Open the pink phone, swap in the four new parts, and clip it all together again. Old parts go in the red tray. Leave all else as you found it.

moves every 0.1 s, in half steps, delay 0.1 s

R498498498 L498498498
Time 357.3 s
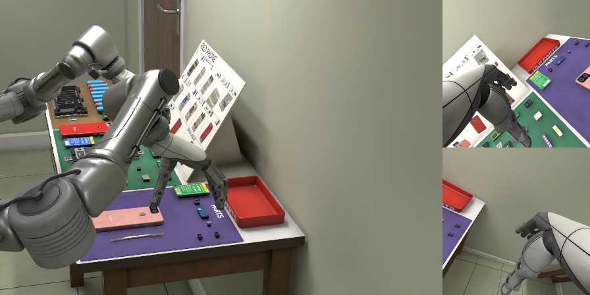C523 R487662570500600500600500508104t509490633i525612635m507613635r489613631e442630485 L451672685500600500400500492104t509510633i525388635m506387635r489387631e367672724

R498496498 L498494498
R498488498e502492502 L498486498e504490500
R498476498e502480502 L498476498e502478500
R498464498e502468502 L498464498e502468498
R498456498e502460502 L498456498e504460498
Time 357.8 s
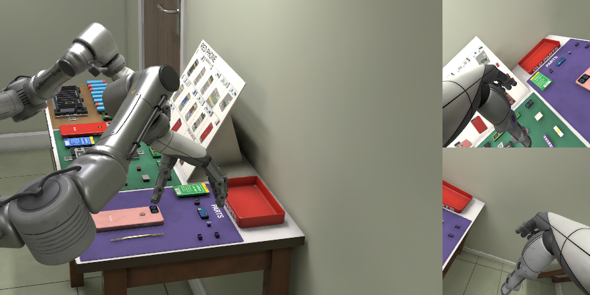C523 R487659570500600500600500508104t509490633i525612635m507613635r489613631e442625485 L451668685500600500400500492104t509510633i525388635m506387635r489387631e367668724

R498448498e500452502 L498446498e504452500
R498440498e500450504 L498440498e506446500
R498444496e500454502 L498444498e506450500
R498452496e500458502 L498452496e504456500
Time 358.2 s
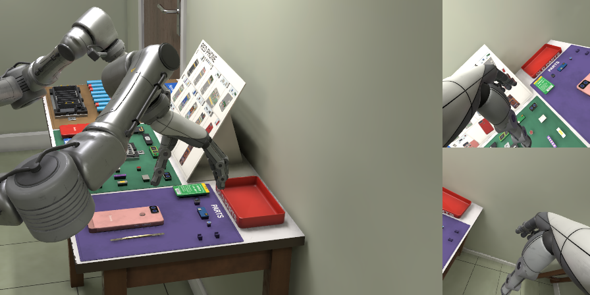C523 R487648571500600500600500508104t509490633i525612635m507613635r489613631e442615485 L451657685500600500400500492104t509510633i525388635m506387635r489387631e367657724

R498462498e502464502 L498460496e504462500
R498458498e502462502 L498458498e504462498
R498454498e502458502 L498454498e502458498
R498452496e502456502 L498452498e502456500
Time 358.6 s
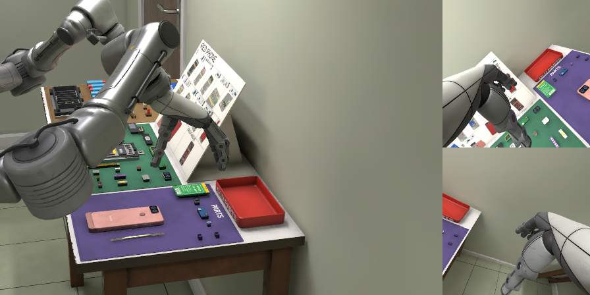C523 R487641571500600500600500508104t509490633i525612635m507613635r489613631e442608485 L451650685500600500400500492104t509510633i525388635m506387635r489387631e367651724

R498454496e502458502 L498452498e502456500
R498454498e502458502 L498452498e504456500
R498454498e500458502 L498454498e504456500
R498458498e500462502 L498458498e504462500
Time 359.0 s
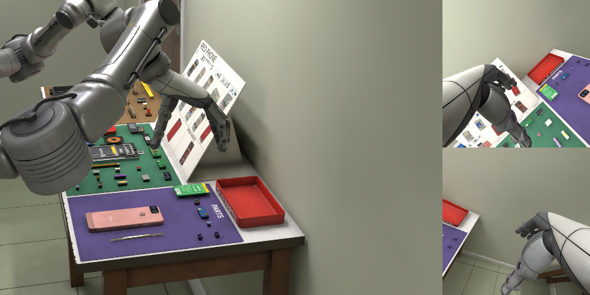C523 R487630570500600500600500508104t509490633i525612635m507613635r489613631e441596485 L451639685500600500400500492104t509510633i525388635m506387635r489387631e367639724

R498462498e502466502 L498462498e504466498
R498458498e502462502 L498458496e504462498
R498456498e502460502 L498454496e502458500
R496456496e500460502 L496454498e502456500
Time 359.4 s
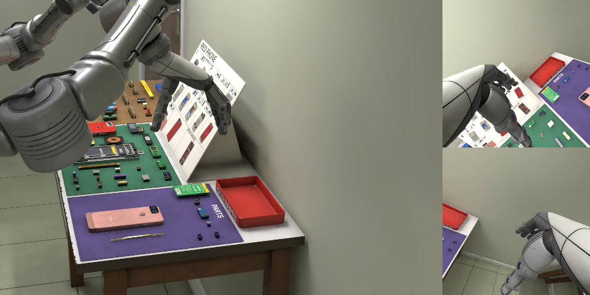C523 R487621571500600500600500508104t509490633i525612635m507613635r489613631e442588485 L452630685500600500400500492104t509510633i525388635m506387635r489387631e367631724

R496462496e502464502 L496460498e502464500
R498460498e502464502 L498460498e504464498
R500462498e502464502 L498462498e502464498
R498470498e502468500 L498470496e500468498
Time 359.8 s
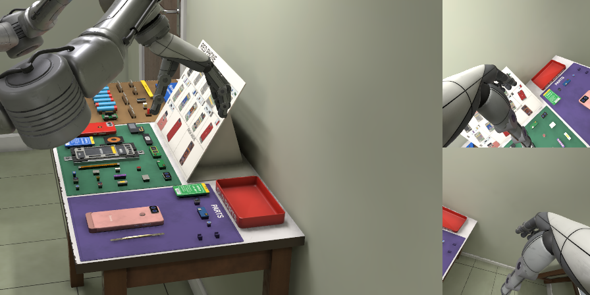C523 R487614571500600500600500508104t509490633i525612635m507613635r489613631e442582485 L451623685500600500400500492104t509510633i525388635m506387635r489387631e367625724

R498482496 L498480496
hold
hold
hold
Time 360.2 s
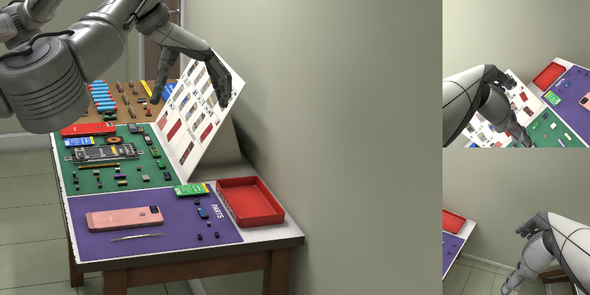C523 R487610570500600500600500508104t509490633i525612635m507613635r489613631e442577485 L451619685500600500400500493104t509510633i525388635m506387635r489387631e367620724

R496496498
hold
B501502502
B504511513
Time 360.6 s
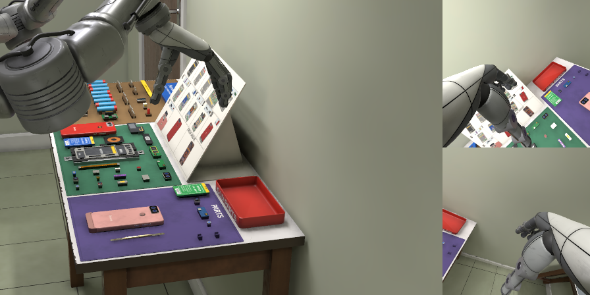C523 R487610571500600500600500508104t509490633i525612635m507613635r489613631e442577485 L451619685500600500400500492104t509510633i525388635m506387635r489387631e367620725

B508526531
B511540547
B513546554
B513545552
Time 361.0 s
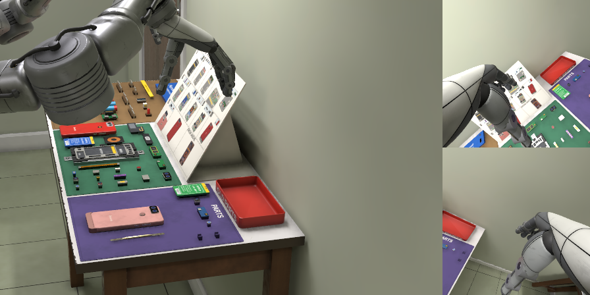C523 R489610597500600500598500517104t509490633i525612635m506613635r489613631e454577514 L443619707500600501402500483104t509510633i525388635m506387635r489387631e351620743

B511536542
B506520524
hold
hold
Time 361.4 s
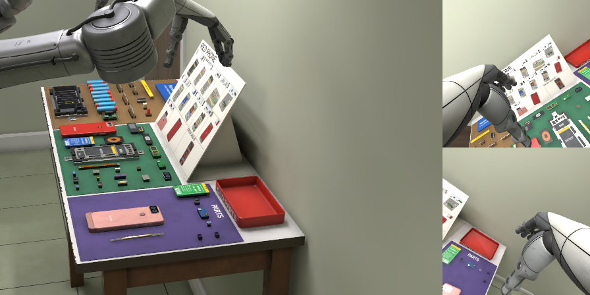C523 R488610630500600499596500527104t509490633i525612635m507613635r489613631e460577533 L430620734500600499404500473104t509510633i525388635m506387635r489387631e340620754

hold
hold
hold
hold
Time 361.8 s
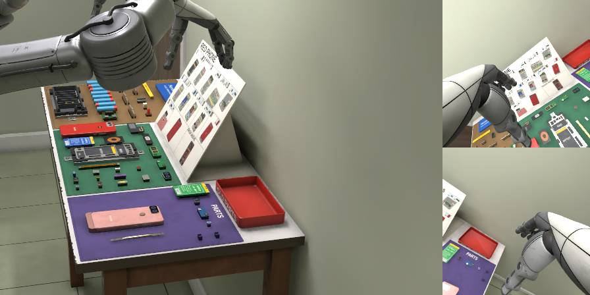C523 R488610626500600500596500527104t509490633i525612635m507613635r489613631e460577534 L431619731500600500404500473104t509510633i525388635m506387635r489387631e340620754

hold
hold
hold
hold
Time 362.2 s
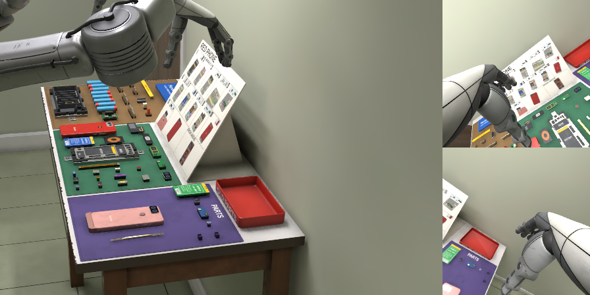C523 R488610627500600500596500527104t509490633i525612635m507613635r489613631e460577534 L431619731500600500404500473104t509510633i525388635m506387635r489387631e340620754

hold
Li498500500m500509500r500503500
Li496500500m499532493r499527500
Li493500500m499556471r499558481
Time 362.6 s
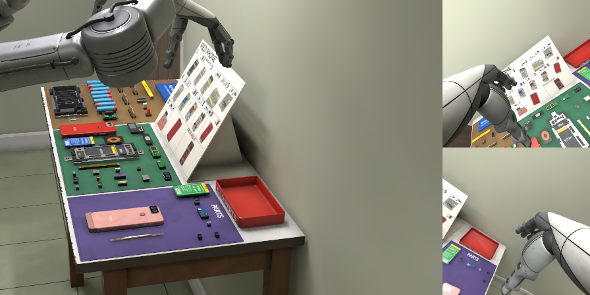C523 R488610627500600500596500527104t509490633i525612635m507613635r489613631e460577534 L431619732500600500404500473104t509510633i524387635m506390635r489388631e340620754

Li494500500m500550453r500561454
Lm501528456r501536447
Lm501508480r502511466
Lm501502493
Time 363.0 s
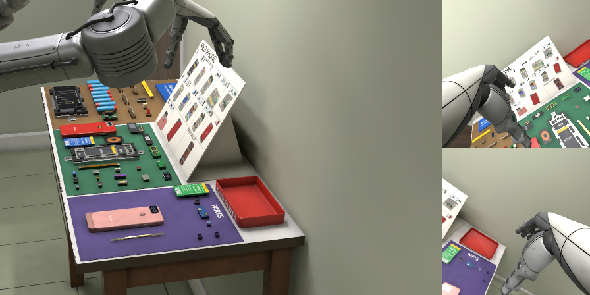C523 R488610627500600500596500527104t509490633i525612635m507613635r489613631e460577534 L431619732500600500404500473074t509510633i517388634m506452585r488456581e340620754

Lm500501496r501500493
hold
hold
Rt501505501i500504499m500501500
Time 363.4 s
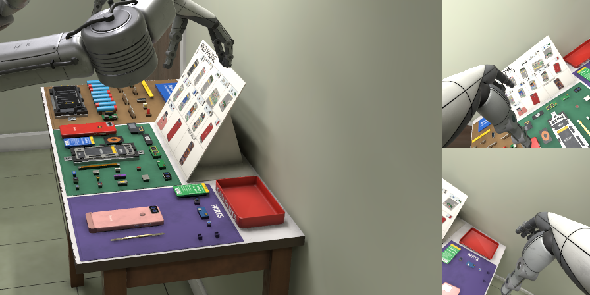C523 R488610627500600500596500527104t509490633i525612635m507613635r489613631e460577534 L431619732500600500404500473073t509510633i517388634m507453581r490457572e340620754

Rt504527505i501516493m500510499r500504499
Rt511565500i503531482m499525495r498513496
Rt517592479i504536474m499537487r495532484
Rt517583465i503524479m498538478r494532482
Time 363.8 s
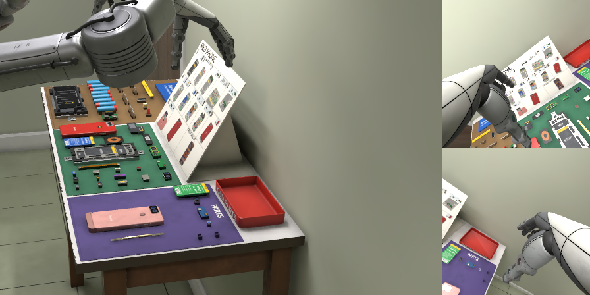C523 R488610627500600500596500527083t516535638i527636623m506632633r487623629e460577534 L431619732500600500404500473073t509510633i517388634m506453580r490457571e340620754

Rt511549470i501510489m499521486r495526480
Ri500504495m499510491r497510491
Rt502507493i499502498m500502498
Rt499496498i493479517m499475516r500487511
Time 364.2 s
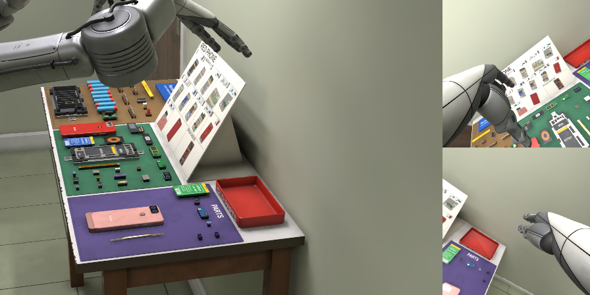C523 R488610627500600500596500527039t530601605i528650611m505662614r481654608e460577534 L431619732500600500404500473073t509510633i517388634m506453580r490457571e340620754

Rt497478497i490441529m499423519r503442522
Rt494457490i492413522m501395482r506401496
Rt494454486i497431507m503420452r507411453
Rt497470483i501460498r506454444
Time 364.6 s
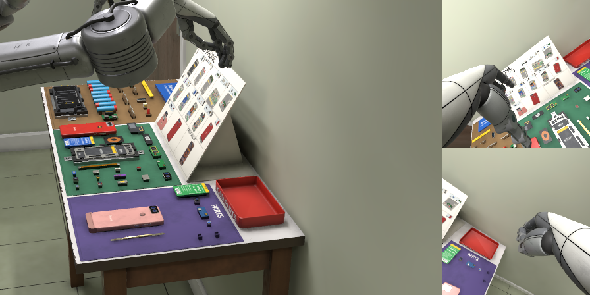C523 R488610627500600500596500527000t524569602i517582639m505563617r485567620e460577534 L431619732500600500404500473073t509510633i517388634m506453580r490457571e340620754

Rt499490489i501484497
Rt500496497i500496499
Rt500498499i500496499m500500494r500500497
Rt500498499i501496499m500501495
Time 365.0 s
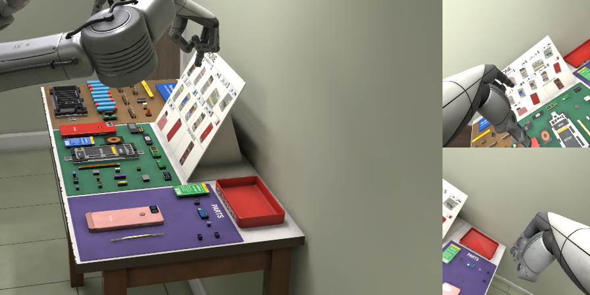C523 R488610627500600500596500527000t523550588i518556636m507547586r489543573e460577534 L431619732500600500404500473073t509510633i517388634m506453580r490457571e340620754

Rt500498499m500500496
R496502500502500502500
R493512511508502505500i500499500
R488524521517504511500e504520502
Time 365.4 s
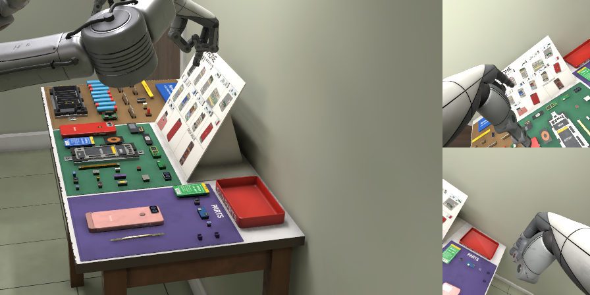C523 R488610627499600500596501527000t523548587i519552635m507547580r489543572e460577534 L431619732500600500404500473073t509510633i517388634m506453580r490457571e340620754

R481534534525506518500e506530502
R473544544532508526500e508542503
R466550555541512533500e508550501
R459554561547516540500e508560499
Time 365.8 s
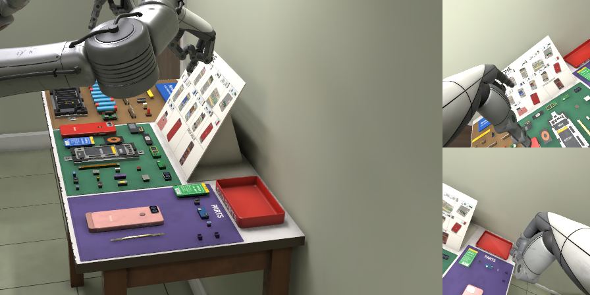C523 R483619637485597520597511523000t522548587i519552634m507547580r489543572e462586535 L431619732500600500404500473073t509510633i517388634m506453580r490457571e340620754

R451552566554522550500e506568494
R443548571559528562500e504576494
R443540571562534573500e500590496
R447528570565542587500e498596494
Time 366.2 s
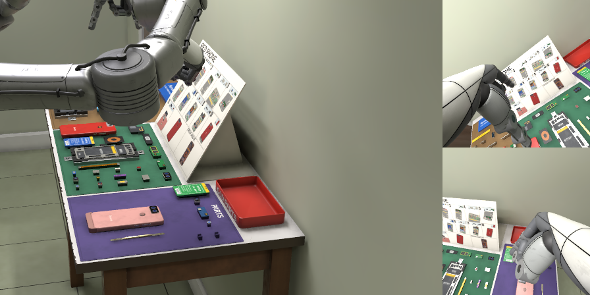C523 R471628653459570558590540516000t522548587i519552634m507547580r489543572e463600534 L431619732500600500404500473073t509510633i517388634m506453580r490457571e340620754

R457518562566548599500e491604491
R472516552565554611500e485616489
R495506539564558621500e477616488
R508514523562558628500e469618486
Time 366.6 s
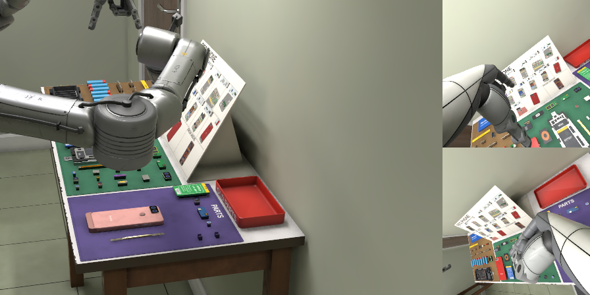C523 R464629666456512589556581517000t522548587i519552634m507547580r489543572e461615532 L431619732500600500404500473073t509510633i517388634m506453580r490457571e340620754

R503520508560554624500e463614485
R481524493557544614500e459606483
R464528481555538606500e454600482
R463528467556534604500e450596482
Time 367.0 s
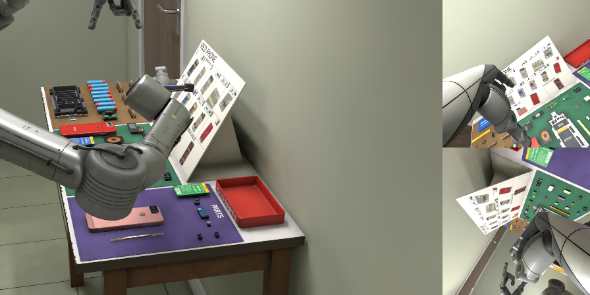C523 R466631669515452587481585550000t522548587i519552634m507547580r489543571e453640528 L431619732500600500404500473073t509510633i517388634m506453580r490457571e340620754

R462532455558532606500e442598482
R465540443559532608500e436598483
R467546432559532610500e432594483
R468554424561534608500e432584483
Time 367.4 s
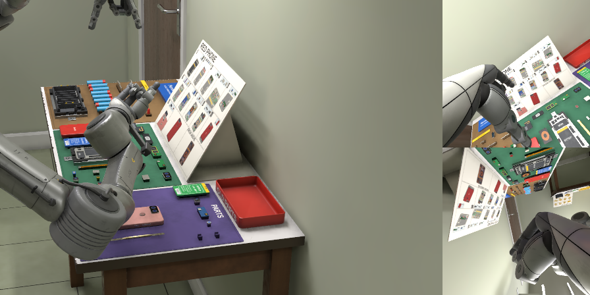C523 R462639658571458556451528583000t522548587i519552634m507547580r489543571e442658523 L431619732500600500404500473073t509510633i517388634m506453580r490457571e340620754

R467560418560534604500e432574483
R467566412560536598500e430568483
R463572409560540594500e431562485
R457572407557542588500e433556487
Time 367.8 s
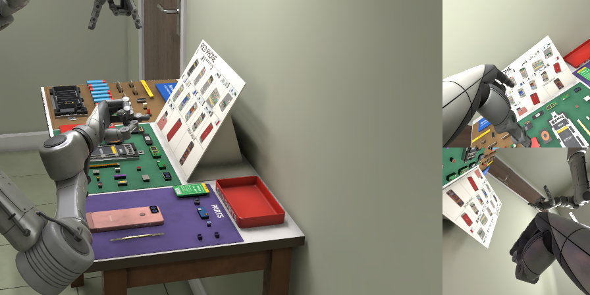C523 R458652643595499530471468590000t522548587i519552634m507547580r489543571e431669520 L431619732500600500404500473073t509510633i517388634m506453580r490457571e340620754

R453570409552542580500e435550489
R449568412548544572500e437544489
R445564414543544565500e439538493
R443556418539544557500e441534495
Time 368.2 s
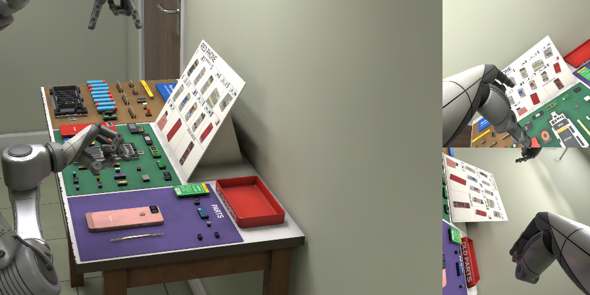C523 R448669623587547512526435571000t522548587i519552634m507547580r489543571e418679516 L431619732500600500404500473073t509510633i517388634m506453580r490457571e340620754

R446550426532542552500e448530496
R449542434526538544500e452526498
R451536442521536536500e458522499
R458530449516532529500e466518501
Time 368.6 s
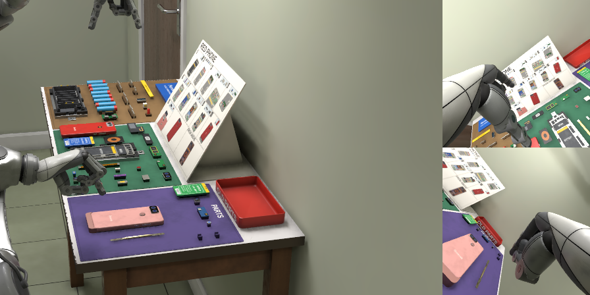C523 R435682606564577504570440538000t522548587i519552634m507547580r489543571e405685514 L431619732500600500404500473073t509510633i517388634m506453580r490457571e340620754

R465522459512526523500e474514500
R473516468509518517500e480510502
R480508479505512512500e488506503
R489504489
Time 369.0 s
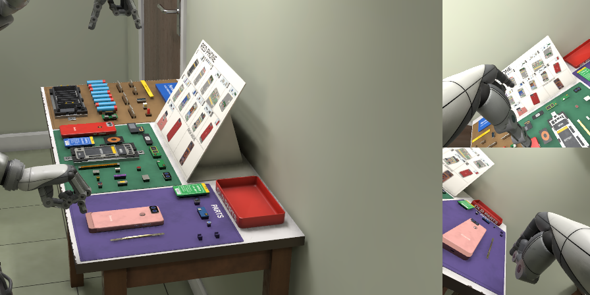C523 R428687599552586503584449520000t522548587i519552634m507547580r489543571e400687513 L431619732500600500404500473073t509510633i517388634m506453580r490457571e340620754

R496500496500502502500
hold
hold
hold
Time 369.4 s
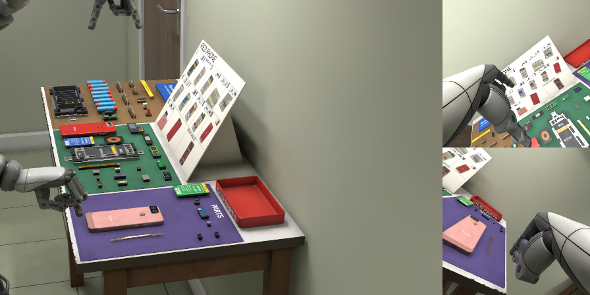C523 R428687598550586502585450518000t522548587i519552634m507547580r489543571e399688513 L431619732500600500404500473073t509510633i517388634m506453580r490457571e340620754

hold
hold
R498498496
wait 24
R492514527502504494500e468524531 L498514472500512500500t501495501i499508501
R487530559501506490500e431544562 L499532442498524500500t501493501i499509501
R481544588501510486500e394556585 L501552412498538500500
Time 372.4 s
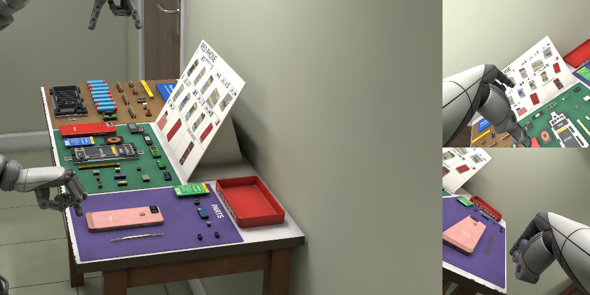C523 R427689602553585501584448517000t522548587i519552634m507547580r489543571e393692519 L431621728500600500402500478068t509507634i516393635m506453580r490457571e341623753

R482548598503510484500e383546590 L503562391496546502500t501496500
R483546588503508486500e414530581 L504572377496552502500t500494501i501508501m500500499r500500499
R487536565503506490500 L508576371494556502500t500501499i500499500m500499500r499500500
R493520535504502494500 L514578369494558500500t500501500i500498500m500499500
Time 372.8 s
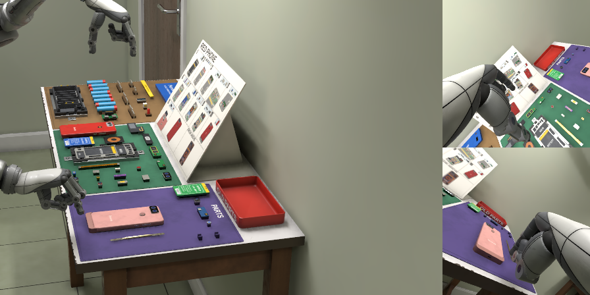C523 R424698620561579498579440511000t522548587i519552634m507547580r489543571e375699536 L432635706498600498401498512057t510500635i516401636m506453580r490457571e347634750

L516578370494558500500m500500501r500500501
L510576369494556500500i500499500e555568458
L502576369494556502500e556568451
L496574370494554500500e554566446
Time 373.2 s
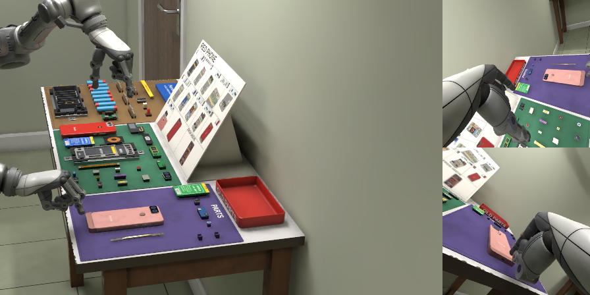C523 R423700623562578498578438510000t522548587i519552634m507547580r489543571e375699537 L434652680495600496414498550061t510502634i516397635m506453581r489457572e359647741

L492574370496554500500e554562444
L492578370496554500500e553560438
L494582372494552502500
L497590380494550502500
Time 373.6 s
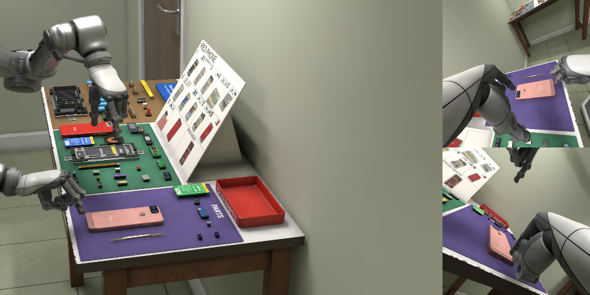C523 R423700623562578499578438510000t522548587i519552634m507547580r489543571e375699537 L433668653493600496439498579061t510502634i516396636m506453581r489457572e370659729

L497596388496546500500
L499598406496534500500
L500596426498520498500
L500580448498508498500
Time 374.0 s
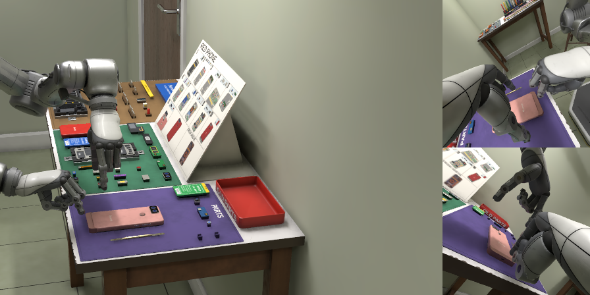C523 R423700623562578499578438510000t522548587i519552634m507547580r489543571e375699537 L433688632490599496464500593061t510502634i516396636m506453581r489457572e375669716

L499562466
L499534482
L500512494e495510488
hold
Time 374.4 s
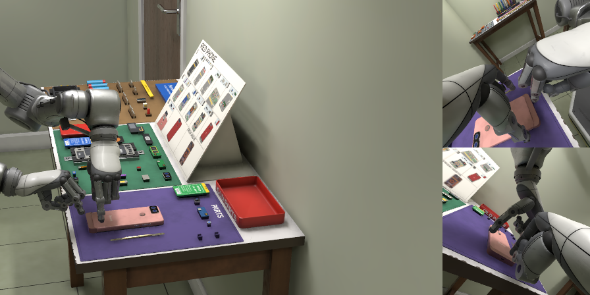C523 R423700623562578499578438510000t522548587i519552634m507547580r489543571e375699537 L433698626490599496466501594061t510502634i516396636m506453581r489457572e374673712

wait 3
L498498498
hold
L498496498
hold
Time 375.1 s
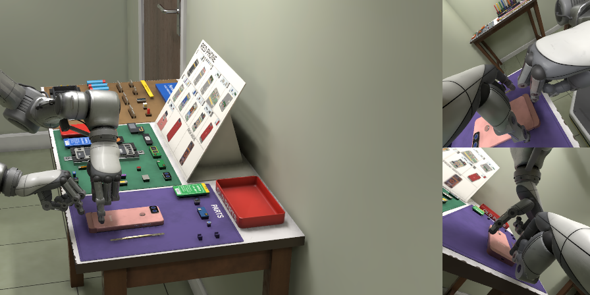C523 R423700623562578499578438510000t522548587i519552634m507547580r489543571e375699537 L433698626491599496466501594061t510502634i516396636m506453581r489457572e373673712

L498498498
hold
R502504502502500494500 L498510498
R506510504503500482500 L498530496502502500500
R510516503504500472500 L498540496
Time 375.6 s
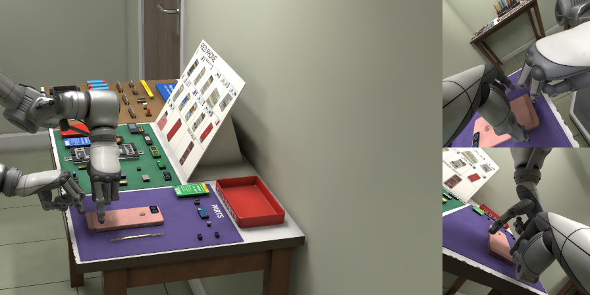C523 R424700623564576499576436509000t522548587i519552634m507547580r489543571e376699537 L433700626490599496466501594061t510502634i516396636m506453581r489457572e373674711

R510518503503500468500 L500536498
R508522503502500476500 L498524500
R502522502501500488500 L498512500
R498524500502500496500
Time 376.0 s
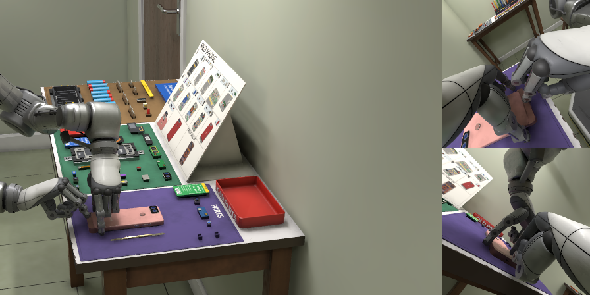C523 R427704624578563500563422508000t522548587i519552634m507547580r489543571e379698536 L433707626490599496467500594061t510502634i516396636m506453581r489457572e371676711

R496526498e506500498 Lt500495501i500507501m500500499r500500499
R498530498 Lt500485501i501517501m500500496r500500497
R502534498i500497499 Lt500476501i501525501
R504536498i501493498 Lt500479500i501519500m500500496r500500497
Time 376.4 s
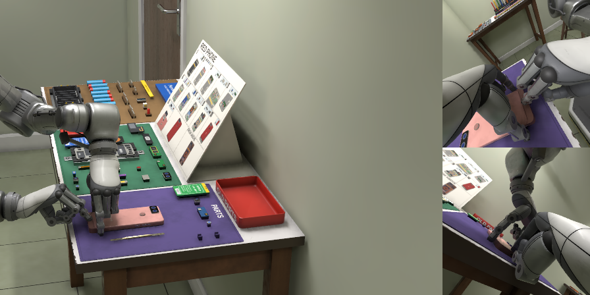C523 R425707625579561501561421507000t522548587i517561637m507547580r489543571e379698536 L433706626491600497467500594055t510498635i516402636m506453579r489457570e371675711

Ri502488497 Lt499490500i500509500m500500497r500500497
Ri503482496 Lt499500499i500499499m500500497r500500497
Ri503479495 Lt499505499i500494499m500500497r500500497
Ri504477494 Lt499505499r500499498
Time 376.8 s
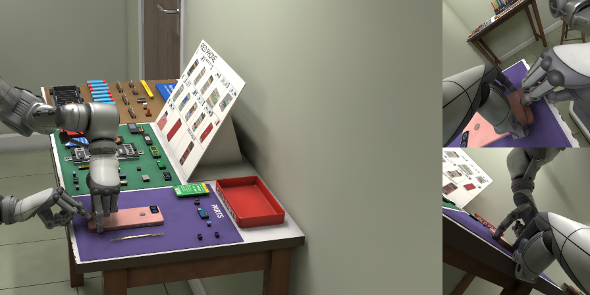C523 R424708625580560501560420506000t523549586i516570638m507547580r489543571e378699536 L433706626491600497467500594051t511496635i516405636m507453574r489456566e371675711

Ri504475493 Lt499492501i500508501m500500501r500499500
Ri504473492 Lt501468497i502533497m500500501
Rt500499501i505471492 Lt504449490i504551489m500500499r500499499
R514524495t500499501i505470491 Lt504447488i505550487m500500497r500499497
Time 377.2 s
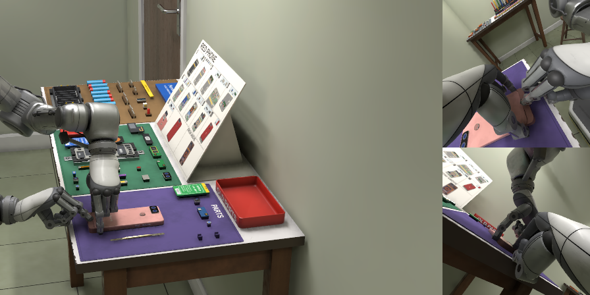C523 R424708625580560501560420506000t523548586i516569638m507547580r489543571e379699536 L433706626491600497467500594048t511494635i516407636m506453574r489455565e371676711

Ri505468490 Lt505447487i506551486
Ri505467489 Lt505447486i506551485m500500497r500499497
Rt500499500i505467488 Lt505449487i497553484
Ri505468488 Lt506449487m500499498
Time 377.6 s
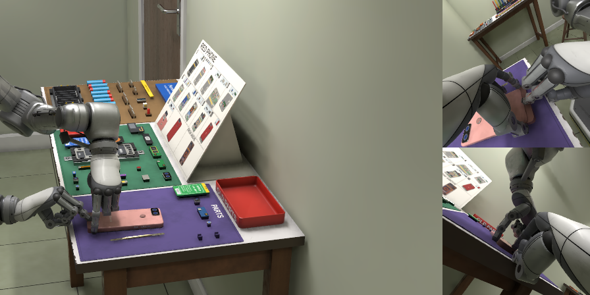C523 R424708625580560502560420506000t522547587i516565638m507547580r489543571e379699536 L433706626491600497465499594044t512491634i534409636m507453570r489454561e371676710

Rt500500499 Lt507449487m500499498
Ri506465487 Lt508449487i502551486
L506500500t508448487
L510490499t507448487i505550486
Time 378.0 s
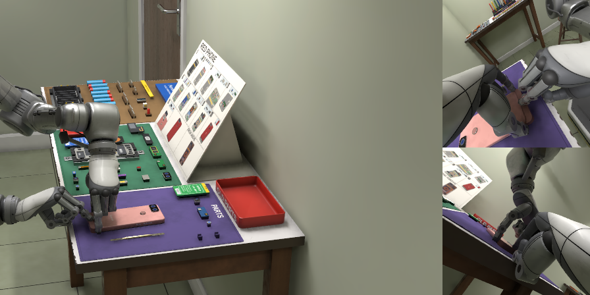C523 R425708625580560501560420506000t522548587i516567638m507547580r489543571e379699536 L432706626490599497469500595047t511493634i516407635m507452568r489454561e371675711

Ri506464487 L512482501t507448487
L512480499t507448487
Lt507449487
Lt505448487
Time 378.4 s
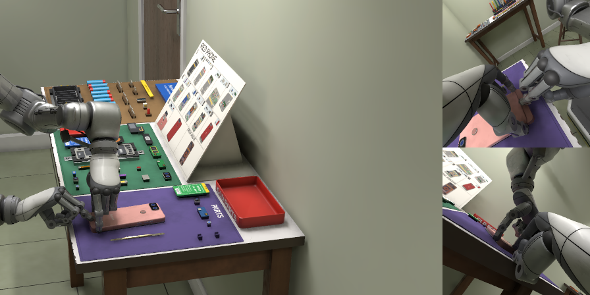C523 R425708625580560501560420506000t523548587i516567638m507547580r489543571e379699536 L433706626489599497468499595047t512492634i517407635m507452568r489454561e372675711

Lt505448487
Ri507463486 L508486497t503462494i503537494
L506490498t500489500i500511500
Rt500500501 L502496498t500501500i500499500
Ri507463486 L500500498
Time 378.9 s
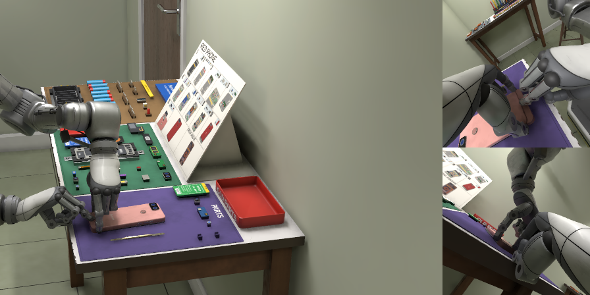C523 R425708625580560502560420506000t522548587i516567638m507547580r489543571e379699536 L433706626490599497467499594048t511493634i518407636m507452568r489454561e372675711

R504522496i507462485 L500502500t500499500i499499500
R506502496496500506500 Lt500499500
R508482495 Lt500501500i500497500
R508470495499498508500t500500499i507465485 L502500500t499505500i499494500m500501504r500501503
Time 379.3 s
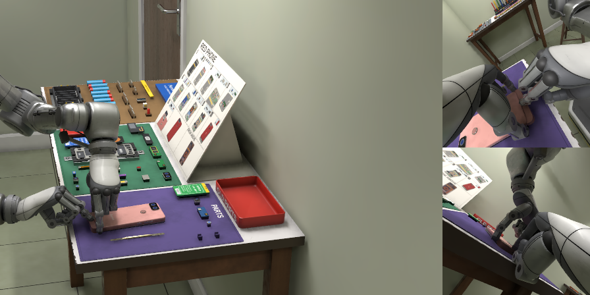C523 R426707625580560501560420507000t522548587i517563637m507547580r489543571e379698536 L433706626490599497467500594052t511496634i517404636m507452568r489454561e371675711

R502466496499498512500i507470484 L504498500t499508499i499490499m500501506r500502506
R500472498500496522500i505481488 L518498505502500496500t499506500i499494500m500500506r500503507
R502482498500492530500i499504502e498498494 L535498509502500494500t500502500i500499500m500500507r500501506
R504490498501490534500i498508505e502498494 L549498512503500492500t500499500m500500506r500500504
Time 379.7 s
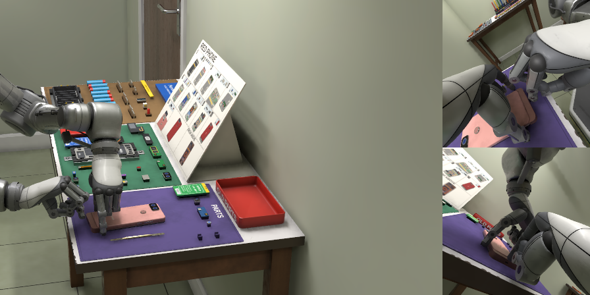C523 R427701624572570502569429509000t522546587i522535627m507547580r489543571e379699535 L436706627492600497467500594064t510503634i516395635m507453574r489457567e373674711

R504492498501492534500i497514507e500498498 L557498516503500490500m500500505r500500503
R504490498503492532500i499508503 L557498516503500490500
R502490498503492532500i499506502 L547498514503500490500m500500501
R504492498501492532500 L527498508
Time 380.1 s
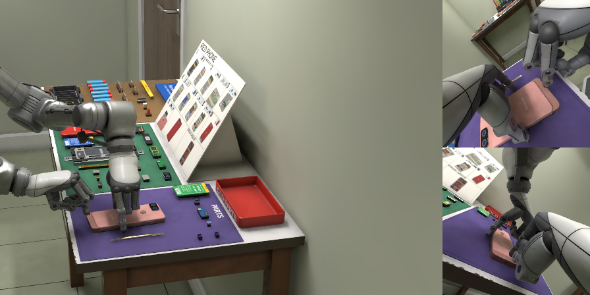C523 R427700624552585507584447514000t522548587i519549633m507547580r489543571e378698534 L448706630498600499467500594061t510502634i516397635m507453580r489457571e378671710

R504492498501492532500i500500501 L508498501
R504492498501490534500i500499500 Lt500499500
R504492498501490534500i500501500e511500517
R504492498501492532500i500501500e516500521
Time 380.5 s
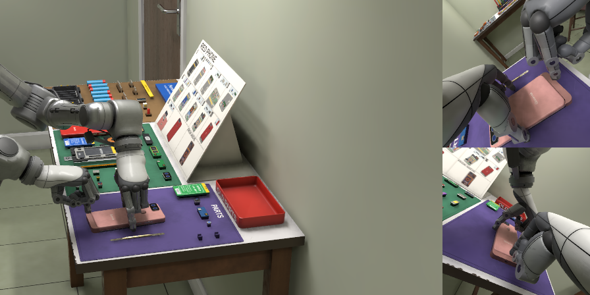C523 R427699624529595510593469520000t523548587i519550634m507547580r489543571e379699537 L450706631500600500467500594061t510502634i516397635m507453580r489457571e379671710

R504492498501492532500
R506492500501492532500
R506494500501492532500
R504494500500492530500i499502501
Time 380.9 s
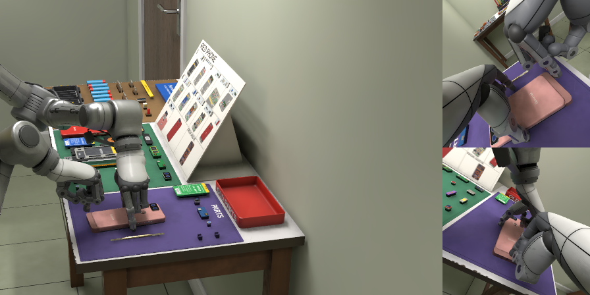C523 R428698624506599512596492525000t522547587i519549634m507547580r489543571e381699542 L450706631500600500467500594061t510502634i516397635m507453580r489457571e379671710

R502494498500494524500 Lt500498500
R500494498501496512500
hold
R498500498500500500500i500501500 Lt500499501
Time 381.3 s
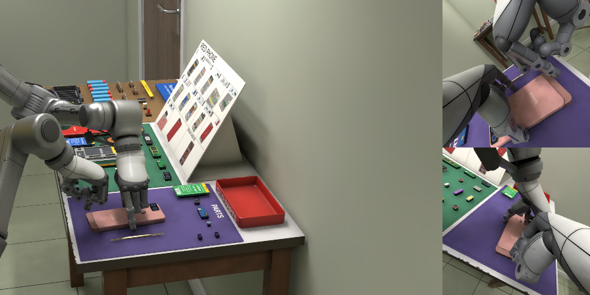C523 R428697625491599512596505529000t523548587i519551634m507547580r489543571e382698546 L450706631500600500467500594061t510502633i516397635m507453580r489457571e379671710

hold
R500500498
Ri500499500 L502498502500496500500t500498500
Ri500498500 L502498506500492500500
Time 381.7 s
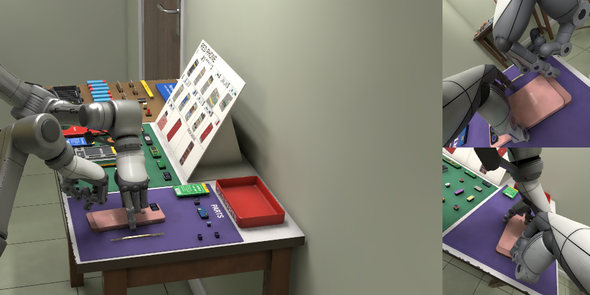C523 R428697624491599512595505529000t523548587i519552634m507547580r489543571e382698546 L450706631500600500467500594061t510502634i516397635m507453580r489457571e379671710

Ri500499500 L502500506500488498500
Ri500501500 L502500506500490498500
L500498504500494500500t500501500
hold
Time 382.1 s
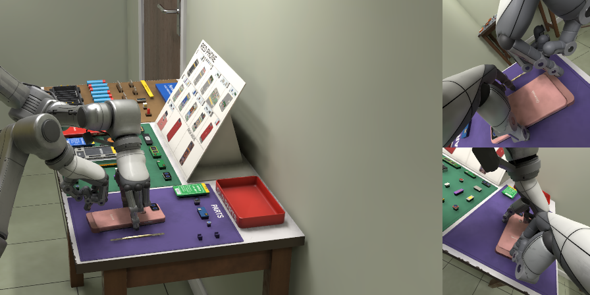C523 R428697624491599512596505529000t523548587i519550634m507547580r489543571e382698545 L451706633501600499460501592059t510500634i516397635m507453580r489457571e377672710

Ri500502501
L498500498
hold
Lt500501500
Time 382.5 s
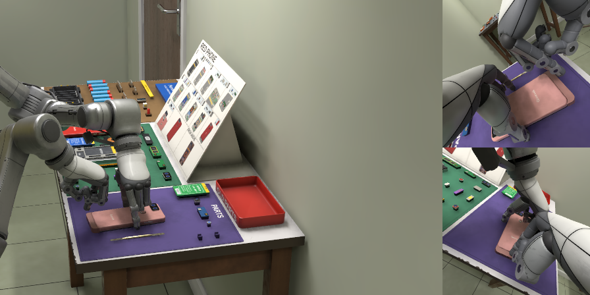C523 R428697624491599512596505529000t523548587i519551634m507547580r489543571e382698545 L451706633500600499460501592060t510501634i516397635m507453580r489457571e377672710

Lt501497500i500504500
Lt501494500i500507500
Lt502491500i500510500
Lt502490500i500510500
Lt500502500i500505500
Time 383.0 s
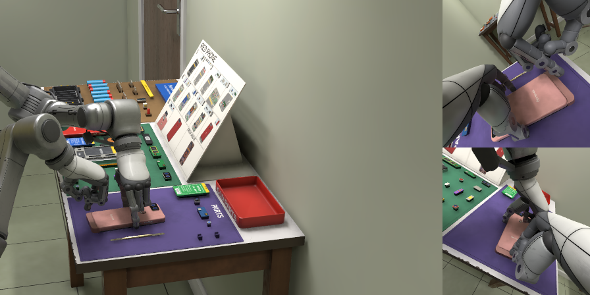C523 R428697624491599512596505529000t523548587i519551634m507547580r489543571e382698545 L451706633500600500460501592052t511496634i516404635m507453580r489457571e377672710

Lt500496500
Lt500488500i500511500m500500497r500500497
Lt501480500i501516500
Lt500481500i501517500m500500496r500500497
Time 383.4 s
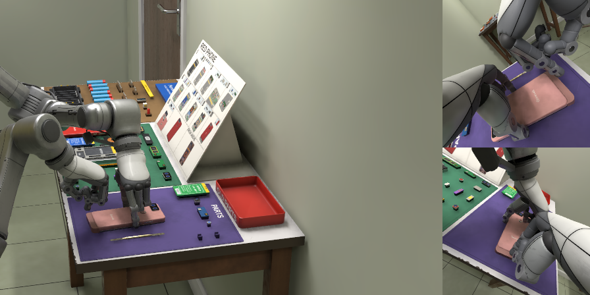C523 R428697624491599512596505529000t523548587i519551634m507547580r489543571e382698545 L451706633500600499460501592050t511495634i516406635m507453578r489457570e377672710

Lt501480499i501518499m500500497r500500497
Lt501481499m500500497r500500497
Lt500481499m500500497r500500497
Lt500481499m500500497r500499497
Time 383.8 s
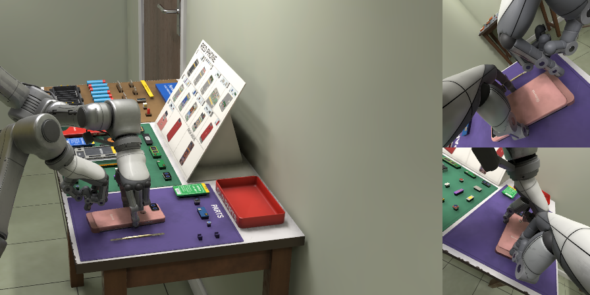C523 R428697624491599512596505529000t523548587i519551634m507547580r489543571e382698545 L451706633500600499460501592049t511495634i516406636m507453575r489457566e377672710

L500494498t500481499i501518499m500500497r500499497
L500486498t500481499m500500497r500499497
L500478500t500481499m500500497
L504474500t500481499m500499497r500499498
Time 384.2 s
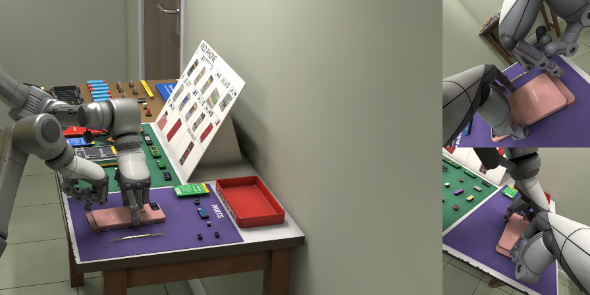C523 R428697624491599512596505529000t523548587i519551634m507547580r489543571e382698545 L451704633500600500460501592049t511495634i516406636m507453570r489455562e378672711

L504478500t500481499
L502488500t500481499r499498499
Lt500481499
Lt500481499
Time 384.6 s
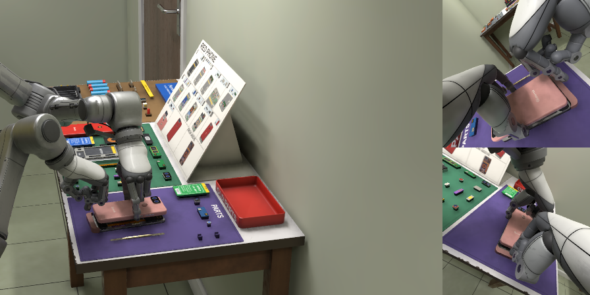C523 R428697624491599512596505529000t523548587i519551634m507547580r489543571e382698545 L452701633500600499460501592050t511495634i516406636m507452568r489453560e379670711

Lt500481499
L493498515500502500500t500481499
L485498537500504500500t500481499e478496524
L473496564500506500500t500481499
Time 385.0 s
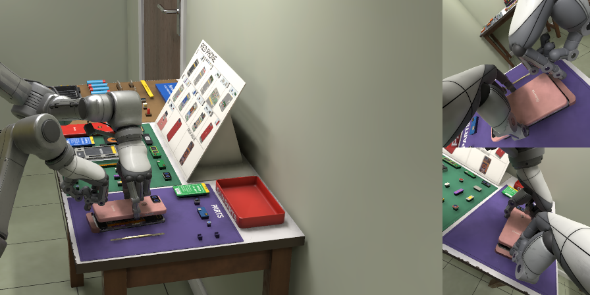C523 R428697624491599512596505529000t523548587i519551634m507547580r489543571e382698545 L451701637500600499461501592050t511495634i516406636m507452568r488453560e377670714

L466496583500508500500t500481499
L466498583500508500500t500481499
L472500572500506500500t500481499
L480506550500504502500t500481499
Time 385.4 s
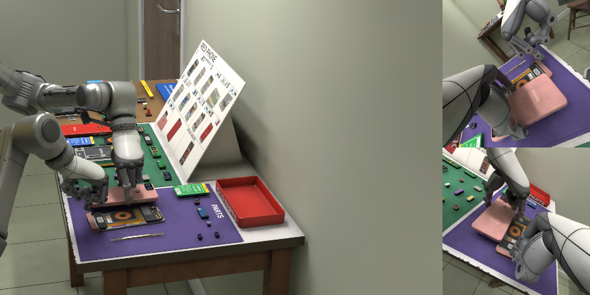C523 R428697625491599512596505529000t523548587i519551634m507547580r489543571e382698545 L444701653501600499466501594050t511495634i516406636m507452568r488453560e367665725

L488514527t500481499
L493522511t500481500
L496526502t500481500
L500518498502500500500t500481499
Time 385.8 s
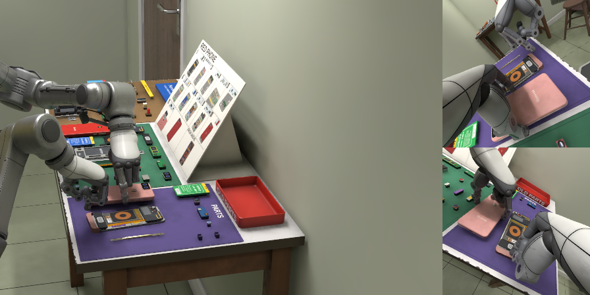C523 R428697624491599512596505529000t523548587i519551634m507547580r489543571e382698545 L443704657500600499466501594050t511495634i516407636m507452568r488453560e364665727

L500508496t500481499
Lt500481499
Lt500480499
Lt500481499i501517499
Lt500491500i501508500
Lt500501500i500500501
Li500499500
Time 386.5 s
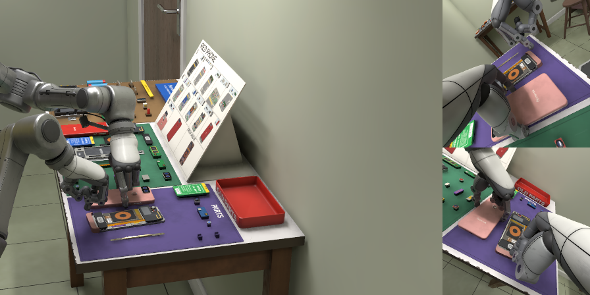C523 R428697624491599512596505529000t523548587i519551634m507547580r489543571e382698545 L443706657500600500467501594051t511496634i517406636m507452568r488453560e363666726

hold
Lt500500501i500499499
Lt500501500i500498500
Lt499504500i500493500m500500501r500501501
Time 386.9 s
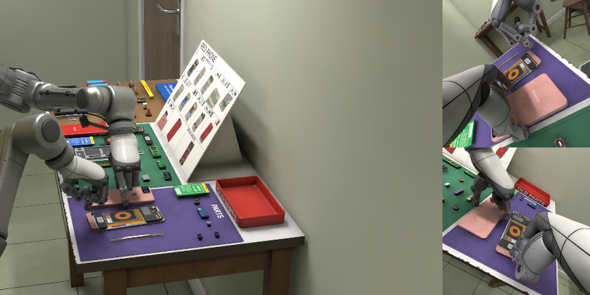C523 R428697624491599512596505529000t523548587i519551634m507547580r489543571e382698545 L443706657500600500467500594053t511498634i516404635m507452568r488453560e363666726

Lt499507499i500490500m500501506r500502505
Lt499504500i500491500m500502508r501503507
Lt500501500i500497500m500501508r501502507
Lt500498500i500502500m500500506r500501506
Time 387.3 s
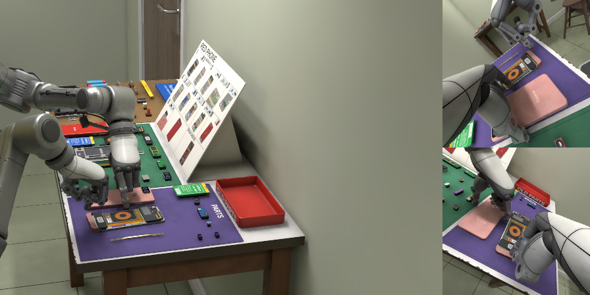C523 R428697624491599512596505529000t523548587i519551634m507547580r489543571e382698545 L443706657500600500467500594063t510503634i516394635m507453576r489456567e363666726

Lr500500504
Lm500500502
Lm500500501
L498486498
L498466498
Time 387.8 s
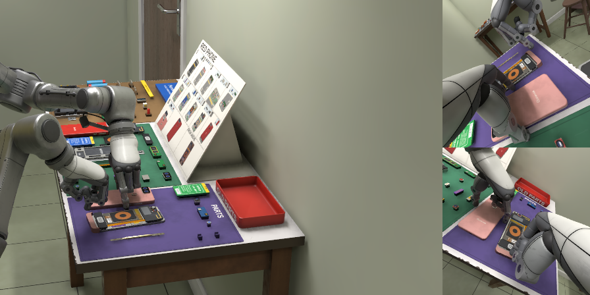C523 R428697624491599512596505529000t523548587i519551634m507547580r489543571e382698545 L443706657500600500467500594060t510501634i516397635m507453580r489456571e363665727

L500454500
L500452500
L498464498
hold
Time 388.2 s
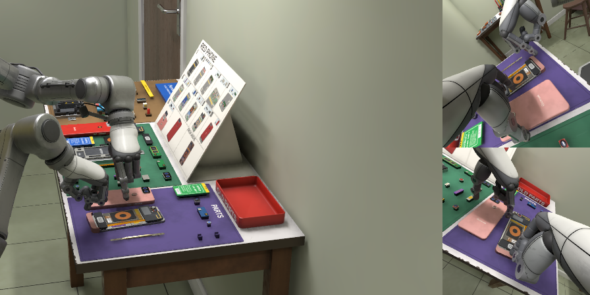C523 R428697624491599512596505529000t523548587i519551634m507547580r489543571e382698545 L443698657500600500467500594060t510501634i516397635m507453580r489456571e366662729

hold
L498498498
hold
Rt500500503i499504501
Rt497498521i497520504
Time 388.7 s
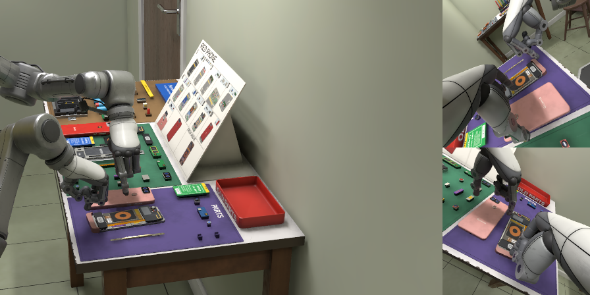C523 R428697624491599512596505529000t523548587i519551634m507547580r489543571e382698545 L443696657500600500466500594060t510501634i516397635m507453580r489456571e366662729

Rt493479542i497542504
Rt489454542i498552500
Rt490450524i500542496
Rt494463504
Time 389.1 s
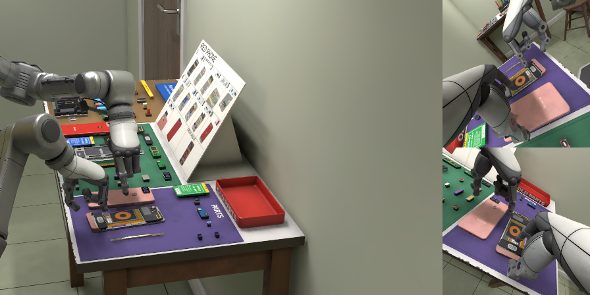C523 R428697624491599512596505529053t511507635i516604637m507547580r489543571e382698545 L443696657500600500467500594060t510501634i516397635m507453580r489456571e366662729

hold
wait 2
Rt500499500
Li500499500
Lt502489503i501489497m500500511r500501503
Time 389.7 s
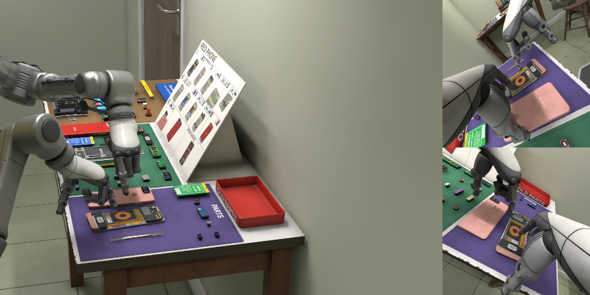C523 R428697624491599512596505529074t509490633i516612634m507547580r489543571e382698545 L443696657500600500467500594060t510501634i516397635m507453580r489456571e366662729

Lt507454502i505474491m498482541r499498525
Lt513424489i509458476m497431553r496463555
Lt518410464i510462473m498394523r493406542
Lt513439466i508477480m500404485r493397507
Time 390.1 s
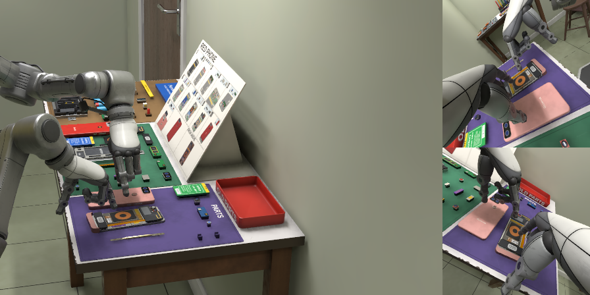C523 R428697624491599512596505529074t509490633i516612634m507547580r489543571e382698545 L443696657500600500467500594041t520442632i523360619m504409635r487438619e366662729

Lt507470477r496432481
Lt501495495i501499499m501489491r499475483
Lt499504502i495516515m500516512r500495495
Lt497518501i489549531m499563523r501532517
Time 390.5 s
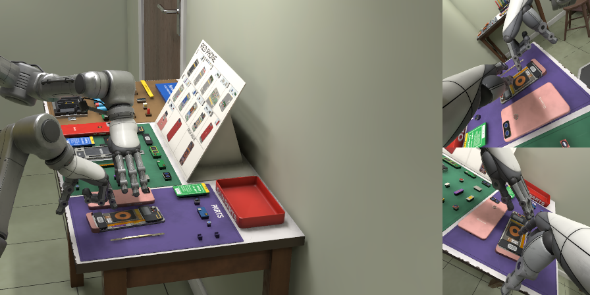C523 R428697624491599512596505529074t509490633i516612634m507547580r489543571e382698545 L443696657500600500467500594040t530398604i529346605m504337613r481348610e366662729

Lt495535492i491583528m501601493r505586511
Lt494545484i496581512m503590455r508601469
Lt496536484i500548500r506567448
Lt498518486r503521456
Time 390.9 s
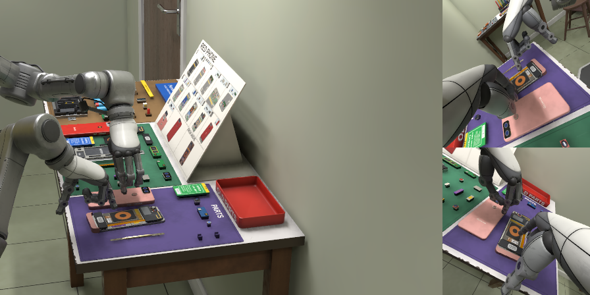C523 R428697624491599512596505529074t509490633i516612634m507547580r489543571e382698545 L443696657500600500467500594000t523441597i518431638m506449598r488450602e366662729

Lt499506495i500505499m500502492
Lt500502498i500504499m500500494r500500494
R500498498500496500500t500502500i500494501 L501498492496502500500t500501499i500505499r500500498
R502500500500482498500t501505500i500490501e524494476 L504498478482506499500
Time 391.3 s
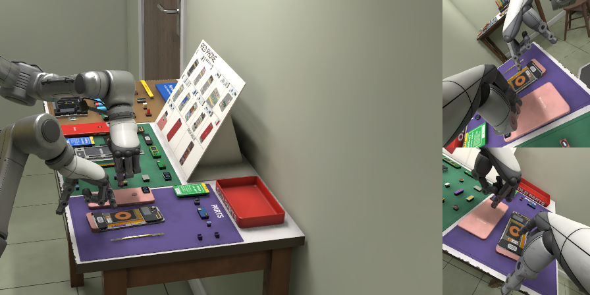C523 R428697624491599512595505529073t509490633i516612634m507547580r489543571e382698545 L443696657500600500467500594000t523452587i518445636m507453582r489457572e366662729

R504502500500464496500t502509501i500489501e552486450 L509500459464512497500r500500499e494528478
R506502500500446494500t502510501i500490500 L514504443448516496500e495540464
R506502500499436492500i500490500 L517508432440520497500e502548452
R506502502499432492500i500496500 L519518430438520497500
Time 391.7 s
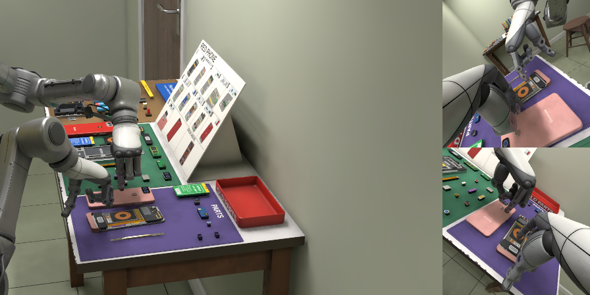C523 R429698625491599508583503556055t510501636i517597636m507547580r489543571e394695534 L445697647500596471476528593000t523452587i519449634m507453580r489457571e365669722

R506502502501430492500t501502498i500496500 L515528439446516496500
R508500501501428492500t501506500 L509536461466510497500
R506500502499428492500t501504500 L503536484484504497500
R506502502499428492500t501505500 L498532500
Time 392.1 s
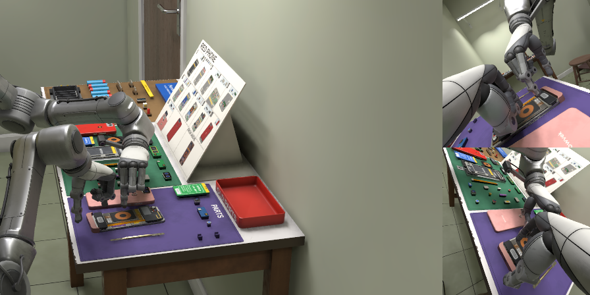C523 R431699625495600503546499589048t511506634i517592635m507547580r489543571e409686523 L448703636498582442486557581000t523452587i519449634m507453580r489457571e367677712

R506502502500430494500 L497528508500500500500
R506502502500432494500t500502500i500497500 L499526510i500502500
R506502502500436494500t500499500i499500500 L499530508i500502500
R506502502502448496500t500501500i500501500 L500528502i500503499
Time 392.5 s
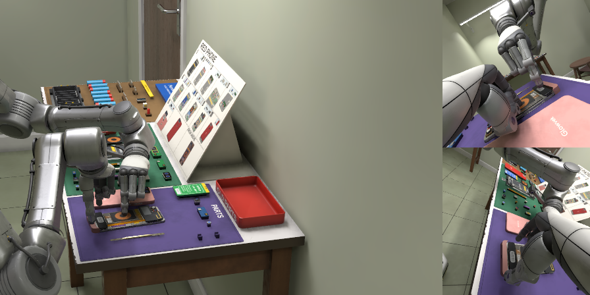C523 R432699626500600501504499600044t512509634i517591635m507547580r489543571e421677519 L448706637498580441487559580000t523452587i518443636m507453580r489457571e366677711

R506500500502464498500 L500526500i501506498
R504500498500482500500 Li502511497
Li502513496
Li502514496
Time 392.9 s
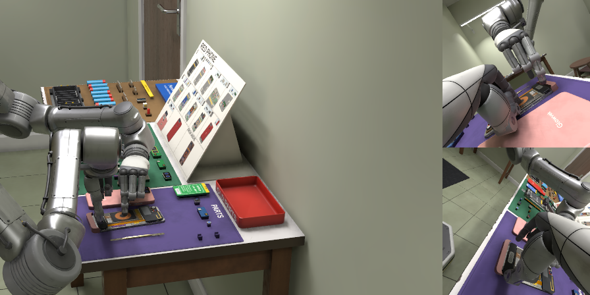C523 R433700626502600501476500597044t512510634i517592635m507547580r489543571e429670518 L448707638498580440487559579000t523452587i518439637m507453580r489457571e366678711

Li502515495
Li502516495
Li502516495
R502500502 Li502517494
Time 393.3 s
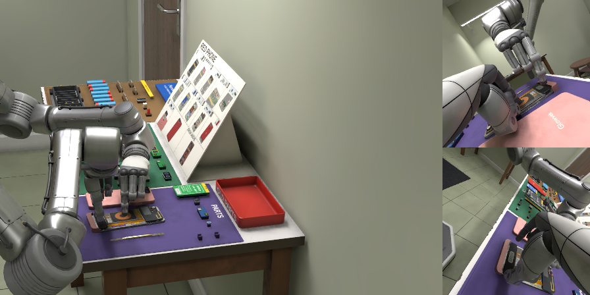C523 R433700626502600501476500597044t512510634i517592635m507547580r489543571e429670518 L448706637498580440487560579000t523452587i518441637m507453580r489457571e366678711

Li503518494
Li503515495
Li503516494
Li502518494
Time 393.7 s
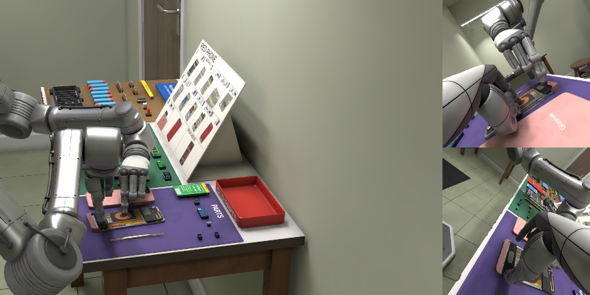C523 R433700626502600501476500597044t512510634i517592635m507547580r489543571e429670518 L448706637498580440487559579000t523452587i519441637m507453580r489457571e366678711

Li502521492
R504506500500494500500
R506516504502486500500
R504522504502486500500 Li500521491
R500520502 Li499521491
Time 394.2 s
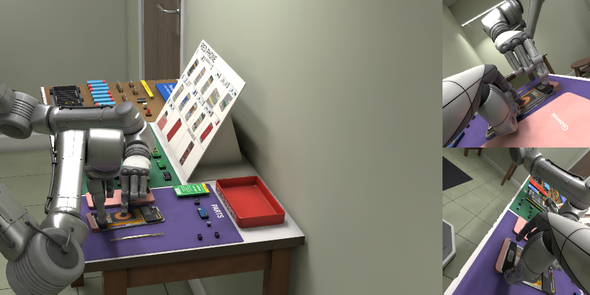C523 R434702626502600502470499596044t512510634i517592635m507547580r489543571e430669518 L449706637498580440486559579000t523452587i522444636m507453580r489457571e367677711

R500514500 Li502522491
Li505523491
Ri500498500 L500528502i505523490
Rt500503500i500495500m500500498r500501498 Li505521491
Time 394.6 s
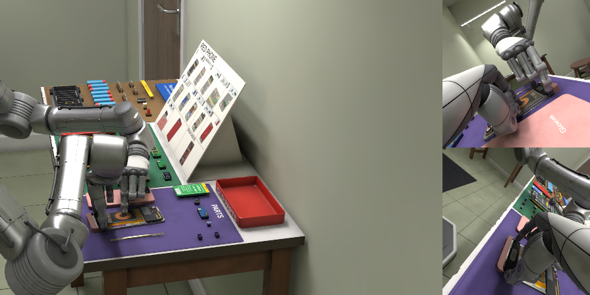C523 R434704626502600502469499595044t512510634i517592635m507547580r489543571e430669518 L448706637498580440487559579000t523452587i518445635m507453580r489457571e366678711

Ri500494500m500500496r500500497 Li505521491
Rt500506500i500492500r500500497 Li506523490
Rt500506500r500500498
R500500500t500506500r500501499
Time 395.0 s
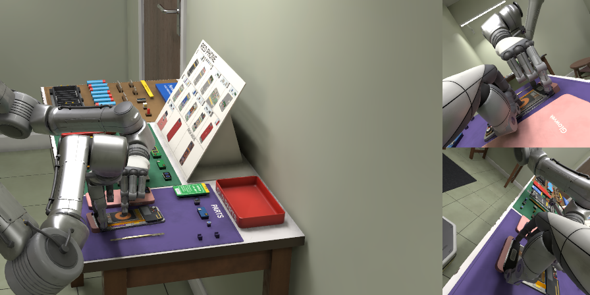C523 R434704627502600502469499595042t512511634i517590635m507547576r489543568e430669518 L448706637498580440487559579000t523452587i518445635m507453580r489457571e366678711

Rt500506500i500493500
R502500502t500508500i500492500 Li506523490
Rt501509499i501491499m500500499r500500499
Rt500509499i501490499 Li506523489
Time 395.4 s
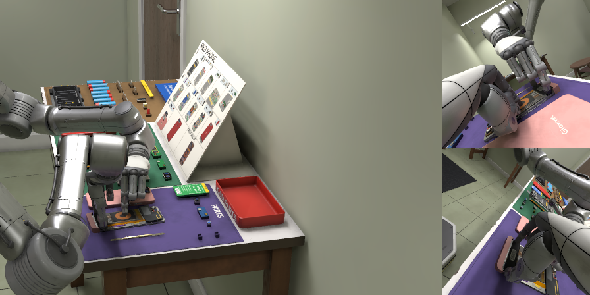C523 R434704627502600502469499595037t513514634i516586636m507547576r489544568e430669518 L448706637498580440487559579000t523452587i518446635m507453580r489457571e367678711

R500500500t500509499i501489499m500500499 Li506524489
Rt500510499i501488499m500500499r500500499 Li506525488
Rt500511499i501487499 Li507526487
Rt500512498i501486498m500500499 Li507527487
Rt500513498i501485497m500500499r500501499
Rt500515498i501484497m500500499 Li507528486
Rt500516498i501482497m500500499
Rt501517497i502481497m500500499r500500499 Li508528486
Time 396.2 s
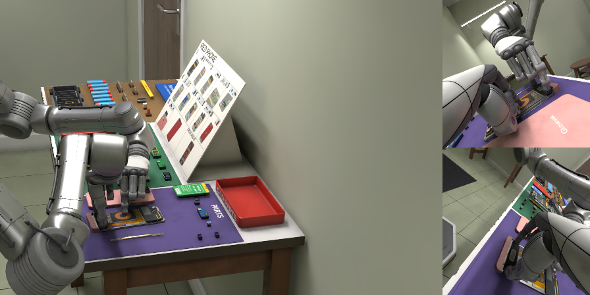C523 R434704627502600502469499595034t513516634i517586635m507547573r489545565e430669518 L448706637498580440487560579000t523452587i518446635m507453580r489457571e366678711

Rt501518497i502480497 Li508529485
Rt501519497i502479497m500500499r500500499
R500498500t501521497i502478496r500500499
Rt501522496i502476495m500501499 Li508530484
Rt501523496i502475495m500501499
R500498500t501524495i502474494m500500499r500500499
Rt501525495i502473494m500500499
Rt502526495i503472494m500500499r500501499
Rt502527494i503471493m500500499 Li509531483
Rt502529494i503470493m500500499r500501499
Rt502530493i503468492
R500494500t502531493i503467492m500500499r500500499
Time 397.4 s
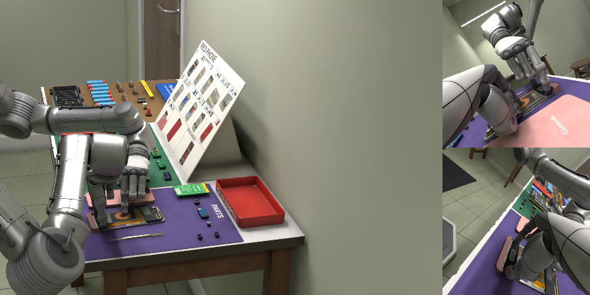C523 R434704627502600502469499595034t513517634i517586636m507548570r489546562e430669518 L448706636498580440487560579000t523452587i518446635m507453580r489457571e366678711

R500492500t502532492i503466491
R500488500t502533492i503465491m500501499r500500499
R500484500t503534491i504464490m500501499
Rt503535491
R502496502t503535491m500500499
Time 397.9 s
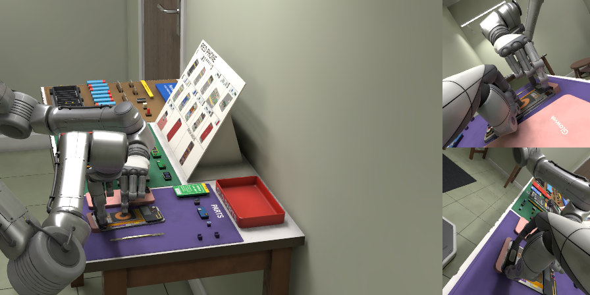C523 R434702626502600502469499595035t513516634i517585636m507549569r489546561e431669518 L448706636499580440487560579000t523452587i518446635m507453580r489457571e366678711

Rt503535490
Rt503535490r500501499
Rt503535490
Rt503535491
R500502502t503535491
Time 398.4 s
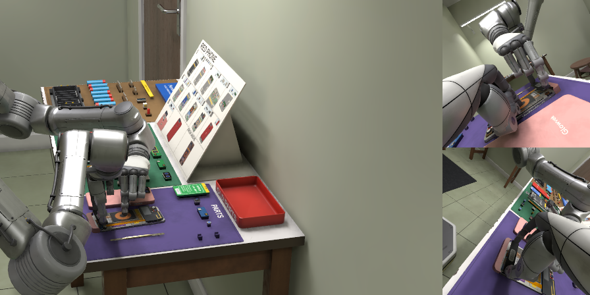C523 R434701626502600502469499595034t513516634i518585636m507549568r489547560e431668518 L448706636499580440487560579000t523452587i518446635m507453580r489457571e366678711

Rt503535491
Rt503535491
R500500502t503535491
Rt503535491
Rt503535491
R500498502t502532492i501468491
R500494502t502528494i501472493
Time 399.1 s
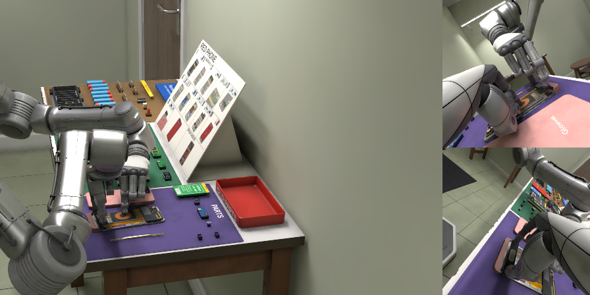C523 R434702627502600502469499595034t513516634i518585636m507549568r489547560e431668519 L448706636498580440487560579000t523452587i518446635m507453580r489457571e366678711

R500490502t501525495i501475494
Rt501523495i502477495
Rt501521496i502478496 Li508530483
Rt501520496i502479496
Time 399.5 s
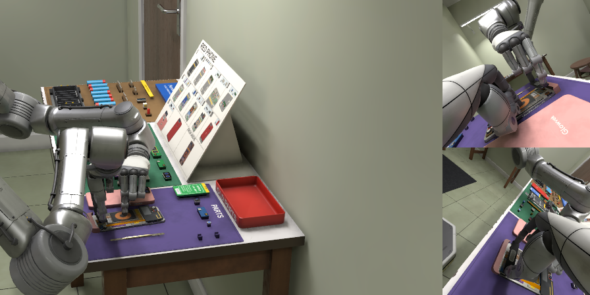C523 R434700627502600502469499595035t513516634i517585636m507549568r489547560e432668519 L448706636498580440487560579000t523452587i518446635m507453580r489457571e366678711

Rt501520497i501480496
R501498492t501519497 Li508530484
R503492468t501519497i501481496
R505492437t501519497
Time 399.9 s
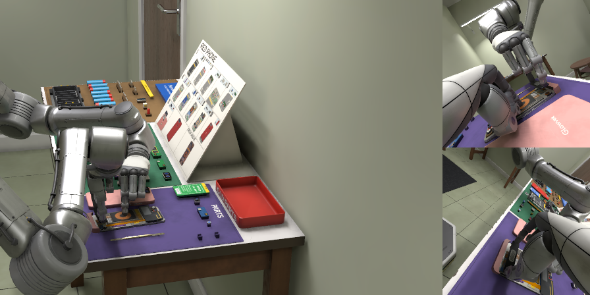C523 R434700625502600502469499595035t513515634i517584635m507549568r489547560e431667516 L448706636499580440487560579000t523452587i518446635m507453580r489457571e366678711

R505500407t501519497i502482497
R504512399498498500500t501519497e464474405
R506524417t501519497i501482497e464482423
R504530448t501519497
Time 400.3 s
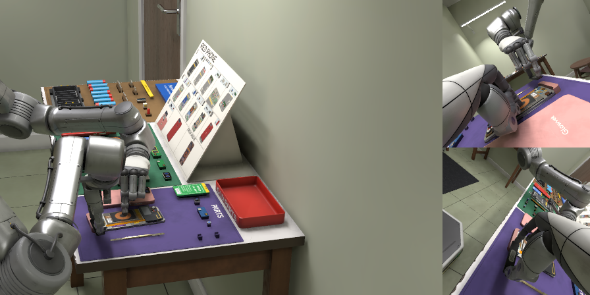C523 R435700607502600502468499595035t513515634i517584636m507549568r489547560e425662498 L448706636499580440487560579000t523452587i518447635m507453580r489457571e366677711

R502530474t501519497
R501524490t501519497
R500514498t501518497
Rt501518497
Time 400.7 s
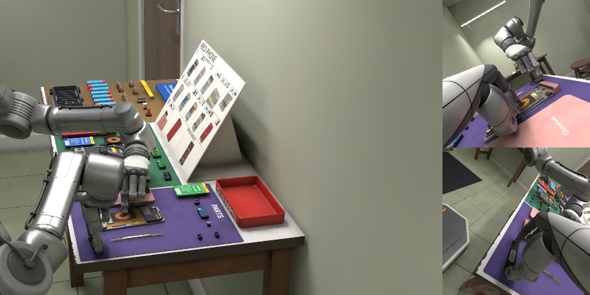C523 R435706601502600502468499595035t513515634i517585635m507549568r489547560e422662495 L448706636498580440487560579000t523452587i518447635m507453580r489457571e367678711

Rt501518497
Rt501519497
Rt501518497i502483497
Rt500510499i501491499m500499503r500498503
R500502502t499499500i500503500m500499506r500499505
Rt499492500i500510500m500499511r500498507
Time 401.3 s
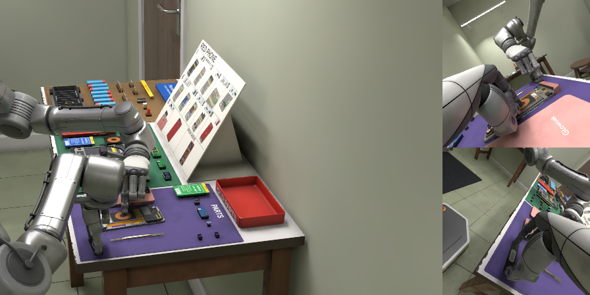C523 R435706601502600502468499595035t513515634i517585635m507548571r489546563e422662494 L448706636498580440487560579000t523452587i518447635m507453580r489457571e367678711

Rt499491500i500511500m500499508r500499506
Rt498491500i499511500m500500506r500499505
Rt499493500i500503500m500500502r500499504
Rt500498500i500499500
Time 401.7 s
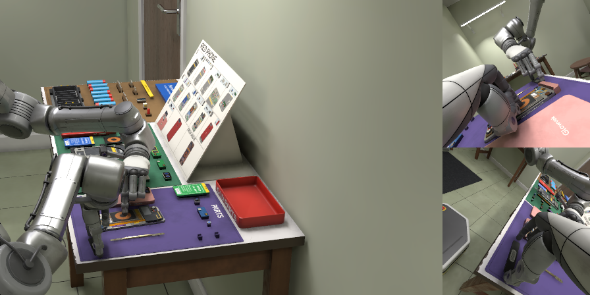C523 R435706601502600501468499595051t511505634i516597636m507547580r489544570e422662495 L448706636498580440487560579000t523452587i518447635m507453580r489457571e367678711

Rt500501500
Rt501503500
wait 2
R500496502
R500482502
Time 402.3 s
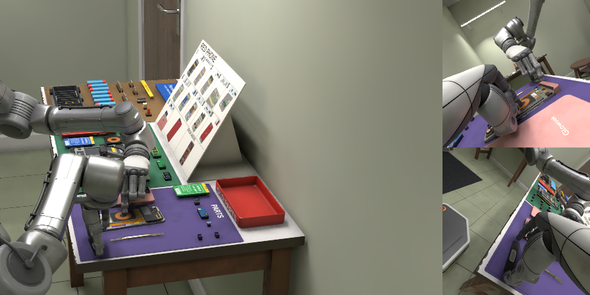C523 R435706601502600501468499595048t511507634i516595635m507547580r489544571e422662495 L448706636498580440487560579000t523452587i518447635m507453580r489457571e367678711

R500470502
R500466502
R500470502
R500482502
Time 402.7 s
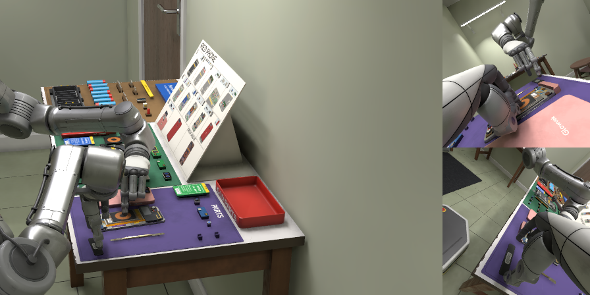C523 R435700601502600501468499595048t511507634i516595635m507547580r489544571e424660494 L448706636498580440487560579000t523452587i518447635m507453580r489457571e367678711

Li508530484
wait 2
Li508529484
Rt500497500i500503500
Rt499492501i500509501
Rt498486500i500514500
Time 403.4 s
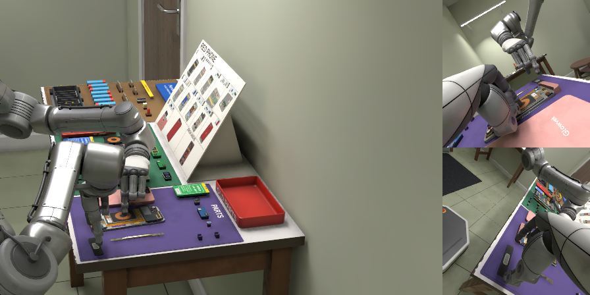C523 R435699601502600501468499595051t511506634i516597636m507547580r489544571e425659494 L448706636498580440487559579000t523452587i518447635m507453580r489457571e367678711

Rt498487499i500513498
Rt499492498i500507498
hold
hold
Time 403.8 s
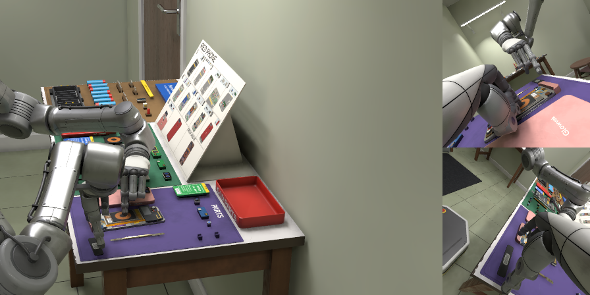C523 R435699601502600501468499595072t509491633i516612634m507547580r489544571e425659494 L448706636498580440487560579000t523452587i518447635m507453580r489457571e367678711

Rt500499500
hold
hold
hold
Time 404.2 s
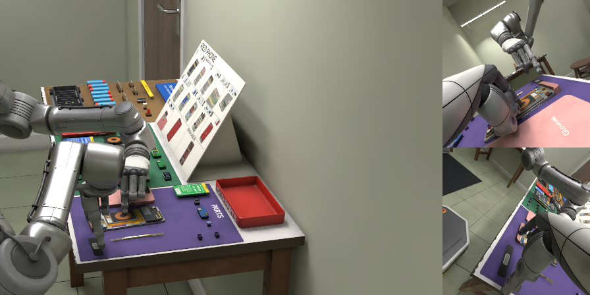C523 R435699601502600501468499595074t509490633i516612634m507547580r489544571e425659494 L448706636498580440487560579000t523452587i518447635m507453580r489457571e367678711

R513500515500516502500t500502500i500495501
R524498528502534504500t501505501i500491502
R535498541502552504500t501507501i500489501
R542500549502562504500t502509500i500489500
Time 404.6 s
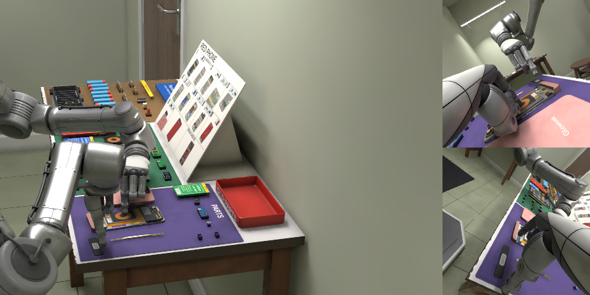C523 R437699604501600502479498598069t509492633i516607635m507547580r489544571e424662496 L448706636498580440487560579000t523452587i518447635m507453580r489457571e367678711

R546500555502568504500t502510500i500490498
R547500557502572504500t502510499i500490494e468570577
R547500557502572504500t502509496i500490491e469568589 Li507529484
R546498555502572504500t502510493i500491490e472560597
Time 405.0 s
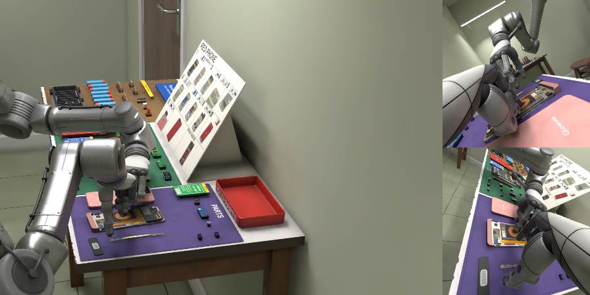C523 R446698614498600504526497597048t511505634i516591633m507547580r489544571e419674508 L448706636498580440487560579000t523452587i518447635m507453580r489457571e367678711

R546500553500572504500t503509490i500496495
R546502553500572502500t502509492i500496497
R546510555500570502500t500504500i500497499
R544518555500566502500t500505503i501492498m500500497r500500498
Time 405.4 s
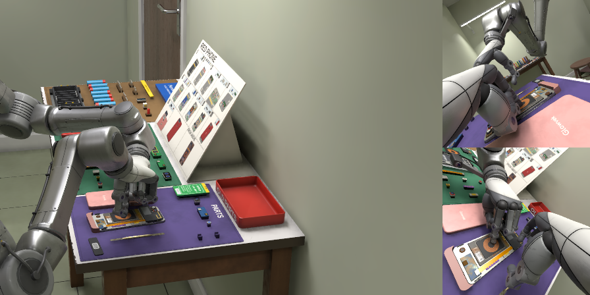C523 R457699626496600507574499567030t514519623i517582624m507547580r489544571e413686534 L448706636498580440487560579000t523452587i518447635m507453580r489457571e367678711

R536520545500554502500t500498500i500499500m500501500r500499500
R525518532500540500500t501501496m500500501r500500501e498502552
R513510515500522498500r500500501e508496519
R506504506t499500500i500498500
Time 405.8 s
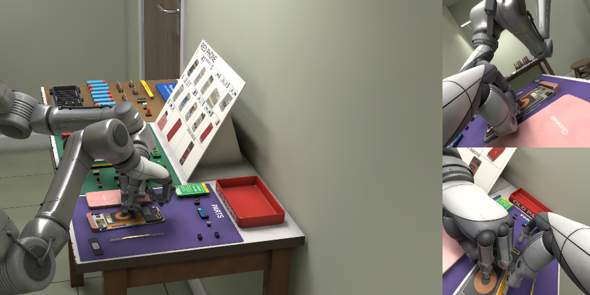C523 R464702635496600508593500538028t515520623i517580623m507547580r489543571e412687546 L448706636498580440487560579000t523452587i518446635m507453580r489457571e367678711

Rt500506500i501491498m500500498r500500498 Li508530484
Rt500501500i500499500m500500499r500501500
Rt500507498i500496499m500500498r500500499
Rt500499499i499505501m500500501r500500501
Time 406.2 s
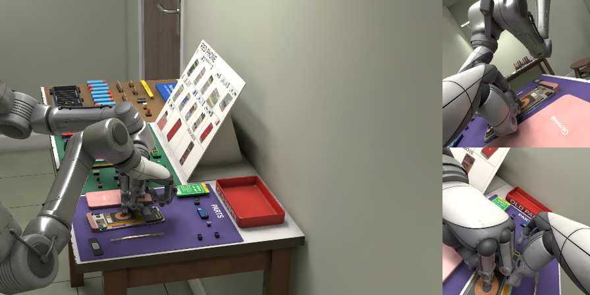C523 R464702635497600508593499537023t515522623i517575623m507547579r489544571e412687546 L448706636498580440487560579000t523452587i518447635m507453580r489457571e367678711

R500504500
R502514500t499497500
R502526498500502502500t500498500
R502526498i500501500
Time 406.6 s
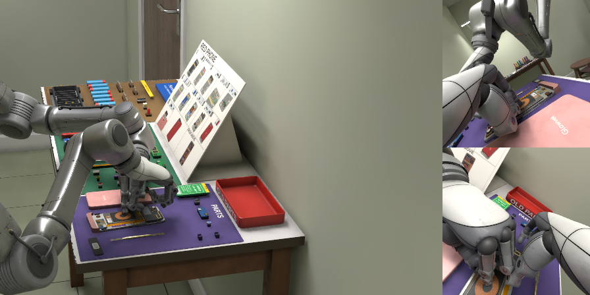C523 R464703635497600508593499537025t515522622i517579623m507547580r489544571e412688546 L448706636498580440487560579000t523452587i518447635m507453580r489457571e367678711

R500520500500500500500
R500512500t500501500
hold
Rt500501501
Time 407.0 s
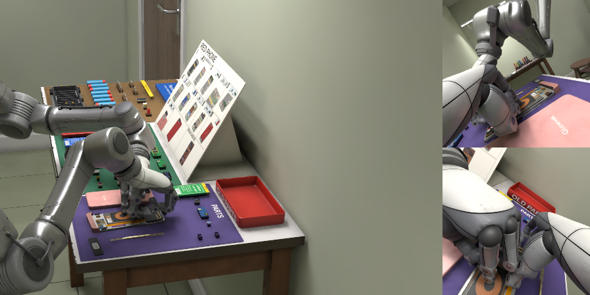C523 R464708634497600508593500536026t515521622i517580623m507547580r489544571e410688545 L448706636498580440487560579000t523452587i518447635m507453580r489457571e367678711

Lm500499500
Rt500501500i500499500
Rt501504500i501495500
Rt501505500
Ri501495500
Rt500501500i500499500 Lm500500501
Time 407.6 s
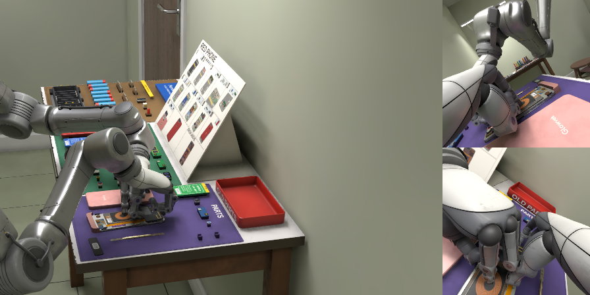C523 R464707634497600509593500536022t515524622i517577624m507547580r489544571e410688545 L448706636498580440487560579000t523452587i518447635m507453580r489457571e367678711

Rt500505499i500495498m500500499r500500499
Rt500505499m500500497r500500498
R502500502t500505499r500500497 Lm500499501
Rt500505499m500500497
Rt500505499r500500498
Rt500506499i501495499
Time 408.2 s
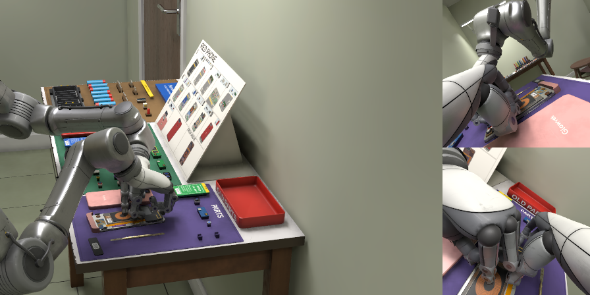C523 R464707634497600509593500536021t515524622i517576623m507547576r489544567e410688545 L448706636498580440487560579000t523452587i518446635m507453580r489457571e366678711

Rt500507499i501494499m500500499r500501498
R500500502t500508498i501493498m500500498
Rt500509498i501492498r500501498
Rt500510498i501491498m500500498
Rt501511497i502490497r500500498
R500500502t501512497m500500498 Lm499500500
Rt501513497i502489496
R500498502t501513497i502488496m500501498r500501499
Rt501514496i502487495
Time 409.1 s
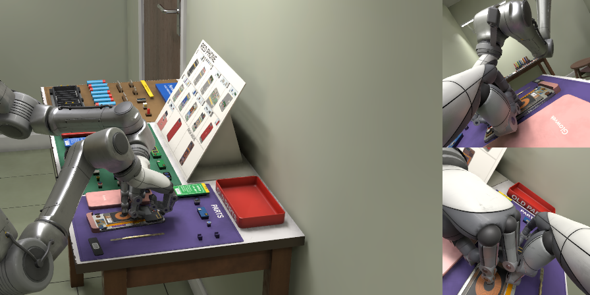C523 R464707634497600509593500536021t515525623i517576624m507548571r489546563e410688545 L448706636498580440487560579000t523452587i518447635m506453580r489457571e366678711

Rt501515496i502486495r500501499
Rt501516496m500500499r500500499
Rt501516495i502485494r500500498
Rt501517495i503484494m500500498 Lm501499500
Rt501518495i503483494r500501499
R500492502t501518494r500501499 Li507530483
R500486502t501518494i503483493 Lm500500501
R500484502t501518494m500501499
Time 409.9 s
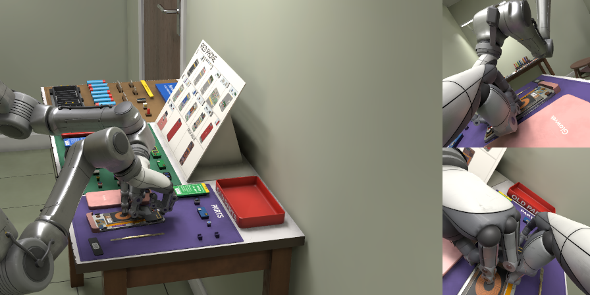C523 R464707634497600509593500536021t515525623i517576624m507548569r489547561e410688545 L448706636499580440487560579000t523452587i518447635m507452580r489457571e366678711

Rt501518495
Rt501517495
Rt501517495 Li507530484
R504498500t501517495
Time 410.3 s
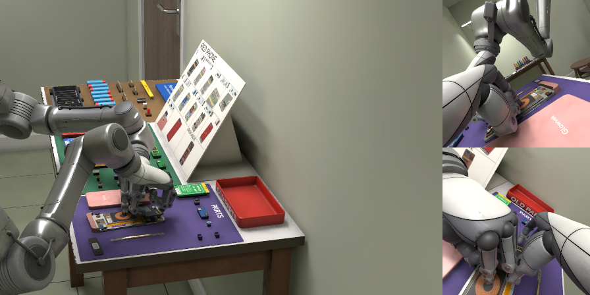C523 R464705635497600509593500536021t516525622i518576624m507549568r489547561e411688546 L448706636499580440487560579000t523452587i518446635m507453581r489457571e366678711

R517488493t501517495
R539478485t501517495
R568484473t501517495
R585502463t501517495 Li507531483m500500499
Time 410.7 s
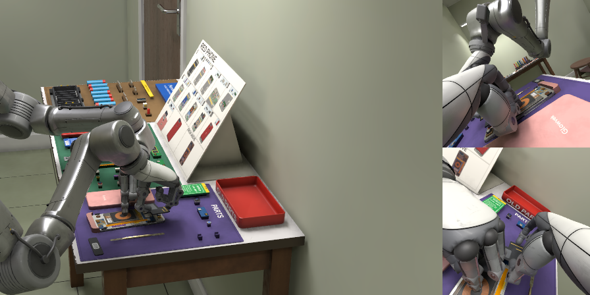C523 R472702632497600508593500536021t516525622i518576624m507549568r489547561e415686544 L448706637499580440487560579000t523452587i518446635m507453581r489457571e367678711

R578520466t501517495
R554532478t501517495e514490479
R529534488t501517495e505496486
R514528495t501517495
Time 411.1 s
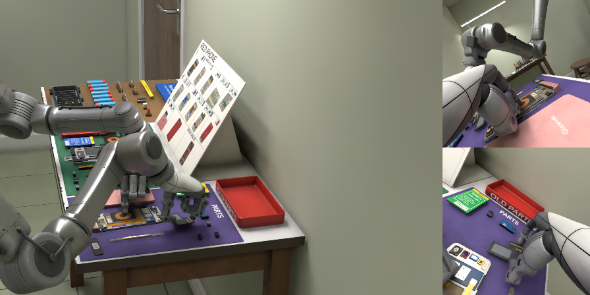C523 R483706627496600508593500536021t516525622i518576624m507549568r489547561e419683541 L448706636498580440487560579000t523452587i518446635m507453580r489457571e366678711

R504516498t501517495
Rt501517495
R502504500500502500500t502518495
Rt502518495
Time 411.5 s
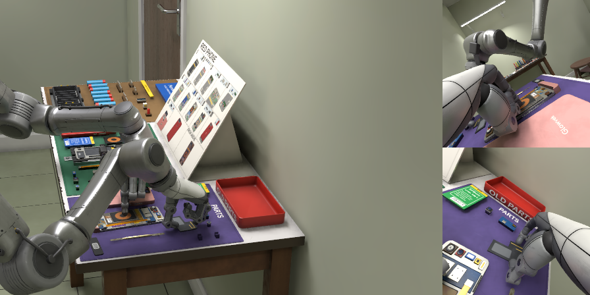C523 R484709626497600509593500536021t515525623i518575624m507549568r489547561e418683540 L448706636499580440487560579000t523452587i518446635m507453580r489457571e367678711

Rt501513496i501487495
R500504500t500505499i500496499
Rt500499500i500501500
hold
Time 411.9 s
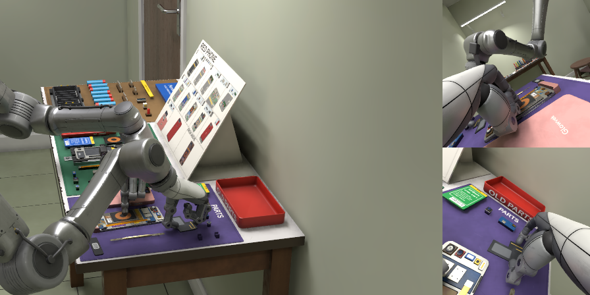C523 R484709626497600509593500536022t515525622i518576624m507549568r489547561e418683540 L448706636499580440487560579000t523452587i518446635m507453580r489457571e367678711

Rt500499500i500501500
Rt500498500i500502500
Rt500497500i500504500
Rm500500501r500500501
hold
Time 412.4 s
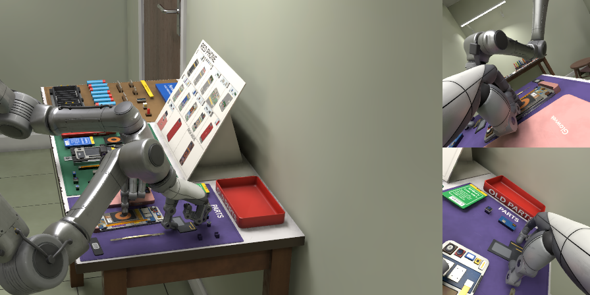C523 R484709626497600509593500536026t515522622i518579624m507549568r489547561e418684540 L448706636499580440487560579000t523452587i518446635m507453580r489457571e367678711

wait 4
Ri499500500m500499503r500498503
R502498500m500499506r500497506
R502488500i499500500m500500506r500498507
R500476502m500500506r500499505
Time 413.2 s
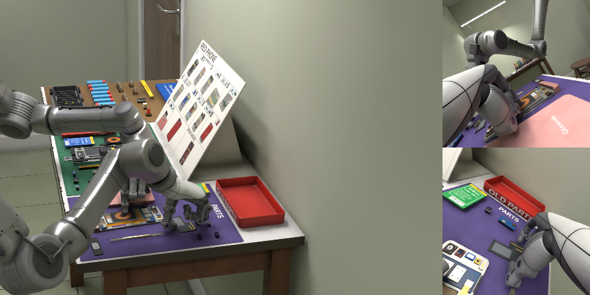C523 R484709626497600509593500536027t515521622i517580624m507548573r489544566e418683540 L448706636499580440487560579000t523452587i518446635m507453580r489457571e366678711

R500482502m500499505r500500503
Rm500499504r500500502
R500500500
hold
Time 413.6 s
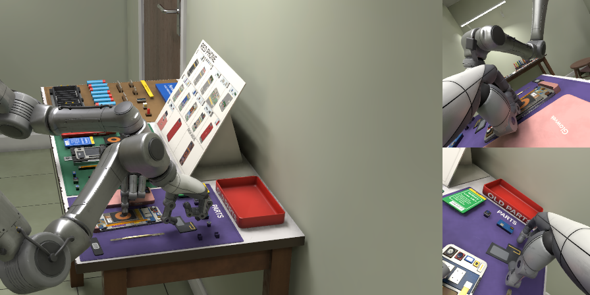C523 R484706626497600509593500536026t515521622i517580624m507547579r489544571e419683541 L448706636499580440487560579000t523452587i518446635m507453580r489457571e366678711

Rr500500501 Le502498502
L498530504e512474529
Le524446552
Le535432559
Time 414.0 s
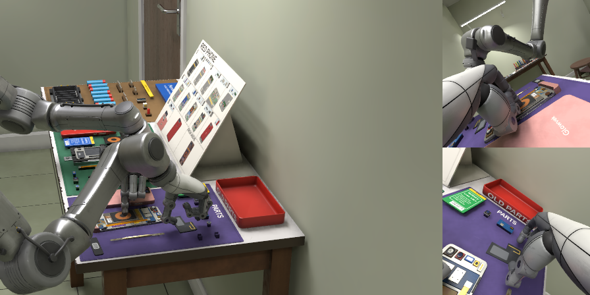C523 R484706626497600509593500536026t515521622i517580624m507547580r489544571e419683540 L448706636498580440487560579000t523452587i518448635m507453580r489457571e369672717

Le538428553
Le542428545
Le545428533
Li507529484e546430524
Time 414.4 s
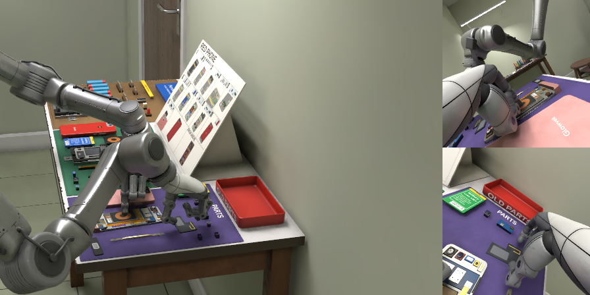C523 R484706626497600509593500536026t515521622i517580624m507547580r489544571e419683540 L448706636498580440487559579000t523452587i518448635m507453580r489457571e375660725

R498496500500496502500t500501500i500499500 L496524506e539442515
R490484503502486504500t500505499i500495499m500500499r500500499 L496504500e521466510
R480472506502472506500t500501500i500499500m500500501r500499500 L496486494504496502500
R462466507505456510500 L491478491504488500500
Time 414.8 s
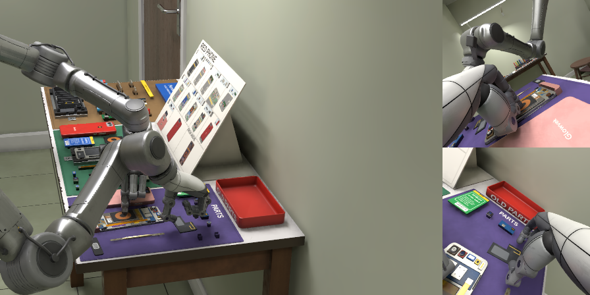C523 R482703627494599509589502545022t515524622i517577623m507547579r489544571e421682538 L449704636499581441485558580000t522453587i521460629m507453580r489457571e382647730

R450466508505444512500m500500501 L483478489504474500500i505519487
R446476508507438513500 L477484486504454498500i499494503
R448486508507436515500 L475492484504440496500i497487506
R450496508507438515500r500501500 L475494482502434494500i497486507e538396521
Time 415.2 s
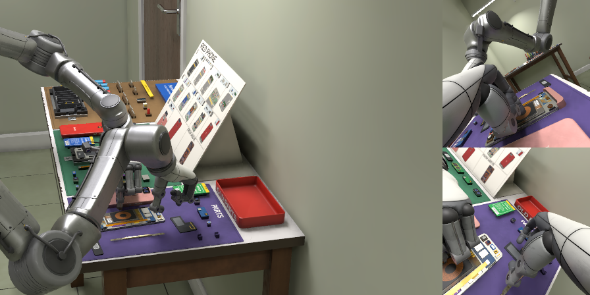C523 R472698629481598507563506578025t515522622i517579623m507547580r489543571e427676532 L446702633516582445463556574000t522453587i521458630m507453580r489457571e378637738

R452500508507440515500 L475494484499432492500i498491504e562406497
R452502508507438517500 L475500490504428494500i499495502e553460480
R449500510507436517500 L473500486504428496500e534522469
R447500512507434515500 L473500484506428496500e519572460
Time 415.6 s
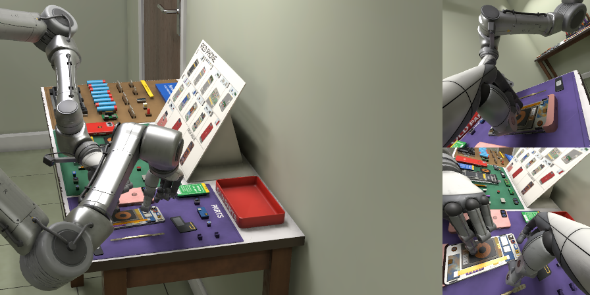C523 R461698631469595500522507597025t515522622i517579623m507547580r489544571e433670531 L442701631544581461434558548000t523452587i519449634m507453580r489457571e388627736

R449504512507436515500 L473500482506428496500e510606445
R449514512507438515500 L476500480504428494500e493636432
R451520512505442514500 L478502480504432494500e484640421
R459520509505452512500 L483510483502448496500e482612427
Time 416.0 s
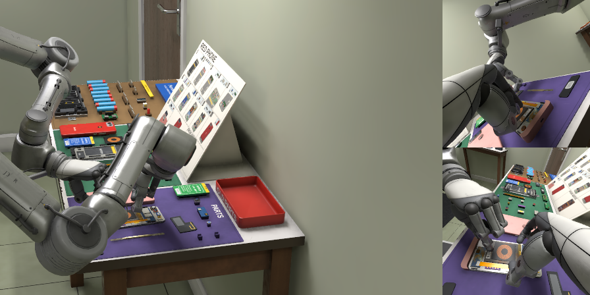C523 R450701633462592489478503597025t515522622i517579623m507547580r489544571e438667538 L438701629558580490421559513000t523452587i519448634m507453580r489457571e387651723

R470512506503468510500 L489518489502466498500
R484508503502484506500 L495526492
R494502500 L498528496
L496528498500500498500
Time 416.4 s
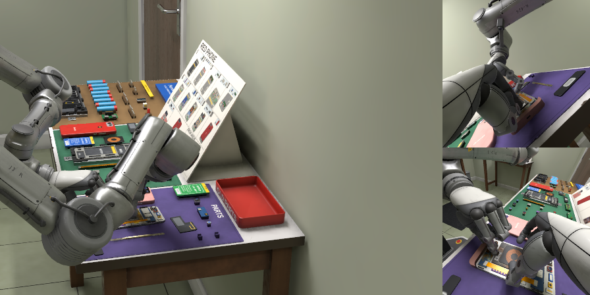C523 R447703633460591485463499593025t515522622i517579623m507547580r489544571e438666542 L437706628560580499420560501000t523452587i518447635m507453580r489457571e385662716

L496528498
L500528500i500502499
Li500503499
Li501506498
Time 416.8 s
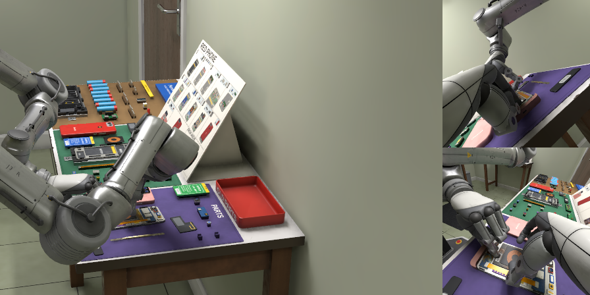C523 R446703633460591485463500593025t515522622i517579623m507547580r489544571e438666542 L435707628562579499421562501000t523452586i517441636m507453580r489457571e383663716

Li501507498
Li501509498
Lt500501501
R502500498
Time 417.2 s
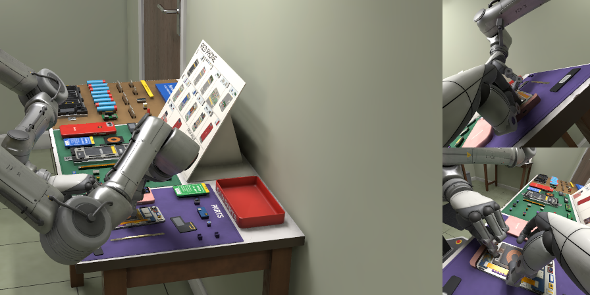C523 R446703633460591485463500593025t515522622i517579623m507547580r489544571e438666542 L436707628562579499421562501000t523452586i517442636m507453580r489457571e384663716

Li502511497
Lt500501501i502512496
Li502513496
hold
Li502514495
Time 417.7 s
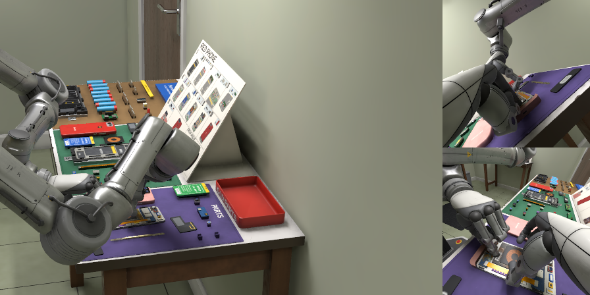C523 R447703633460591485463500593025t515522622i517579623m507547580r489544571e438666542 L436707628562579499421562501000t522452587i518444636m507453580r489457571e384663716

R500506498498500498500 Li502513495
R500518500 Lt500501500
R500524502 Li502512496
R500522500
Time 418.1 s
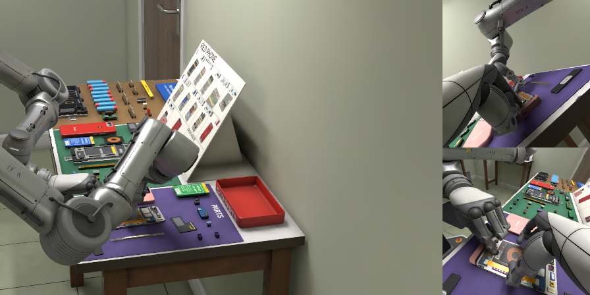C523 R447706633461591484463501593025t515522622i517579623m507547580r489544571e438667542 L436706628562579499421562501000t522453587i518447635m507453580r489457571e384663716

R500514500
Li503514495
Li503515494
Rt500501500 Lt500499500
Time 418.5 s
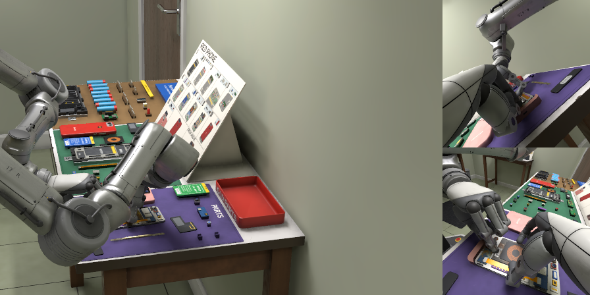C523 R446707633461591484463501593025t515522622i517578623m507547580r489544571e437667543 L436706628562579499421562501000t522453587i521446636m507453580r489457571e384663716

Rt500501500 Li500515494
Rt501504500i500497500 Li500517493
Rt500503500i500498500
Rt501508499i501492498m500500497r500500498 Li502517493
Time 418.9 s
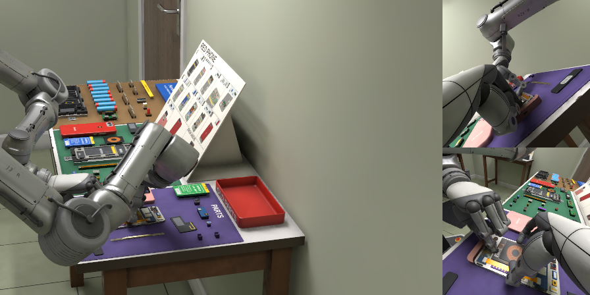C523 R447707634461591484463501593022t515524622i517577623m507547580r489544571e437667543 L436706629562578499422562501000t523452587i522446635m507453580r489457571e384663716

Rt501512497i502488496r500500497
Rt501514497i502487496m500500496r500500497
Rt501514497m500500497r500500497 Li501517493
Rt501514497m500500497r500500497 Li502517493
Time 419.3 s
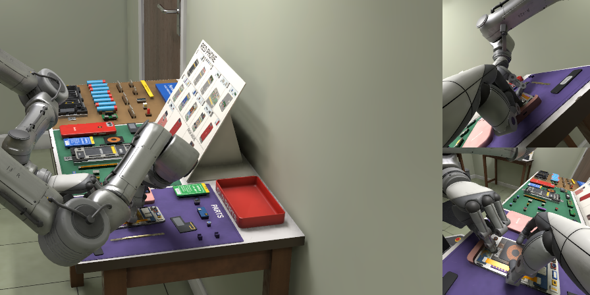C523 R447707633461591484464501593022t515524622i517576623m507547576r489544568e437667543 L436706628562578498422562501000t523452587i520447635m507453580r489457571e384663716

Rt501514497i502486495m500500497r500500497
Rt501514497m500500497r500500497 Li503517493
R500500498t501514497m500500497r500501497
R500494498t501514497m500500497r500501497
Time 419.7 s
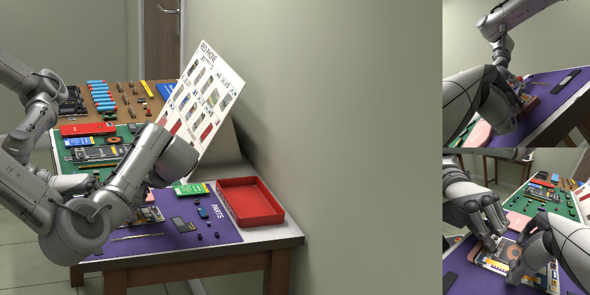C523 R447707633461591484464501593021t515524622i517576623m507547573r489544564e437667543 L436706628562578498422562501000t523452587i518447635m507453580r489457571e384663716

R500490498t501514497m500500497r500501497
R498486500t501514496m500500497r500501498
R498484500t501513496m500501498
Rt501514496i503484494r500501499
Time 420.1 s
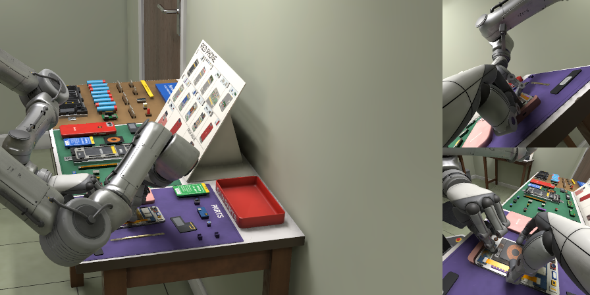C523 R447706633461591484463501593020t516526622i517576624m507548569r489546561e438667542 L436706628562578498422562501000t523452587i518448634m507453580r489457571e384663716

Rt501510498i502489497m500501499
Rt500506499i501492498
Rt500506498
Rt500506498i500493498 Li504516493
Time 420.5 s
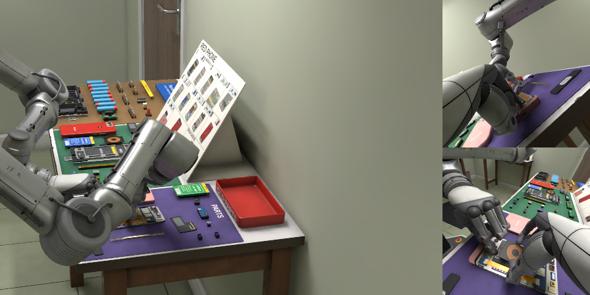C523 R446705633461591484463501593021t515525623i517575624m507549568r489546560e438666542 L436706628562578498422562501000t523452587i518448635m507453580r489457571e384663716

Rt500506498i501494498
Rt500506499m500500501r500500501
R498500502t500506499
Rt500506499 Li503515493
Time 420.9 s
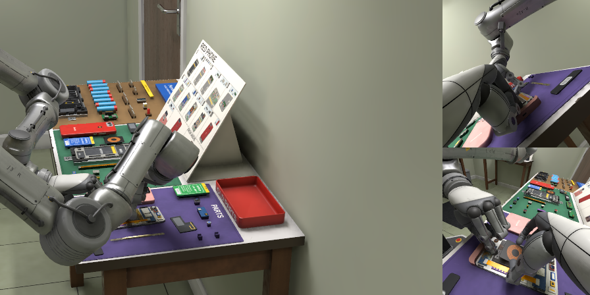C523 R446705633461591484463501593021t515525623i517575624m507549568r489546561e438666542 L436706628562578498422562501000t522452587i519449634m507453580r489457571e384663716

Li503514493
Li503513494
R502500500502500498500
R500494498505500490500 Li504518492
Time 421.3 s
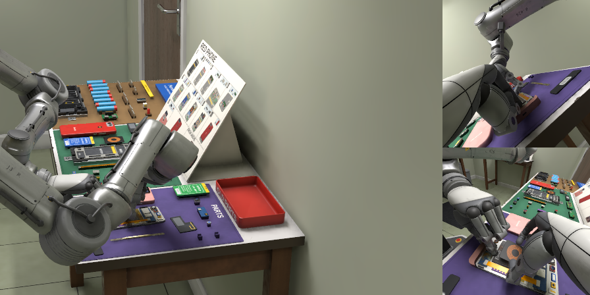C523 R446705634462591484463500593021t515525623i517575624m507549568r489546561e438666542 L436706628562578498422562501000t523452587i518446635m507453580r489457571e384663716

R498490498506500479500
R496488498508500473500t500506498m500499501 Li504519491
R506488504508500475500t500506498
R538486521507500485500t500506498
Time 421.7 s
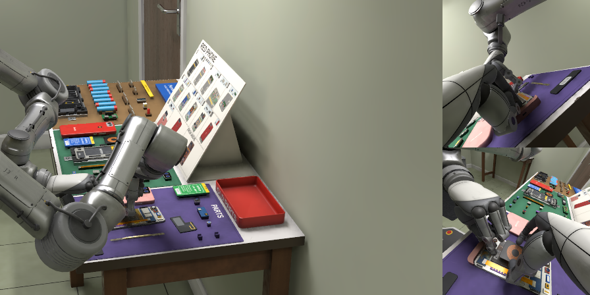C523 R447703634477597490464501593021t515525622i517575624m507548569r489546561e437667538 L436706628562578498422562501000t523452587i518446635m507453580r489457571e384663716

R576486542t500506499 Li505520491
R605494558t500507499i501493498
R613508563t500509498i501491497m500501499 Li505520491
R594522553500500498500t500510498i501490497r500500499 Li504518492
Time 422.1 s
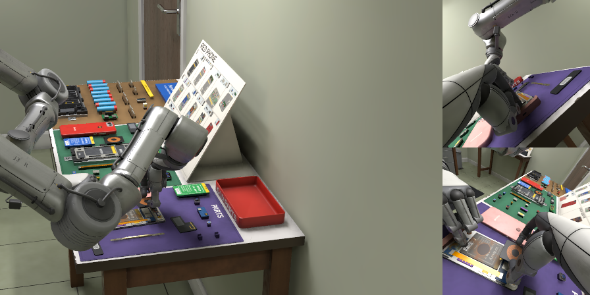C523 R466702644478597491463501593021t515525623i517575624m507548569r489546561e444658553 L436706628562578498422562501000t523452587i518447635m507453580r489457571e384663716

R567532537t501511497i502489496 Li504518492
R538534519t501512497m500500499
R517528509t500513497i502488496 Li504519492
R504518502t501513497
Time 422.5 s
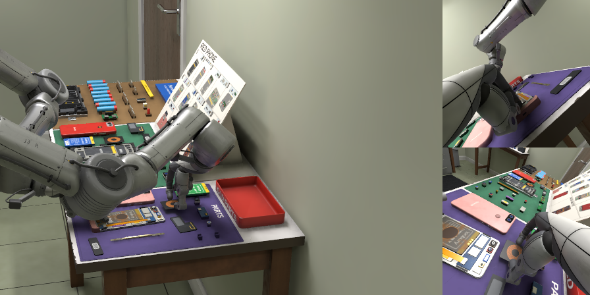C523 R475708650479597491463501593021t515525623i518575624m507549568r489546560e445654564 L436706628562578498422562501000t523452587i518447635m507453580r489457571e384663716

Rt500510497i501489496
Rt500506498i501493497 Li504517493
Rt500505498i501495498m500500501r500500501
Rt500504499i501496499
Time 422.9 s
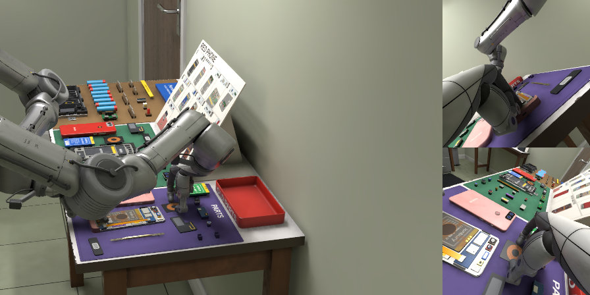C523 R476709650480597491464501593021t515525622i517575624m507549568r489546560e445654564 L436706628562578498422562501000t523452587i518448634m507453580r489457571e384663716

Rt500501500i500499500m500500501r499500500
Rt500500501i500501500m500500499r500500499
Rt500499500
Rt500499500i500502500
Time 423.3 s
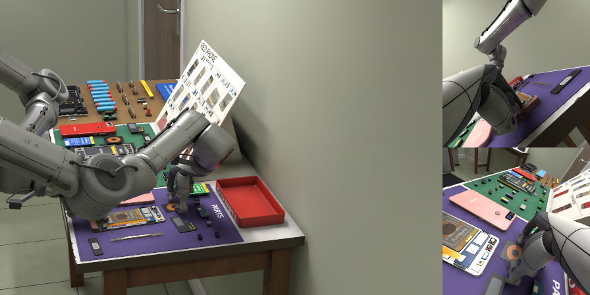C523 R476709650480597491464501593022t515525623i517576624m507549568r489546560e445654564 L436706628562578498422562501000t523452587i518448634m507453580r489457571e384663716

Rt500498500
Rt499497500i499503500
hold
Ri499503501 Li503516493
Rt500498500
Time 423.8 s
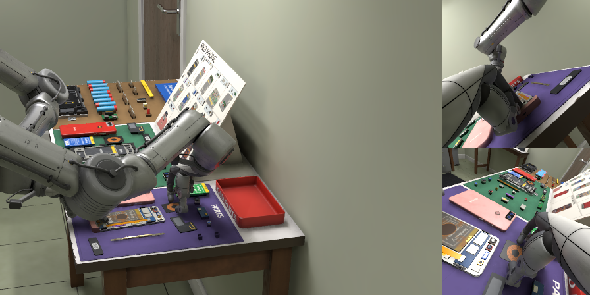C523 R476709650480597491464501593026t515522623i517579623m507549567r489546560e445654564 L436706628562578498422562501000t523452587i518448634m507453580r489457571e384663716

hold
Rt500501500 Li503515493
R500498500 Li503514494
R500486500 Li503514494
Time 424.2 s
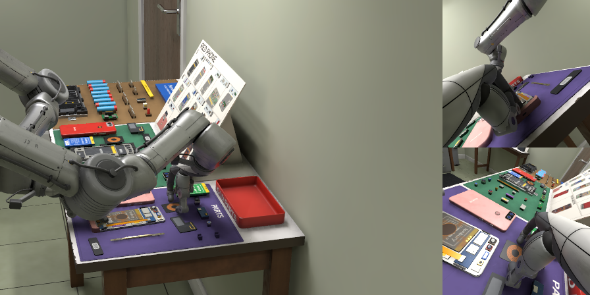C523 R476709650480597491464501593026t515522623i517579624m507549567r489546560e445654564 L436706628562578498422562501000t523452587i518447635m507453580r489457571e384663716

R500476500 Li504516492
R502482500i500499499m500499506r500498505
Li504517492
R500500500m500500506r500499506 Li503514494
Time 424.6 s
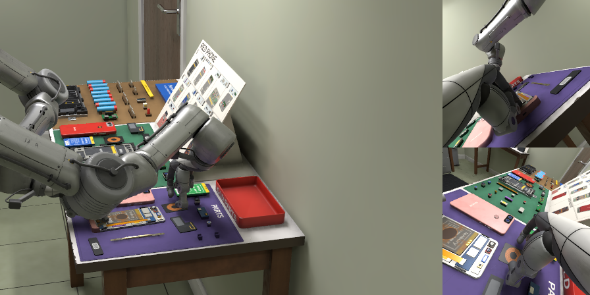C523 R476706650480597491464501593025t515522623i517579624m507547572r489544564e446653563 L436706628562578498422562501000t523452587i518446635m507453580r489457571e384663716

Rm500500506r500499506
R498496496t500502500i500498500m500499507r500499506
R487480485502502498500t501506500i501494500 Li502520491
R469464468504502496500t501509500i501491500m500500502 Li500517493
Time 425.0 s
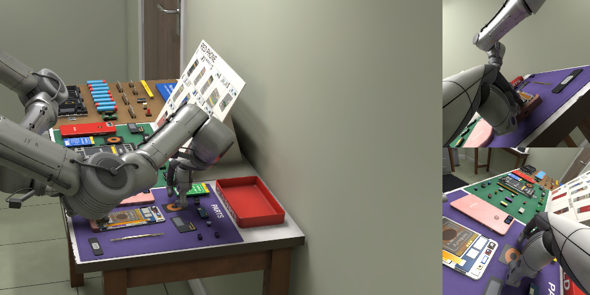C523 R474704649480598491464501593021t515524623i517577624m507547580r489543571e446654561 L436706628562578498422562501000t523452587i520445636m507453580r489457571e384663716

R445464442508504495500t502510500i501490500 Li503521491
R424474426509508493500t501505500i501495500 Li504519492
R415496418509508493500t501505500i501495500 Li505520491
R418514424508506493500t500503499i500497499
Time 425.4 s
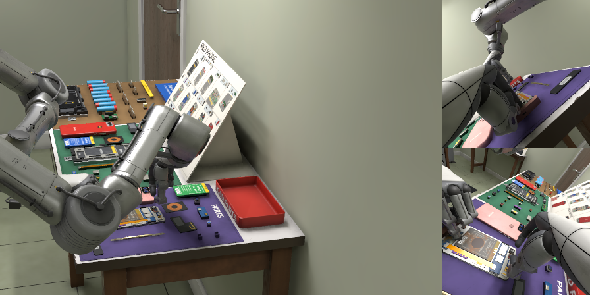C523 R463698638485599497468498595009t517533623i518568624m507547580r489543571e442661544 L436706627562578498422562501000t523452587i518447635m507453580r489457571e384663716

R437526441506504496500t501507498i501494498m500500498r500500498
R457526461504504498500t500501500i500499500m500500501r500500501 Li505520491
R480518481t500504499i500496499m500500499r500500499
R494508494500500502500t500498501i500501501m500500501r500500501
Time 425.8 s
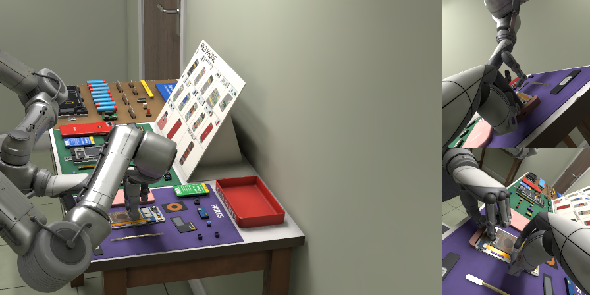C523 R451703627489599502471495596002t518538622i519564623m507547580r489543571e431670525 L436706627562578498422562501000t523452587i518447635m507453580r489457571e384663716

Ri500501501
Li505520491
R500502500
R500514500
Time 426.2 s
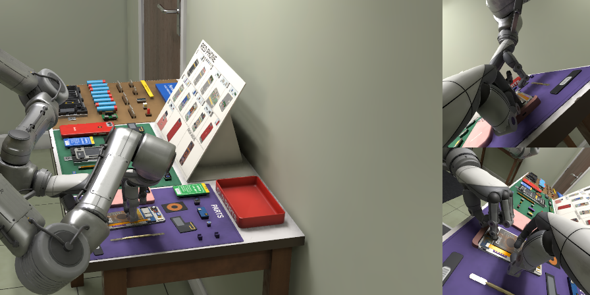C523 R451703626488599502471495596004t517536622i519565624m507547580r489543571e431670525 L436706628562578498422562501000t523452587i518448635m507453580r489457571e384663716

R502526502
R502526502
R500520502
R500510500 Li505520490
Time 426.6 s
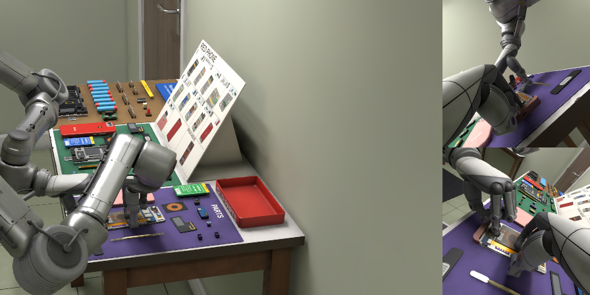C523 R451708627488599502471495595004t517536622i519565624m507547580r489543571e430671525 L436706628562578498422562501000t523452587i518448635m507453580r489457571e384663716

hold
Ri499501501 Li505521490
hold
Li506522489
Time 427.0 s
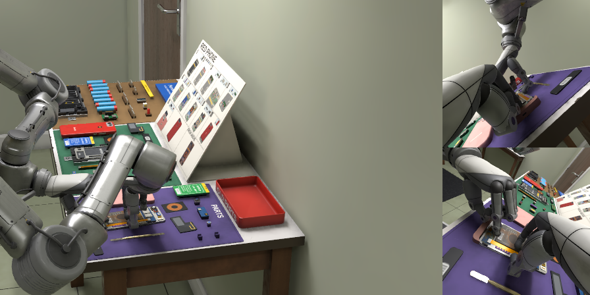C523 R451708627488599502471495595003t517536622i519564623m507547580r489543571e430672525 L436706628562578498422562501000t523452587i518447635m507453580r489457571e384663716

Ri499502501
Rt501504500i500498501
Rt501505500i500497501
Rt501505500 Li506522489
Rt501505500i501496501 Li506523489
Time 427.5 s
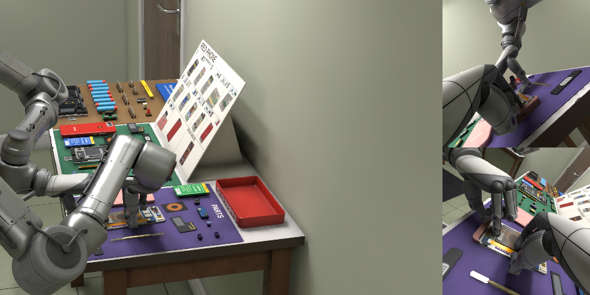C523 R451708627488599502471495595000t518540622i519563623m507547580r489543571e430672526 L436706628562578498422562501000t523452587i518448635m507453580r489457571e384663716

Rt501505500
Rt500501500i500496501
Rt500499500i500496501 Li506522489
Ri500496500
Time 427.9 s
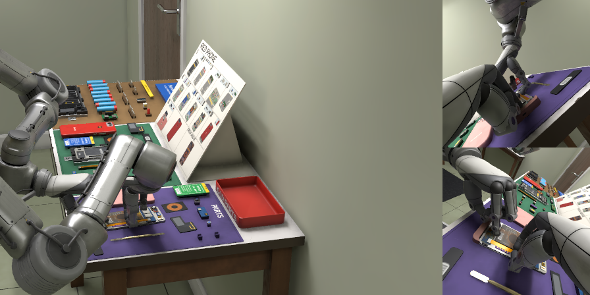C523 R451708627488599502471495595000t518542623i519559623m507547580r489543571e430672525 L436706628562578498422562501000t523452587i518448635m507453580r489457571e384663716

Rt501503499i500499500
Rt501508498i501496498m500500499r500500498
Rt501512496i501492496m500500496r500500497
Rt502513495i502490495r500500497 Li506523489
Rt501513494m500500496r500500497
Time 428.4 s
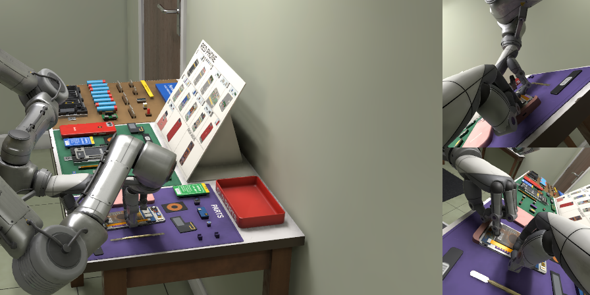C523 R451708627488599502471495595000t518543623i519559623m507547577r489543569e430672525 L436706628562578498422562501000t523452587i518448635m507453580r489457571e384663716

R500504500t501513494m500500497r500500497
R500498500t501512495m500500497r500500497 Li506521490
R500492500t501512495m500500497r500501497
R498488500 Li505520490
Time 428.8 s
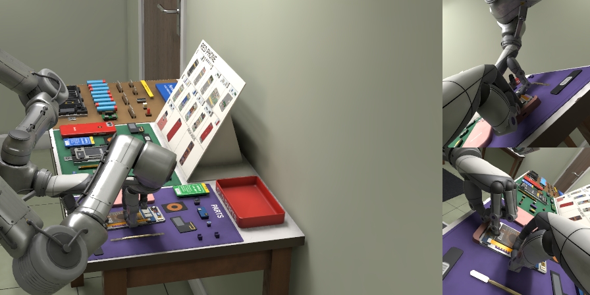C523 R452708627488599502471495596000t518544623i521559624m507547573r489543565e430671525 L436706628562578498422562501000t523452587i519449634m507453580r489457571e384663716

R498486500t501513494i501488493m500500497r500501497
Li506521489
Rt501513494m500501497r500501498
hold
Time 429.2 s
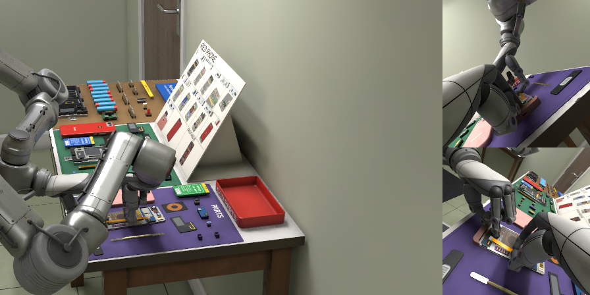C523 R451706626488599502471495596000t519544623i519559624m507547570r489545562e431671525 L436706628562578498422562501000t523452587i518448635m507453580r489457571e384663716

Li506523488
R500496500t501511495i502490495m500501499r500501499
R500486500t501510496i502491496 Li506523488
R500484500t501509496i501492496
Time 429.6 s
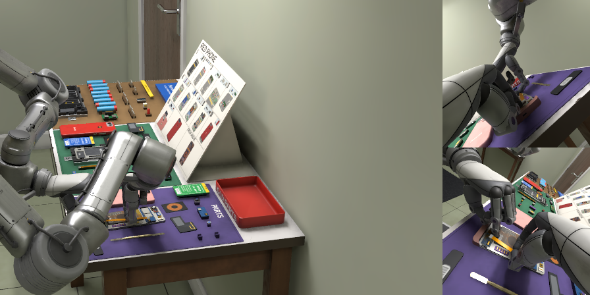C523 R451705626488599502471495595000t519544623i520559624m507549568r489546561e431671525 L436706628562578498422562501000t523452587i518448635m507453580r489457571e384663716

Rt501508497 Li506524488
Rt501507497i501493496
Ri501493497
Li506523489
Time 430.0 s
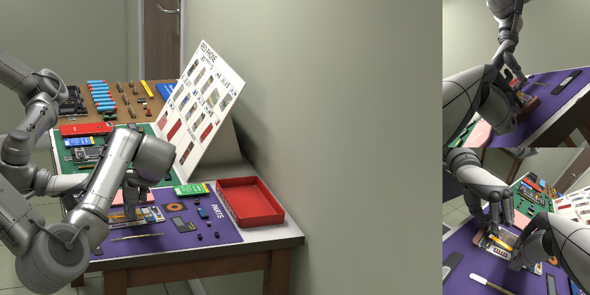C523 R451703626488599502471495595000t519545623i519559624m507549568r489546560e431670525 L436706628562578498422562501000t523452587i519448635m507453580r489457571e384663716

R509494485i501494497
R519486460 Li506522489
R532490427e494486446 Li505521490
R542502400e487484431
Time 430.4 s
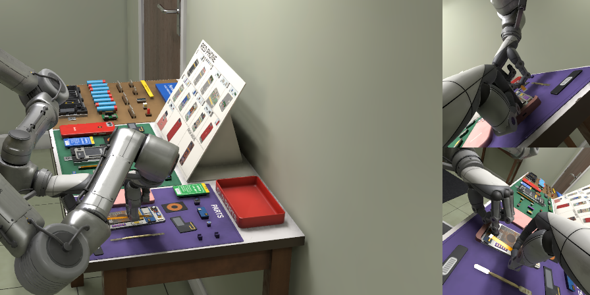C523 R454702621489599502471495596000t519545623i519558624m507549567r489546560e432669522 L437706628562578498422562501000t522452587i519449634m507453580r489457571e384663716

R540518403500500502500m500500501
R532530427 Li505521490
R521536458 Li505520490
R509532481
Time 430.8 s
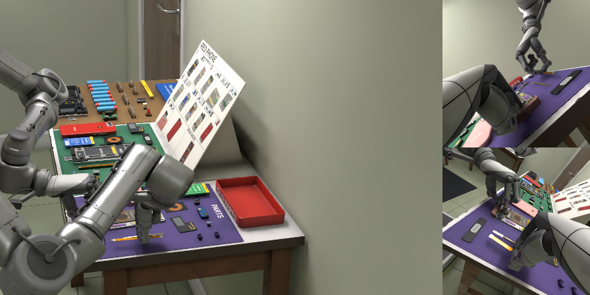C523 R462707603488599503471494596000t519545623i519558624m507549568r489546560e428666509 L436706628562578498422562501000t522452587i519449634m507453580r489457571e384663716

R502522494
Li505521489
hold
hold
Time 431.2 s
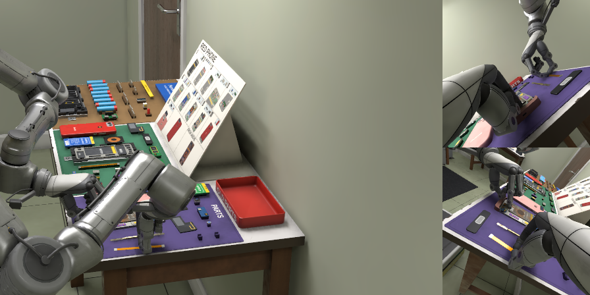C523 R462709602488599502471494596000t519545623i519559624m507549568r489546560e427667508 L436706628562578498422562501000t523452587i518448635m507453580r489457571e384663716

Rt500506498r500500501
Rt500502498i501497498m500499503r500499503
Rt499496499i500503499m500499504r500497507
Rt499492500i499506500m500499506r500497508
Rt499491501i499507501r500499507
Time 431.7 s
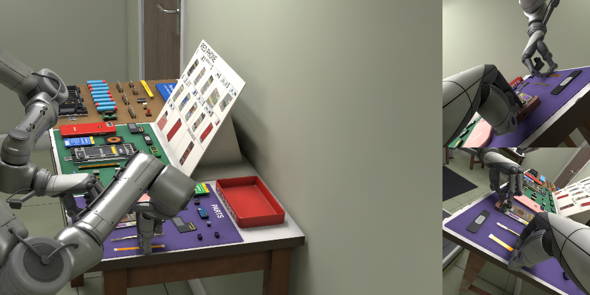C523 R462710602488599502471494596000t519543621i520560623m507547572r489544566e427667508 L436706628562578498422562501000t523452587i518448635m507453580r489457571e384663716

Rt499492501i499506501m500498505r500500504 Li506522489
Rt499494501i499504501m500499504
Rt499495501m500499503
Rm500501502 Li506523489
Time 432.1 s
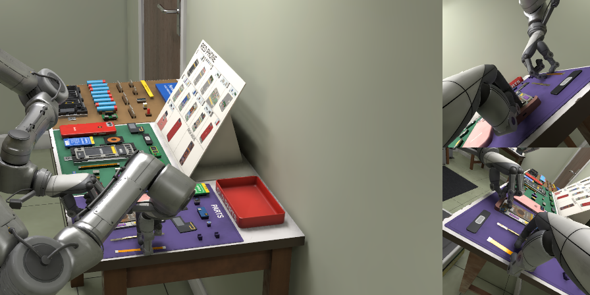C523 R462710602488599502471494596004t517536622i518566624m507546578r489543571e427667508 L436706628562578498422562501000t523452587i518448635m507453580r489457571e384663716

Rt500501500i500498499
Rt500505499i501495498m500501498r500500497 Li506524488
Rt500505499m500500496 Li506523489
R500498502t500504499i500496499r500500497
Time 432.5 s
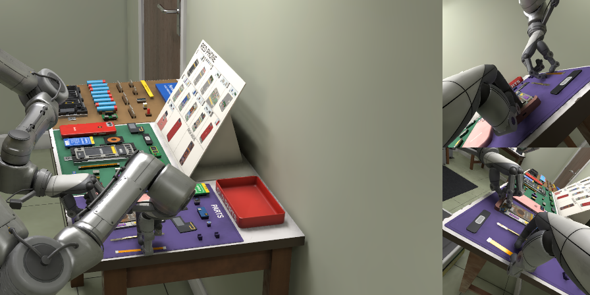C523 R462710602488599502471495596001t518538621i519563622m507547577r489543569e427667508 L436706628562578498422562501000t523452587i519448634m507453580r489457571e384663716

R500486502t499497501i499503501m499500502r500500503 Li505522489
R500476502i499504502m499500502 Li505521490
R500480500t499495502m500500502
Rm500500503
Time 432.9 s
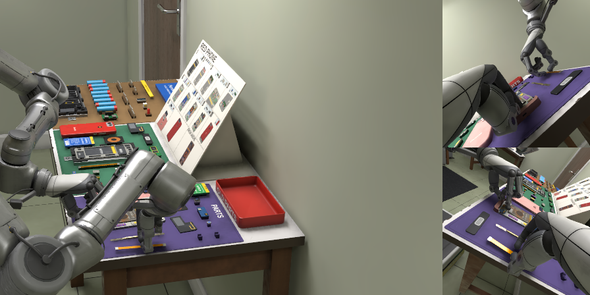C523 R462707602488599502471494596003t517537622i519564623m507546577r489543571e428666508 L436706628562578498422562501000t522452587i519449634m507453580r489457571e384663716

Li505521490
Rm500501502 Li505520490
hold
R500502502t500501500 L500522504
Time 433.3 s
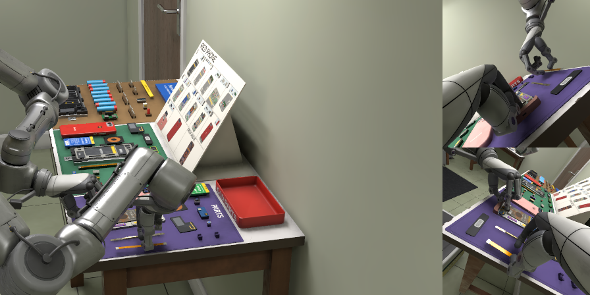C523 R462706602488599502471495596006t517534623i518566624m507547580r489543572e428666508 L436706628562578498422562501000t523452587i519448634m507453580r489457571e384663716

R500508502 L502504504i505522489
R500512502t500501499 L504484502
R498514500t500501499 L509468487500502504500i505520490
R496510500t500501499 L515456465500508500500i503510494
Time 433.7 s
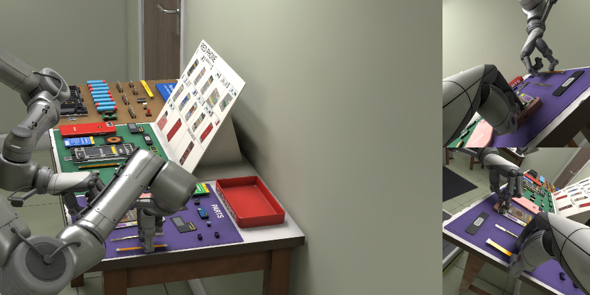C523 R463708602487599502471494596005t517535623i518566624m507547580r489543572e428667508 L437704628560580499420560501000t522453587i521462629m507453580r489457571e386661716

R496506498 L525458430500514500500i499497502
Rt500501500 L536472403500520500500i499493504e565486439
L545496388500524500500i498492504
L544518392500524500500i499493503
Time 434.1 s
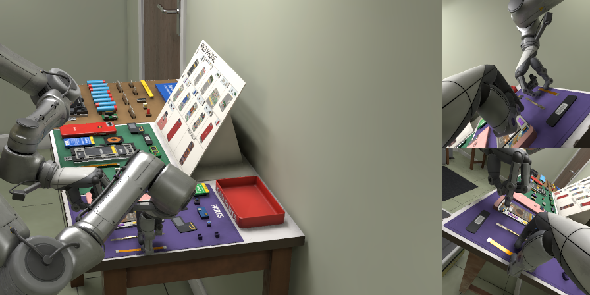C523 R462709602488599502471495596004t517536622i518566624m507547580r489543572e427667508 L444697612560580493421560510000t522453587i520454633m507453580r489457571e398659704

Ri500499500 L532534419500518500500i499498501
L518542450498512500500i500497501
L506540479
L498534496
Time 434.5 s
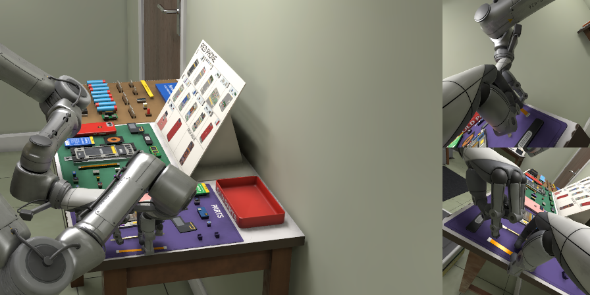C523 R463709602488599502471494596004t517537622i518565624m507547580r489543572e427667508 L450705596558580486422560519000t523452587i519449634m507453580r489457571e401662695

L496528502
L494524502i500501500
Rt500499500 L496520502
Li500503499
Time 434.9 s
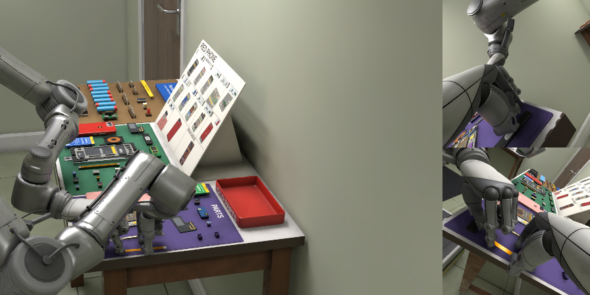C523 R462709602488599502471495596003t517537622i518565624m507547580r489543572e427667508 L449708596559579485423561519000t523452587i518444636m507453580r489457571e399664695

Li500506498
hold
Li501506498
L500518504502500502500i501506498
R504500502 Li501506498
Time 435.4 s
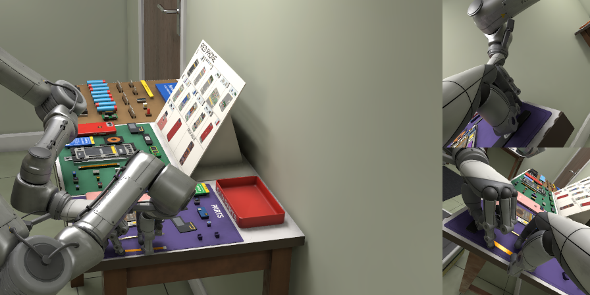C523 R462709602488599502471494596004t517536622i518565624m507547580r489543572e427667508 L449708596559579485423561519000t523452587i518445635m507453580r489457571e399664695

R508500501
R510500499t500500501 Li501507498
R510500497
R510500497 Li501508497
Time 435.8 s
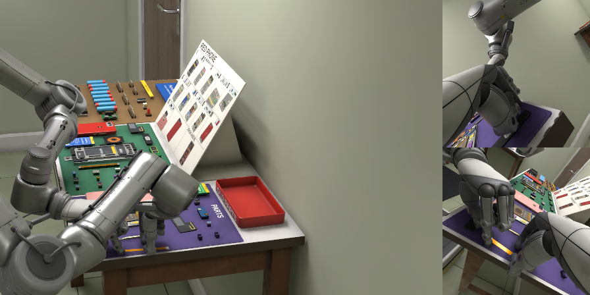C523 R464709602488599502471494596003t517537622i518565624m507547580r489543572e428666509 L449708596559579485423561519000t523452587i518445636m507453580r489457571e399664695

R508498495 Li502510497
R506492496
R504484498t500498500 Li501509497
R502476500t500499500 Li501510496
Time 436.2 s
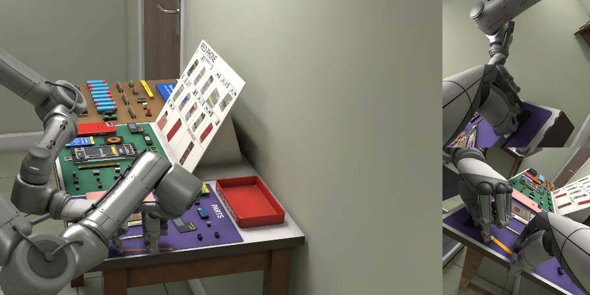C523 R466708601488599502471494596004t517536623i518565624m507547580r489543572e429665509 L449708596559579485423561519000t523452587i518445636m507453580r489457571e399664695

R502474500 Li502512496
R500484500
R500494500 Li502511496
Li502513495
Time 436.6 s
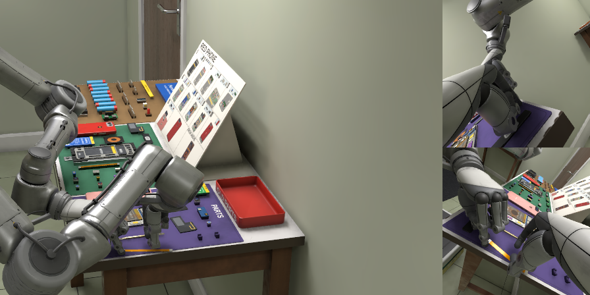C523 R466704601488599502471495596005t517536623i518565624m507547580r489543572e430664508 L449708596559579485423561519000t523452587i518445635m507453580r489457571e399664695

Li502514495
L500514502
L502496502i503514495
L502474506i503514494
L495456518502502502500i502512495
L487442539502504502500i499503499
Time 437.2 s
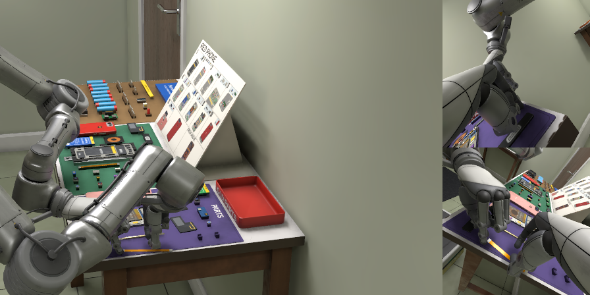C523 R466705601488599502471494596005t517536623i518565624m507547580r489543572e430664508 L450706596558580486422560519000t522452587i521455632m507453580r489457571e400662696

L477442570502508506500i499495502e504434578
L471450591503510508500i499493503e496418597
L479470570502506506500i499495502e494438571
L490490531e498470528
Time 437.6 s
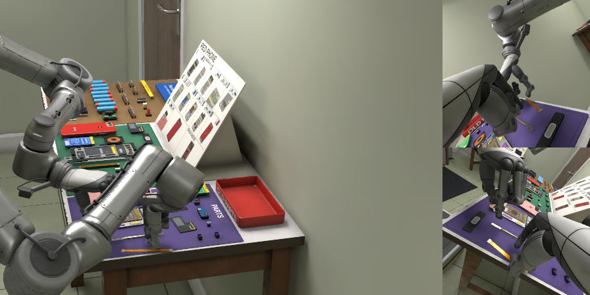C523 R466705601488599502471494596005t517536623i518565624m507547580r489543572e430664508 L446694611555582484422557525000t522453587i519451634m507453580r489457571e400647713

L496500504500500502500e500492506
hold
hold
hold
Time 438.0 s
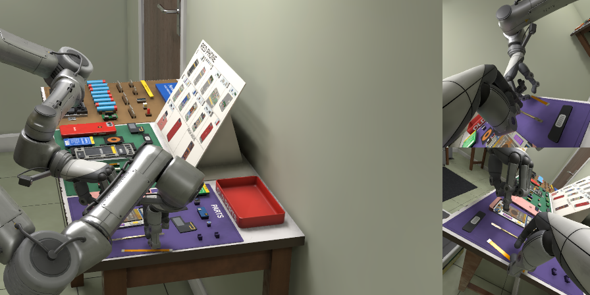C523 R466705601488599502471494596005t517536623i518565624m507547580r489543572e430664508 L445694613553583484421556525000t523452587i519448635m507453580r489457571e400647714

hold
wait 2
L498500502
hold
hold
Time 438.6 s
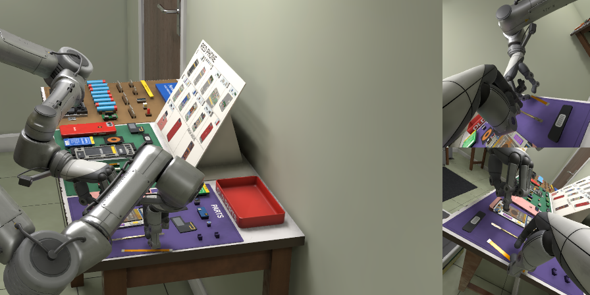C523 R466705601488599502471494596005t517536623i518565624m507547580r489543572e430664508 L445694613553583484421556525000t523452587i519448635m507453580r489457571e400647714

hold
L498498498
L502492494496502496500
L505482488489504493500
L508472479481506487500
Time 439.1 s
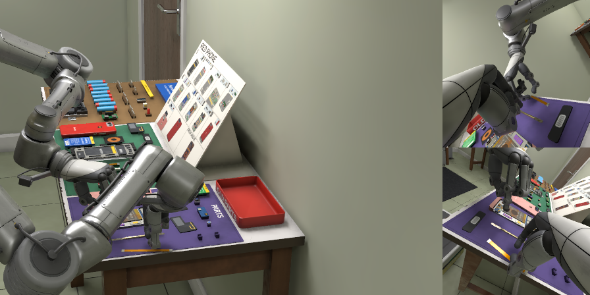C523 R466705601488599502471494596005t517536623i518565624m507547580r489543572e430664508 L445694612554582483421557525000t523452587i519448635m507453580r489457571e400647714

L512462473475508484500
L513450467470510480500
L513438463466514477500e475524508
L507426461462520471500e467530511
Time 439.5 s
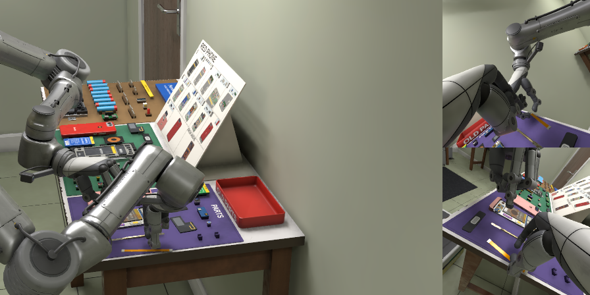C523 R466705601488599502471494596005t517536623i518565624m507547580r489543572e430664508 L449684605562570464431570517000t523452587i519448635m507453580r489457571e397650715

L501418464459524467500e463532513
L491414467461530465500e459534511
L482414471467534464500e455536512
L470420478473536464500e451538512
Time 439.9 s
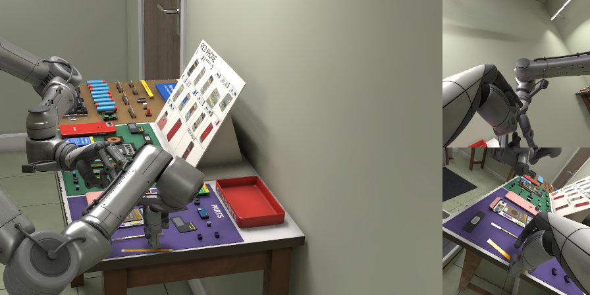C523 R466705601488599502471494596005t517536623i518565624m507547580r489543572e430664508 L450668597566546440448585508000t523452587i519448635m507453580r489457571e391655717

L459430483481538463500e447540510
L451446488489540465500e441542509
L445466492501540468500e436544505
L443486494510536475500e432548499
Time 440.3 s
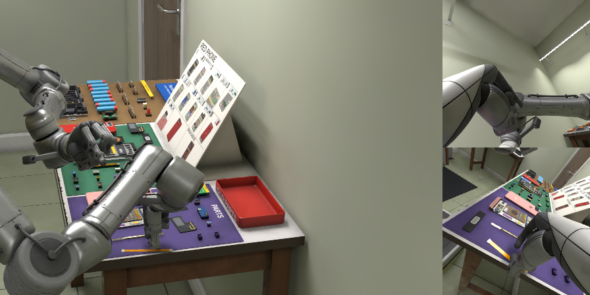C523 R466705601488599502471494596005t517536623i518565624m507547580r489543572e430664508 L440652592553521417475597508000t523452587i519448635m507453580r489457571e378664719

L446504496517530483500e427554492
L450520500521524490500e422558482
L460534505528514498500e422554480
L475544514533502505500e428544480
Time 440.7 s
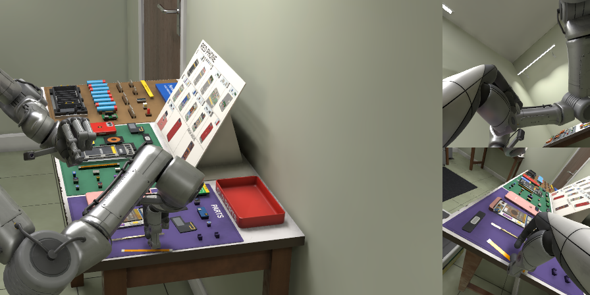C523 R466705601488599502471494596005t517536623i518565624m507547580r489543572e430664508 L429655592538528412489596526000t523452587i519448635m507453580r489457571e361676716

L492554529535492511500e428538480
L505562544535480517500e424534478
L513564557536472521500e422534476
L518564571534462523500e422530472
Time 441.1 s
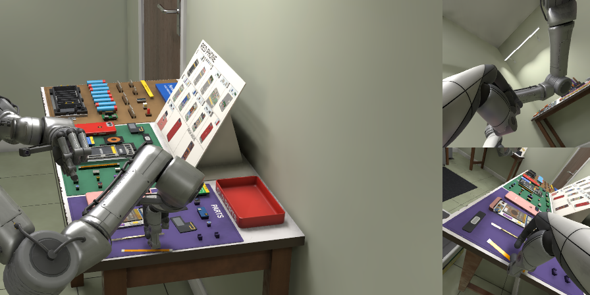C523 R466705601488599502471494596005t517536623i518565624m507547580r489543572e430664508 L429668599540553425476585547000t523452587i519448635m507453580r489457571e345684711

L519560583530456526500e424526472
L517554591528450526500e428522472
L514548595524450524500e434518471
L507540594520450521500e440514473
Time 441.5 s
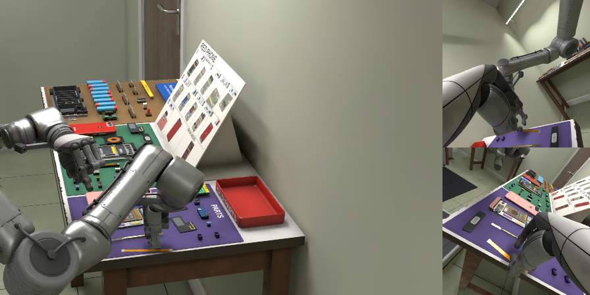C523 R466705601488599502471494596005t517536623i518565624m507547580r489543572e430664508 L433681618547575453446567551000t523452587i519448635m507453580r489457571e330688706

L501532590515452517500e448512474
L496524581511456515500e456510477
L494518571509460511500e464506481
L492510557509468507500e473504484
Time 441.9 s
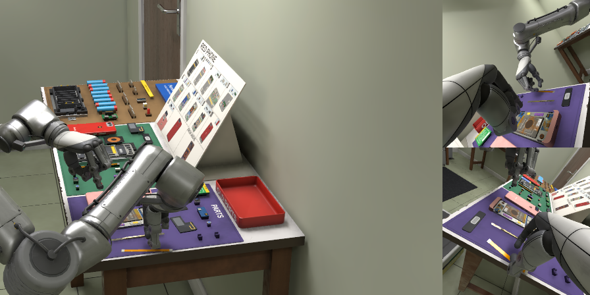C523 R466705601488599502471494596005t517536623i518565624m507547580r489543572e430664508 L433688637548584475423554535000t523452587i519448635m507453580r489457571e320689702

L493506541506478506500e483504487
L496504522504486504500e491502491
L497500508e498502496
hold
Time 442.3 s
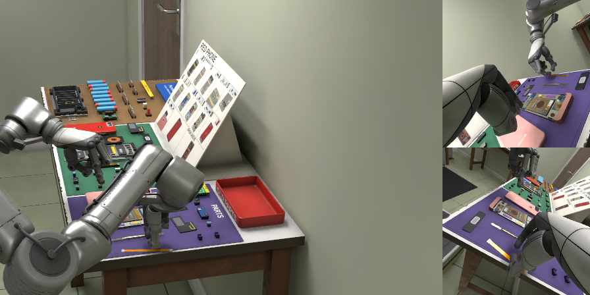C523 R466705601488599502471495596005t517536623i518565624m507547580r489543572e430664508 L432690645548587486417550525000t523452587i519448635m507453580r489457571e317690700

L498498500
hold
R498498500500502498500
R490496497500514498500
R477496492498530496500
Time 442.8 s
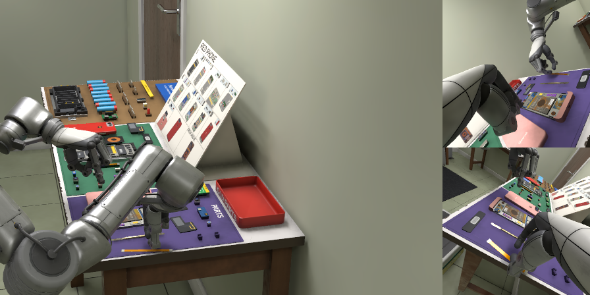C523 R466705601488599502472495596005t517536623i518565624m507547580r489543572e429665507 L432690645548587486417550525000t523452587i519448635m507453580r489457571e317690700

R471498488496540496500 L498498498
R471500490496540496500
R482502495498528496500
R490500499
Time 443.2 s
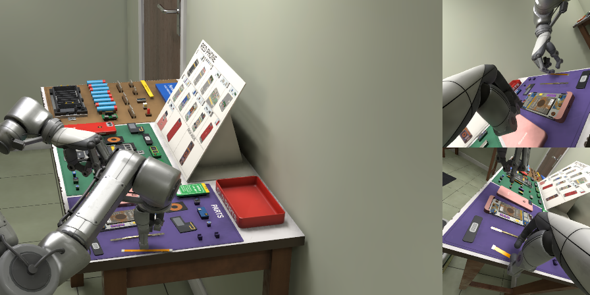C523 R462704599491600502496497600005t517536623i518565624m507547580r489543572e422668502 L432690645548587486417550525000t523452587i519448635m507453580r489457571e317690700

hold
hold
hold
hold
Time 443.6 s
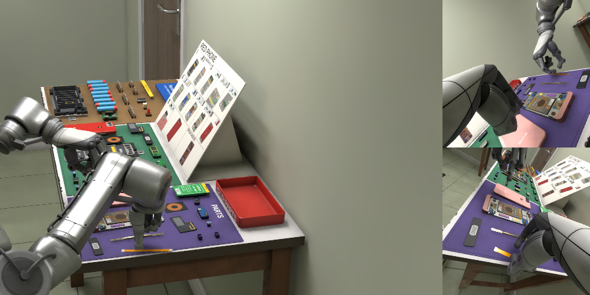C523 R461704599492600502501498600005t517536623i518565624m507547580r489543572e420669501 L432690645548587486417550525000t523452587i519448635m507453580r489457571e317690700

hold
R498498498
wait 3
R498512502498502502500
R498524502
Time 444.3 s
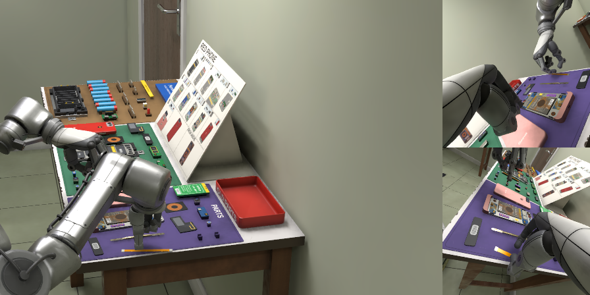C523 R461705599492600502501498600005t517536623i518565624m507547580r489543572e420669501 L432690645548587486417550525000t523452587i519448635m507453580r489457571e317690700

R498526500
R498520500
R498510500
hold
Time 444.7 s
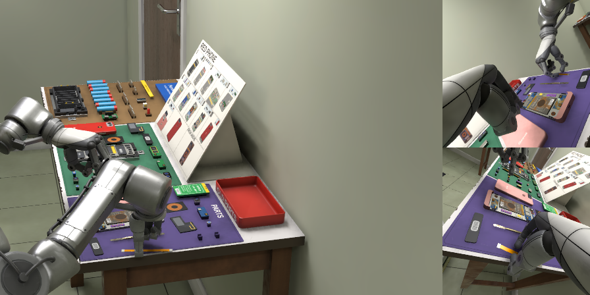C523 R460709599491600502502499600004t517536623i518565624m507547580r489543572e419671502 L432690645548587486417550525000t523452587i519448635m507453580r489457571e317690700

Rt500501499
hold
Rt500502500i500499501
Rt501504501i501496501
Ri500496501
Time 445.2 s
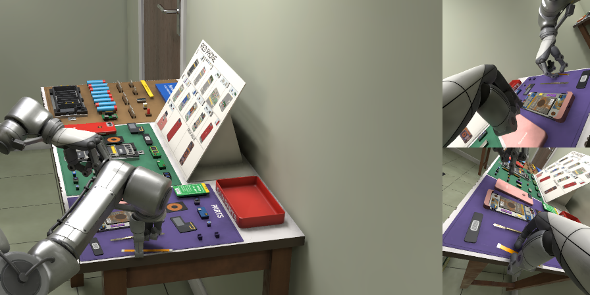C523 R461709599491600502502498600003t517537622i519564623m507547580r489543572e419671502 L432690645548587486417550525000t523452587i519448635m507453580r489457571e317690700

Rt501505500i500495500
Rt501506500i500495500
Rt501506500i501495500
Rt500501499i500500501
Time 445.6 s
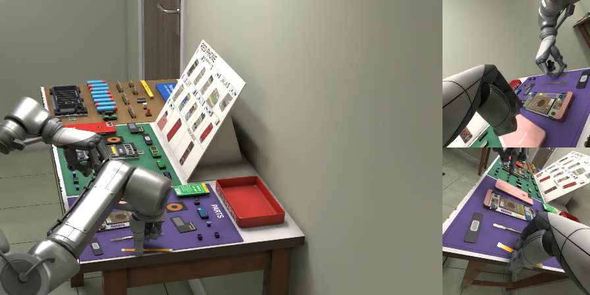C523 R461709599491600502502498600000t518543623i519559624m507547580r489543572e419671502 L432690645548587486417550525000t523452587i519448635m507453580r489457571e317690700

Rt500503498i500497498m500500499r500500499
Rt501506497i501494497m500500496r500500497
Rt501507498
Rm500500497r500500497
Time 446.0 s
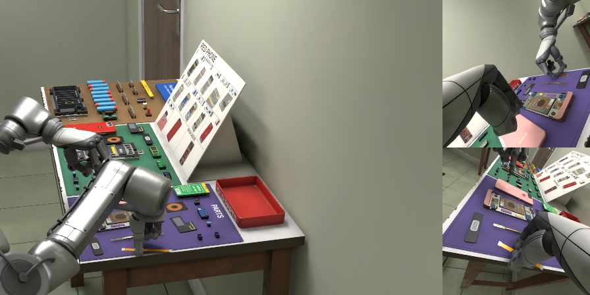C523 R461709599491600502502498600000t519544622i520558623m507547577r489543569e419671502 L432690645548587486417550525000t523452587i519448635m507453580r489457571e317690700

Rt501506498m500500497r500500497
Rm500500497r500500497
hold
R496496500500496500500m500500497r500501497
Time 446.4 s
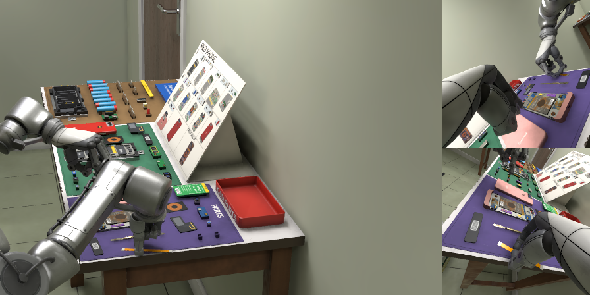C523 R461709599491600502502498600000t519544622i520558623m507547574r489543566e419671502 L432690645548587486417550525000t523452587i519448635m507453580r489457571e317690700

R492492501500490500500
R490494503500484500500m500500497r500501498
R488496503500482500500
R488498505500480500500m500501498r500501498
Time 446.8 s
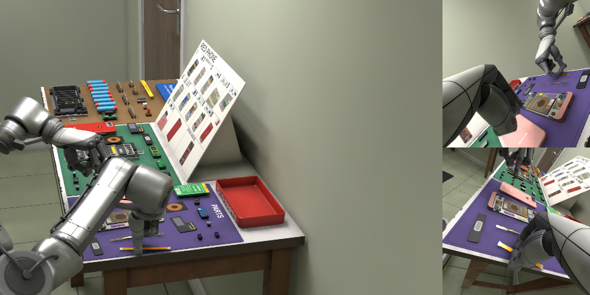C523 R459709599491600501492498600000t519544622i520558624m507547570r489545563e421669502 L432690645548587486417550525000t523452587i519448635m507453580r489457571e317690700

R488498505500480500500
R488498505500480500500e513496513
R488498505500480500500e511498513
R490502505500484500500
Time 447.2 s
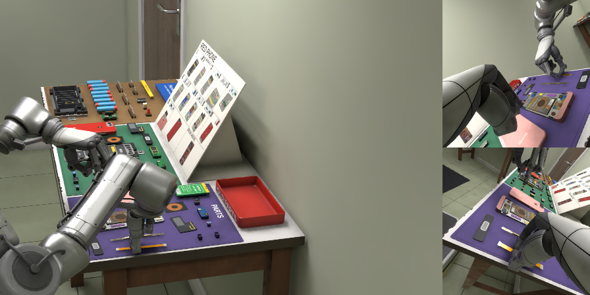C523 R457709600491600500478498597000t519544622i520558624m507548569r489545562e424668504 L432690645548587486417550525000t523452587i519448635m507453580r489457571e317690700

R492504503498490500500
R496504500
R498500500500498500500
hold
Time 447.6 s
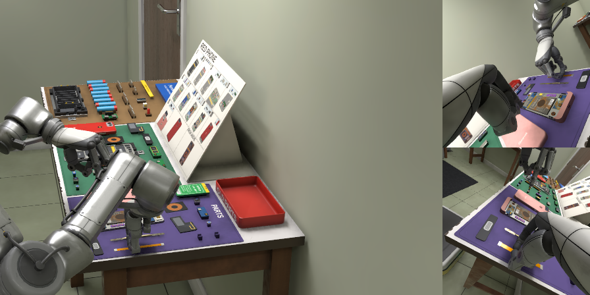C523 R456709601491600498473499596000t519544623i520558624m507548569r489545562e425668505 L432690645548587486417550525000t523452587i519448635m507453580r489457571e317690700

hold
R498500498t501506498
Rt500503499i500497499m500500502r500500502
Rt499497499i499503499m500498505r500499506
Rt499493500i499506500m500499508r500497508
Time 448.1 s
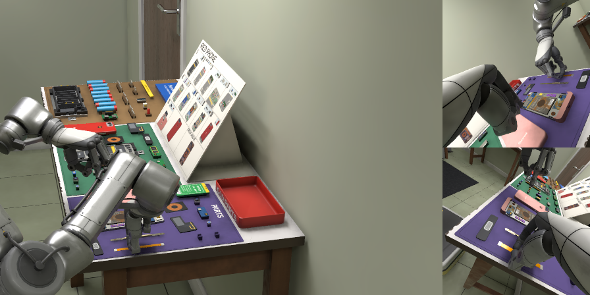C523 R456709601491600499473499596000t519544623i519558624m507548570r489545562e425668505 L432690645548587486417550525000t523452587i519448635m507453580r489457571e317690700

R498500500t499492500i499507500m500500505r500498507
Rt499493500i499506501m500500502
Rt499495500m499500502
hold
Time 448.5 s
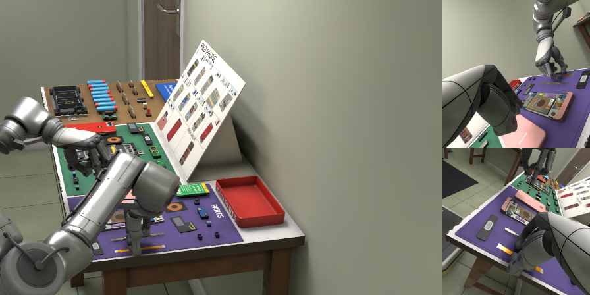C523 R456710601491600499473499596004t517536622i519565623m507547577r489543571e424668505 L432690645548587486417550525000t523452587i519448635m507453580r489457571e317690700

Rt500500501m500500502
Rt500501500m500500502
Rt500504499i500497499m500500501r500501499
Rt501505498i501495498m500500497r500500497
R498498500t500504499r500500497
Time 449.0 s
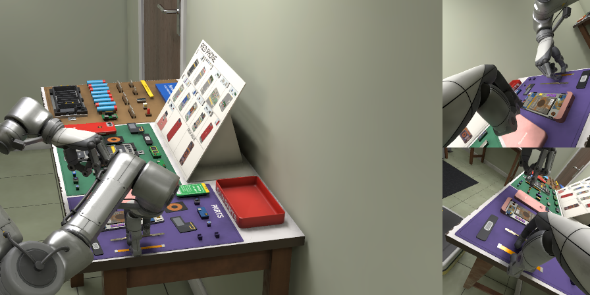C523 R456710601491600499473499596002t518537621i519563622m507547578r489544570e424668505 L432690645548587486417550525000t523452587i519448635m507453580r489457571e317690700

R498484500t500499501i500502501m500500502r500500502
R498470500m500500502
R498476500m500500502
R498490500m500501502
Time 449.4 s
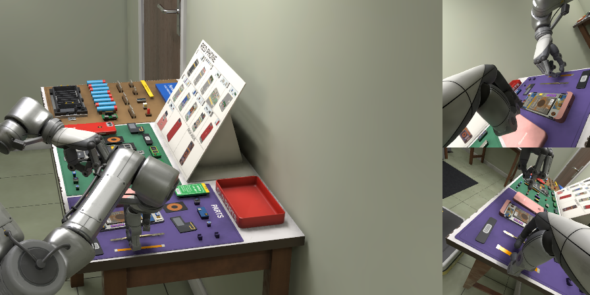C523 R456706601491600499473499596003t517537622i519565623m507547579r489544571e426666504 L432690645548587486417550525000t523452587i519448635m507453580r489457571e317690700

hold
hold
R493480517500496500500t499498500i499502500 L502514472498490494500
R487462539500494500500t499494500i499505500 L505530439497480488500
R477460570500488500500t499491500i499508500 L505546413497472484500
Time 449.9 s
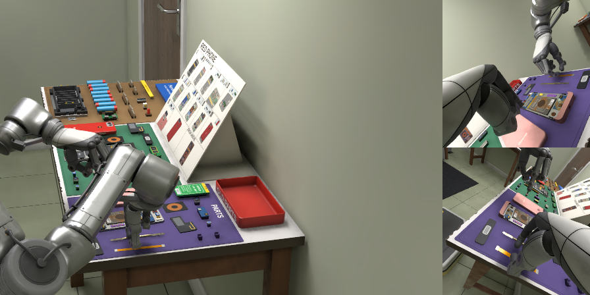C523 R455703603491600498471499596005t517536622i518567623m507547580r489544572e428666507 L433692642550585487417552521000t523452587i519448635m507453580r489457571e313694687

R469470595500482498500t498489500i498510500 L507556405499470484500e449524313
R466490609498480498500t498489500i498511500 L504556429499478488500e466506380
R468508609498482498500t498489502i499511502 L501548462499490492500e484498451
R473518588500486500500 L497540490e491498493
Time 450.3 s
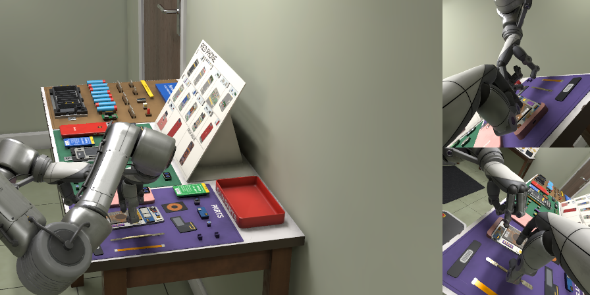C523 R450699622492600496460500592025t515523622i517579624m507547581r489544572e436666526 L435703626559580496420560506000t523452587i519448635m507453580r489457571e306697660

R481520560502490500500 L496532498e497500508
R488514527 L496528500e499500514
L496530500e499500512
R500500500500500498500 L498530500i501504499e501500508
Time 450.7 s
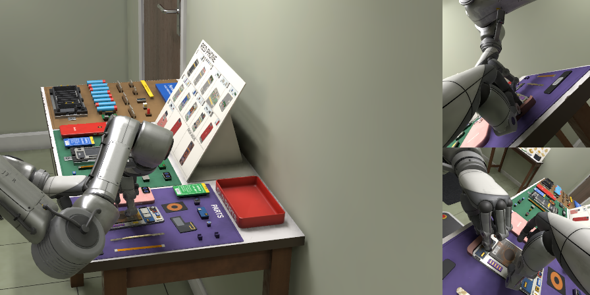C523 R446703633492600496454500589033t514517624i516585625m507547581r489544572e436668534 L434707625561579496421562505000t523452587i518444636m507453580r489457571e304697662

L502528502
R504500500500500500500 Li501507498
Li501508498
R502502498 Li501509497
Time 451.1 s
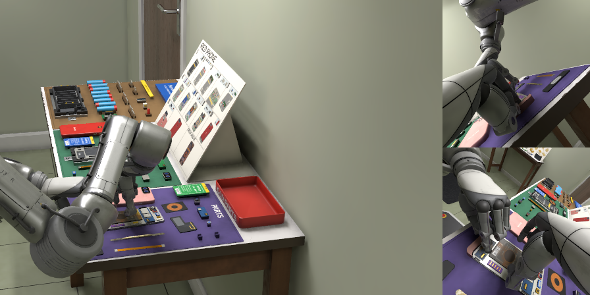C523 R446703633492600496454501589033t514517624i516585625m507547581r489544572e436667534 L433708625562578496422562505000t523452587i517441637m507453580r489457571e304696662

R500512498 Li502510497
R500522498 Li502511497
R500524498 Li502513496
R500520498
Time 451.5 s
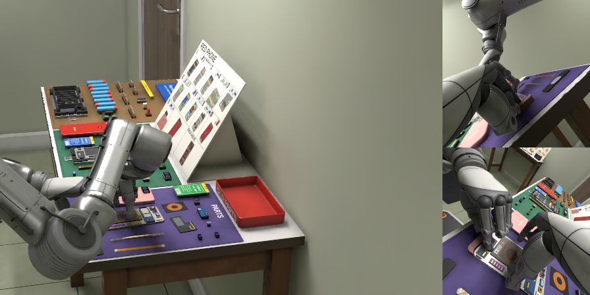C523 R446705633492600496454500589033t514517624i516585625m507547581r489544572e435668534 L433708625562578496422562505000t523452587i517440637m507453580r489457571e304697662

Li502514495
R502504500502500500500 Li503515495
Li503517494
Li503518493
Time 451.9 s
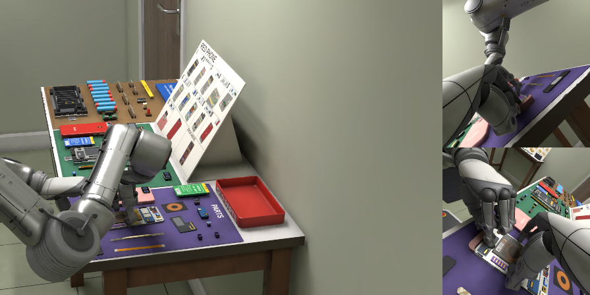C523 R446707633492600497454500589033t514517624i517585625m507547581r489544572e434669533 L434707625562578496422562505000t523452587i518443636m507453580r489457571e304697662

Ri499500500 Li503517494
Li500517493
R500502498t501504498i500496498 Li497518493
R500502498500500502500t501505498i501495498 Li501519492
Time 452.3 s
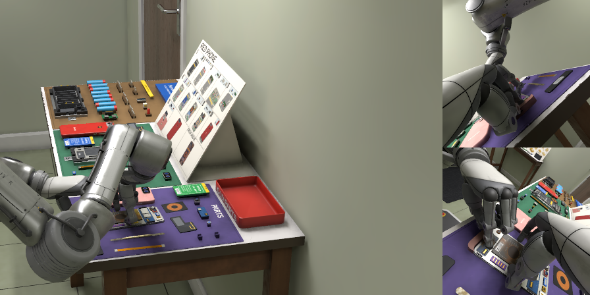C523 R446708633493600496454500589033t514517624i516584625m507547581r489544572e434669533 L434707625562578495422562505000t523452587i519444636m507453580r489457571e305697662

Ri501500500 Li504519492
Ri500501501 Li504520492
Rt500501501i501496499m500500499r500500499
Rt500508500i501490497m500500496r500500497
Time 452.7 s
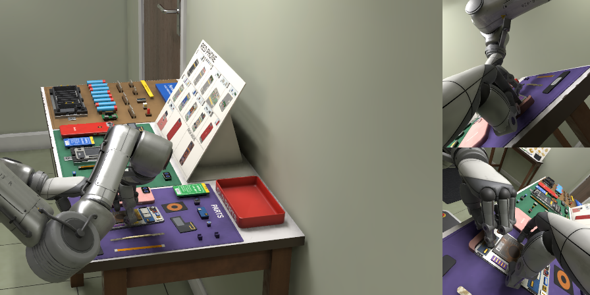C523 R446708633492600497454499589029t515520622i517583624m507547580r489544571e434669533 L434707625562578495422562505000t523452587i518443636m507453580r489457571e305697662

Rt500514498i502484495 Li504522491
Rt501515497i502484495m500500497r500500497 Li505522491
Rt501515496i503483495m500500497r500500497 Li505524490
Rt501515496m500500497r500500497
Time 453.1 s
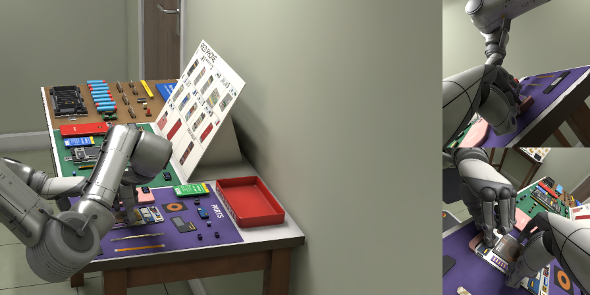C523 R446708633492600496454499589028t515520623i517582624m507548576r489544567e434669533 L434707625562578495422562505000t523452587i518445635m507453580r489457571e305697662

Rt501515496m500500497r500500497
Rt501515496i502483495m500500497r500501497
Rt501515496m500500497r500501497
R500496500t501515496m500500497r500501497 Li505523490
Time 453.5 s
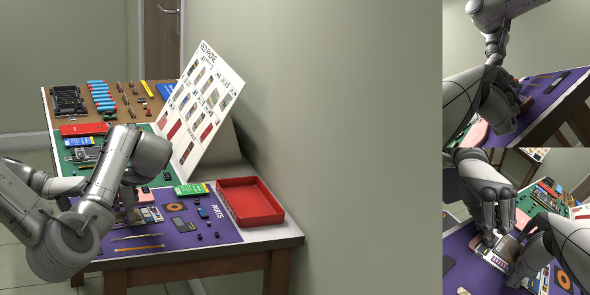C523 R446708633492600497455499589029t515520623i517582624m507548572r489544564e434669533 L434707625562578495422562505000t523452587i518446635m507453580r489457571e305697662

R500490500t501515496m500500497
R500480500t501515496m500501497r500501498 Li505523489
R500468500t501515496 Li505524489
R500474500t501516496r500502499 Li506525488
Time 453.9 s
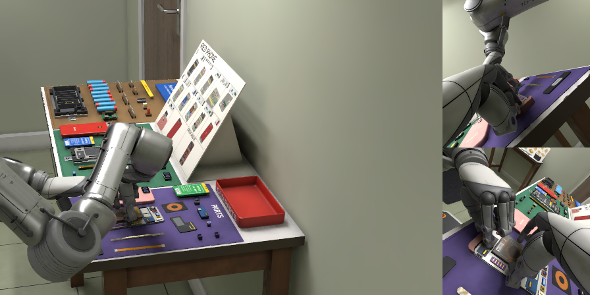C523 R446704633492600496454499589029t515520623i516582624m507549568r489546561e435668533 L434707625562578495422562505000t523452587i518446635m507453580r489457571e305697662

R500488500t501516496 Li506526487
Rt501516496
Rt501515496 Li506527487
Rt501515496 Li506527486
Rt501516496 Li506528486
R500498502t501516496 Li507528486
Rt501516496 Li507528485
R500500502t501516496 Li507529485
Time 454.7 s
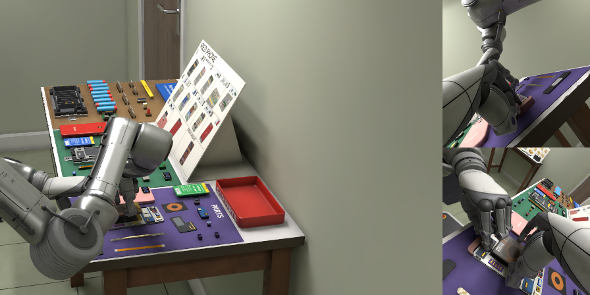C523 R446703633492600496454499589029t515520623i516582624m507549568r489547560e436668533 L434707625562578495422562505000t523452587i518446635m507453580r489457571e305697662

Rt501516496
Rt501516496
Rt501516496 Li507530484
R504494502500502500500t501516496 L498524504
R521476508500506498500t501516496 L500504504
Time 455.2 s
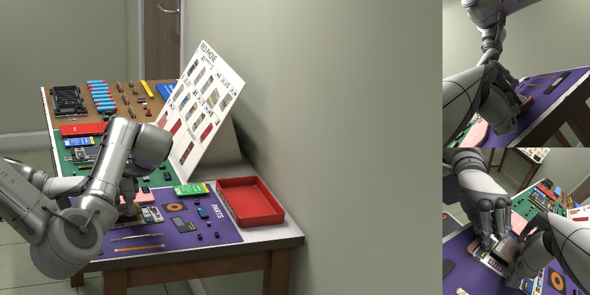C523 R446703633492600496455499589029t515520623i516582624m507549568r489547560e436667534 L434707625562578495422562505000t523452587i518446635m507453580r489457571e305697662

R544460519500512498500t501516496 L500480506i507530483
R573458534500522498500t501516496 L489460519502504506500
R596464545500530496500t501516496 L473444538503512508500i506518487
R610478551502534494500t501516496 L449442570503524512500i499497502e515468667
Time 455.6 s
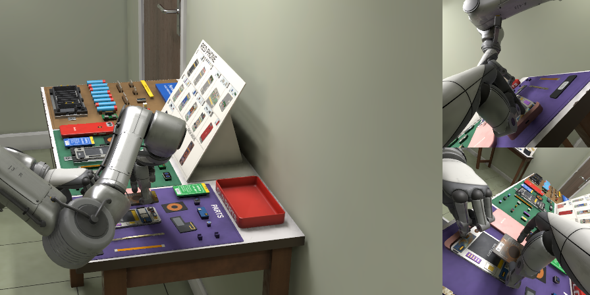C523 R461695639492600497468500595029t515520623i516582624m507549568r489547560e442662540 L432700629559581494420559509000t522454587i522467625m507453580r489457571e308697672

R615492553502536494500t501516496 L431452598503534518500i497488507e506430722
R619500555500536494500t501516496 L421468615506540520500e489384744
R621500555499536492500t501516496 L421480613506538520500i499492504
R621500553501536492500t501516496 L433486594505532518500i499495502
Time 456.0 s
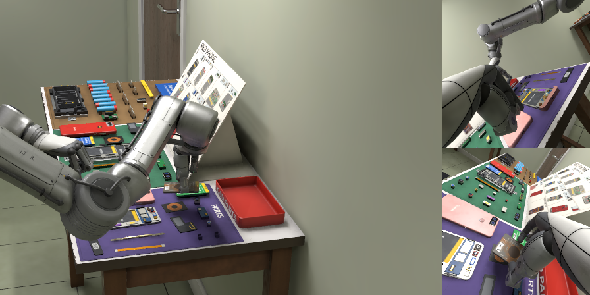C523 R486694651494600498493501600029t515520623i516582624m507549568r489547560e447655554 L417693650545588484418548531000t522452587i520455632m507453580r489457571e305676718

R618498549501536492500t501516496 L453490564503524514500i499495502
R616502547501536492500t501516496 L476494532
R608504544501534492500t501516496
R585508535501528492500t501516496 Li500498501
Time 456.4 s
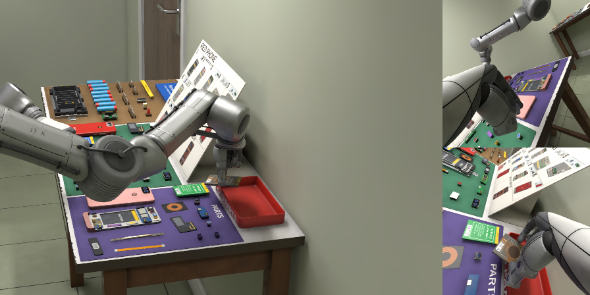C523 R510695662497600500517501598029t515520623i516582624m507549568r489547560e449643574 L411692658538590480419543541000t523452587i519450634m507453580r489457571e303659733

R558508524501518492500t501516496
R527504510500510494500t501516496
R508500501t501516496
R500500496t501516496
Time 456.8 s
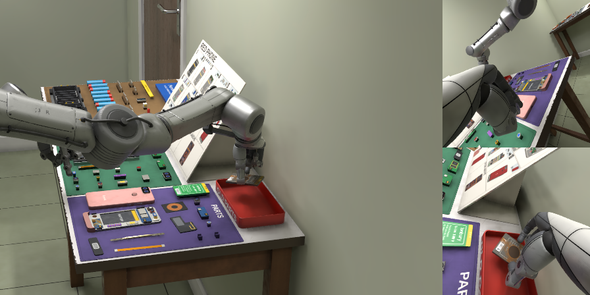C523 R518696665499600499526501597029t515520623i516582624m507549568r489547560e448637583 L411692659538590480419543540000t523452587i519448635m507453580r489457571e303659733

Rt501516496
Rt501516496 L498500498
Rt500516496
R494496496t500516496
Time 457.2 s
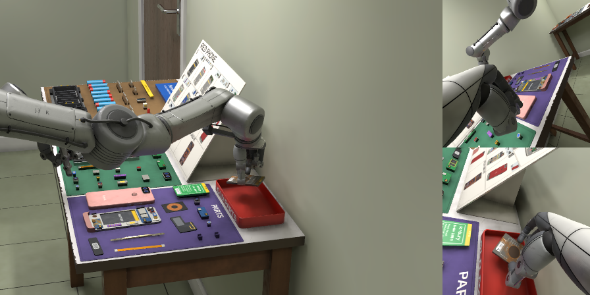C523 R518696665500600500526500597029t515520623i516582624m507549568r489547560e448637584 L410692658538590480419543540000t523452587i519448635m507453580r489457571e303659733

R494496494t500516496
Rt500516496
Rt500516496
Rt500516496
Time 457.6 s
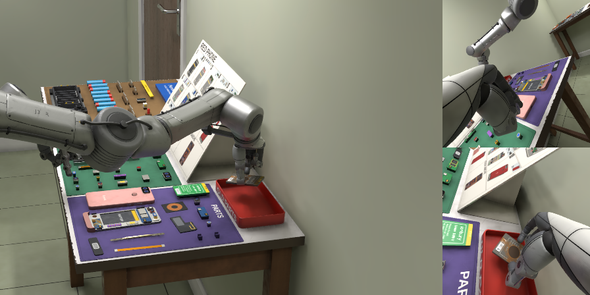C523 R518696665500600500526500597029t515520623i516582624m507549568r489547560e448638583 L410692658538590480419543540000t523452587i519448635m507453580r489457571e303659733

Rt500516496
R496512494t500516496
R496540494502500500500t500516496
R494554494t500516496
R494548496t500516496
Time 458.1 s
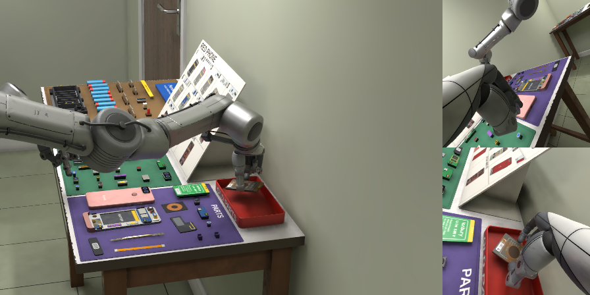C523 R517703665500600500526500597029t515520623i516582624m507549568r489547560e446639585 L410692658538590480419543540000t523452587i519448635m507453580r489457571e303659732

R496530496t500516496
Rt500516496
Rt500516496
Rt500516496
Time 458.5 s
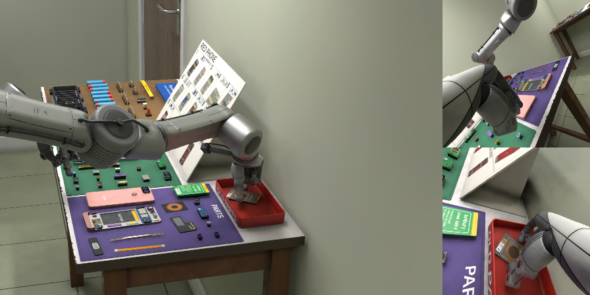C523 R517708665500600500526500597029t515520623i516582624m507549568r489547560e445639588 L410692658538590480419543540000t523452587i519448635m507453580r489457571e303659732

Rt500516496
Rt500516496
Rt500516496
R496496494t500516496
Rt500516496
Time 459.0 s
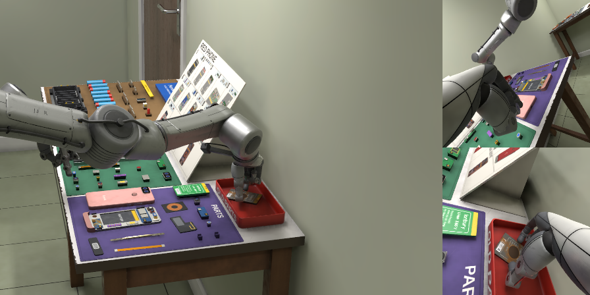C523 R517708665500600500526500597029t515521623i516582624m507549568r489547560e445639587 L410692658538590480419543540000t523452587i519448635m507453580r489457571e303659732

Rt500516496i503484496
Rt500516496
Rt500516496
Rt500512497i501488497
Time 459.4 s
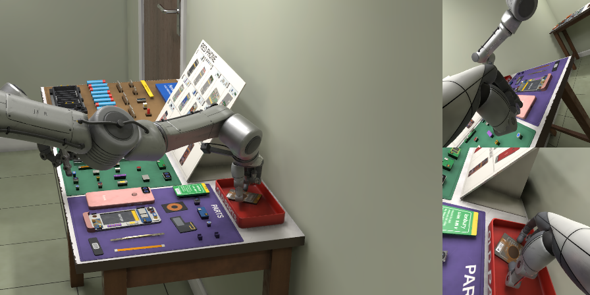C523 R517707664500600500526500597029t515521623i518581624m507549568r489547560e445639587 L410692658538590480419543540000t523452587i519448635m507453580r489457571e303659732

Rt500504499i500496499
Rt500500501i499500500
Rt500499501i500501501
Rt500499502i500502502
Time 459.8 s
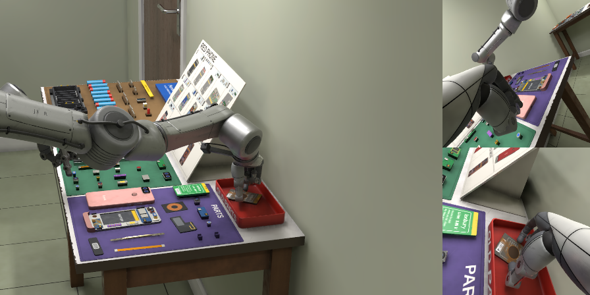C523 R517707664500600500526500597029t515520623i517582625m507549568r489547560e445639587 L410692658538590480419543540000t523452587i519448635m507453580r489457571e303659732

Rt499498502i500502502m500499502r500499502
Rt500498501i500502501m500499504r500498504
hold
Rt500499500
Rm500500502r500500501
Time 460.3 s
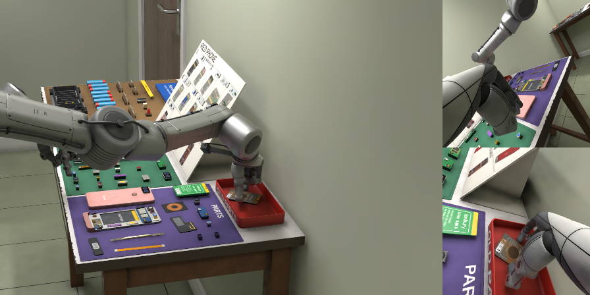C523 R517708664500600500526500597032t514518625i517585626m507548572r489545564e445639587 L410692658538590480419543540000t523452587i519448635m507453580r489457571e303659732

R496494496t500499500m500499505r500499504
R496482496t500499500m500500506r500499505
R496468496t500499500m500500505r500499505
R496462496t500499500i499501500m500500503
R496460496m500500502r500499502
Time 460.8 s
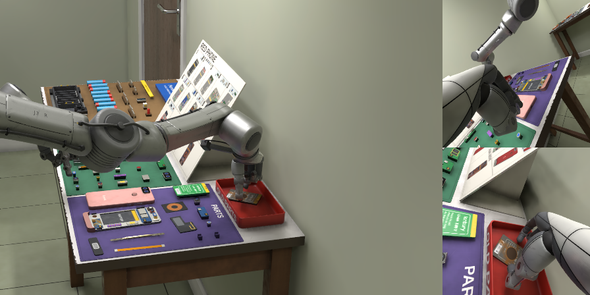C523 R517704665500600500526500597033t514517625i517585626m507547578r489544570e447640584 L410692658538590480419543540000t523452587i519448635m507453580r489457571e303659732

R496462496
R496466498m500500501r500500501
R498478496
hold
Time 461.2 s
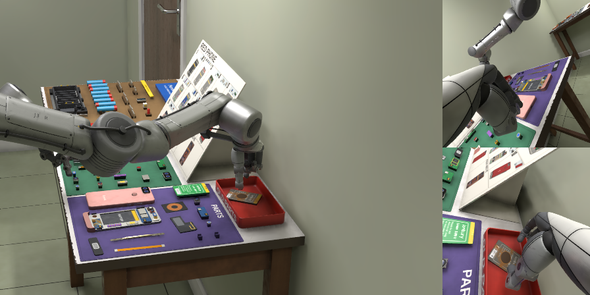C523 R517697664500600500526500597034t514516625i516585626m507547580r489543571e448640581 L410692658538590480419543540000t523452587i519448635m507453580r489457571e303659732

hold
hold
hold
R471496486500484500500t500501498i500498498
R442494473500468500500t501505497i501495497
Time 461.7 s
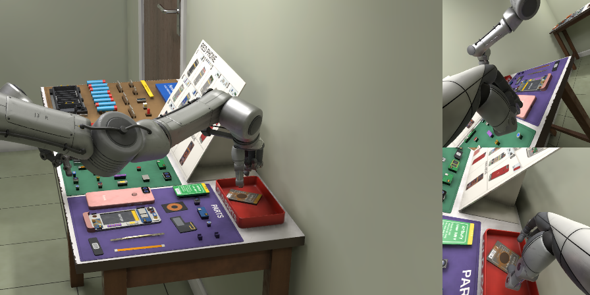C523 R517696664500600500525500597034t514516625i516585626m507547580r489543571e448641579 L410692658538590480419543540000t523452587i519448635m507453580r489457571e303659732

R410494453500448500500t502508498i501492498
R385490443500434502500t502510499i501491499e503538411
R364490434500422502500i501490500
R356492431500414504500i501489500
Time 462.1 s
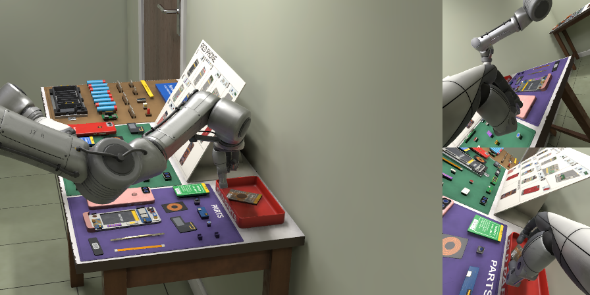C523 R501695657501600500493500600022t515524622i517577624m507547580r489543571e449649565 L410692658538590480419543541000t523452587i519448635m507453580r489457571e303659732

R361494437498412504500t500503500i501489500
R372496448498412506500t501506500i501495500
R389500461498412506500t501509500i500496500
R403504470501412508500t500501500
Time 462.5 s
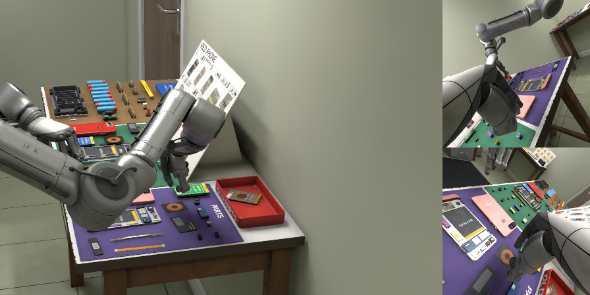C523 R473694644501600501437500578010t516530622i518565624m507547580r489543571e448653552 L410692658538590480419543540000t523452587i519448635m507453580r489457571e302659733

R410504475501412508500t500502499i501494498m500500498r500500498
R412504477501414508500t500503500i500499500m500500501r500500499e511478533
R414504479500414506500m500500501r500500501e521460534
R422506480498416506500t501504501r500500501e529438538
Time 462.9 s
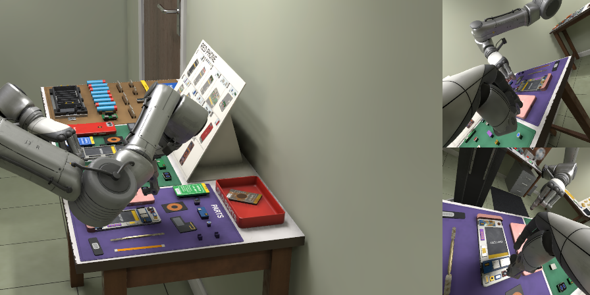C523 R451696639497600501402497520003t517536622i519562624m507547580r489543570e450649557 L410692658538590480419543540000t523452587i519448635m507453580r489457571e303659733

R436510483496422506500t500502499i500497499m500500499e532422550
R453514488494428504500t500501500i500499500m499500500e525422562
R461516491492432505500e516426573
R465516491492432505500i500501500e506430580
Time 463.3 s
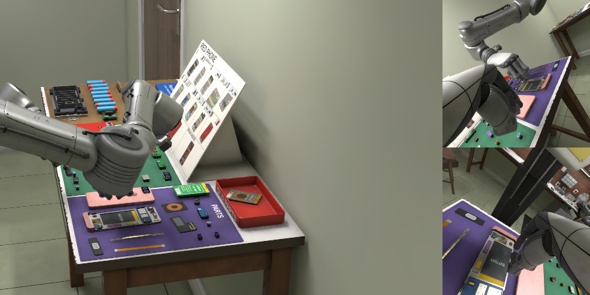C523 R440698636495600497404494471000t518538622i519562624m507547579r489544571e454638564 L410692658538590480419543540000t523452587i519448635m507453580r489457571e303659732

R469516490492434503500e498438574
R471514490494438502500e492448573
R477512492494452502500e488470555
R483506493496466500500e489490537
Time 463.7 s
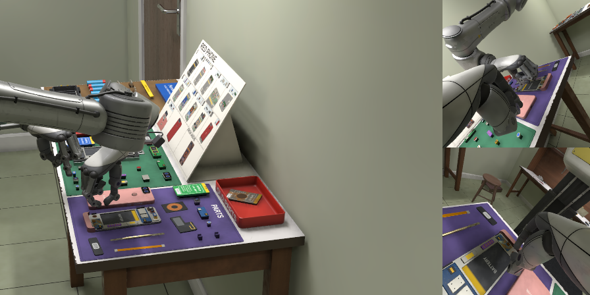C523 R433702634496599489432489428000t518538622i519562624m506547580r489544571e454624581 L410692658538590480419543540000t523452587i519448635m507453580r489457571e303660733

R490504495498482500500
hold
hold
hold
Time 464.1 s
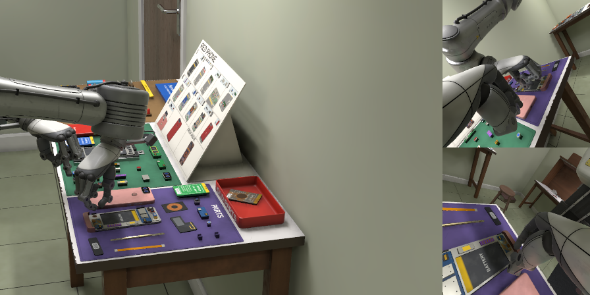C523 R432703633497599487440488421000t518538622i519562624m506547580r489543571e453624583 L410692658538590480419543540000t523452587i519448635m507453580r489457571e303660733

hold
hold
R500500500
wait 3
R494510496502502498500
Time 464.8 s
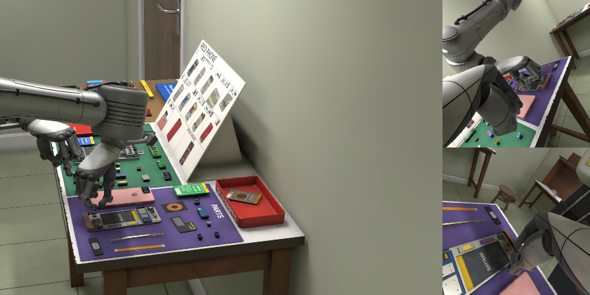C523 R432703634497599487440488421000t518538622i519562624m506547580r489543571e453624584 L410692658538590480419543540000t523452587i519448635m507453580r489457571e303660733

R490522495502504498500
R490524495
R494518496
R498510498
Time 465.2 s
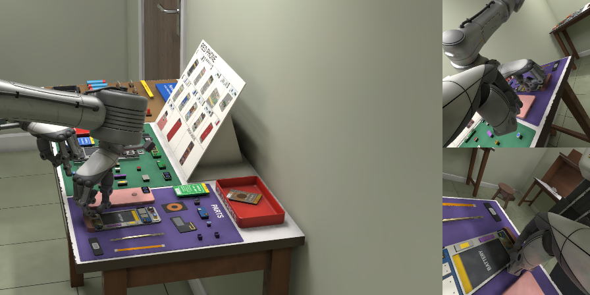C523 R430708633498599488439489422000t518538622i519562624m506547580r489543571e452627583 L410692658538590480419543540000t523452587i519448635m507453580r489457571e303660733

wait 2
Rt500501500i500499500
Rt501504500i500496500
hold
Rt500504500i500496500
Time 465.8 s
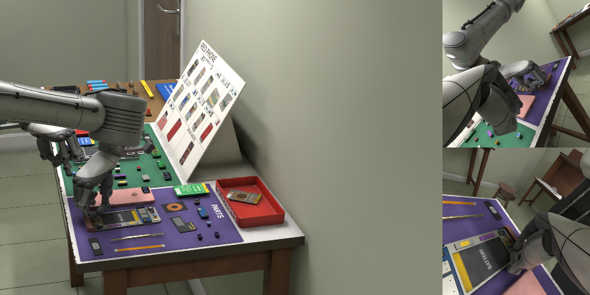C523 R430708633498599488439489422000t518541622i519561624m506546580r489543571e452627583 L410692658538590480419543540000t523452587i519448635m507453580r489457571e303660733

Rt500501500i500498499
Rt500503499i501496498m500501498r500500497
Rm501500496
Rt501504499i501495498r500500497
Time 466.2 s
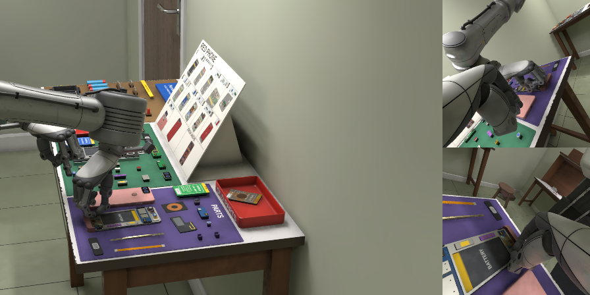C523 R430708633498599488439489422000t518541622i519560624m506547578r489544570e452627583 L410692658538590480419543540000t523452587i519448635m507453580r489457571e303660733

Rm500500497r500500497
Rm500500497r500500497
hold
Rm500501497r500501498
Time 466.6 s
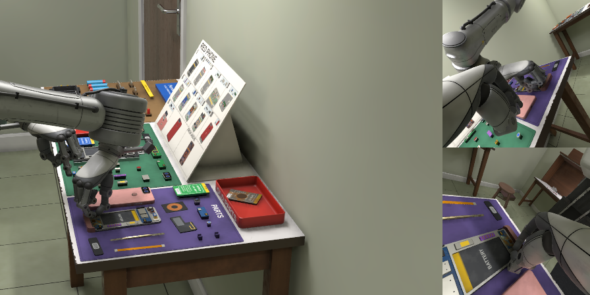C523 R430708633498599488439489422000t518541622i519560624m507547574r489544566e452627583 L410692658538590480419543540000t523452587i519448635m507453580r489457571e303660733

R498494496
R500486496
R500476498i500496498r500501499
R498470498m500500501
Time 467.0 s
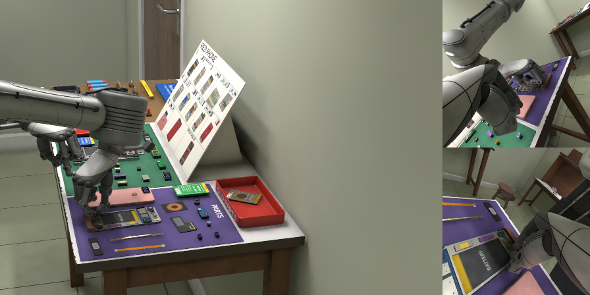C523 R430706633498599488439489422000t518541623i519560624m507548572r489545564e453626583 L411692658538590480419543540000t523452587i519448635m507453580r489457571e303660733

R498480498r500500501
hold
Rm500500501
R498498498
R500496498500504500500
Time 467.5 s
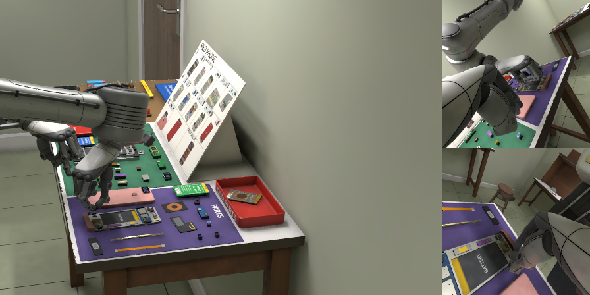C523 R430703633498599488439489422000t518541623i519560624m507548573r489545565e453624582 L410692658538590480419543540000t523452587i519448635m507453580r489457571e303660733

R506494500502516500500
R514490501504534500500e510494479
R524484502506554500500e517492459
R532478503508570497500e523488440
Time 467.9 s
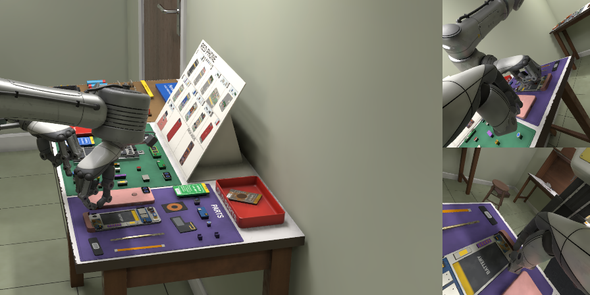C523 R432702634496599490426490433000t518541623i519560624m507548573r489545565e455623577 L410692659538590480419543540000t523452587i519448635m507453580r489457571e303659732

R536476503508580497500
R542474505508586497500
R555478508506590498500
R567484511504590496500e512492427 L498498498
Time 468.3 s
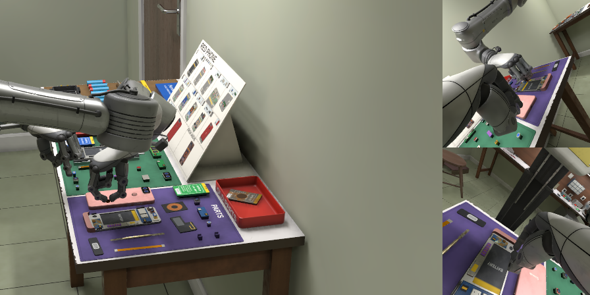C523 R441697636495600498401495484000t518541623i519560624m507548573r489545565e460622561 L411692658538590480419543540000t523452587i519448635m507453580r489457571e303660733

R579488514502590496500e509488437
R585490515502588496500e508484447
R589492515500590494500m500500499r500500499e506488453
R593490515500590494500e505486458
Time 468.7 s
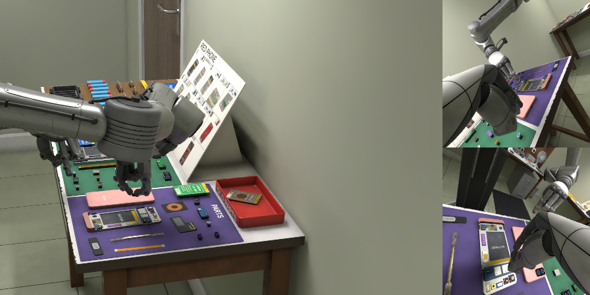C523 R455695639497600500408497539000t518541623i519560624m507548573r489545565e461619552 L410692658538590480419543540000t523452587i519448635m507453580r489457571e303659733

R603492514502586496500e504486470
R613494511502580496500
R627496508500572496500
R635498507500568496500e499496516
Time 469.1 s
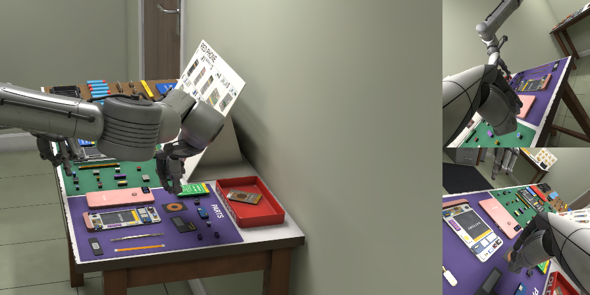C523 R480694642499600500453500588000t518541623i519560624m507548572r489545564e462616546 L410692658538590480419543540000t523452587i519448635m507453580r489457571e303659733

R639500507502564496500e498498530
R637500505502562496500e497502542
R629502504502560498500e496506556
R619504503500556498500
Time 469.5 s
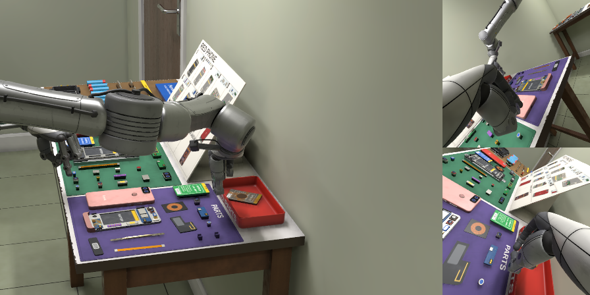C523 R508695644499600500497500600000t518541623i519560624m507548572r489545564e462616555 L410692658538590480419543540000t523452587i519448635m507453580r489457571e302659733

R594508503500544496500
R570510502500532496500
R538508499500516496500
R512502497500506496500
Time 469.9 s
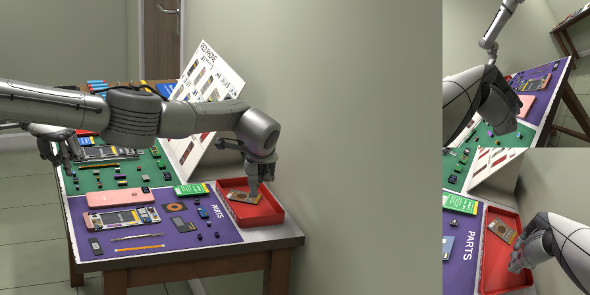C523 R527696645499600500525500597000t518541623i519560624m507548572r489545564e460619566 L410692659538590480419543540000t523452587i519448635m507453580r489457571e302659733

Rt500504498
Rt500504498i501497498
Rm500500501r500500501
hold
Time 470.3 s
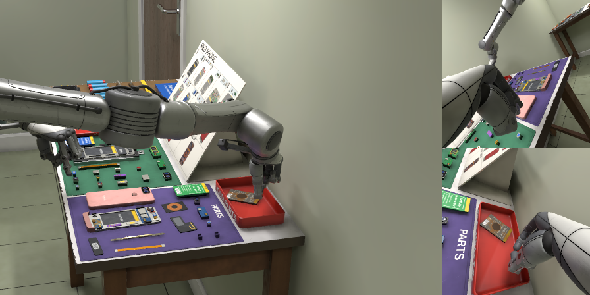C523 R527697645500600500526500596000t518541622i519560624m507548572r489545564e460619566 L410692658538590480419543541000t523452587i519448635m507453580r489457571e302659733

R496514498t500503499
R494542498
R492558499
R494550498
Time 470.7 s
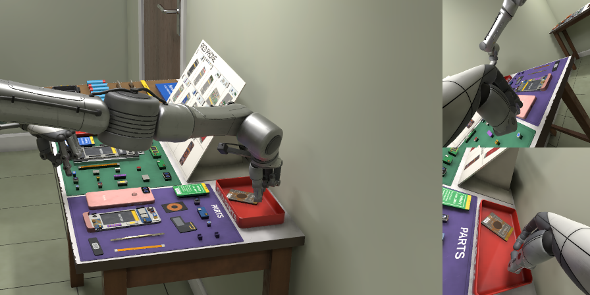C523 R527703645500600500526500597000t518541622i519560624m507548573r489545565e458625569 L410692658538590480419543540000t523452587i519448635m507453580r489457571e302659733

R496530496
R496512496
hold
hold
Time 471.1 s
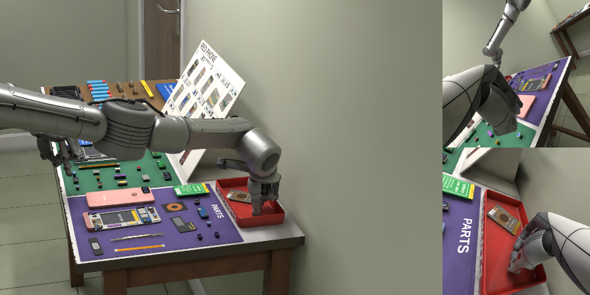C523 R527708645500600500526500597000t518541622i520560623m507548573r489545565e456628572 L410692658538590480419543540000t523452587i519448635m507453580r489457571e302659733

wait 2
Rt500503499i500498499
R496498496500498500500t500501500i500499500
Rt500499500i500501500
hold
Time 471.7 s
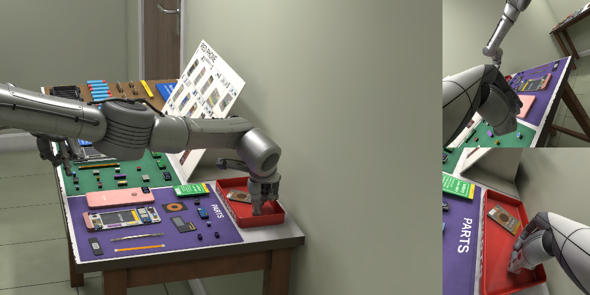C523 R527708645500600500525500597000t518541623i519560623m507548573r489545565e456628573 L410692658538590480419543540000t523452587i519448635m507453580r489457571e302659733

Rt500499500i500502500
Rt500498500
Ri500502500
Rt500498500m500500503r500499503
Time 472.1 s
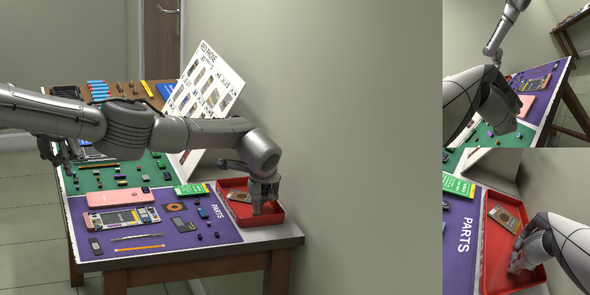C523 R527709645500600500525500597000t518539622i520562623m507548573r489545565e456628573 L410692658538590480419543540000t523452587i519448635m507453580r489457571e302659733

Ri499501500m500499505r500499504
Rm500500505r500499505
Rm500500503
Rm499500502
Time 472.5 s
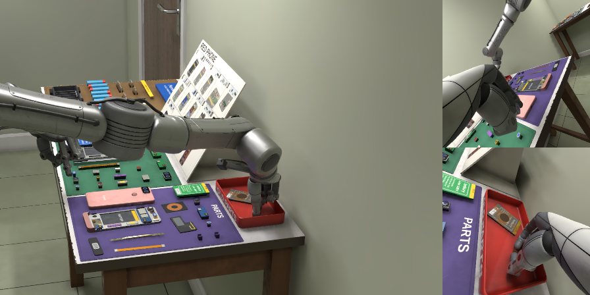C523 R527709645500600500525500597002t518538622i519563623m507547578r489543570e456628573 L410692658538590480419543540000t523452587i519448635m507453580r489457571e302659733

R496494496r500500501
R496482498m500500501
R496470496m500500501e511478485
R496462496
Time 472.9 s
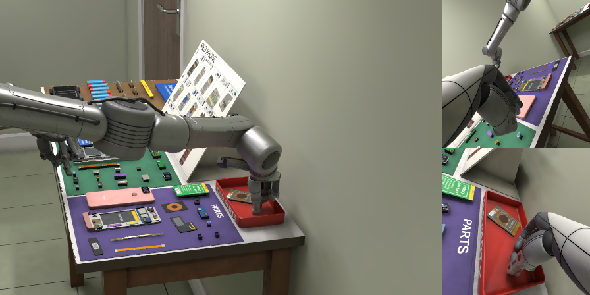C523 R527707646500600500525500597002t518538622i519563623m507547579r489543571e456627572 L410692659538590480419543540000t523452587i519448635m507453580r489457571e302659733

R498460494
R496460496
R496466496
R496478498
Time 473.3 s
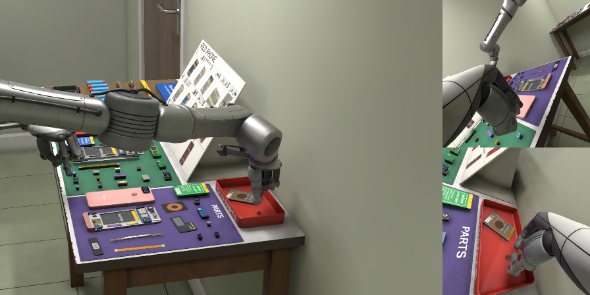C523 R527699645500600500525500597002t517538623i519564623m507546580r489543571e459620566 L410692658538590480419543540000t523452587i519448635m507453580r489457571e302659733

R496490498
hold
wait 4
R496496496
hold
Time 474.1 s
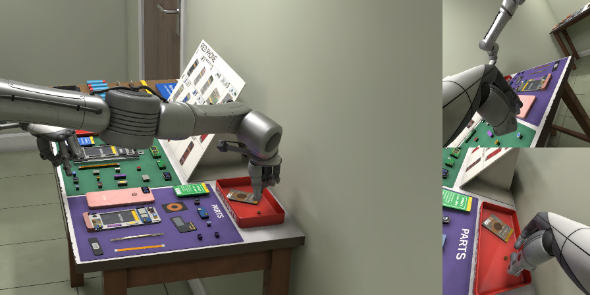C523 R527698645500600500525500597002t517538623i519564623m507546580r489543571e460620565 L410692658538590480419543540000t523452587i519448635m507453580r489457571e302659733

hold
hold
R470496476504500500500t500501500
R436496455508498501500e517472386
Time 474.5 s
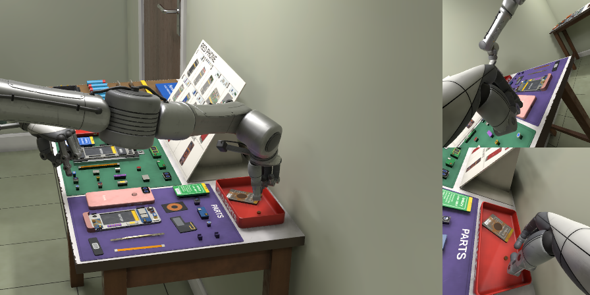C523 R526697645500600500525500597001t518538622i519564623m507546580r489543571e461618561 L410692659538590480419543540000t523452587i519448635m507453580r489457571e302659733

R404500427514496503500e515460356
R387506421516496503500e501466357
R398518432514496505500e493486392
R424528452510498505500e491504433
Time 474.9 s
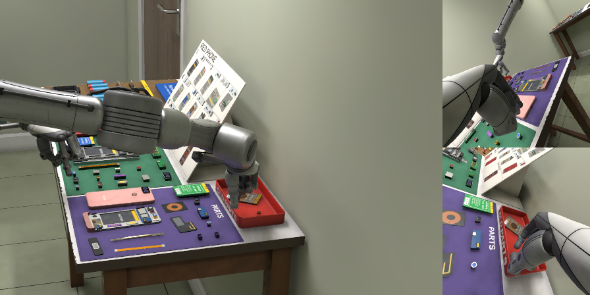C523 R507698631500600509523491597000t518538623i519564623m507546580r489543571e462611533 L410692658538590480419543541000t523452587i519448635m507453580r489457571e302659733

R460520475
hold
hold
hold
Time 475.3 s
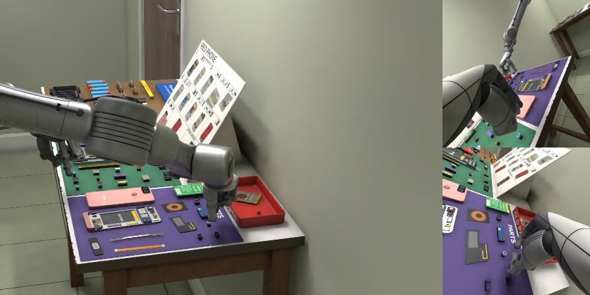C523 R501702627498599512523489597000t518538623i519564623m507546580r489543571e461611529 L411692658538590480419543540000t523452587i519448635m507453580r489457571e302659733

R494498498
hold
R490506501500498500500
R480518504
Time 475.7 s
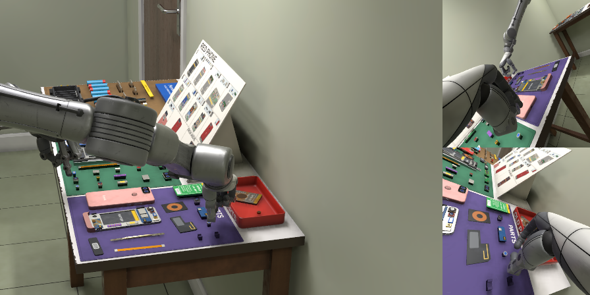C523 R500702627498599512523489597000t518538623i519564623m507546580r489543571e461611529 L410692658538590480419543541000t523452587i519448635m507453580r489457571e302659733

R476524506
R484522501
R492516499
hold
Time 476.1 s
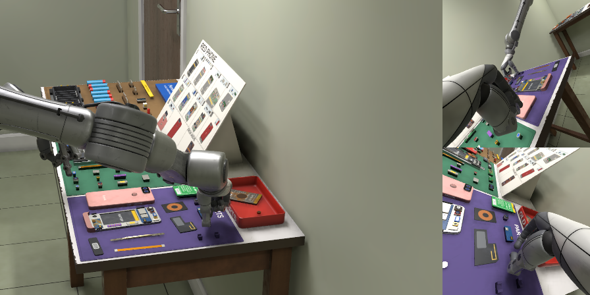C523 R497707628497599512522489597000t518538623i519564623m507546580r489543571e461615529 L410692658538590480419543540000t523452587i519448635m507453580r489457571e302659732

R498500500
hold
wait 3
R498498500
hold
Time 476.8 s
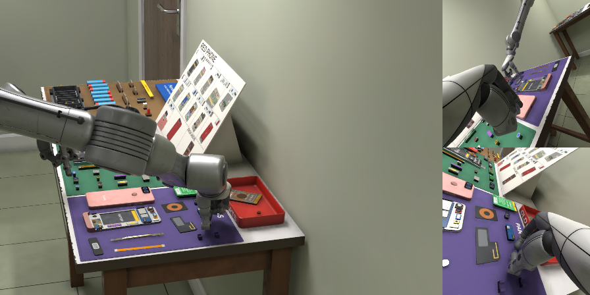C523 R497707628497599512522489597000t518538623i519564623m507546580r489543571e461616529 L410692658538590480419543540000t523452587i519448635m507453580r489457571e302659732

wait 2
Rt500504500i500497500
Rt501505500i501496500
Rt501505500i501495500
Rt501505500i501495500
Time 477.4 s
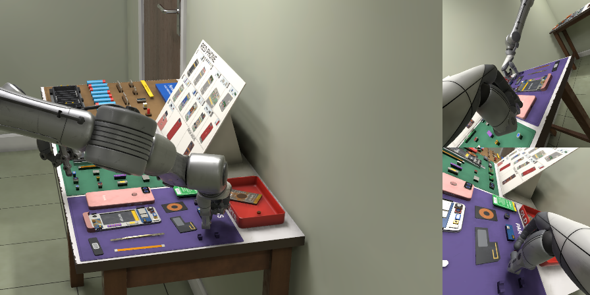C523 R497707628497599512522489597000t518542623i519561624m507546580r489543571e461616529 L410692658538590480419543540000t523452587i519448635m507453580r489457571e302659732

Rt500503499i500498499
Rt500505497i500496497m500500497r500500497
hold
Rm500500496r500500497
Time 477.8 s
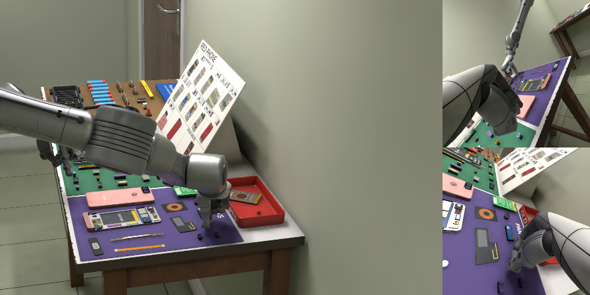C523 R497707628497599512522489597000t518542623i519561624m507547578r489544569e461616529 L410692658538590480419543540000t523452587i519448635m507453580r489457571e302659732

Rt501504498i501496498m500500497r500500497
R496490498t500503499m500500497
R494472498m500501498r500501498
R484466499500488498500i500497498
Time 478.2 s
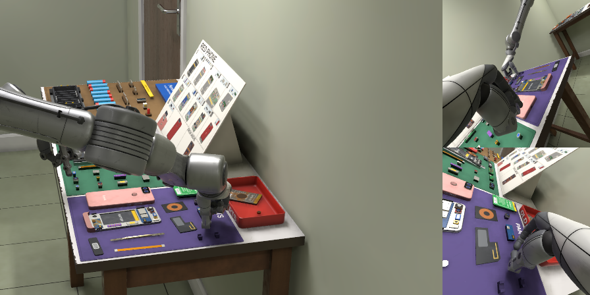C523 R497706628497599512522489597000t518542623i519561624m507547574r489544566e461614529 L411692658538590480419543540000t523452587i519448635m507453580r489457571e302659732

R470476500498470498500
R448486504496450496500
R427486510496430496500
R412484509496416496500
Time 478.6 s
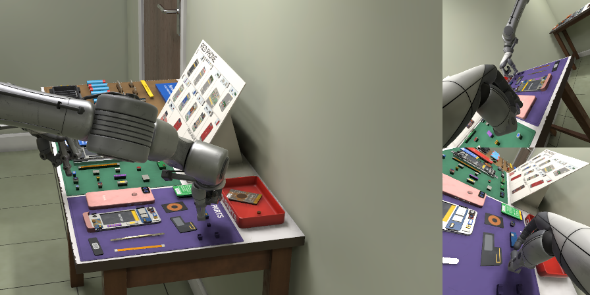C523 R492702629497599510503490599000t518542623i519561623m507548573r489545565e461611530 L410692658538590480419543540000t523452587i519448635m507453580r489457571e302659732

R406482509496410496500e498534528
R402486510498408496500t500504499e504522548
R402488510498408498500i501496498m500500499r500500499e505516560
R404494510498408500500e504516570
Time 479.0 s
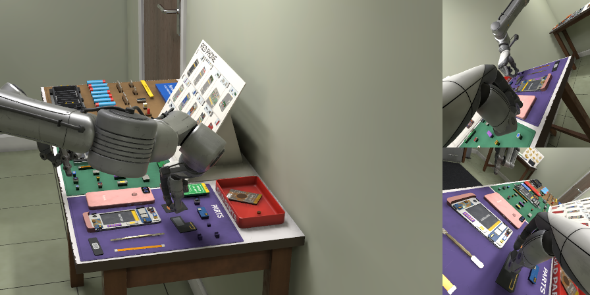C523 R471699631497600506438494578000t518542623i519561623m507548573r489545565e461618536 L410692658538590481419543541000t523452587i519448635m507453580r489457571e302659733

R404498510498408502500i501496499m500500499e500516576
R404500508498408502500t500505498m500500499r500501499e499516584
R404500508498408502500e495514587
R410502507498410504500e491510593
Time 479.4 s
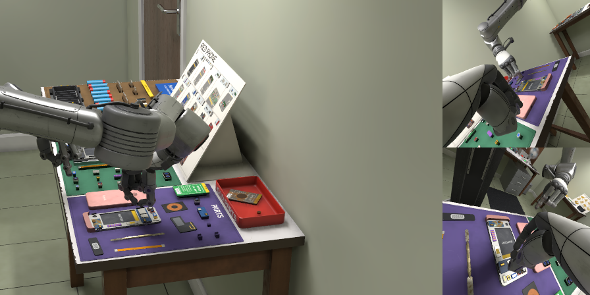C523 R451699632495600502403494524000t518542623i519561624m507548572r489545564e461621552 L410692658538590480419543540000t523452587i519448635m507453580r489457571e302659733

R422506506496414504500e487506595
R438510503494420502500
R454514502494426500500
R462516501492428501500
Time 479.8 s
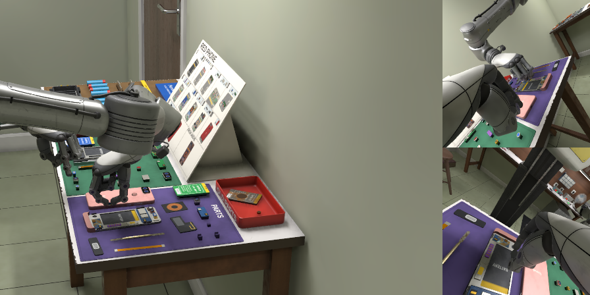C523 R438700634493600497404493472000t518542623i519561624m507548572r489545564e459622565 L410692659538590480419543540000t523452587i519448635m507453580r489457571e303659733

R466516501492430501500e473508584
R470514500492438501500e474502572
R478510500494452500500
R486506499498470500500
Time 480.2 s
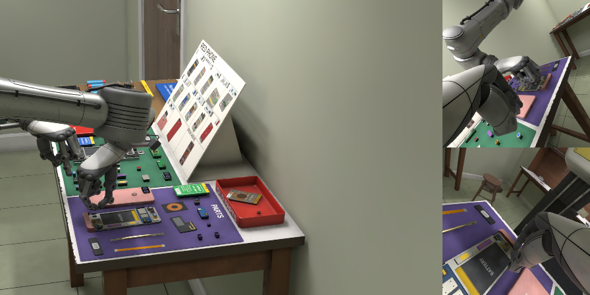C523 R431703634495599490429489431000t518542623i519561624m507548572r489545564e454623580 L410692659538590480419543540000t523452587i519448635m507453580r489457571e303659733

hold
Rt500503498i500497498
Rm500500501r500499501
R498498498
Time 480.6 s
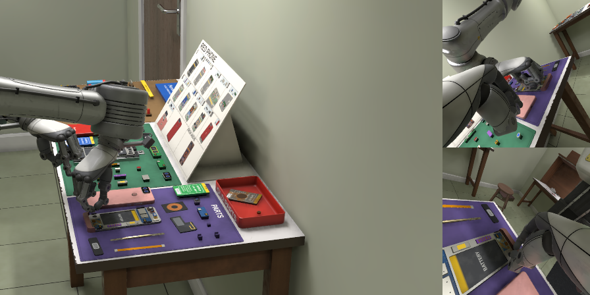C523 R430704634497599488439489422000t518542622i519561624m507548572r489545564e453624584 L410692658538590480419543541000t523452587i519448635m507453580r489457571e303659732

R498504498
R500512496500500498500
R502516494
R500512496
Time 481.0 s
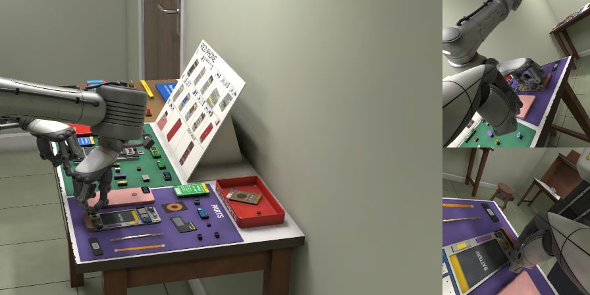C523 R430706634497599488438489422000t518542622i519562624m507548573r489545565e452625584 L410692659538590480419543540000t523452587i519448635m507453580r489457571e303659732

R498508498
hold
R498502498
hold
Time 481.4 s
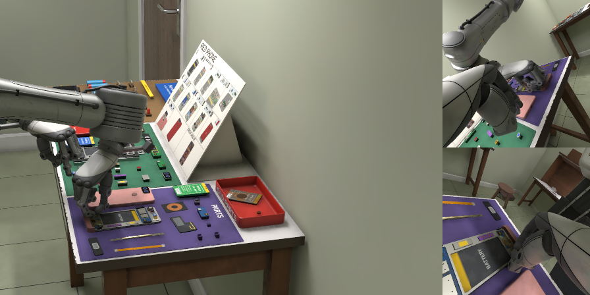C523 R430708634497599488438489422000t518542622i519562624m507548573r489545565e452626584 L410692658538590480419543540000t523452587i519448635m507453580r489457571e303659732

R496502498
hold
hold
Rt500503500i501496498m500500501
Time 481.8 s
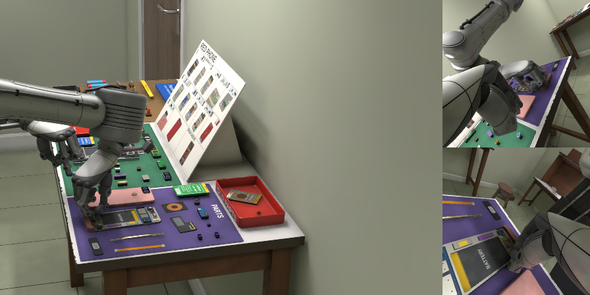C523 R430708634498599488438489422000t518542622i519562624m507548573r489545565e452626584 L410692658538590480419543540000t523452587i519448635m507453580r489457571e303659732

Rt500503500
R498498498t500503500i501495498m500500499
Rr500501499
Rt500503499
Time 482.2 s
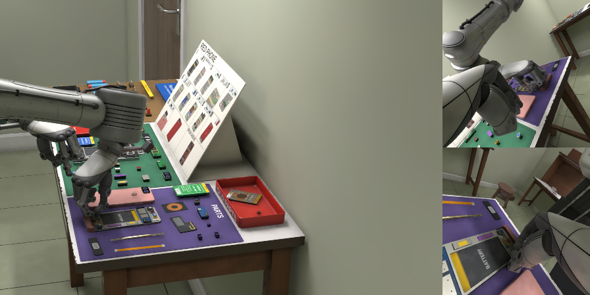C523 R430708634497599488438489422000t518543622i519562624m507548573r489545565e452626584 L410692658538590480419543540000t523452587i519448635m507453580r489457571e303659732

hold
hold
hold
hold
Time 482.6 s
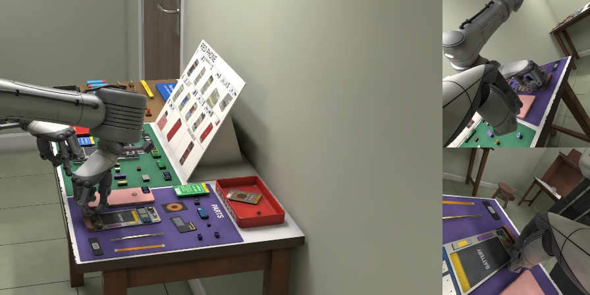C523 R430708634497599488438489422000t518542622i519562624m507548572r489545564e452626584 L410692658538590480419543540000t523452587i519448635m507453580r489457571e303659732

hold
Rt500502499i500497498
Rt500501500i500499500
Rt500499500i500501500
hold
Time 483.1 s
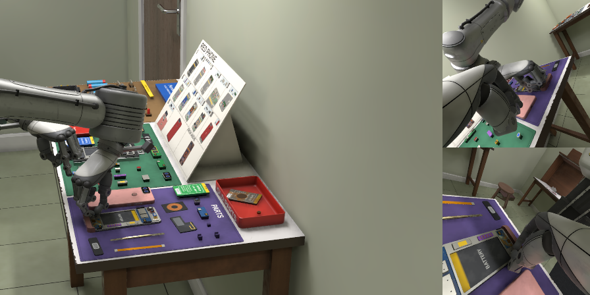C523 R430708634497599488438489422000t518542622i519562624m507548572r489545564e452626584 L410692658538590480419543540000t523452587i519448635m507453580r489457571e303659732

Rt500498500i500502500
hold
hold
Rt500498500
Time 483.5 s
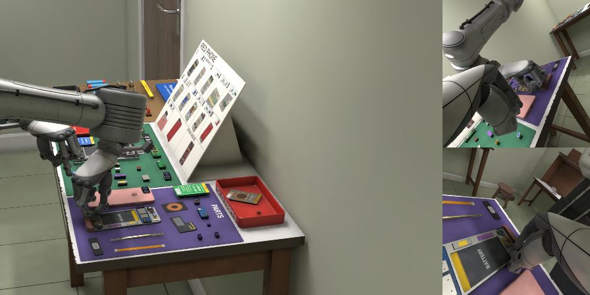C523 R430708634497599488438489422000t518541622i519563624m507548572r489545564e452626584 L410692659538590480419543540000t523452587i519448635m507453580r489457571e303659732

hold
Rt500498501i500502500
R498496498
R498486498
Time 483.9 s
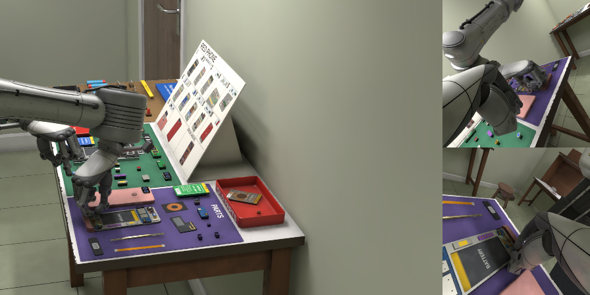C523 R430707634497599488438489422000t518540622i519564623m507548572r489545564e452626584 L410692658538590480419543540000t523452587i519448635m507453580r489457571e303659732

R496480500
R489478507i500499500m500500504r500499503
R483480509i500498500m500499506r500499505
R487486507m500500506r500499505
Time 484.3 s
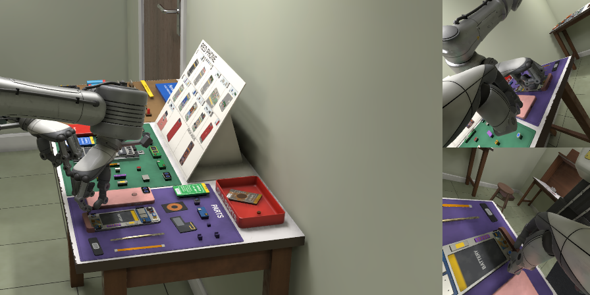C523 R428704635497599488438489422000t518539623i519564624m507547574r489545565e452624585 L410692658538590480419543540000t523452587i519448635m507453580r489457571e303659732

Rm500500502r500499504
Rm500500502r500499503
Rm500500502
hold
hold
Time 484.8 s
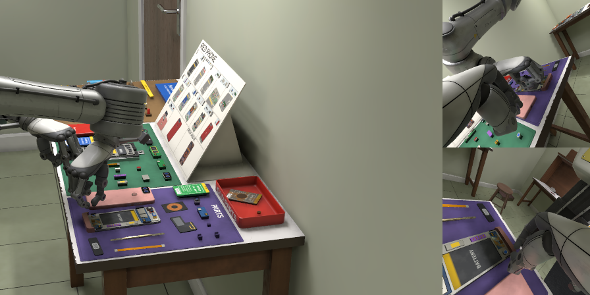C523 R427703636497599488438489422000t518539623i519563624m507547580r489543571e452624585 L410692658538590480419543540000t523452587i519448635m507453580r489457571e303659732

R500500496
hold
hold
R500498498500504500500t500499500
R500498496498516500500
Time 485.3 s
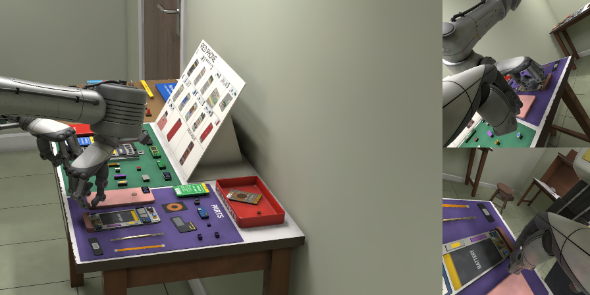C523 R427703635497599488438489422000t518539623i519563624m507547580r489543571e452624585 L410692658538590480419543540000t523452587i519448635m507453580r489457571e303659732

R502498494496532498500t500499500
R501500490496548498500
R503500488496558496500e516502455 L506498496
R503498488496566496500i499500500e520498444 L538498493502502500500
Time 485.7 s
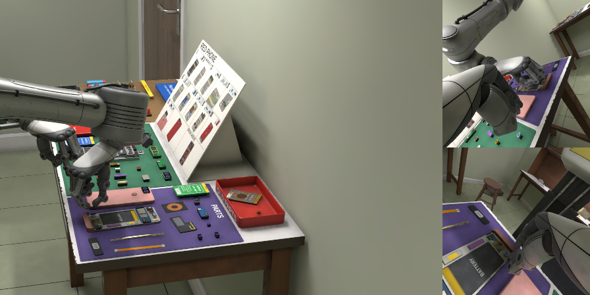C523 R428703634495599486420488441000t518538623i519563624m507547580r489543571e455625579 L410692659538590480419543540000t523452587i519448635m507453580r489457571e303660732

R505498488496568496500e519500440 L571500490502504500500
R505500488496568498500e517506434 L587500489
R505500488496568498500e516502426 L579498490500502500500
R503498488496570498500e514502425 L548496492500502500500
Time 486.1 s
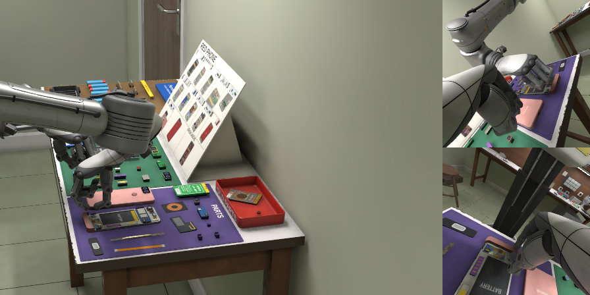C523 R429703632491598485402489486000t518538623i519563624m507547580r489543571e458625565 L425692657538591480420542542000t523452587i519448635m507453580r489457571e322663734

R501498486494570498500e512498423
R501498486494568498500e510492423
R503498486496568496500
R503498486496570496500
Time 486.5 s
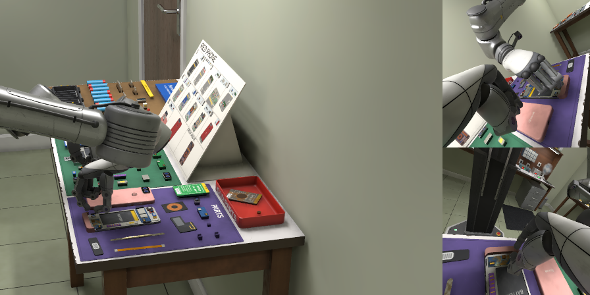C523 R429703630486598486407492535000t518538623i519563624m507547580r489543571e461623549 L429692656537591480420542543000t523452587i519448635m507453580r489457571e324663735

R503498486496570496500
R503500486496568496500e501474434
R503500486496568496500e501464442
R503500488496566496500e500466448
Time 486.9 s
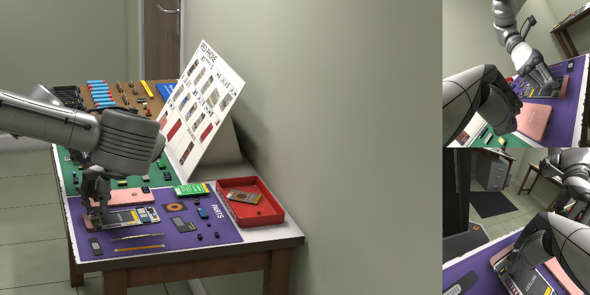C523 R430703628483598490435496576000t518538623i519563624m507547580r489543571e461617536 L429692656537591480420542543000t523452587i519448635m507453580r489457571e324663734

R501498488498560496500e496482450
R499498490498548498500e490508453
R497498490500536498500e487526457
R498498494500522498500e490522473
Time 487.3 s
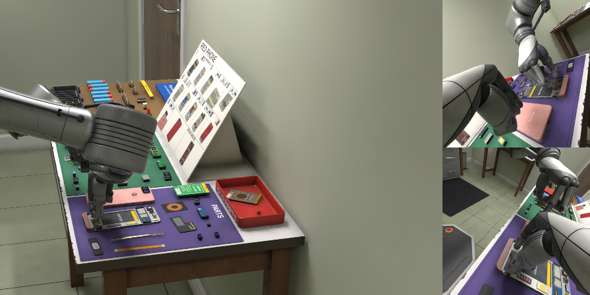C523 R431703626481598494469500595000t518538623i519563624m507547580r489543571e460617526 L429692656537591480420542543000t523452587i519448635m507453580r489457571e324663735

hold
hold
hold
hold
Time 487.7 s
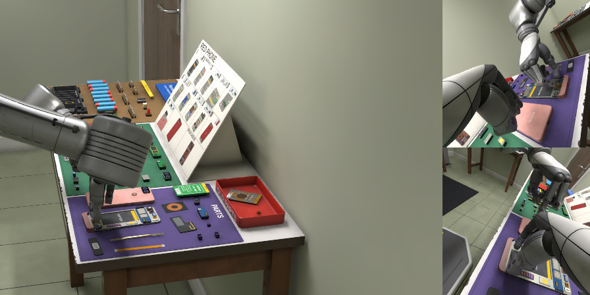C523 R431703626481598495476500597000t518538623i519563624m507547580r489543571e459618525 L429692656537591480420542543000t523452587i519448635m507453580r489457571e324663734

hold
L500498496
hold
hold
L498498498
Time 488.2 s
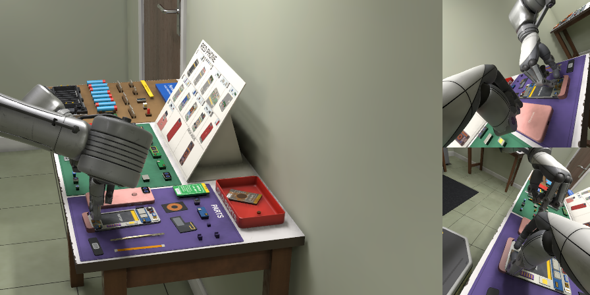C523 R431703626481598495476500597000t518538623i519563624m507547580r489543571e459618525 L429692656537591480420542543000t523452587i519448635m507453580r489457571e324663734

hold
R502494496500502498500 L497500492
R519474484501508490500 L495508466502494504500
R538456473503516482500 L493516434505488508500
R549472464504522478500 L489528407505484510500
R549502464504522478500 L488534397505484510500
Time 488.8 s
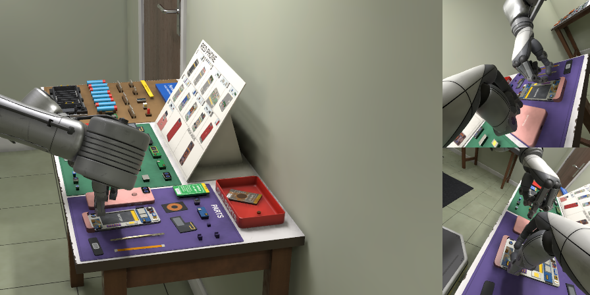C523 R437698623490599497483501599000t518538623i519563624m507547580r489543571e457618515 L428695648535592483417539539000t523452587i519448635m507453580r489457571e328676723

R532512475503514484500 L489534417505488508500
L494526448502492504500
L496522478500496502500e504518474
R496500502 L497518492e501506492
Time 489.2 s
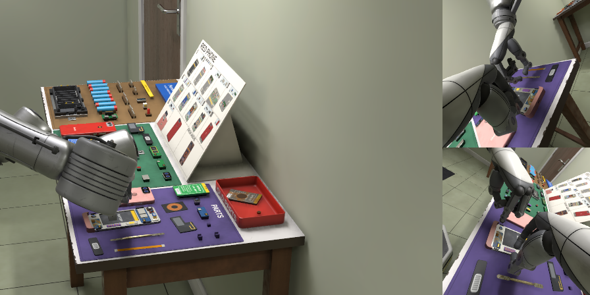C523 R443699618499600500492500600000t518538623i519563624m507547580r489543571e454622510 L427702633532594488412534533000t523452587i519448635m507453580r489457571e330687708

L498514498
L500510500
L502504502
L504502504
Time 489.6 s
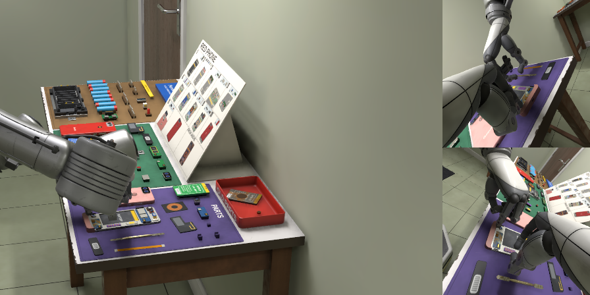C523 R443699619499600499492500600000t518538623i519563624m507547580r489543571e454622510 L427704633532594488412534533000t523452587i519448635m507453580r489457571e329687708

L504500504
L504500504
L504500502
L504500502
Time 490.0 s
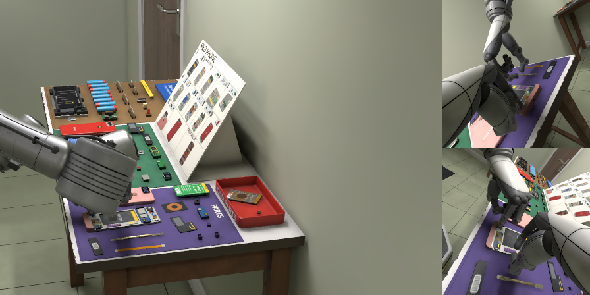C523 R443699619499600499492501600000t518538623i519563624m507547580r489543571e454622510 L428705633532594488412534533000t523452587i519448635m507453580r489457571e330687708

L504498502
L502498504
hold
hold
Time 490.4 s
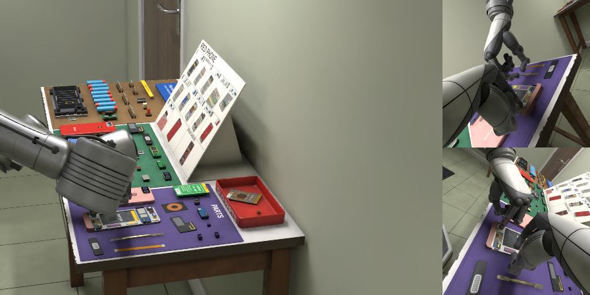C523 R443699619499600499492500600000t518538623i519563624m507547580r489543571e454622510 L429705634532594488412534533000t523452587i519448635m507453580r489457571e331686708

hold
hold
hold
R498500502
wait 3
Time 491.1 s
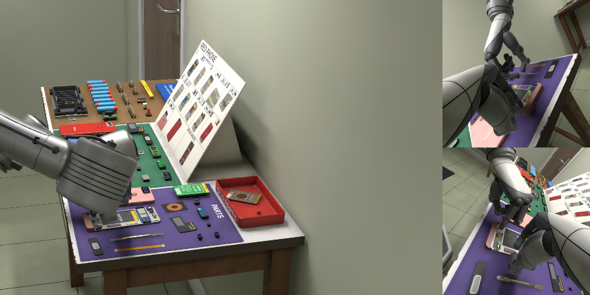C523 R443700619499600499492501600000t518538623i519563624m507547580r489543571e454623511 L429705634532594488412534533000t523452587i519448635m507453580r489457571e330686709

L499476510500502498500
L498452526500504498500
L499442564498510494500
L498446596495516490500
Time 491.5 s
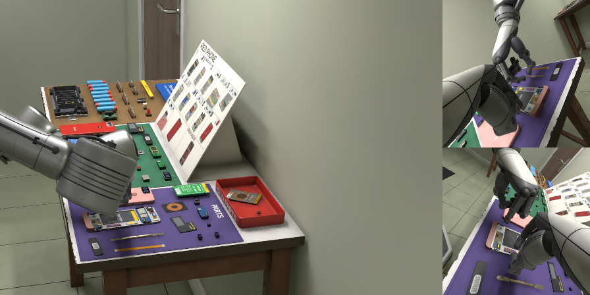C523 R443700619499600499492500600000t518538623i519563624m507547580r489543571e454623511 L429697640533593486414536535000t523452587i519448635m507453580r489457571e331681717

L498462598495518490500
L496478579495514492500
L497490544498508494500
R498498498 L499496516
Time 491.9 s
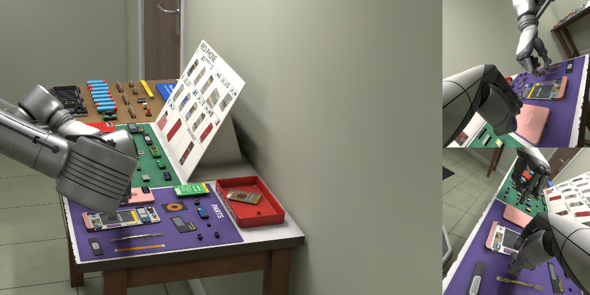C523 R443699619499600499492501600000t518538623i519563624m507547580r489543571e454623511 L429692656537591480420542542000t523452587i519448635m507453580r489457571e325666732

hold
hold
hold
hold
R471496516499488512500
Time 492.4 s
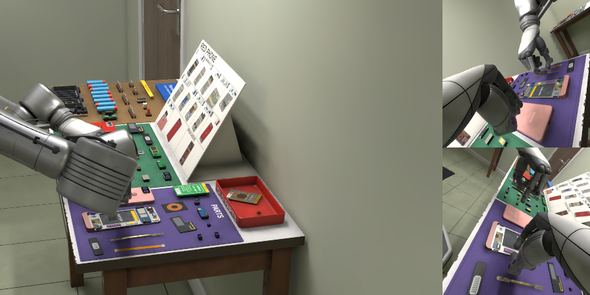C523 R443699619499600499492501600000t518538623i519563624m507547580r489543571e454623511 L429692657537591480420542543000t523452587i519448635m507453580r489457571e324664734

R446498532496478524500
R443512539496476524500
R452526532498482520500
R471522518499490512500
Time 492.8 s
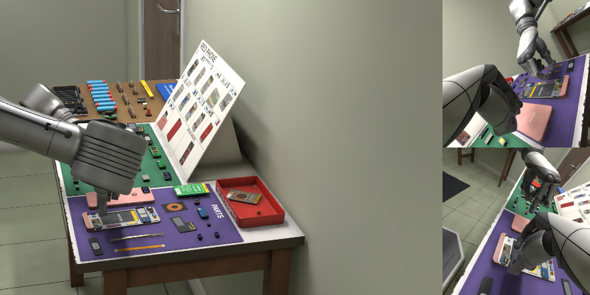C523 R433701625485599496478501598000t518538623i519563624m507547580r489543571e459618524 L429692657537591480420542543000t523452587i519448635m507453580r489457571e324664734

hold
L498498496
R498498496
R498500498
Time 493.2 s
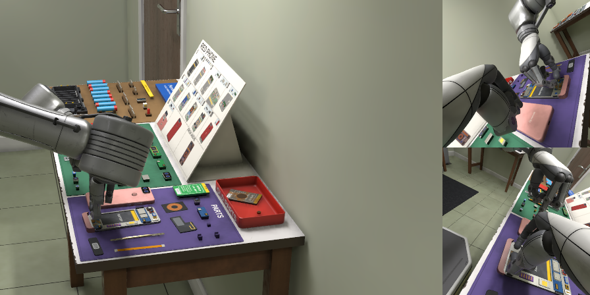C523 R431703626482598495475500597000t518538623i519563624m507547580r489543571e459618525 L429692656537591480420542543000t523452587i519448635m507453580r489457571e324664734

R498510498
R498520496
R498522496
R498518498
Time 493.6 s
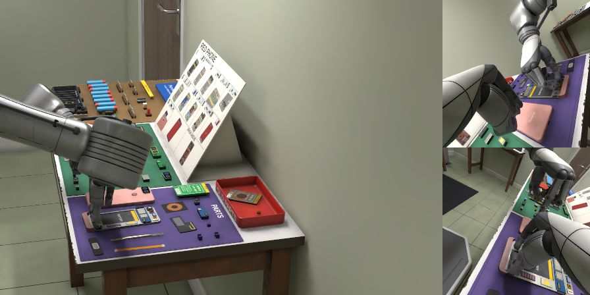C523 R431706626481598495476500597000t518538623i519563624m507547580r489543571e459621526 L429692657537591480420542543000t523452587i519448635m507453580r489457571e324664734

R498510498
hold
hold
hold
hold
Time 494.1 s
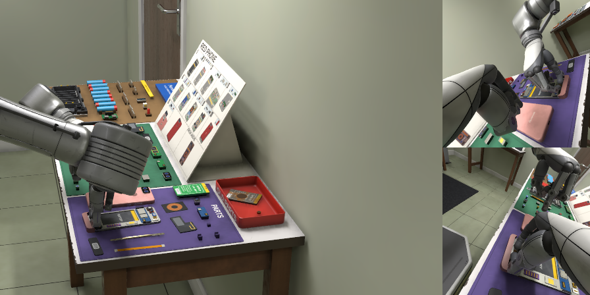C523 R431708626482598495476500597000t518538623i519563624m507547580r489543571e459622526 L429692657537591480420542543000t523452587i519448635m507453580r489457571e324664734

hold
R500500496
Ri500501500
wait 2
Rt500504500i500497500
Rt501505500i500496500
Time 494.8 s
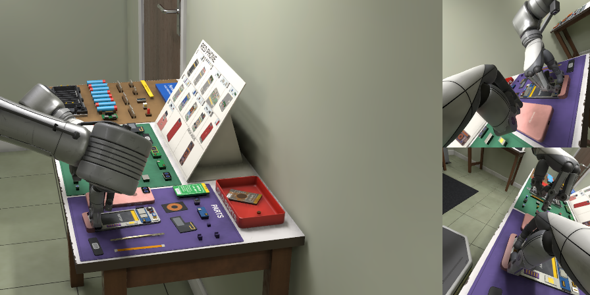C523 R431708626482598495476500597000t518539622i519564623m507547580r489543571e459622525 L429692657537591480420542543000t523452587i519448635m507453580r489457571e324664734

Rt501505500i501496500
Rt500501500i500499500
Rt500503498i500497498m500500499r500500499
Rt500505498i500496498m500500497r500500497
Ri501495498m500500496
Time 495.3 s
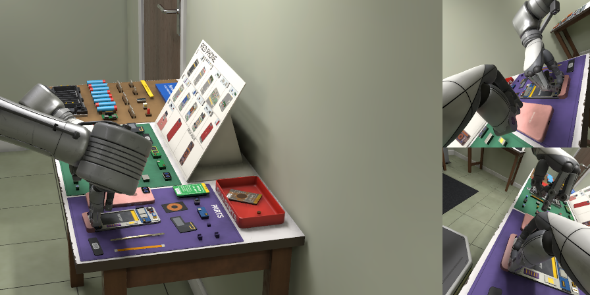C523 R431708626482598495476500597000t518542622i519561623m507547579r489543570e459622525 L429692657537591480420542543000t523452587i519448635m507453580r489457571e324664734

Rt501506498i501494498r500500497
Rm500500497r500500497
Rm500500497r500500497
hold
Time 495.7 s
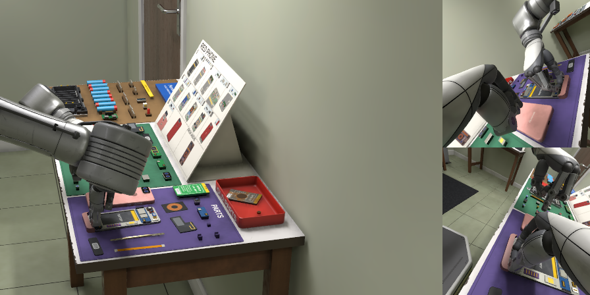C523 R431708626482598495476500597000t518542623i519561624m507547574r489543566e459622525 L429692657537591480420542543000t523452587i519448635m507453580r489457571e324664734

R498496498m500500497r500501497
R498490498
R498480498m500500497r500501497
R498472498
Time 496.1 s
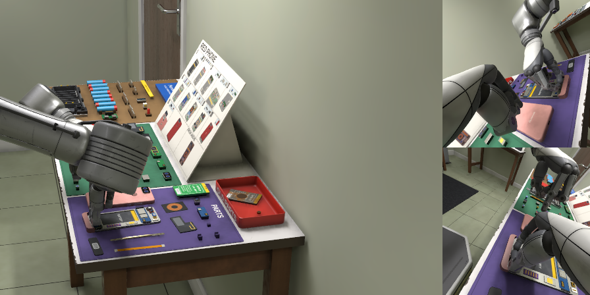C523 R431707626481598495476500597000t518542623i519561624m507547571r489544563e459622525 L429692657537591480420542543000t523452587i519448635m507453580r489457571e324664734

R498474500m500501497r500501498
hold
hold
R498498498m500501499r500501499
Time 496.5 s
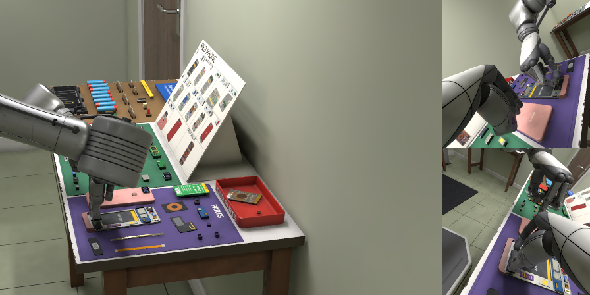C523 R431703626482598495476500597000t518542623i519561624m507548568r489545561e459619525 L429692657537591480420542543000t523452587i519448635m507453580r489457571e324664734

R498498498
R508488501
R529468506502502500500
R559456511502508496500e511444509
R590458517500512494500e511444515 Le508494505
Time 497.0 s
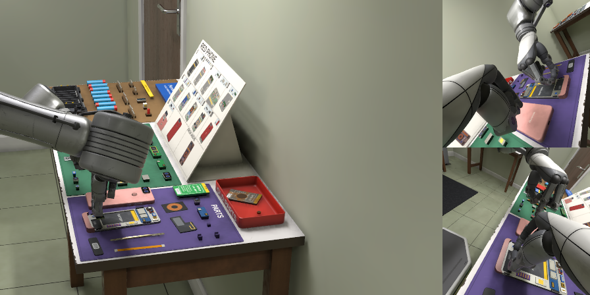C523 R435699627482598496477499597000t518542623i519561624m507549567r489546560e460612526 L429692656537591480420542543000t523452587i519448635m507453580r489457571e324664734

R612470523500514494500e510456525
R622484526500516494500
R626494526502518494500
R626496526501518492500
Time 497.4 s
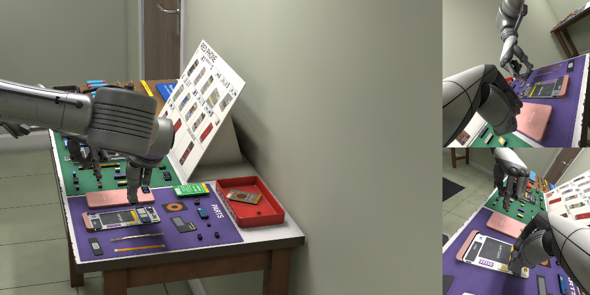C523 R459695632485599497487501599000t518542623i519561624m507549567r489546560e462607531 L429692657537591480420542543000t523452587i519448635m507453580r489457571e324663735

R626498524501516492500e505512544
R626498524499516492500
R628498526499516490500
R626500526499518490500
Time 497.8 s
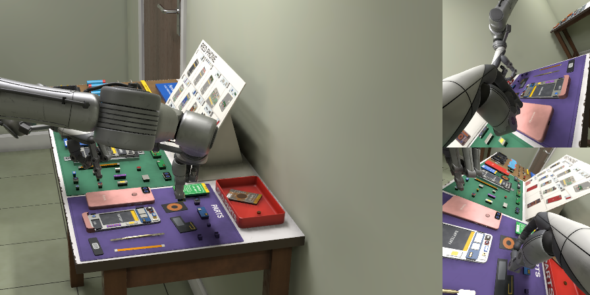C523 R486694638489599499499501600000t518542623i519561624m507549567r489546560e463610540 L429692657537591480420542543000t523452587i519448635m507453580r489457571e324663734

R624502524501518492500e498532572
R622506524501516492500e493536591
R606510522499514490500
R577514516499512492500
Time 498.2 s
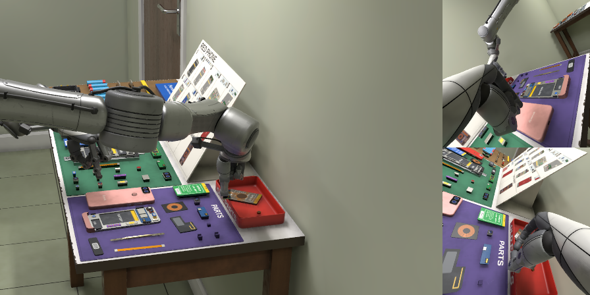C523 R512695644493600501511500599000t518542623i519561624m507549567r489546560e461617557 L429692657537591480420542543000t523452587i519448635m507453580r489457571e324663735

R545514507
R518508501
hold
hold
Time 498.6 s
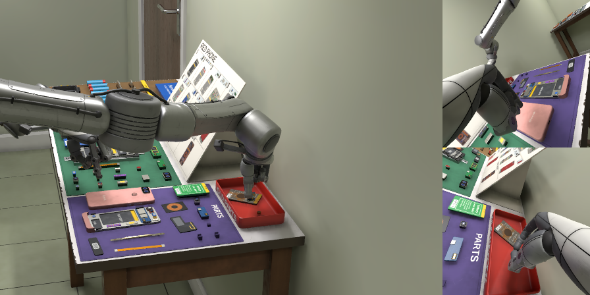C523 R521697646496600501515499599000t518542623i519561624m507549567r489546560e460620564 L429692657537591480420542543000t523452587i519448635m507453580r489457571e324663734

hold
hold
R498526496500502498500
R498552496
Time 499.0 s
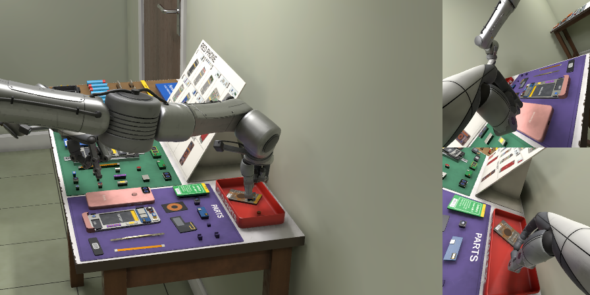C523 R521698646496600501515500599000t518542623i519561624m507549567r489546560e459621565 L429692657537591480420542543000t523452587i519448635m507453580r489457571e324663735

R496558496498502498500
R498542498
R496522498
hold
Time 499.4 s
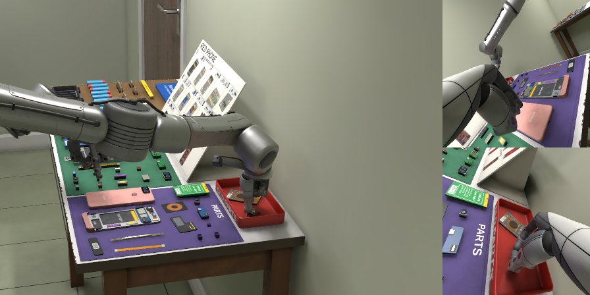C523 R521708646497600500516500599000t518542623i519561624m507549567r489546560e457627569 L429692657537591480420542543000t523452587i519448635m507453580r489457571e324663735

R496502496500500500500
hold
hold
R496498498
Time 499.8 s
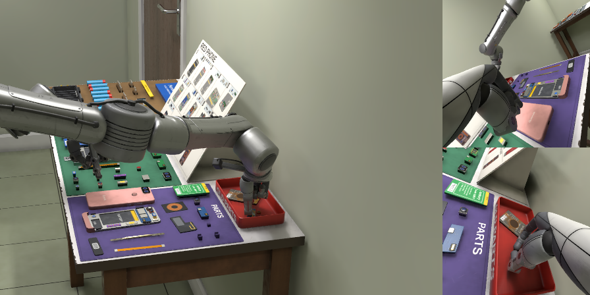C523 R521708646497600500516500599000t518542623i519561624m507549567r489546560e456628570 L429692657537591480420542543000t523452587i519448635m507453580r489457571e324663734

hold
hold
R496498496
hold
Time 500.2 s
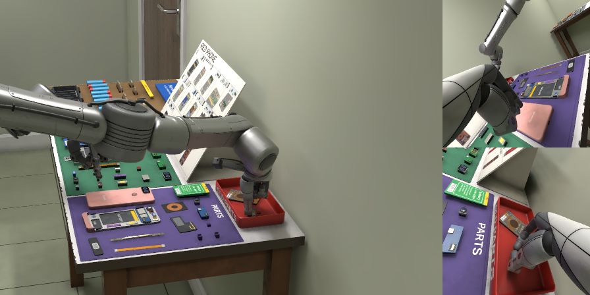C523 R521708646497600500516500599000t518542623i519561624m507549567r489546560e456628570 L429692657537591480420542543000t523452587i519448635m507453580r489457571e324663735

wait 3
Ri501495498
Rt500503499i500498499
Rt500499500i499500500
Ri500501500
Rt500499500
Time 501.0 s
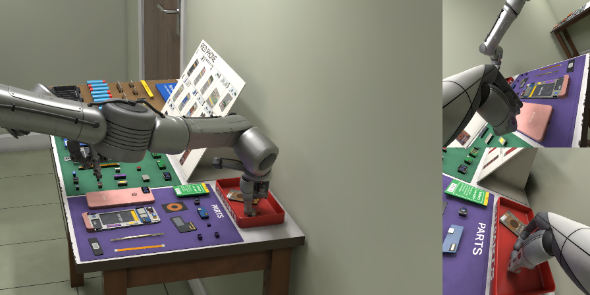C523 R521708646497600500516500599000t518541623i519561623m507549567r489546560e456628570 L429692657537591480420542543000t523452587i519448635m507453580r489457571e324663735

Rt500498500i500502500
Rt500498500i500503500
Rt499496500i499505500
Rt499496500
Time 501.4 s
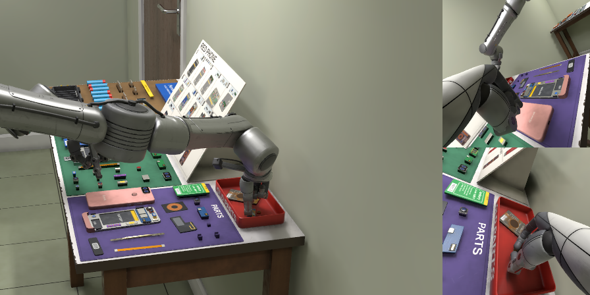C523 R521708646497600500516500599001t518539622i519564623m507549567r489546560e456628570 L429692657537591480420542543000t523452587i519448635m507453580r489457571e324663735

R496496498i499504501
Rt500498500
Ri500501501m499498513r500497511
Rt500502499i500499500
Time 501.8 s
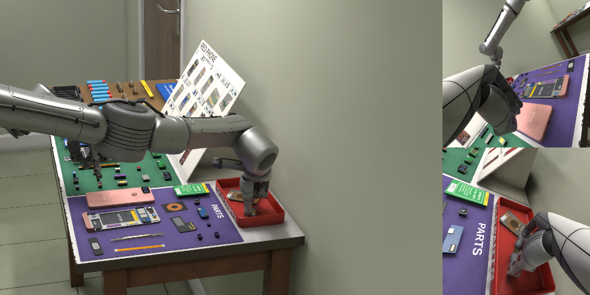C523 R521708646497600500516500599005t517536622i518566623m507548571r489545563e456627570 L429692657537591480420542543000t523452587i519448635m507453580r489457571e324663735

Rt501506498i501496498m500499507r500499506
Rt501507498i501495498m500500497r500501497
R496490496t500505499m500500496r500500497
R496476494t499496502i499501502m500500502r500499503
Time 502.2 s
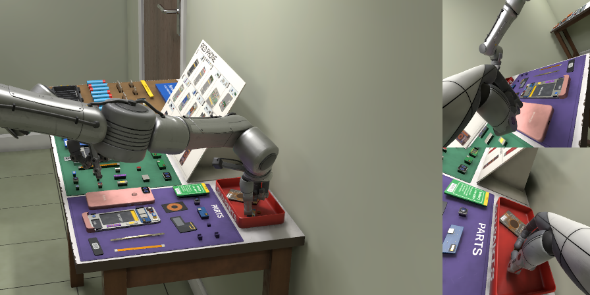C523 R521708646497600500516500599000t518542620i519562622m507547575r489544567e457627570 L429692657537591480420542543000t523452587i519448635m507453580r489457571e324663735

R498466494t499495502m500500502
R498462496m500500502
R496462496m500500502
R496462496t500499500
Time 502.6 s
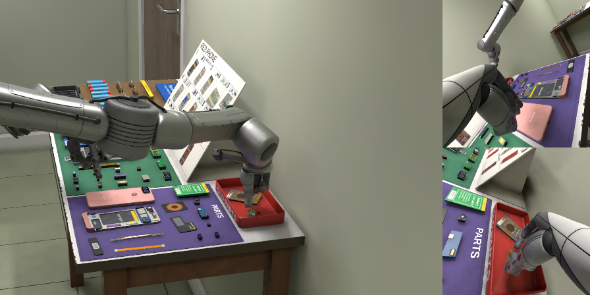C523 R521701646497600500516500599002t518538622i518565624m507546578r489543571e459623565 L429692657537591480420542543000t523452587i519448635m507453580r489457571e324663735

R496472496m500501502
hold
hold
R498498498
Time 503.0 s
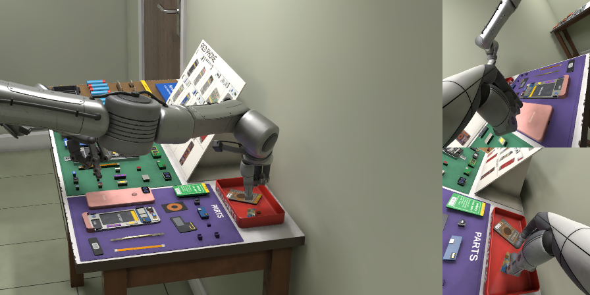C523 R521698646497600500516500599003t517537622i518565624m507547580r489543571e460621563 L429692657537591480420542543000t523452587i519448635m507453580r489457571e324663735

hold
R490496497500498502500t500501500i500499500
R465494495500486506500
R435496493501474512500e501502482
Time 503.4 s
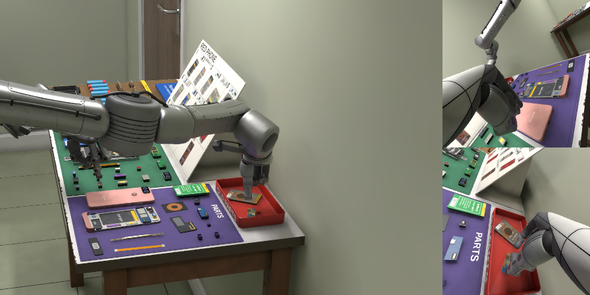C523 R520698646496600500515501599002t517537622i518564624m507547580r489543571e460621563 L429692657537591480420542543000t523452587i519448635m507453580r489457571e324663735

R407502491501462516500e503506482
R397508490502458520500
R411516493501464518500
R437522493499476514500
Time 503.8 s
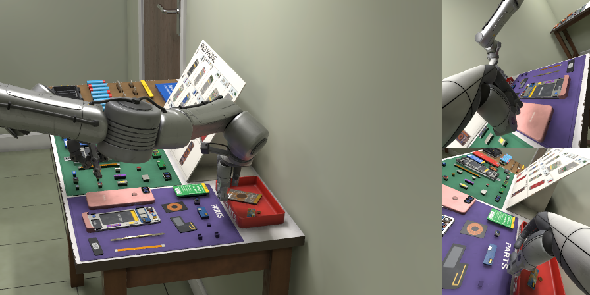C523 R500700644484599498486500599002t518538622i519564624m507547580r489543571e460624557 L429692657537591480420542543000t523452587i519448635m507453580r489457571e324663735

R466516497501488508500
R486506497
R496498496500498500500
hold
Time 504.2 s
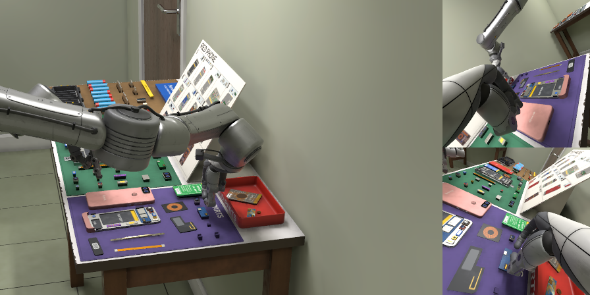C523 R495702644481598497480499598002t518538622i519564624m507547580r489543571e459626558 L429692657537591480420542543000t523452587i519448635m507453580r489457571e324663735

R496500496
R484510495
R473520492498500500500
R479524492
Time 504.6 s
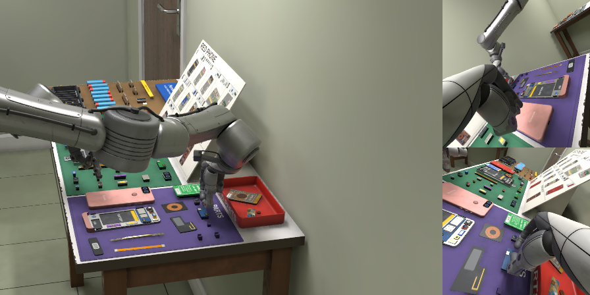C523 R493703644481598496480500598002t518538622i519564624m507547580r489543571e459626557 L429692657537591480420542543000t523452587i519448635m507453580r489457571e324663735

R490518495
R496510498
hold
hold
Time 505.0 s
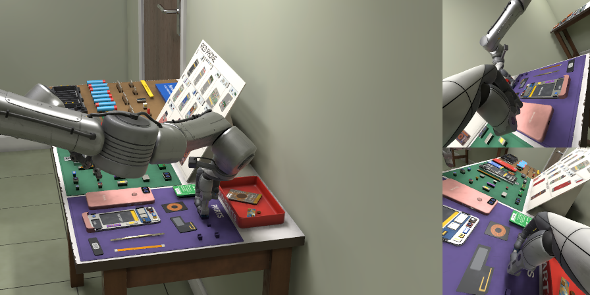C523 R491707643481598496480500598002t518538622i519564624m507547580r489543571e459628556 L429692657537591480420542543000t523452587i519448635m507453580r489457571e324663735

Ri500499500
Rt501504500i501496500
Rt501505500i501495500
Rt501505500i501495500
Rt501505500i499500500
Rt500503499i500498499
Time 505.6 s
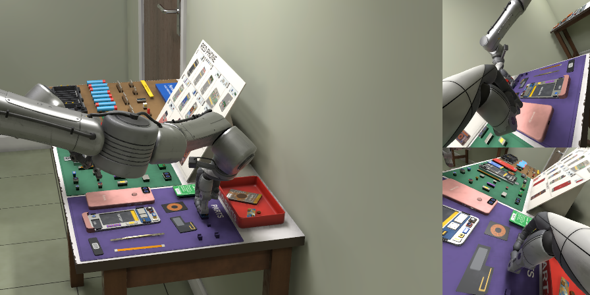C523 R492707643481598496480500598000t518541623i520560624m507547580r489543571e459628556 L429692657537591480420542543000t523452587i519448635m507453580r489457571e324663735

Rt501505497i501494497m500500497r500501498
Rt500506497r500500497
Rt501507497i501493497m500500496r500500497
Rt501507497m500500497r500500497
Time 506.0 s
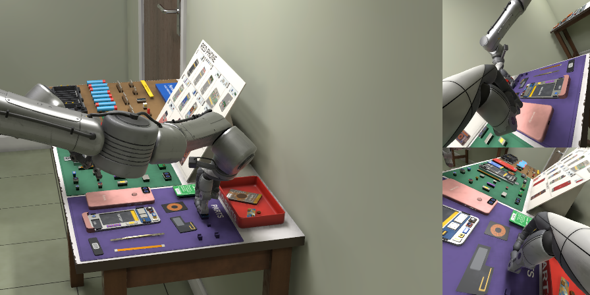C523 R492707643481598496480500598000t518541623i519560624m507547578r489544569e459628556 L429692657537591480420542543000t523452587i519448635m507453580r489457571e324663735

R494488496t501507497m500500497r500500497
R490472495t501507497m500500497r500500497e507478489
R465464487500498500500
R428468478t501507497m500500497r500501497
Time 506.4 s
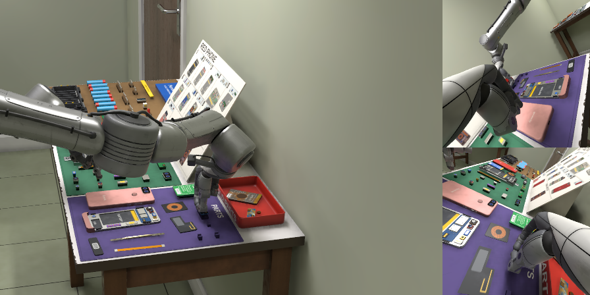C523 R490704643482598496480501598000t518541623i519560624m507547573r489543565e460624552 L429692657537591480420542543000t523452587i519448635m507453580r489457571e324663735

R393480468500498500500
R371490462500496500500t500507498m500500497r500501497e504468423
R360496461
R358498461500496502500t500507497m500501498r500501498
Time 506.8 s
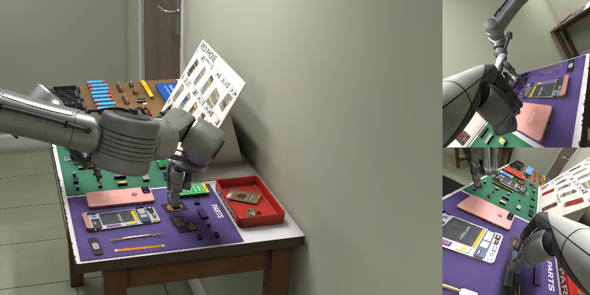C523 R468700636483598495478501597000t518542623i519560624m507547570r489545562e461617535 L429692656537591480420542543000t523452587i519448635m507453580r489457571e324663735

R360502461500496502500
R364508461500496502500
R385514467t500507497m500501499r500501500
R414522475500498502500
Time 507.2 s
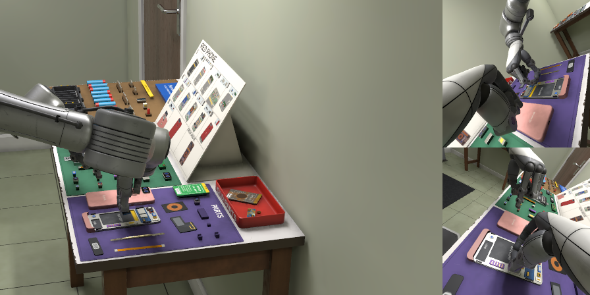C523 R443701629483598494476501597000t518542623i519560624m507548569r489545560e460617527 L429692657537591480420542543000t523452587i519448635m507453580r489457571e324663735

R447520486500498502500
R475510494
R494500498
hold
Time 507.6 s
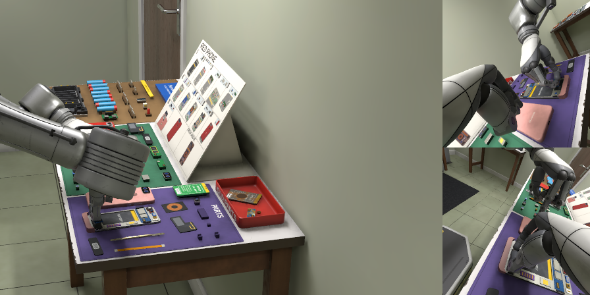C523 R431704626482598494475501597000t518542623i519560624m507549568r489546560e458623524 L429692656537591480420542543000t523452587i519448635m507453580r489457571e324663735

hold
hold
R500508498
R500518498
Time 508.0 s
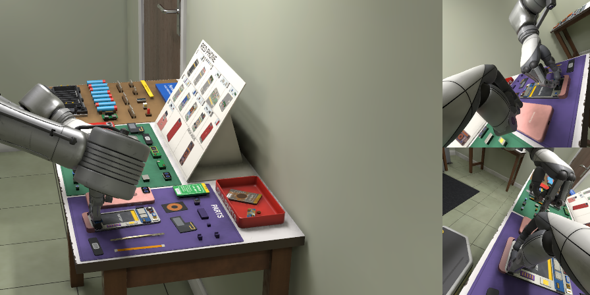C523 R431705626482598494475501597000t518542623i519560624m507549568r489546560e458624524 L429692656537591480420542543000t523452587i519448635m507453580r489457571e324663735

R500518498
R500512498
R498504500
R496502500
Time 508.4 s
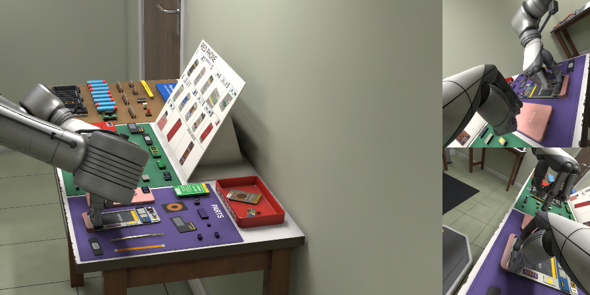C523 R431708626482598494475501597000t518541623i519560624m507549568r489546560e458625524 L429692656537591480420542543000t523452587i519448635m507453580r489457571e324663735

R496500500t500507497i501493496
R496500500t500507497
Rt500507498
R496500500t500507498
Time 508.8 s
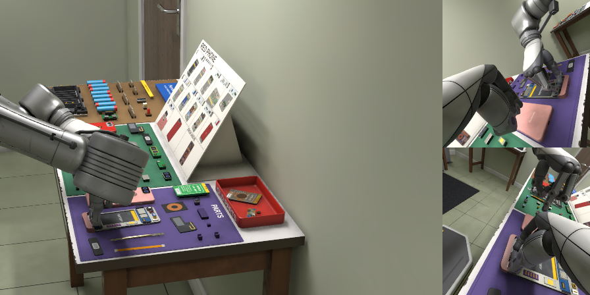C523 R431708626482598494475501597000t518541623i519560624m507549568r489546560e457626524 L429692656537591480420542543000t523452587i519448635m507453580r489457571e324663735

Rt500507497
R496500498t500507497
Rt500507497
Rt500508497
Rt500506498i501495498
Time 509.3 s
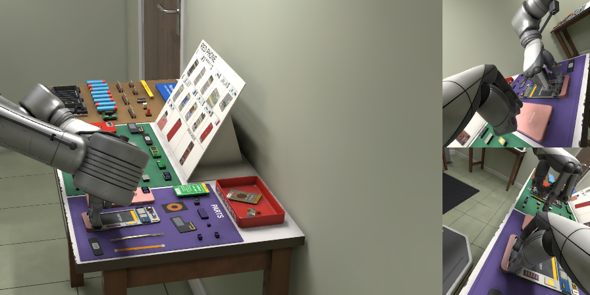C523 R430708626482598494475501597000t518541623i519560624m507549568r489546560e457626524 L429692657537591480420542543000t523452587i519448635m507453580r489457571e324663735

Rt500502499i500498499
Rt500499500i500501500
hold
Rt500498500i500502500
hold
Rt499497500i499503500
Rt499497500i499503500
Rt499497500
Ri500502500
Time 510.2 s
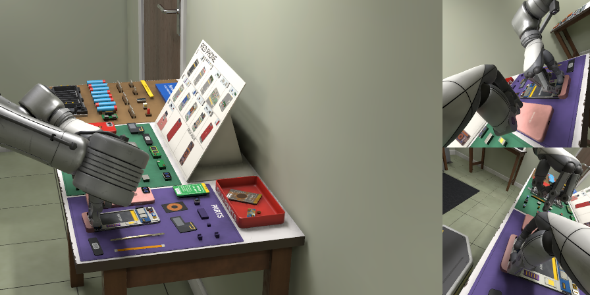C523 R430708626482598494475501597004t517537622i519564623m507549568r489546560e457626524 L429692657537591480420542543000t523452587i519448635m507453580r489457571e324663735

hold
Rt500501500m499498512r500497511
R500496500t500504499i500497499m500498511r500497510
R502484500t501507498i501494498m500499504r500499504
R508470503t500505498m500500497r500500497e511466507
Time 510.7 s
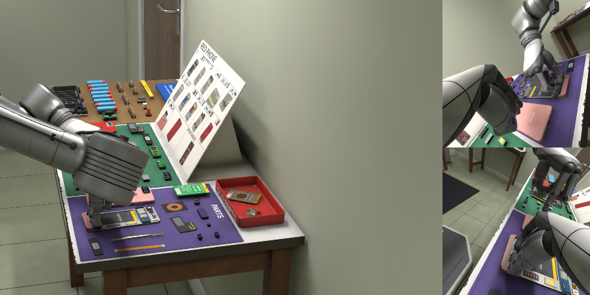C523 R430708627482598494475501597000t518539622i519563623m507547578r489543570e457626524 L429692656537591480420542543000t523452587i519448635m507453580r489457571e324663735

R521470506t500498501i500501501m500500502r500500502e513460513
R529480510m500501504e509472515
R521490506e505486512
Rm500500502
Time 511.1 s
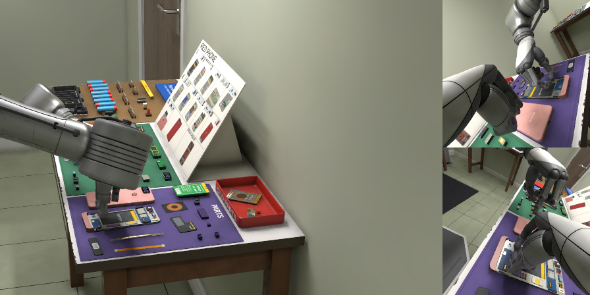C523 R435703628482598494475501597000t518539622i519563623m507547578r489543571e459620526 L429692657537591480420542543000t523452587i519448635m507453580r489457571e324663735

hold
hold
R508492503500516500500t499498500i499502500
R519486509500532500500
R529482514500550498500
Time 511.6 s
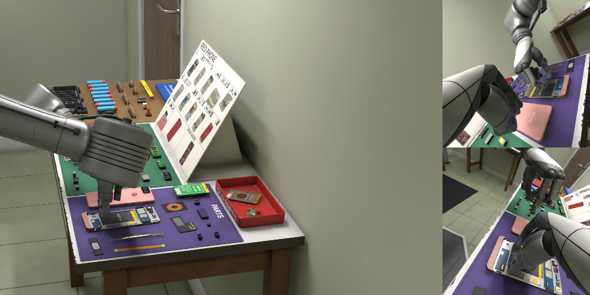C523 R436702629481598495478501598001t518538622i519564624m507547580r489543571e459620526 L429692657537591480420542543000t523452587i519448635m507453580r489457571e324663735

R534480519500560496500t500499500
R538482521500568496500
R538488523500570496500
R538496523500570496500
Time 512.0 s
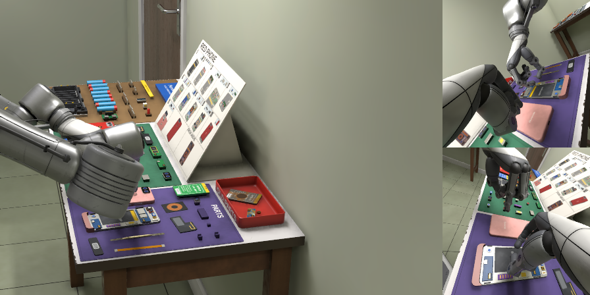C523 R444698634482598502525502597004t517536622i518565624m507547580r489543571e453636521 L429692656537591480420542543000t523452587i519448635m507453580r489457571e324663735

R538500523500568496500
R538504521500570494500
R538508523500570494500
R536514523500568494500e476560558
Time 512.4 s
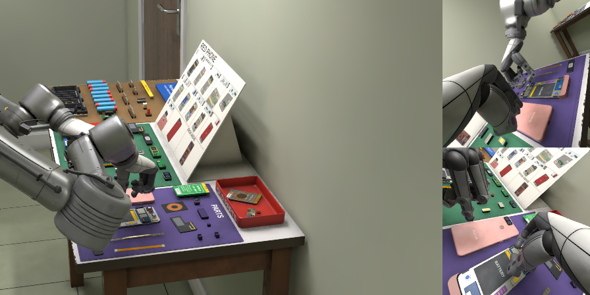C523 R453699639487599510568502573004t517536622i518565624m507547580r489543571e447651527 L429692657537591480420542543000t523452587i519448635m507453580r489457571e324663735

R534520521500564496500e481548564
R527518518500552496500e482538556
R519514513498538496500
R508506505498520496500
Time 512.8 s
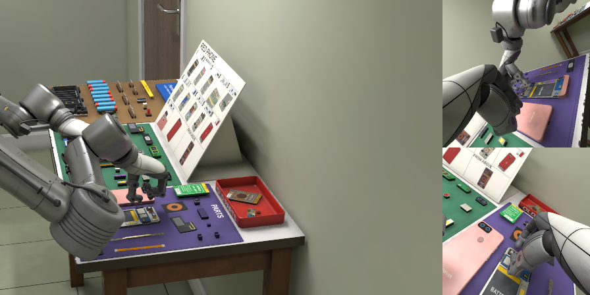C523 R460702643494599513592501539004t517536622i518565624m507547580r489543571e443659538 L429692657537591480420542543000t523452587i519448635m507453580r489457571e324663735

hold
hold
R500512498
R502524498
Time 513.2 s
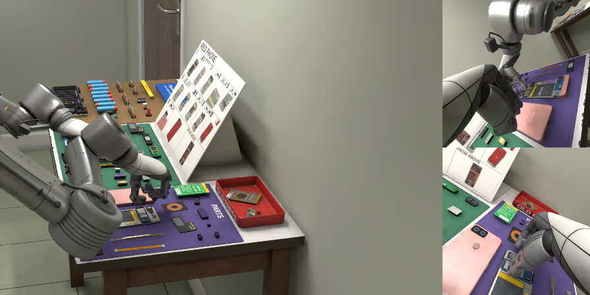C523 R461703644496599513594500534004t517536622i518565624m507547580r489543571e443660539 L429692657537591480420542543000t523452587i519448635m507453580r489457571e324663735

R500526498
R500520498
hold
hold
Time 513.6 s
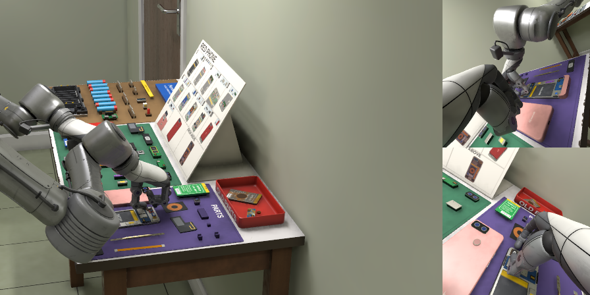C523 R461708644496599513594500534004t517536622i518565624m507547580r489543571e441662539 L429692657537591480420542543000t523452587i519448635m507453580r489457571e324663735

hold
Rt500501500i500499500
Rt501504500i501495500
hold
Rt501504500i501495500
Rt500501500i500499499
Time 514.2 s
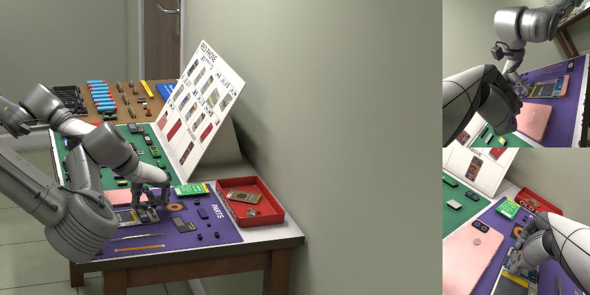C523 R461708644495599513594500534000t518538622i519562624m507547580r489543571e441662539 L429692657537591480420542543000t523452587i519448635m507453580r489457571e324663735

Rt500504499i500496498m500500499r500500499
Rt500505498i500495497m500500496r500500497
hold
Rm500500496r500500497
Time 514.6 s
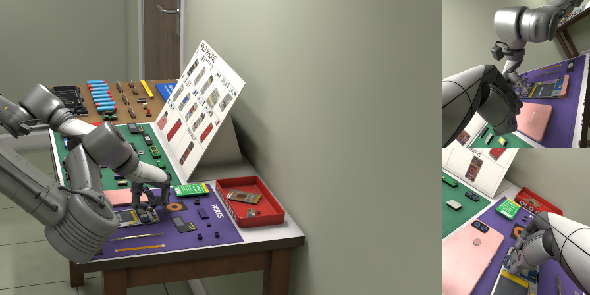C523 R461708644495599513594500534000t518538622i519562624m507547577r489543569e441662539 L429692657537591480420542543000t523452587i519448635m507453580r489457571e324663735

Rm500500497r500500497
Rm500500497r500500497
Rt500505499m500500497r500500497
R500494498
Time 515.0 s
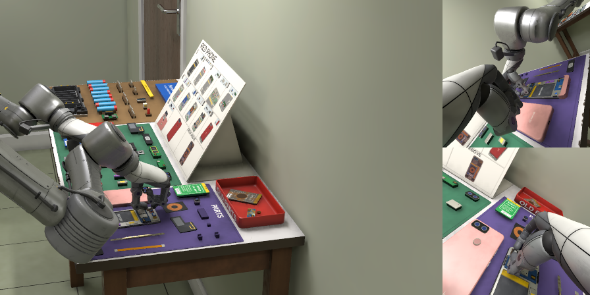C523 R461708644496599513594500534000t518538622i519562624m507547573r489543565e441662539 L429692657537591480420542543000t523452587i519448635m507453580r489457571e324663735

R500488498t500505499m500501497r500501498
R498478498
R498470496
R498478496i501495498r500501499
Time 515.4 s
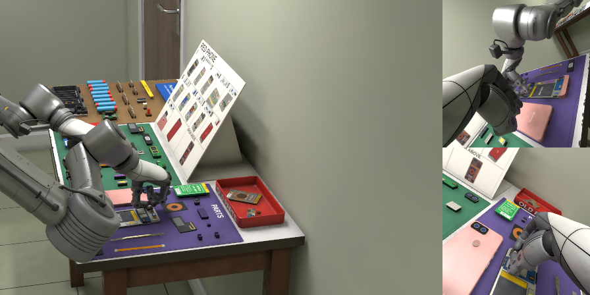C523 R461706644496599513594500534001t518538623i519562624m507548570r489544563e442661539 L429692657537591480420542543000t523452587i519448635m507453580r489457571e324663735

hold
hold
R500498500
R502494500500498500500
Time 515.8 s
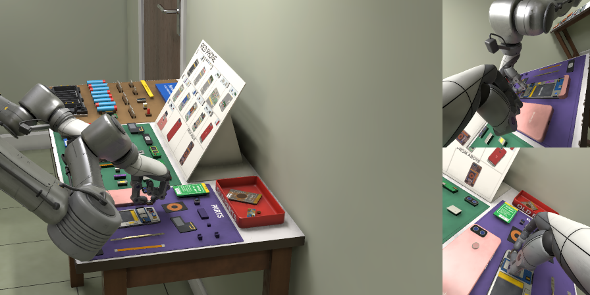C523 R461703644496599513594500534001t518538623i519561624m507548570r489545562e443661539 L429692657537591480420542543000t523452587i519448635m507453580r489457571e324663735

R520478500500494500500e520474496
R544460503500486500500
R579456506498476500500
R607464508498470498500
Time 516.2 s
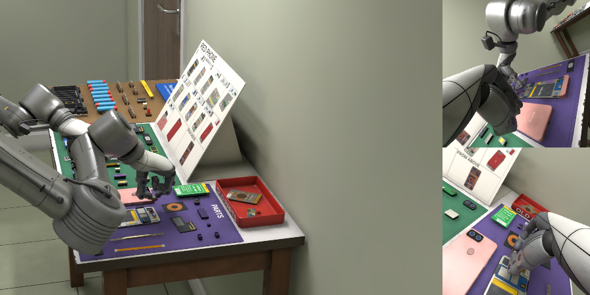C523 R468698645495599512591500541001t517538623i519561624m507548570r489545562e448653538 L429692657537591480420542543000t523452587i519448635m507453580r489457571e324663735

R623476510498466498500e538430503
R629488512498462498500e537428515
R633494512498460496500e533432532
R633498512500462496500e528438548
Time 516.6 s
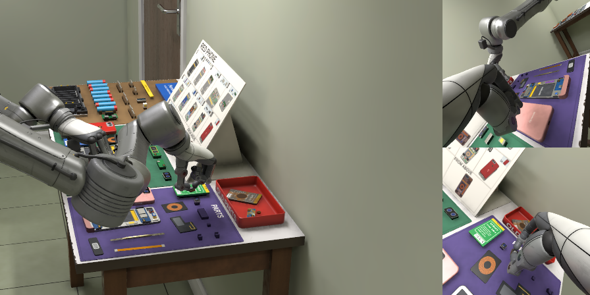C523 R493695648493599507578501563001t517538623i519561624m507548570r489545562e456638542 L429692657537591480420542543000t523452587i519448635m507453580r489457571e324663734

R629500510500464496500
R621502510500466496500
R597506508500472496500
R569508505500482496500
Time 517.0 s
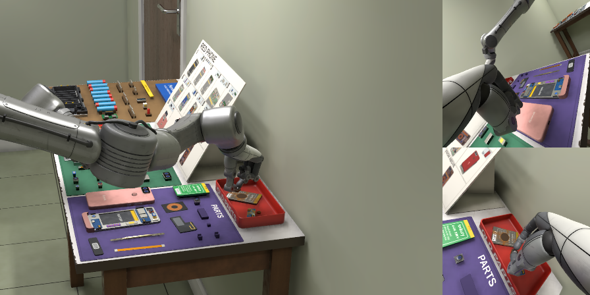C523 R519696650492600504559501581001t518538623i519561624m507548570r489545562e459628558 L429692657537591480420542543000t523452587i519448635m507453580r489457571e324663735

R534506501500490496500
hold
hold
hold
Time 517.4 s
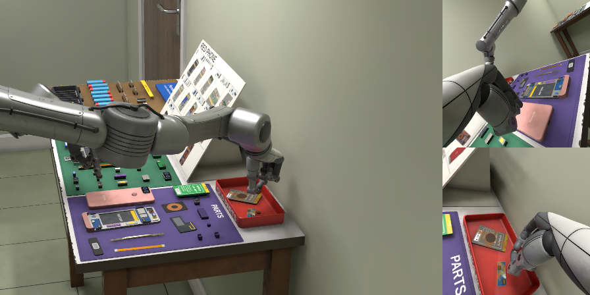C523 R526697651493600503553501584001t517538623i519561624m507548570r489545562e458627564 L429692657537591480420542543000t523452587i519448635m507453580r489457571e324663735

R496528496500502500500
R494556494
R494560494500502498500
R496544494
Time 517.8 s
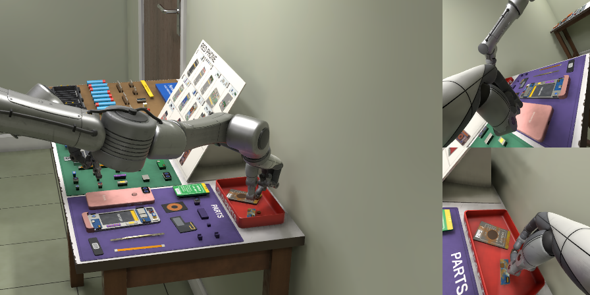C523 R526704650493600503554501584001t517538623i519561624m507548570r489545562e456632566 L429692657537591480420542543000t523452587i519448635m507453580r489457571e324663735

R498522496
R496506496
Rt500506498
hold
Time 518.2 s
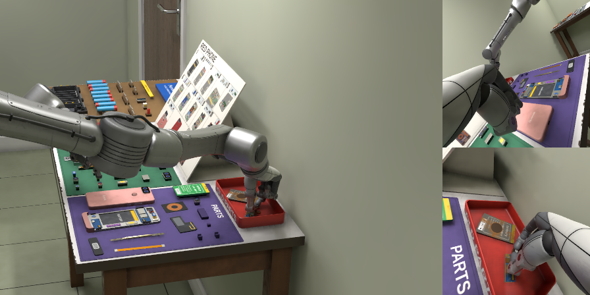C523 R526708650494600504555500584000t518539622i519561624m507548570r489545562e455634568 L429692657537591480420542543000t523452587i519448635m507453580r489457571e324663735

hold
Rt500504499
Rt500502500i500498499
Rt500499500i500501500
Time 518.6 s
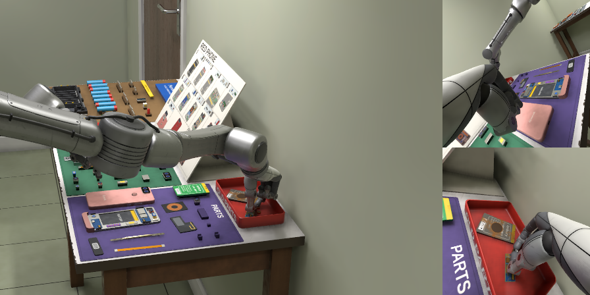C523 R526708650494600504555500584000t518539622i519561624m507548570r489545562e455634568 L429692657537591480420542543000t523452587i519448635m507453580r489457571e324663735

hold
Rt500499500i500501500
Rt500499500i500501500
Rt500498500i500502500
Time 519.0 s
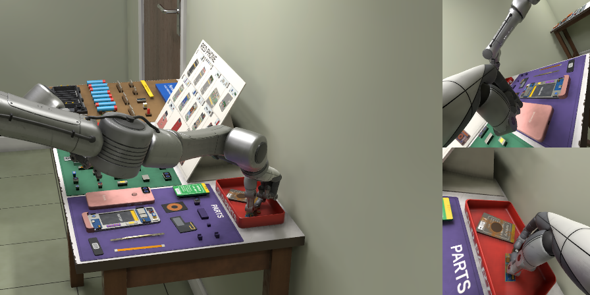C523 R526709650494600503555500584001t518538622i519562624m507548570r489545562e455634568 L429692657537591480420542543000t523452587i519448635m507453580r489457571e324663735

Rt500497500i500503500
hold
Rt500497500
hold
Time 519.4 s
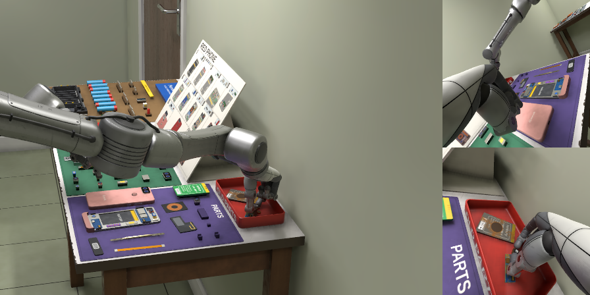C523 R526709650494600503555500584005t517536621i519565624m507548570r489545562e455634568 L429692657537591480420542543000t523452587i519448635m507453580r489457571e324663735

Rt500498501
hold
R496490496
R496476496t500500501
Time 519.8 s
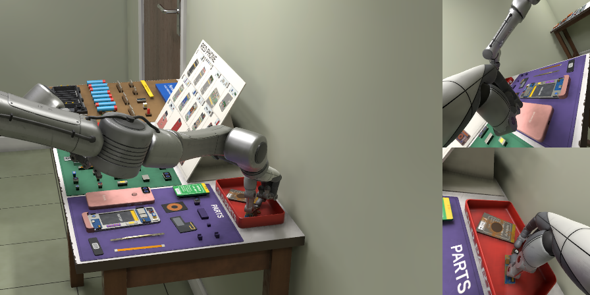C523 R526709650494600503555500584006t517534621i519566624m507548570r489545562e455634568 L429692657537591480420542543000t523452587i519448635m507453580r489457571e324663735

R498464498i499501500m500499503r500499502
R498460498t500502500m500499506r500499505
R498460498t500501500m499500507r500499506e507476491
R496462498m499500506r500499506e509476493
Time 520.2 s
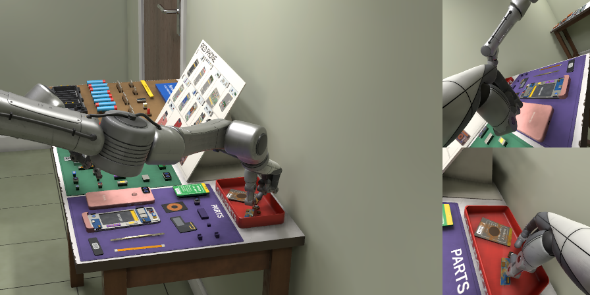C523 R526702650494600503555500584006t517535622i518566624m507547574r489544566e457630564 L429692657537591480420542543000t523452587i519448635m507453580r489457571e324663735

R498472496m500500502
R496486496m500500502r500500502
Rm500500502r500500501
hold
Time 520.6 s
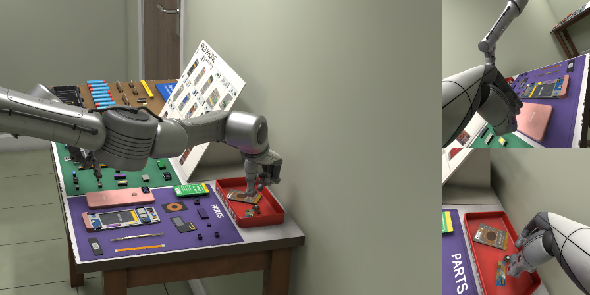C523 R525698650495600503555500584006t517535622i518567624m507547578r489543570e458628562 L429692657537591480420542543000t523452587i519448635m507453580r489457571e324663735

R498498498
hold
R492498497502504500500
R470498498502520500500t500503499i500496499m500501500r500500499
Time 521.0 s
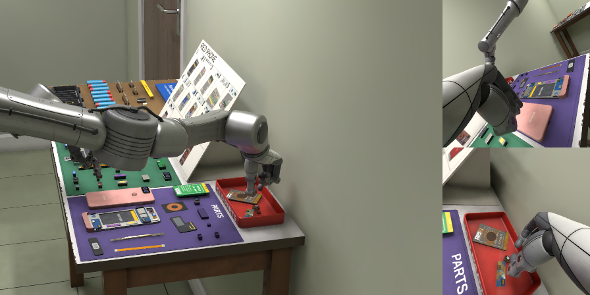C523 R525698650494600504555500583006t517535622i518567624m507546579r489543571e458628562 L429692657537591480420542543000t523452587i519448635m507453580r489457571e324663735

R440498499500536502500t500501500i500498500m500501501r500500501
R408498503502554502500t500503499i500497499m500501500r499500500e486558447
R392498505504568502500t500499500i500501500m500500501r500500501e471586462
R388504505504572502500
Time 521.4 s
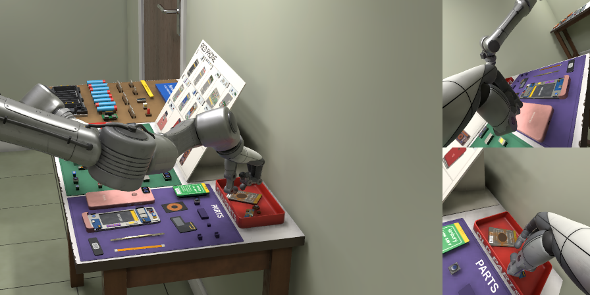C523 R509698651495600507581500559003t518537622i519565623m507547580r489543571e456638551 L429692656537591480420542543000t523452587i519448635m507453580r489457571e324663735

R396510506504568502500
R416518505502556502500
R438522503502540500500i500499500
R464516501500522500500
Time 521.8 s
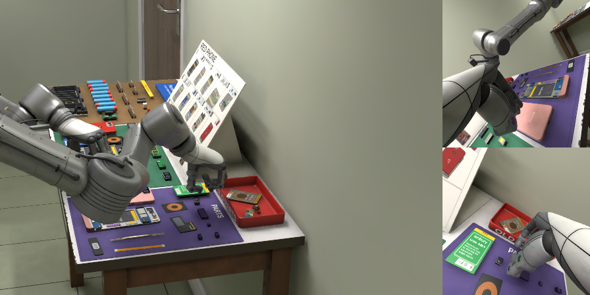C523 R493700652498599511597499525005t517536622i519566624m507547580r489543572e450649552 L429692657537591480420542543000t523452587i519448635m507453580r489457571e324663735

hold
hold
hold
R496510506498498502500
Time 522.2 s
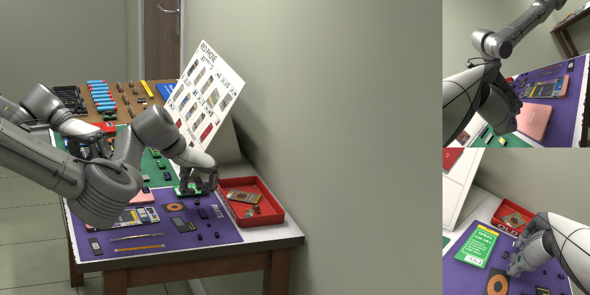C523 R490702652499599511598499518004t517536622i519565624m507547580r489543572e448653554 L429692657537591480420542543000t523452587i519448635m507453580r489457571e324663735

R495522514
R497524512
R496520504e497502508
hold
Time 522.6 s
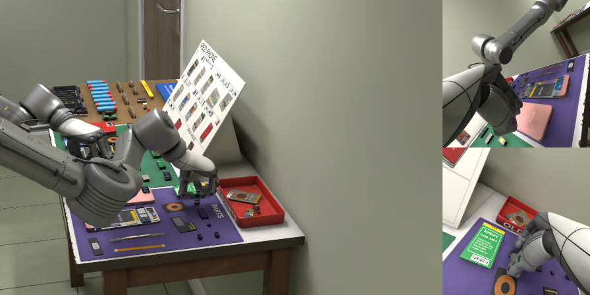C523 R490706655498599510598501519004t517536622i519565624m507547580r489543572e447654557 L429692657537591480420542543000t523452587i519448635m507453580r489457571e324663735

R500502496
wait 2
Rt500501500i500499500
Rt500504500i500495500
hold
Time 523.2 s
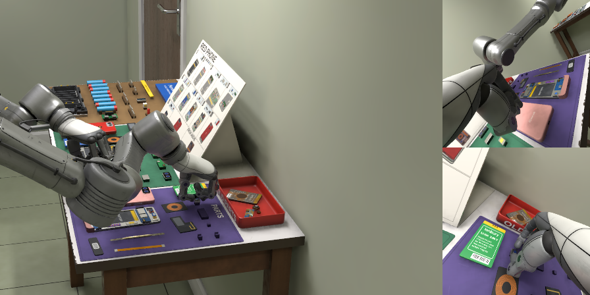C523 R490707655498599510598500519004t517536622i519565624m507547580r489543572e447653557 L429692657537591480420542543000t523452587i519448635m507453580r489457571e324663735

Rt501504500i501495500
Rt500501500i500498499
Rt500504499i501496498m500500498r500500498
Ri501495497m500500496r500500497
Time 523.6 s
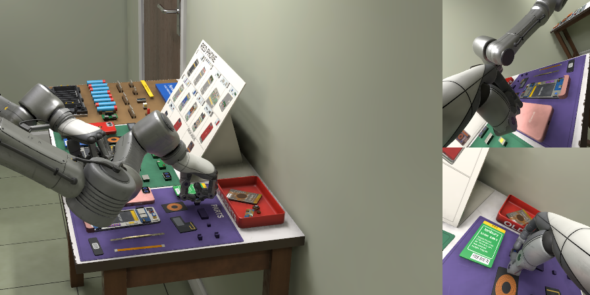C523 R490707655498599510598500519000t518538622i519562624m507547580r489543572e447653557 L429692657537591480420542543000t523452587i519448635m507453580r489457571e324663735

Rt501506498i501494498r500500497
Rm500500497r500500497
Rm500500497r500500497
Rm500500497r500500497
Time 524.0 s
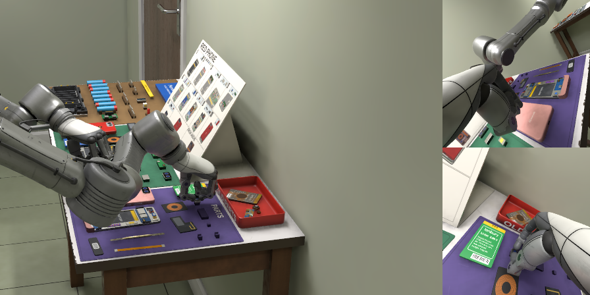C523 R490707655498599510598500519000t518538623i519562624m507547576r489543567e447653557 L429692657537591480420542543000t523452587i519448635m507453580r489457571e324663735

R498496498m500500497r500500497
R494482496m500500497r500501497
R483468491
R456466481500498500500i501495497m500501498r500501498
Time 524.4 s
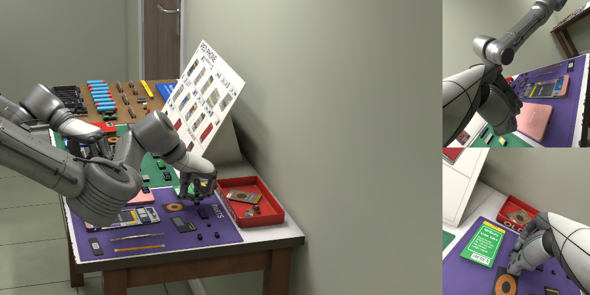C523 R489705655498599510598500519000t518538623i519562624m507547572r489544564e448653556 L429692657537591480420542543000t523452587i519448635m507453580r489457571e324663735

R425478470500494500500
R401492462500492500500m500501499r500501499e488522455
R390506457498494502500e482528455
R407516463498494502500e481528465
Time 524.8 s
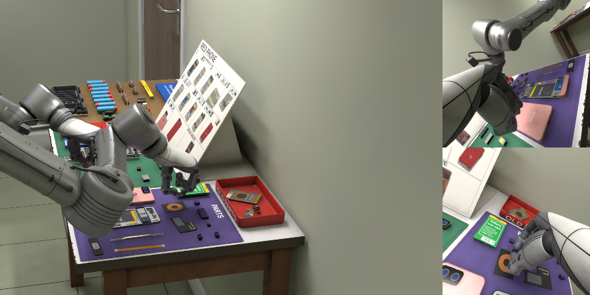C523 R476701649498599510597500522001t518538622i519562624m507548570r489545562e446656549 L429692657537591480420542543000t523452587i519448635m507453580r489457571e324663735

R434520475e482524477
R465514487
hold
hold
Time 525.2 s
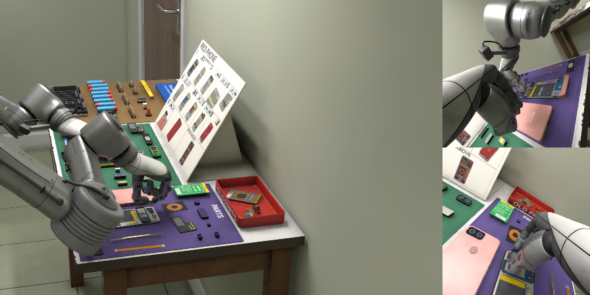C523 R461704644497599510597500525001t518538622i519562624m507548570r489545562e443661543 L429692657537591480420542543000t523452587i519448635m507453580r489457571e324663735

hold
R500502496497500510500
R502508496495500516500
R502510496495500514500
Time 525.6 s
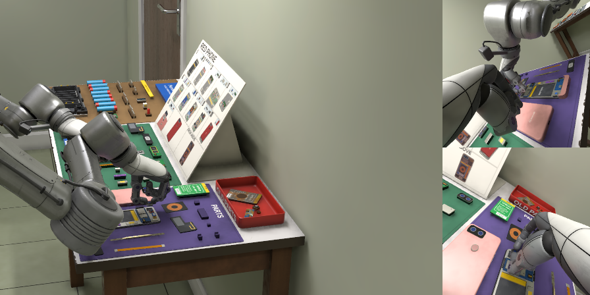C523 R461705644494599509597503525001t518538622i519562624m507548570r489545562e443660544 L429692657537591480420542543000t523452587i519448635m507453580r489457571e324663735

R502510498497500508500
R500508498498500504500
R500506500
hold
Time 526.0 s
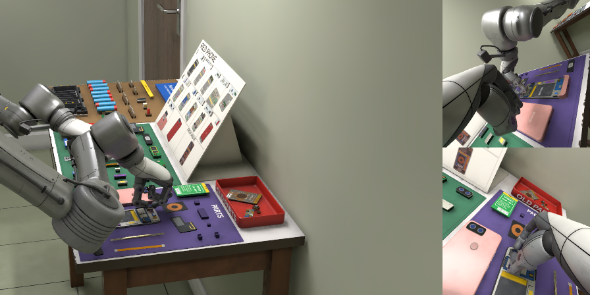C523 R462707644487599506596511525001t518538622i519562624m507548570r489545562e443660545 L429692657537591480420542543000t523452587i519448635m507453580r489457571e324663735

R500502500
R500502500
R500502502
hold
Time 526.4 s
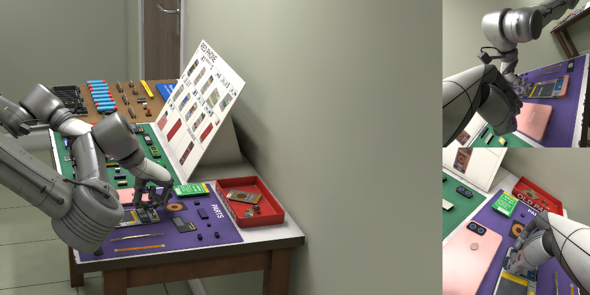C523 R462708644487599506596511525001t518538623i519561624m507548570r489545562e443660545 L429692657537591480420542543000t523452587i519448635m507453580r489457571e324663735

hold
hold
Ri500496499
Rt501503499i500498500
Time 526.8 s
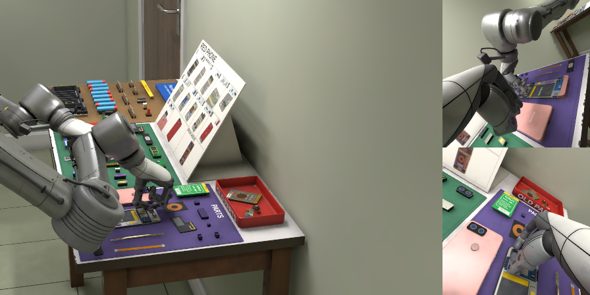C523 R462708644487599506596511525001t517538623i519561623m507548570r489545562e443660545 L429692657537591480420542543000t523452587i519448635m507453580r489457571e324663735

Rt500499500i500500499
Ri500501500
Rt500499500
Rt500499500i500502500
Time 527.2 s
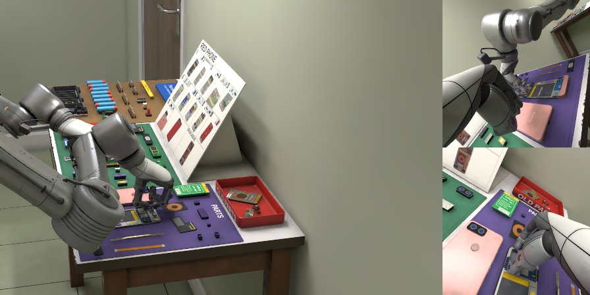C523 R462708644487599506596511525002t517537623i519562623m507548570r489545562e443660545 L429692657537591480420542543000t523452587i519448635m507453580r489457571e324663735

Rt500498500i500502500
Ri500502500
Rt500499500i500502500m500500502r500499501
hold
Rr500500501
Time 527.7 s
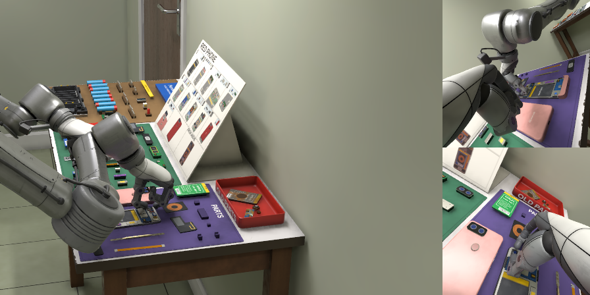C523 R462708644487599506596511525005t517535623i519564623m507548571r489545562e443660545 L429692657537591480420542543000t523452587i519448635m507453580r489457571e324663735

hold
hold
R500490498
R502476496
R510470495m500499503r500499503
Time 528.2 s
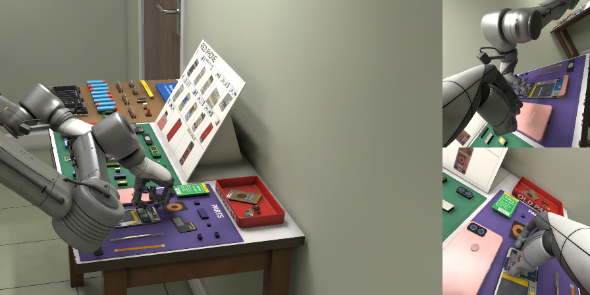C523 R462706644487599506596511525006t517535623i519565623m507548572r489545563e444660545 L429692657537591480420542543000t523452587i519448635m507453580r489457571e324663735

R522474494t500501499m500499505r500499505
R522482494i499500500m500499506r500499506
R512492495t500501500m500500505r500499505
hold
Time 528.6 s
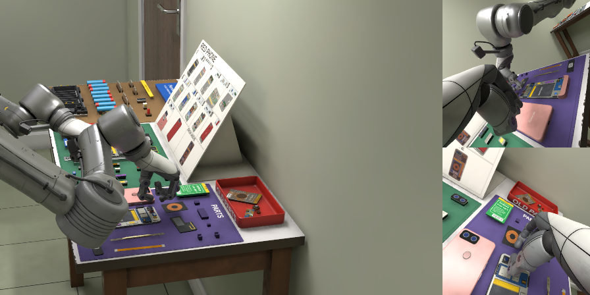C523 R466702644487599506596511525004t517536622i518565623m507547578r489543570e445657545 L429692657537591480420542543000t523452587i519448635m507453580r489457571e324663735

R500498498
hold
R502494502502492500500t499496500i499504500e510488497
R509488509502478498500t499493500i499507500e516476495
R516482519502460498500t499490500i499510500e521466492
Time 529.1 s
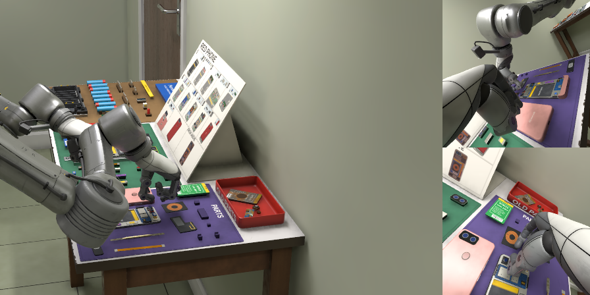C523 R466702644487599506596511527005t517535622i518566623m507547579r489543571e446657545 L429692657537591480420542543000t523452587i519448635m507453580r489457571e324663735

R520476528504444498500t498489500i499510500e528456494
R523476532506436498500t498489500i499510500e530450494
R525480534506434498500t498490502i499509502
R527486534506432498500t499494502
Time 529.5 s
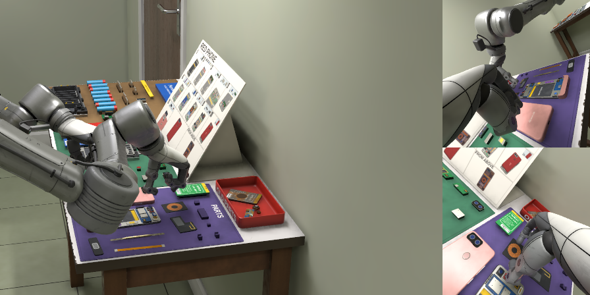C523 R471698651487599502577509564027t515521623i517581624m507547580r489543571e452645544 L429692657537591480420542543000t523452587i519448635m507453580r489457571e324663735

R527492534506432498500
R525496534506432498500
R525498534506432498500
R527498534506432498500
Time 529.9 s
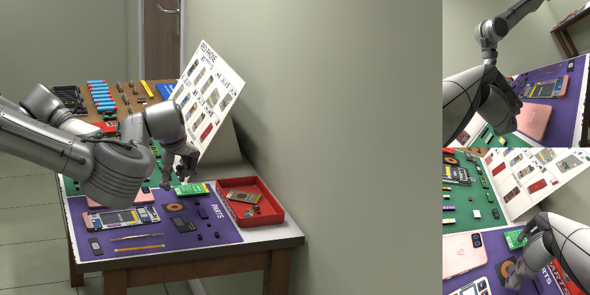C523 R476697658488599499538506592033t514517624i516585625m507547580r489543571e457634549 L429692657537591480420542543000t523452587i519448635m507453580r489457571e324663735

R527504534506432498500
R525508534506434498500
R525514534506434496500
R518516529506442498500
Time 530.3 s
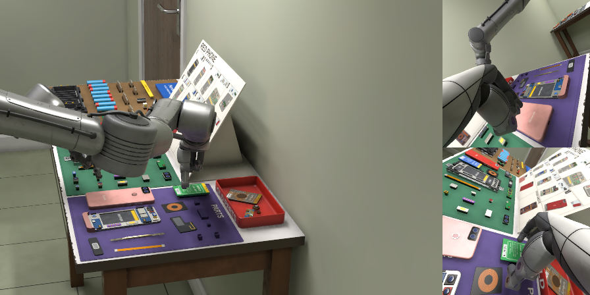C523 R482699665491600497490502600033t514517624i516585625m507547580r489543571e457629566 L429692657537591480420542543000t523452587i519448635m507453580r489457571e324663734

R512514521504456498500
R507506511502472498500
R500500502502486498500
hold
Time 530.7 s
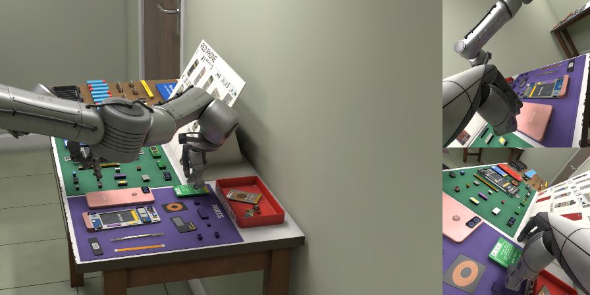C523 R485702670493600497463500593033t514517624i516585625m507547580r489543571e453630579 L429692657537591480420542543000t523452587i519448635m507453580r489457571e324663734

hold
hold
hold
R496510498
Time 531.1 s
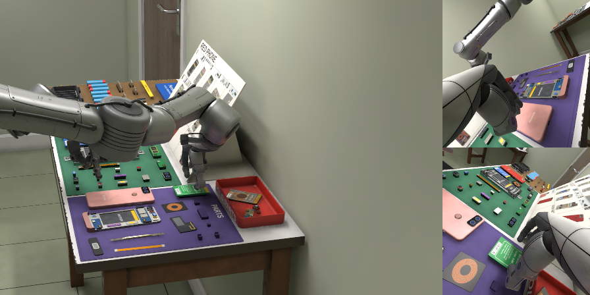C523 R485702669493600498462500593033t514517624i516585625m507547580r489543571e453630579 L429692656537591480420542543000t523452587i519448635m507453580r489457571e324663734

R494522498498502498500
R494526496
R498518496
R498508496
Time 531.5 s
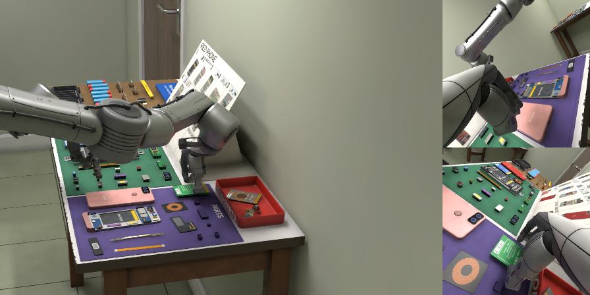C523 R485706670494600497463501593033t514517624i516585625m507547580r489543571e451633580 L429692657537591480420542543000t523452587i519448635m507453580r489457571e324663734

R498500498
hold
hold
hold
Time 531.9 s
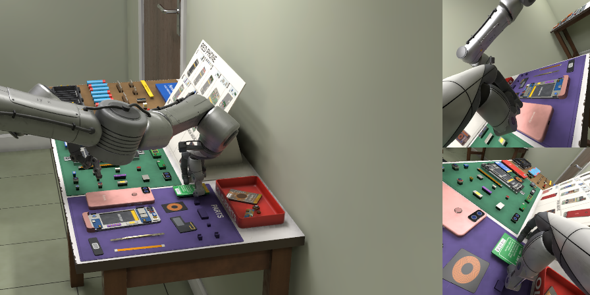C523 R485707670494600497463501593034t514516624i516585625m507547580r489543571e451633581 L429692657537591480420542543000t523452587i519448635m507453580r489457571e324663734

hold
hold
Rt500501500
R498496496
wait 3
Rt500503498i500496498
Rt501504498i500495498
Rt500502499i500500499
Rt500504501i501496500
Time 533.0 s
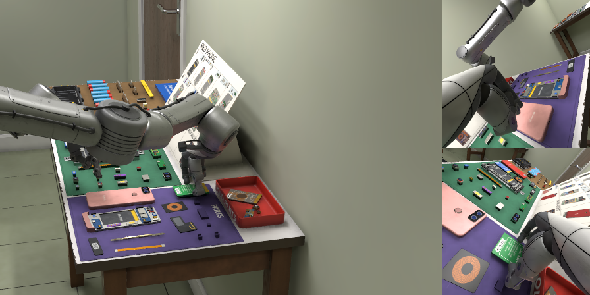C523 R485707669494600497463501593030t514519623i516583624m507547580r489543571e451633580 L429692657537591480420542543000t523452587i519448635m507453580r489457571e324663734

Rt500503501m500500498r500501498
Rt500504500i501495499m500500497
Rt500504499m500500497r500500497
Rt500505497i500495498m500500498r500500498
Rt500505498
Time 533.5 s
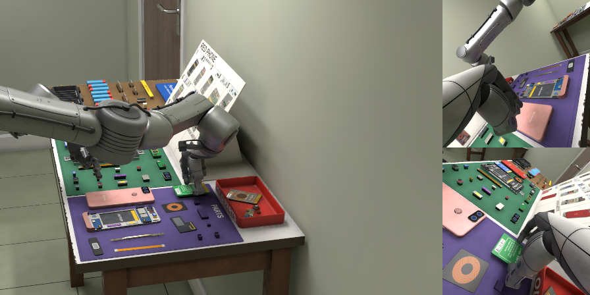C523 R485707669494600497463501593029t514519623i517581624m507547576r489544568e451633580 L429692657537591480420542543000t523452587i519448635m507453580r489457571e324663734

Rt500506498m500500499r500501499
Rt501507499i501494499m500500498r500501499
hold
Rt500509498i501492498m500500498r500500498
Rt500509498i501491498m500500498
Rt500510498i501490498r500500498
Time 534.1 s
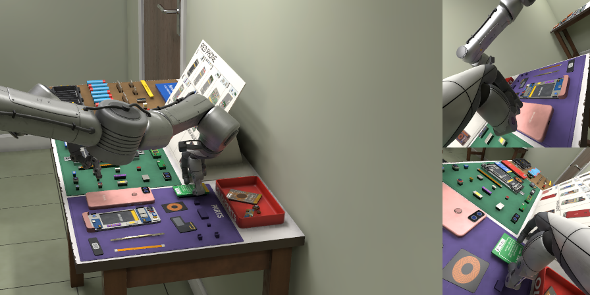C523 R485707669494600497463501593029t514519622i517581623m507547574r489545566e451633580 L429692657537591480420542543000t523452587i519448635m507453580r489457571e324663734

Rt500511498m500500498
Rt501512498i502489497r500501498
R498498498t501513498i502488497m500500498
R496488496t501514497i502487496
R491474493t501514497i502486496m500501498r500500499
R480466479t501515497i502485496r499500498
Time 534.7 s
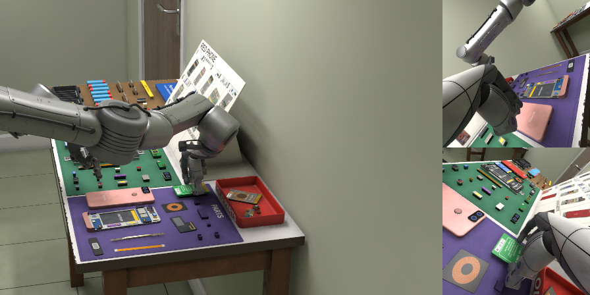C523 R484706669494600497463501593029t515519623i517581623m507548570r489546563e452632578 L429692657537591480420542543000t523452587i519448635m507453580r489457571e324663734

R459468461502498500500t501516496i502484495e528490426
R435480439t501516496m500500499r500501499e528496397
R416488422500496502500t501516497r500501499e521500386
R403494413t501516497m500500499e513502387
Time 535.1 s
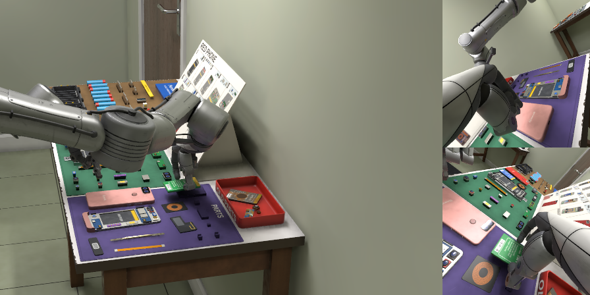C523 R475701661495600497462501593029t515519623i517581624m507548569r489546561e458631557 L429692657537591480420542543000t523452587i519448635m507453580r489457571e324663735

R401498412498496502500t501516497e504502393
R401504414t501516496e496504402
R405508417500496502500t501516496
R420514428500496502500t501516496
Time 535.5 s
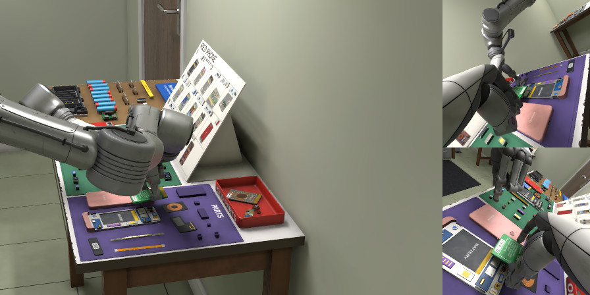C523 R455701643495600497460501592029t514519623i517581624m507548568r489547560e458631536 L429692657537591480420542543000t523452587i519448635m507453580r489457571e324663735

R442520446t501516496
R463518467t501516496
R483508485t501516496
Rt501516496
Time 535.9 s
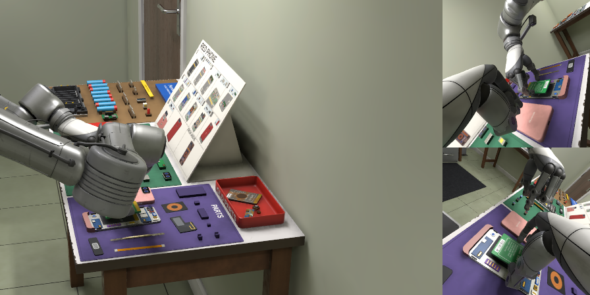C523 R445704634495600497459501591029t515519623i517581624m507548568r489547560e456634528 L429692656537591480420542543000t523452587i519448635m507453580r489457571e324663735

Rt501516497
Rt501516497
Rt501516496
Rt501516496
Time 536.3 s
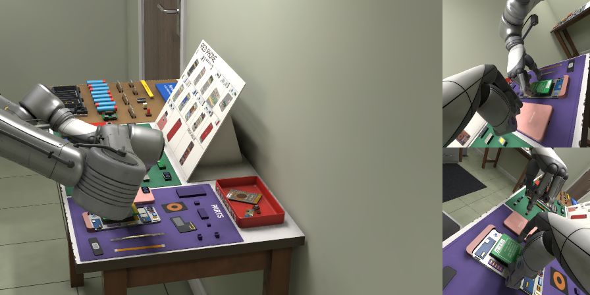C523 R444704633494600496459501591029t514519623i517581624m507548568r489547560e456634528 L429692657537591480420542543000t523452587i519448635m507453580r489457571e324663735

R500500498t501516496
Rt501516496
Rt501516496
Rt501516496
Rt501516496
Rt501516496
R498502500503500508500t501516497
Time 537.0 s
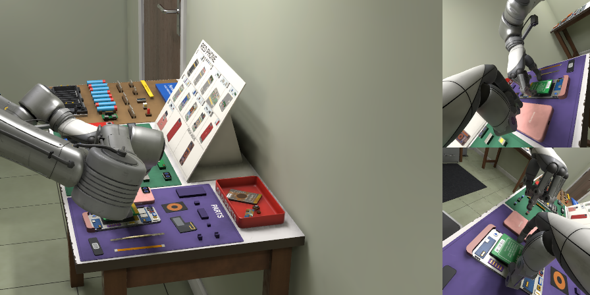C523 R444704633494600496459501591029t514519623i517581624m507548568r489547560e456634528 L429692657537591480420542543000t523452587i519448635m507453580r489457571e324663735

R498506500505500516500t501516497
R498508500505500514500t501516496
R500508498503500508500t501516496
R500508498t501516496
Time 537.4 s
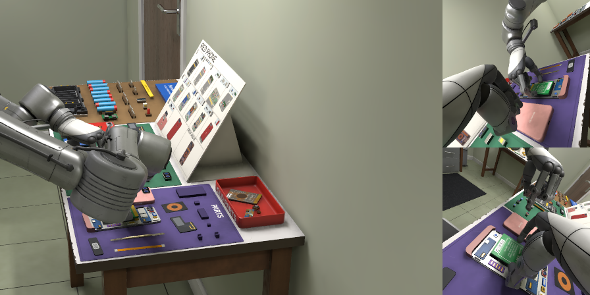C523 R444706634486599499459495591029t514519623i517581624m507548568r489547560e455636528 L429692657537591480420542543000t523452587i519448635m507453580r489457571e324663735

R500506496t501516496
Rt501516496
R502498496t501516496
R502498498t501516496
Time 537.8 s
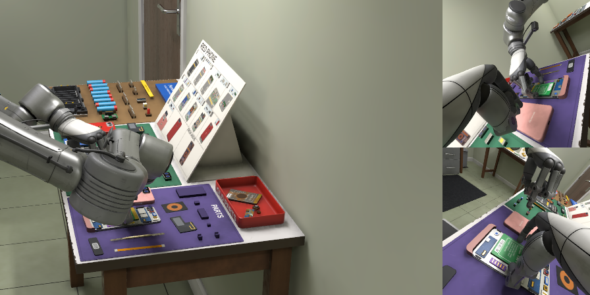C523 R444707633485599499459495591029t514519623i517581624m507548568r489547560e455636528 L429692657537591480420542543000t523452587i519448635m507453580r489457571e324663735

Rt501516496
R498500498498500498500t501516496
Rt501516496
Rt501516496
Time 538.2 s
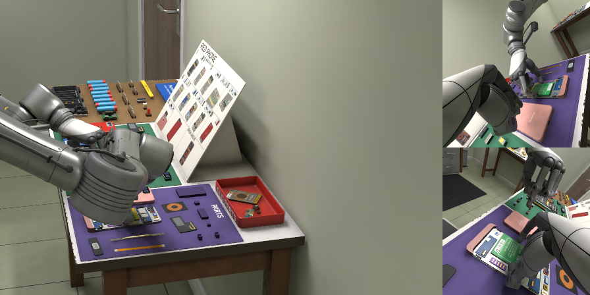C523 R445707633486599498459496591029t514519623i517581624m507548568r489547560e455636528 L429692657537591480420542543000t523452587i519448635m507453580r489457571e324663735

R498498498500500498500t501516496
Rt501516496
R498498500498500498500t501516496
Rt501516496
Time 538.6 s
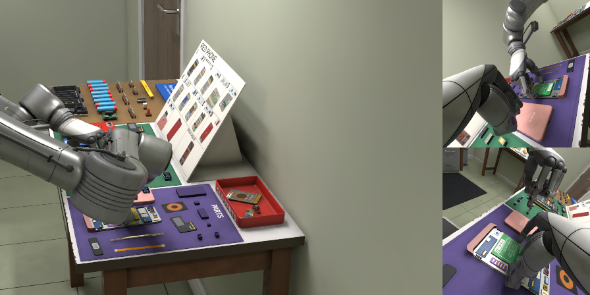C523 R445707633487599497459497591029t514519623i517581624m507548568r489547560e455636529 L429692656537591480420542543000t523452587i519448635m507453580r489457571e324663735

Rt501516496
R498500498500500498500t501516496
Rt501516496
R498502498500500498500t501516496
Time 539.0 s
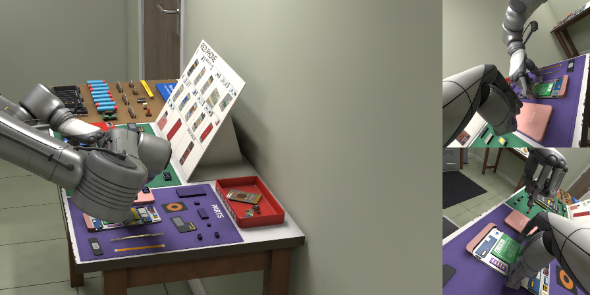C523 R445708633488599497459498591029t514519623i517581624m507548568r489547560e455636529 L429692657537591480420542543000t523452587i519448635m507453580r489457571e324663735

R498504498498500498500t501516496
R498508498t501516497
R498512498t501516497
Rt501516497
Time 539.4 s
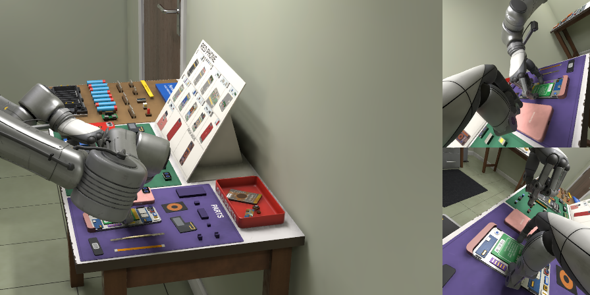C523 R445708634489599496459499591029t514519623i517581623m507548568r489547560e455636529 L429692656537591480420542543000t523452587i519448635m507453580r489457571e324663734

R498510498t501516497
R498504498t501516497
R498498498t501516497
R498496498t501516497
Rt501516497
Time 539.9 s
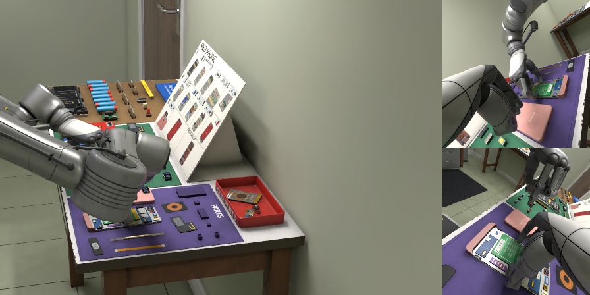C523 R445708634489599495459499591030t514519623i517580623m507548568r489547560e455636530 L429692657537591480420542543000t523452587i519448635m507453580r489457571e324663735

Rt501516497
Rt501516496
Rt501513497i501488496
Rt500504499i500496499
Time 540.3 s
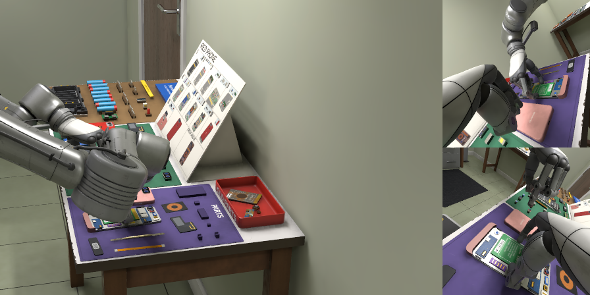C523 R444708634489599496459499591030t514519623i517580623m507548568r489547560e455636530 L429692657537591480420542543000t523452587i519448635m507453580r489457571e324663735

Rt500500501i500501500
Rt500499501
R498496498t499498502i500502500
R498482498
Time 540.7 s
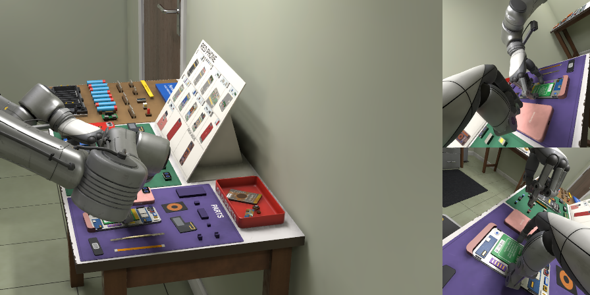C523 R444707634489599496459499591031t514518624i517581623m507548568r489547560e455636530 L429692657537591480420542543000t523452587i519448635m507453580r489457571e324663735

R500468498
R500474498t500500499i500502501m500499504r500498504
Rm500499506r500497507
R498498498m500500506r501497507
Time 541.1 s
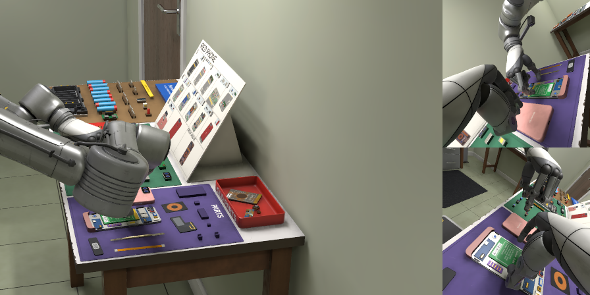C523 R445703633489599496459499591032t514517624i517584624m507547572r489544564e456633529 L429692657537591480420542543000t523452587i519448635m507453580r489457571e324663735

R498498498m500500507r500499506
R502496494500502500500t501501498i500498499m499500507r500500505
R516490477502506500500t501505498i500494499e500486478
R534484453502510498500t501508499i500491500m500500502
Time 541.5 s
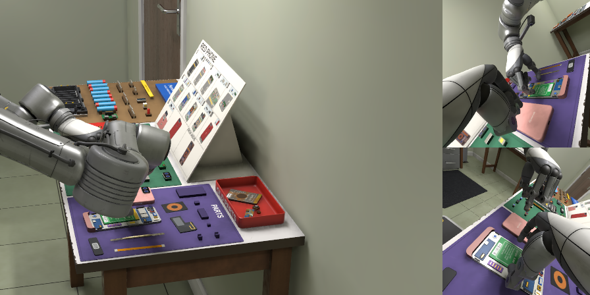C523 R445703633488599496460499592031t514518623i517583624m507547579r489543571e456633528 L429692657537591480420542543000t523452587i519448635m507453580r489457571e324663735

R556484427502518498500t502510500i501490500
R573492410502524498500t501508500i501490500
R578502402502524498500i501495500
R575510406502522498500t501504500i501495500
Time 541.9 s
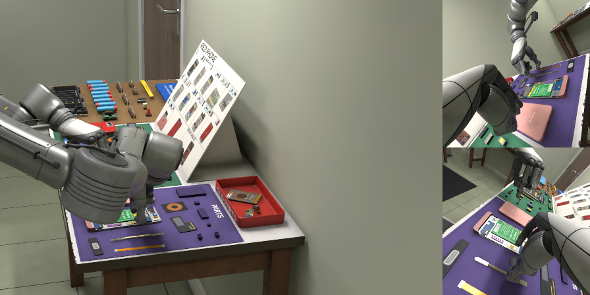C523 R460701615490599499474498597014t516529622i518570624m507547580r489543572e452628510 L429692656537591480420542543000t523452587i519448635m507453580r489457571e324663735

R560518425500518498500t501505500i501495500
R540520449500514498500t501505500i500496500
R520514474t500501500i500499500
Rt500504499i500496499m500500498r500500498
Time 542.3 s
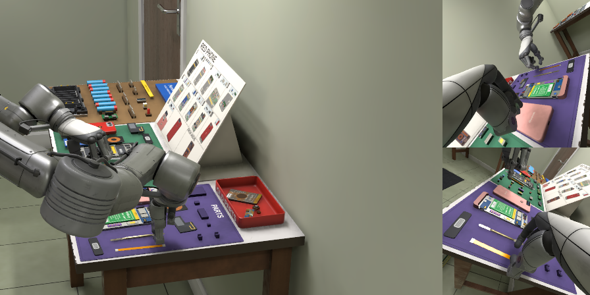C523 R470704604491600501484498599007t517534622i519566624m507547580r489543572e449627503 L429692656537591480420542543000t523452587i519448635m507453580r489457571e324663735

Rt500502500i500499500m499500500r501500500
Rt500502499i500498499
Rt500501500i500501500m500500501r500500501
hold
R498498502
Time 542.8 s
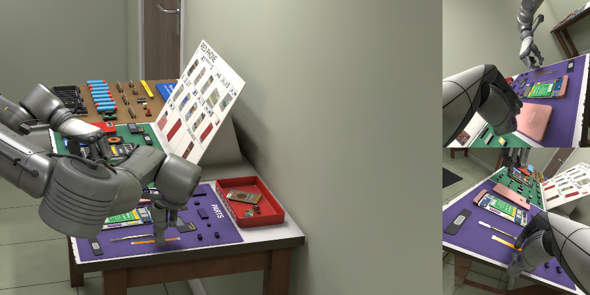C523 R470705604491600501484498599003t517536622i519565623m507547580r490543571e448628502 L429692656537591480420542543000t523452587i519448635m507453580r489457571e324663735

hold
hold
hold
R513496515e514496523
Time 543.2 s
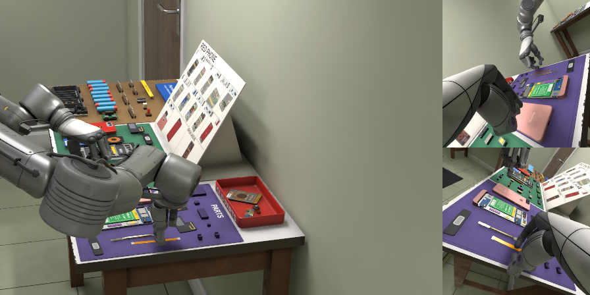C523 R470705604491600501484498599003t517537622i519565623m507547580r489543572e449628503 L429692656537591480420542543000t523452587i519448635m507453580r489457571e324663735

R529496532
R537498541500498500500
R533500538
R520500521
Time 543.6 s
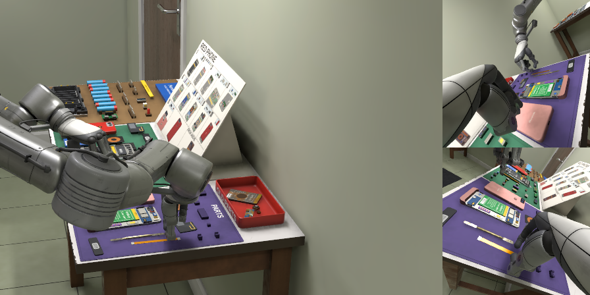C523 R477705611491600501483498599003t517537622i519565623m507547580r489543572e453628511 L429692657537591480420542543000t523452587i519448635m507453580r489457571e324663735

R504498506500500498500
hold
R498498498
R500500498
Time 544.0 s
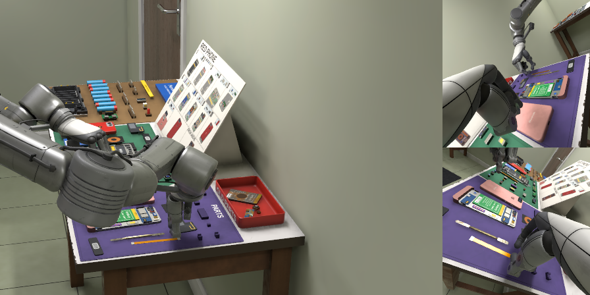C523 R478705612491600500483498599003t517537622i519565623m507547580r489543572e453628512 L429692656537591480420542543000t523452587i519448635m507453580r489457571e324663735

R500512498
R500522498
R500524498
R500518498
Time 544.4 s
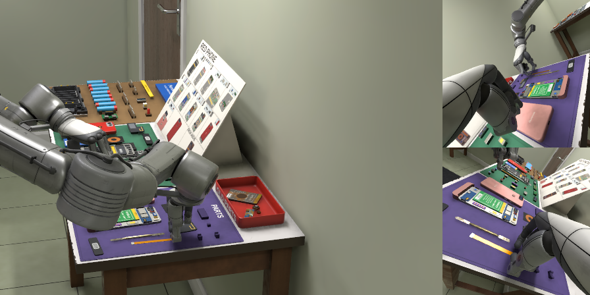C523 R478708612491600500483498599003t517537622i519565623m507547580r489543572e453630513 L429692656537591480420542543000t523452587i519448635m507453580r489457571e324663735

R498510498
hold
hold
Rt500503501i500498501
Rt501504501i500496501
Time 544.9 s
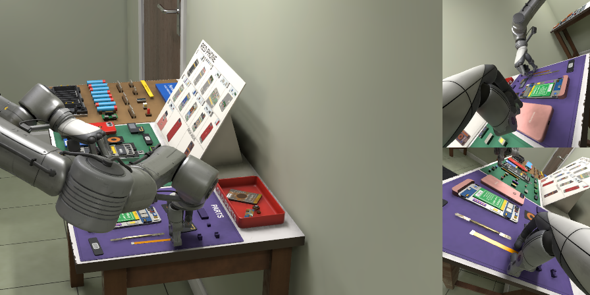C523 R478710612491600501483498599003t517537622i519565623m507547580r489543572e452631513 L429692656537591480420542543000t523452587i519448635m507453580r489457571e324663735

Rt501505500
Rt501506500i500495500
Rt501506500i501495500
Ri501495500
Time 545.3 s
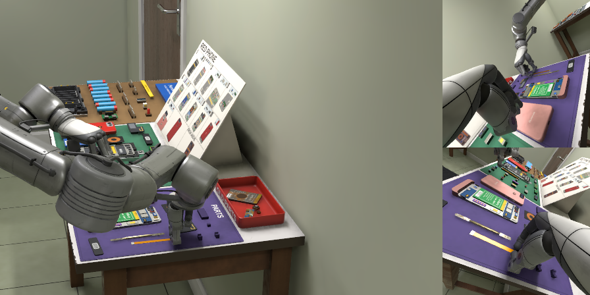C523 R478709612491600501483498599000t518543623i519561624m507547580r489543572e452631513 L429692657537591480420542543000t523452587i519448635m507453580r489457571e324663735

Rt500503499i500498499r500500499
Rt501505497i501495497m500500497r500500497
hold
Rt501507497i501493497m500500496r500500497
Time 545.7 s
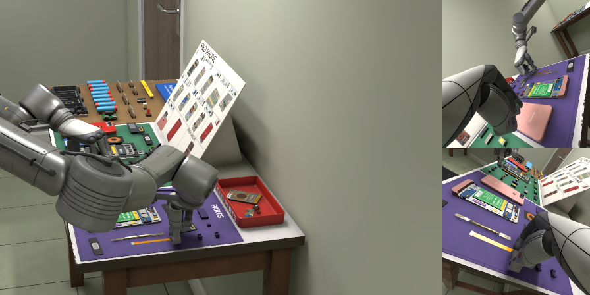C523 R478709612491600501483498599000t518543623i520561624m507547578r489544569e452631513 L429692656537591480420542543000t523452587i519448635m507453580r489457571e324663735

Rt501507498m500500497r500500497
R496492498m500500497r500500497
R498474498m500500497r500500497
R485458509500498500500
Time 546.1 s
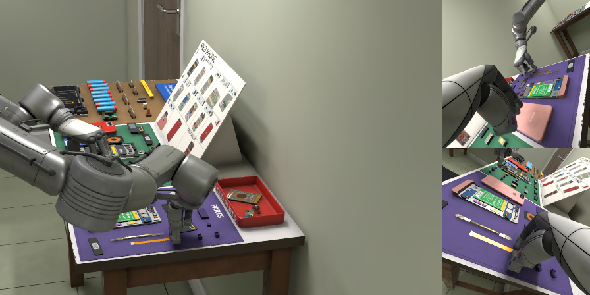C523 R478709612491600500483498599000t518543623i519561624m507547574r489544566e452631513 L429692656537591480420542543000t523452587i519448635m507453580r489457571e324663735

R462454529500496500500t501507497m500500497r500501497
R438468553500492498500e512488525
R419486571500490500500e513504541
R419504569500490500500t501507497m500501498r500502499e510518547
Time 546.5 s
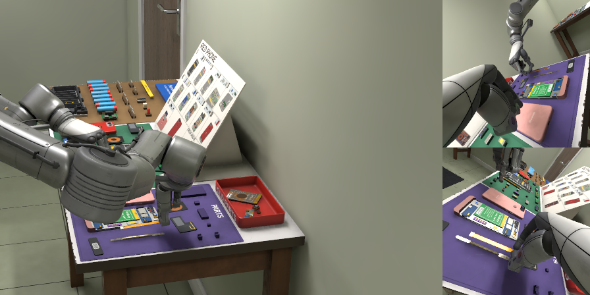C523 R467701622492600500478498598000t518543623i519560624m507547571r489545563e455628517 L429692656537591480420542543000t523452587i519448635m507453580r489457571e324663735

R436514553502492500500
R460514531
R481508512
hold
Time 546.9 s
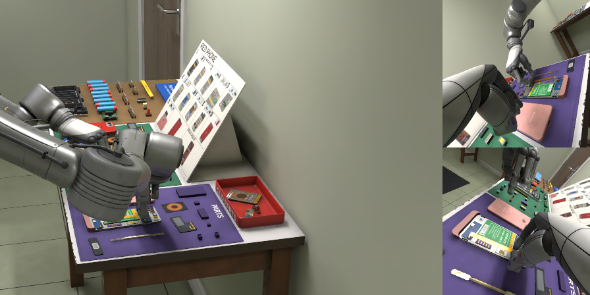C523 R458704629492600500475498597000t518543623i519560624m507548569r489546562e455632522 L429692657537591480420542543000t523452587i519448635m507453580r489457571e324663735

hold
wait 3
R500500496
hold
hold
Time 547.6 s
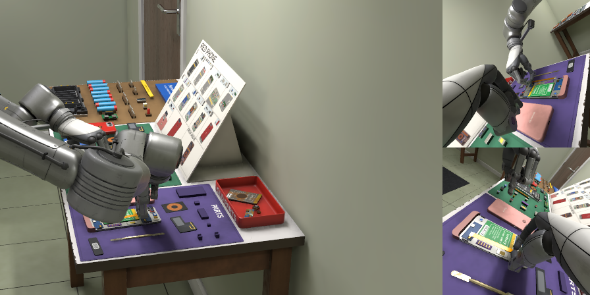C523 R458704629492600500475498597000t518543623i519560624m507548569r489546562e455632522 L429692657537591480420542543000t523452587i519448635m507453580r489457571e324663735

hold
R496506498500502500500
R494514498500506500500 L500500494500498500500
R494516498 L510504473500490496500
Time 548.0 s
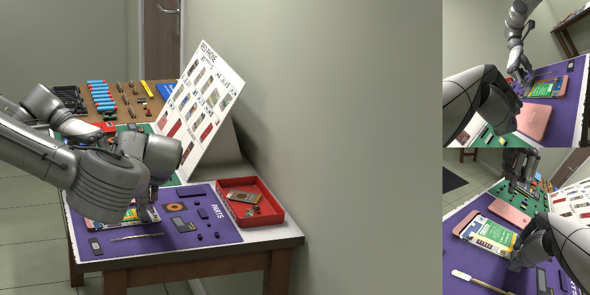C523 R457705629492600500477498597000t518543623i519560624m507548569r489546562e454633522 L429692656537591480420542542000t523452587i519448635m507453580r489457571e324664734

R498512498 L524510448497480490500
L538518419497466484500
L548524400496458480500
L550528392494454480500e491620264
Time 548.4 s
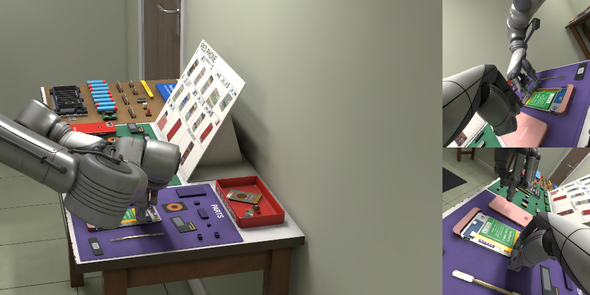C523 R457707629492600500478498597000t519544623i519559623m507548569r489546562e454635522 L436695645547587486417549528000t523452587i519448635m507453580r489457571e324680717

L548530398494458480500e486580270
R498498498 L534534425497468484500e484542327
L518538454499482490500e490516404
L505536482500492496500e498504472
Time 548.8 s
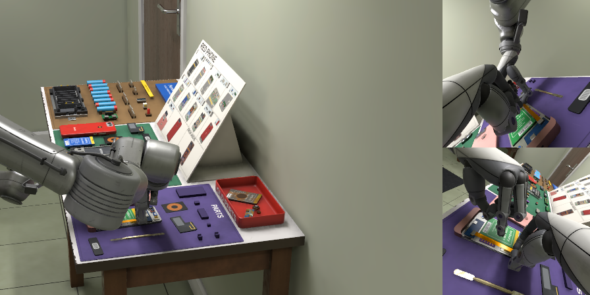C523 R457707629492600501478497597000t519545623i519559623m507548569r489546562e454635522 L445701627559581497419559504000t523452587i519448635m507453580r489457571e322698673

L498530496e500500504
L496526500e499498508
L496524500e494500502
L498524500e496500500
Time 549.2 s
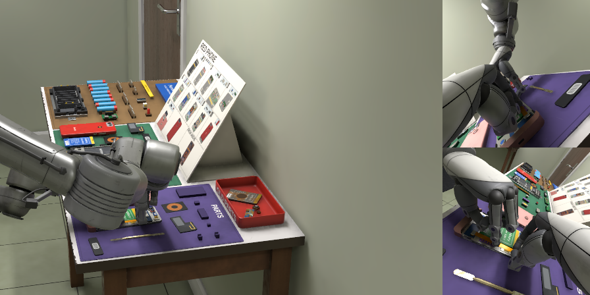C523 R457707629492600500478498597000t519545623i519559624m507548569r489546562e454635522 L445706626561580498421561503000t523452587i518445636m507453580r489457571e320699670

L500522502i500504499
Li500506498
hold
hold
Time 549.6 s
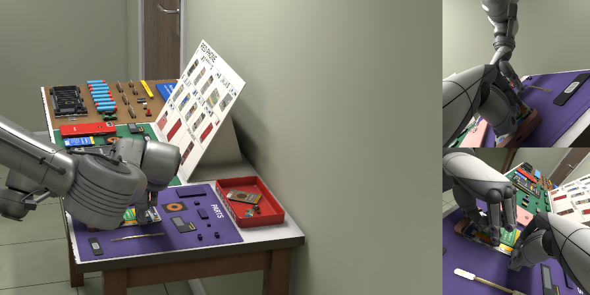C523 R457708629491600500478498597000t519545623i519559624m507548569r489546562e454635522 L445707626561579498421561503000t523452587i518444636m507453580r489457571e320699670

Rt500503498i500497498m500500502r500499502
R498492500t500498499i500500499m500499505r500498506
Rt499495500i500503500m500499509r500497507 Li501507498
R498490500t499494500r500498507
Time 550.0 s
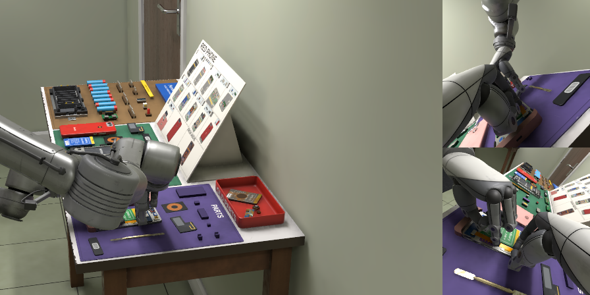C523 R457708629491600500478498597000t518543623i519560624m507547574r489544567e454635522 L445707626561579498421561503000t523452587i518444636m507453580r489457571e320699670

R498488500i499503500m500500505 Li501509497
R498486502 Li502510497
R498474504i500501499m499500502 Li502511496
R498464506t500501500 Li502511496
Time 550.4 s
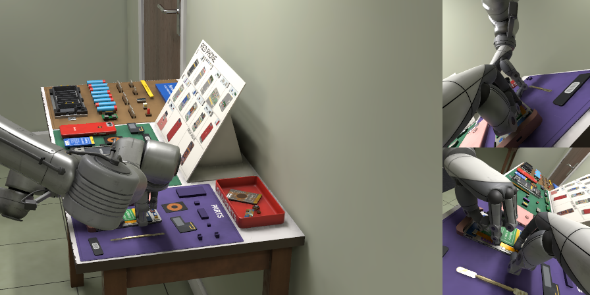C523 R457707628491600500478498597000t518539623i518564625m507547579r489543571e454634521 L445706626561579498421561503000t523452587i518446635m507453580r489457571e320699670

R498466506
Ri500499500
hold
hold
hold
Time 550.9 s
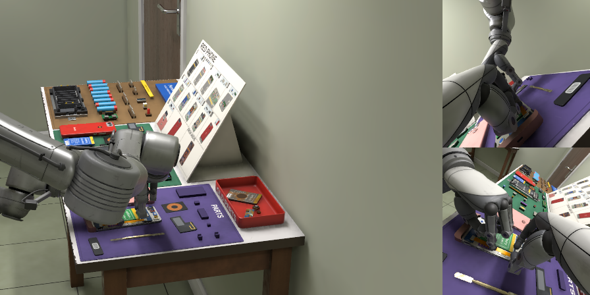C523 R457703629492600501478498597000t518540623i519562624m506547580r489543571e455632521 L445706626561579498421561503000t523452587i518446635m507453580r489457571e320699670

hold
Li502510497
R500500502
Li502511496
Li502513495
Li502514494
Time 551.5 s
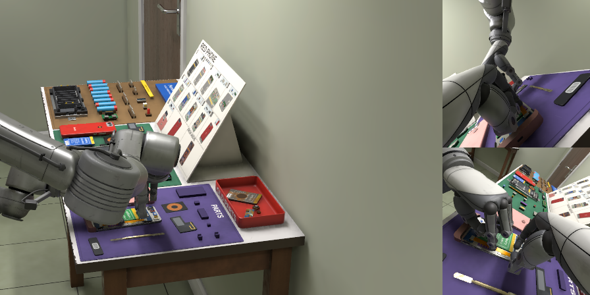C523 R457703629492600501478498597000t518540623i519562624m506547580r489543571e455632521 L445706626561579498421561503000t523452587i519445636m507453580r489457571e320699670

R504498504t500498500i500501500 Li501515494
R520492523500496498500t499495500i499504500 Li501515494
R542486547500492494500t499492500i499507500 Li503514494
R564490575501486492500t498490500i498510500 Li503515494
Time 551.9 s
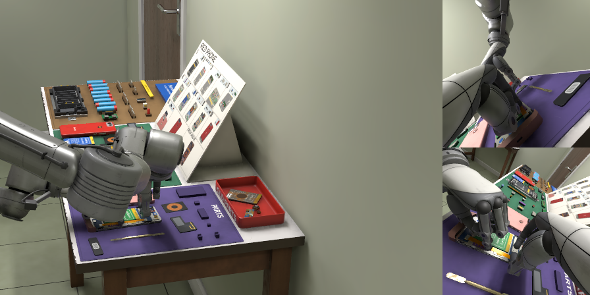C523 R460702632493600500476498597003t517537623i519565624m506547580r489543571e455632523 L445706626561579498421561503000t523452587i518446635m507453580r489457571e320699670

R575502588501482490500t498489500i498511500 Li503516494
R566514577501484492500t498489499i498511499
R546520553501490492500 Li500516493
R524516524i500503500 Li499514494
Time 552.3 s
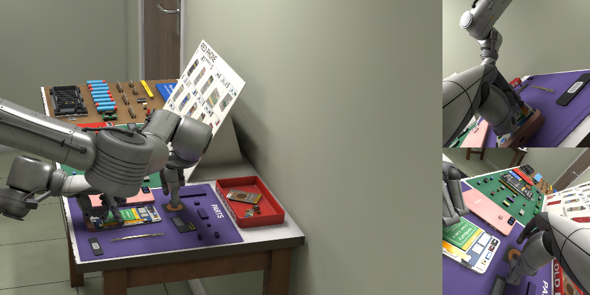C523 R475704649498600501465499594025t515522622i517580623m506547580r489543571e458632547 L445706626561579498421561502000t523452587i521448635m507453580r489457571e321699670

Rt500499500
Li501512495
hold
R498500500500498500500 Li503514494
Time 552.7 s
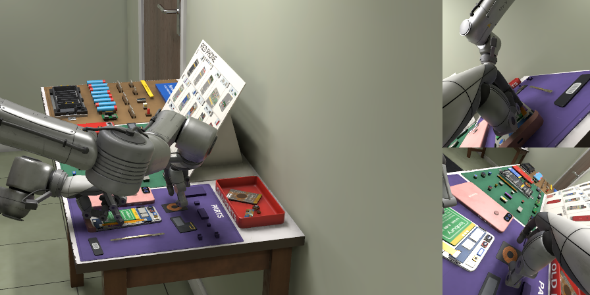C523 R476705650500600501464499593026t515521622i517580624m506547580r489543571e458633548 L445706626561579498421561503000t523452587i518446635m507453580r489457571e321699670

Li503516493
R500498500500500500500
hold
Li503517493
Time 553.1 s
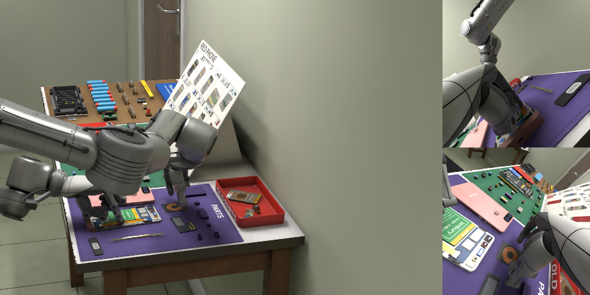C523 R476705650500600501464499593026t515521622i517580624m506547580r489543571e458633548 L445706626561579498421561503000t523452587i519446635m507453580r489457571e320699670

R498502500
R498512500500496500500 Li504518492
R498524500500492500500e497510516
R500526500500492500500e495510514
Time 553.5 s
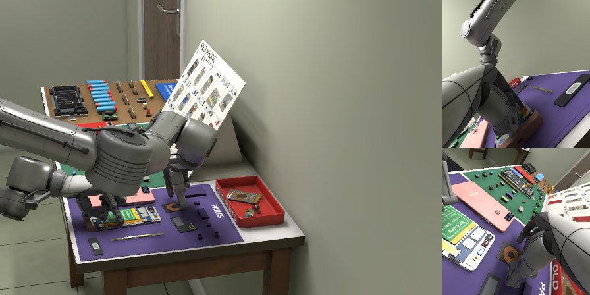C523 R476707650499600501461499592026t515521622i517580624m506547580r489543571e457634550 L445706626561579498421561503000t523452587i518447635m507453580r489457571e321699670

R500520500e495510508
R500510500e496506504 Li504518492
hold
hold
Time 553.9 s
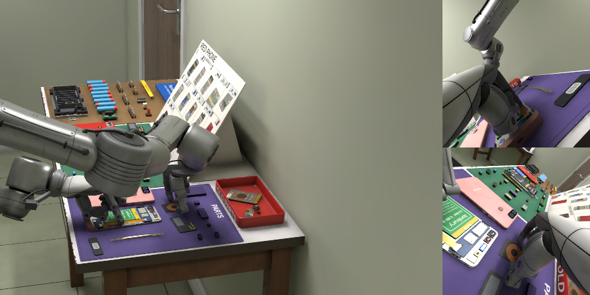C523 R476709650500600501460499592026t515521622i517580623m506547580r489543571e457635551 L445706626561579498421561503000t523452587i518447635m507453580r489457571e321699670

Rt500503500i500497500 Li504519492
Rt501505500i500495500
Li505519491
Rt500501500i500498500 Li504518492
Rt500504499i501496499m501500497r500501498
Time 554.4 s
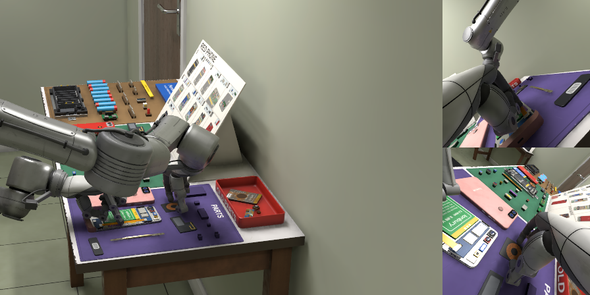C523 R476709650500600501460499592022t515524622i517577623m506547580r489543571e457635551 L445706626561579498421561503000t523452587i518448635m507453580r489457571e321699670

Rt500505499i501494498r500500497 Li505519491
Ri501494499m500500496r500500497
Rm500500497r500500497
Rm500500497r500500497
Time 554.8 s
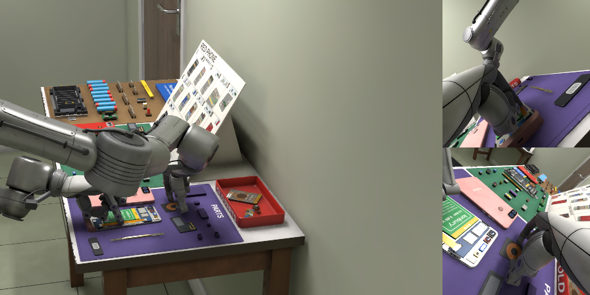C523 R476709650500600501460499592022t515524622i517577623m507547576r489543568e457635551 L445706626561579498421561503000t523452587i518447635m507453580r489457571e321699670

Rm500500497r500500497
Li505520491
R498496496m500500497r500501497 L498512502
R498480496 L500492502
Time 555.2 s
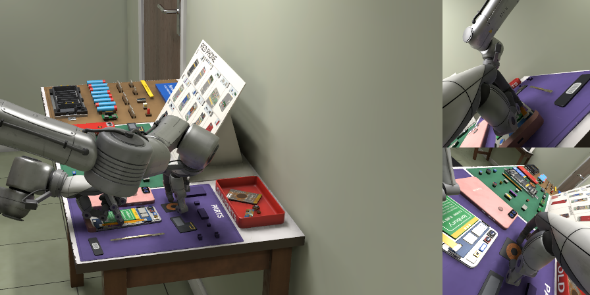C523 R476709650499600501460499592022t515524622i517577623m507547572r489544564e457635550 L445706626561579498421561503000t523452587i519449634m507453580r489457571e321699670

R487464493500502500500t500506499m500500497r500501497 L497472508500504504500
R467456485 L486454523502510504500i505516492
R437462469500502500500m500501498r500501498 L474446548503520508500i501504498e525476612
R412476457500504500500 L460450577503532516500i499496502e528448676
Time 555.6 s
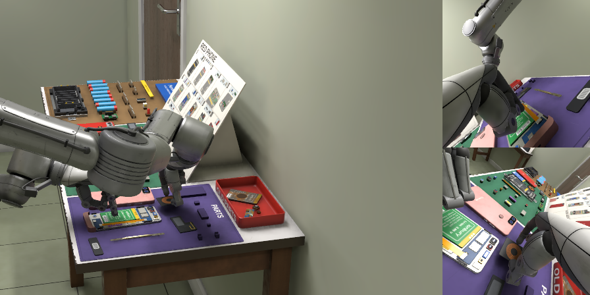C523 R470702647500600501461499592022t515525622i517577624m507547569r489545561e459631543 L443698631558582495419558509000t522454587i521460630m507453580r489457571e324697682

R400492450500506500500 L452460598506540520500i499494503e521410717
R398504448m500501499r500501499 L446474607506544520500i499495502e508370724
R410514453500504502500 L451484596505540518500i499497501
R433518465 L462488575503532516500
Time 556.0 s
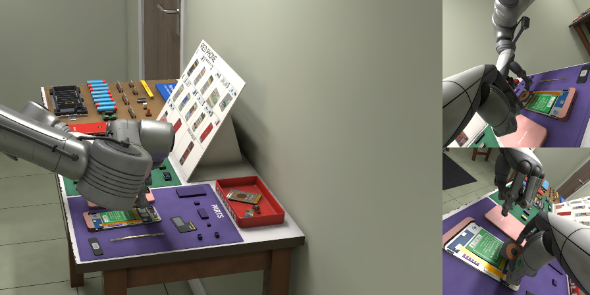C523 R450702637500600501464499593022t515525622i517577624m507549568r489546560e456633528 L432693651543589483419546535000t522453587i519452633m507453580r489457571e325674724

R458514477500502502500 L476492546503520510500
L490496521i500498501
R496502496 L496500502500502502500
Li500498501
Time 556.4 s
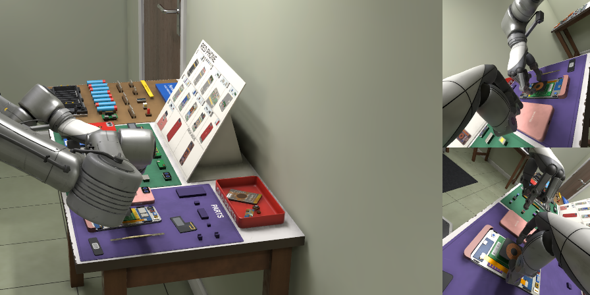C523 R445704634500600501465499594022t515525622i517577624m507549568r489546560e454635525 L429692657538591480420542542000t522452587i519450634m507453580r489457571e324662735

hold
R498504498
R500514498500498500500 Li499499500
R502518498500496500500
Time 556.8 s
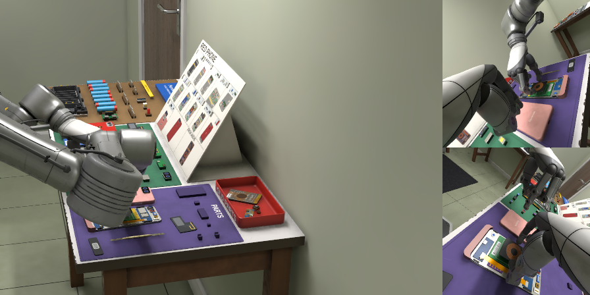C523 R445705634499600501465499594022t515525622i517577624m507549568r489546560e454636525 L429692657537591480420542542000t523452587i519450634m507453580r489457571e325662735

R500514500
R498508498
R498504498t500505499i500495499 Li500498501
Rt499497501i499503501m500499509r500498508
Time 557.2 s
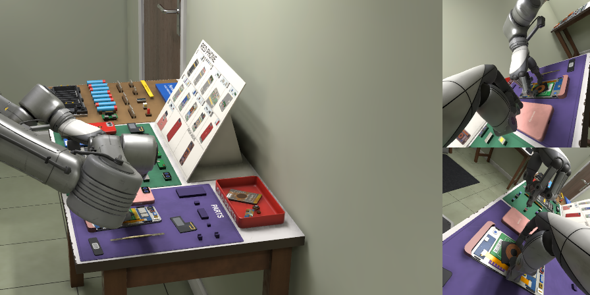C523 R445707634499600501463499593014t516530621i518571622m507549568r489546560e454637526 L429692657537591480420542542000t522452587i519450634m507453580r489457571e325662735

Rt499496502i499505502
Rt499495502m500500508
Rt499495502i499505503m500500505r500499505
R498498498r500499504
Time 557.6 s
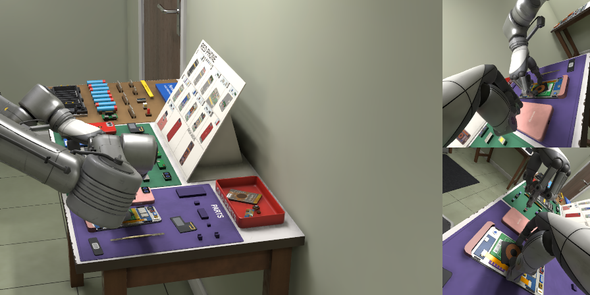C523 R445707634499600501463499593016t516528622i518574623m507548578r489544568e454637526 L429692657537591480420542542000t523452587i519449634m507453580r489457571e325662735

Rt499495501i499504502m500499502
Ri499504501
R500502498
Rt500499500
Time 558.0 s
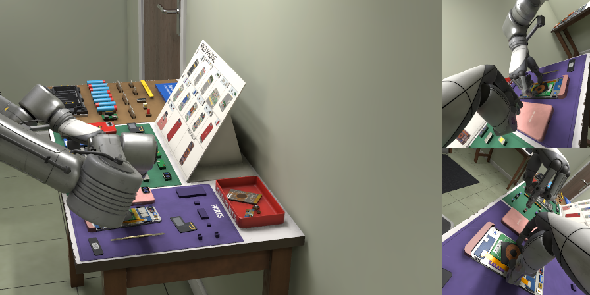C523 R445707634499600501463499593021t515525622i517577624m507547580r489543571e454636526 L429692657537591480420542542000t523452587i519449634m507453580r489457571e325662735

hold
R500504498t500500501i500501500
R500506498
R500506496t500501500i500499500
hold
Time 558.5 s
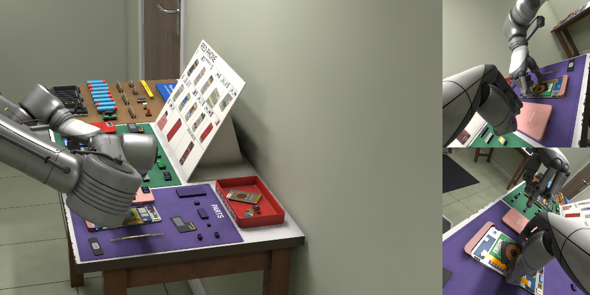C523 R445707634500600501463499593021t515525622i517577624m507547580r489543571e454636526 L429692657537591480420542542000t523452587i519449634m507453580r489457571e325662735

Rt500501500
Ri500498500
R500498498t500502500
Ri500497500
hold
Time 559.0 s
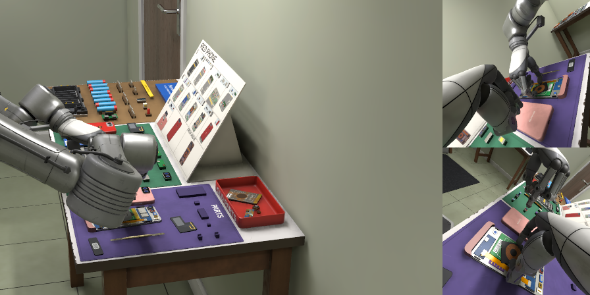C523 R445707634499600501463499593019t516526622i517576624m507547580r489543571e454636526 L429692657537591480420542542000t523452587i519449634m507453580r489457571e325662735

R498500498
Ri500498500
Rt500496500i500502500
Rt499493500i500505499
Rt499493500i499506499
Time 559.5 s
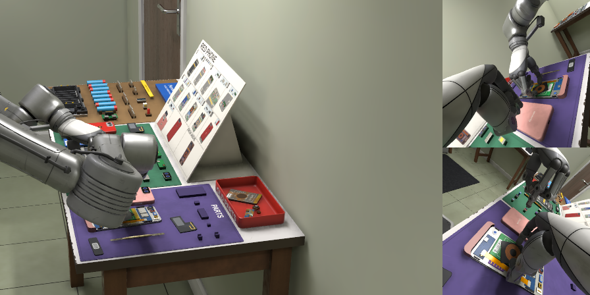C523 R445707634499600501464499593020t515525622i517576624m507547580r489543571e454636526 L429692657537591480420542542000t523452587i519449634m507453580r489457571e325662735

hold
Rt500499500i500501500
Rt500501500
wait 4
R498490498
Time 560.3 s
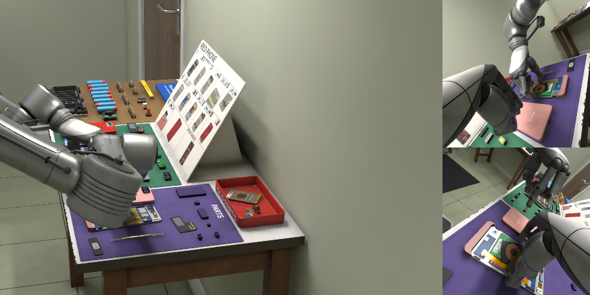C523 R445707634499600501463499593027t515521622i517581623m507547580r489543571e454636526 L429692657537591480420542542000t523452587i519449634m507453580r489457571e325662735

R498478498
R500474498
hold
hold
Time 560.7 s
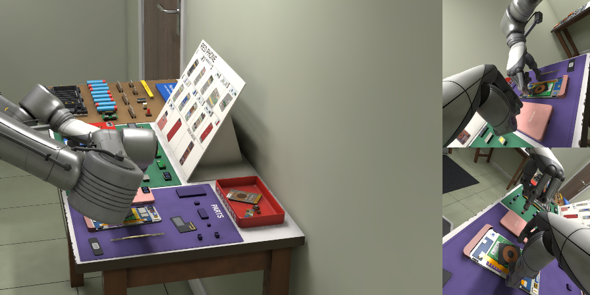C523 R445703634500600501464499593027t515521622i517581623m507547580r489543571e455634525 L429692657537591480420542542000t523452587i519449634m507453580r489457571e325662735

hold
R498500498500486500500
R496502498500470500500
R496502498500454500500
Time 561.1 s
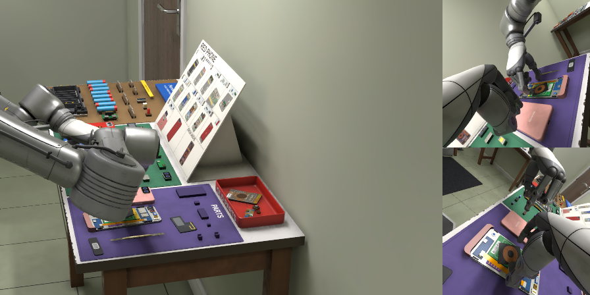C523 R445703634499600501454499589027t515521622i517581623m507547580r489543571e456632527 L429692657537591480420542542000t523452587i519449634m507453580r489457571e325662735

R496504498500448500500
R496504498500456500500
R496508498500472500500
R498514498500486500500
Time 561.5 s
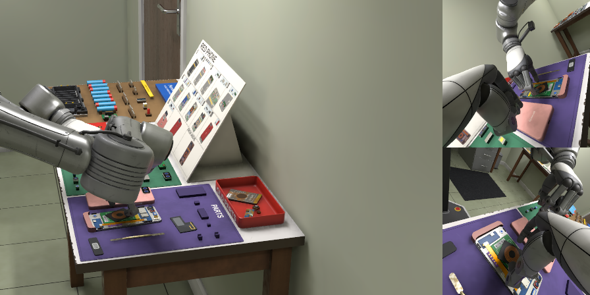C523 R445705634499600501430499571027t515521622i517581623m507547580r489543571e458630534 L429692657537591480420542542000t523452587i519449634m507453580r489457571e325662735

R498518498
R500512498
hold
hold
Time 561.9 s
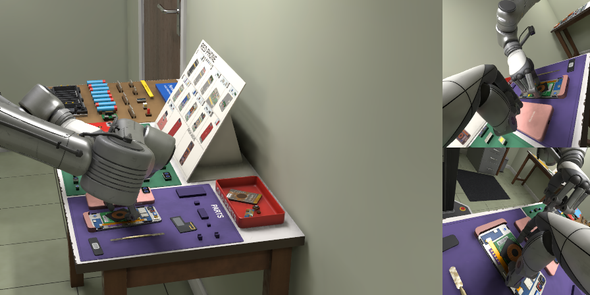C523 R445707634499600501428499570027t515521622i517581623m507547580r489543571e458631535 L429692657537591480420542542000t523452587i519449634m507453580r489457571e325662735

Rt500503500i500497500m500500499r500500499
Rt500506499i500494499m500500496r500500497
Rt500506499
Rt500505499i501495499m500500496r500500497
Rt500504500m500500497r500500497
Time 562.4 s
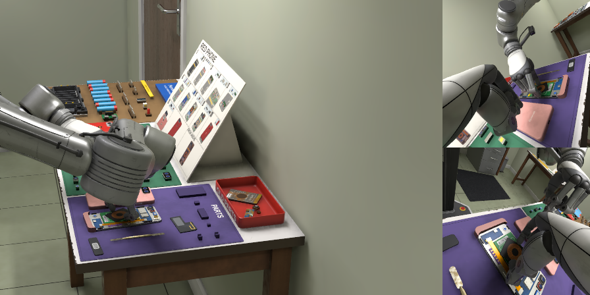C523 R445708634499600501428499570022t515524621i517577622m507547576r489543568e458631535 L429692657537591480420542542000t523452587i519449634m507453580r489457571e325662735

Rt500504500m500500497r500500497
Rt500505500m500500497r500500497
R498492498t500506499i500495499m500500497r500501497
R498478498500502500500t500506499m500500497r500501497
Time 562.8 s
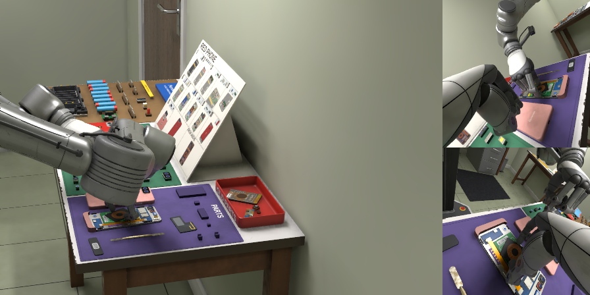C523 R445707634499600501428499570021t515525622i517576623m507547572r489544564e458631535 L429692657537591480420542542000t523452587i519449634m507453580r489457571e325662735

R498474498500510500500
R500484498500524500500t500506499i501495499m500501498r500501498
R498496498500538500500
R498500498502548500500
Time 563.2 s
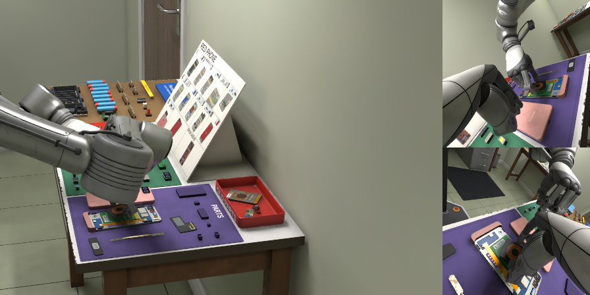C523 R445704634499600501440499580021t516526622i517577623m507548569r489545561e458630531 L429692657537591480420542542000t523452587i519449634m507453580r489457571e325662735

R498500498502546500500t500506499i500494499m500501498r500502499
R498500498502536500500
R498498498502524500500
hold
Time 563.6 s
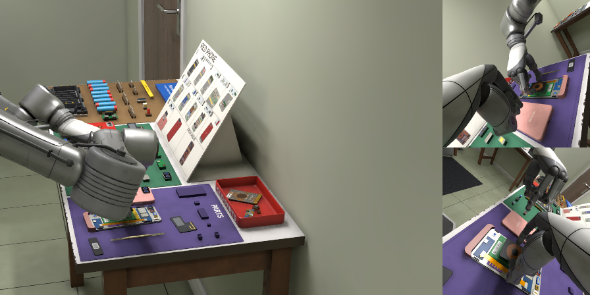C523 R445704634499600501464498593021t516526622i517576624m507549567r489547560e455634525 L429692657537591480420542542000t523452587i519449634m507453580r489457571e325662735

hold
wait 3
R498500496
hold
hold
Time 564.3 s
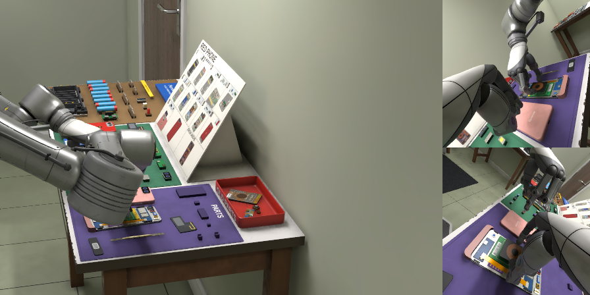C523 R445704634499600502465498594021t516526622i517576624m507549567r489547560e455635525 L429692657537591480420542542000t523452587i519449634m507453580r489457571e325662735

hold
R500500498496500506500
R502504500493498513500
R504504500493498517500e514478525
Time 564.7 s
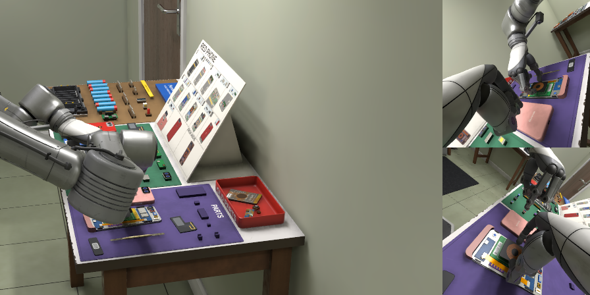C523 R445705634495600499464499593021t516526622i517576624m507549567r489547560e455633526 L429692657537591480420542542000t523452587i519449634m507453580r489457571e325662735

R502504500493498515500
R500506498
R498508498
R498506498500500502500
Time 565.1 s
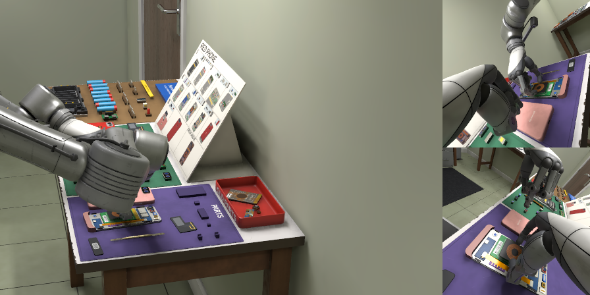C523 R445706634489599496463499593021t516526622i517576624m507549567r489547560e457632529 L429692657537591480420542542000t523452587i519449634m507453580r489457571e325662735

hold
Rt500506499i501493498
hold
hold
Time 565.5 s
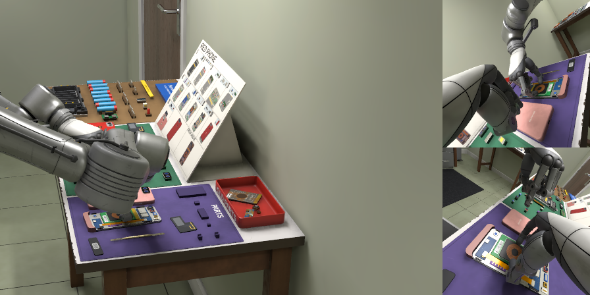C523 R445707634488599496463499593021t516526622i517576624m507549567r489547560e457632529 L429692657537591480420542542000t523452587i519449634m507453580r489457571e325662735

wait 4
Rt500506498i501494498m500500501r500499501
Rt500502499i500498499m500499505r500498504
Rt500497500i500502500m500497509r500499506
Rt499496500i499504500m500499508r500497508
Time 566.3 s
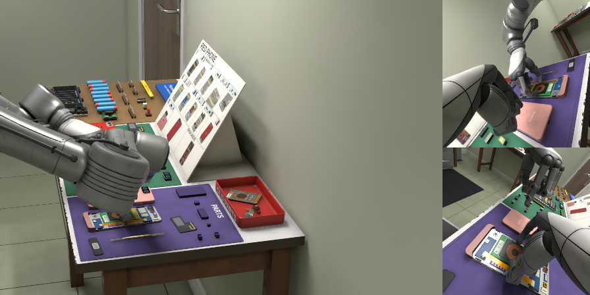C523 R445707634488599496463499593021t516525622i517576624m507548571r489545563e457632529 L429692657537591480420542542000t523452587i519449634m507453580r489457571e325662735

Rt499495500i499504500m500500507r500498507
Rt499495500m500501505
hold
hold
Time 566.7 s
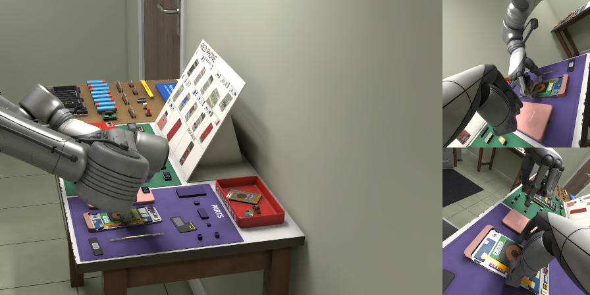C523 R445707634488599496463499593026t515522622i517580624m507547580r489543571e457632529 L429692657537591480420542542000t523452587i519449634m507453580r489457571e325662735

hold
hold
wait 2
R498488498
R498472498
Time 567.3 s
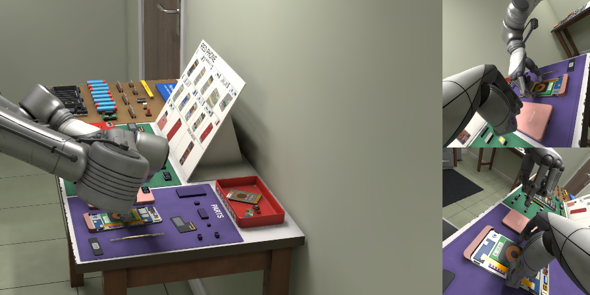C523 R445707634488599496463499593027t515521622i517580624m507547581r489543571e457632529 L429692657537591480420542542000t523452587i519449634m507453580r489457571e325662735

R500468498
hold
R498494498
hold
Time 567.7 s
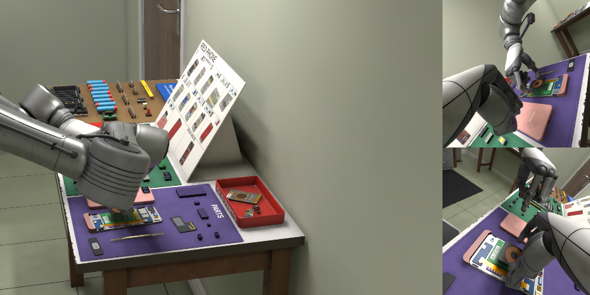C523 R445702634488599496464499593028t515520622i517580624m507547581r489543571e457629529 L429692657537591480420542542000t523452587i519449634m507453580r489457571e325662735

Rt500501500
hold
L497500486500492498500
Rt500501500 L495502466500476494500
L491504442499458488500
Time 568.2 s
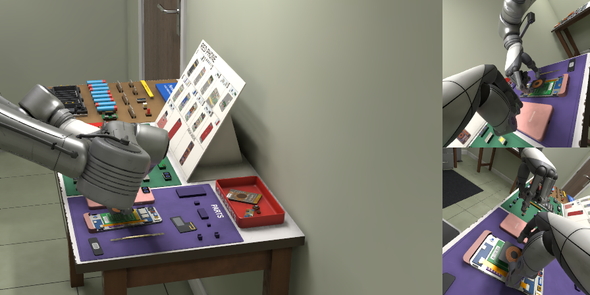C523 R445702634488599496463499593027t515520622i517580624m507547581r489543571e457629529 L429692655539590482419543539000t523452587i519449634m507453580r489457571e323670729

L490506423499442484500
L489506411499432484500e442632242
L491506408499428484500e445590230
L504512419501434484500e474548275
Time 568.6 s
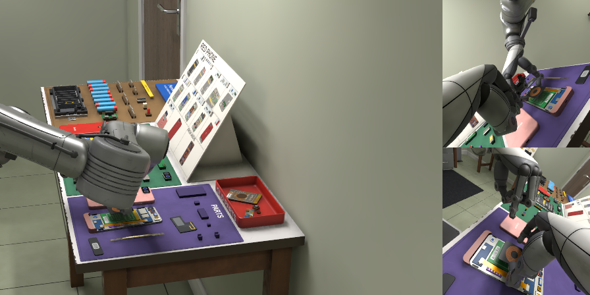C523 R445702634488599496463499593027t515521622i517580624m507547581r489543571e457629529 L428694641552586499415552503000t523452587i519449634m507453580r489457571e311695681

Rt500501500 L525526438501446486500e520526352
R498506502500502500500 L543534460501460490500e547514414
R498518504500506500500 L555540484501474492500e554510448
R496524504500508500500 L546538496502486496500e540506475
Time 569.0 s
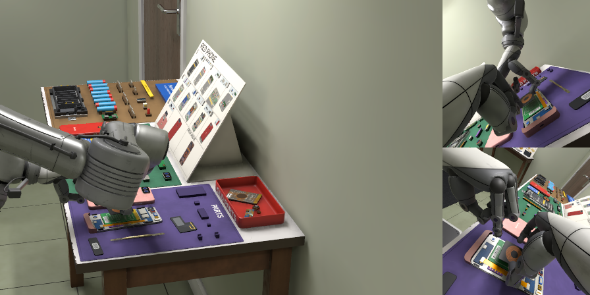C523 R445703633488599496464499593026t515522622i517580624m507547581r489543571e457630529 L433698631556581518423559476000t523452587i519449634m507453580r489457571e315699660

R496520502 L524534502500494498500e522504496
R496508502 L504528502
R496502500500500498500 L496528502
L496524500
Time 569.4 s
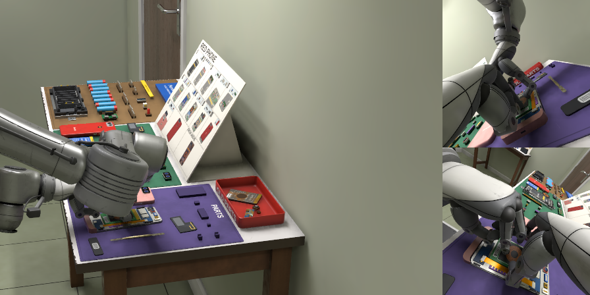C523 R445707634487599497467499594027t515521622i517580624m507547581r489543571e456633529 L440705630556580522426561471000t523452587i519448635m507453580r489457571e320699658

hold
Rt500501500 Li500504499
L502518506i500506498
hold
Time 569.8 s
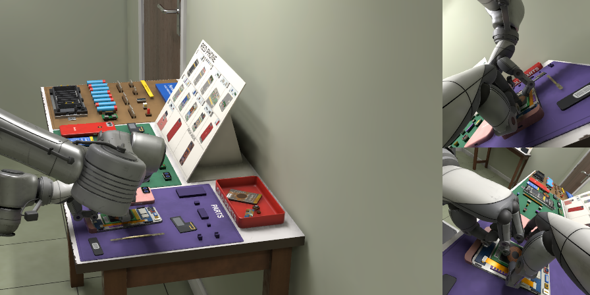C523 R444707634488599497467499594027t515521622i517580624m507547581r489543571e456633529 L439706630557579522427561471000t523452587i518444636m507453580r489457571e319699658

hold
hold
R500500506t500501499 L502518506
Li501507498
Li501508498
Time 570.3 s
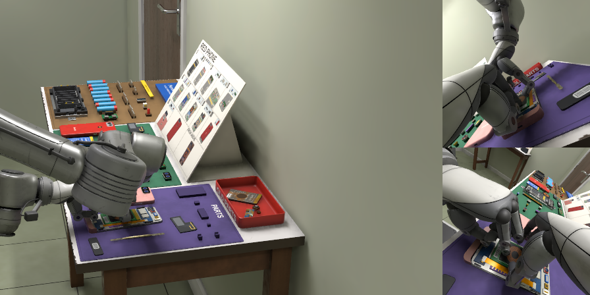C523 R444707634488599497467499594028t515520622i517580624m507547581r489543571e456633529 L439706630557579522427562471000t523452587i518443636m507453580r489457571e319699658

Li501509497
Li501510497
Rt500503500
R502498500 Li502511496
R502498496
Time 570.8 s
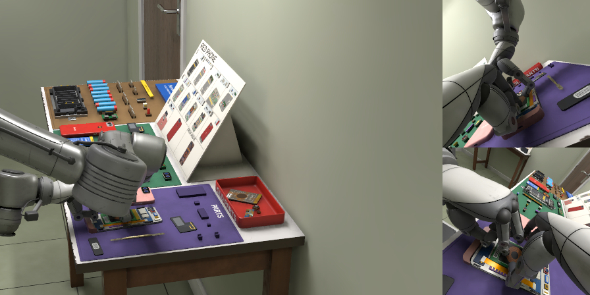C523 R444707634488599497467499594028t515520622i517580624m507547581r489543571e456633529 L439706630557579522427562471000t523452587i518445635m507453580r489457571e319699658

R502498496
R502496496t500501499
R502492496
R502486496
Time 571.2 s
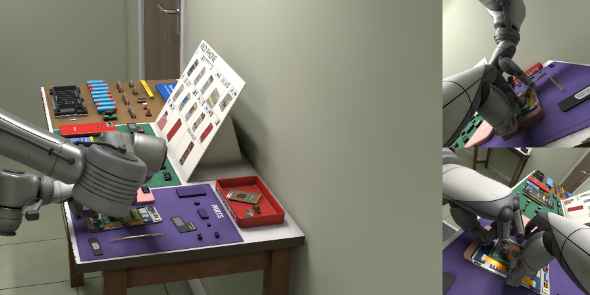C523 R445707633488599497467499594025t515523622i517580624m507547581r489543571e456632528 L439706630557579522427561471000t523452587i518447635m507453580r489457571e320699658

R502478498t500499500 Li501509497
R504472502
R502478502t500498501
Li502511496
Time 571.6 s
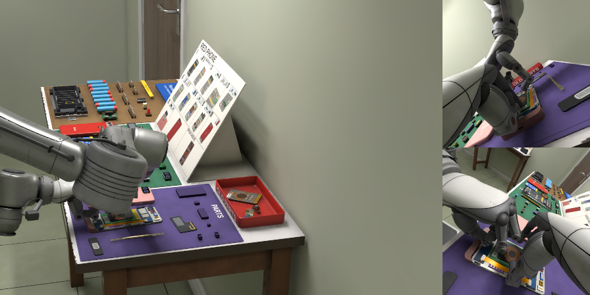C523 R446702633488599497467499594026t515522622i517580624m507547581r489543571e457630527 L439706630557579522427561471000t523452587i518446635m507453580r489457571e320699658

hold
Li502512495
hold
Li502513495
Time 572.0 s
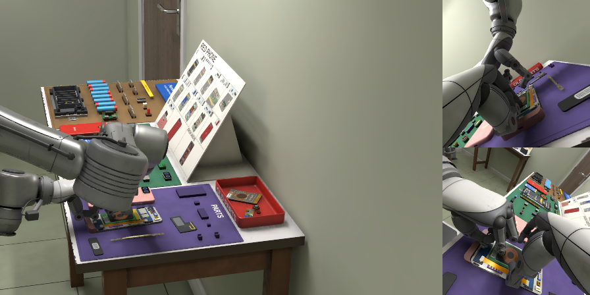C523 R446702633488599497467499594027t515521623i517580624m507547581r489543571e457630527 L439706630558579522427562471000t523452587i518445635m507453580r489457571e319699658

L500522504
L500526504
L500528504i503515494
L500528504
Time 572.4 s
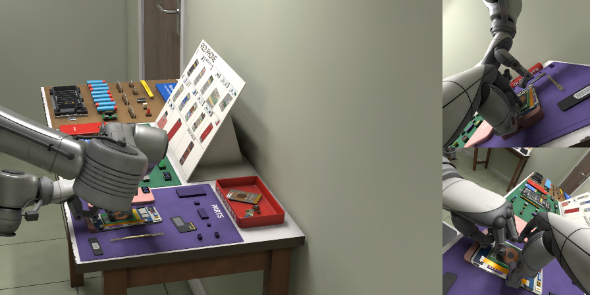C523 R446702633488599497467499594027t515521623i517580624m507547581r489543571e457630527 L439706630558579522427562471000t523452587i518445636m507453580r489457571e319699658

L500528504i503517493
hold
Li502519492
R508498499500508500500 L502516506
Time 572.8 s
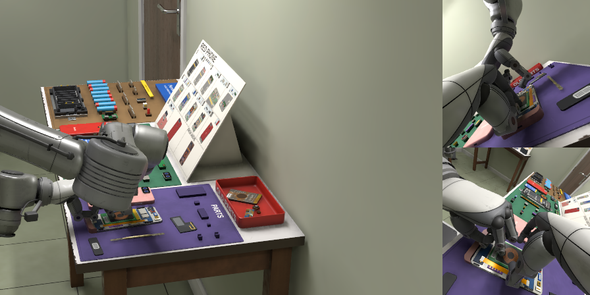C523 R446702633488599497467499594027t515521623i517580624m507547581r489543571e457630528 L439706630558578522427562471000t523452587i518445636m507453580r489457571e319699658

R520496498500524500500 L502494506i504519492
R538494495500542498500 L505478508500506506500i504520492e513500513
R549492490500558498500 L502472506500516506500e524500548
R555492488500568498500 L503474508500532506500i502510495e529496588
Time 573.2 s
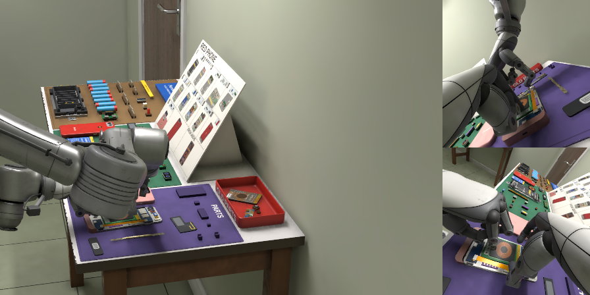C523 R453701632488599499494500600027t515521623i517580624m507547581r489543571e455632522 L440703631556580519424560475000t522454587i520456632m507453580r489457571e322700662

R555494490500570496500 L505482512501550508500i500501500e523490609
R558498491500572496500 L509486515501564510500i499497501
R558500491500572496500 L511488515501570512500i499496501
R557502489500572496500 L511488513501572512500
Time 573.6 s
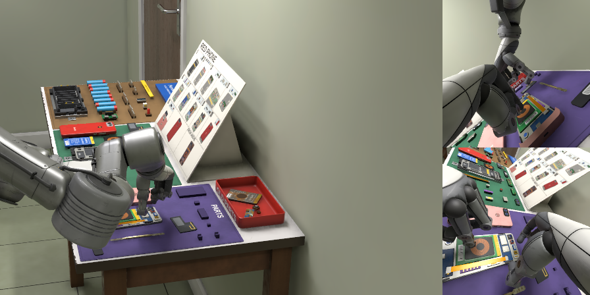C523 R465700630490599505544500590027t515521623i517580624m507547581r489543571e448644517 L442700632554584497416554509000t522453587i519453633m507453580r489457571e328695689

R555502490500572496500 L513488513501570512500i500498501e591406685
R557506489500572496500 L511490513499562510500e591396659
R559514489500570496500 L509490511499548508500e576404618
R551520490498560496500 L502494506498530506500i499497501
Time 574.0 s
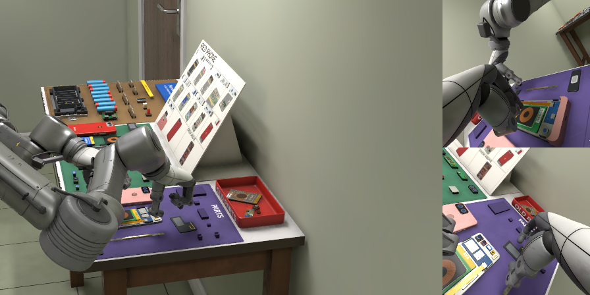C523 R478702628494599509582500557027t515521623i517580624m507547581r489543571e443655521 L444699634542588477424548544000t522453587i519451634m507453580r489457571e345677720

R537518491498548496500 L500496502498514504500
R522510494498530496500
R508506497500514498500
hold
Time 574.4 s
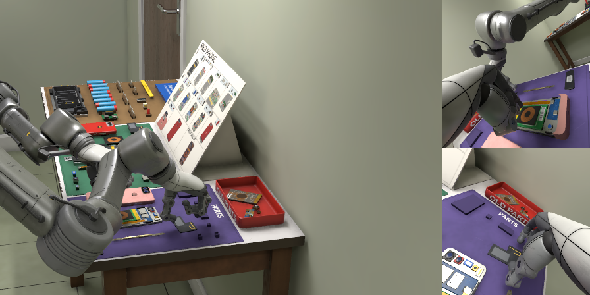C523 R484705627498600509593499536027t515521623i517580624m507547581r489543571e440660526 L444698634539588474426547549000t523452587i519448634m507453580r489457571e348673724

hold
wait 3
R498498496
hold
hold
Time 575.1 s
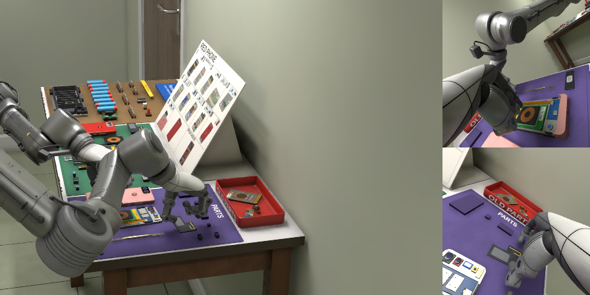C523 R484705627498600509593499536027t515521623i517580624m507547581r489543571e440660526 L444698634539588474426547549000t523452587i519448634m507453580r489457571e348673724

hold
L498516498502502500500
L500534498
L498536500
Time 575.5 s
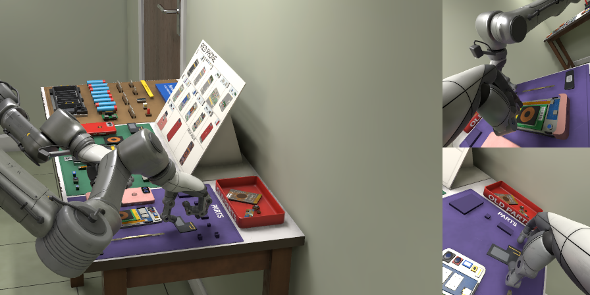C523 R484705627498600509593499536027t515521623i517580624m507547581r489543571e440660526 L444701634539588474427547550000t523452587i519448634m507453580r489457571e347674724

L496530500
L496524500
L498524500
L498524500
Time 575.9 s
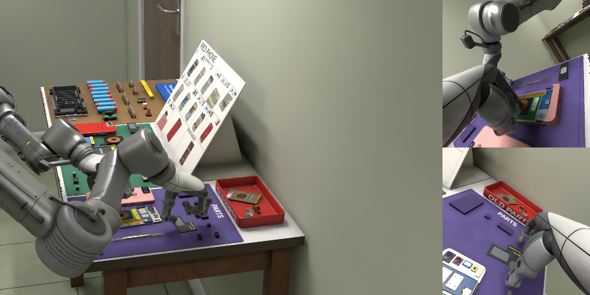C523 R484705627498600509593499536027t515521623i517580624m507547581r489543571e440660526 L444705634539588474427547550000t523452587i518448635m507453580r489457571e345675722

hold
L502522498i501503499
Li501504499
hold
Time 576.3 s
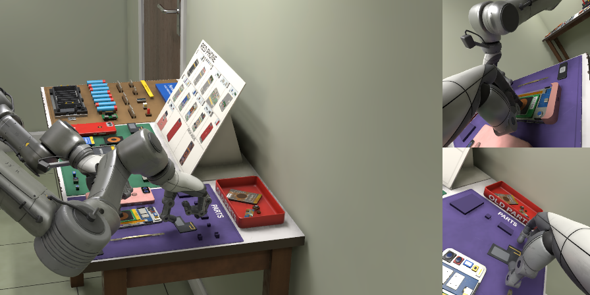C523 R484705627498600509593499536027t515521623i517580624m507547581r489543571e440660526 L444705634540588473428548549000t523452587i518447635m507453580r489457571e344675722

R502510500498496500500
R502522500498492500500 Li500504499
R502524500 Li501505498
R500518498
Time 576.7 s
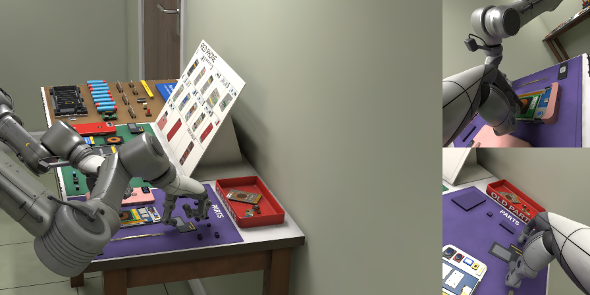C523 R484708627498600508592499540027t515521623i517580624m507547581r489543571e440661526 L444705634540588473428548549000t523452587i518447635m507453580r489457571e344676722

R500510498
hold
hold
Rt501504500i501497500
Rt501505500i501495500
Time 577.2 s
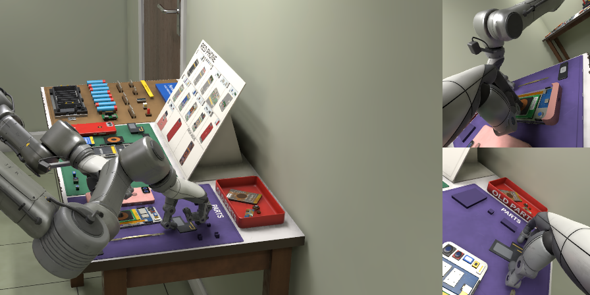C523 R484709627498600508592499540027t515521622i517580623m507547581r489543571e439662526 L444705634540588473428548549000t523452587i519448634m507453580r489457571e345676722

hold
Rt500501500i500498500 Li500503499
Rt500503499i500497499m500500499
Rt500505499i500495499m500500496r500500497
Rt500505499
Rt500505499m500500497r500500497
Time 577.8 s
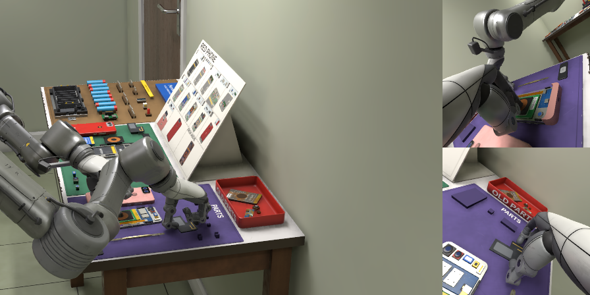C523 R484709627498600508592499540021t515525622i517576623m507547578r489543569e439662526 L444705634540588473428548549000t523452587i518448635m507453580r489457571e344676722

Rt500506499i501494499m500500497r500500497
Rt500506499m500500497r500500497
Rt500506499m500500497r500500497
R500492498t500506499m500500497r500501497 L500510498
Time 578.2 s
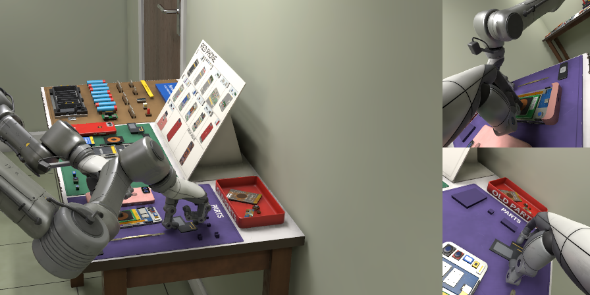C523 R484709627498600508592499540021t515525622i517576623m507547574r489543565e439662526 L444705634540588473428548549000t523452587i518447635m507453580r489457571e344676722

R500476498 L502488498
R486462503t500506499m500500497r500501497e512484501 L495466508502498502500i500502499
R463454511e511488507 L480444528502496502500
R433462521500502498500t500506499m500500497r500501498e499506518 L458442553502492502500
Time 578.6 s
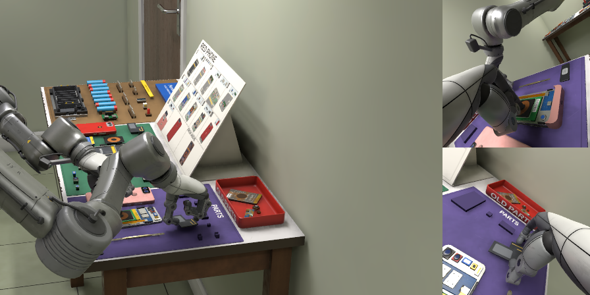C523 R484706627498600508592499539021t516525622i517576624m507548571r489544563e441660526 L444703635539588474426547549000t522452587i519451634m507453580r489457571e346674723

R408482531500506498500e486526531 L440452581502486504500
R410502531498506500500t500505499m500501498r500502499 L439468587502486506500
R430514526 L450480574504488506500
R457518515500502502500 L468490547502492504500
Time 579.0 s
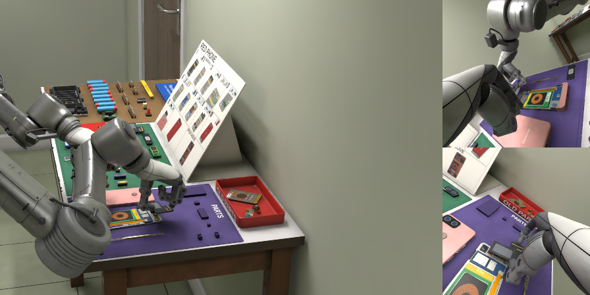C523 R466701633499600508593498537021t516525622i517576624m507548568r489546560e438665532 L432692652538590479421543543000t522453587i519451633m507453580r489457571e331662736

R480512504
L496500502
L500500498502500500500
hold
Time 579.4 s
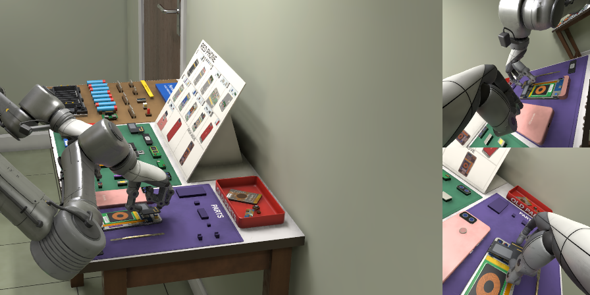C523 R462704634498600508593499536021t516525622i517576624m507549567r489547560e436667533 L430692656537591481419542541000t522453587i519451633m507453580r489457571e328660737

hold
R498506498500502500500
R498514498
R498518498
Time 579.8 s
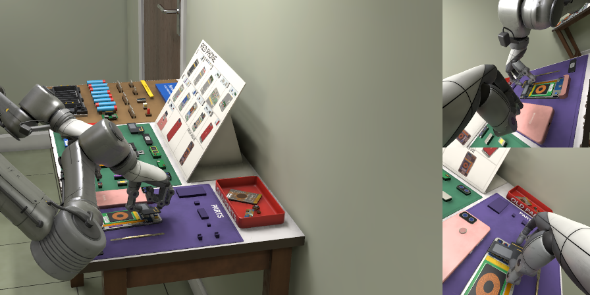C523 R462704635498600508594499535021t516525622i517576624m507549567r489547560e436667533 L430692656538591481419542542000t522453587i519451633m507453580r489457571e328660737

R500512498
R498506498
hold
hold
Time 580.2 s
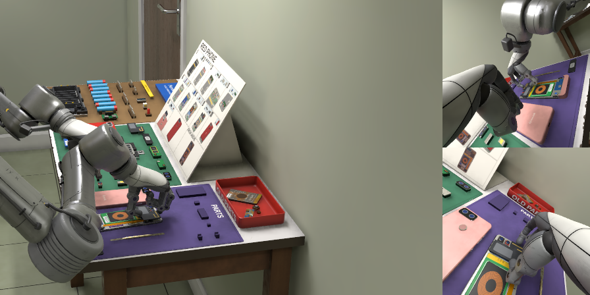C523 R462707635498600508594499535021t516525622i517576624m507549567r489547560e435668533 L430692656538591481419542542000t522453587i519451633m507453580r489457571e328660737

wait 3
R500500496
hold
hold
Rt500504499i501496498
Rt500501500i500499500
Rt500499500i500501500
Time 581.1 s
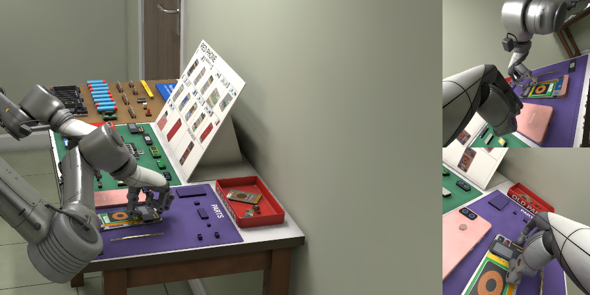C523 R462707634498600508594499535021t516525622i518576623m507549567r489547560e435668533 L430692656538591481419542542000t522453587i519451633m507453580r489457571e328660737

hold
Rt500498500i500501500
Ri500502500
Rt499497500i499503500
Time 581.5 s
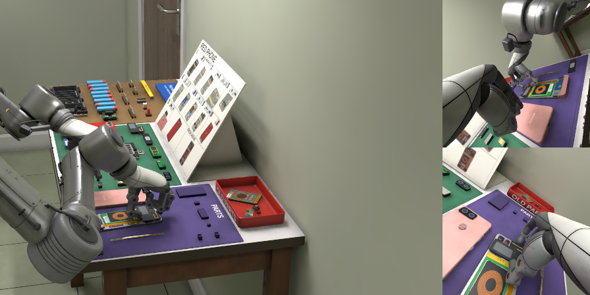C523 R462707634498600508594499535023t515524622i518577624m507549567r489547560e435668533 L430692656538591481419542542000t522453587i519451633m507453580r489457571e328660737

Rm500500501
Rm500499506r500498505
Rm500498508
Rm500498508r500499506
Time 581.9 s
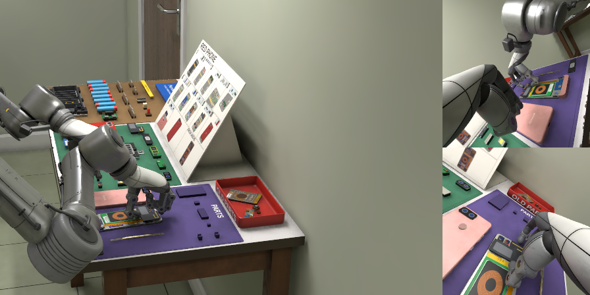C523 R462707634498600508594499535026t515521622i517580624m507547573r489545564e435668533 L430692656538591481419542542000t522453587i519451633m507453580r489457571e328660737

Rm500500506r500499506
Rm500501504r500499505
Rr500499504
R498496498
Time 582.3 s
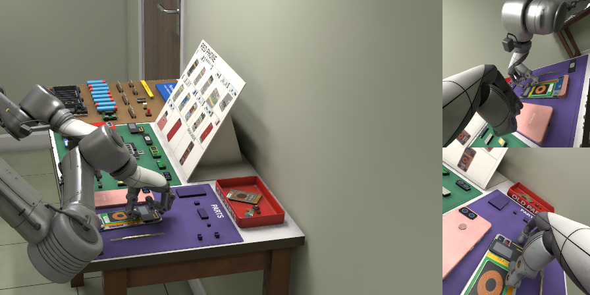C523 R462707634498600508594499535026t515521622i517580624m507547579r489544570e435668533 L430692656538591481419542542000t522453587i519451633m507453580r489457571e328660737

R498480498m500500501
R498464498
R500456498e519482507
R500460498e519480507
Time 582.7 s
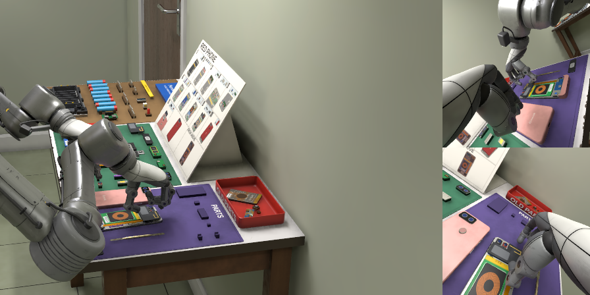C523 R462701634498600508594499535026t515521622i517580624m507547580r489544571e437667533 L430692656538591481419542542000t522453587i519451633m507453580r489457571e328660737

R500474498
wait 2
R498498498
Rt499498503i499504504
Rt498490509i499514510
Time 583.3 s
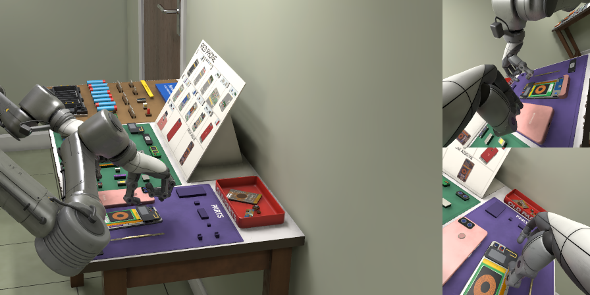C523 R462698634498600508594499535027t515521622i517580624m507547580r489544571e438665533 L430692656538591481419542542000t522453587i519451633m507453580r489457571e328660737

Rt495478511i499524510
Rt495475507i501524505
Rt496480501i501513501
Ri501507500
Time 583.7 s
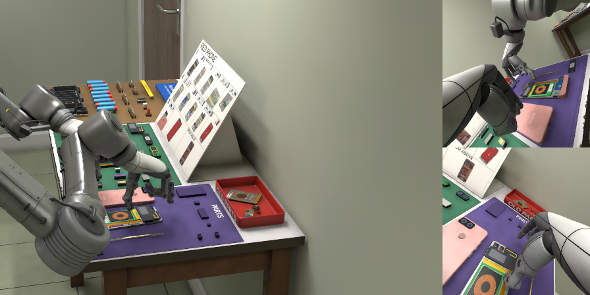C523 R462698634498600508594499535065t510497634i516608635m507547580r489544571e438665533 L430692656538591481419542542000t522453587i519451633m507453580r489457571e328660737

hold
hold
hold
hold
R489498487500486498500t501506501i500492502
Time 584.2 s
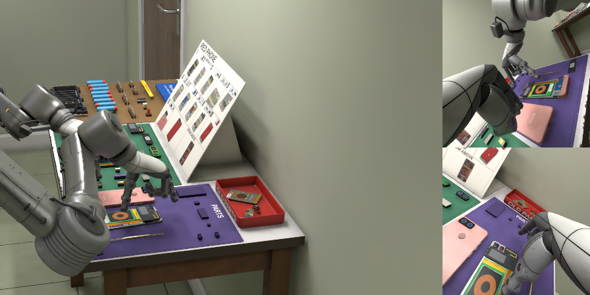C523 R462698634498600508594499535074t509490633i516612634m507547580r489544571e438665534 L430692656538591481419542542000t522453587i519451633m507453580r489457571e328660737

R478498472498468496500t502509501i500489501 L502500496
R467498458498450496500t502511501i500487501 L526504480500502498500
R460498451498436496500t502510500i500489500 L559512461498506496500
R458500445498430498500t502510500i500496500e510440401 L592520443498510496500
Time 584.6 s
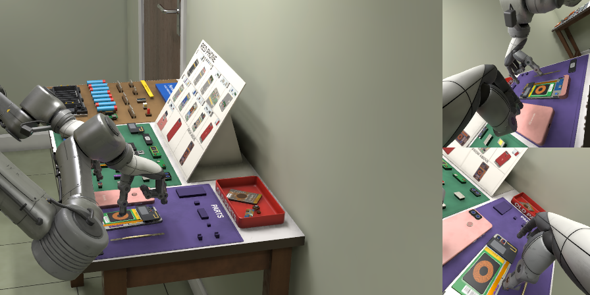C523 R457698629499600506581497558056t510501634i516599636m507547580r489544571e439660520 L433693654538590480420543542000t522453587i519451633m507453580r489457571e334663735

R455500443498428498500t501503500i500496500e511428405 L611526433498514494500
R456498445500428498500t501504500i500496500e509422415 L607528435498512494500
R454498447500428498500t500502500i500498500 L588532447498510496500
R454498447498430498500t500505500i500497500m500500497r500500498 L550534468
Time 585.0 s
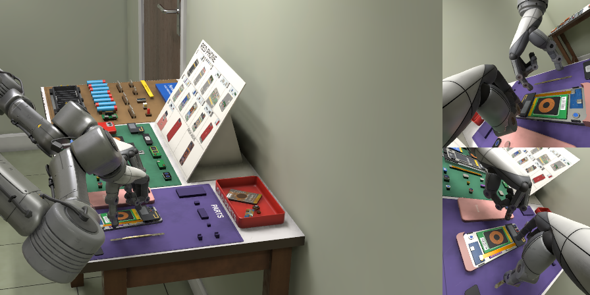C523 R448698617500600504542497591046t512508634i517593636m507547580r489544571e441645502 L455699641539589475425546548000t522453587i519451633m507453580r489457571e356669726

R456498449498430498500t500501500i500499500m499500500r499500500 L515536489
R456506449498430498500t500501500i500498500m500500501r500500501 L498534500
R454512449498434498500t500503500i500496500m500500499r500500499 L496528502
R464514457498446498500t500499500i499500500m500500501r501500500 L496524502i500498501
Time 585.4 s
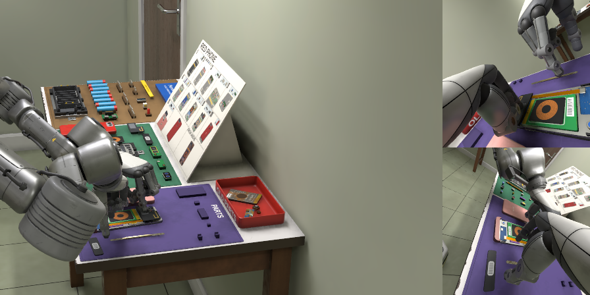C523 R439699607501600502493498600043t512510634i517591636m507547580r489544571e444627495 L459705638539588474427547549000t522453587i519451634m507453580r489457571e356672722

R478512470498460500500t500499500i500502500m500500501 Li500499500
R489508485498478502500r500500501 Li500499501
Li500499500
Li500501500
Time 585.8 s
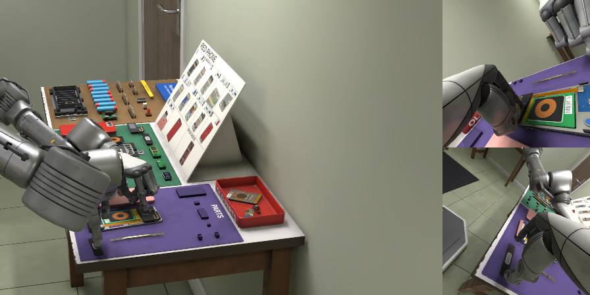C523 R435701601502600502470499595043t512510634i516592636m507547580r490544571e446620495 L459705638540588473427548549000t523452587i519448634m507453580r489457571e356672722

Li499500500
Li500501500
Li500499500
R502500500
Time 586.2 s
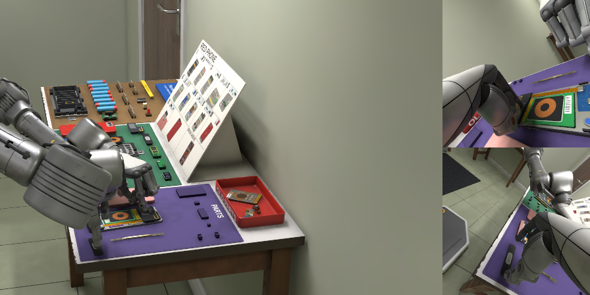C523 R435701601501600502470499595044t512510634i517592636m507547580r489544571e447620495 L459705638540588473427548549000t523452587i519449634m507453580r489457571e356672722

R502500502
hold
Li500501500
hold
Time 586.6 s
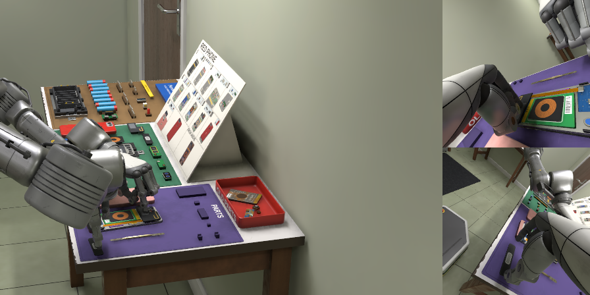C523 R435701601501600502470499595044t512510634i517592636m507547580r489544571e447620496 L459705638540588473427548549000t523452587i519448634m507453580r489457571e356672722

hold
R500512498500498498500 Li500499500
R502524496500496498500
R500526496500496500500
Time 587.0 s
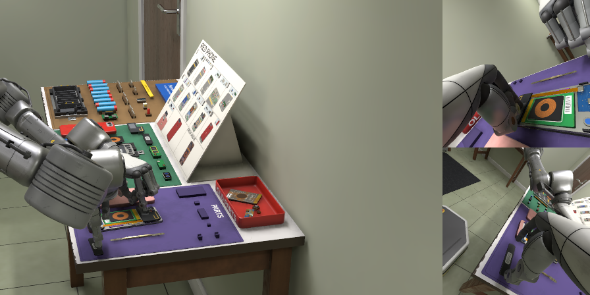C523 R435703601502600501469499595044t512510634i517592636m507547580r489544571e447621496 L459705638540588473427548549000t523452587i519449634m507453580r489457571e356672722

R500518498
R500510498 Li500499501
hold
Rt500501500i500497500m500500499 Li499497501
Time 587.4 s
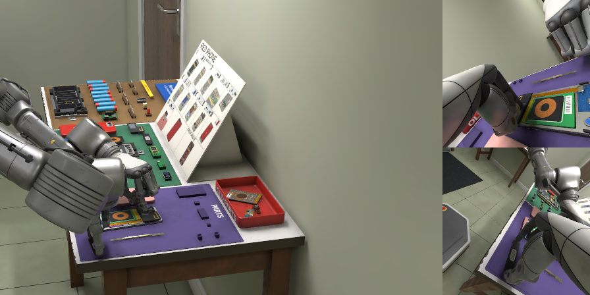C523 R435706601502600501468499595044t512510634i517592636m507547580r489544571e447622496 L459705638540588473427548549000t522452587i519449634m507453580r489457571e356672722

Rt500502500i500496500m500500497r500500497 Li500499500
Rt500504500i500494500m500500496
Rt500506500i500494500r500500497
Rt500508500i500492500m500500497r500501498 Li500502500
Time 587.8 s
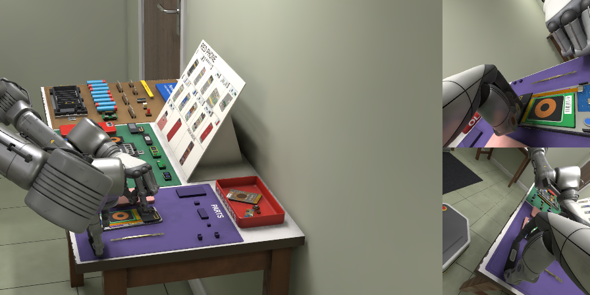C523 R435706601502600501467499595042t512510634i516589636m507547577r489544569e447622496 L459705638540588473427548549000t523452587i519447635m507453580r489457571e356672722

R500500500t500509499i500491499r500501498 Li500501500
Rt500510499i501490499m500500497r500501498 Li500502500
Rt500511499i501489499r500500498
Rt500512499i501488499m500500498r500500498 Li500499500
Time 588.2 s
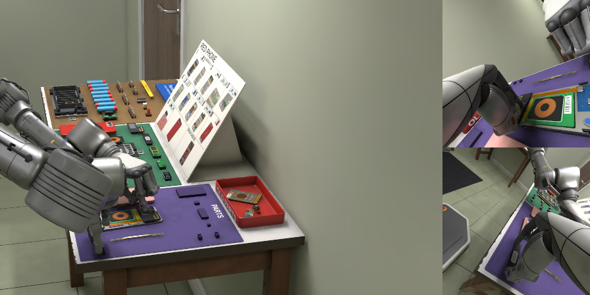C523 R435706601502600502468499595035t513515634i516585635m507547573r489545565e447622496 L459705638540588473427548549000t523452587i519449634m507453580r489457571e356672722

Rt500513498i501487498m500500498r500500498
Rt501515498i502486498r500501498 Li499498501
Rt501516498i502485498m500501498 Li500499500
Rt501517498i502484498r500501498 Li499498501
Rt501518497i501483497m500501498 Li499500500
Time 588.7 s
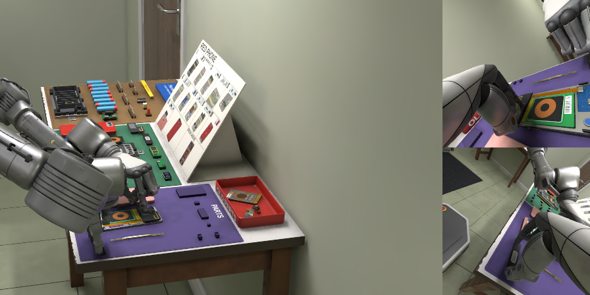C523 R435706601502600502468499595035t513515634i517585636m507548570r489546563e447622496 L459705638540588473427548549000t523452587i518448635m507453580r489457571e356672722

Rt501519497i501481497 Li499500500
Rt501520497m500500498r500500499 Li500501500
Rt501520497 Li500499500
Rt501520497r500501499 Li500499500
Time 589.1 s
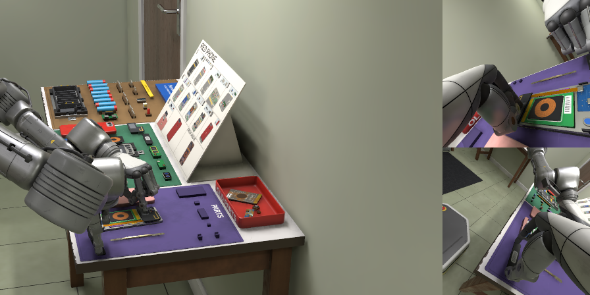C523 R435706601502600502468499595035t513515634i516585636m507549569r489546561e447622496 L459705638540588473427548549000t523452587i519448635m507453580r489457571e356672722

Rt501520497
R500498498t501520497 L502518500i499498501
R498484502t501520497 L502502500i499497501
R499470510t501520497 L500482502i499498501e513484513
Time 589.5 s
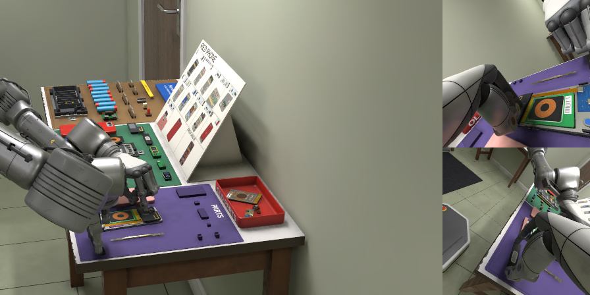C523 R435705601502600502468499595035t513515634i516585636m507548568r489547561e447622496 L459705638539588474427547549000t523452587i518447635m507453580r489457571e356672722

R497464534t501520497 L487462509502498500500i500500499e504476524
R491464561t501520497e528502552 L464450521502496500500i500503499
R485478587t501520497e534522576 L433452537502492502500
R486492599500502498500t501520497e533534590 L410460551500490504500
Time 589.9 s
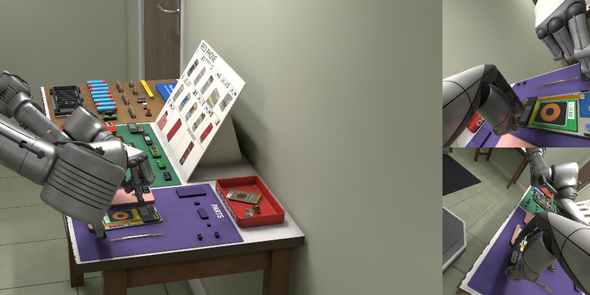C523 R434699612502600501468499595035t513515634i516584636m507548568r489547561e452622505 L453696642540589476425546547000t523452587i519450634m507453580r489457571e352667729

R487504587t501520497 L398474558502490506500
R491508563t501520497 L400482556502488506500
R495508533t501520497 L419490544502490504500
Rt501520497 L442494531502494502500
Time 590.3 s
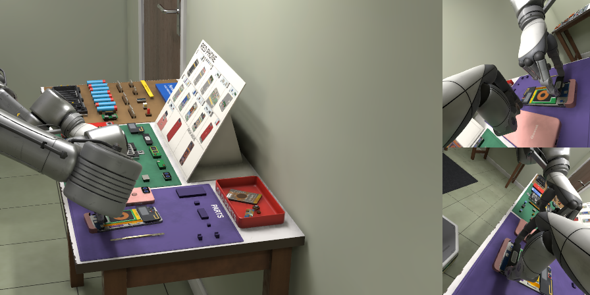C523 R432700627502600501468500595035t513515634i516584636m507548568r489547561e455628519 L433692654538590480420543541000t523452587i519450634m507453580r489457571e332662736

R500500498t501520497 L469498514
Rt501520497 L488500503
Rt501520497
Rt501520497
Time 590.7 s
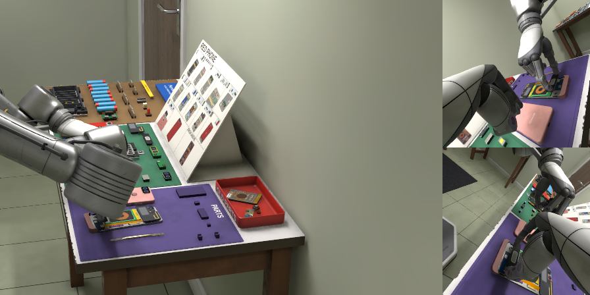C523 R433700627502600501468499595035t513515634i516584636m507548568r489547561e455629519 L429692656538590481419543541000t523452587i519450634m507453580r489457571e327660737

Rt501520497
Rt501520497
R496498496t501520497
Rt501520497
Rt501520497
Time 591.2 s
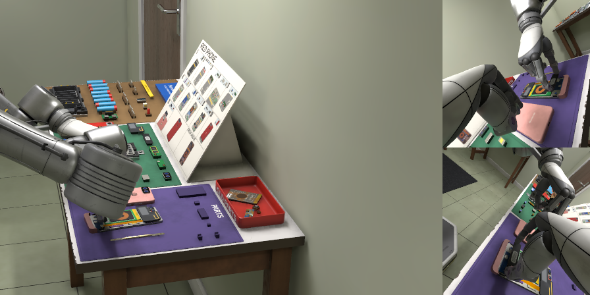C523 R432700626502600501468499595035t513515634i516584636m507548568r489547561e455629518 L429692656538591481419542541000t523452587i519450634m507453580r489457571e327660737

R498500498t501520497
Rt501520497
Rt501520497
R496504498t501520497
R492514497500498500500t501520497
R492520497t501520497
R496518498t501520497
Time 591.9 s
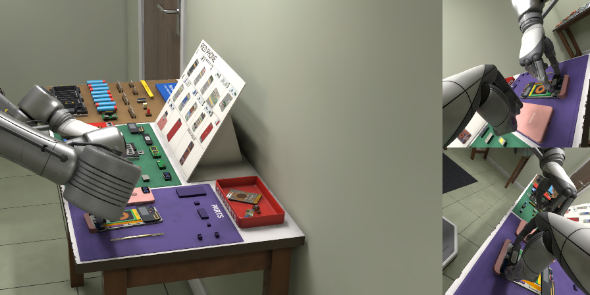C523 R431702626502600501468500595035t513515634i516584636m507548568r489547561e454631519 L429692656538591481419543541000t523452587i519450634m507453580r489457571e327660737

R498514498t501520497
R498512498t501520497
R498516498t501520497
Rt501520497
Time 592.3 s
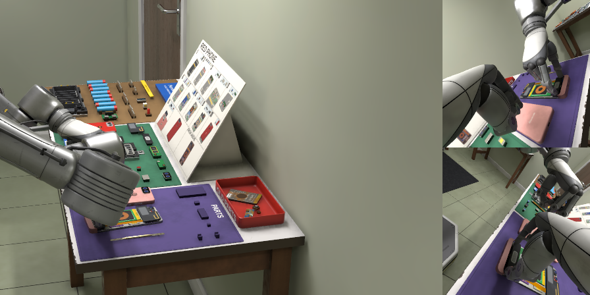C523 R431704626503600502467499595036t513515634i516584636m507548568r489547561e454632519 L429692656538590481419543541000t523452587i519450634m507453580r489457571e327660737

Rt501520497
Rt501520497
Rt501521497
R500512496t501518497i502485497r500499500
R500508496t500508499i501495499m500499505r500498504
R500506498t499497500i500506500m500500506r500499507
R500504498t499493500i500510500m500498509r500498509
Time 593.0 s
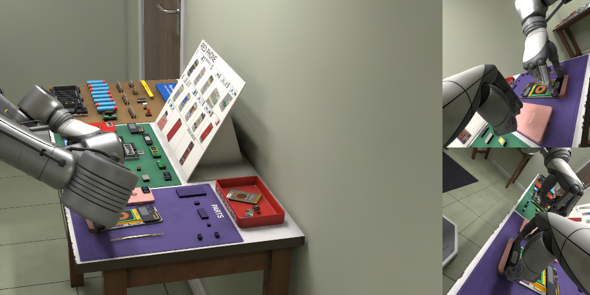C523 R431704626503600502467499595036t513515634i516584635m507548569r489546562e454632518 L429692656538591481419543541000t523452587i519450634m507453580r489457571e327660737

R500496498t499491500i500512500m500499508r500498507
R498486498t499491500i500513500
R498472498t499494500i500504500
R498460498t500499500i500499500
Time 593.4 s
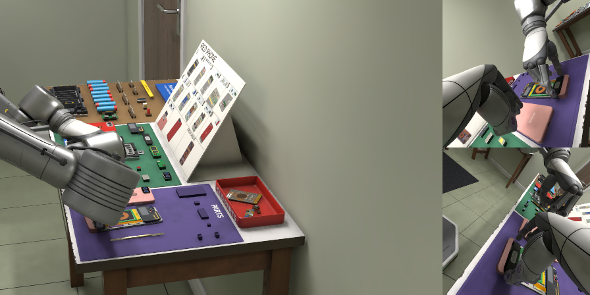C523 R431703626502600501468499595050t511506634i516597635m507547580r489543571e454630518 L429692656538591481419542541000t523452587i519450634m507453580r489457571e327660737

R498464498t500502500
R498480498
hold
hold
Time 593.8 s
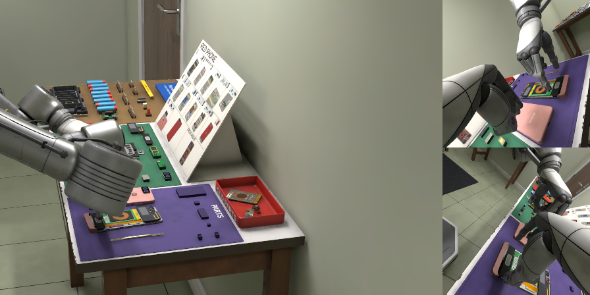C523 R431697626502600501468499595048t511507634i516595635m507547580r489543571e455627518 L429692656538591481419543541000t523452587i519450634m507453580r489457571e327660737

hold
Rt500503501i500503500m500500501
Rt504525502i502513498m499499516r500499507
Rt510556495i506536489m497531549r498509536
Rt515578478i509549477m497588547r494554557
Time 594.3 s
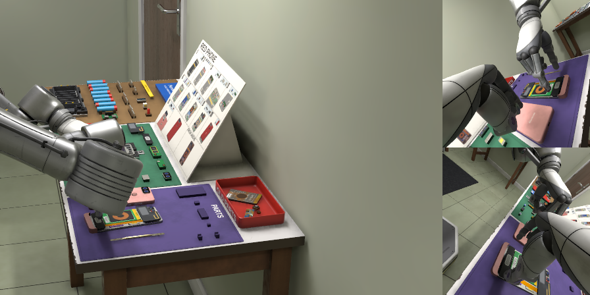C523 R431697626502600501468499595037t514522636i517605634m506545592r490542577e455627518 L429692656538591481419543541000t523452587i519450634m507453580r489457571e327660737

Rt515571466i509537478m499609513r492601533
Rt509541474i506518485m501579483r494596497
Rt504515487i503506493
Rt500502498i500501499m500506495r500515488
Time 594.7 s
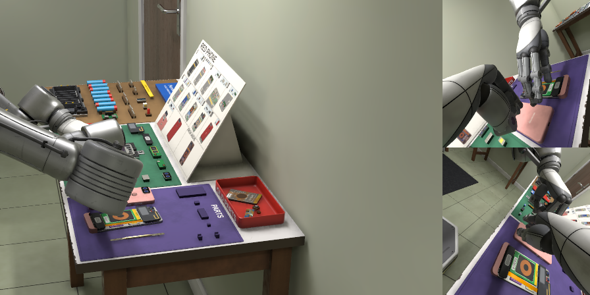C523 R431697626502600501468499595036t529600606i527647613m505657619r481644617e455627518 L429692656538591481419543541000t523452587i519450634m507453580r489457571e327660737

Rt499493502i494479515m499479513r501496503
Rt497478498i491444526m499427516r503450518
Rt495459487i492419518m501397481r506405496
Rt495456481i498436505m503420451r507409455
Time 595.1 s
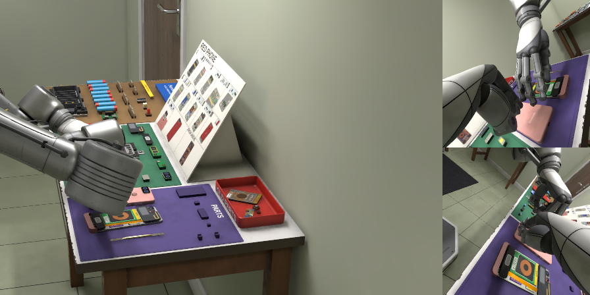C523 R431697626502600501468499595005t527586607i519607636m504605635r483615629e455627518 L429692656538591481419543541000t523452587i519450634m507453580r489457571e327660737

Ri501461497r505451447
Rt500490487i501483496
Rt500497497m501498493
Rt500498499i500496499m500500495r500500494
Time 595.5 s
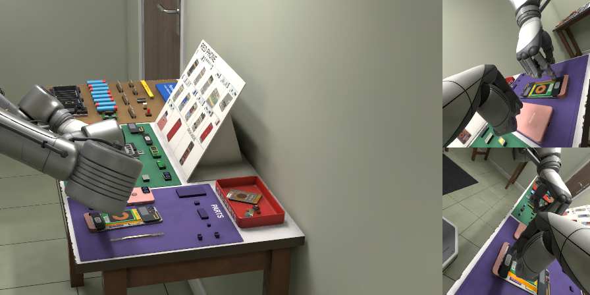C523 R431697626502600501468499595000t523549588i518554635m507547585r489543577e455627518 L429692656538591481419543541000t523452587i519450634m507453580r489457571e327660737

Lt500500502i499495501
Lt499500516i498481505
Lt494517539i497459504
Lt488546544i498447500
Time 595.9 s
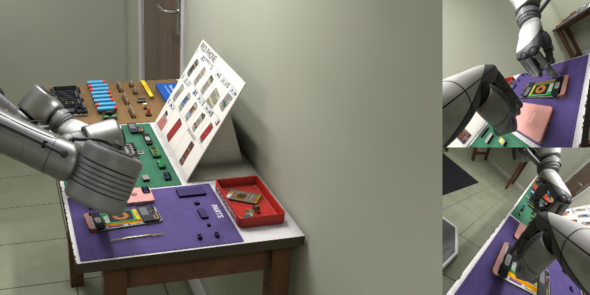C523 R431697626502600501468499595000t523548587i519552635m506547580r489543572e455627518 L429692656538591481419543541000t522452591i518445636m507453580r489457571e327660737

Lt489555527i500456496
hold
Lt497517497
Li500498499
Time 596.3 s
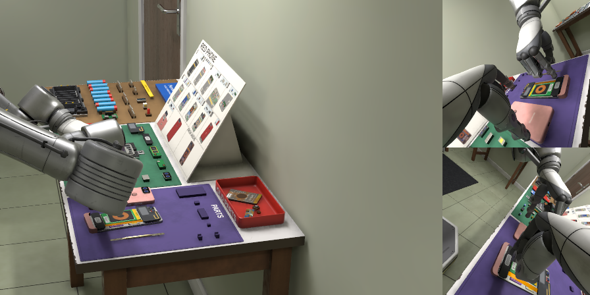C523 R431697626502600501468499595000t523548587i519552634m506548580r489543571e455627518 L429692656538591481419543541070t509507634i517389635m507453580r489457571e327660737

hold
R498500498502504498500 L502500498502506502500t501495501i500503501
R496500496506514496500 L510504499507516508500t501492501i499503500
R492502495510524495500 L522508500513530513500
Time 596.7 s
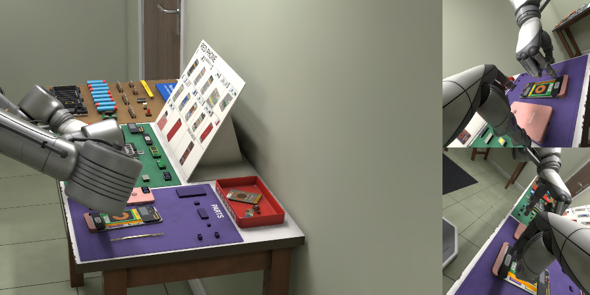C523 R431697626503600502470499595000t523548587i519552634m506548580r489543571e454630516 L430692656537591481420541544068t509507633i517392636m507453580r489457571e331657740

R491504493511528493500 L530510500519542517500i500503500
R491502493511530491500 L534510499524550520500t500497501i500503501
R489502493511532491500 L536512501524554522500t500491501i500509501m500500498r500500498
R487502493513532491500 L536510501524554522500t500499500i500499500m500501500r501500500e653356502
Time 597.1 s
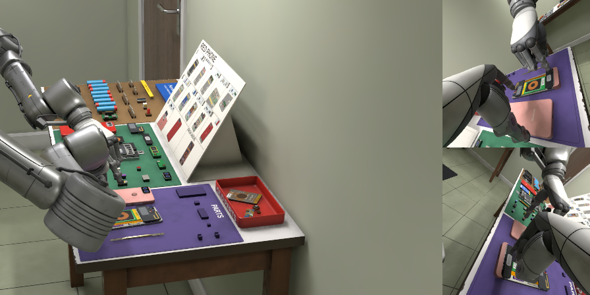C523 R430698625509599508490493599000t523548587i519552634m506548580r489543571e444646510 L435695656520597486434524571060t510500634i516396636m507453580r489457571e358632748

R489504493513532489500 L534510501522552522500t499495500i500503500m500500499r500500499e647364478
R490504495513532489500 L528508500520544519500t499505499i500496499m500500501r500500501e632378464
R488504495511532491500 L522504498515534515500m500500501
R488502495511532491500 L512500499511522509500i500497499
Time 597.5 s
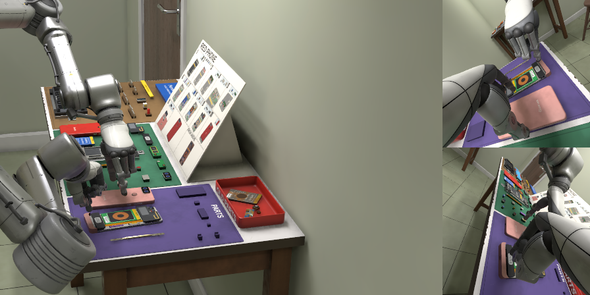C523 R429698625517598514509485598000t523548587i519552634m506548580r489543571e435658507 L441698657505600495457507590055t511497634i516399636m507453579r489457570e379613744

R488502495511532489500 L504498500
R488504497511532489500 L498498498502502502500
R488504497511532491500
R488504497513532491500
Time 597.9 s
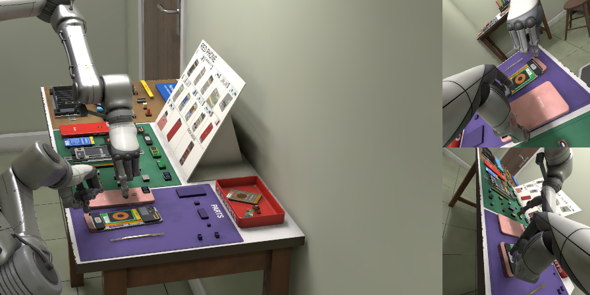C523 R427699624526595517530476592000t523548587i519552634m506548580r489543571e420672507 L443699657500600499466501594060t510501634i516396635m507453580r489457571e387605740

R490504497511532489500e431550513
R490504497511532489500e433544517
R488504497511532491500e433542519
R488504497511532491500
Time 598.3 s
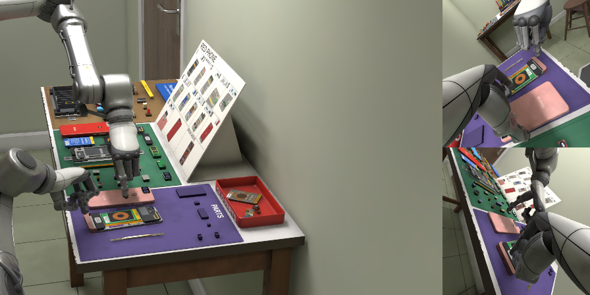C523 R426699623537591518551464578000t523548587i519552634m506548580r489543571e401685510 L443699657500600499466501594060t510501634i516396635m507453580r489457571e387605740

R490504497511532491500
R490504497511532489500
R490504497511532489500
R490504497511532491500
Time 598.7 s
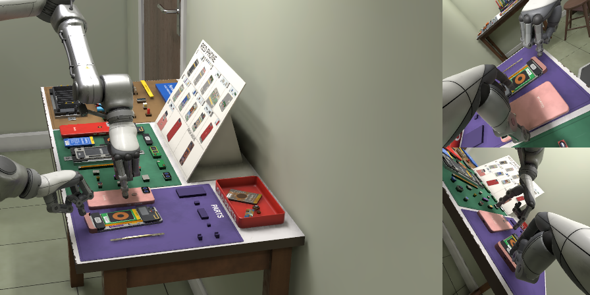C523 R424700622547587515565455561000t523548587i519552634m506548580r489543571e387693516 L443699657500600499466501594060t510501634i516396635m507453580r489457571e387605740

R490504497511530491500
R490504497511532491500e454518532
R490504497511532491500
R492504497511532491500
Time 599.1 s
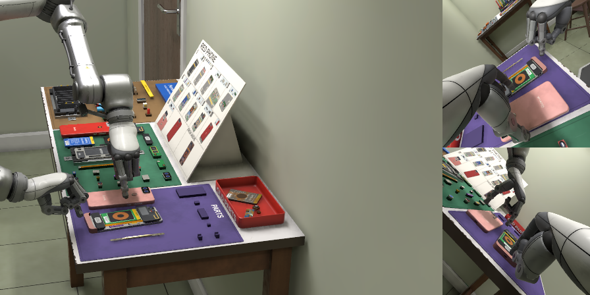C523 R423701622555583511573446541000t523548587i519552634m506548580r489543571e376696522 L443699657500600499466501594060t510501634i516396635m507453580r489457571e387605740

R492502497511530491500
R492502497509526493500
R494502498508522493500
R496502498506518496500
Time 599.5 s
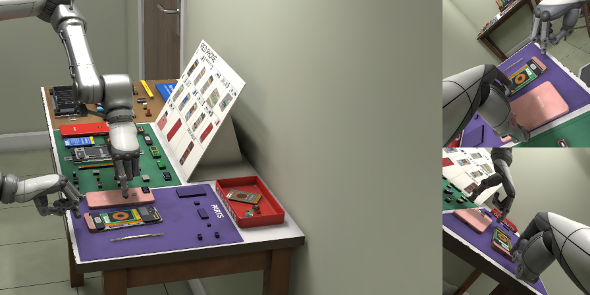C523 R421701621561579506577440521000t523548587i519552634m506548580r489543571e368699529 L442699657500600499466501594060t510501634i516396635m507453580r489457571e388605740

hold
hold
L500498498
hold
R498498498
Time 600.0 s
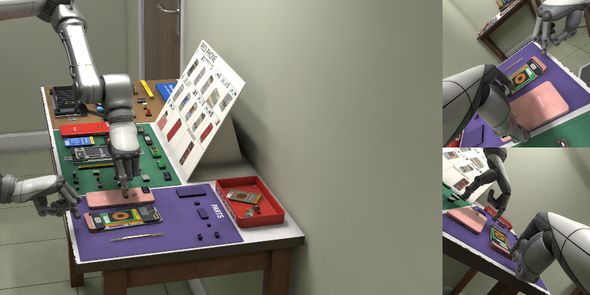C523 R421702621562578503577438516000t523548587i519552634m506548580r489543571e366699530 L443699657500600499466501594060t510501634i516396635m507453580r489457571e388605740

L498508498
L498526498502502500500
L498536498
L498534496
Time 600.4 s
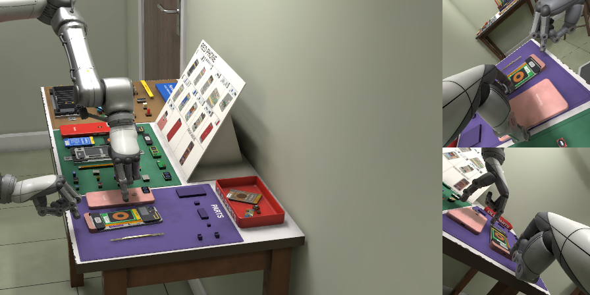C523 R421702621562578503577438516000t523548587i519552634m506548580r489543571e366699530 L443703657500600500467500594060t510501634i516396635m507453580r489457571e388608739

L498522498
L498510498
hold
hold
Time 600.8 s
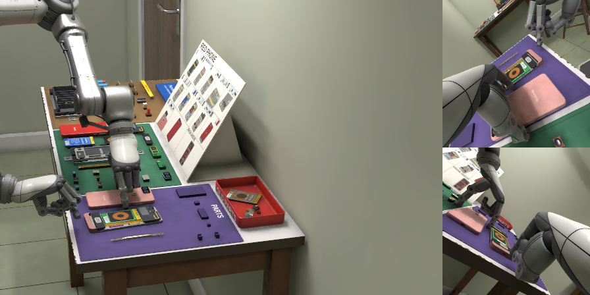C523 R421702621562578503577438516000t523548587i519552634m506548580r489543571e366699530 L443706657500600500467500594060t510501634i516396635m507453580r489457571e389610739

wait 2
Lt500498500i500502500
Lt501495500i500506500
Lt501492500i500509500
Lt501490500i500510500
Lt501495500i500506500
Lt500497500
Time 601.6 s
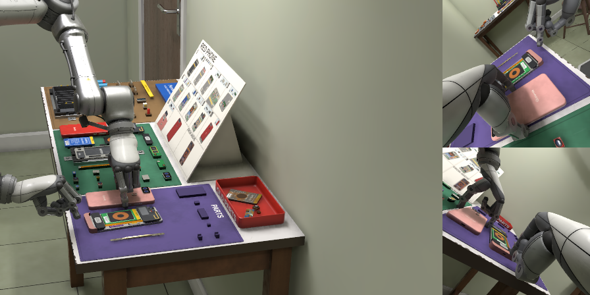C523 R421702621562578503577438516000t523548587i519552634m506548580r489543571e366699530 L443706657500600500467500594050t511494634i516403635m507453580r489457571e389610739

Lt500490500i501511500m500500498r500500498
Lt500483500i501517500m500500496r500500497
Lt500482500i501519500r500500497
Lt501481499i501520499m500500497r500500497
L500498498500500500500t501481499m500500497r500500497
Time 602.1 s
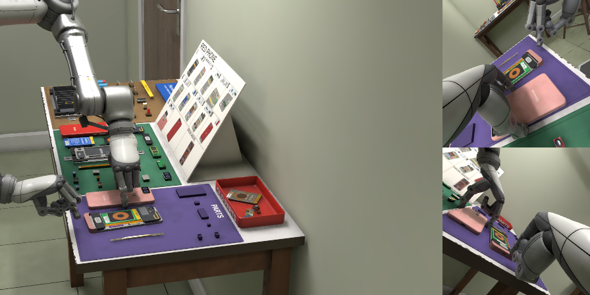C523 R421702621562578503577438516000t523548587i519552634m506548580r489543571e366699530 L443706657500600500467500594048t511493634i516404635m507453576r489457568e388610739

Lt501481499m500500497r500500497
Lt501481499m500500497r500499497
L498494496t501481499m500500497r500499497
L498476496t501481499m500500497r500499497
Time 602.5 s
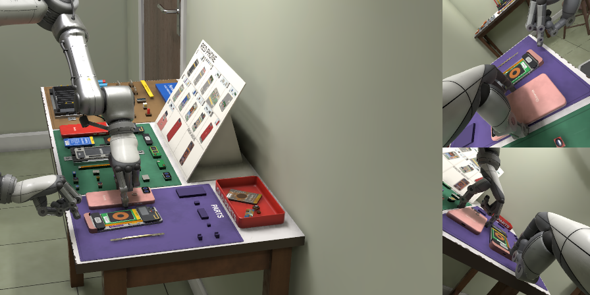C523 R421702621562578503577438516000t523548587i519552634m506548580r489543571e366699530 L443706657500600500467500594048t511493634i516405635m507453572r489456564e389610739

L498458498t501481499m500500497
L498466498t500481499m500499497r500499498
Lt500481499
Lt500481499m500499499r500499499
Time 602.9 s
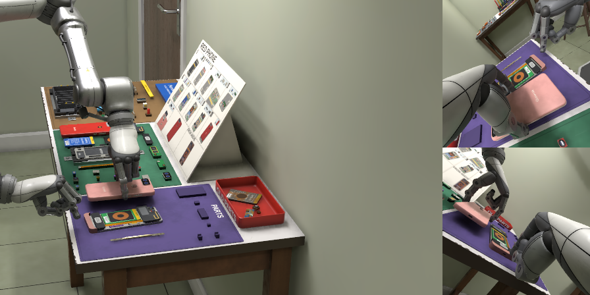C523 R421702621562578503577438516000t523548587i519552634m506548580r489543571e366699530 L443700657500600500467500594048t511493634i516405635m507452568r489455561e388606740

Lt500481499r500499499
L499498492t500481499
L507498465500498500500t500481499
L517498434500494500500t500481499
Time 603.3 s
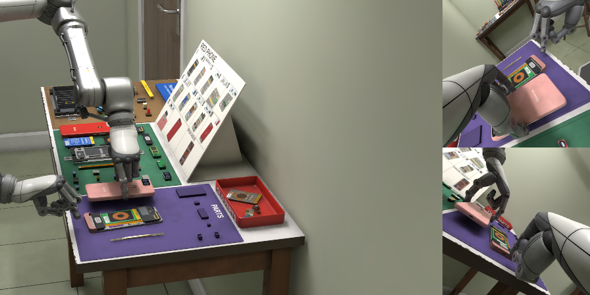C523 R421702621562578503577438516000t523548587i519552634m506548580r489543571e366699530 L443700656500600500467500594049t511493634i516405635m507452568r489454560e388606740

L525498408500492500500t500481499
L528498397500490498500t500481499
L523504412500492498500t500481499
L513508439500494498500t500481499
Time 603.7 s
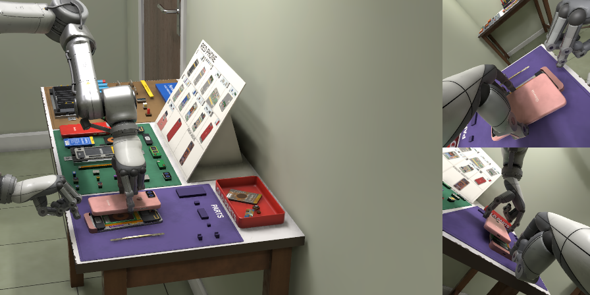C523 R421702621562578503577438516000t523548587i519552634m506548580r489543571e366699530 L449701636500600500461500592049t511493634i516405635m507452568r489454560e398619730

L506506469t500481499
Lt500481499
Lt500481499
Lt500481499
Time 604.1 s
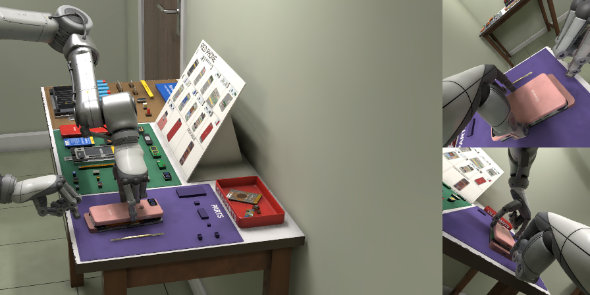C523 R421702621562578503577438516000t523548587i519552634m506548580r489543571e366699530 L450702633500600500460500592049t511493634i516405635m507452568r489454560e400623728

Lt500481499
L498504498t500481499
L498510498502500500500t500481499
L498512498t500481499
L498510498t500481499
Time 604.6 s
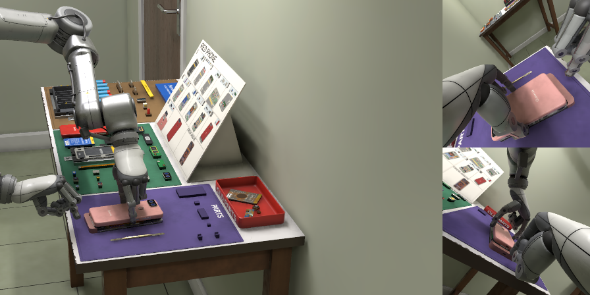C523 R421702621562578503577438516000t523548587i519552634m506548580r489543571e366699530 L450703633500600500460500592049t511493634i516405635m507452568r489454560e400624727

L496508498t500481499
L496508500t500481499
L498510500t500481499
Lt500481499
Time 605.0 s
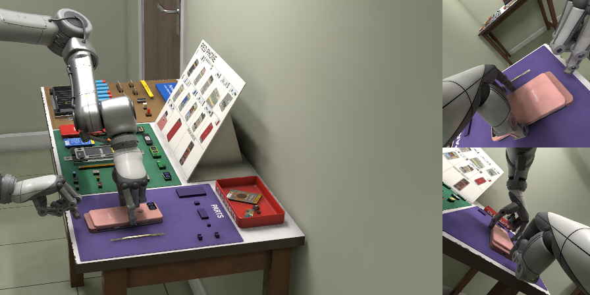C523 R421702621562578503577438516000t523548587i519552634m506548580r489543571e366699530 L449706633500600501460500592049t511493634i516405635m507452568r489454560e399625727

L498498498t500481499
Lt500481499
Lt500485499i501515500
Lt500495500i500505500
Lt500501500i500499500
hold
Li500499500
Lt500501500
Lt500503500i500497500
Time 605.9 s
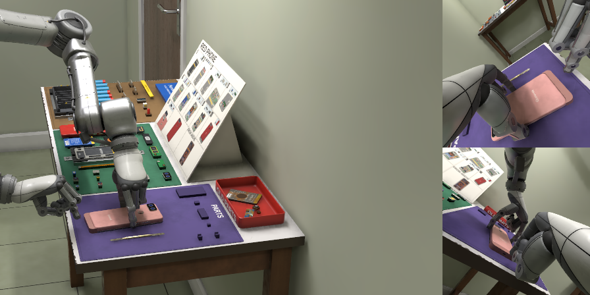C523 R421702621562578503577438516000t523548587i519552634m506548580r489543571e366699530 L449706633500600500460500592052t511496634i516403635m507452568r489454560e399625727

Lt499507500i500493500m500501504r500501503
Lt499507500i500492500m500501507r500501506
Lt499504500i500496500m500502508r500501507
Lm500500507r500501506
Lm500500505r500501505
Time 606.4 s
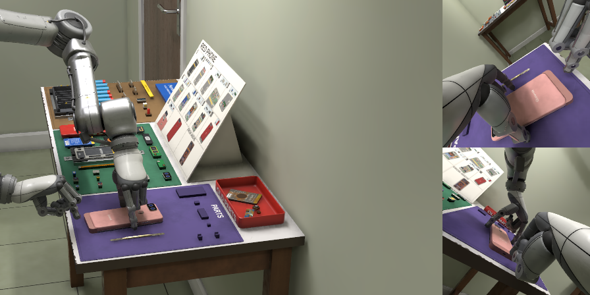C523 R421702621562578503577438516000t523548587i519552634m506548580r489543571e366699530 L449706633500600500460500592063t510503634i516395635m507453575r489455566e399625727

Lr500501504
Lr500501502
hold
hold
L498496498m500500501e506490498
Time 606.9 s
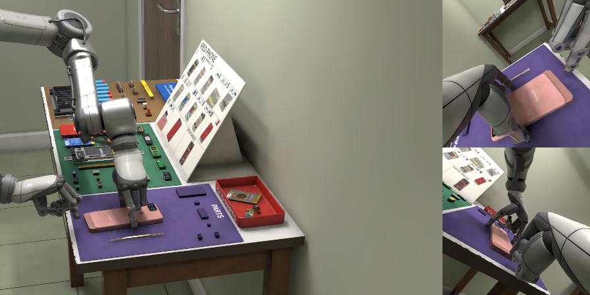C523 R421702621562578503577438516000t523548587i519552634m506548580r489543571e366699530 L450706633500600500460500592063t510503634i516395635m507453580r489457571e399625727

L498480498
L498462502
L493456519500496500500
R502498500500498502500 L489460537498492498500
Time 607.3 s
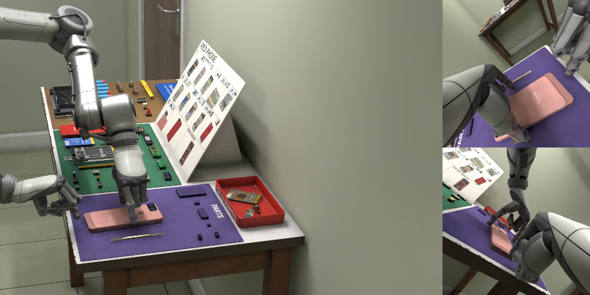C523 R421702621562578503577438516000t523548587i519552634m506548580r489543571e366699530 L450701633501600500460500591062t510503634i516395635m507453580r489457571e399620729

R520492504501490510500e526500496 L483468564496486496500
R541486513502482522500e544498495 L477472586492482497500
R556484518502474530500e558494497 L474476598492480499500
R562482521503472532500e568490499 L474476596492482499500
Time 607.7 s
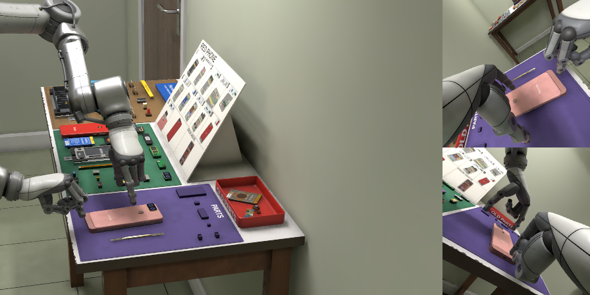C523 R427700623553584509581447522000t523548587i519552634m506547580r489543571e374698530 L446694648503600496450505586062t510503634i516395635m507453580r489457571e383616742

R572488524502478522500e571490510 L478480578494484496500
R578496526501490510500e566490521 L484486557496488498500
R572510524e552492520 L490492529
R558518520 L497494508500498500500
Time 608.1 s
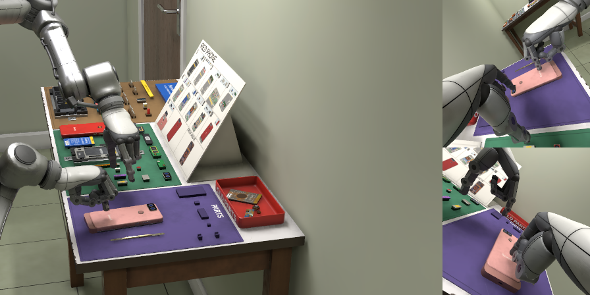C523 R441699629540591515585458533000t523548587i519552634m506547580r489543571e387696533 L442691663505600492441509581062t510503634i516395635m507453580r489457571e371611748

R533526509502500500500 L498498498
R510528501
R498528496
R496528496
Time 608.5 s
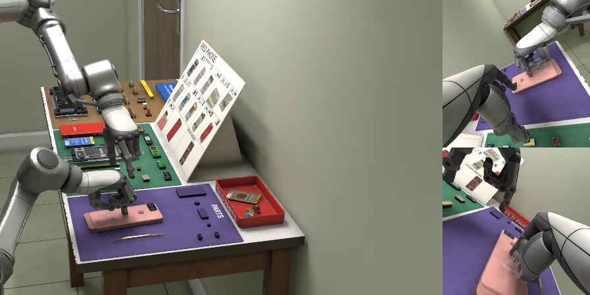C523 R447704631540590516584457532000t523548587i518552635m506547580r489543571e388696533 L442690664505600493441509580062t510503634i516395635m507453580r489457571e370611748

R498528496
R502526498
Ri501495499
Ri501495498
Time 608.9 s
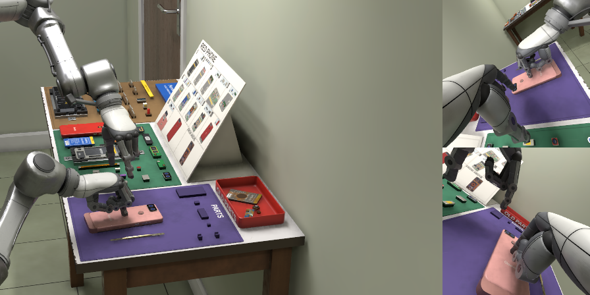C523 R446705631541590517584456532000t523548587i518555636m506547580r489543571e387696532 L441690663505600493441509580062t510503634i516395635m507453580r489457571e370611748

Ri501495498
Ri501497499
hold
L502500500
hold
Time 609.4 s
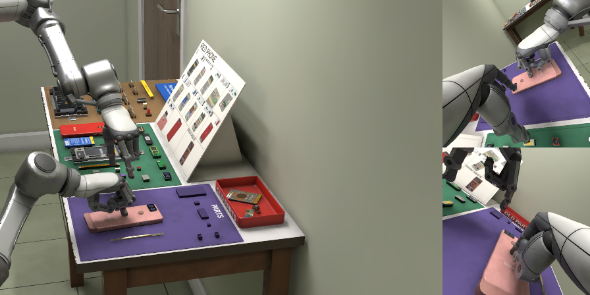C523 R447705631541590517584456532000t523548587i519553635m506547580r489543571e387696532 L442690663505600493441509580062t510503634i516395635m507453580r489457571e371611748

Ri500497499
L500498498
hold
R500512498
R502490498e515498507
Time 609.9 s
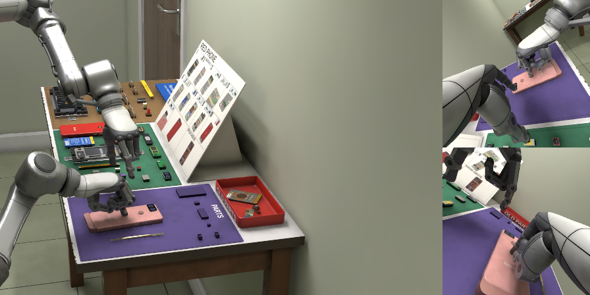C523 R447705631541590517584456532000t523548587i518553635m506547580r489543571e387696533 L442690663505600493441509580062t510503634i516395635m507453580r489457571e371611748

R501466486496496504500i501496499
R493448464495490508500i500497499
R483438439493486513500i500501500
R478436424491484517500i500502501e528478446
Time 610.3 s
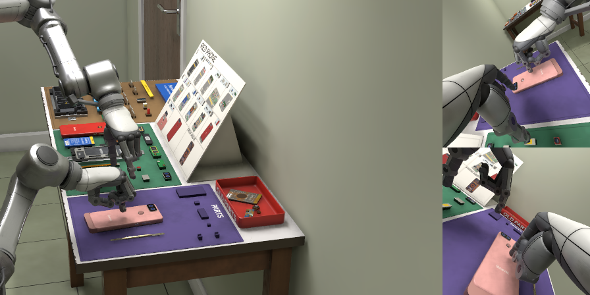C523 R447699629537592516584460536000t522548587i519549634m506547580r489543571e390695531 L442691664505600493441509580062t510503634i516395635m507453580r489457571e371611748

R480442421491482517500e533474441
R485450431491484515500e532476449
R488464453495488510500e526484468
R494482476e515490487
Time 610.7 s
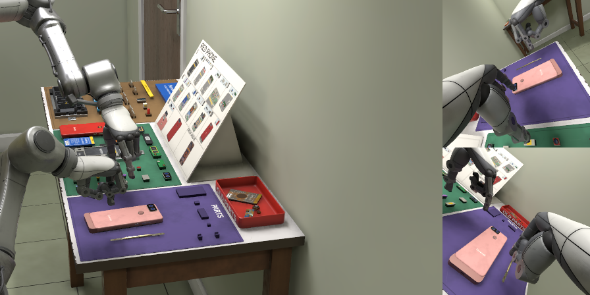C523 R442687612524596514583472549000t522548587i519550634m506547580r489543571e397690518 L442691663505600493441509580062t510503634i516395635m507453580r489457571e370611748

Re506496500
R498498498
hold
Rt500500502i499504501m500499500
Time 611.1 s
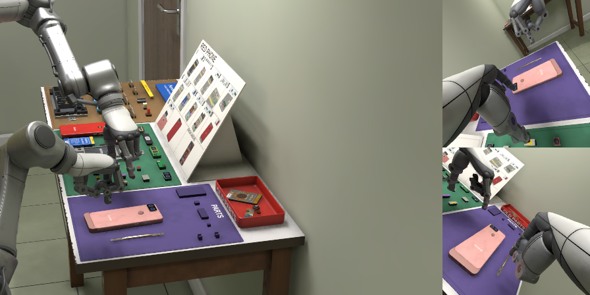C523 R442685611522596514582474550000t522548587i519550634m506547580r489543571e397690517 L442690664505600493441509580062t510503634i516395635m507453580r489457571e370611748

Rt498499516i499519504m500500512r500499505
Rt494483540i500539505m499513536r499501525
Rt488454543i503551501m499546550r498529553
Rt489448527i505543497m500560539r498559552
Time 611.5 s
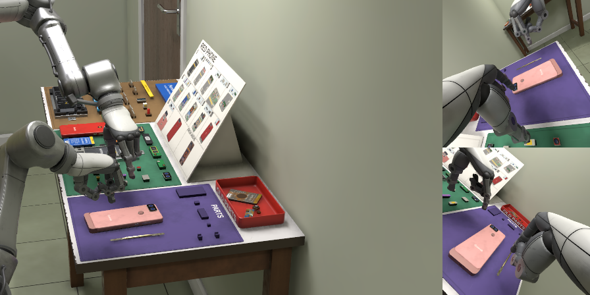C523 R442685611522596514582474550009t518540618i518577639m505553608r489542590e397690517 L442691664505600493441509580062t510503634i516395635m507453580r489457571e370611748

Ri505526496m501543516r501559530
Rt497483498m501523501r501540506
Rt499493498i502506498m501510499r501519498
hold
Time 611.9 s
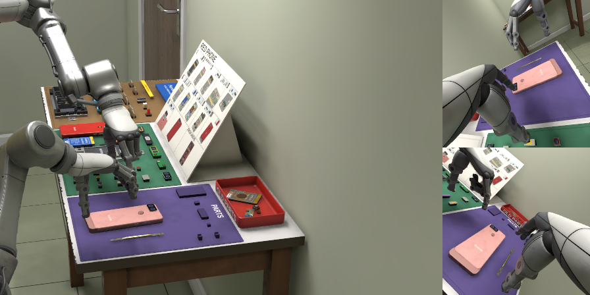C523 R442685611522596514582474550099t509493634i524610635m506606635r488604633e397690517 L442691664505600493441509580062t510503634i516395635m507453580r489457571e370611748

hold
hold
hold
hold
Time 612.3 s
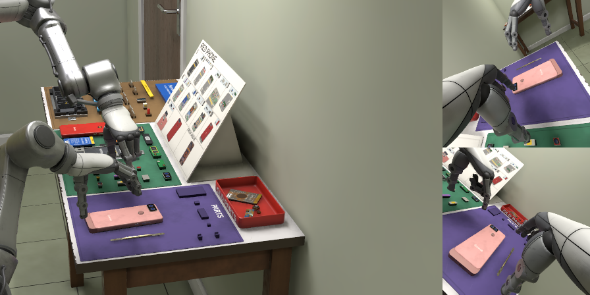C523 R442685611522596514582474550104t509490633i525612635m507612635r488613631e397690517 L442691664505600493441509580062t510503634i516395635m507453580r489457571e370611748

hold
hold
hold
hold
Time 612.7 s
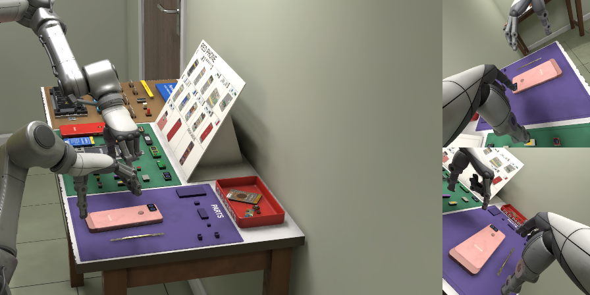C523 R442685611522596514583474550104t509490633i525612635m507612635r488613631e397690517 L442691664505600493441509580062t510503634i516395635m507453580r489457571e370611748

hold
hold
hold
hold
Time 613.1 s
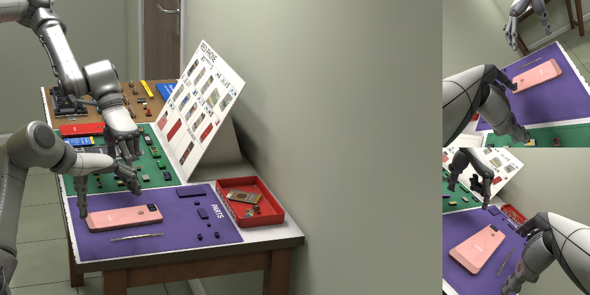C523 R442685611522596514583474550104t509490633i525612635m507612635r488613631e397690517 L442691664505600493441509580062t510503634i516395635m507453580r489457571e370611748

done
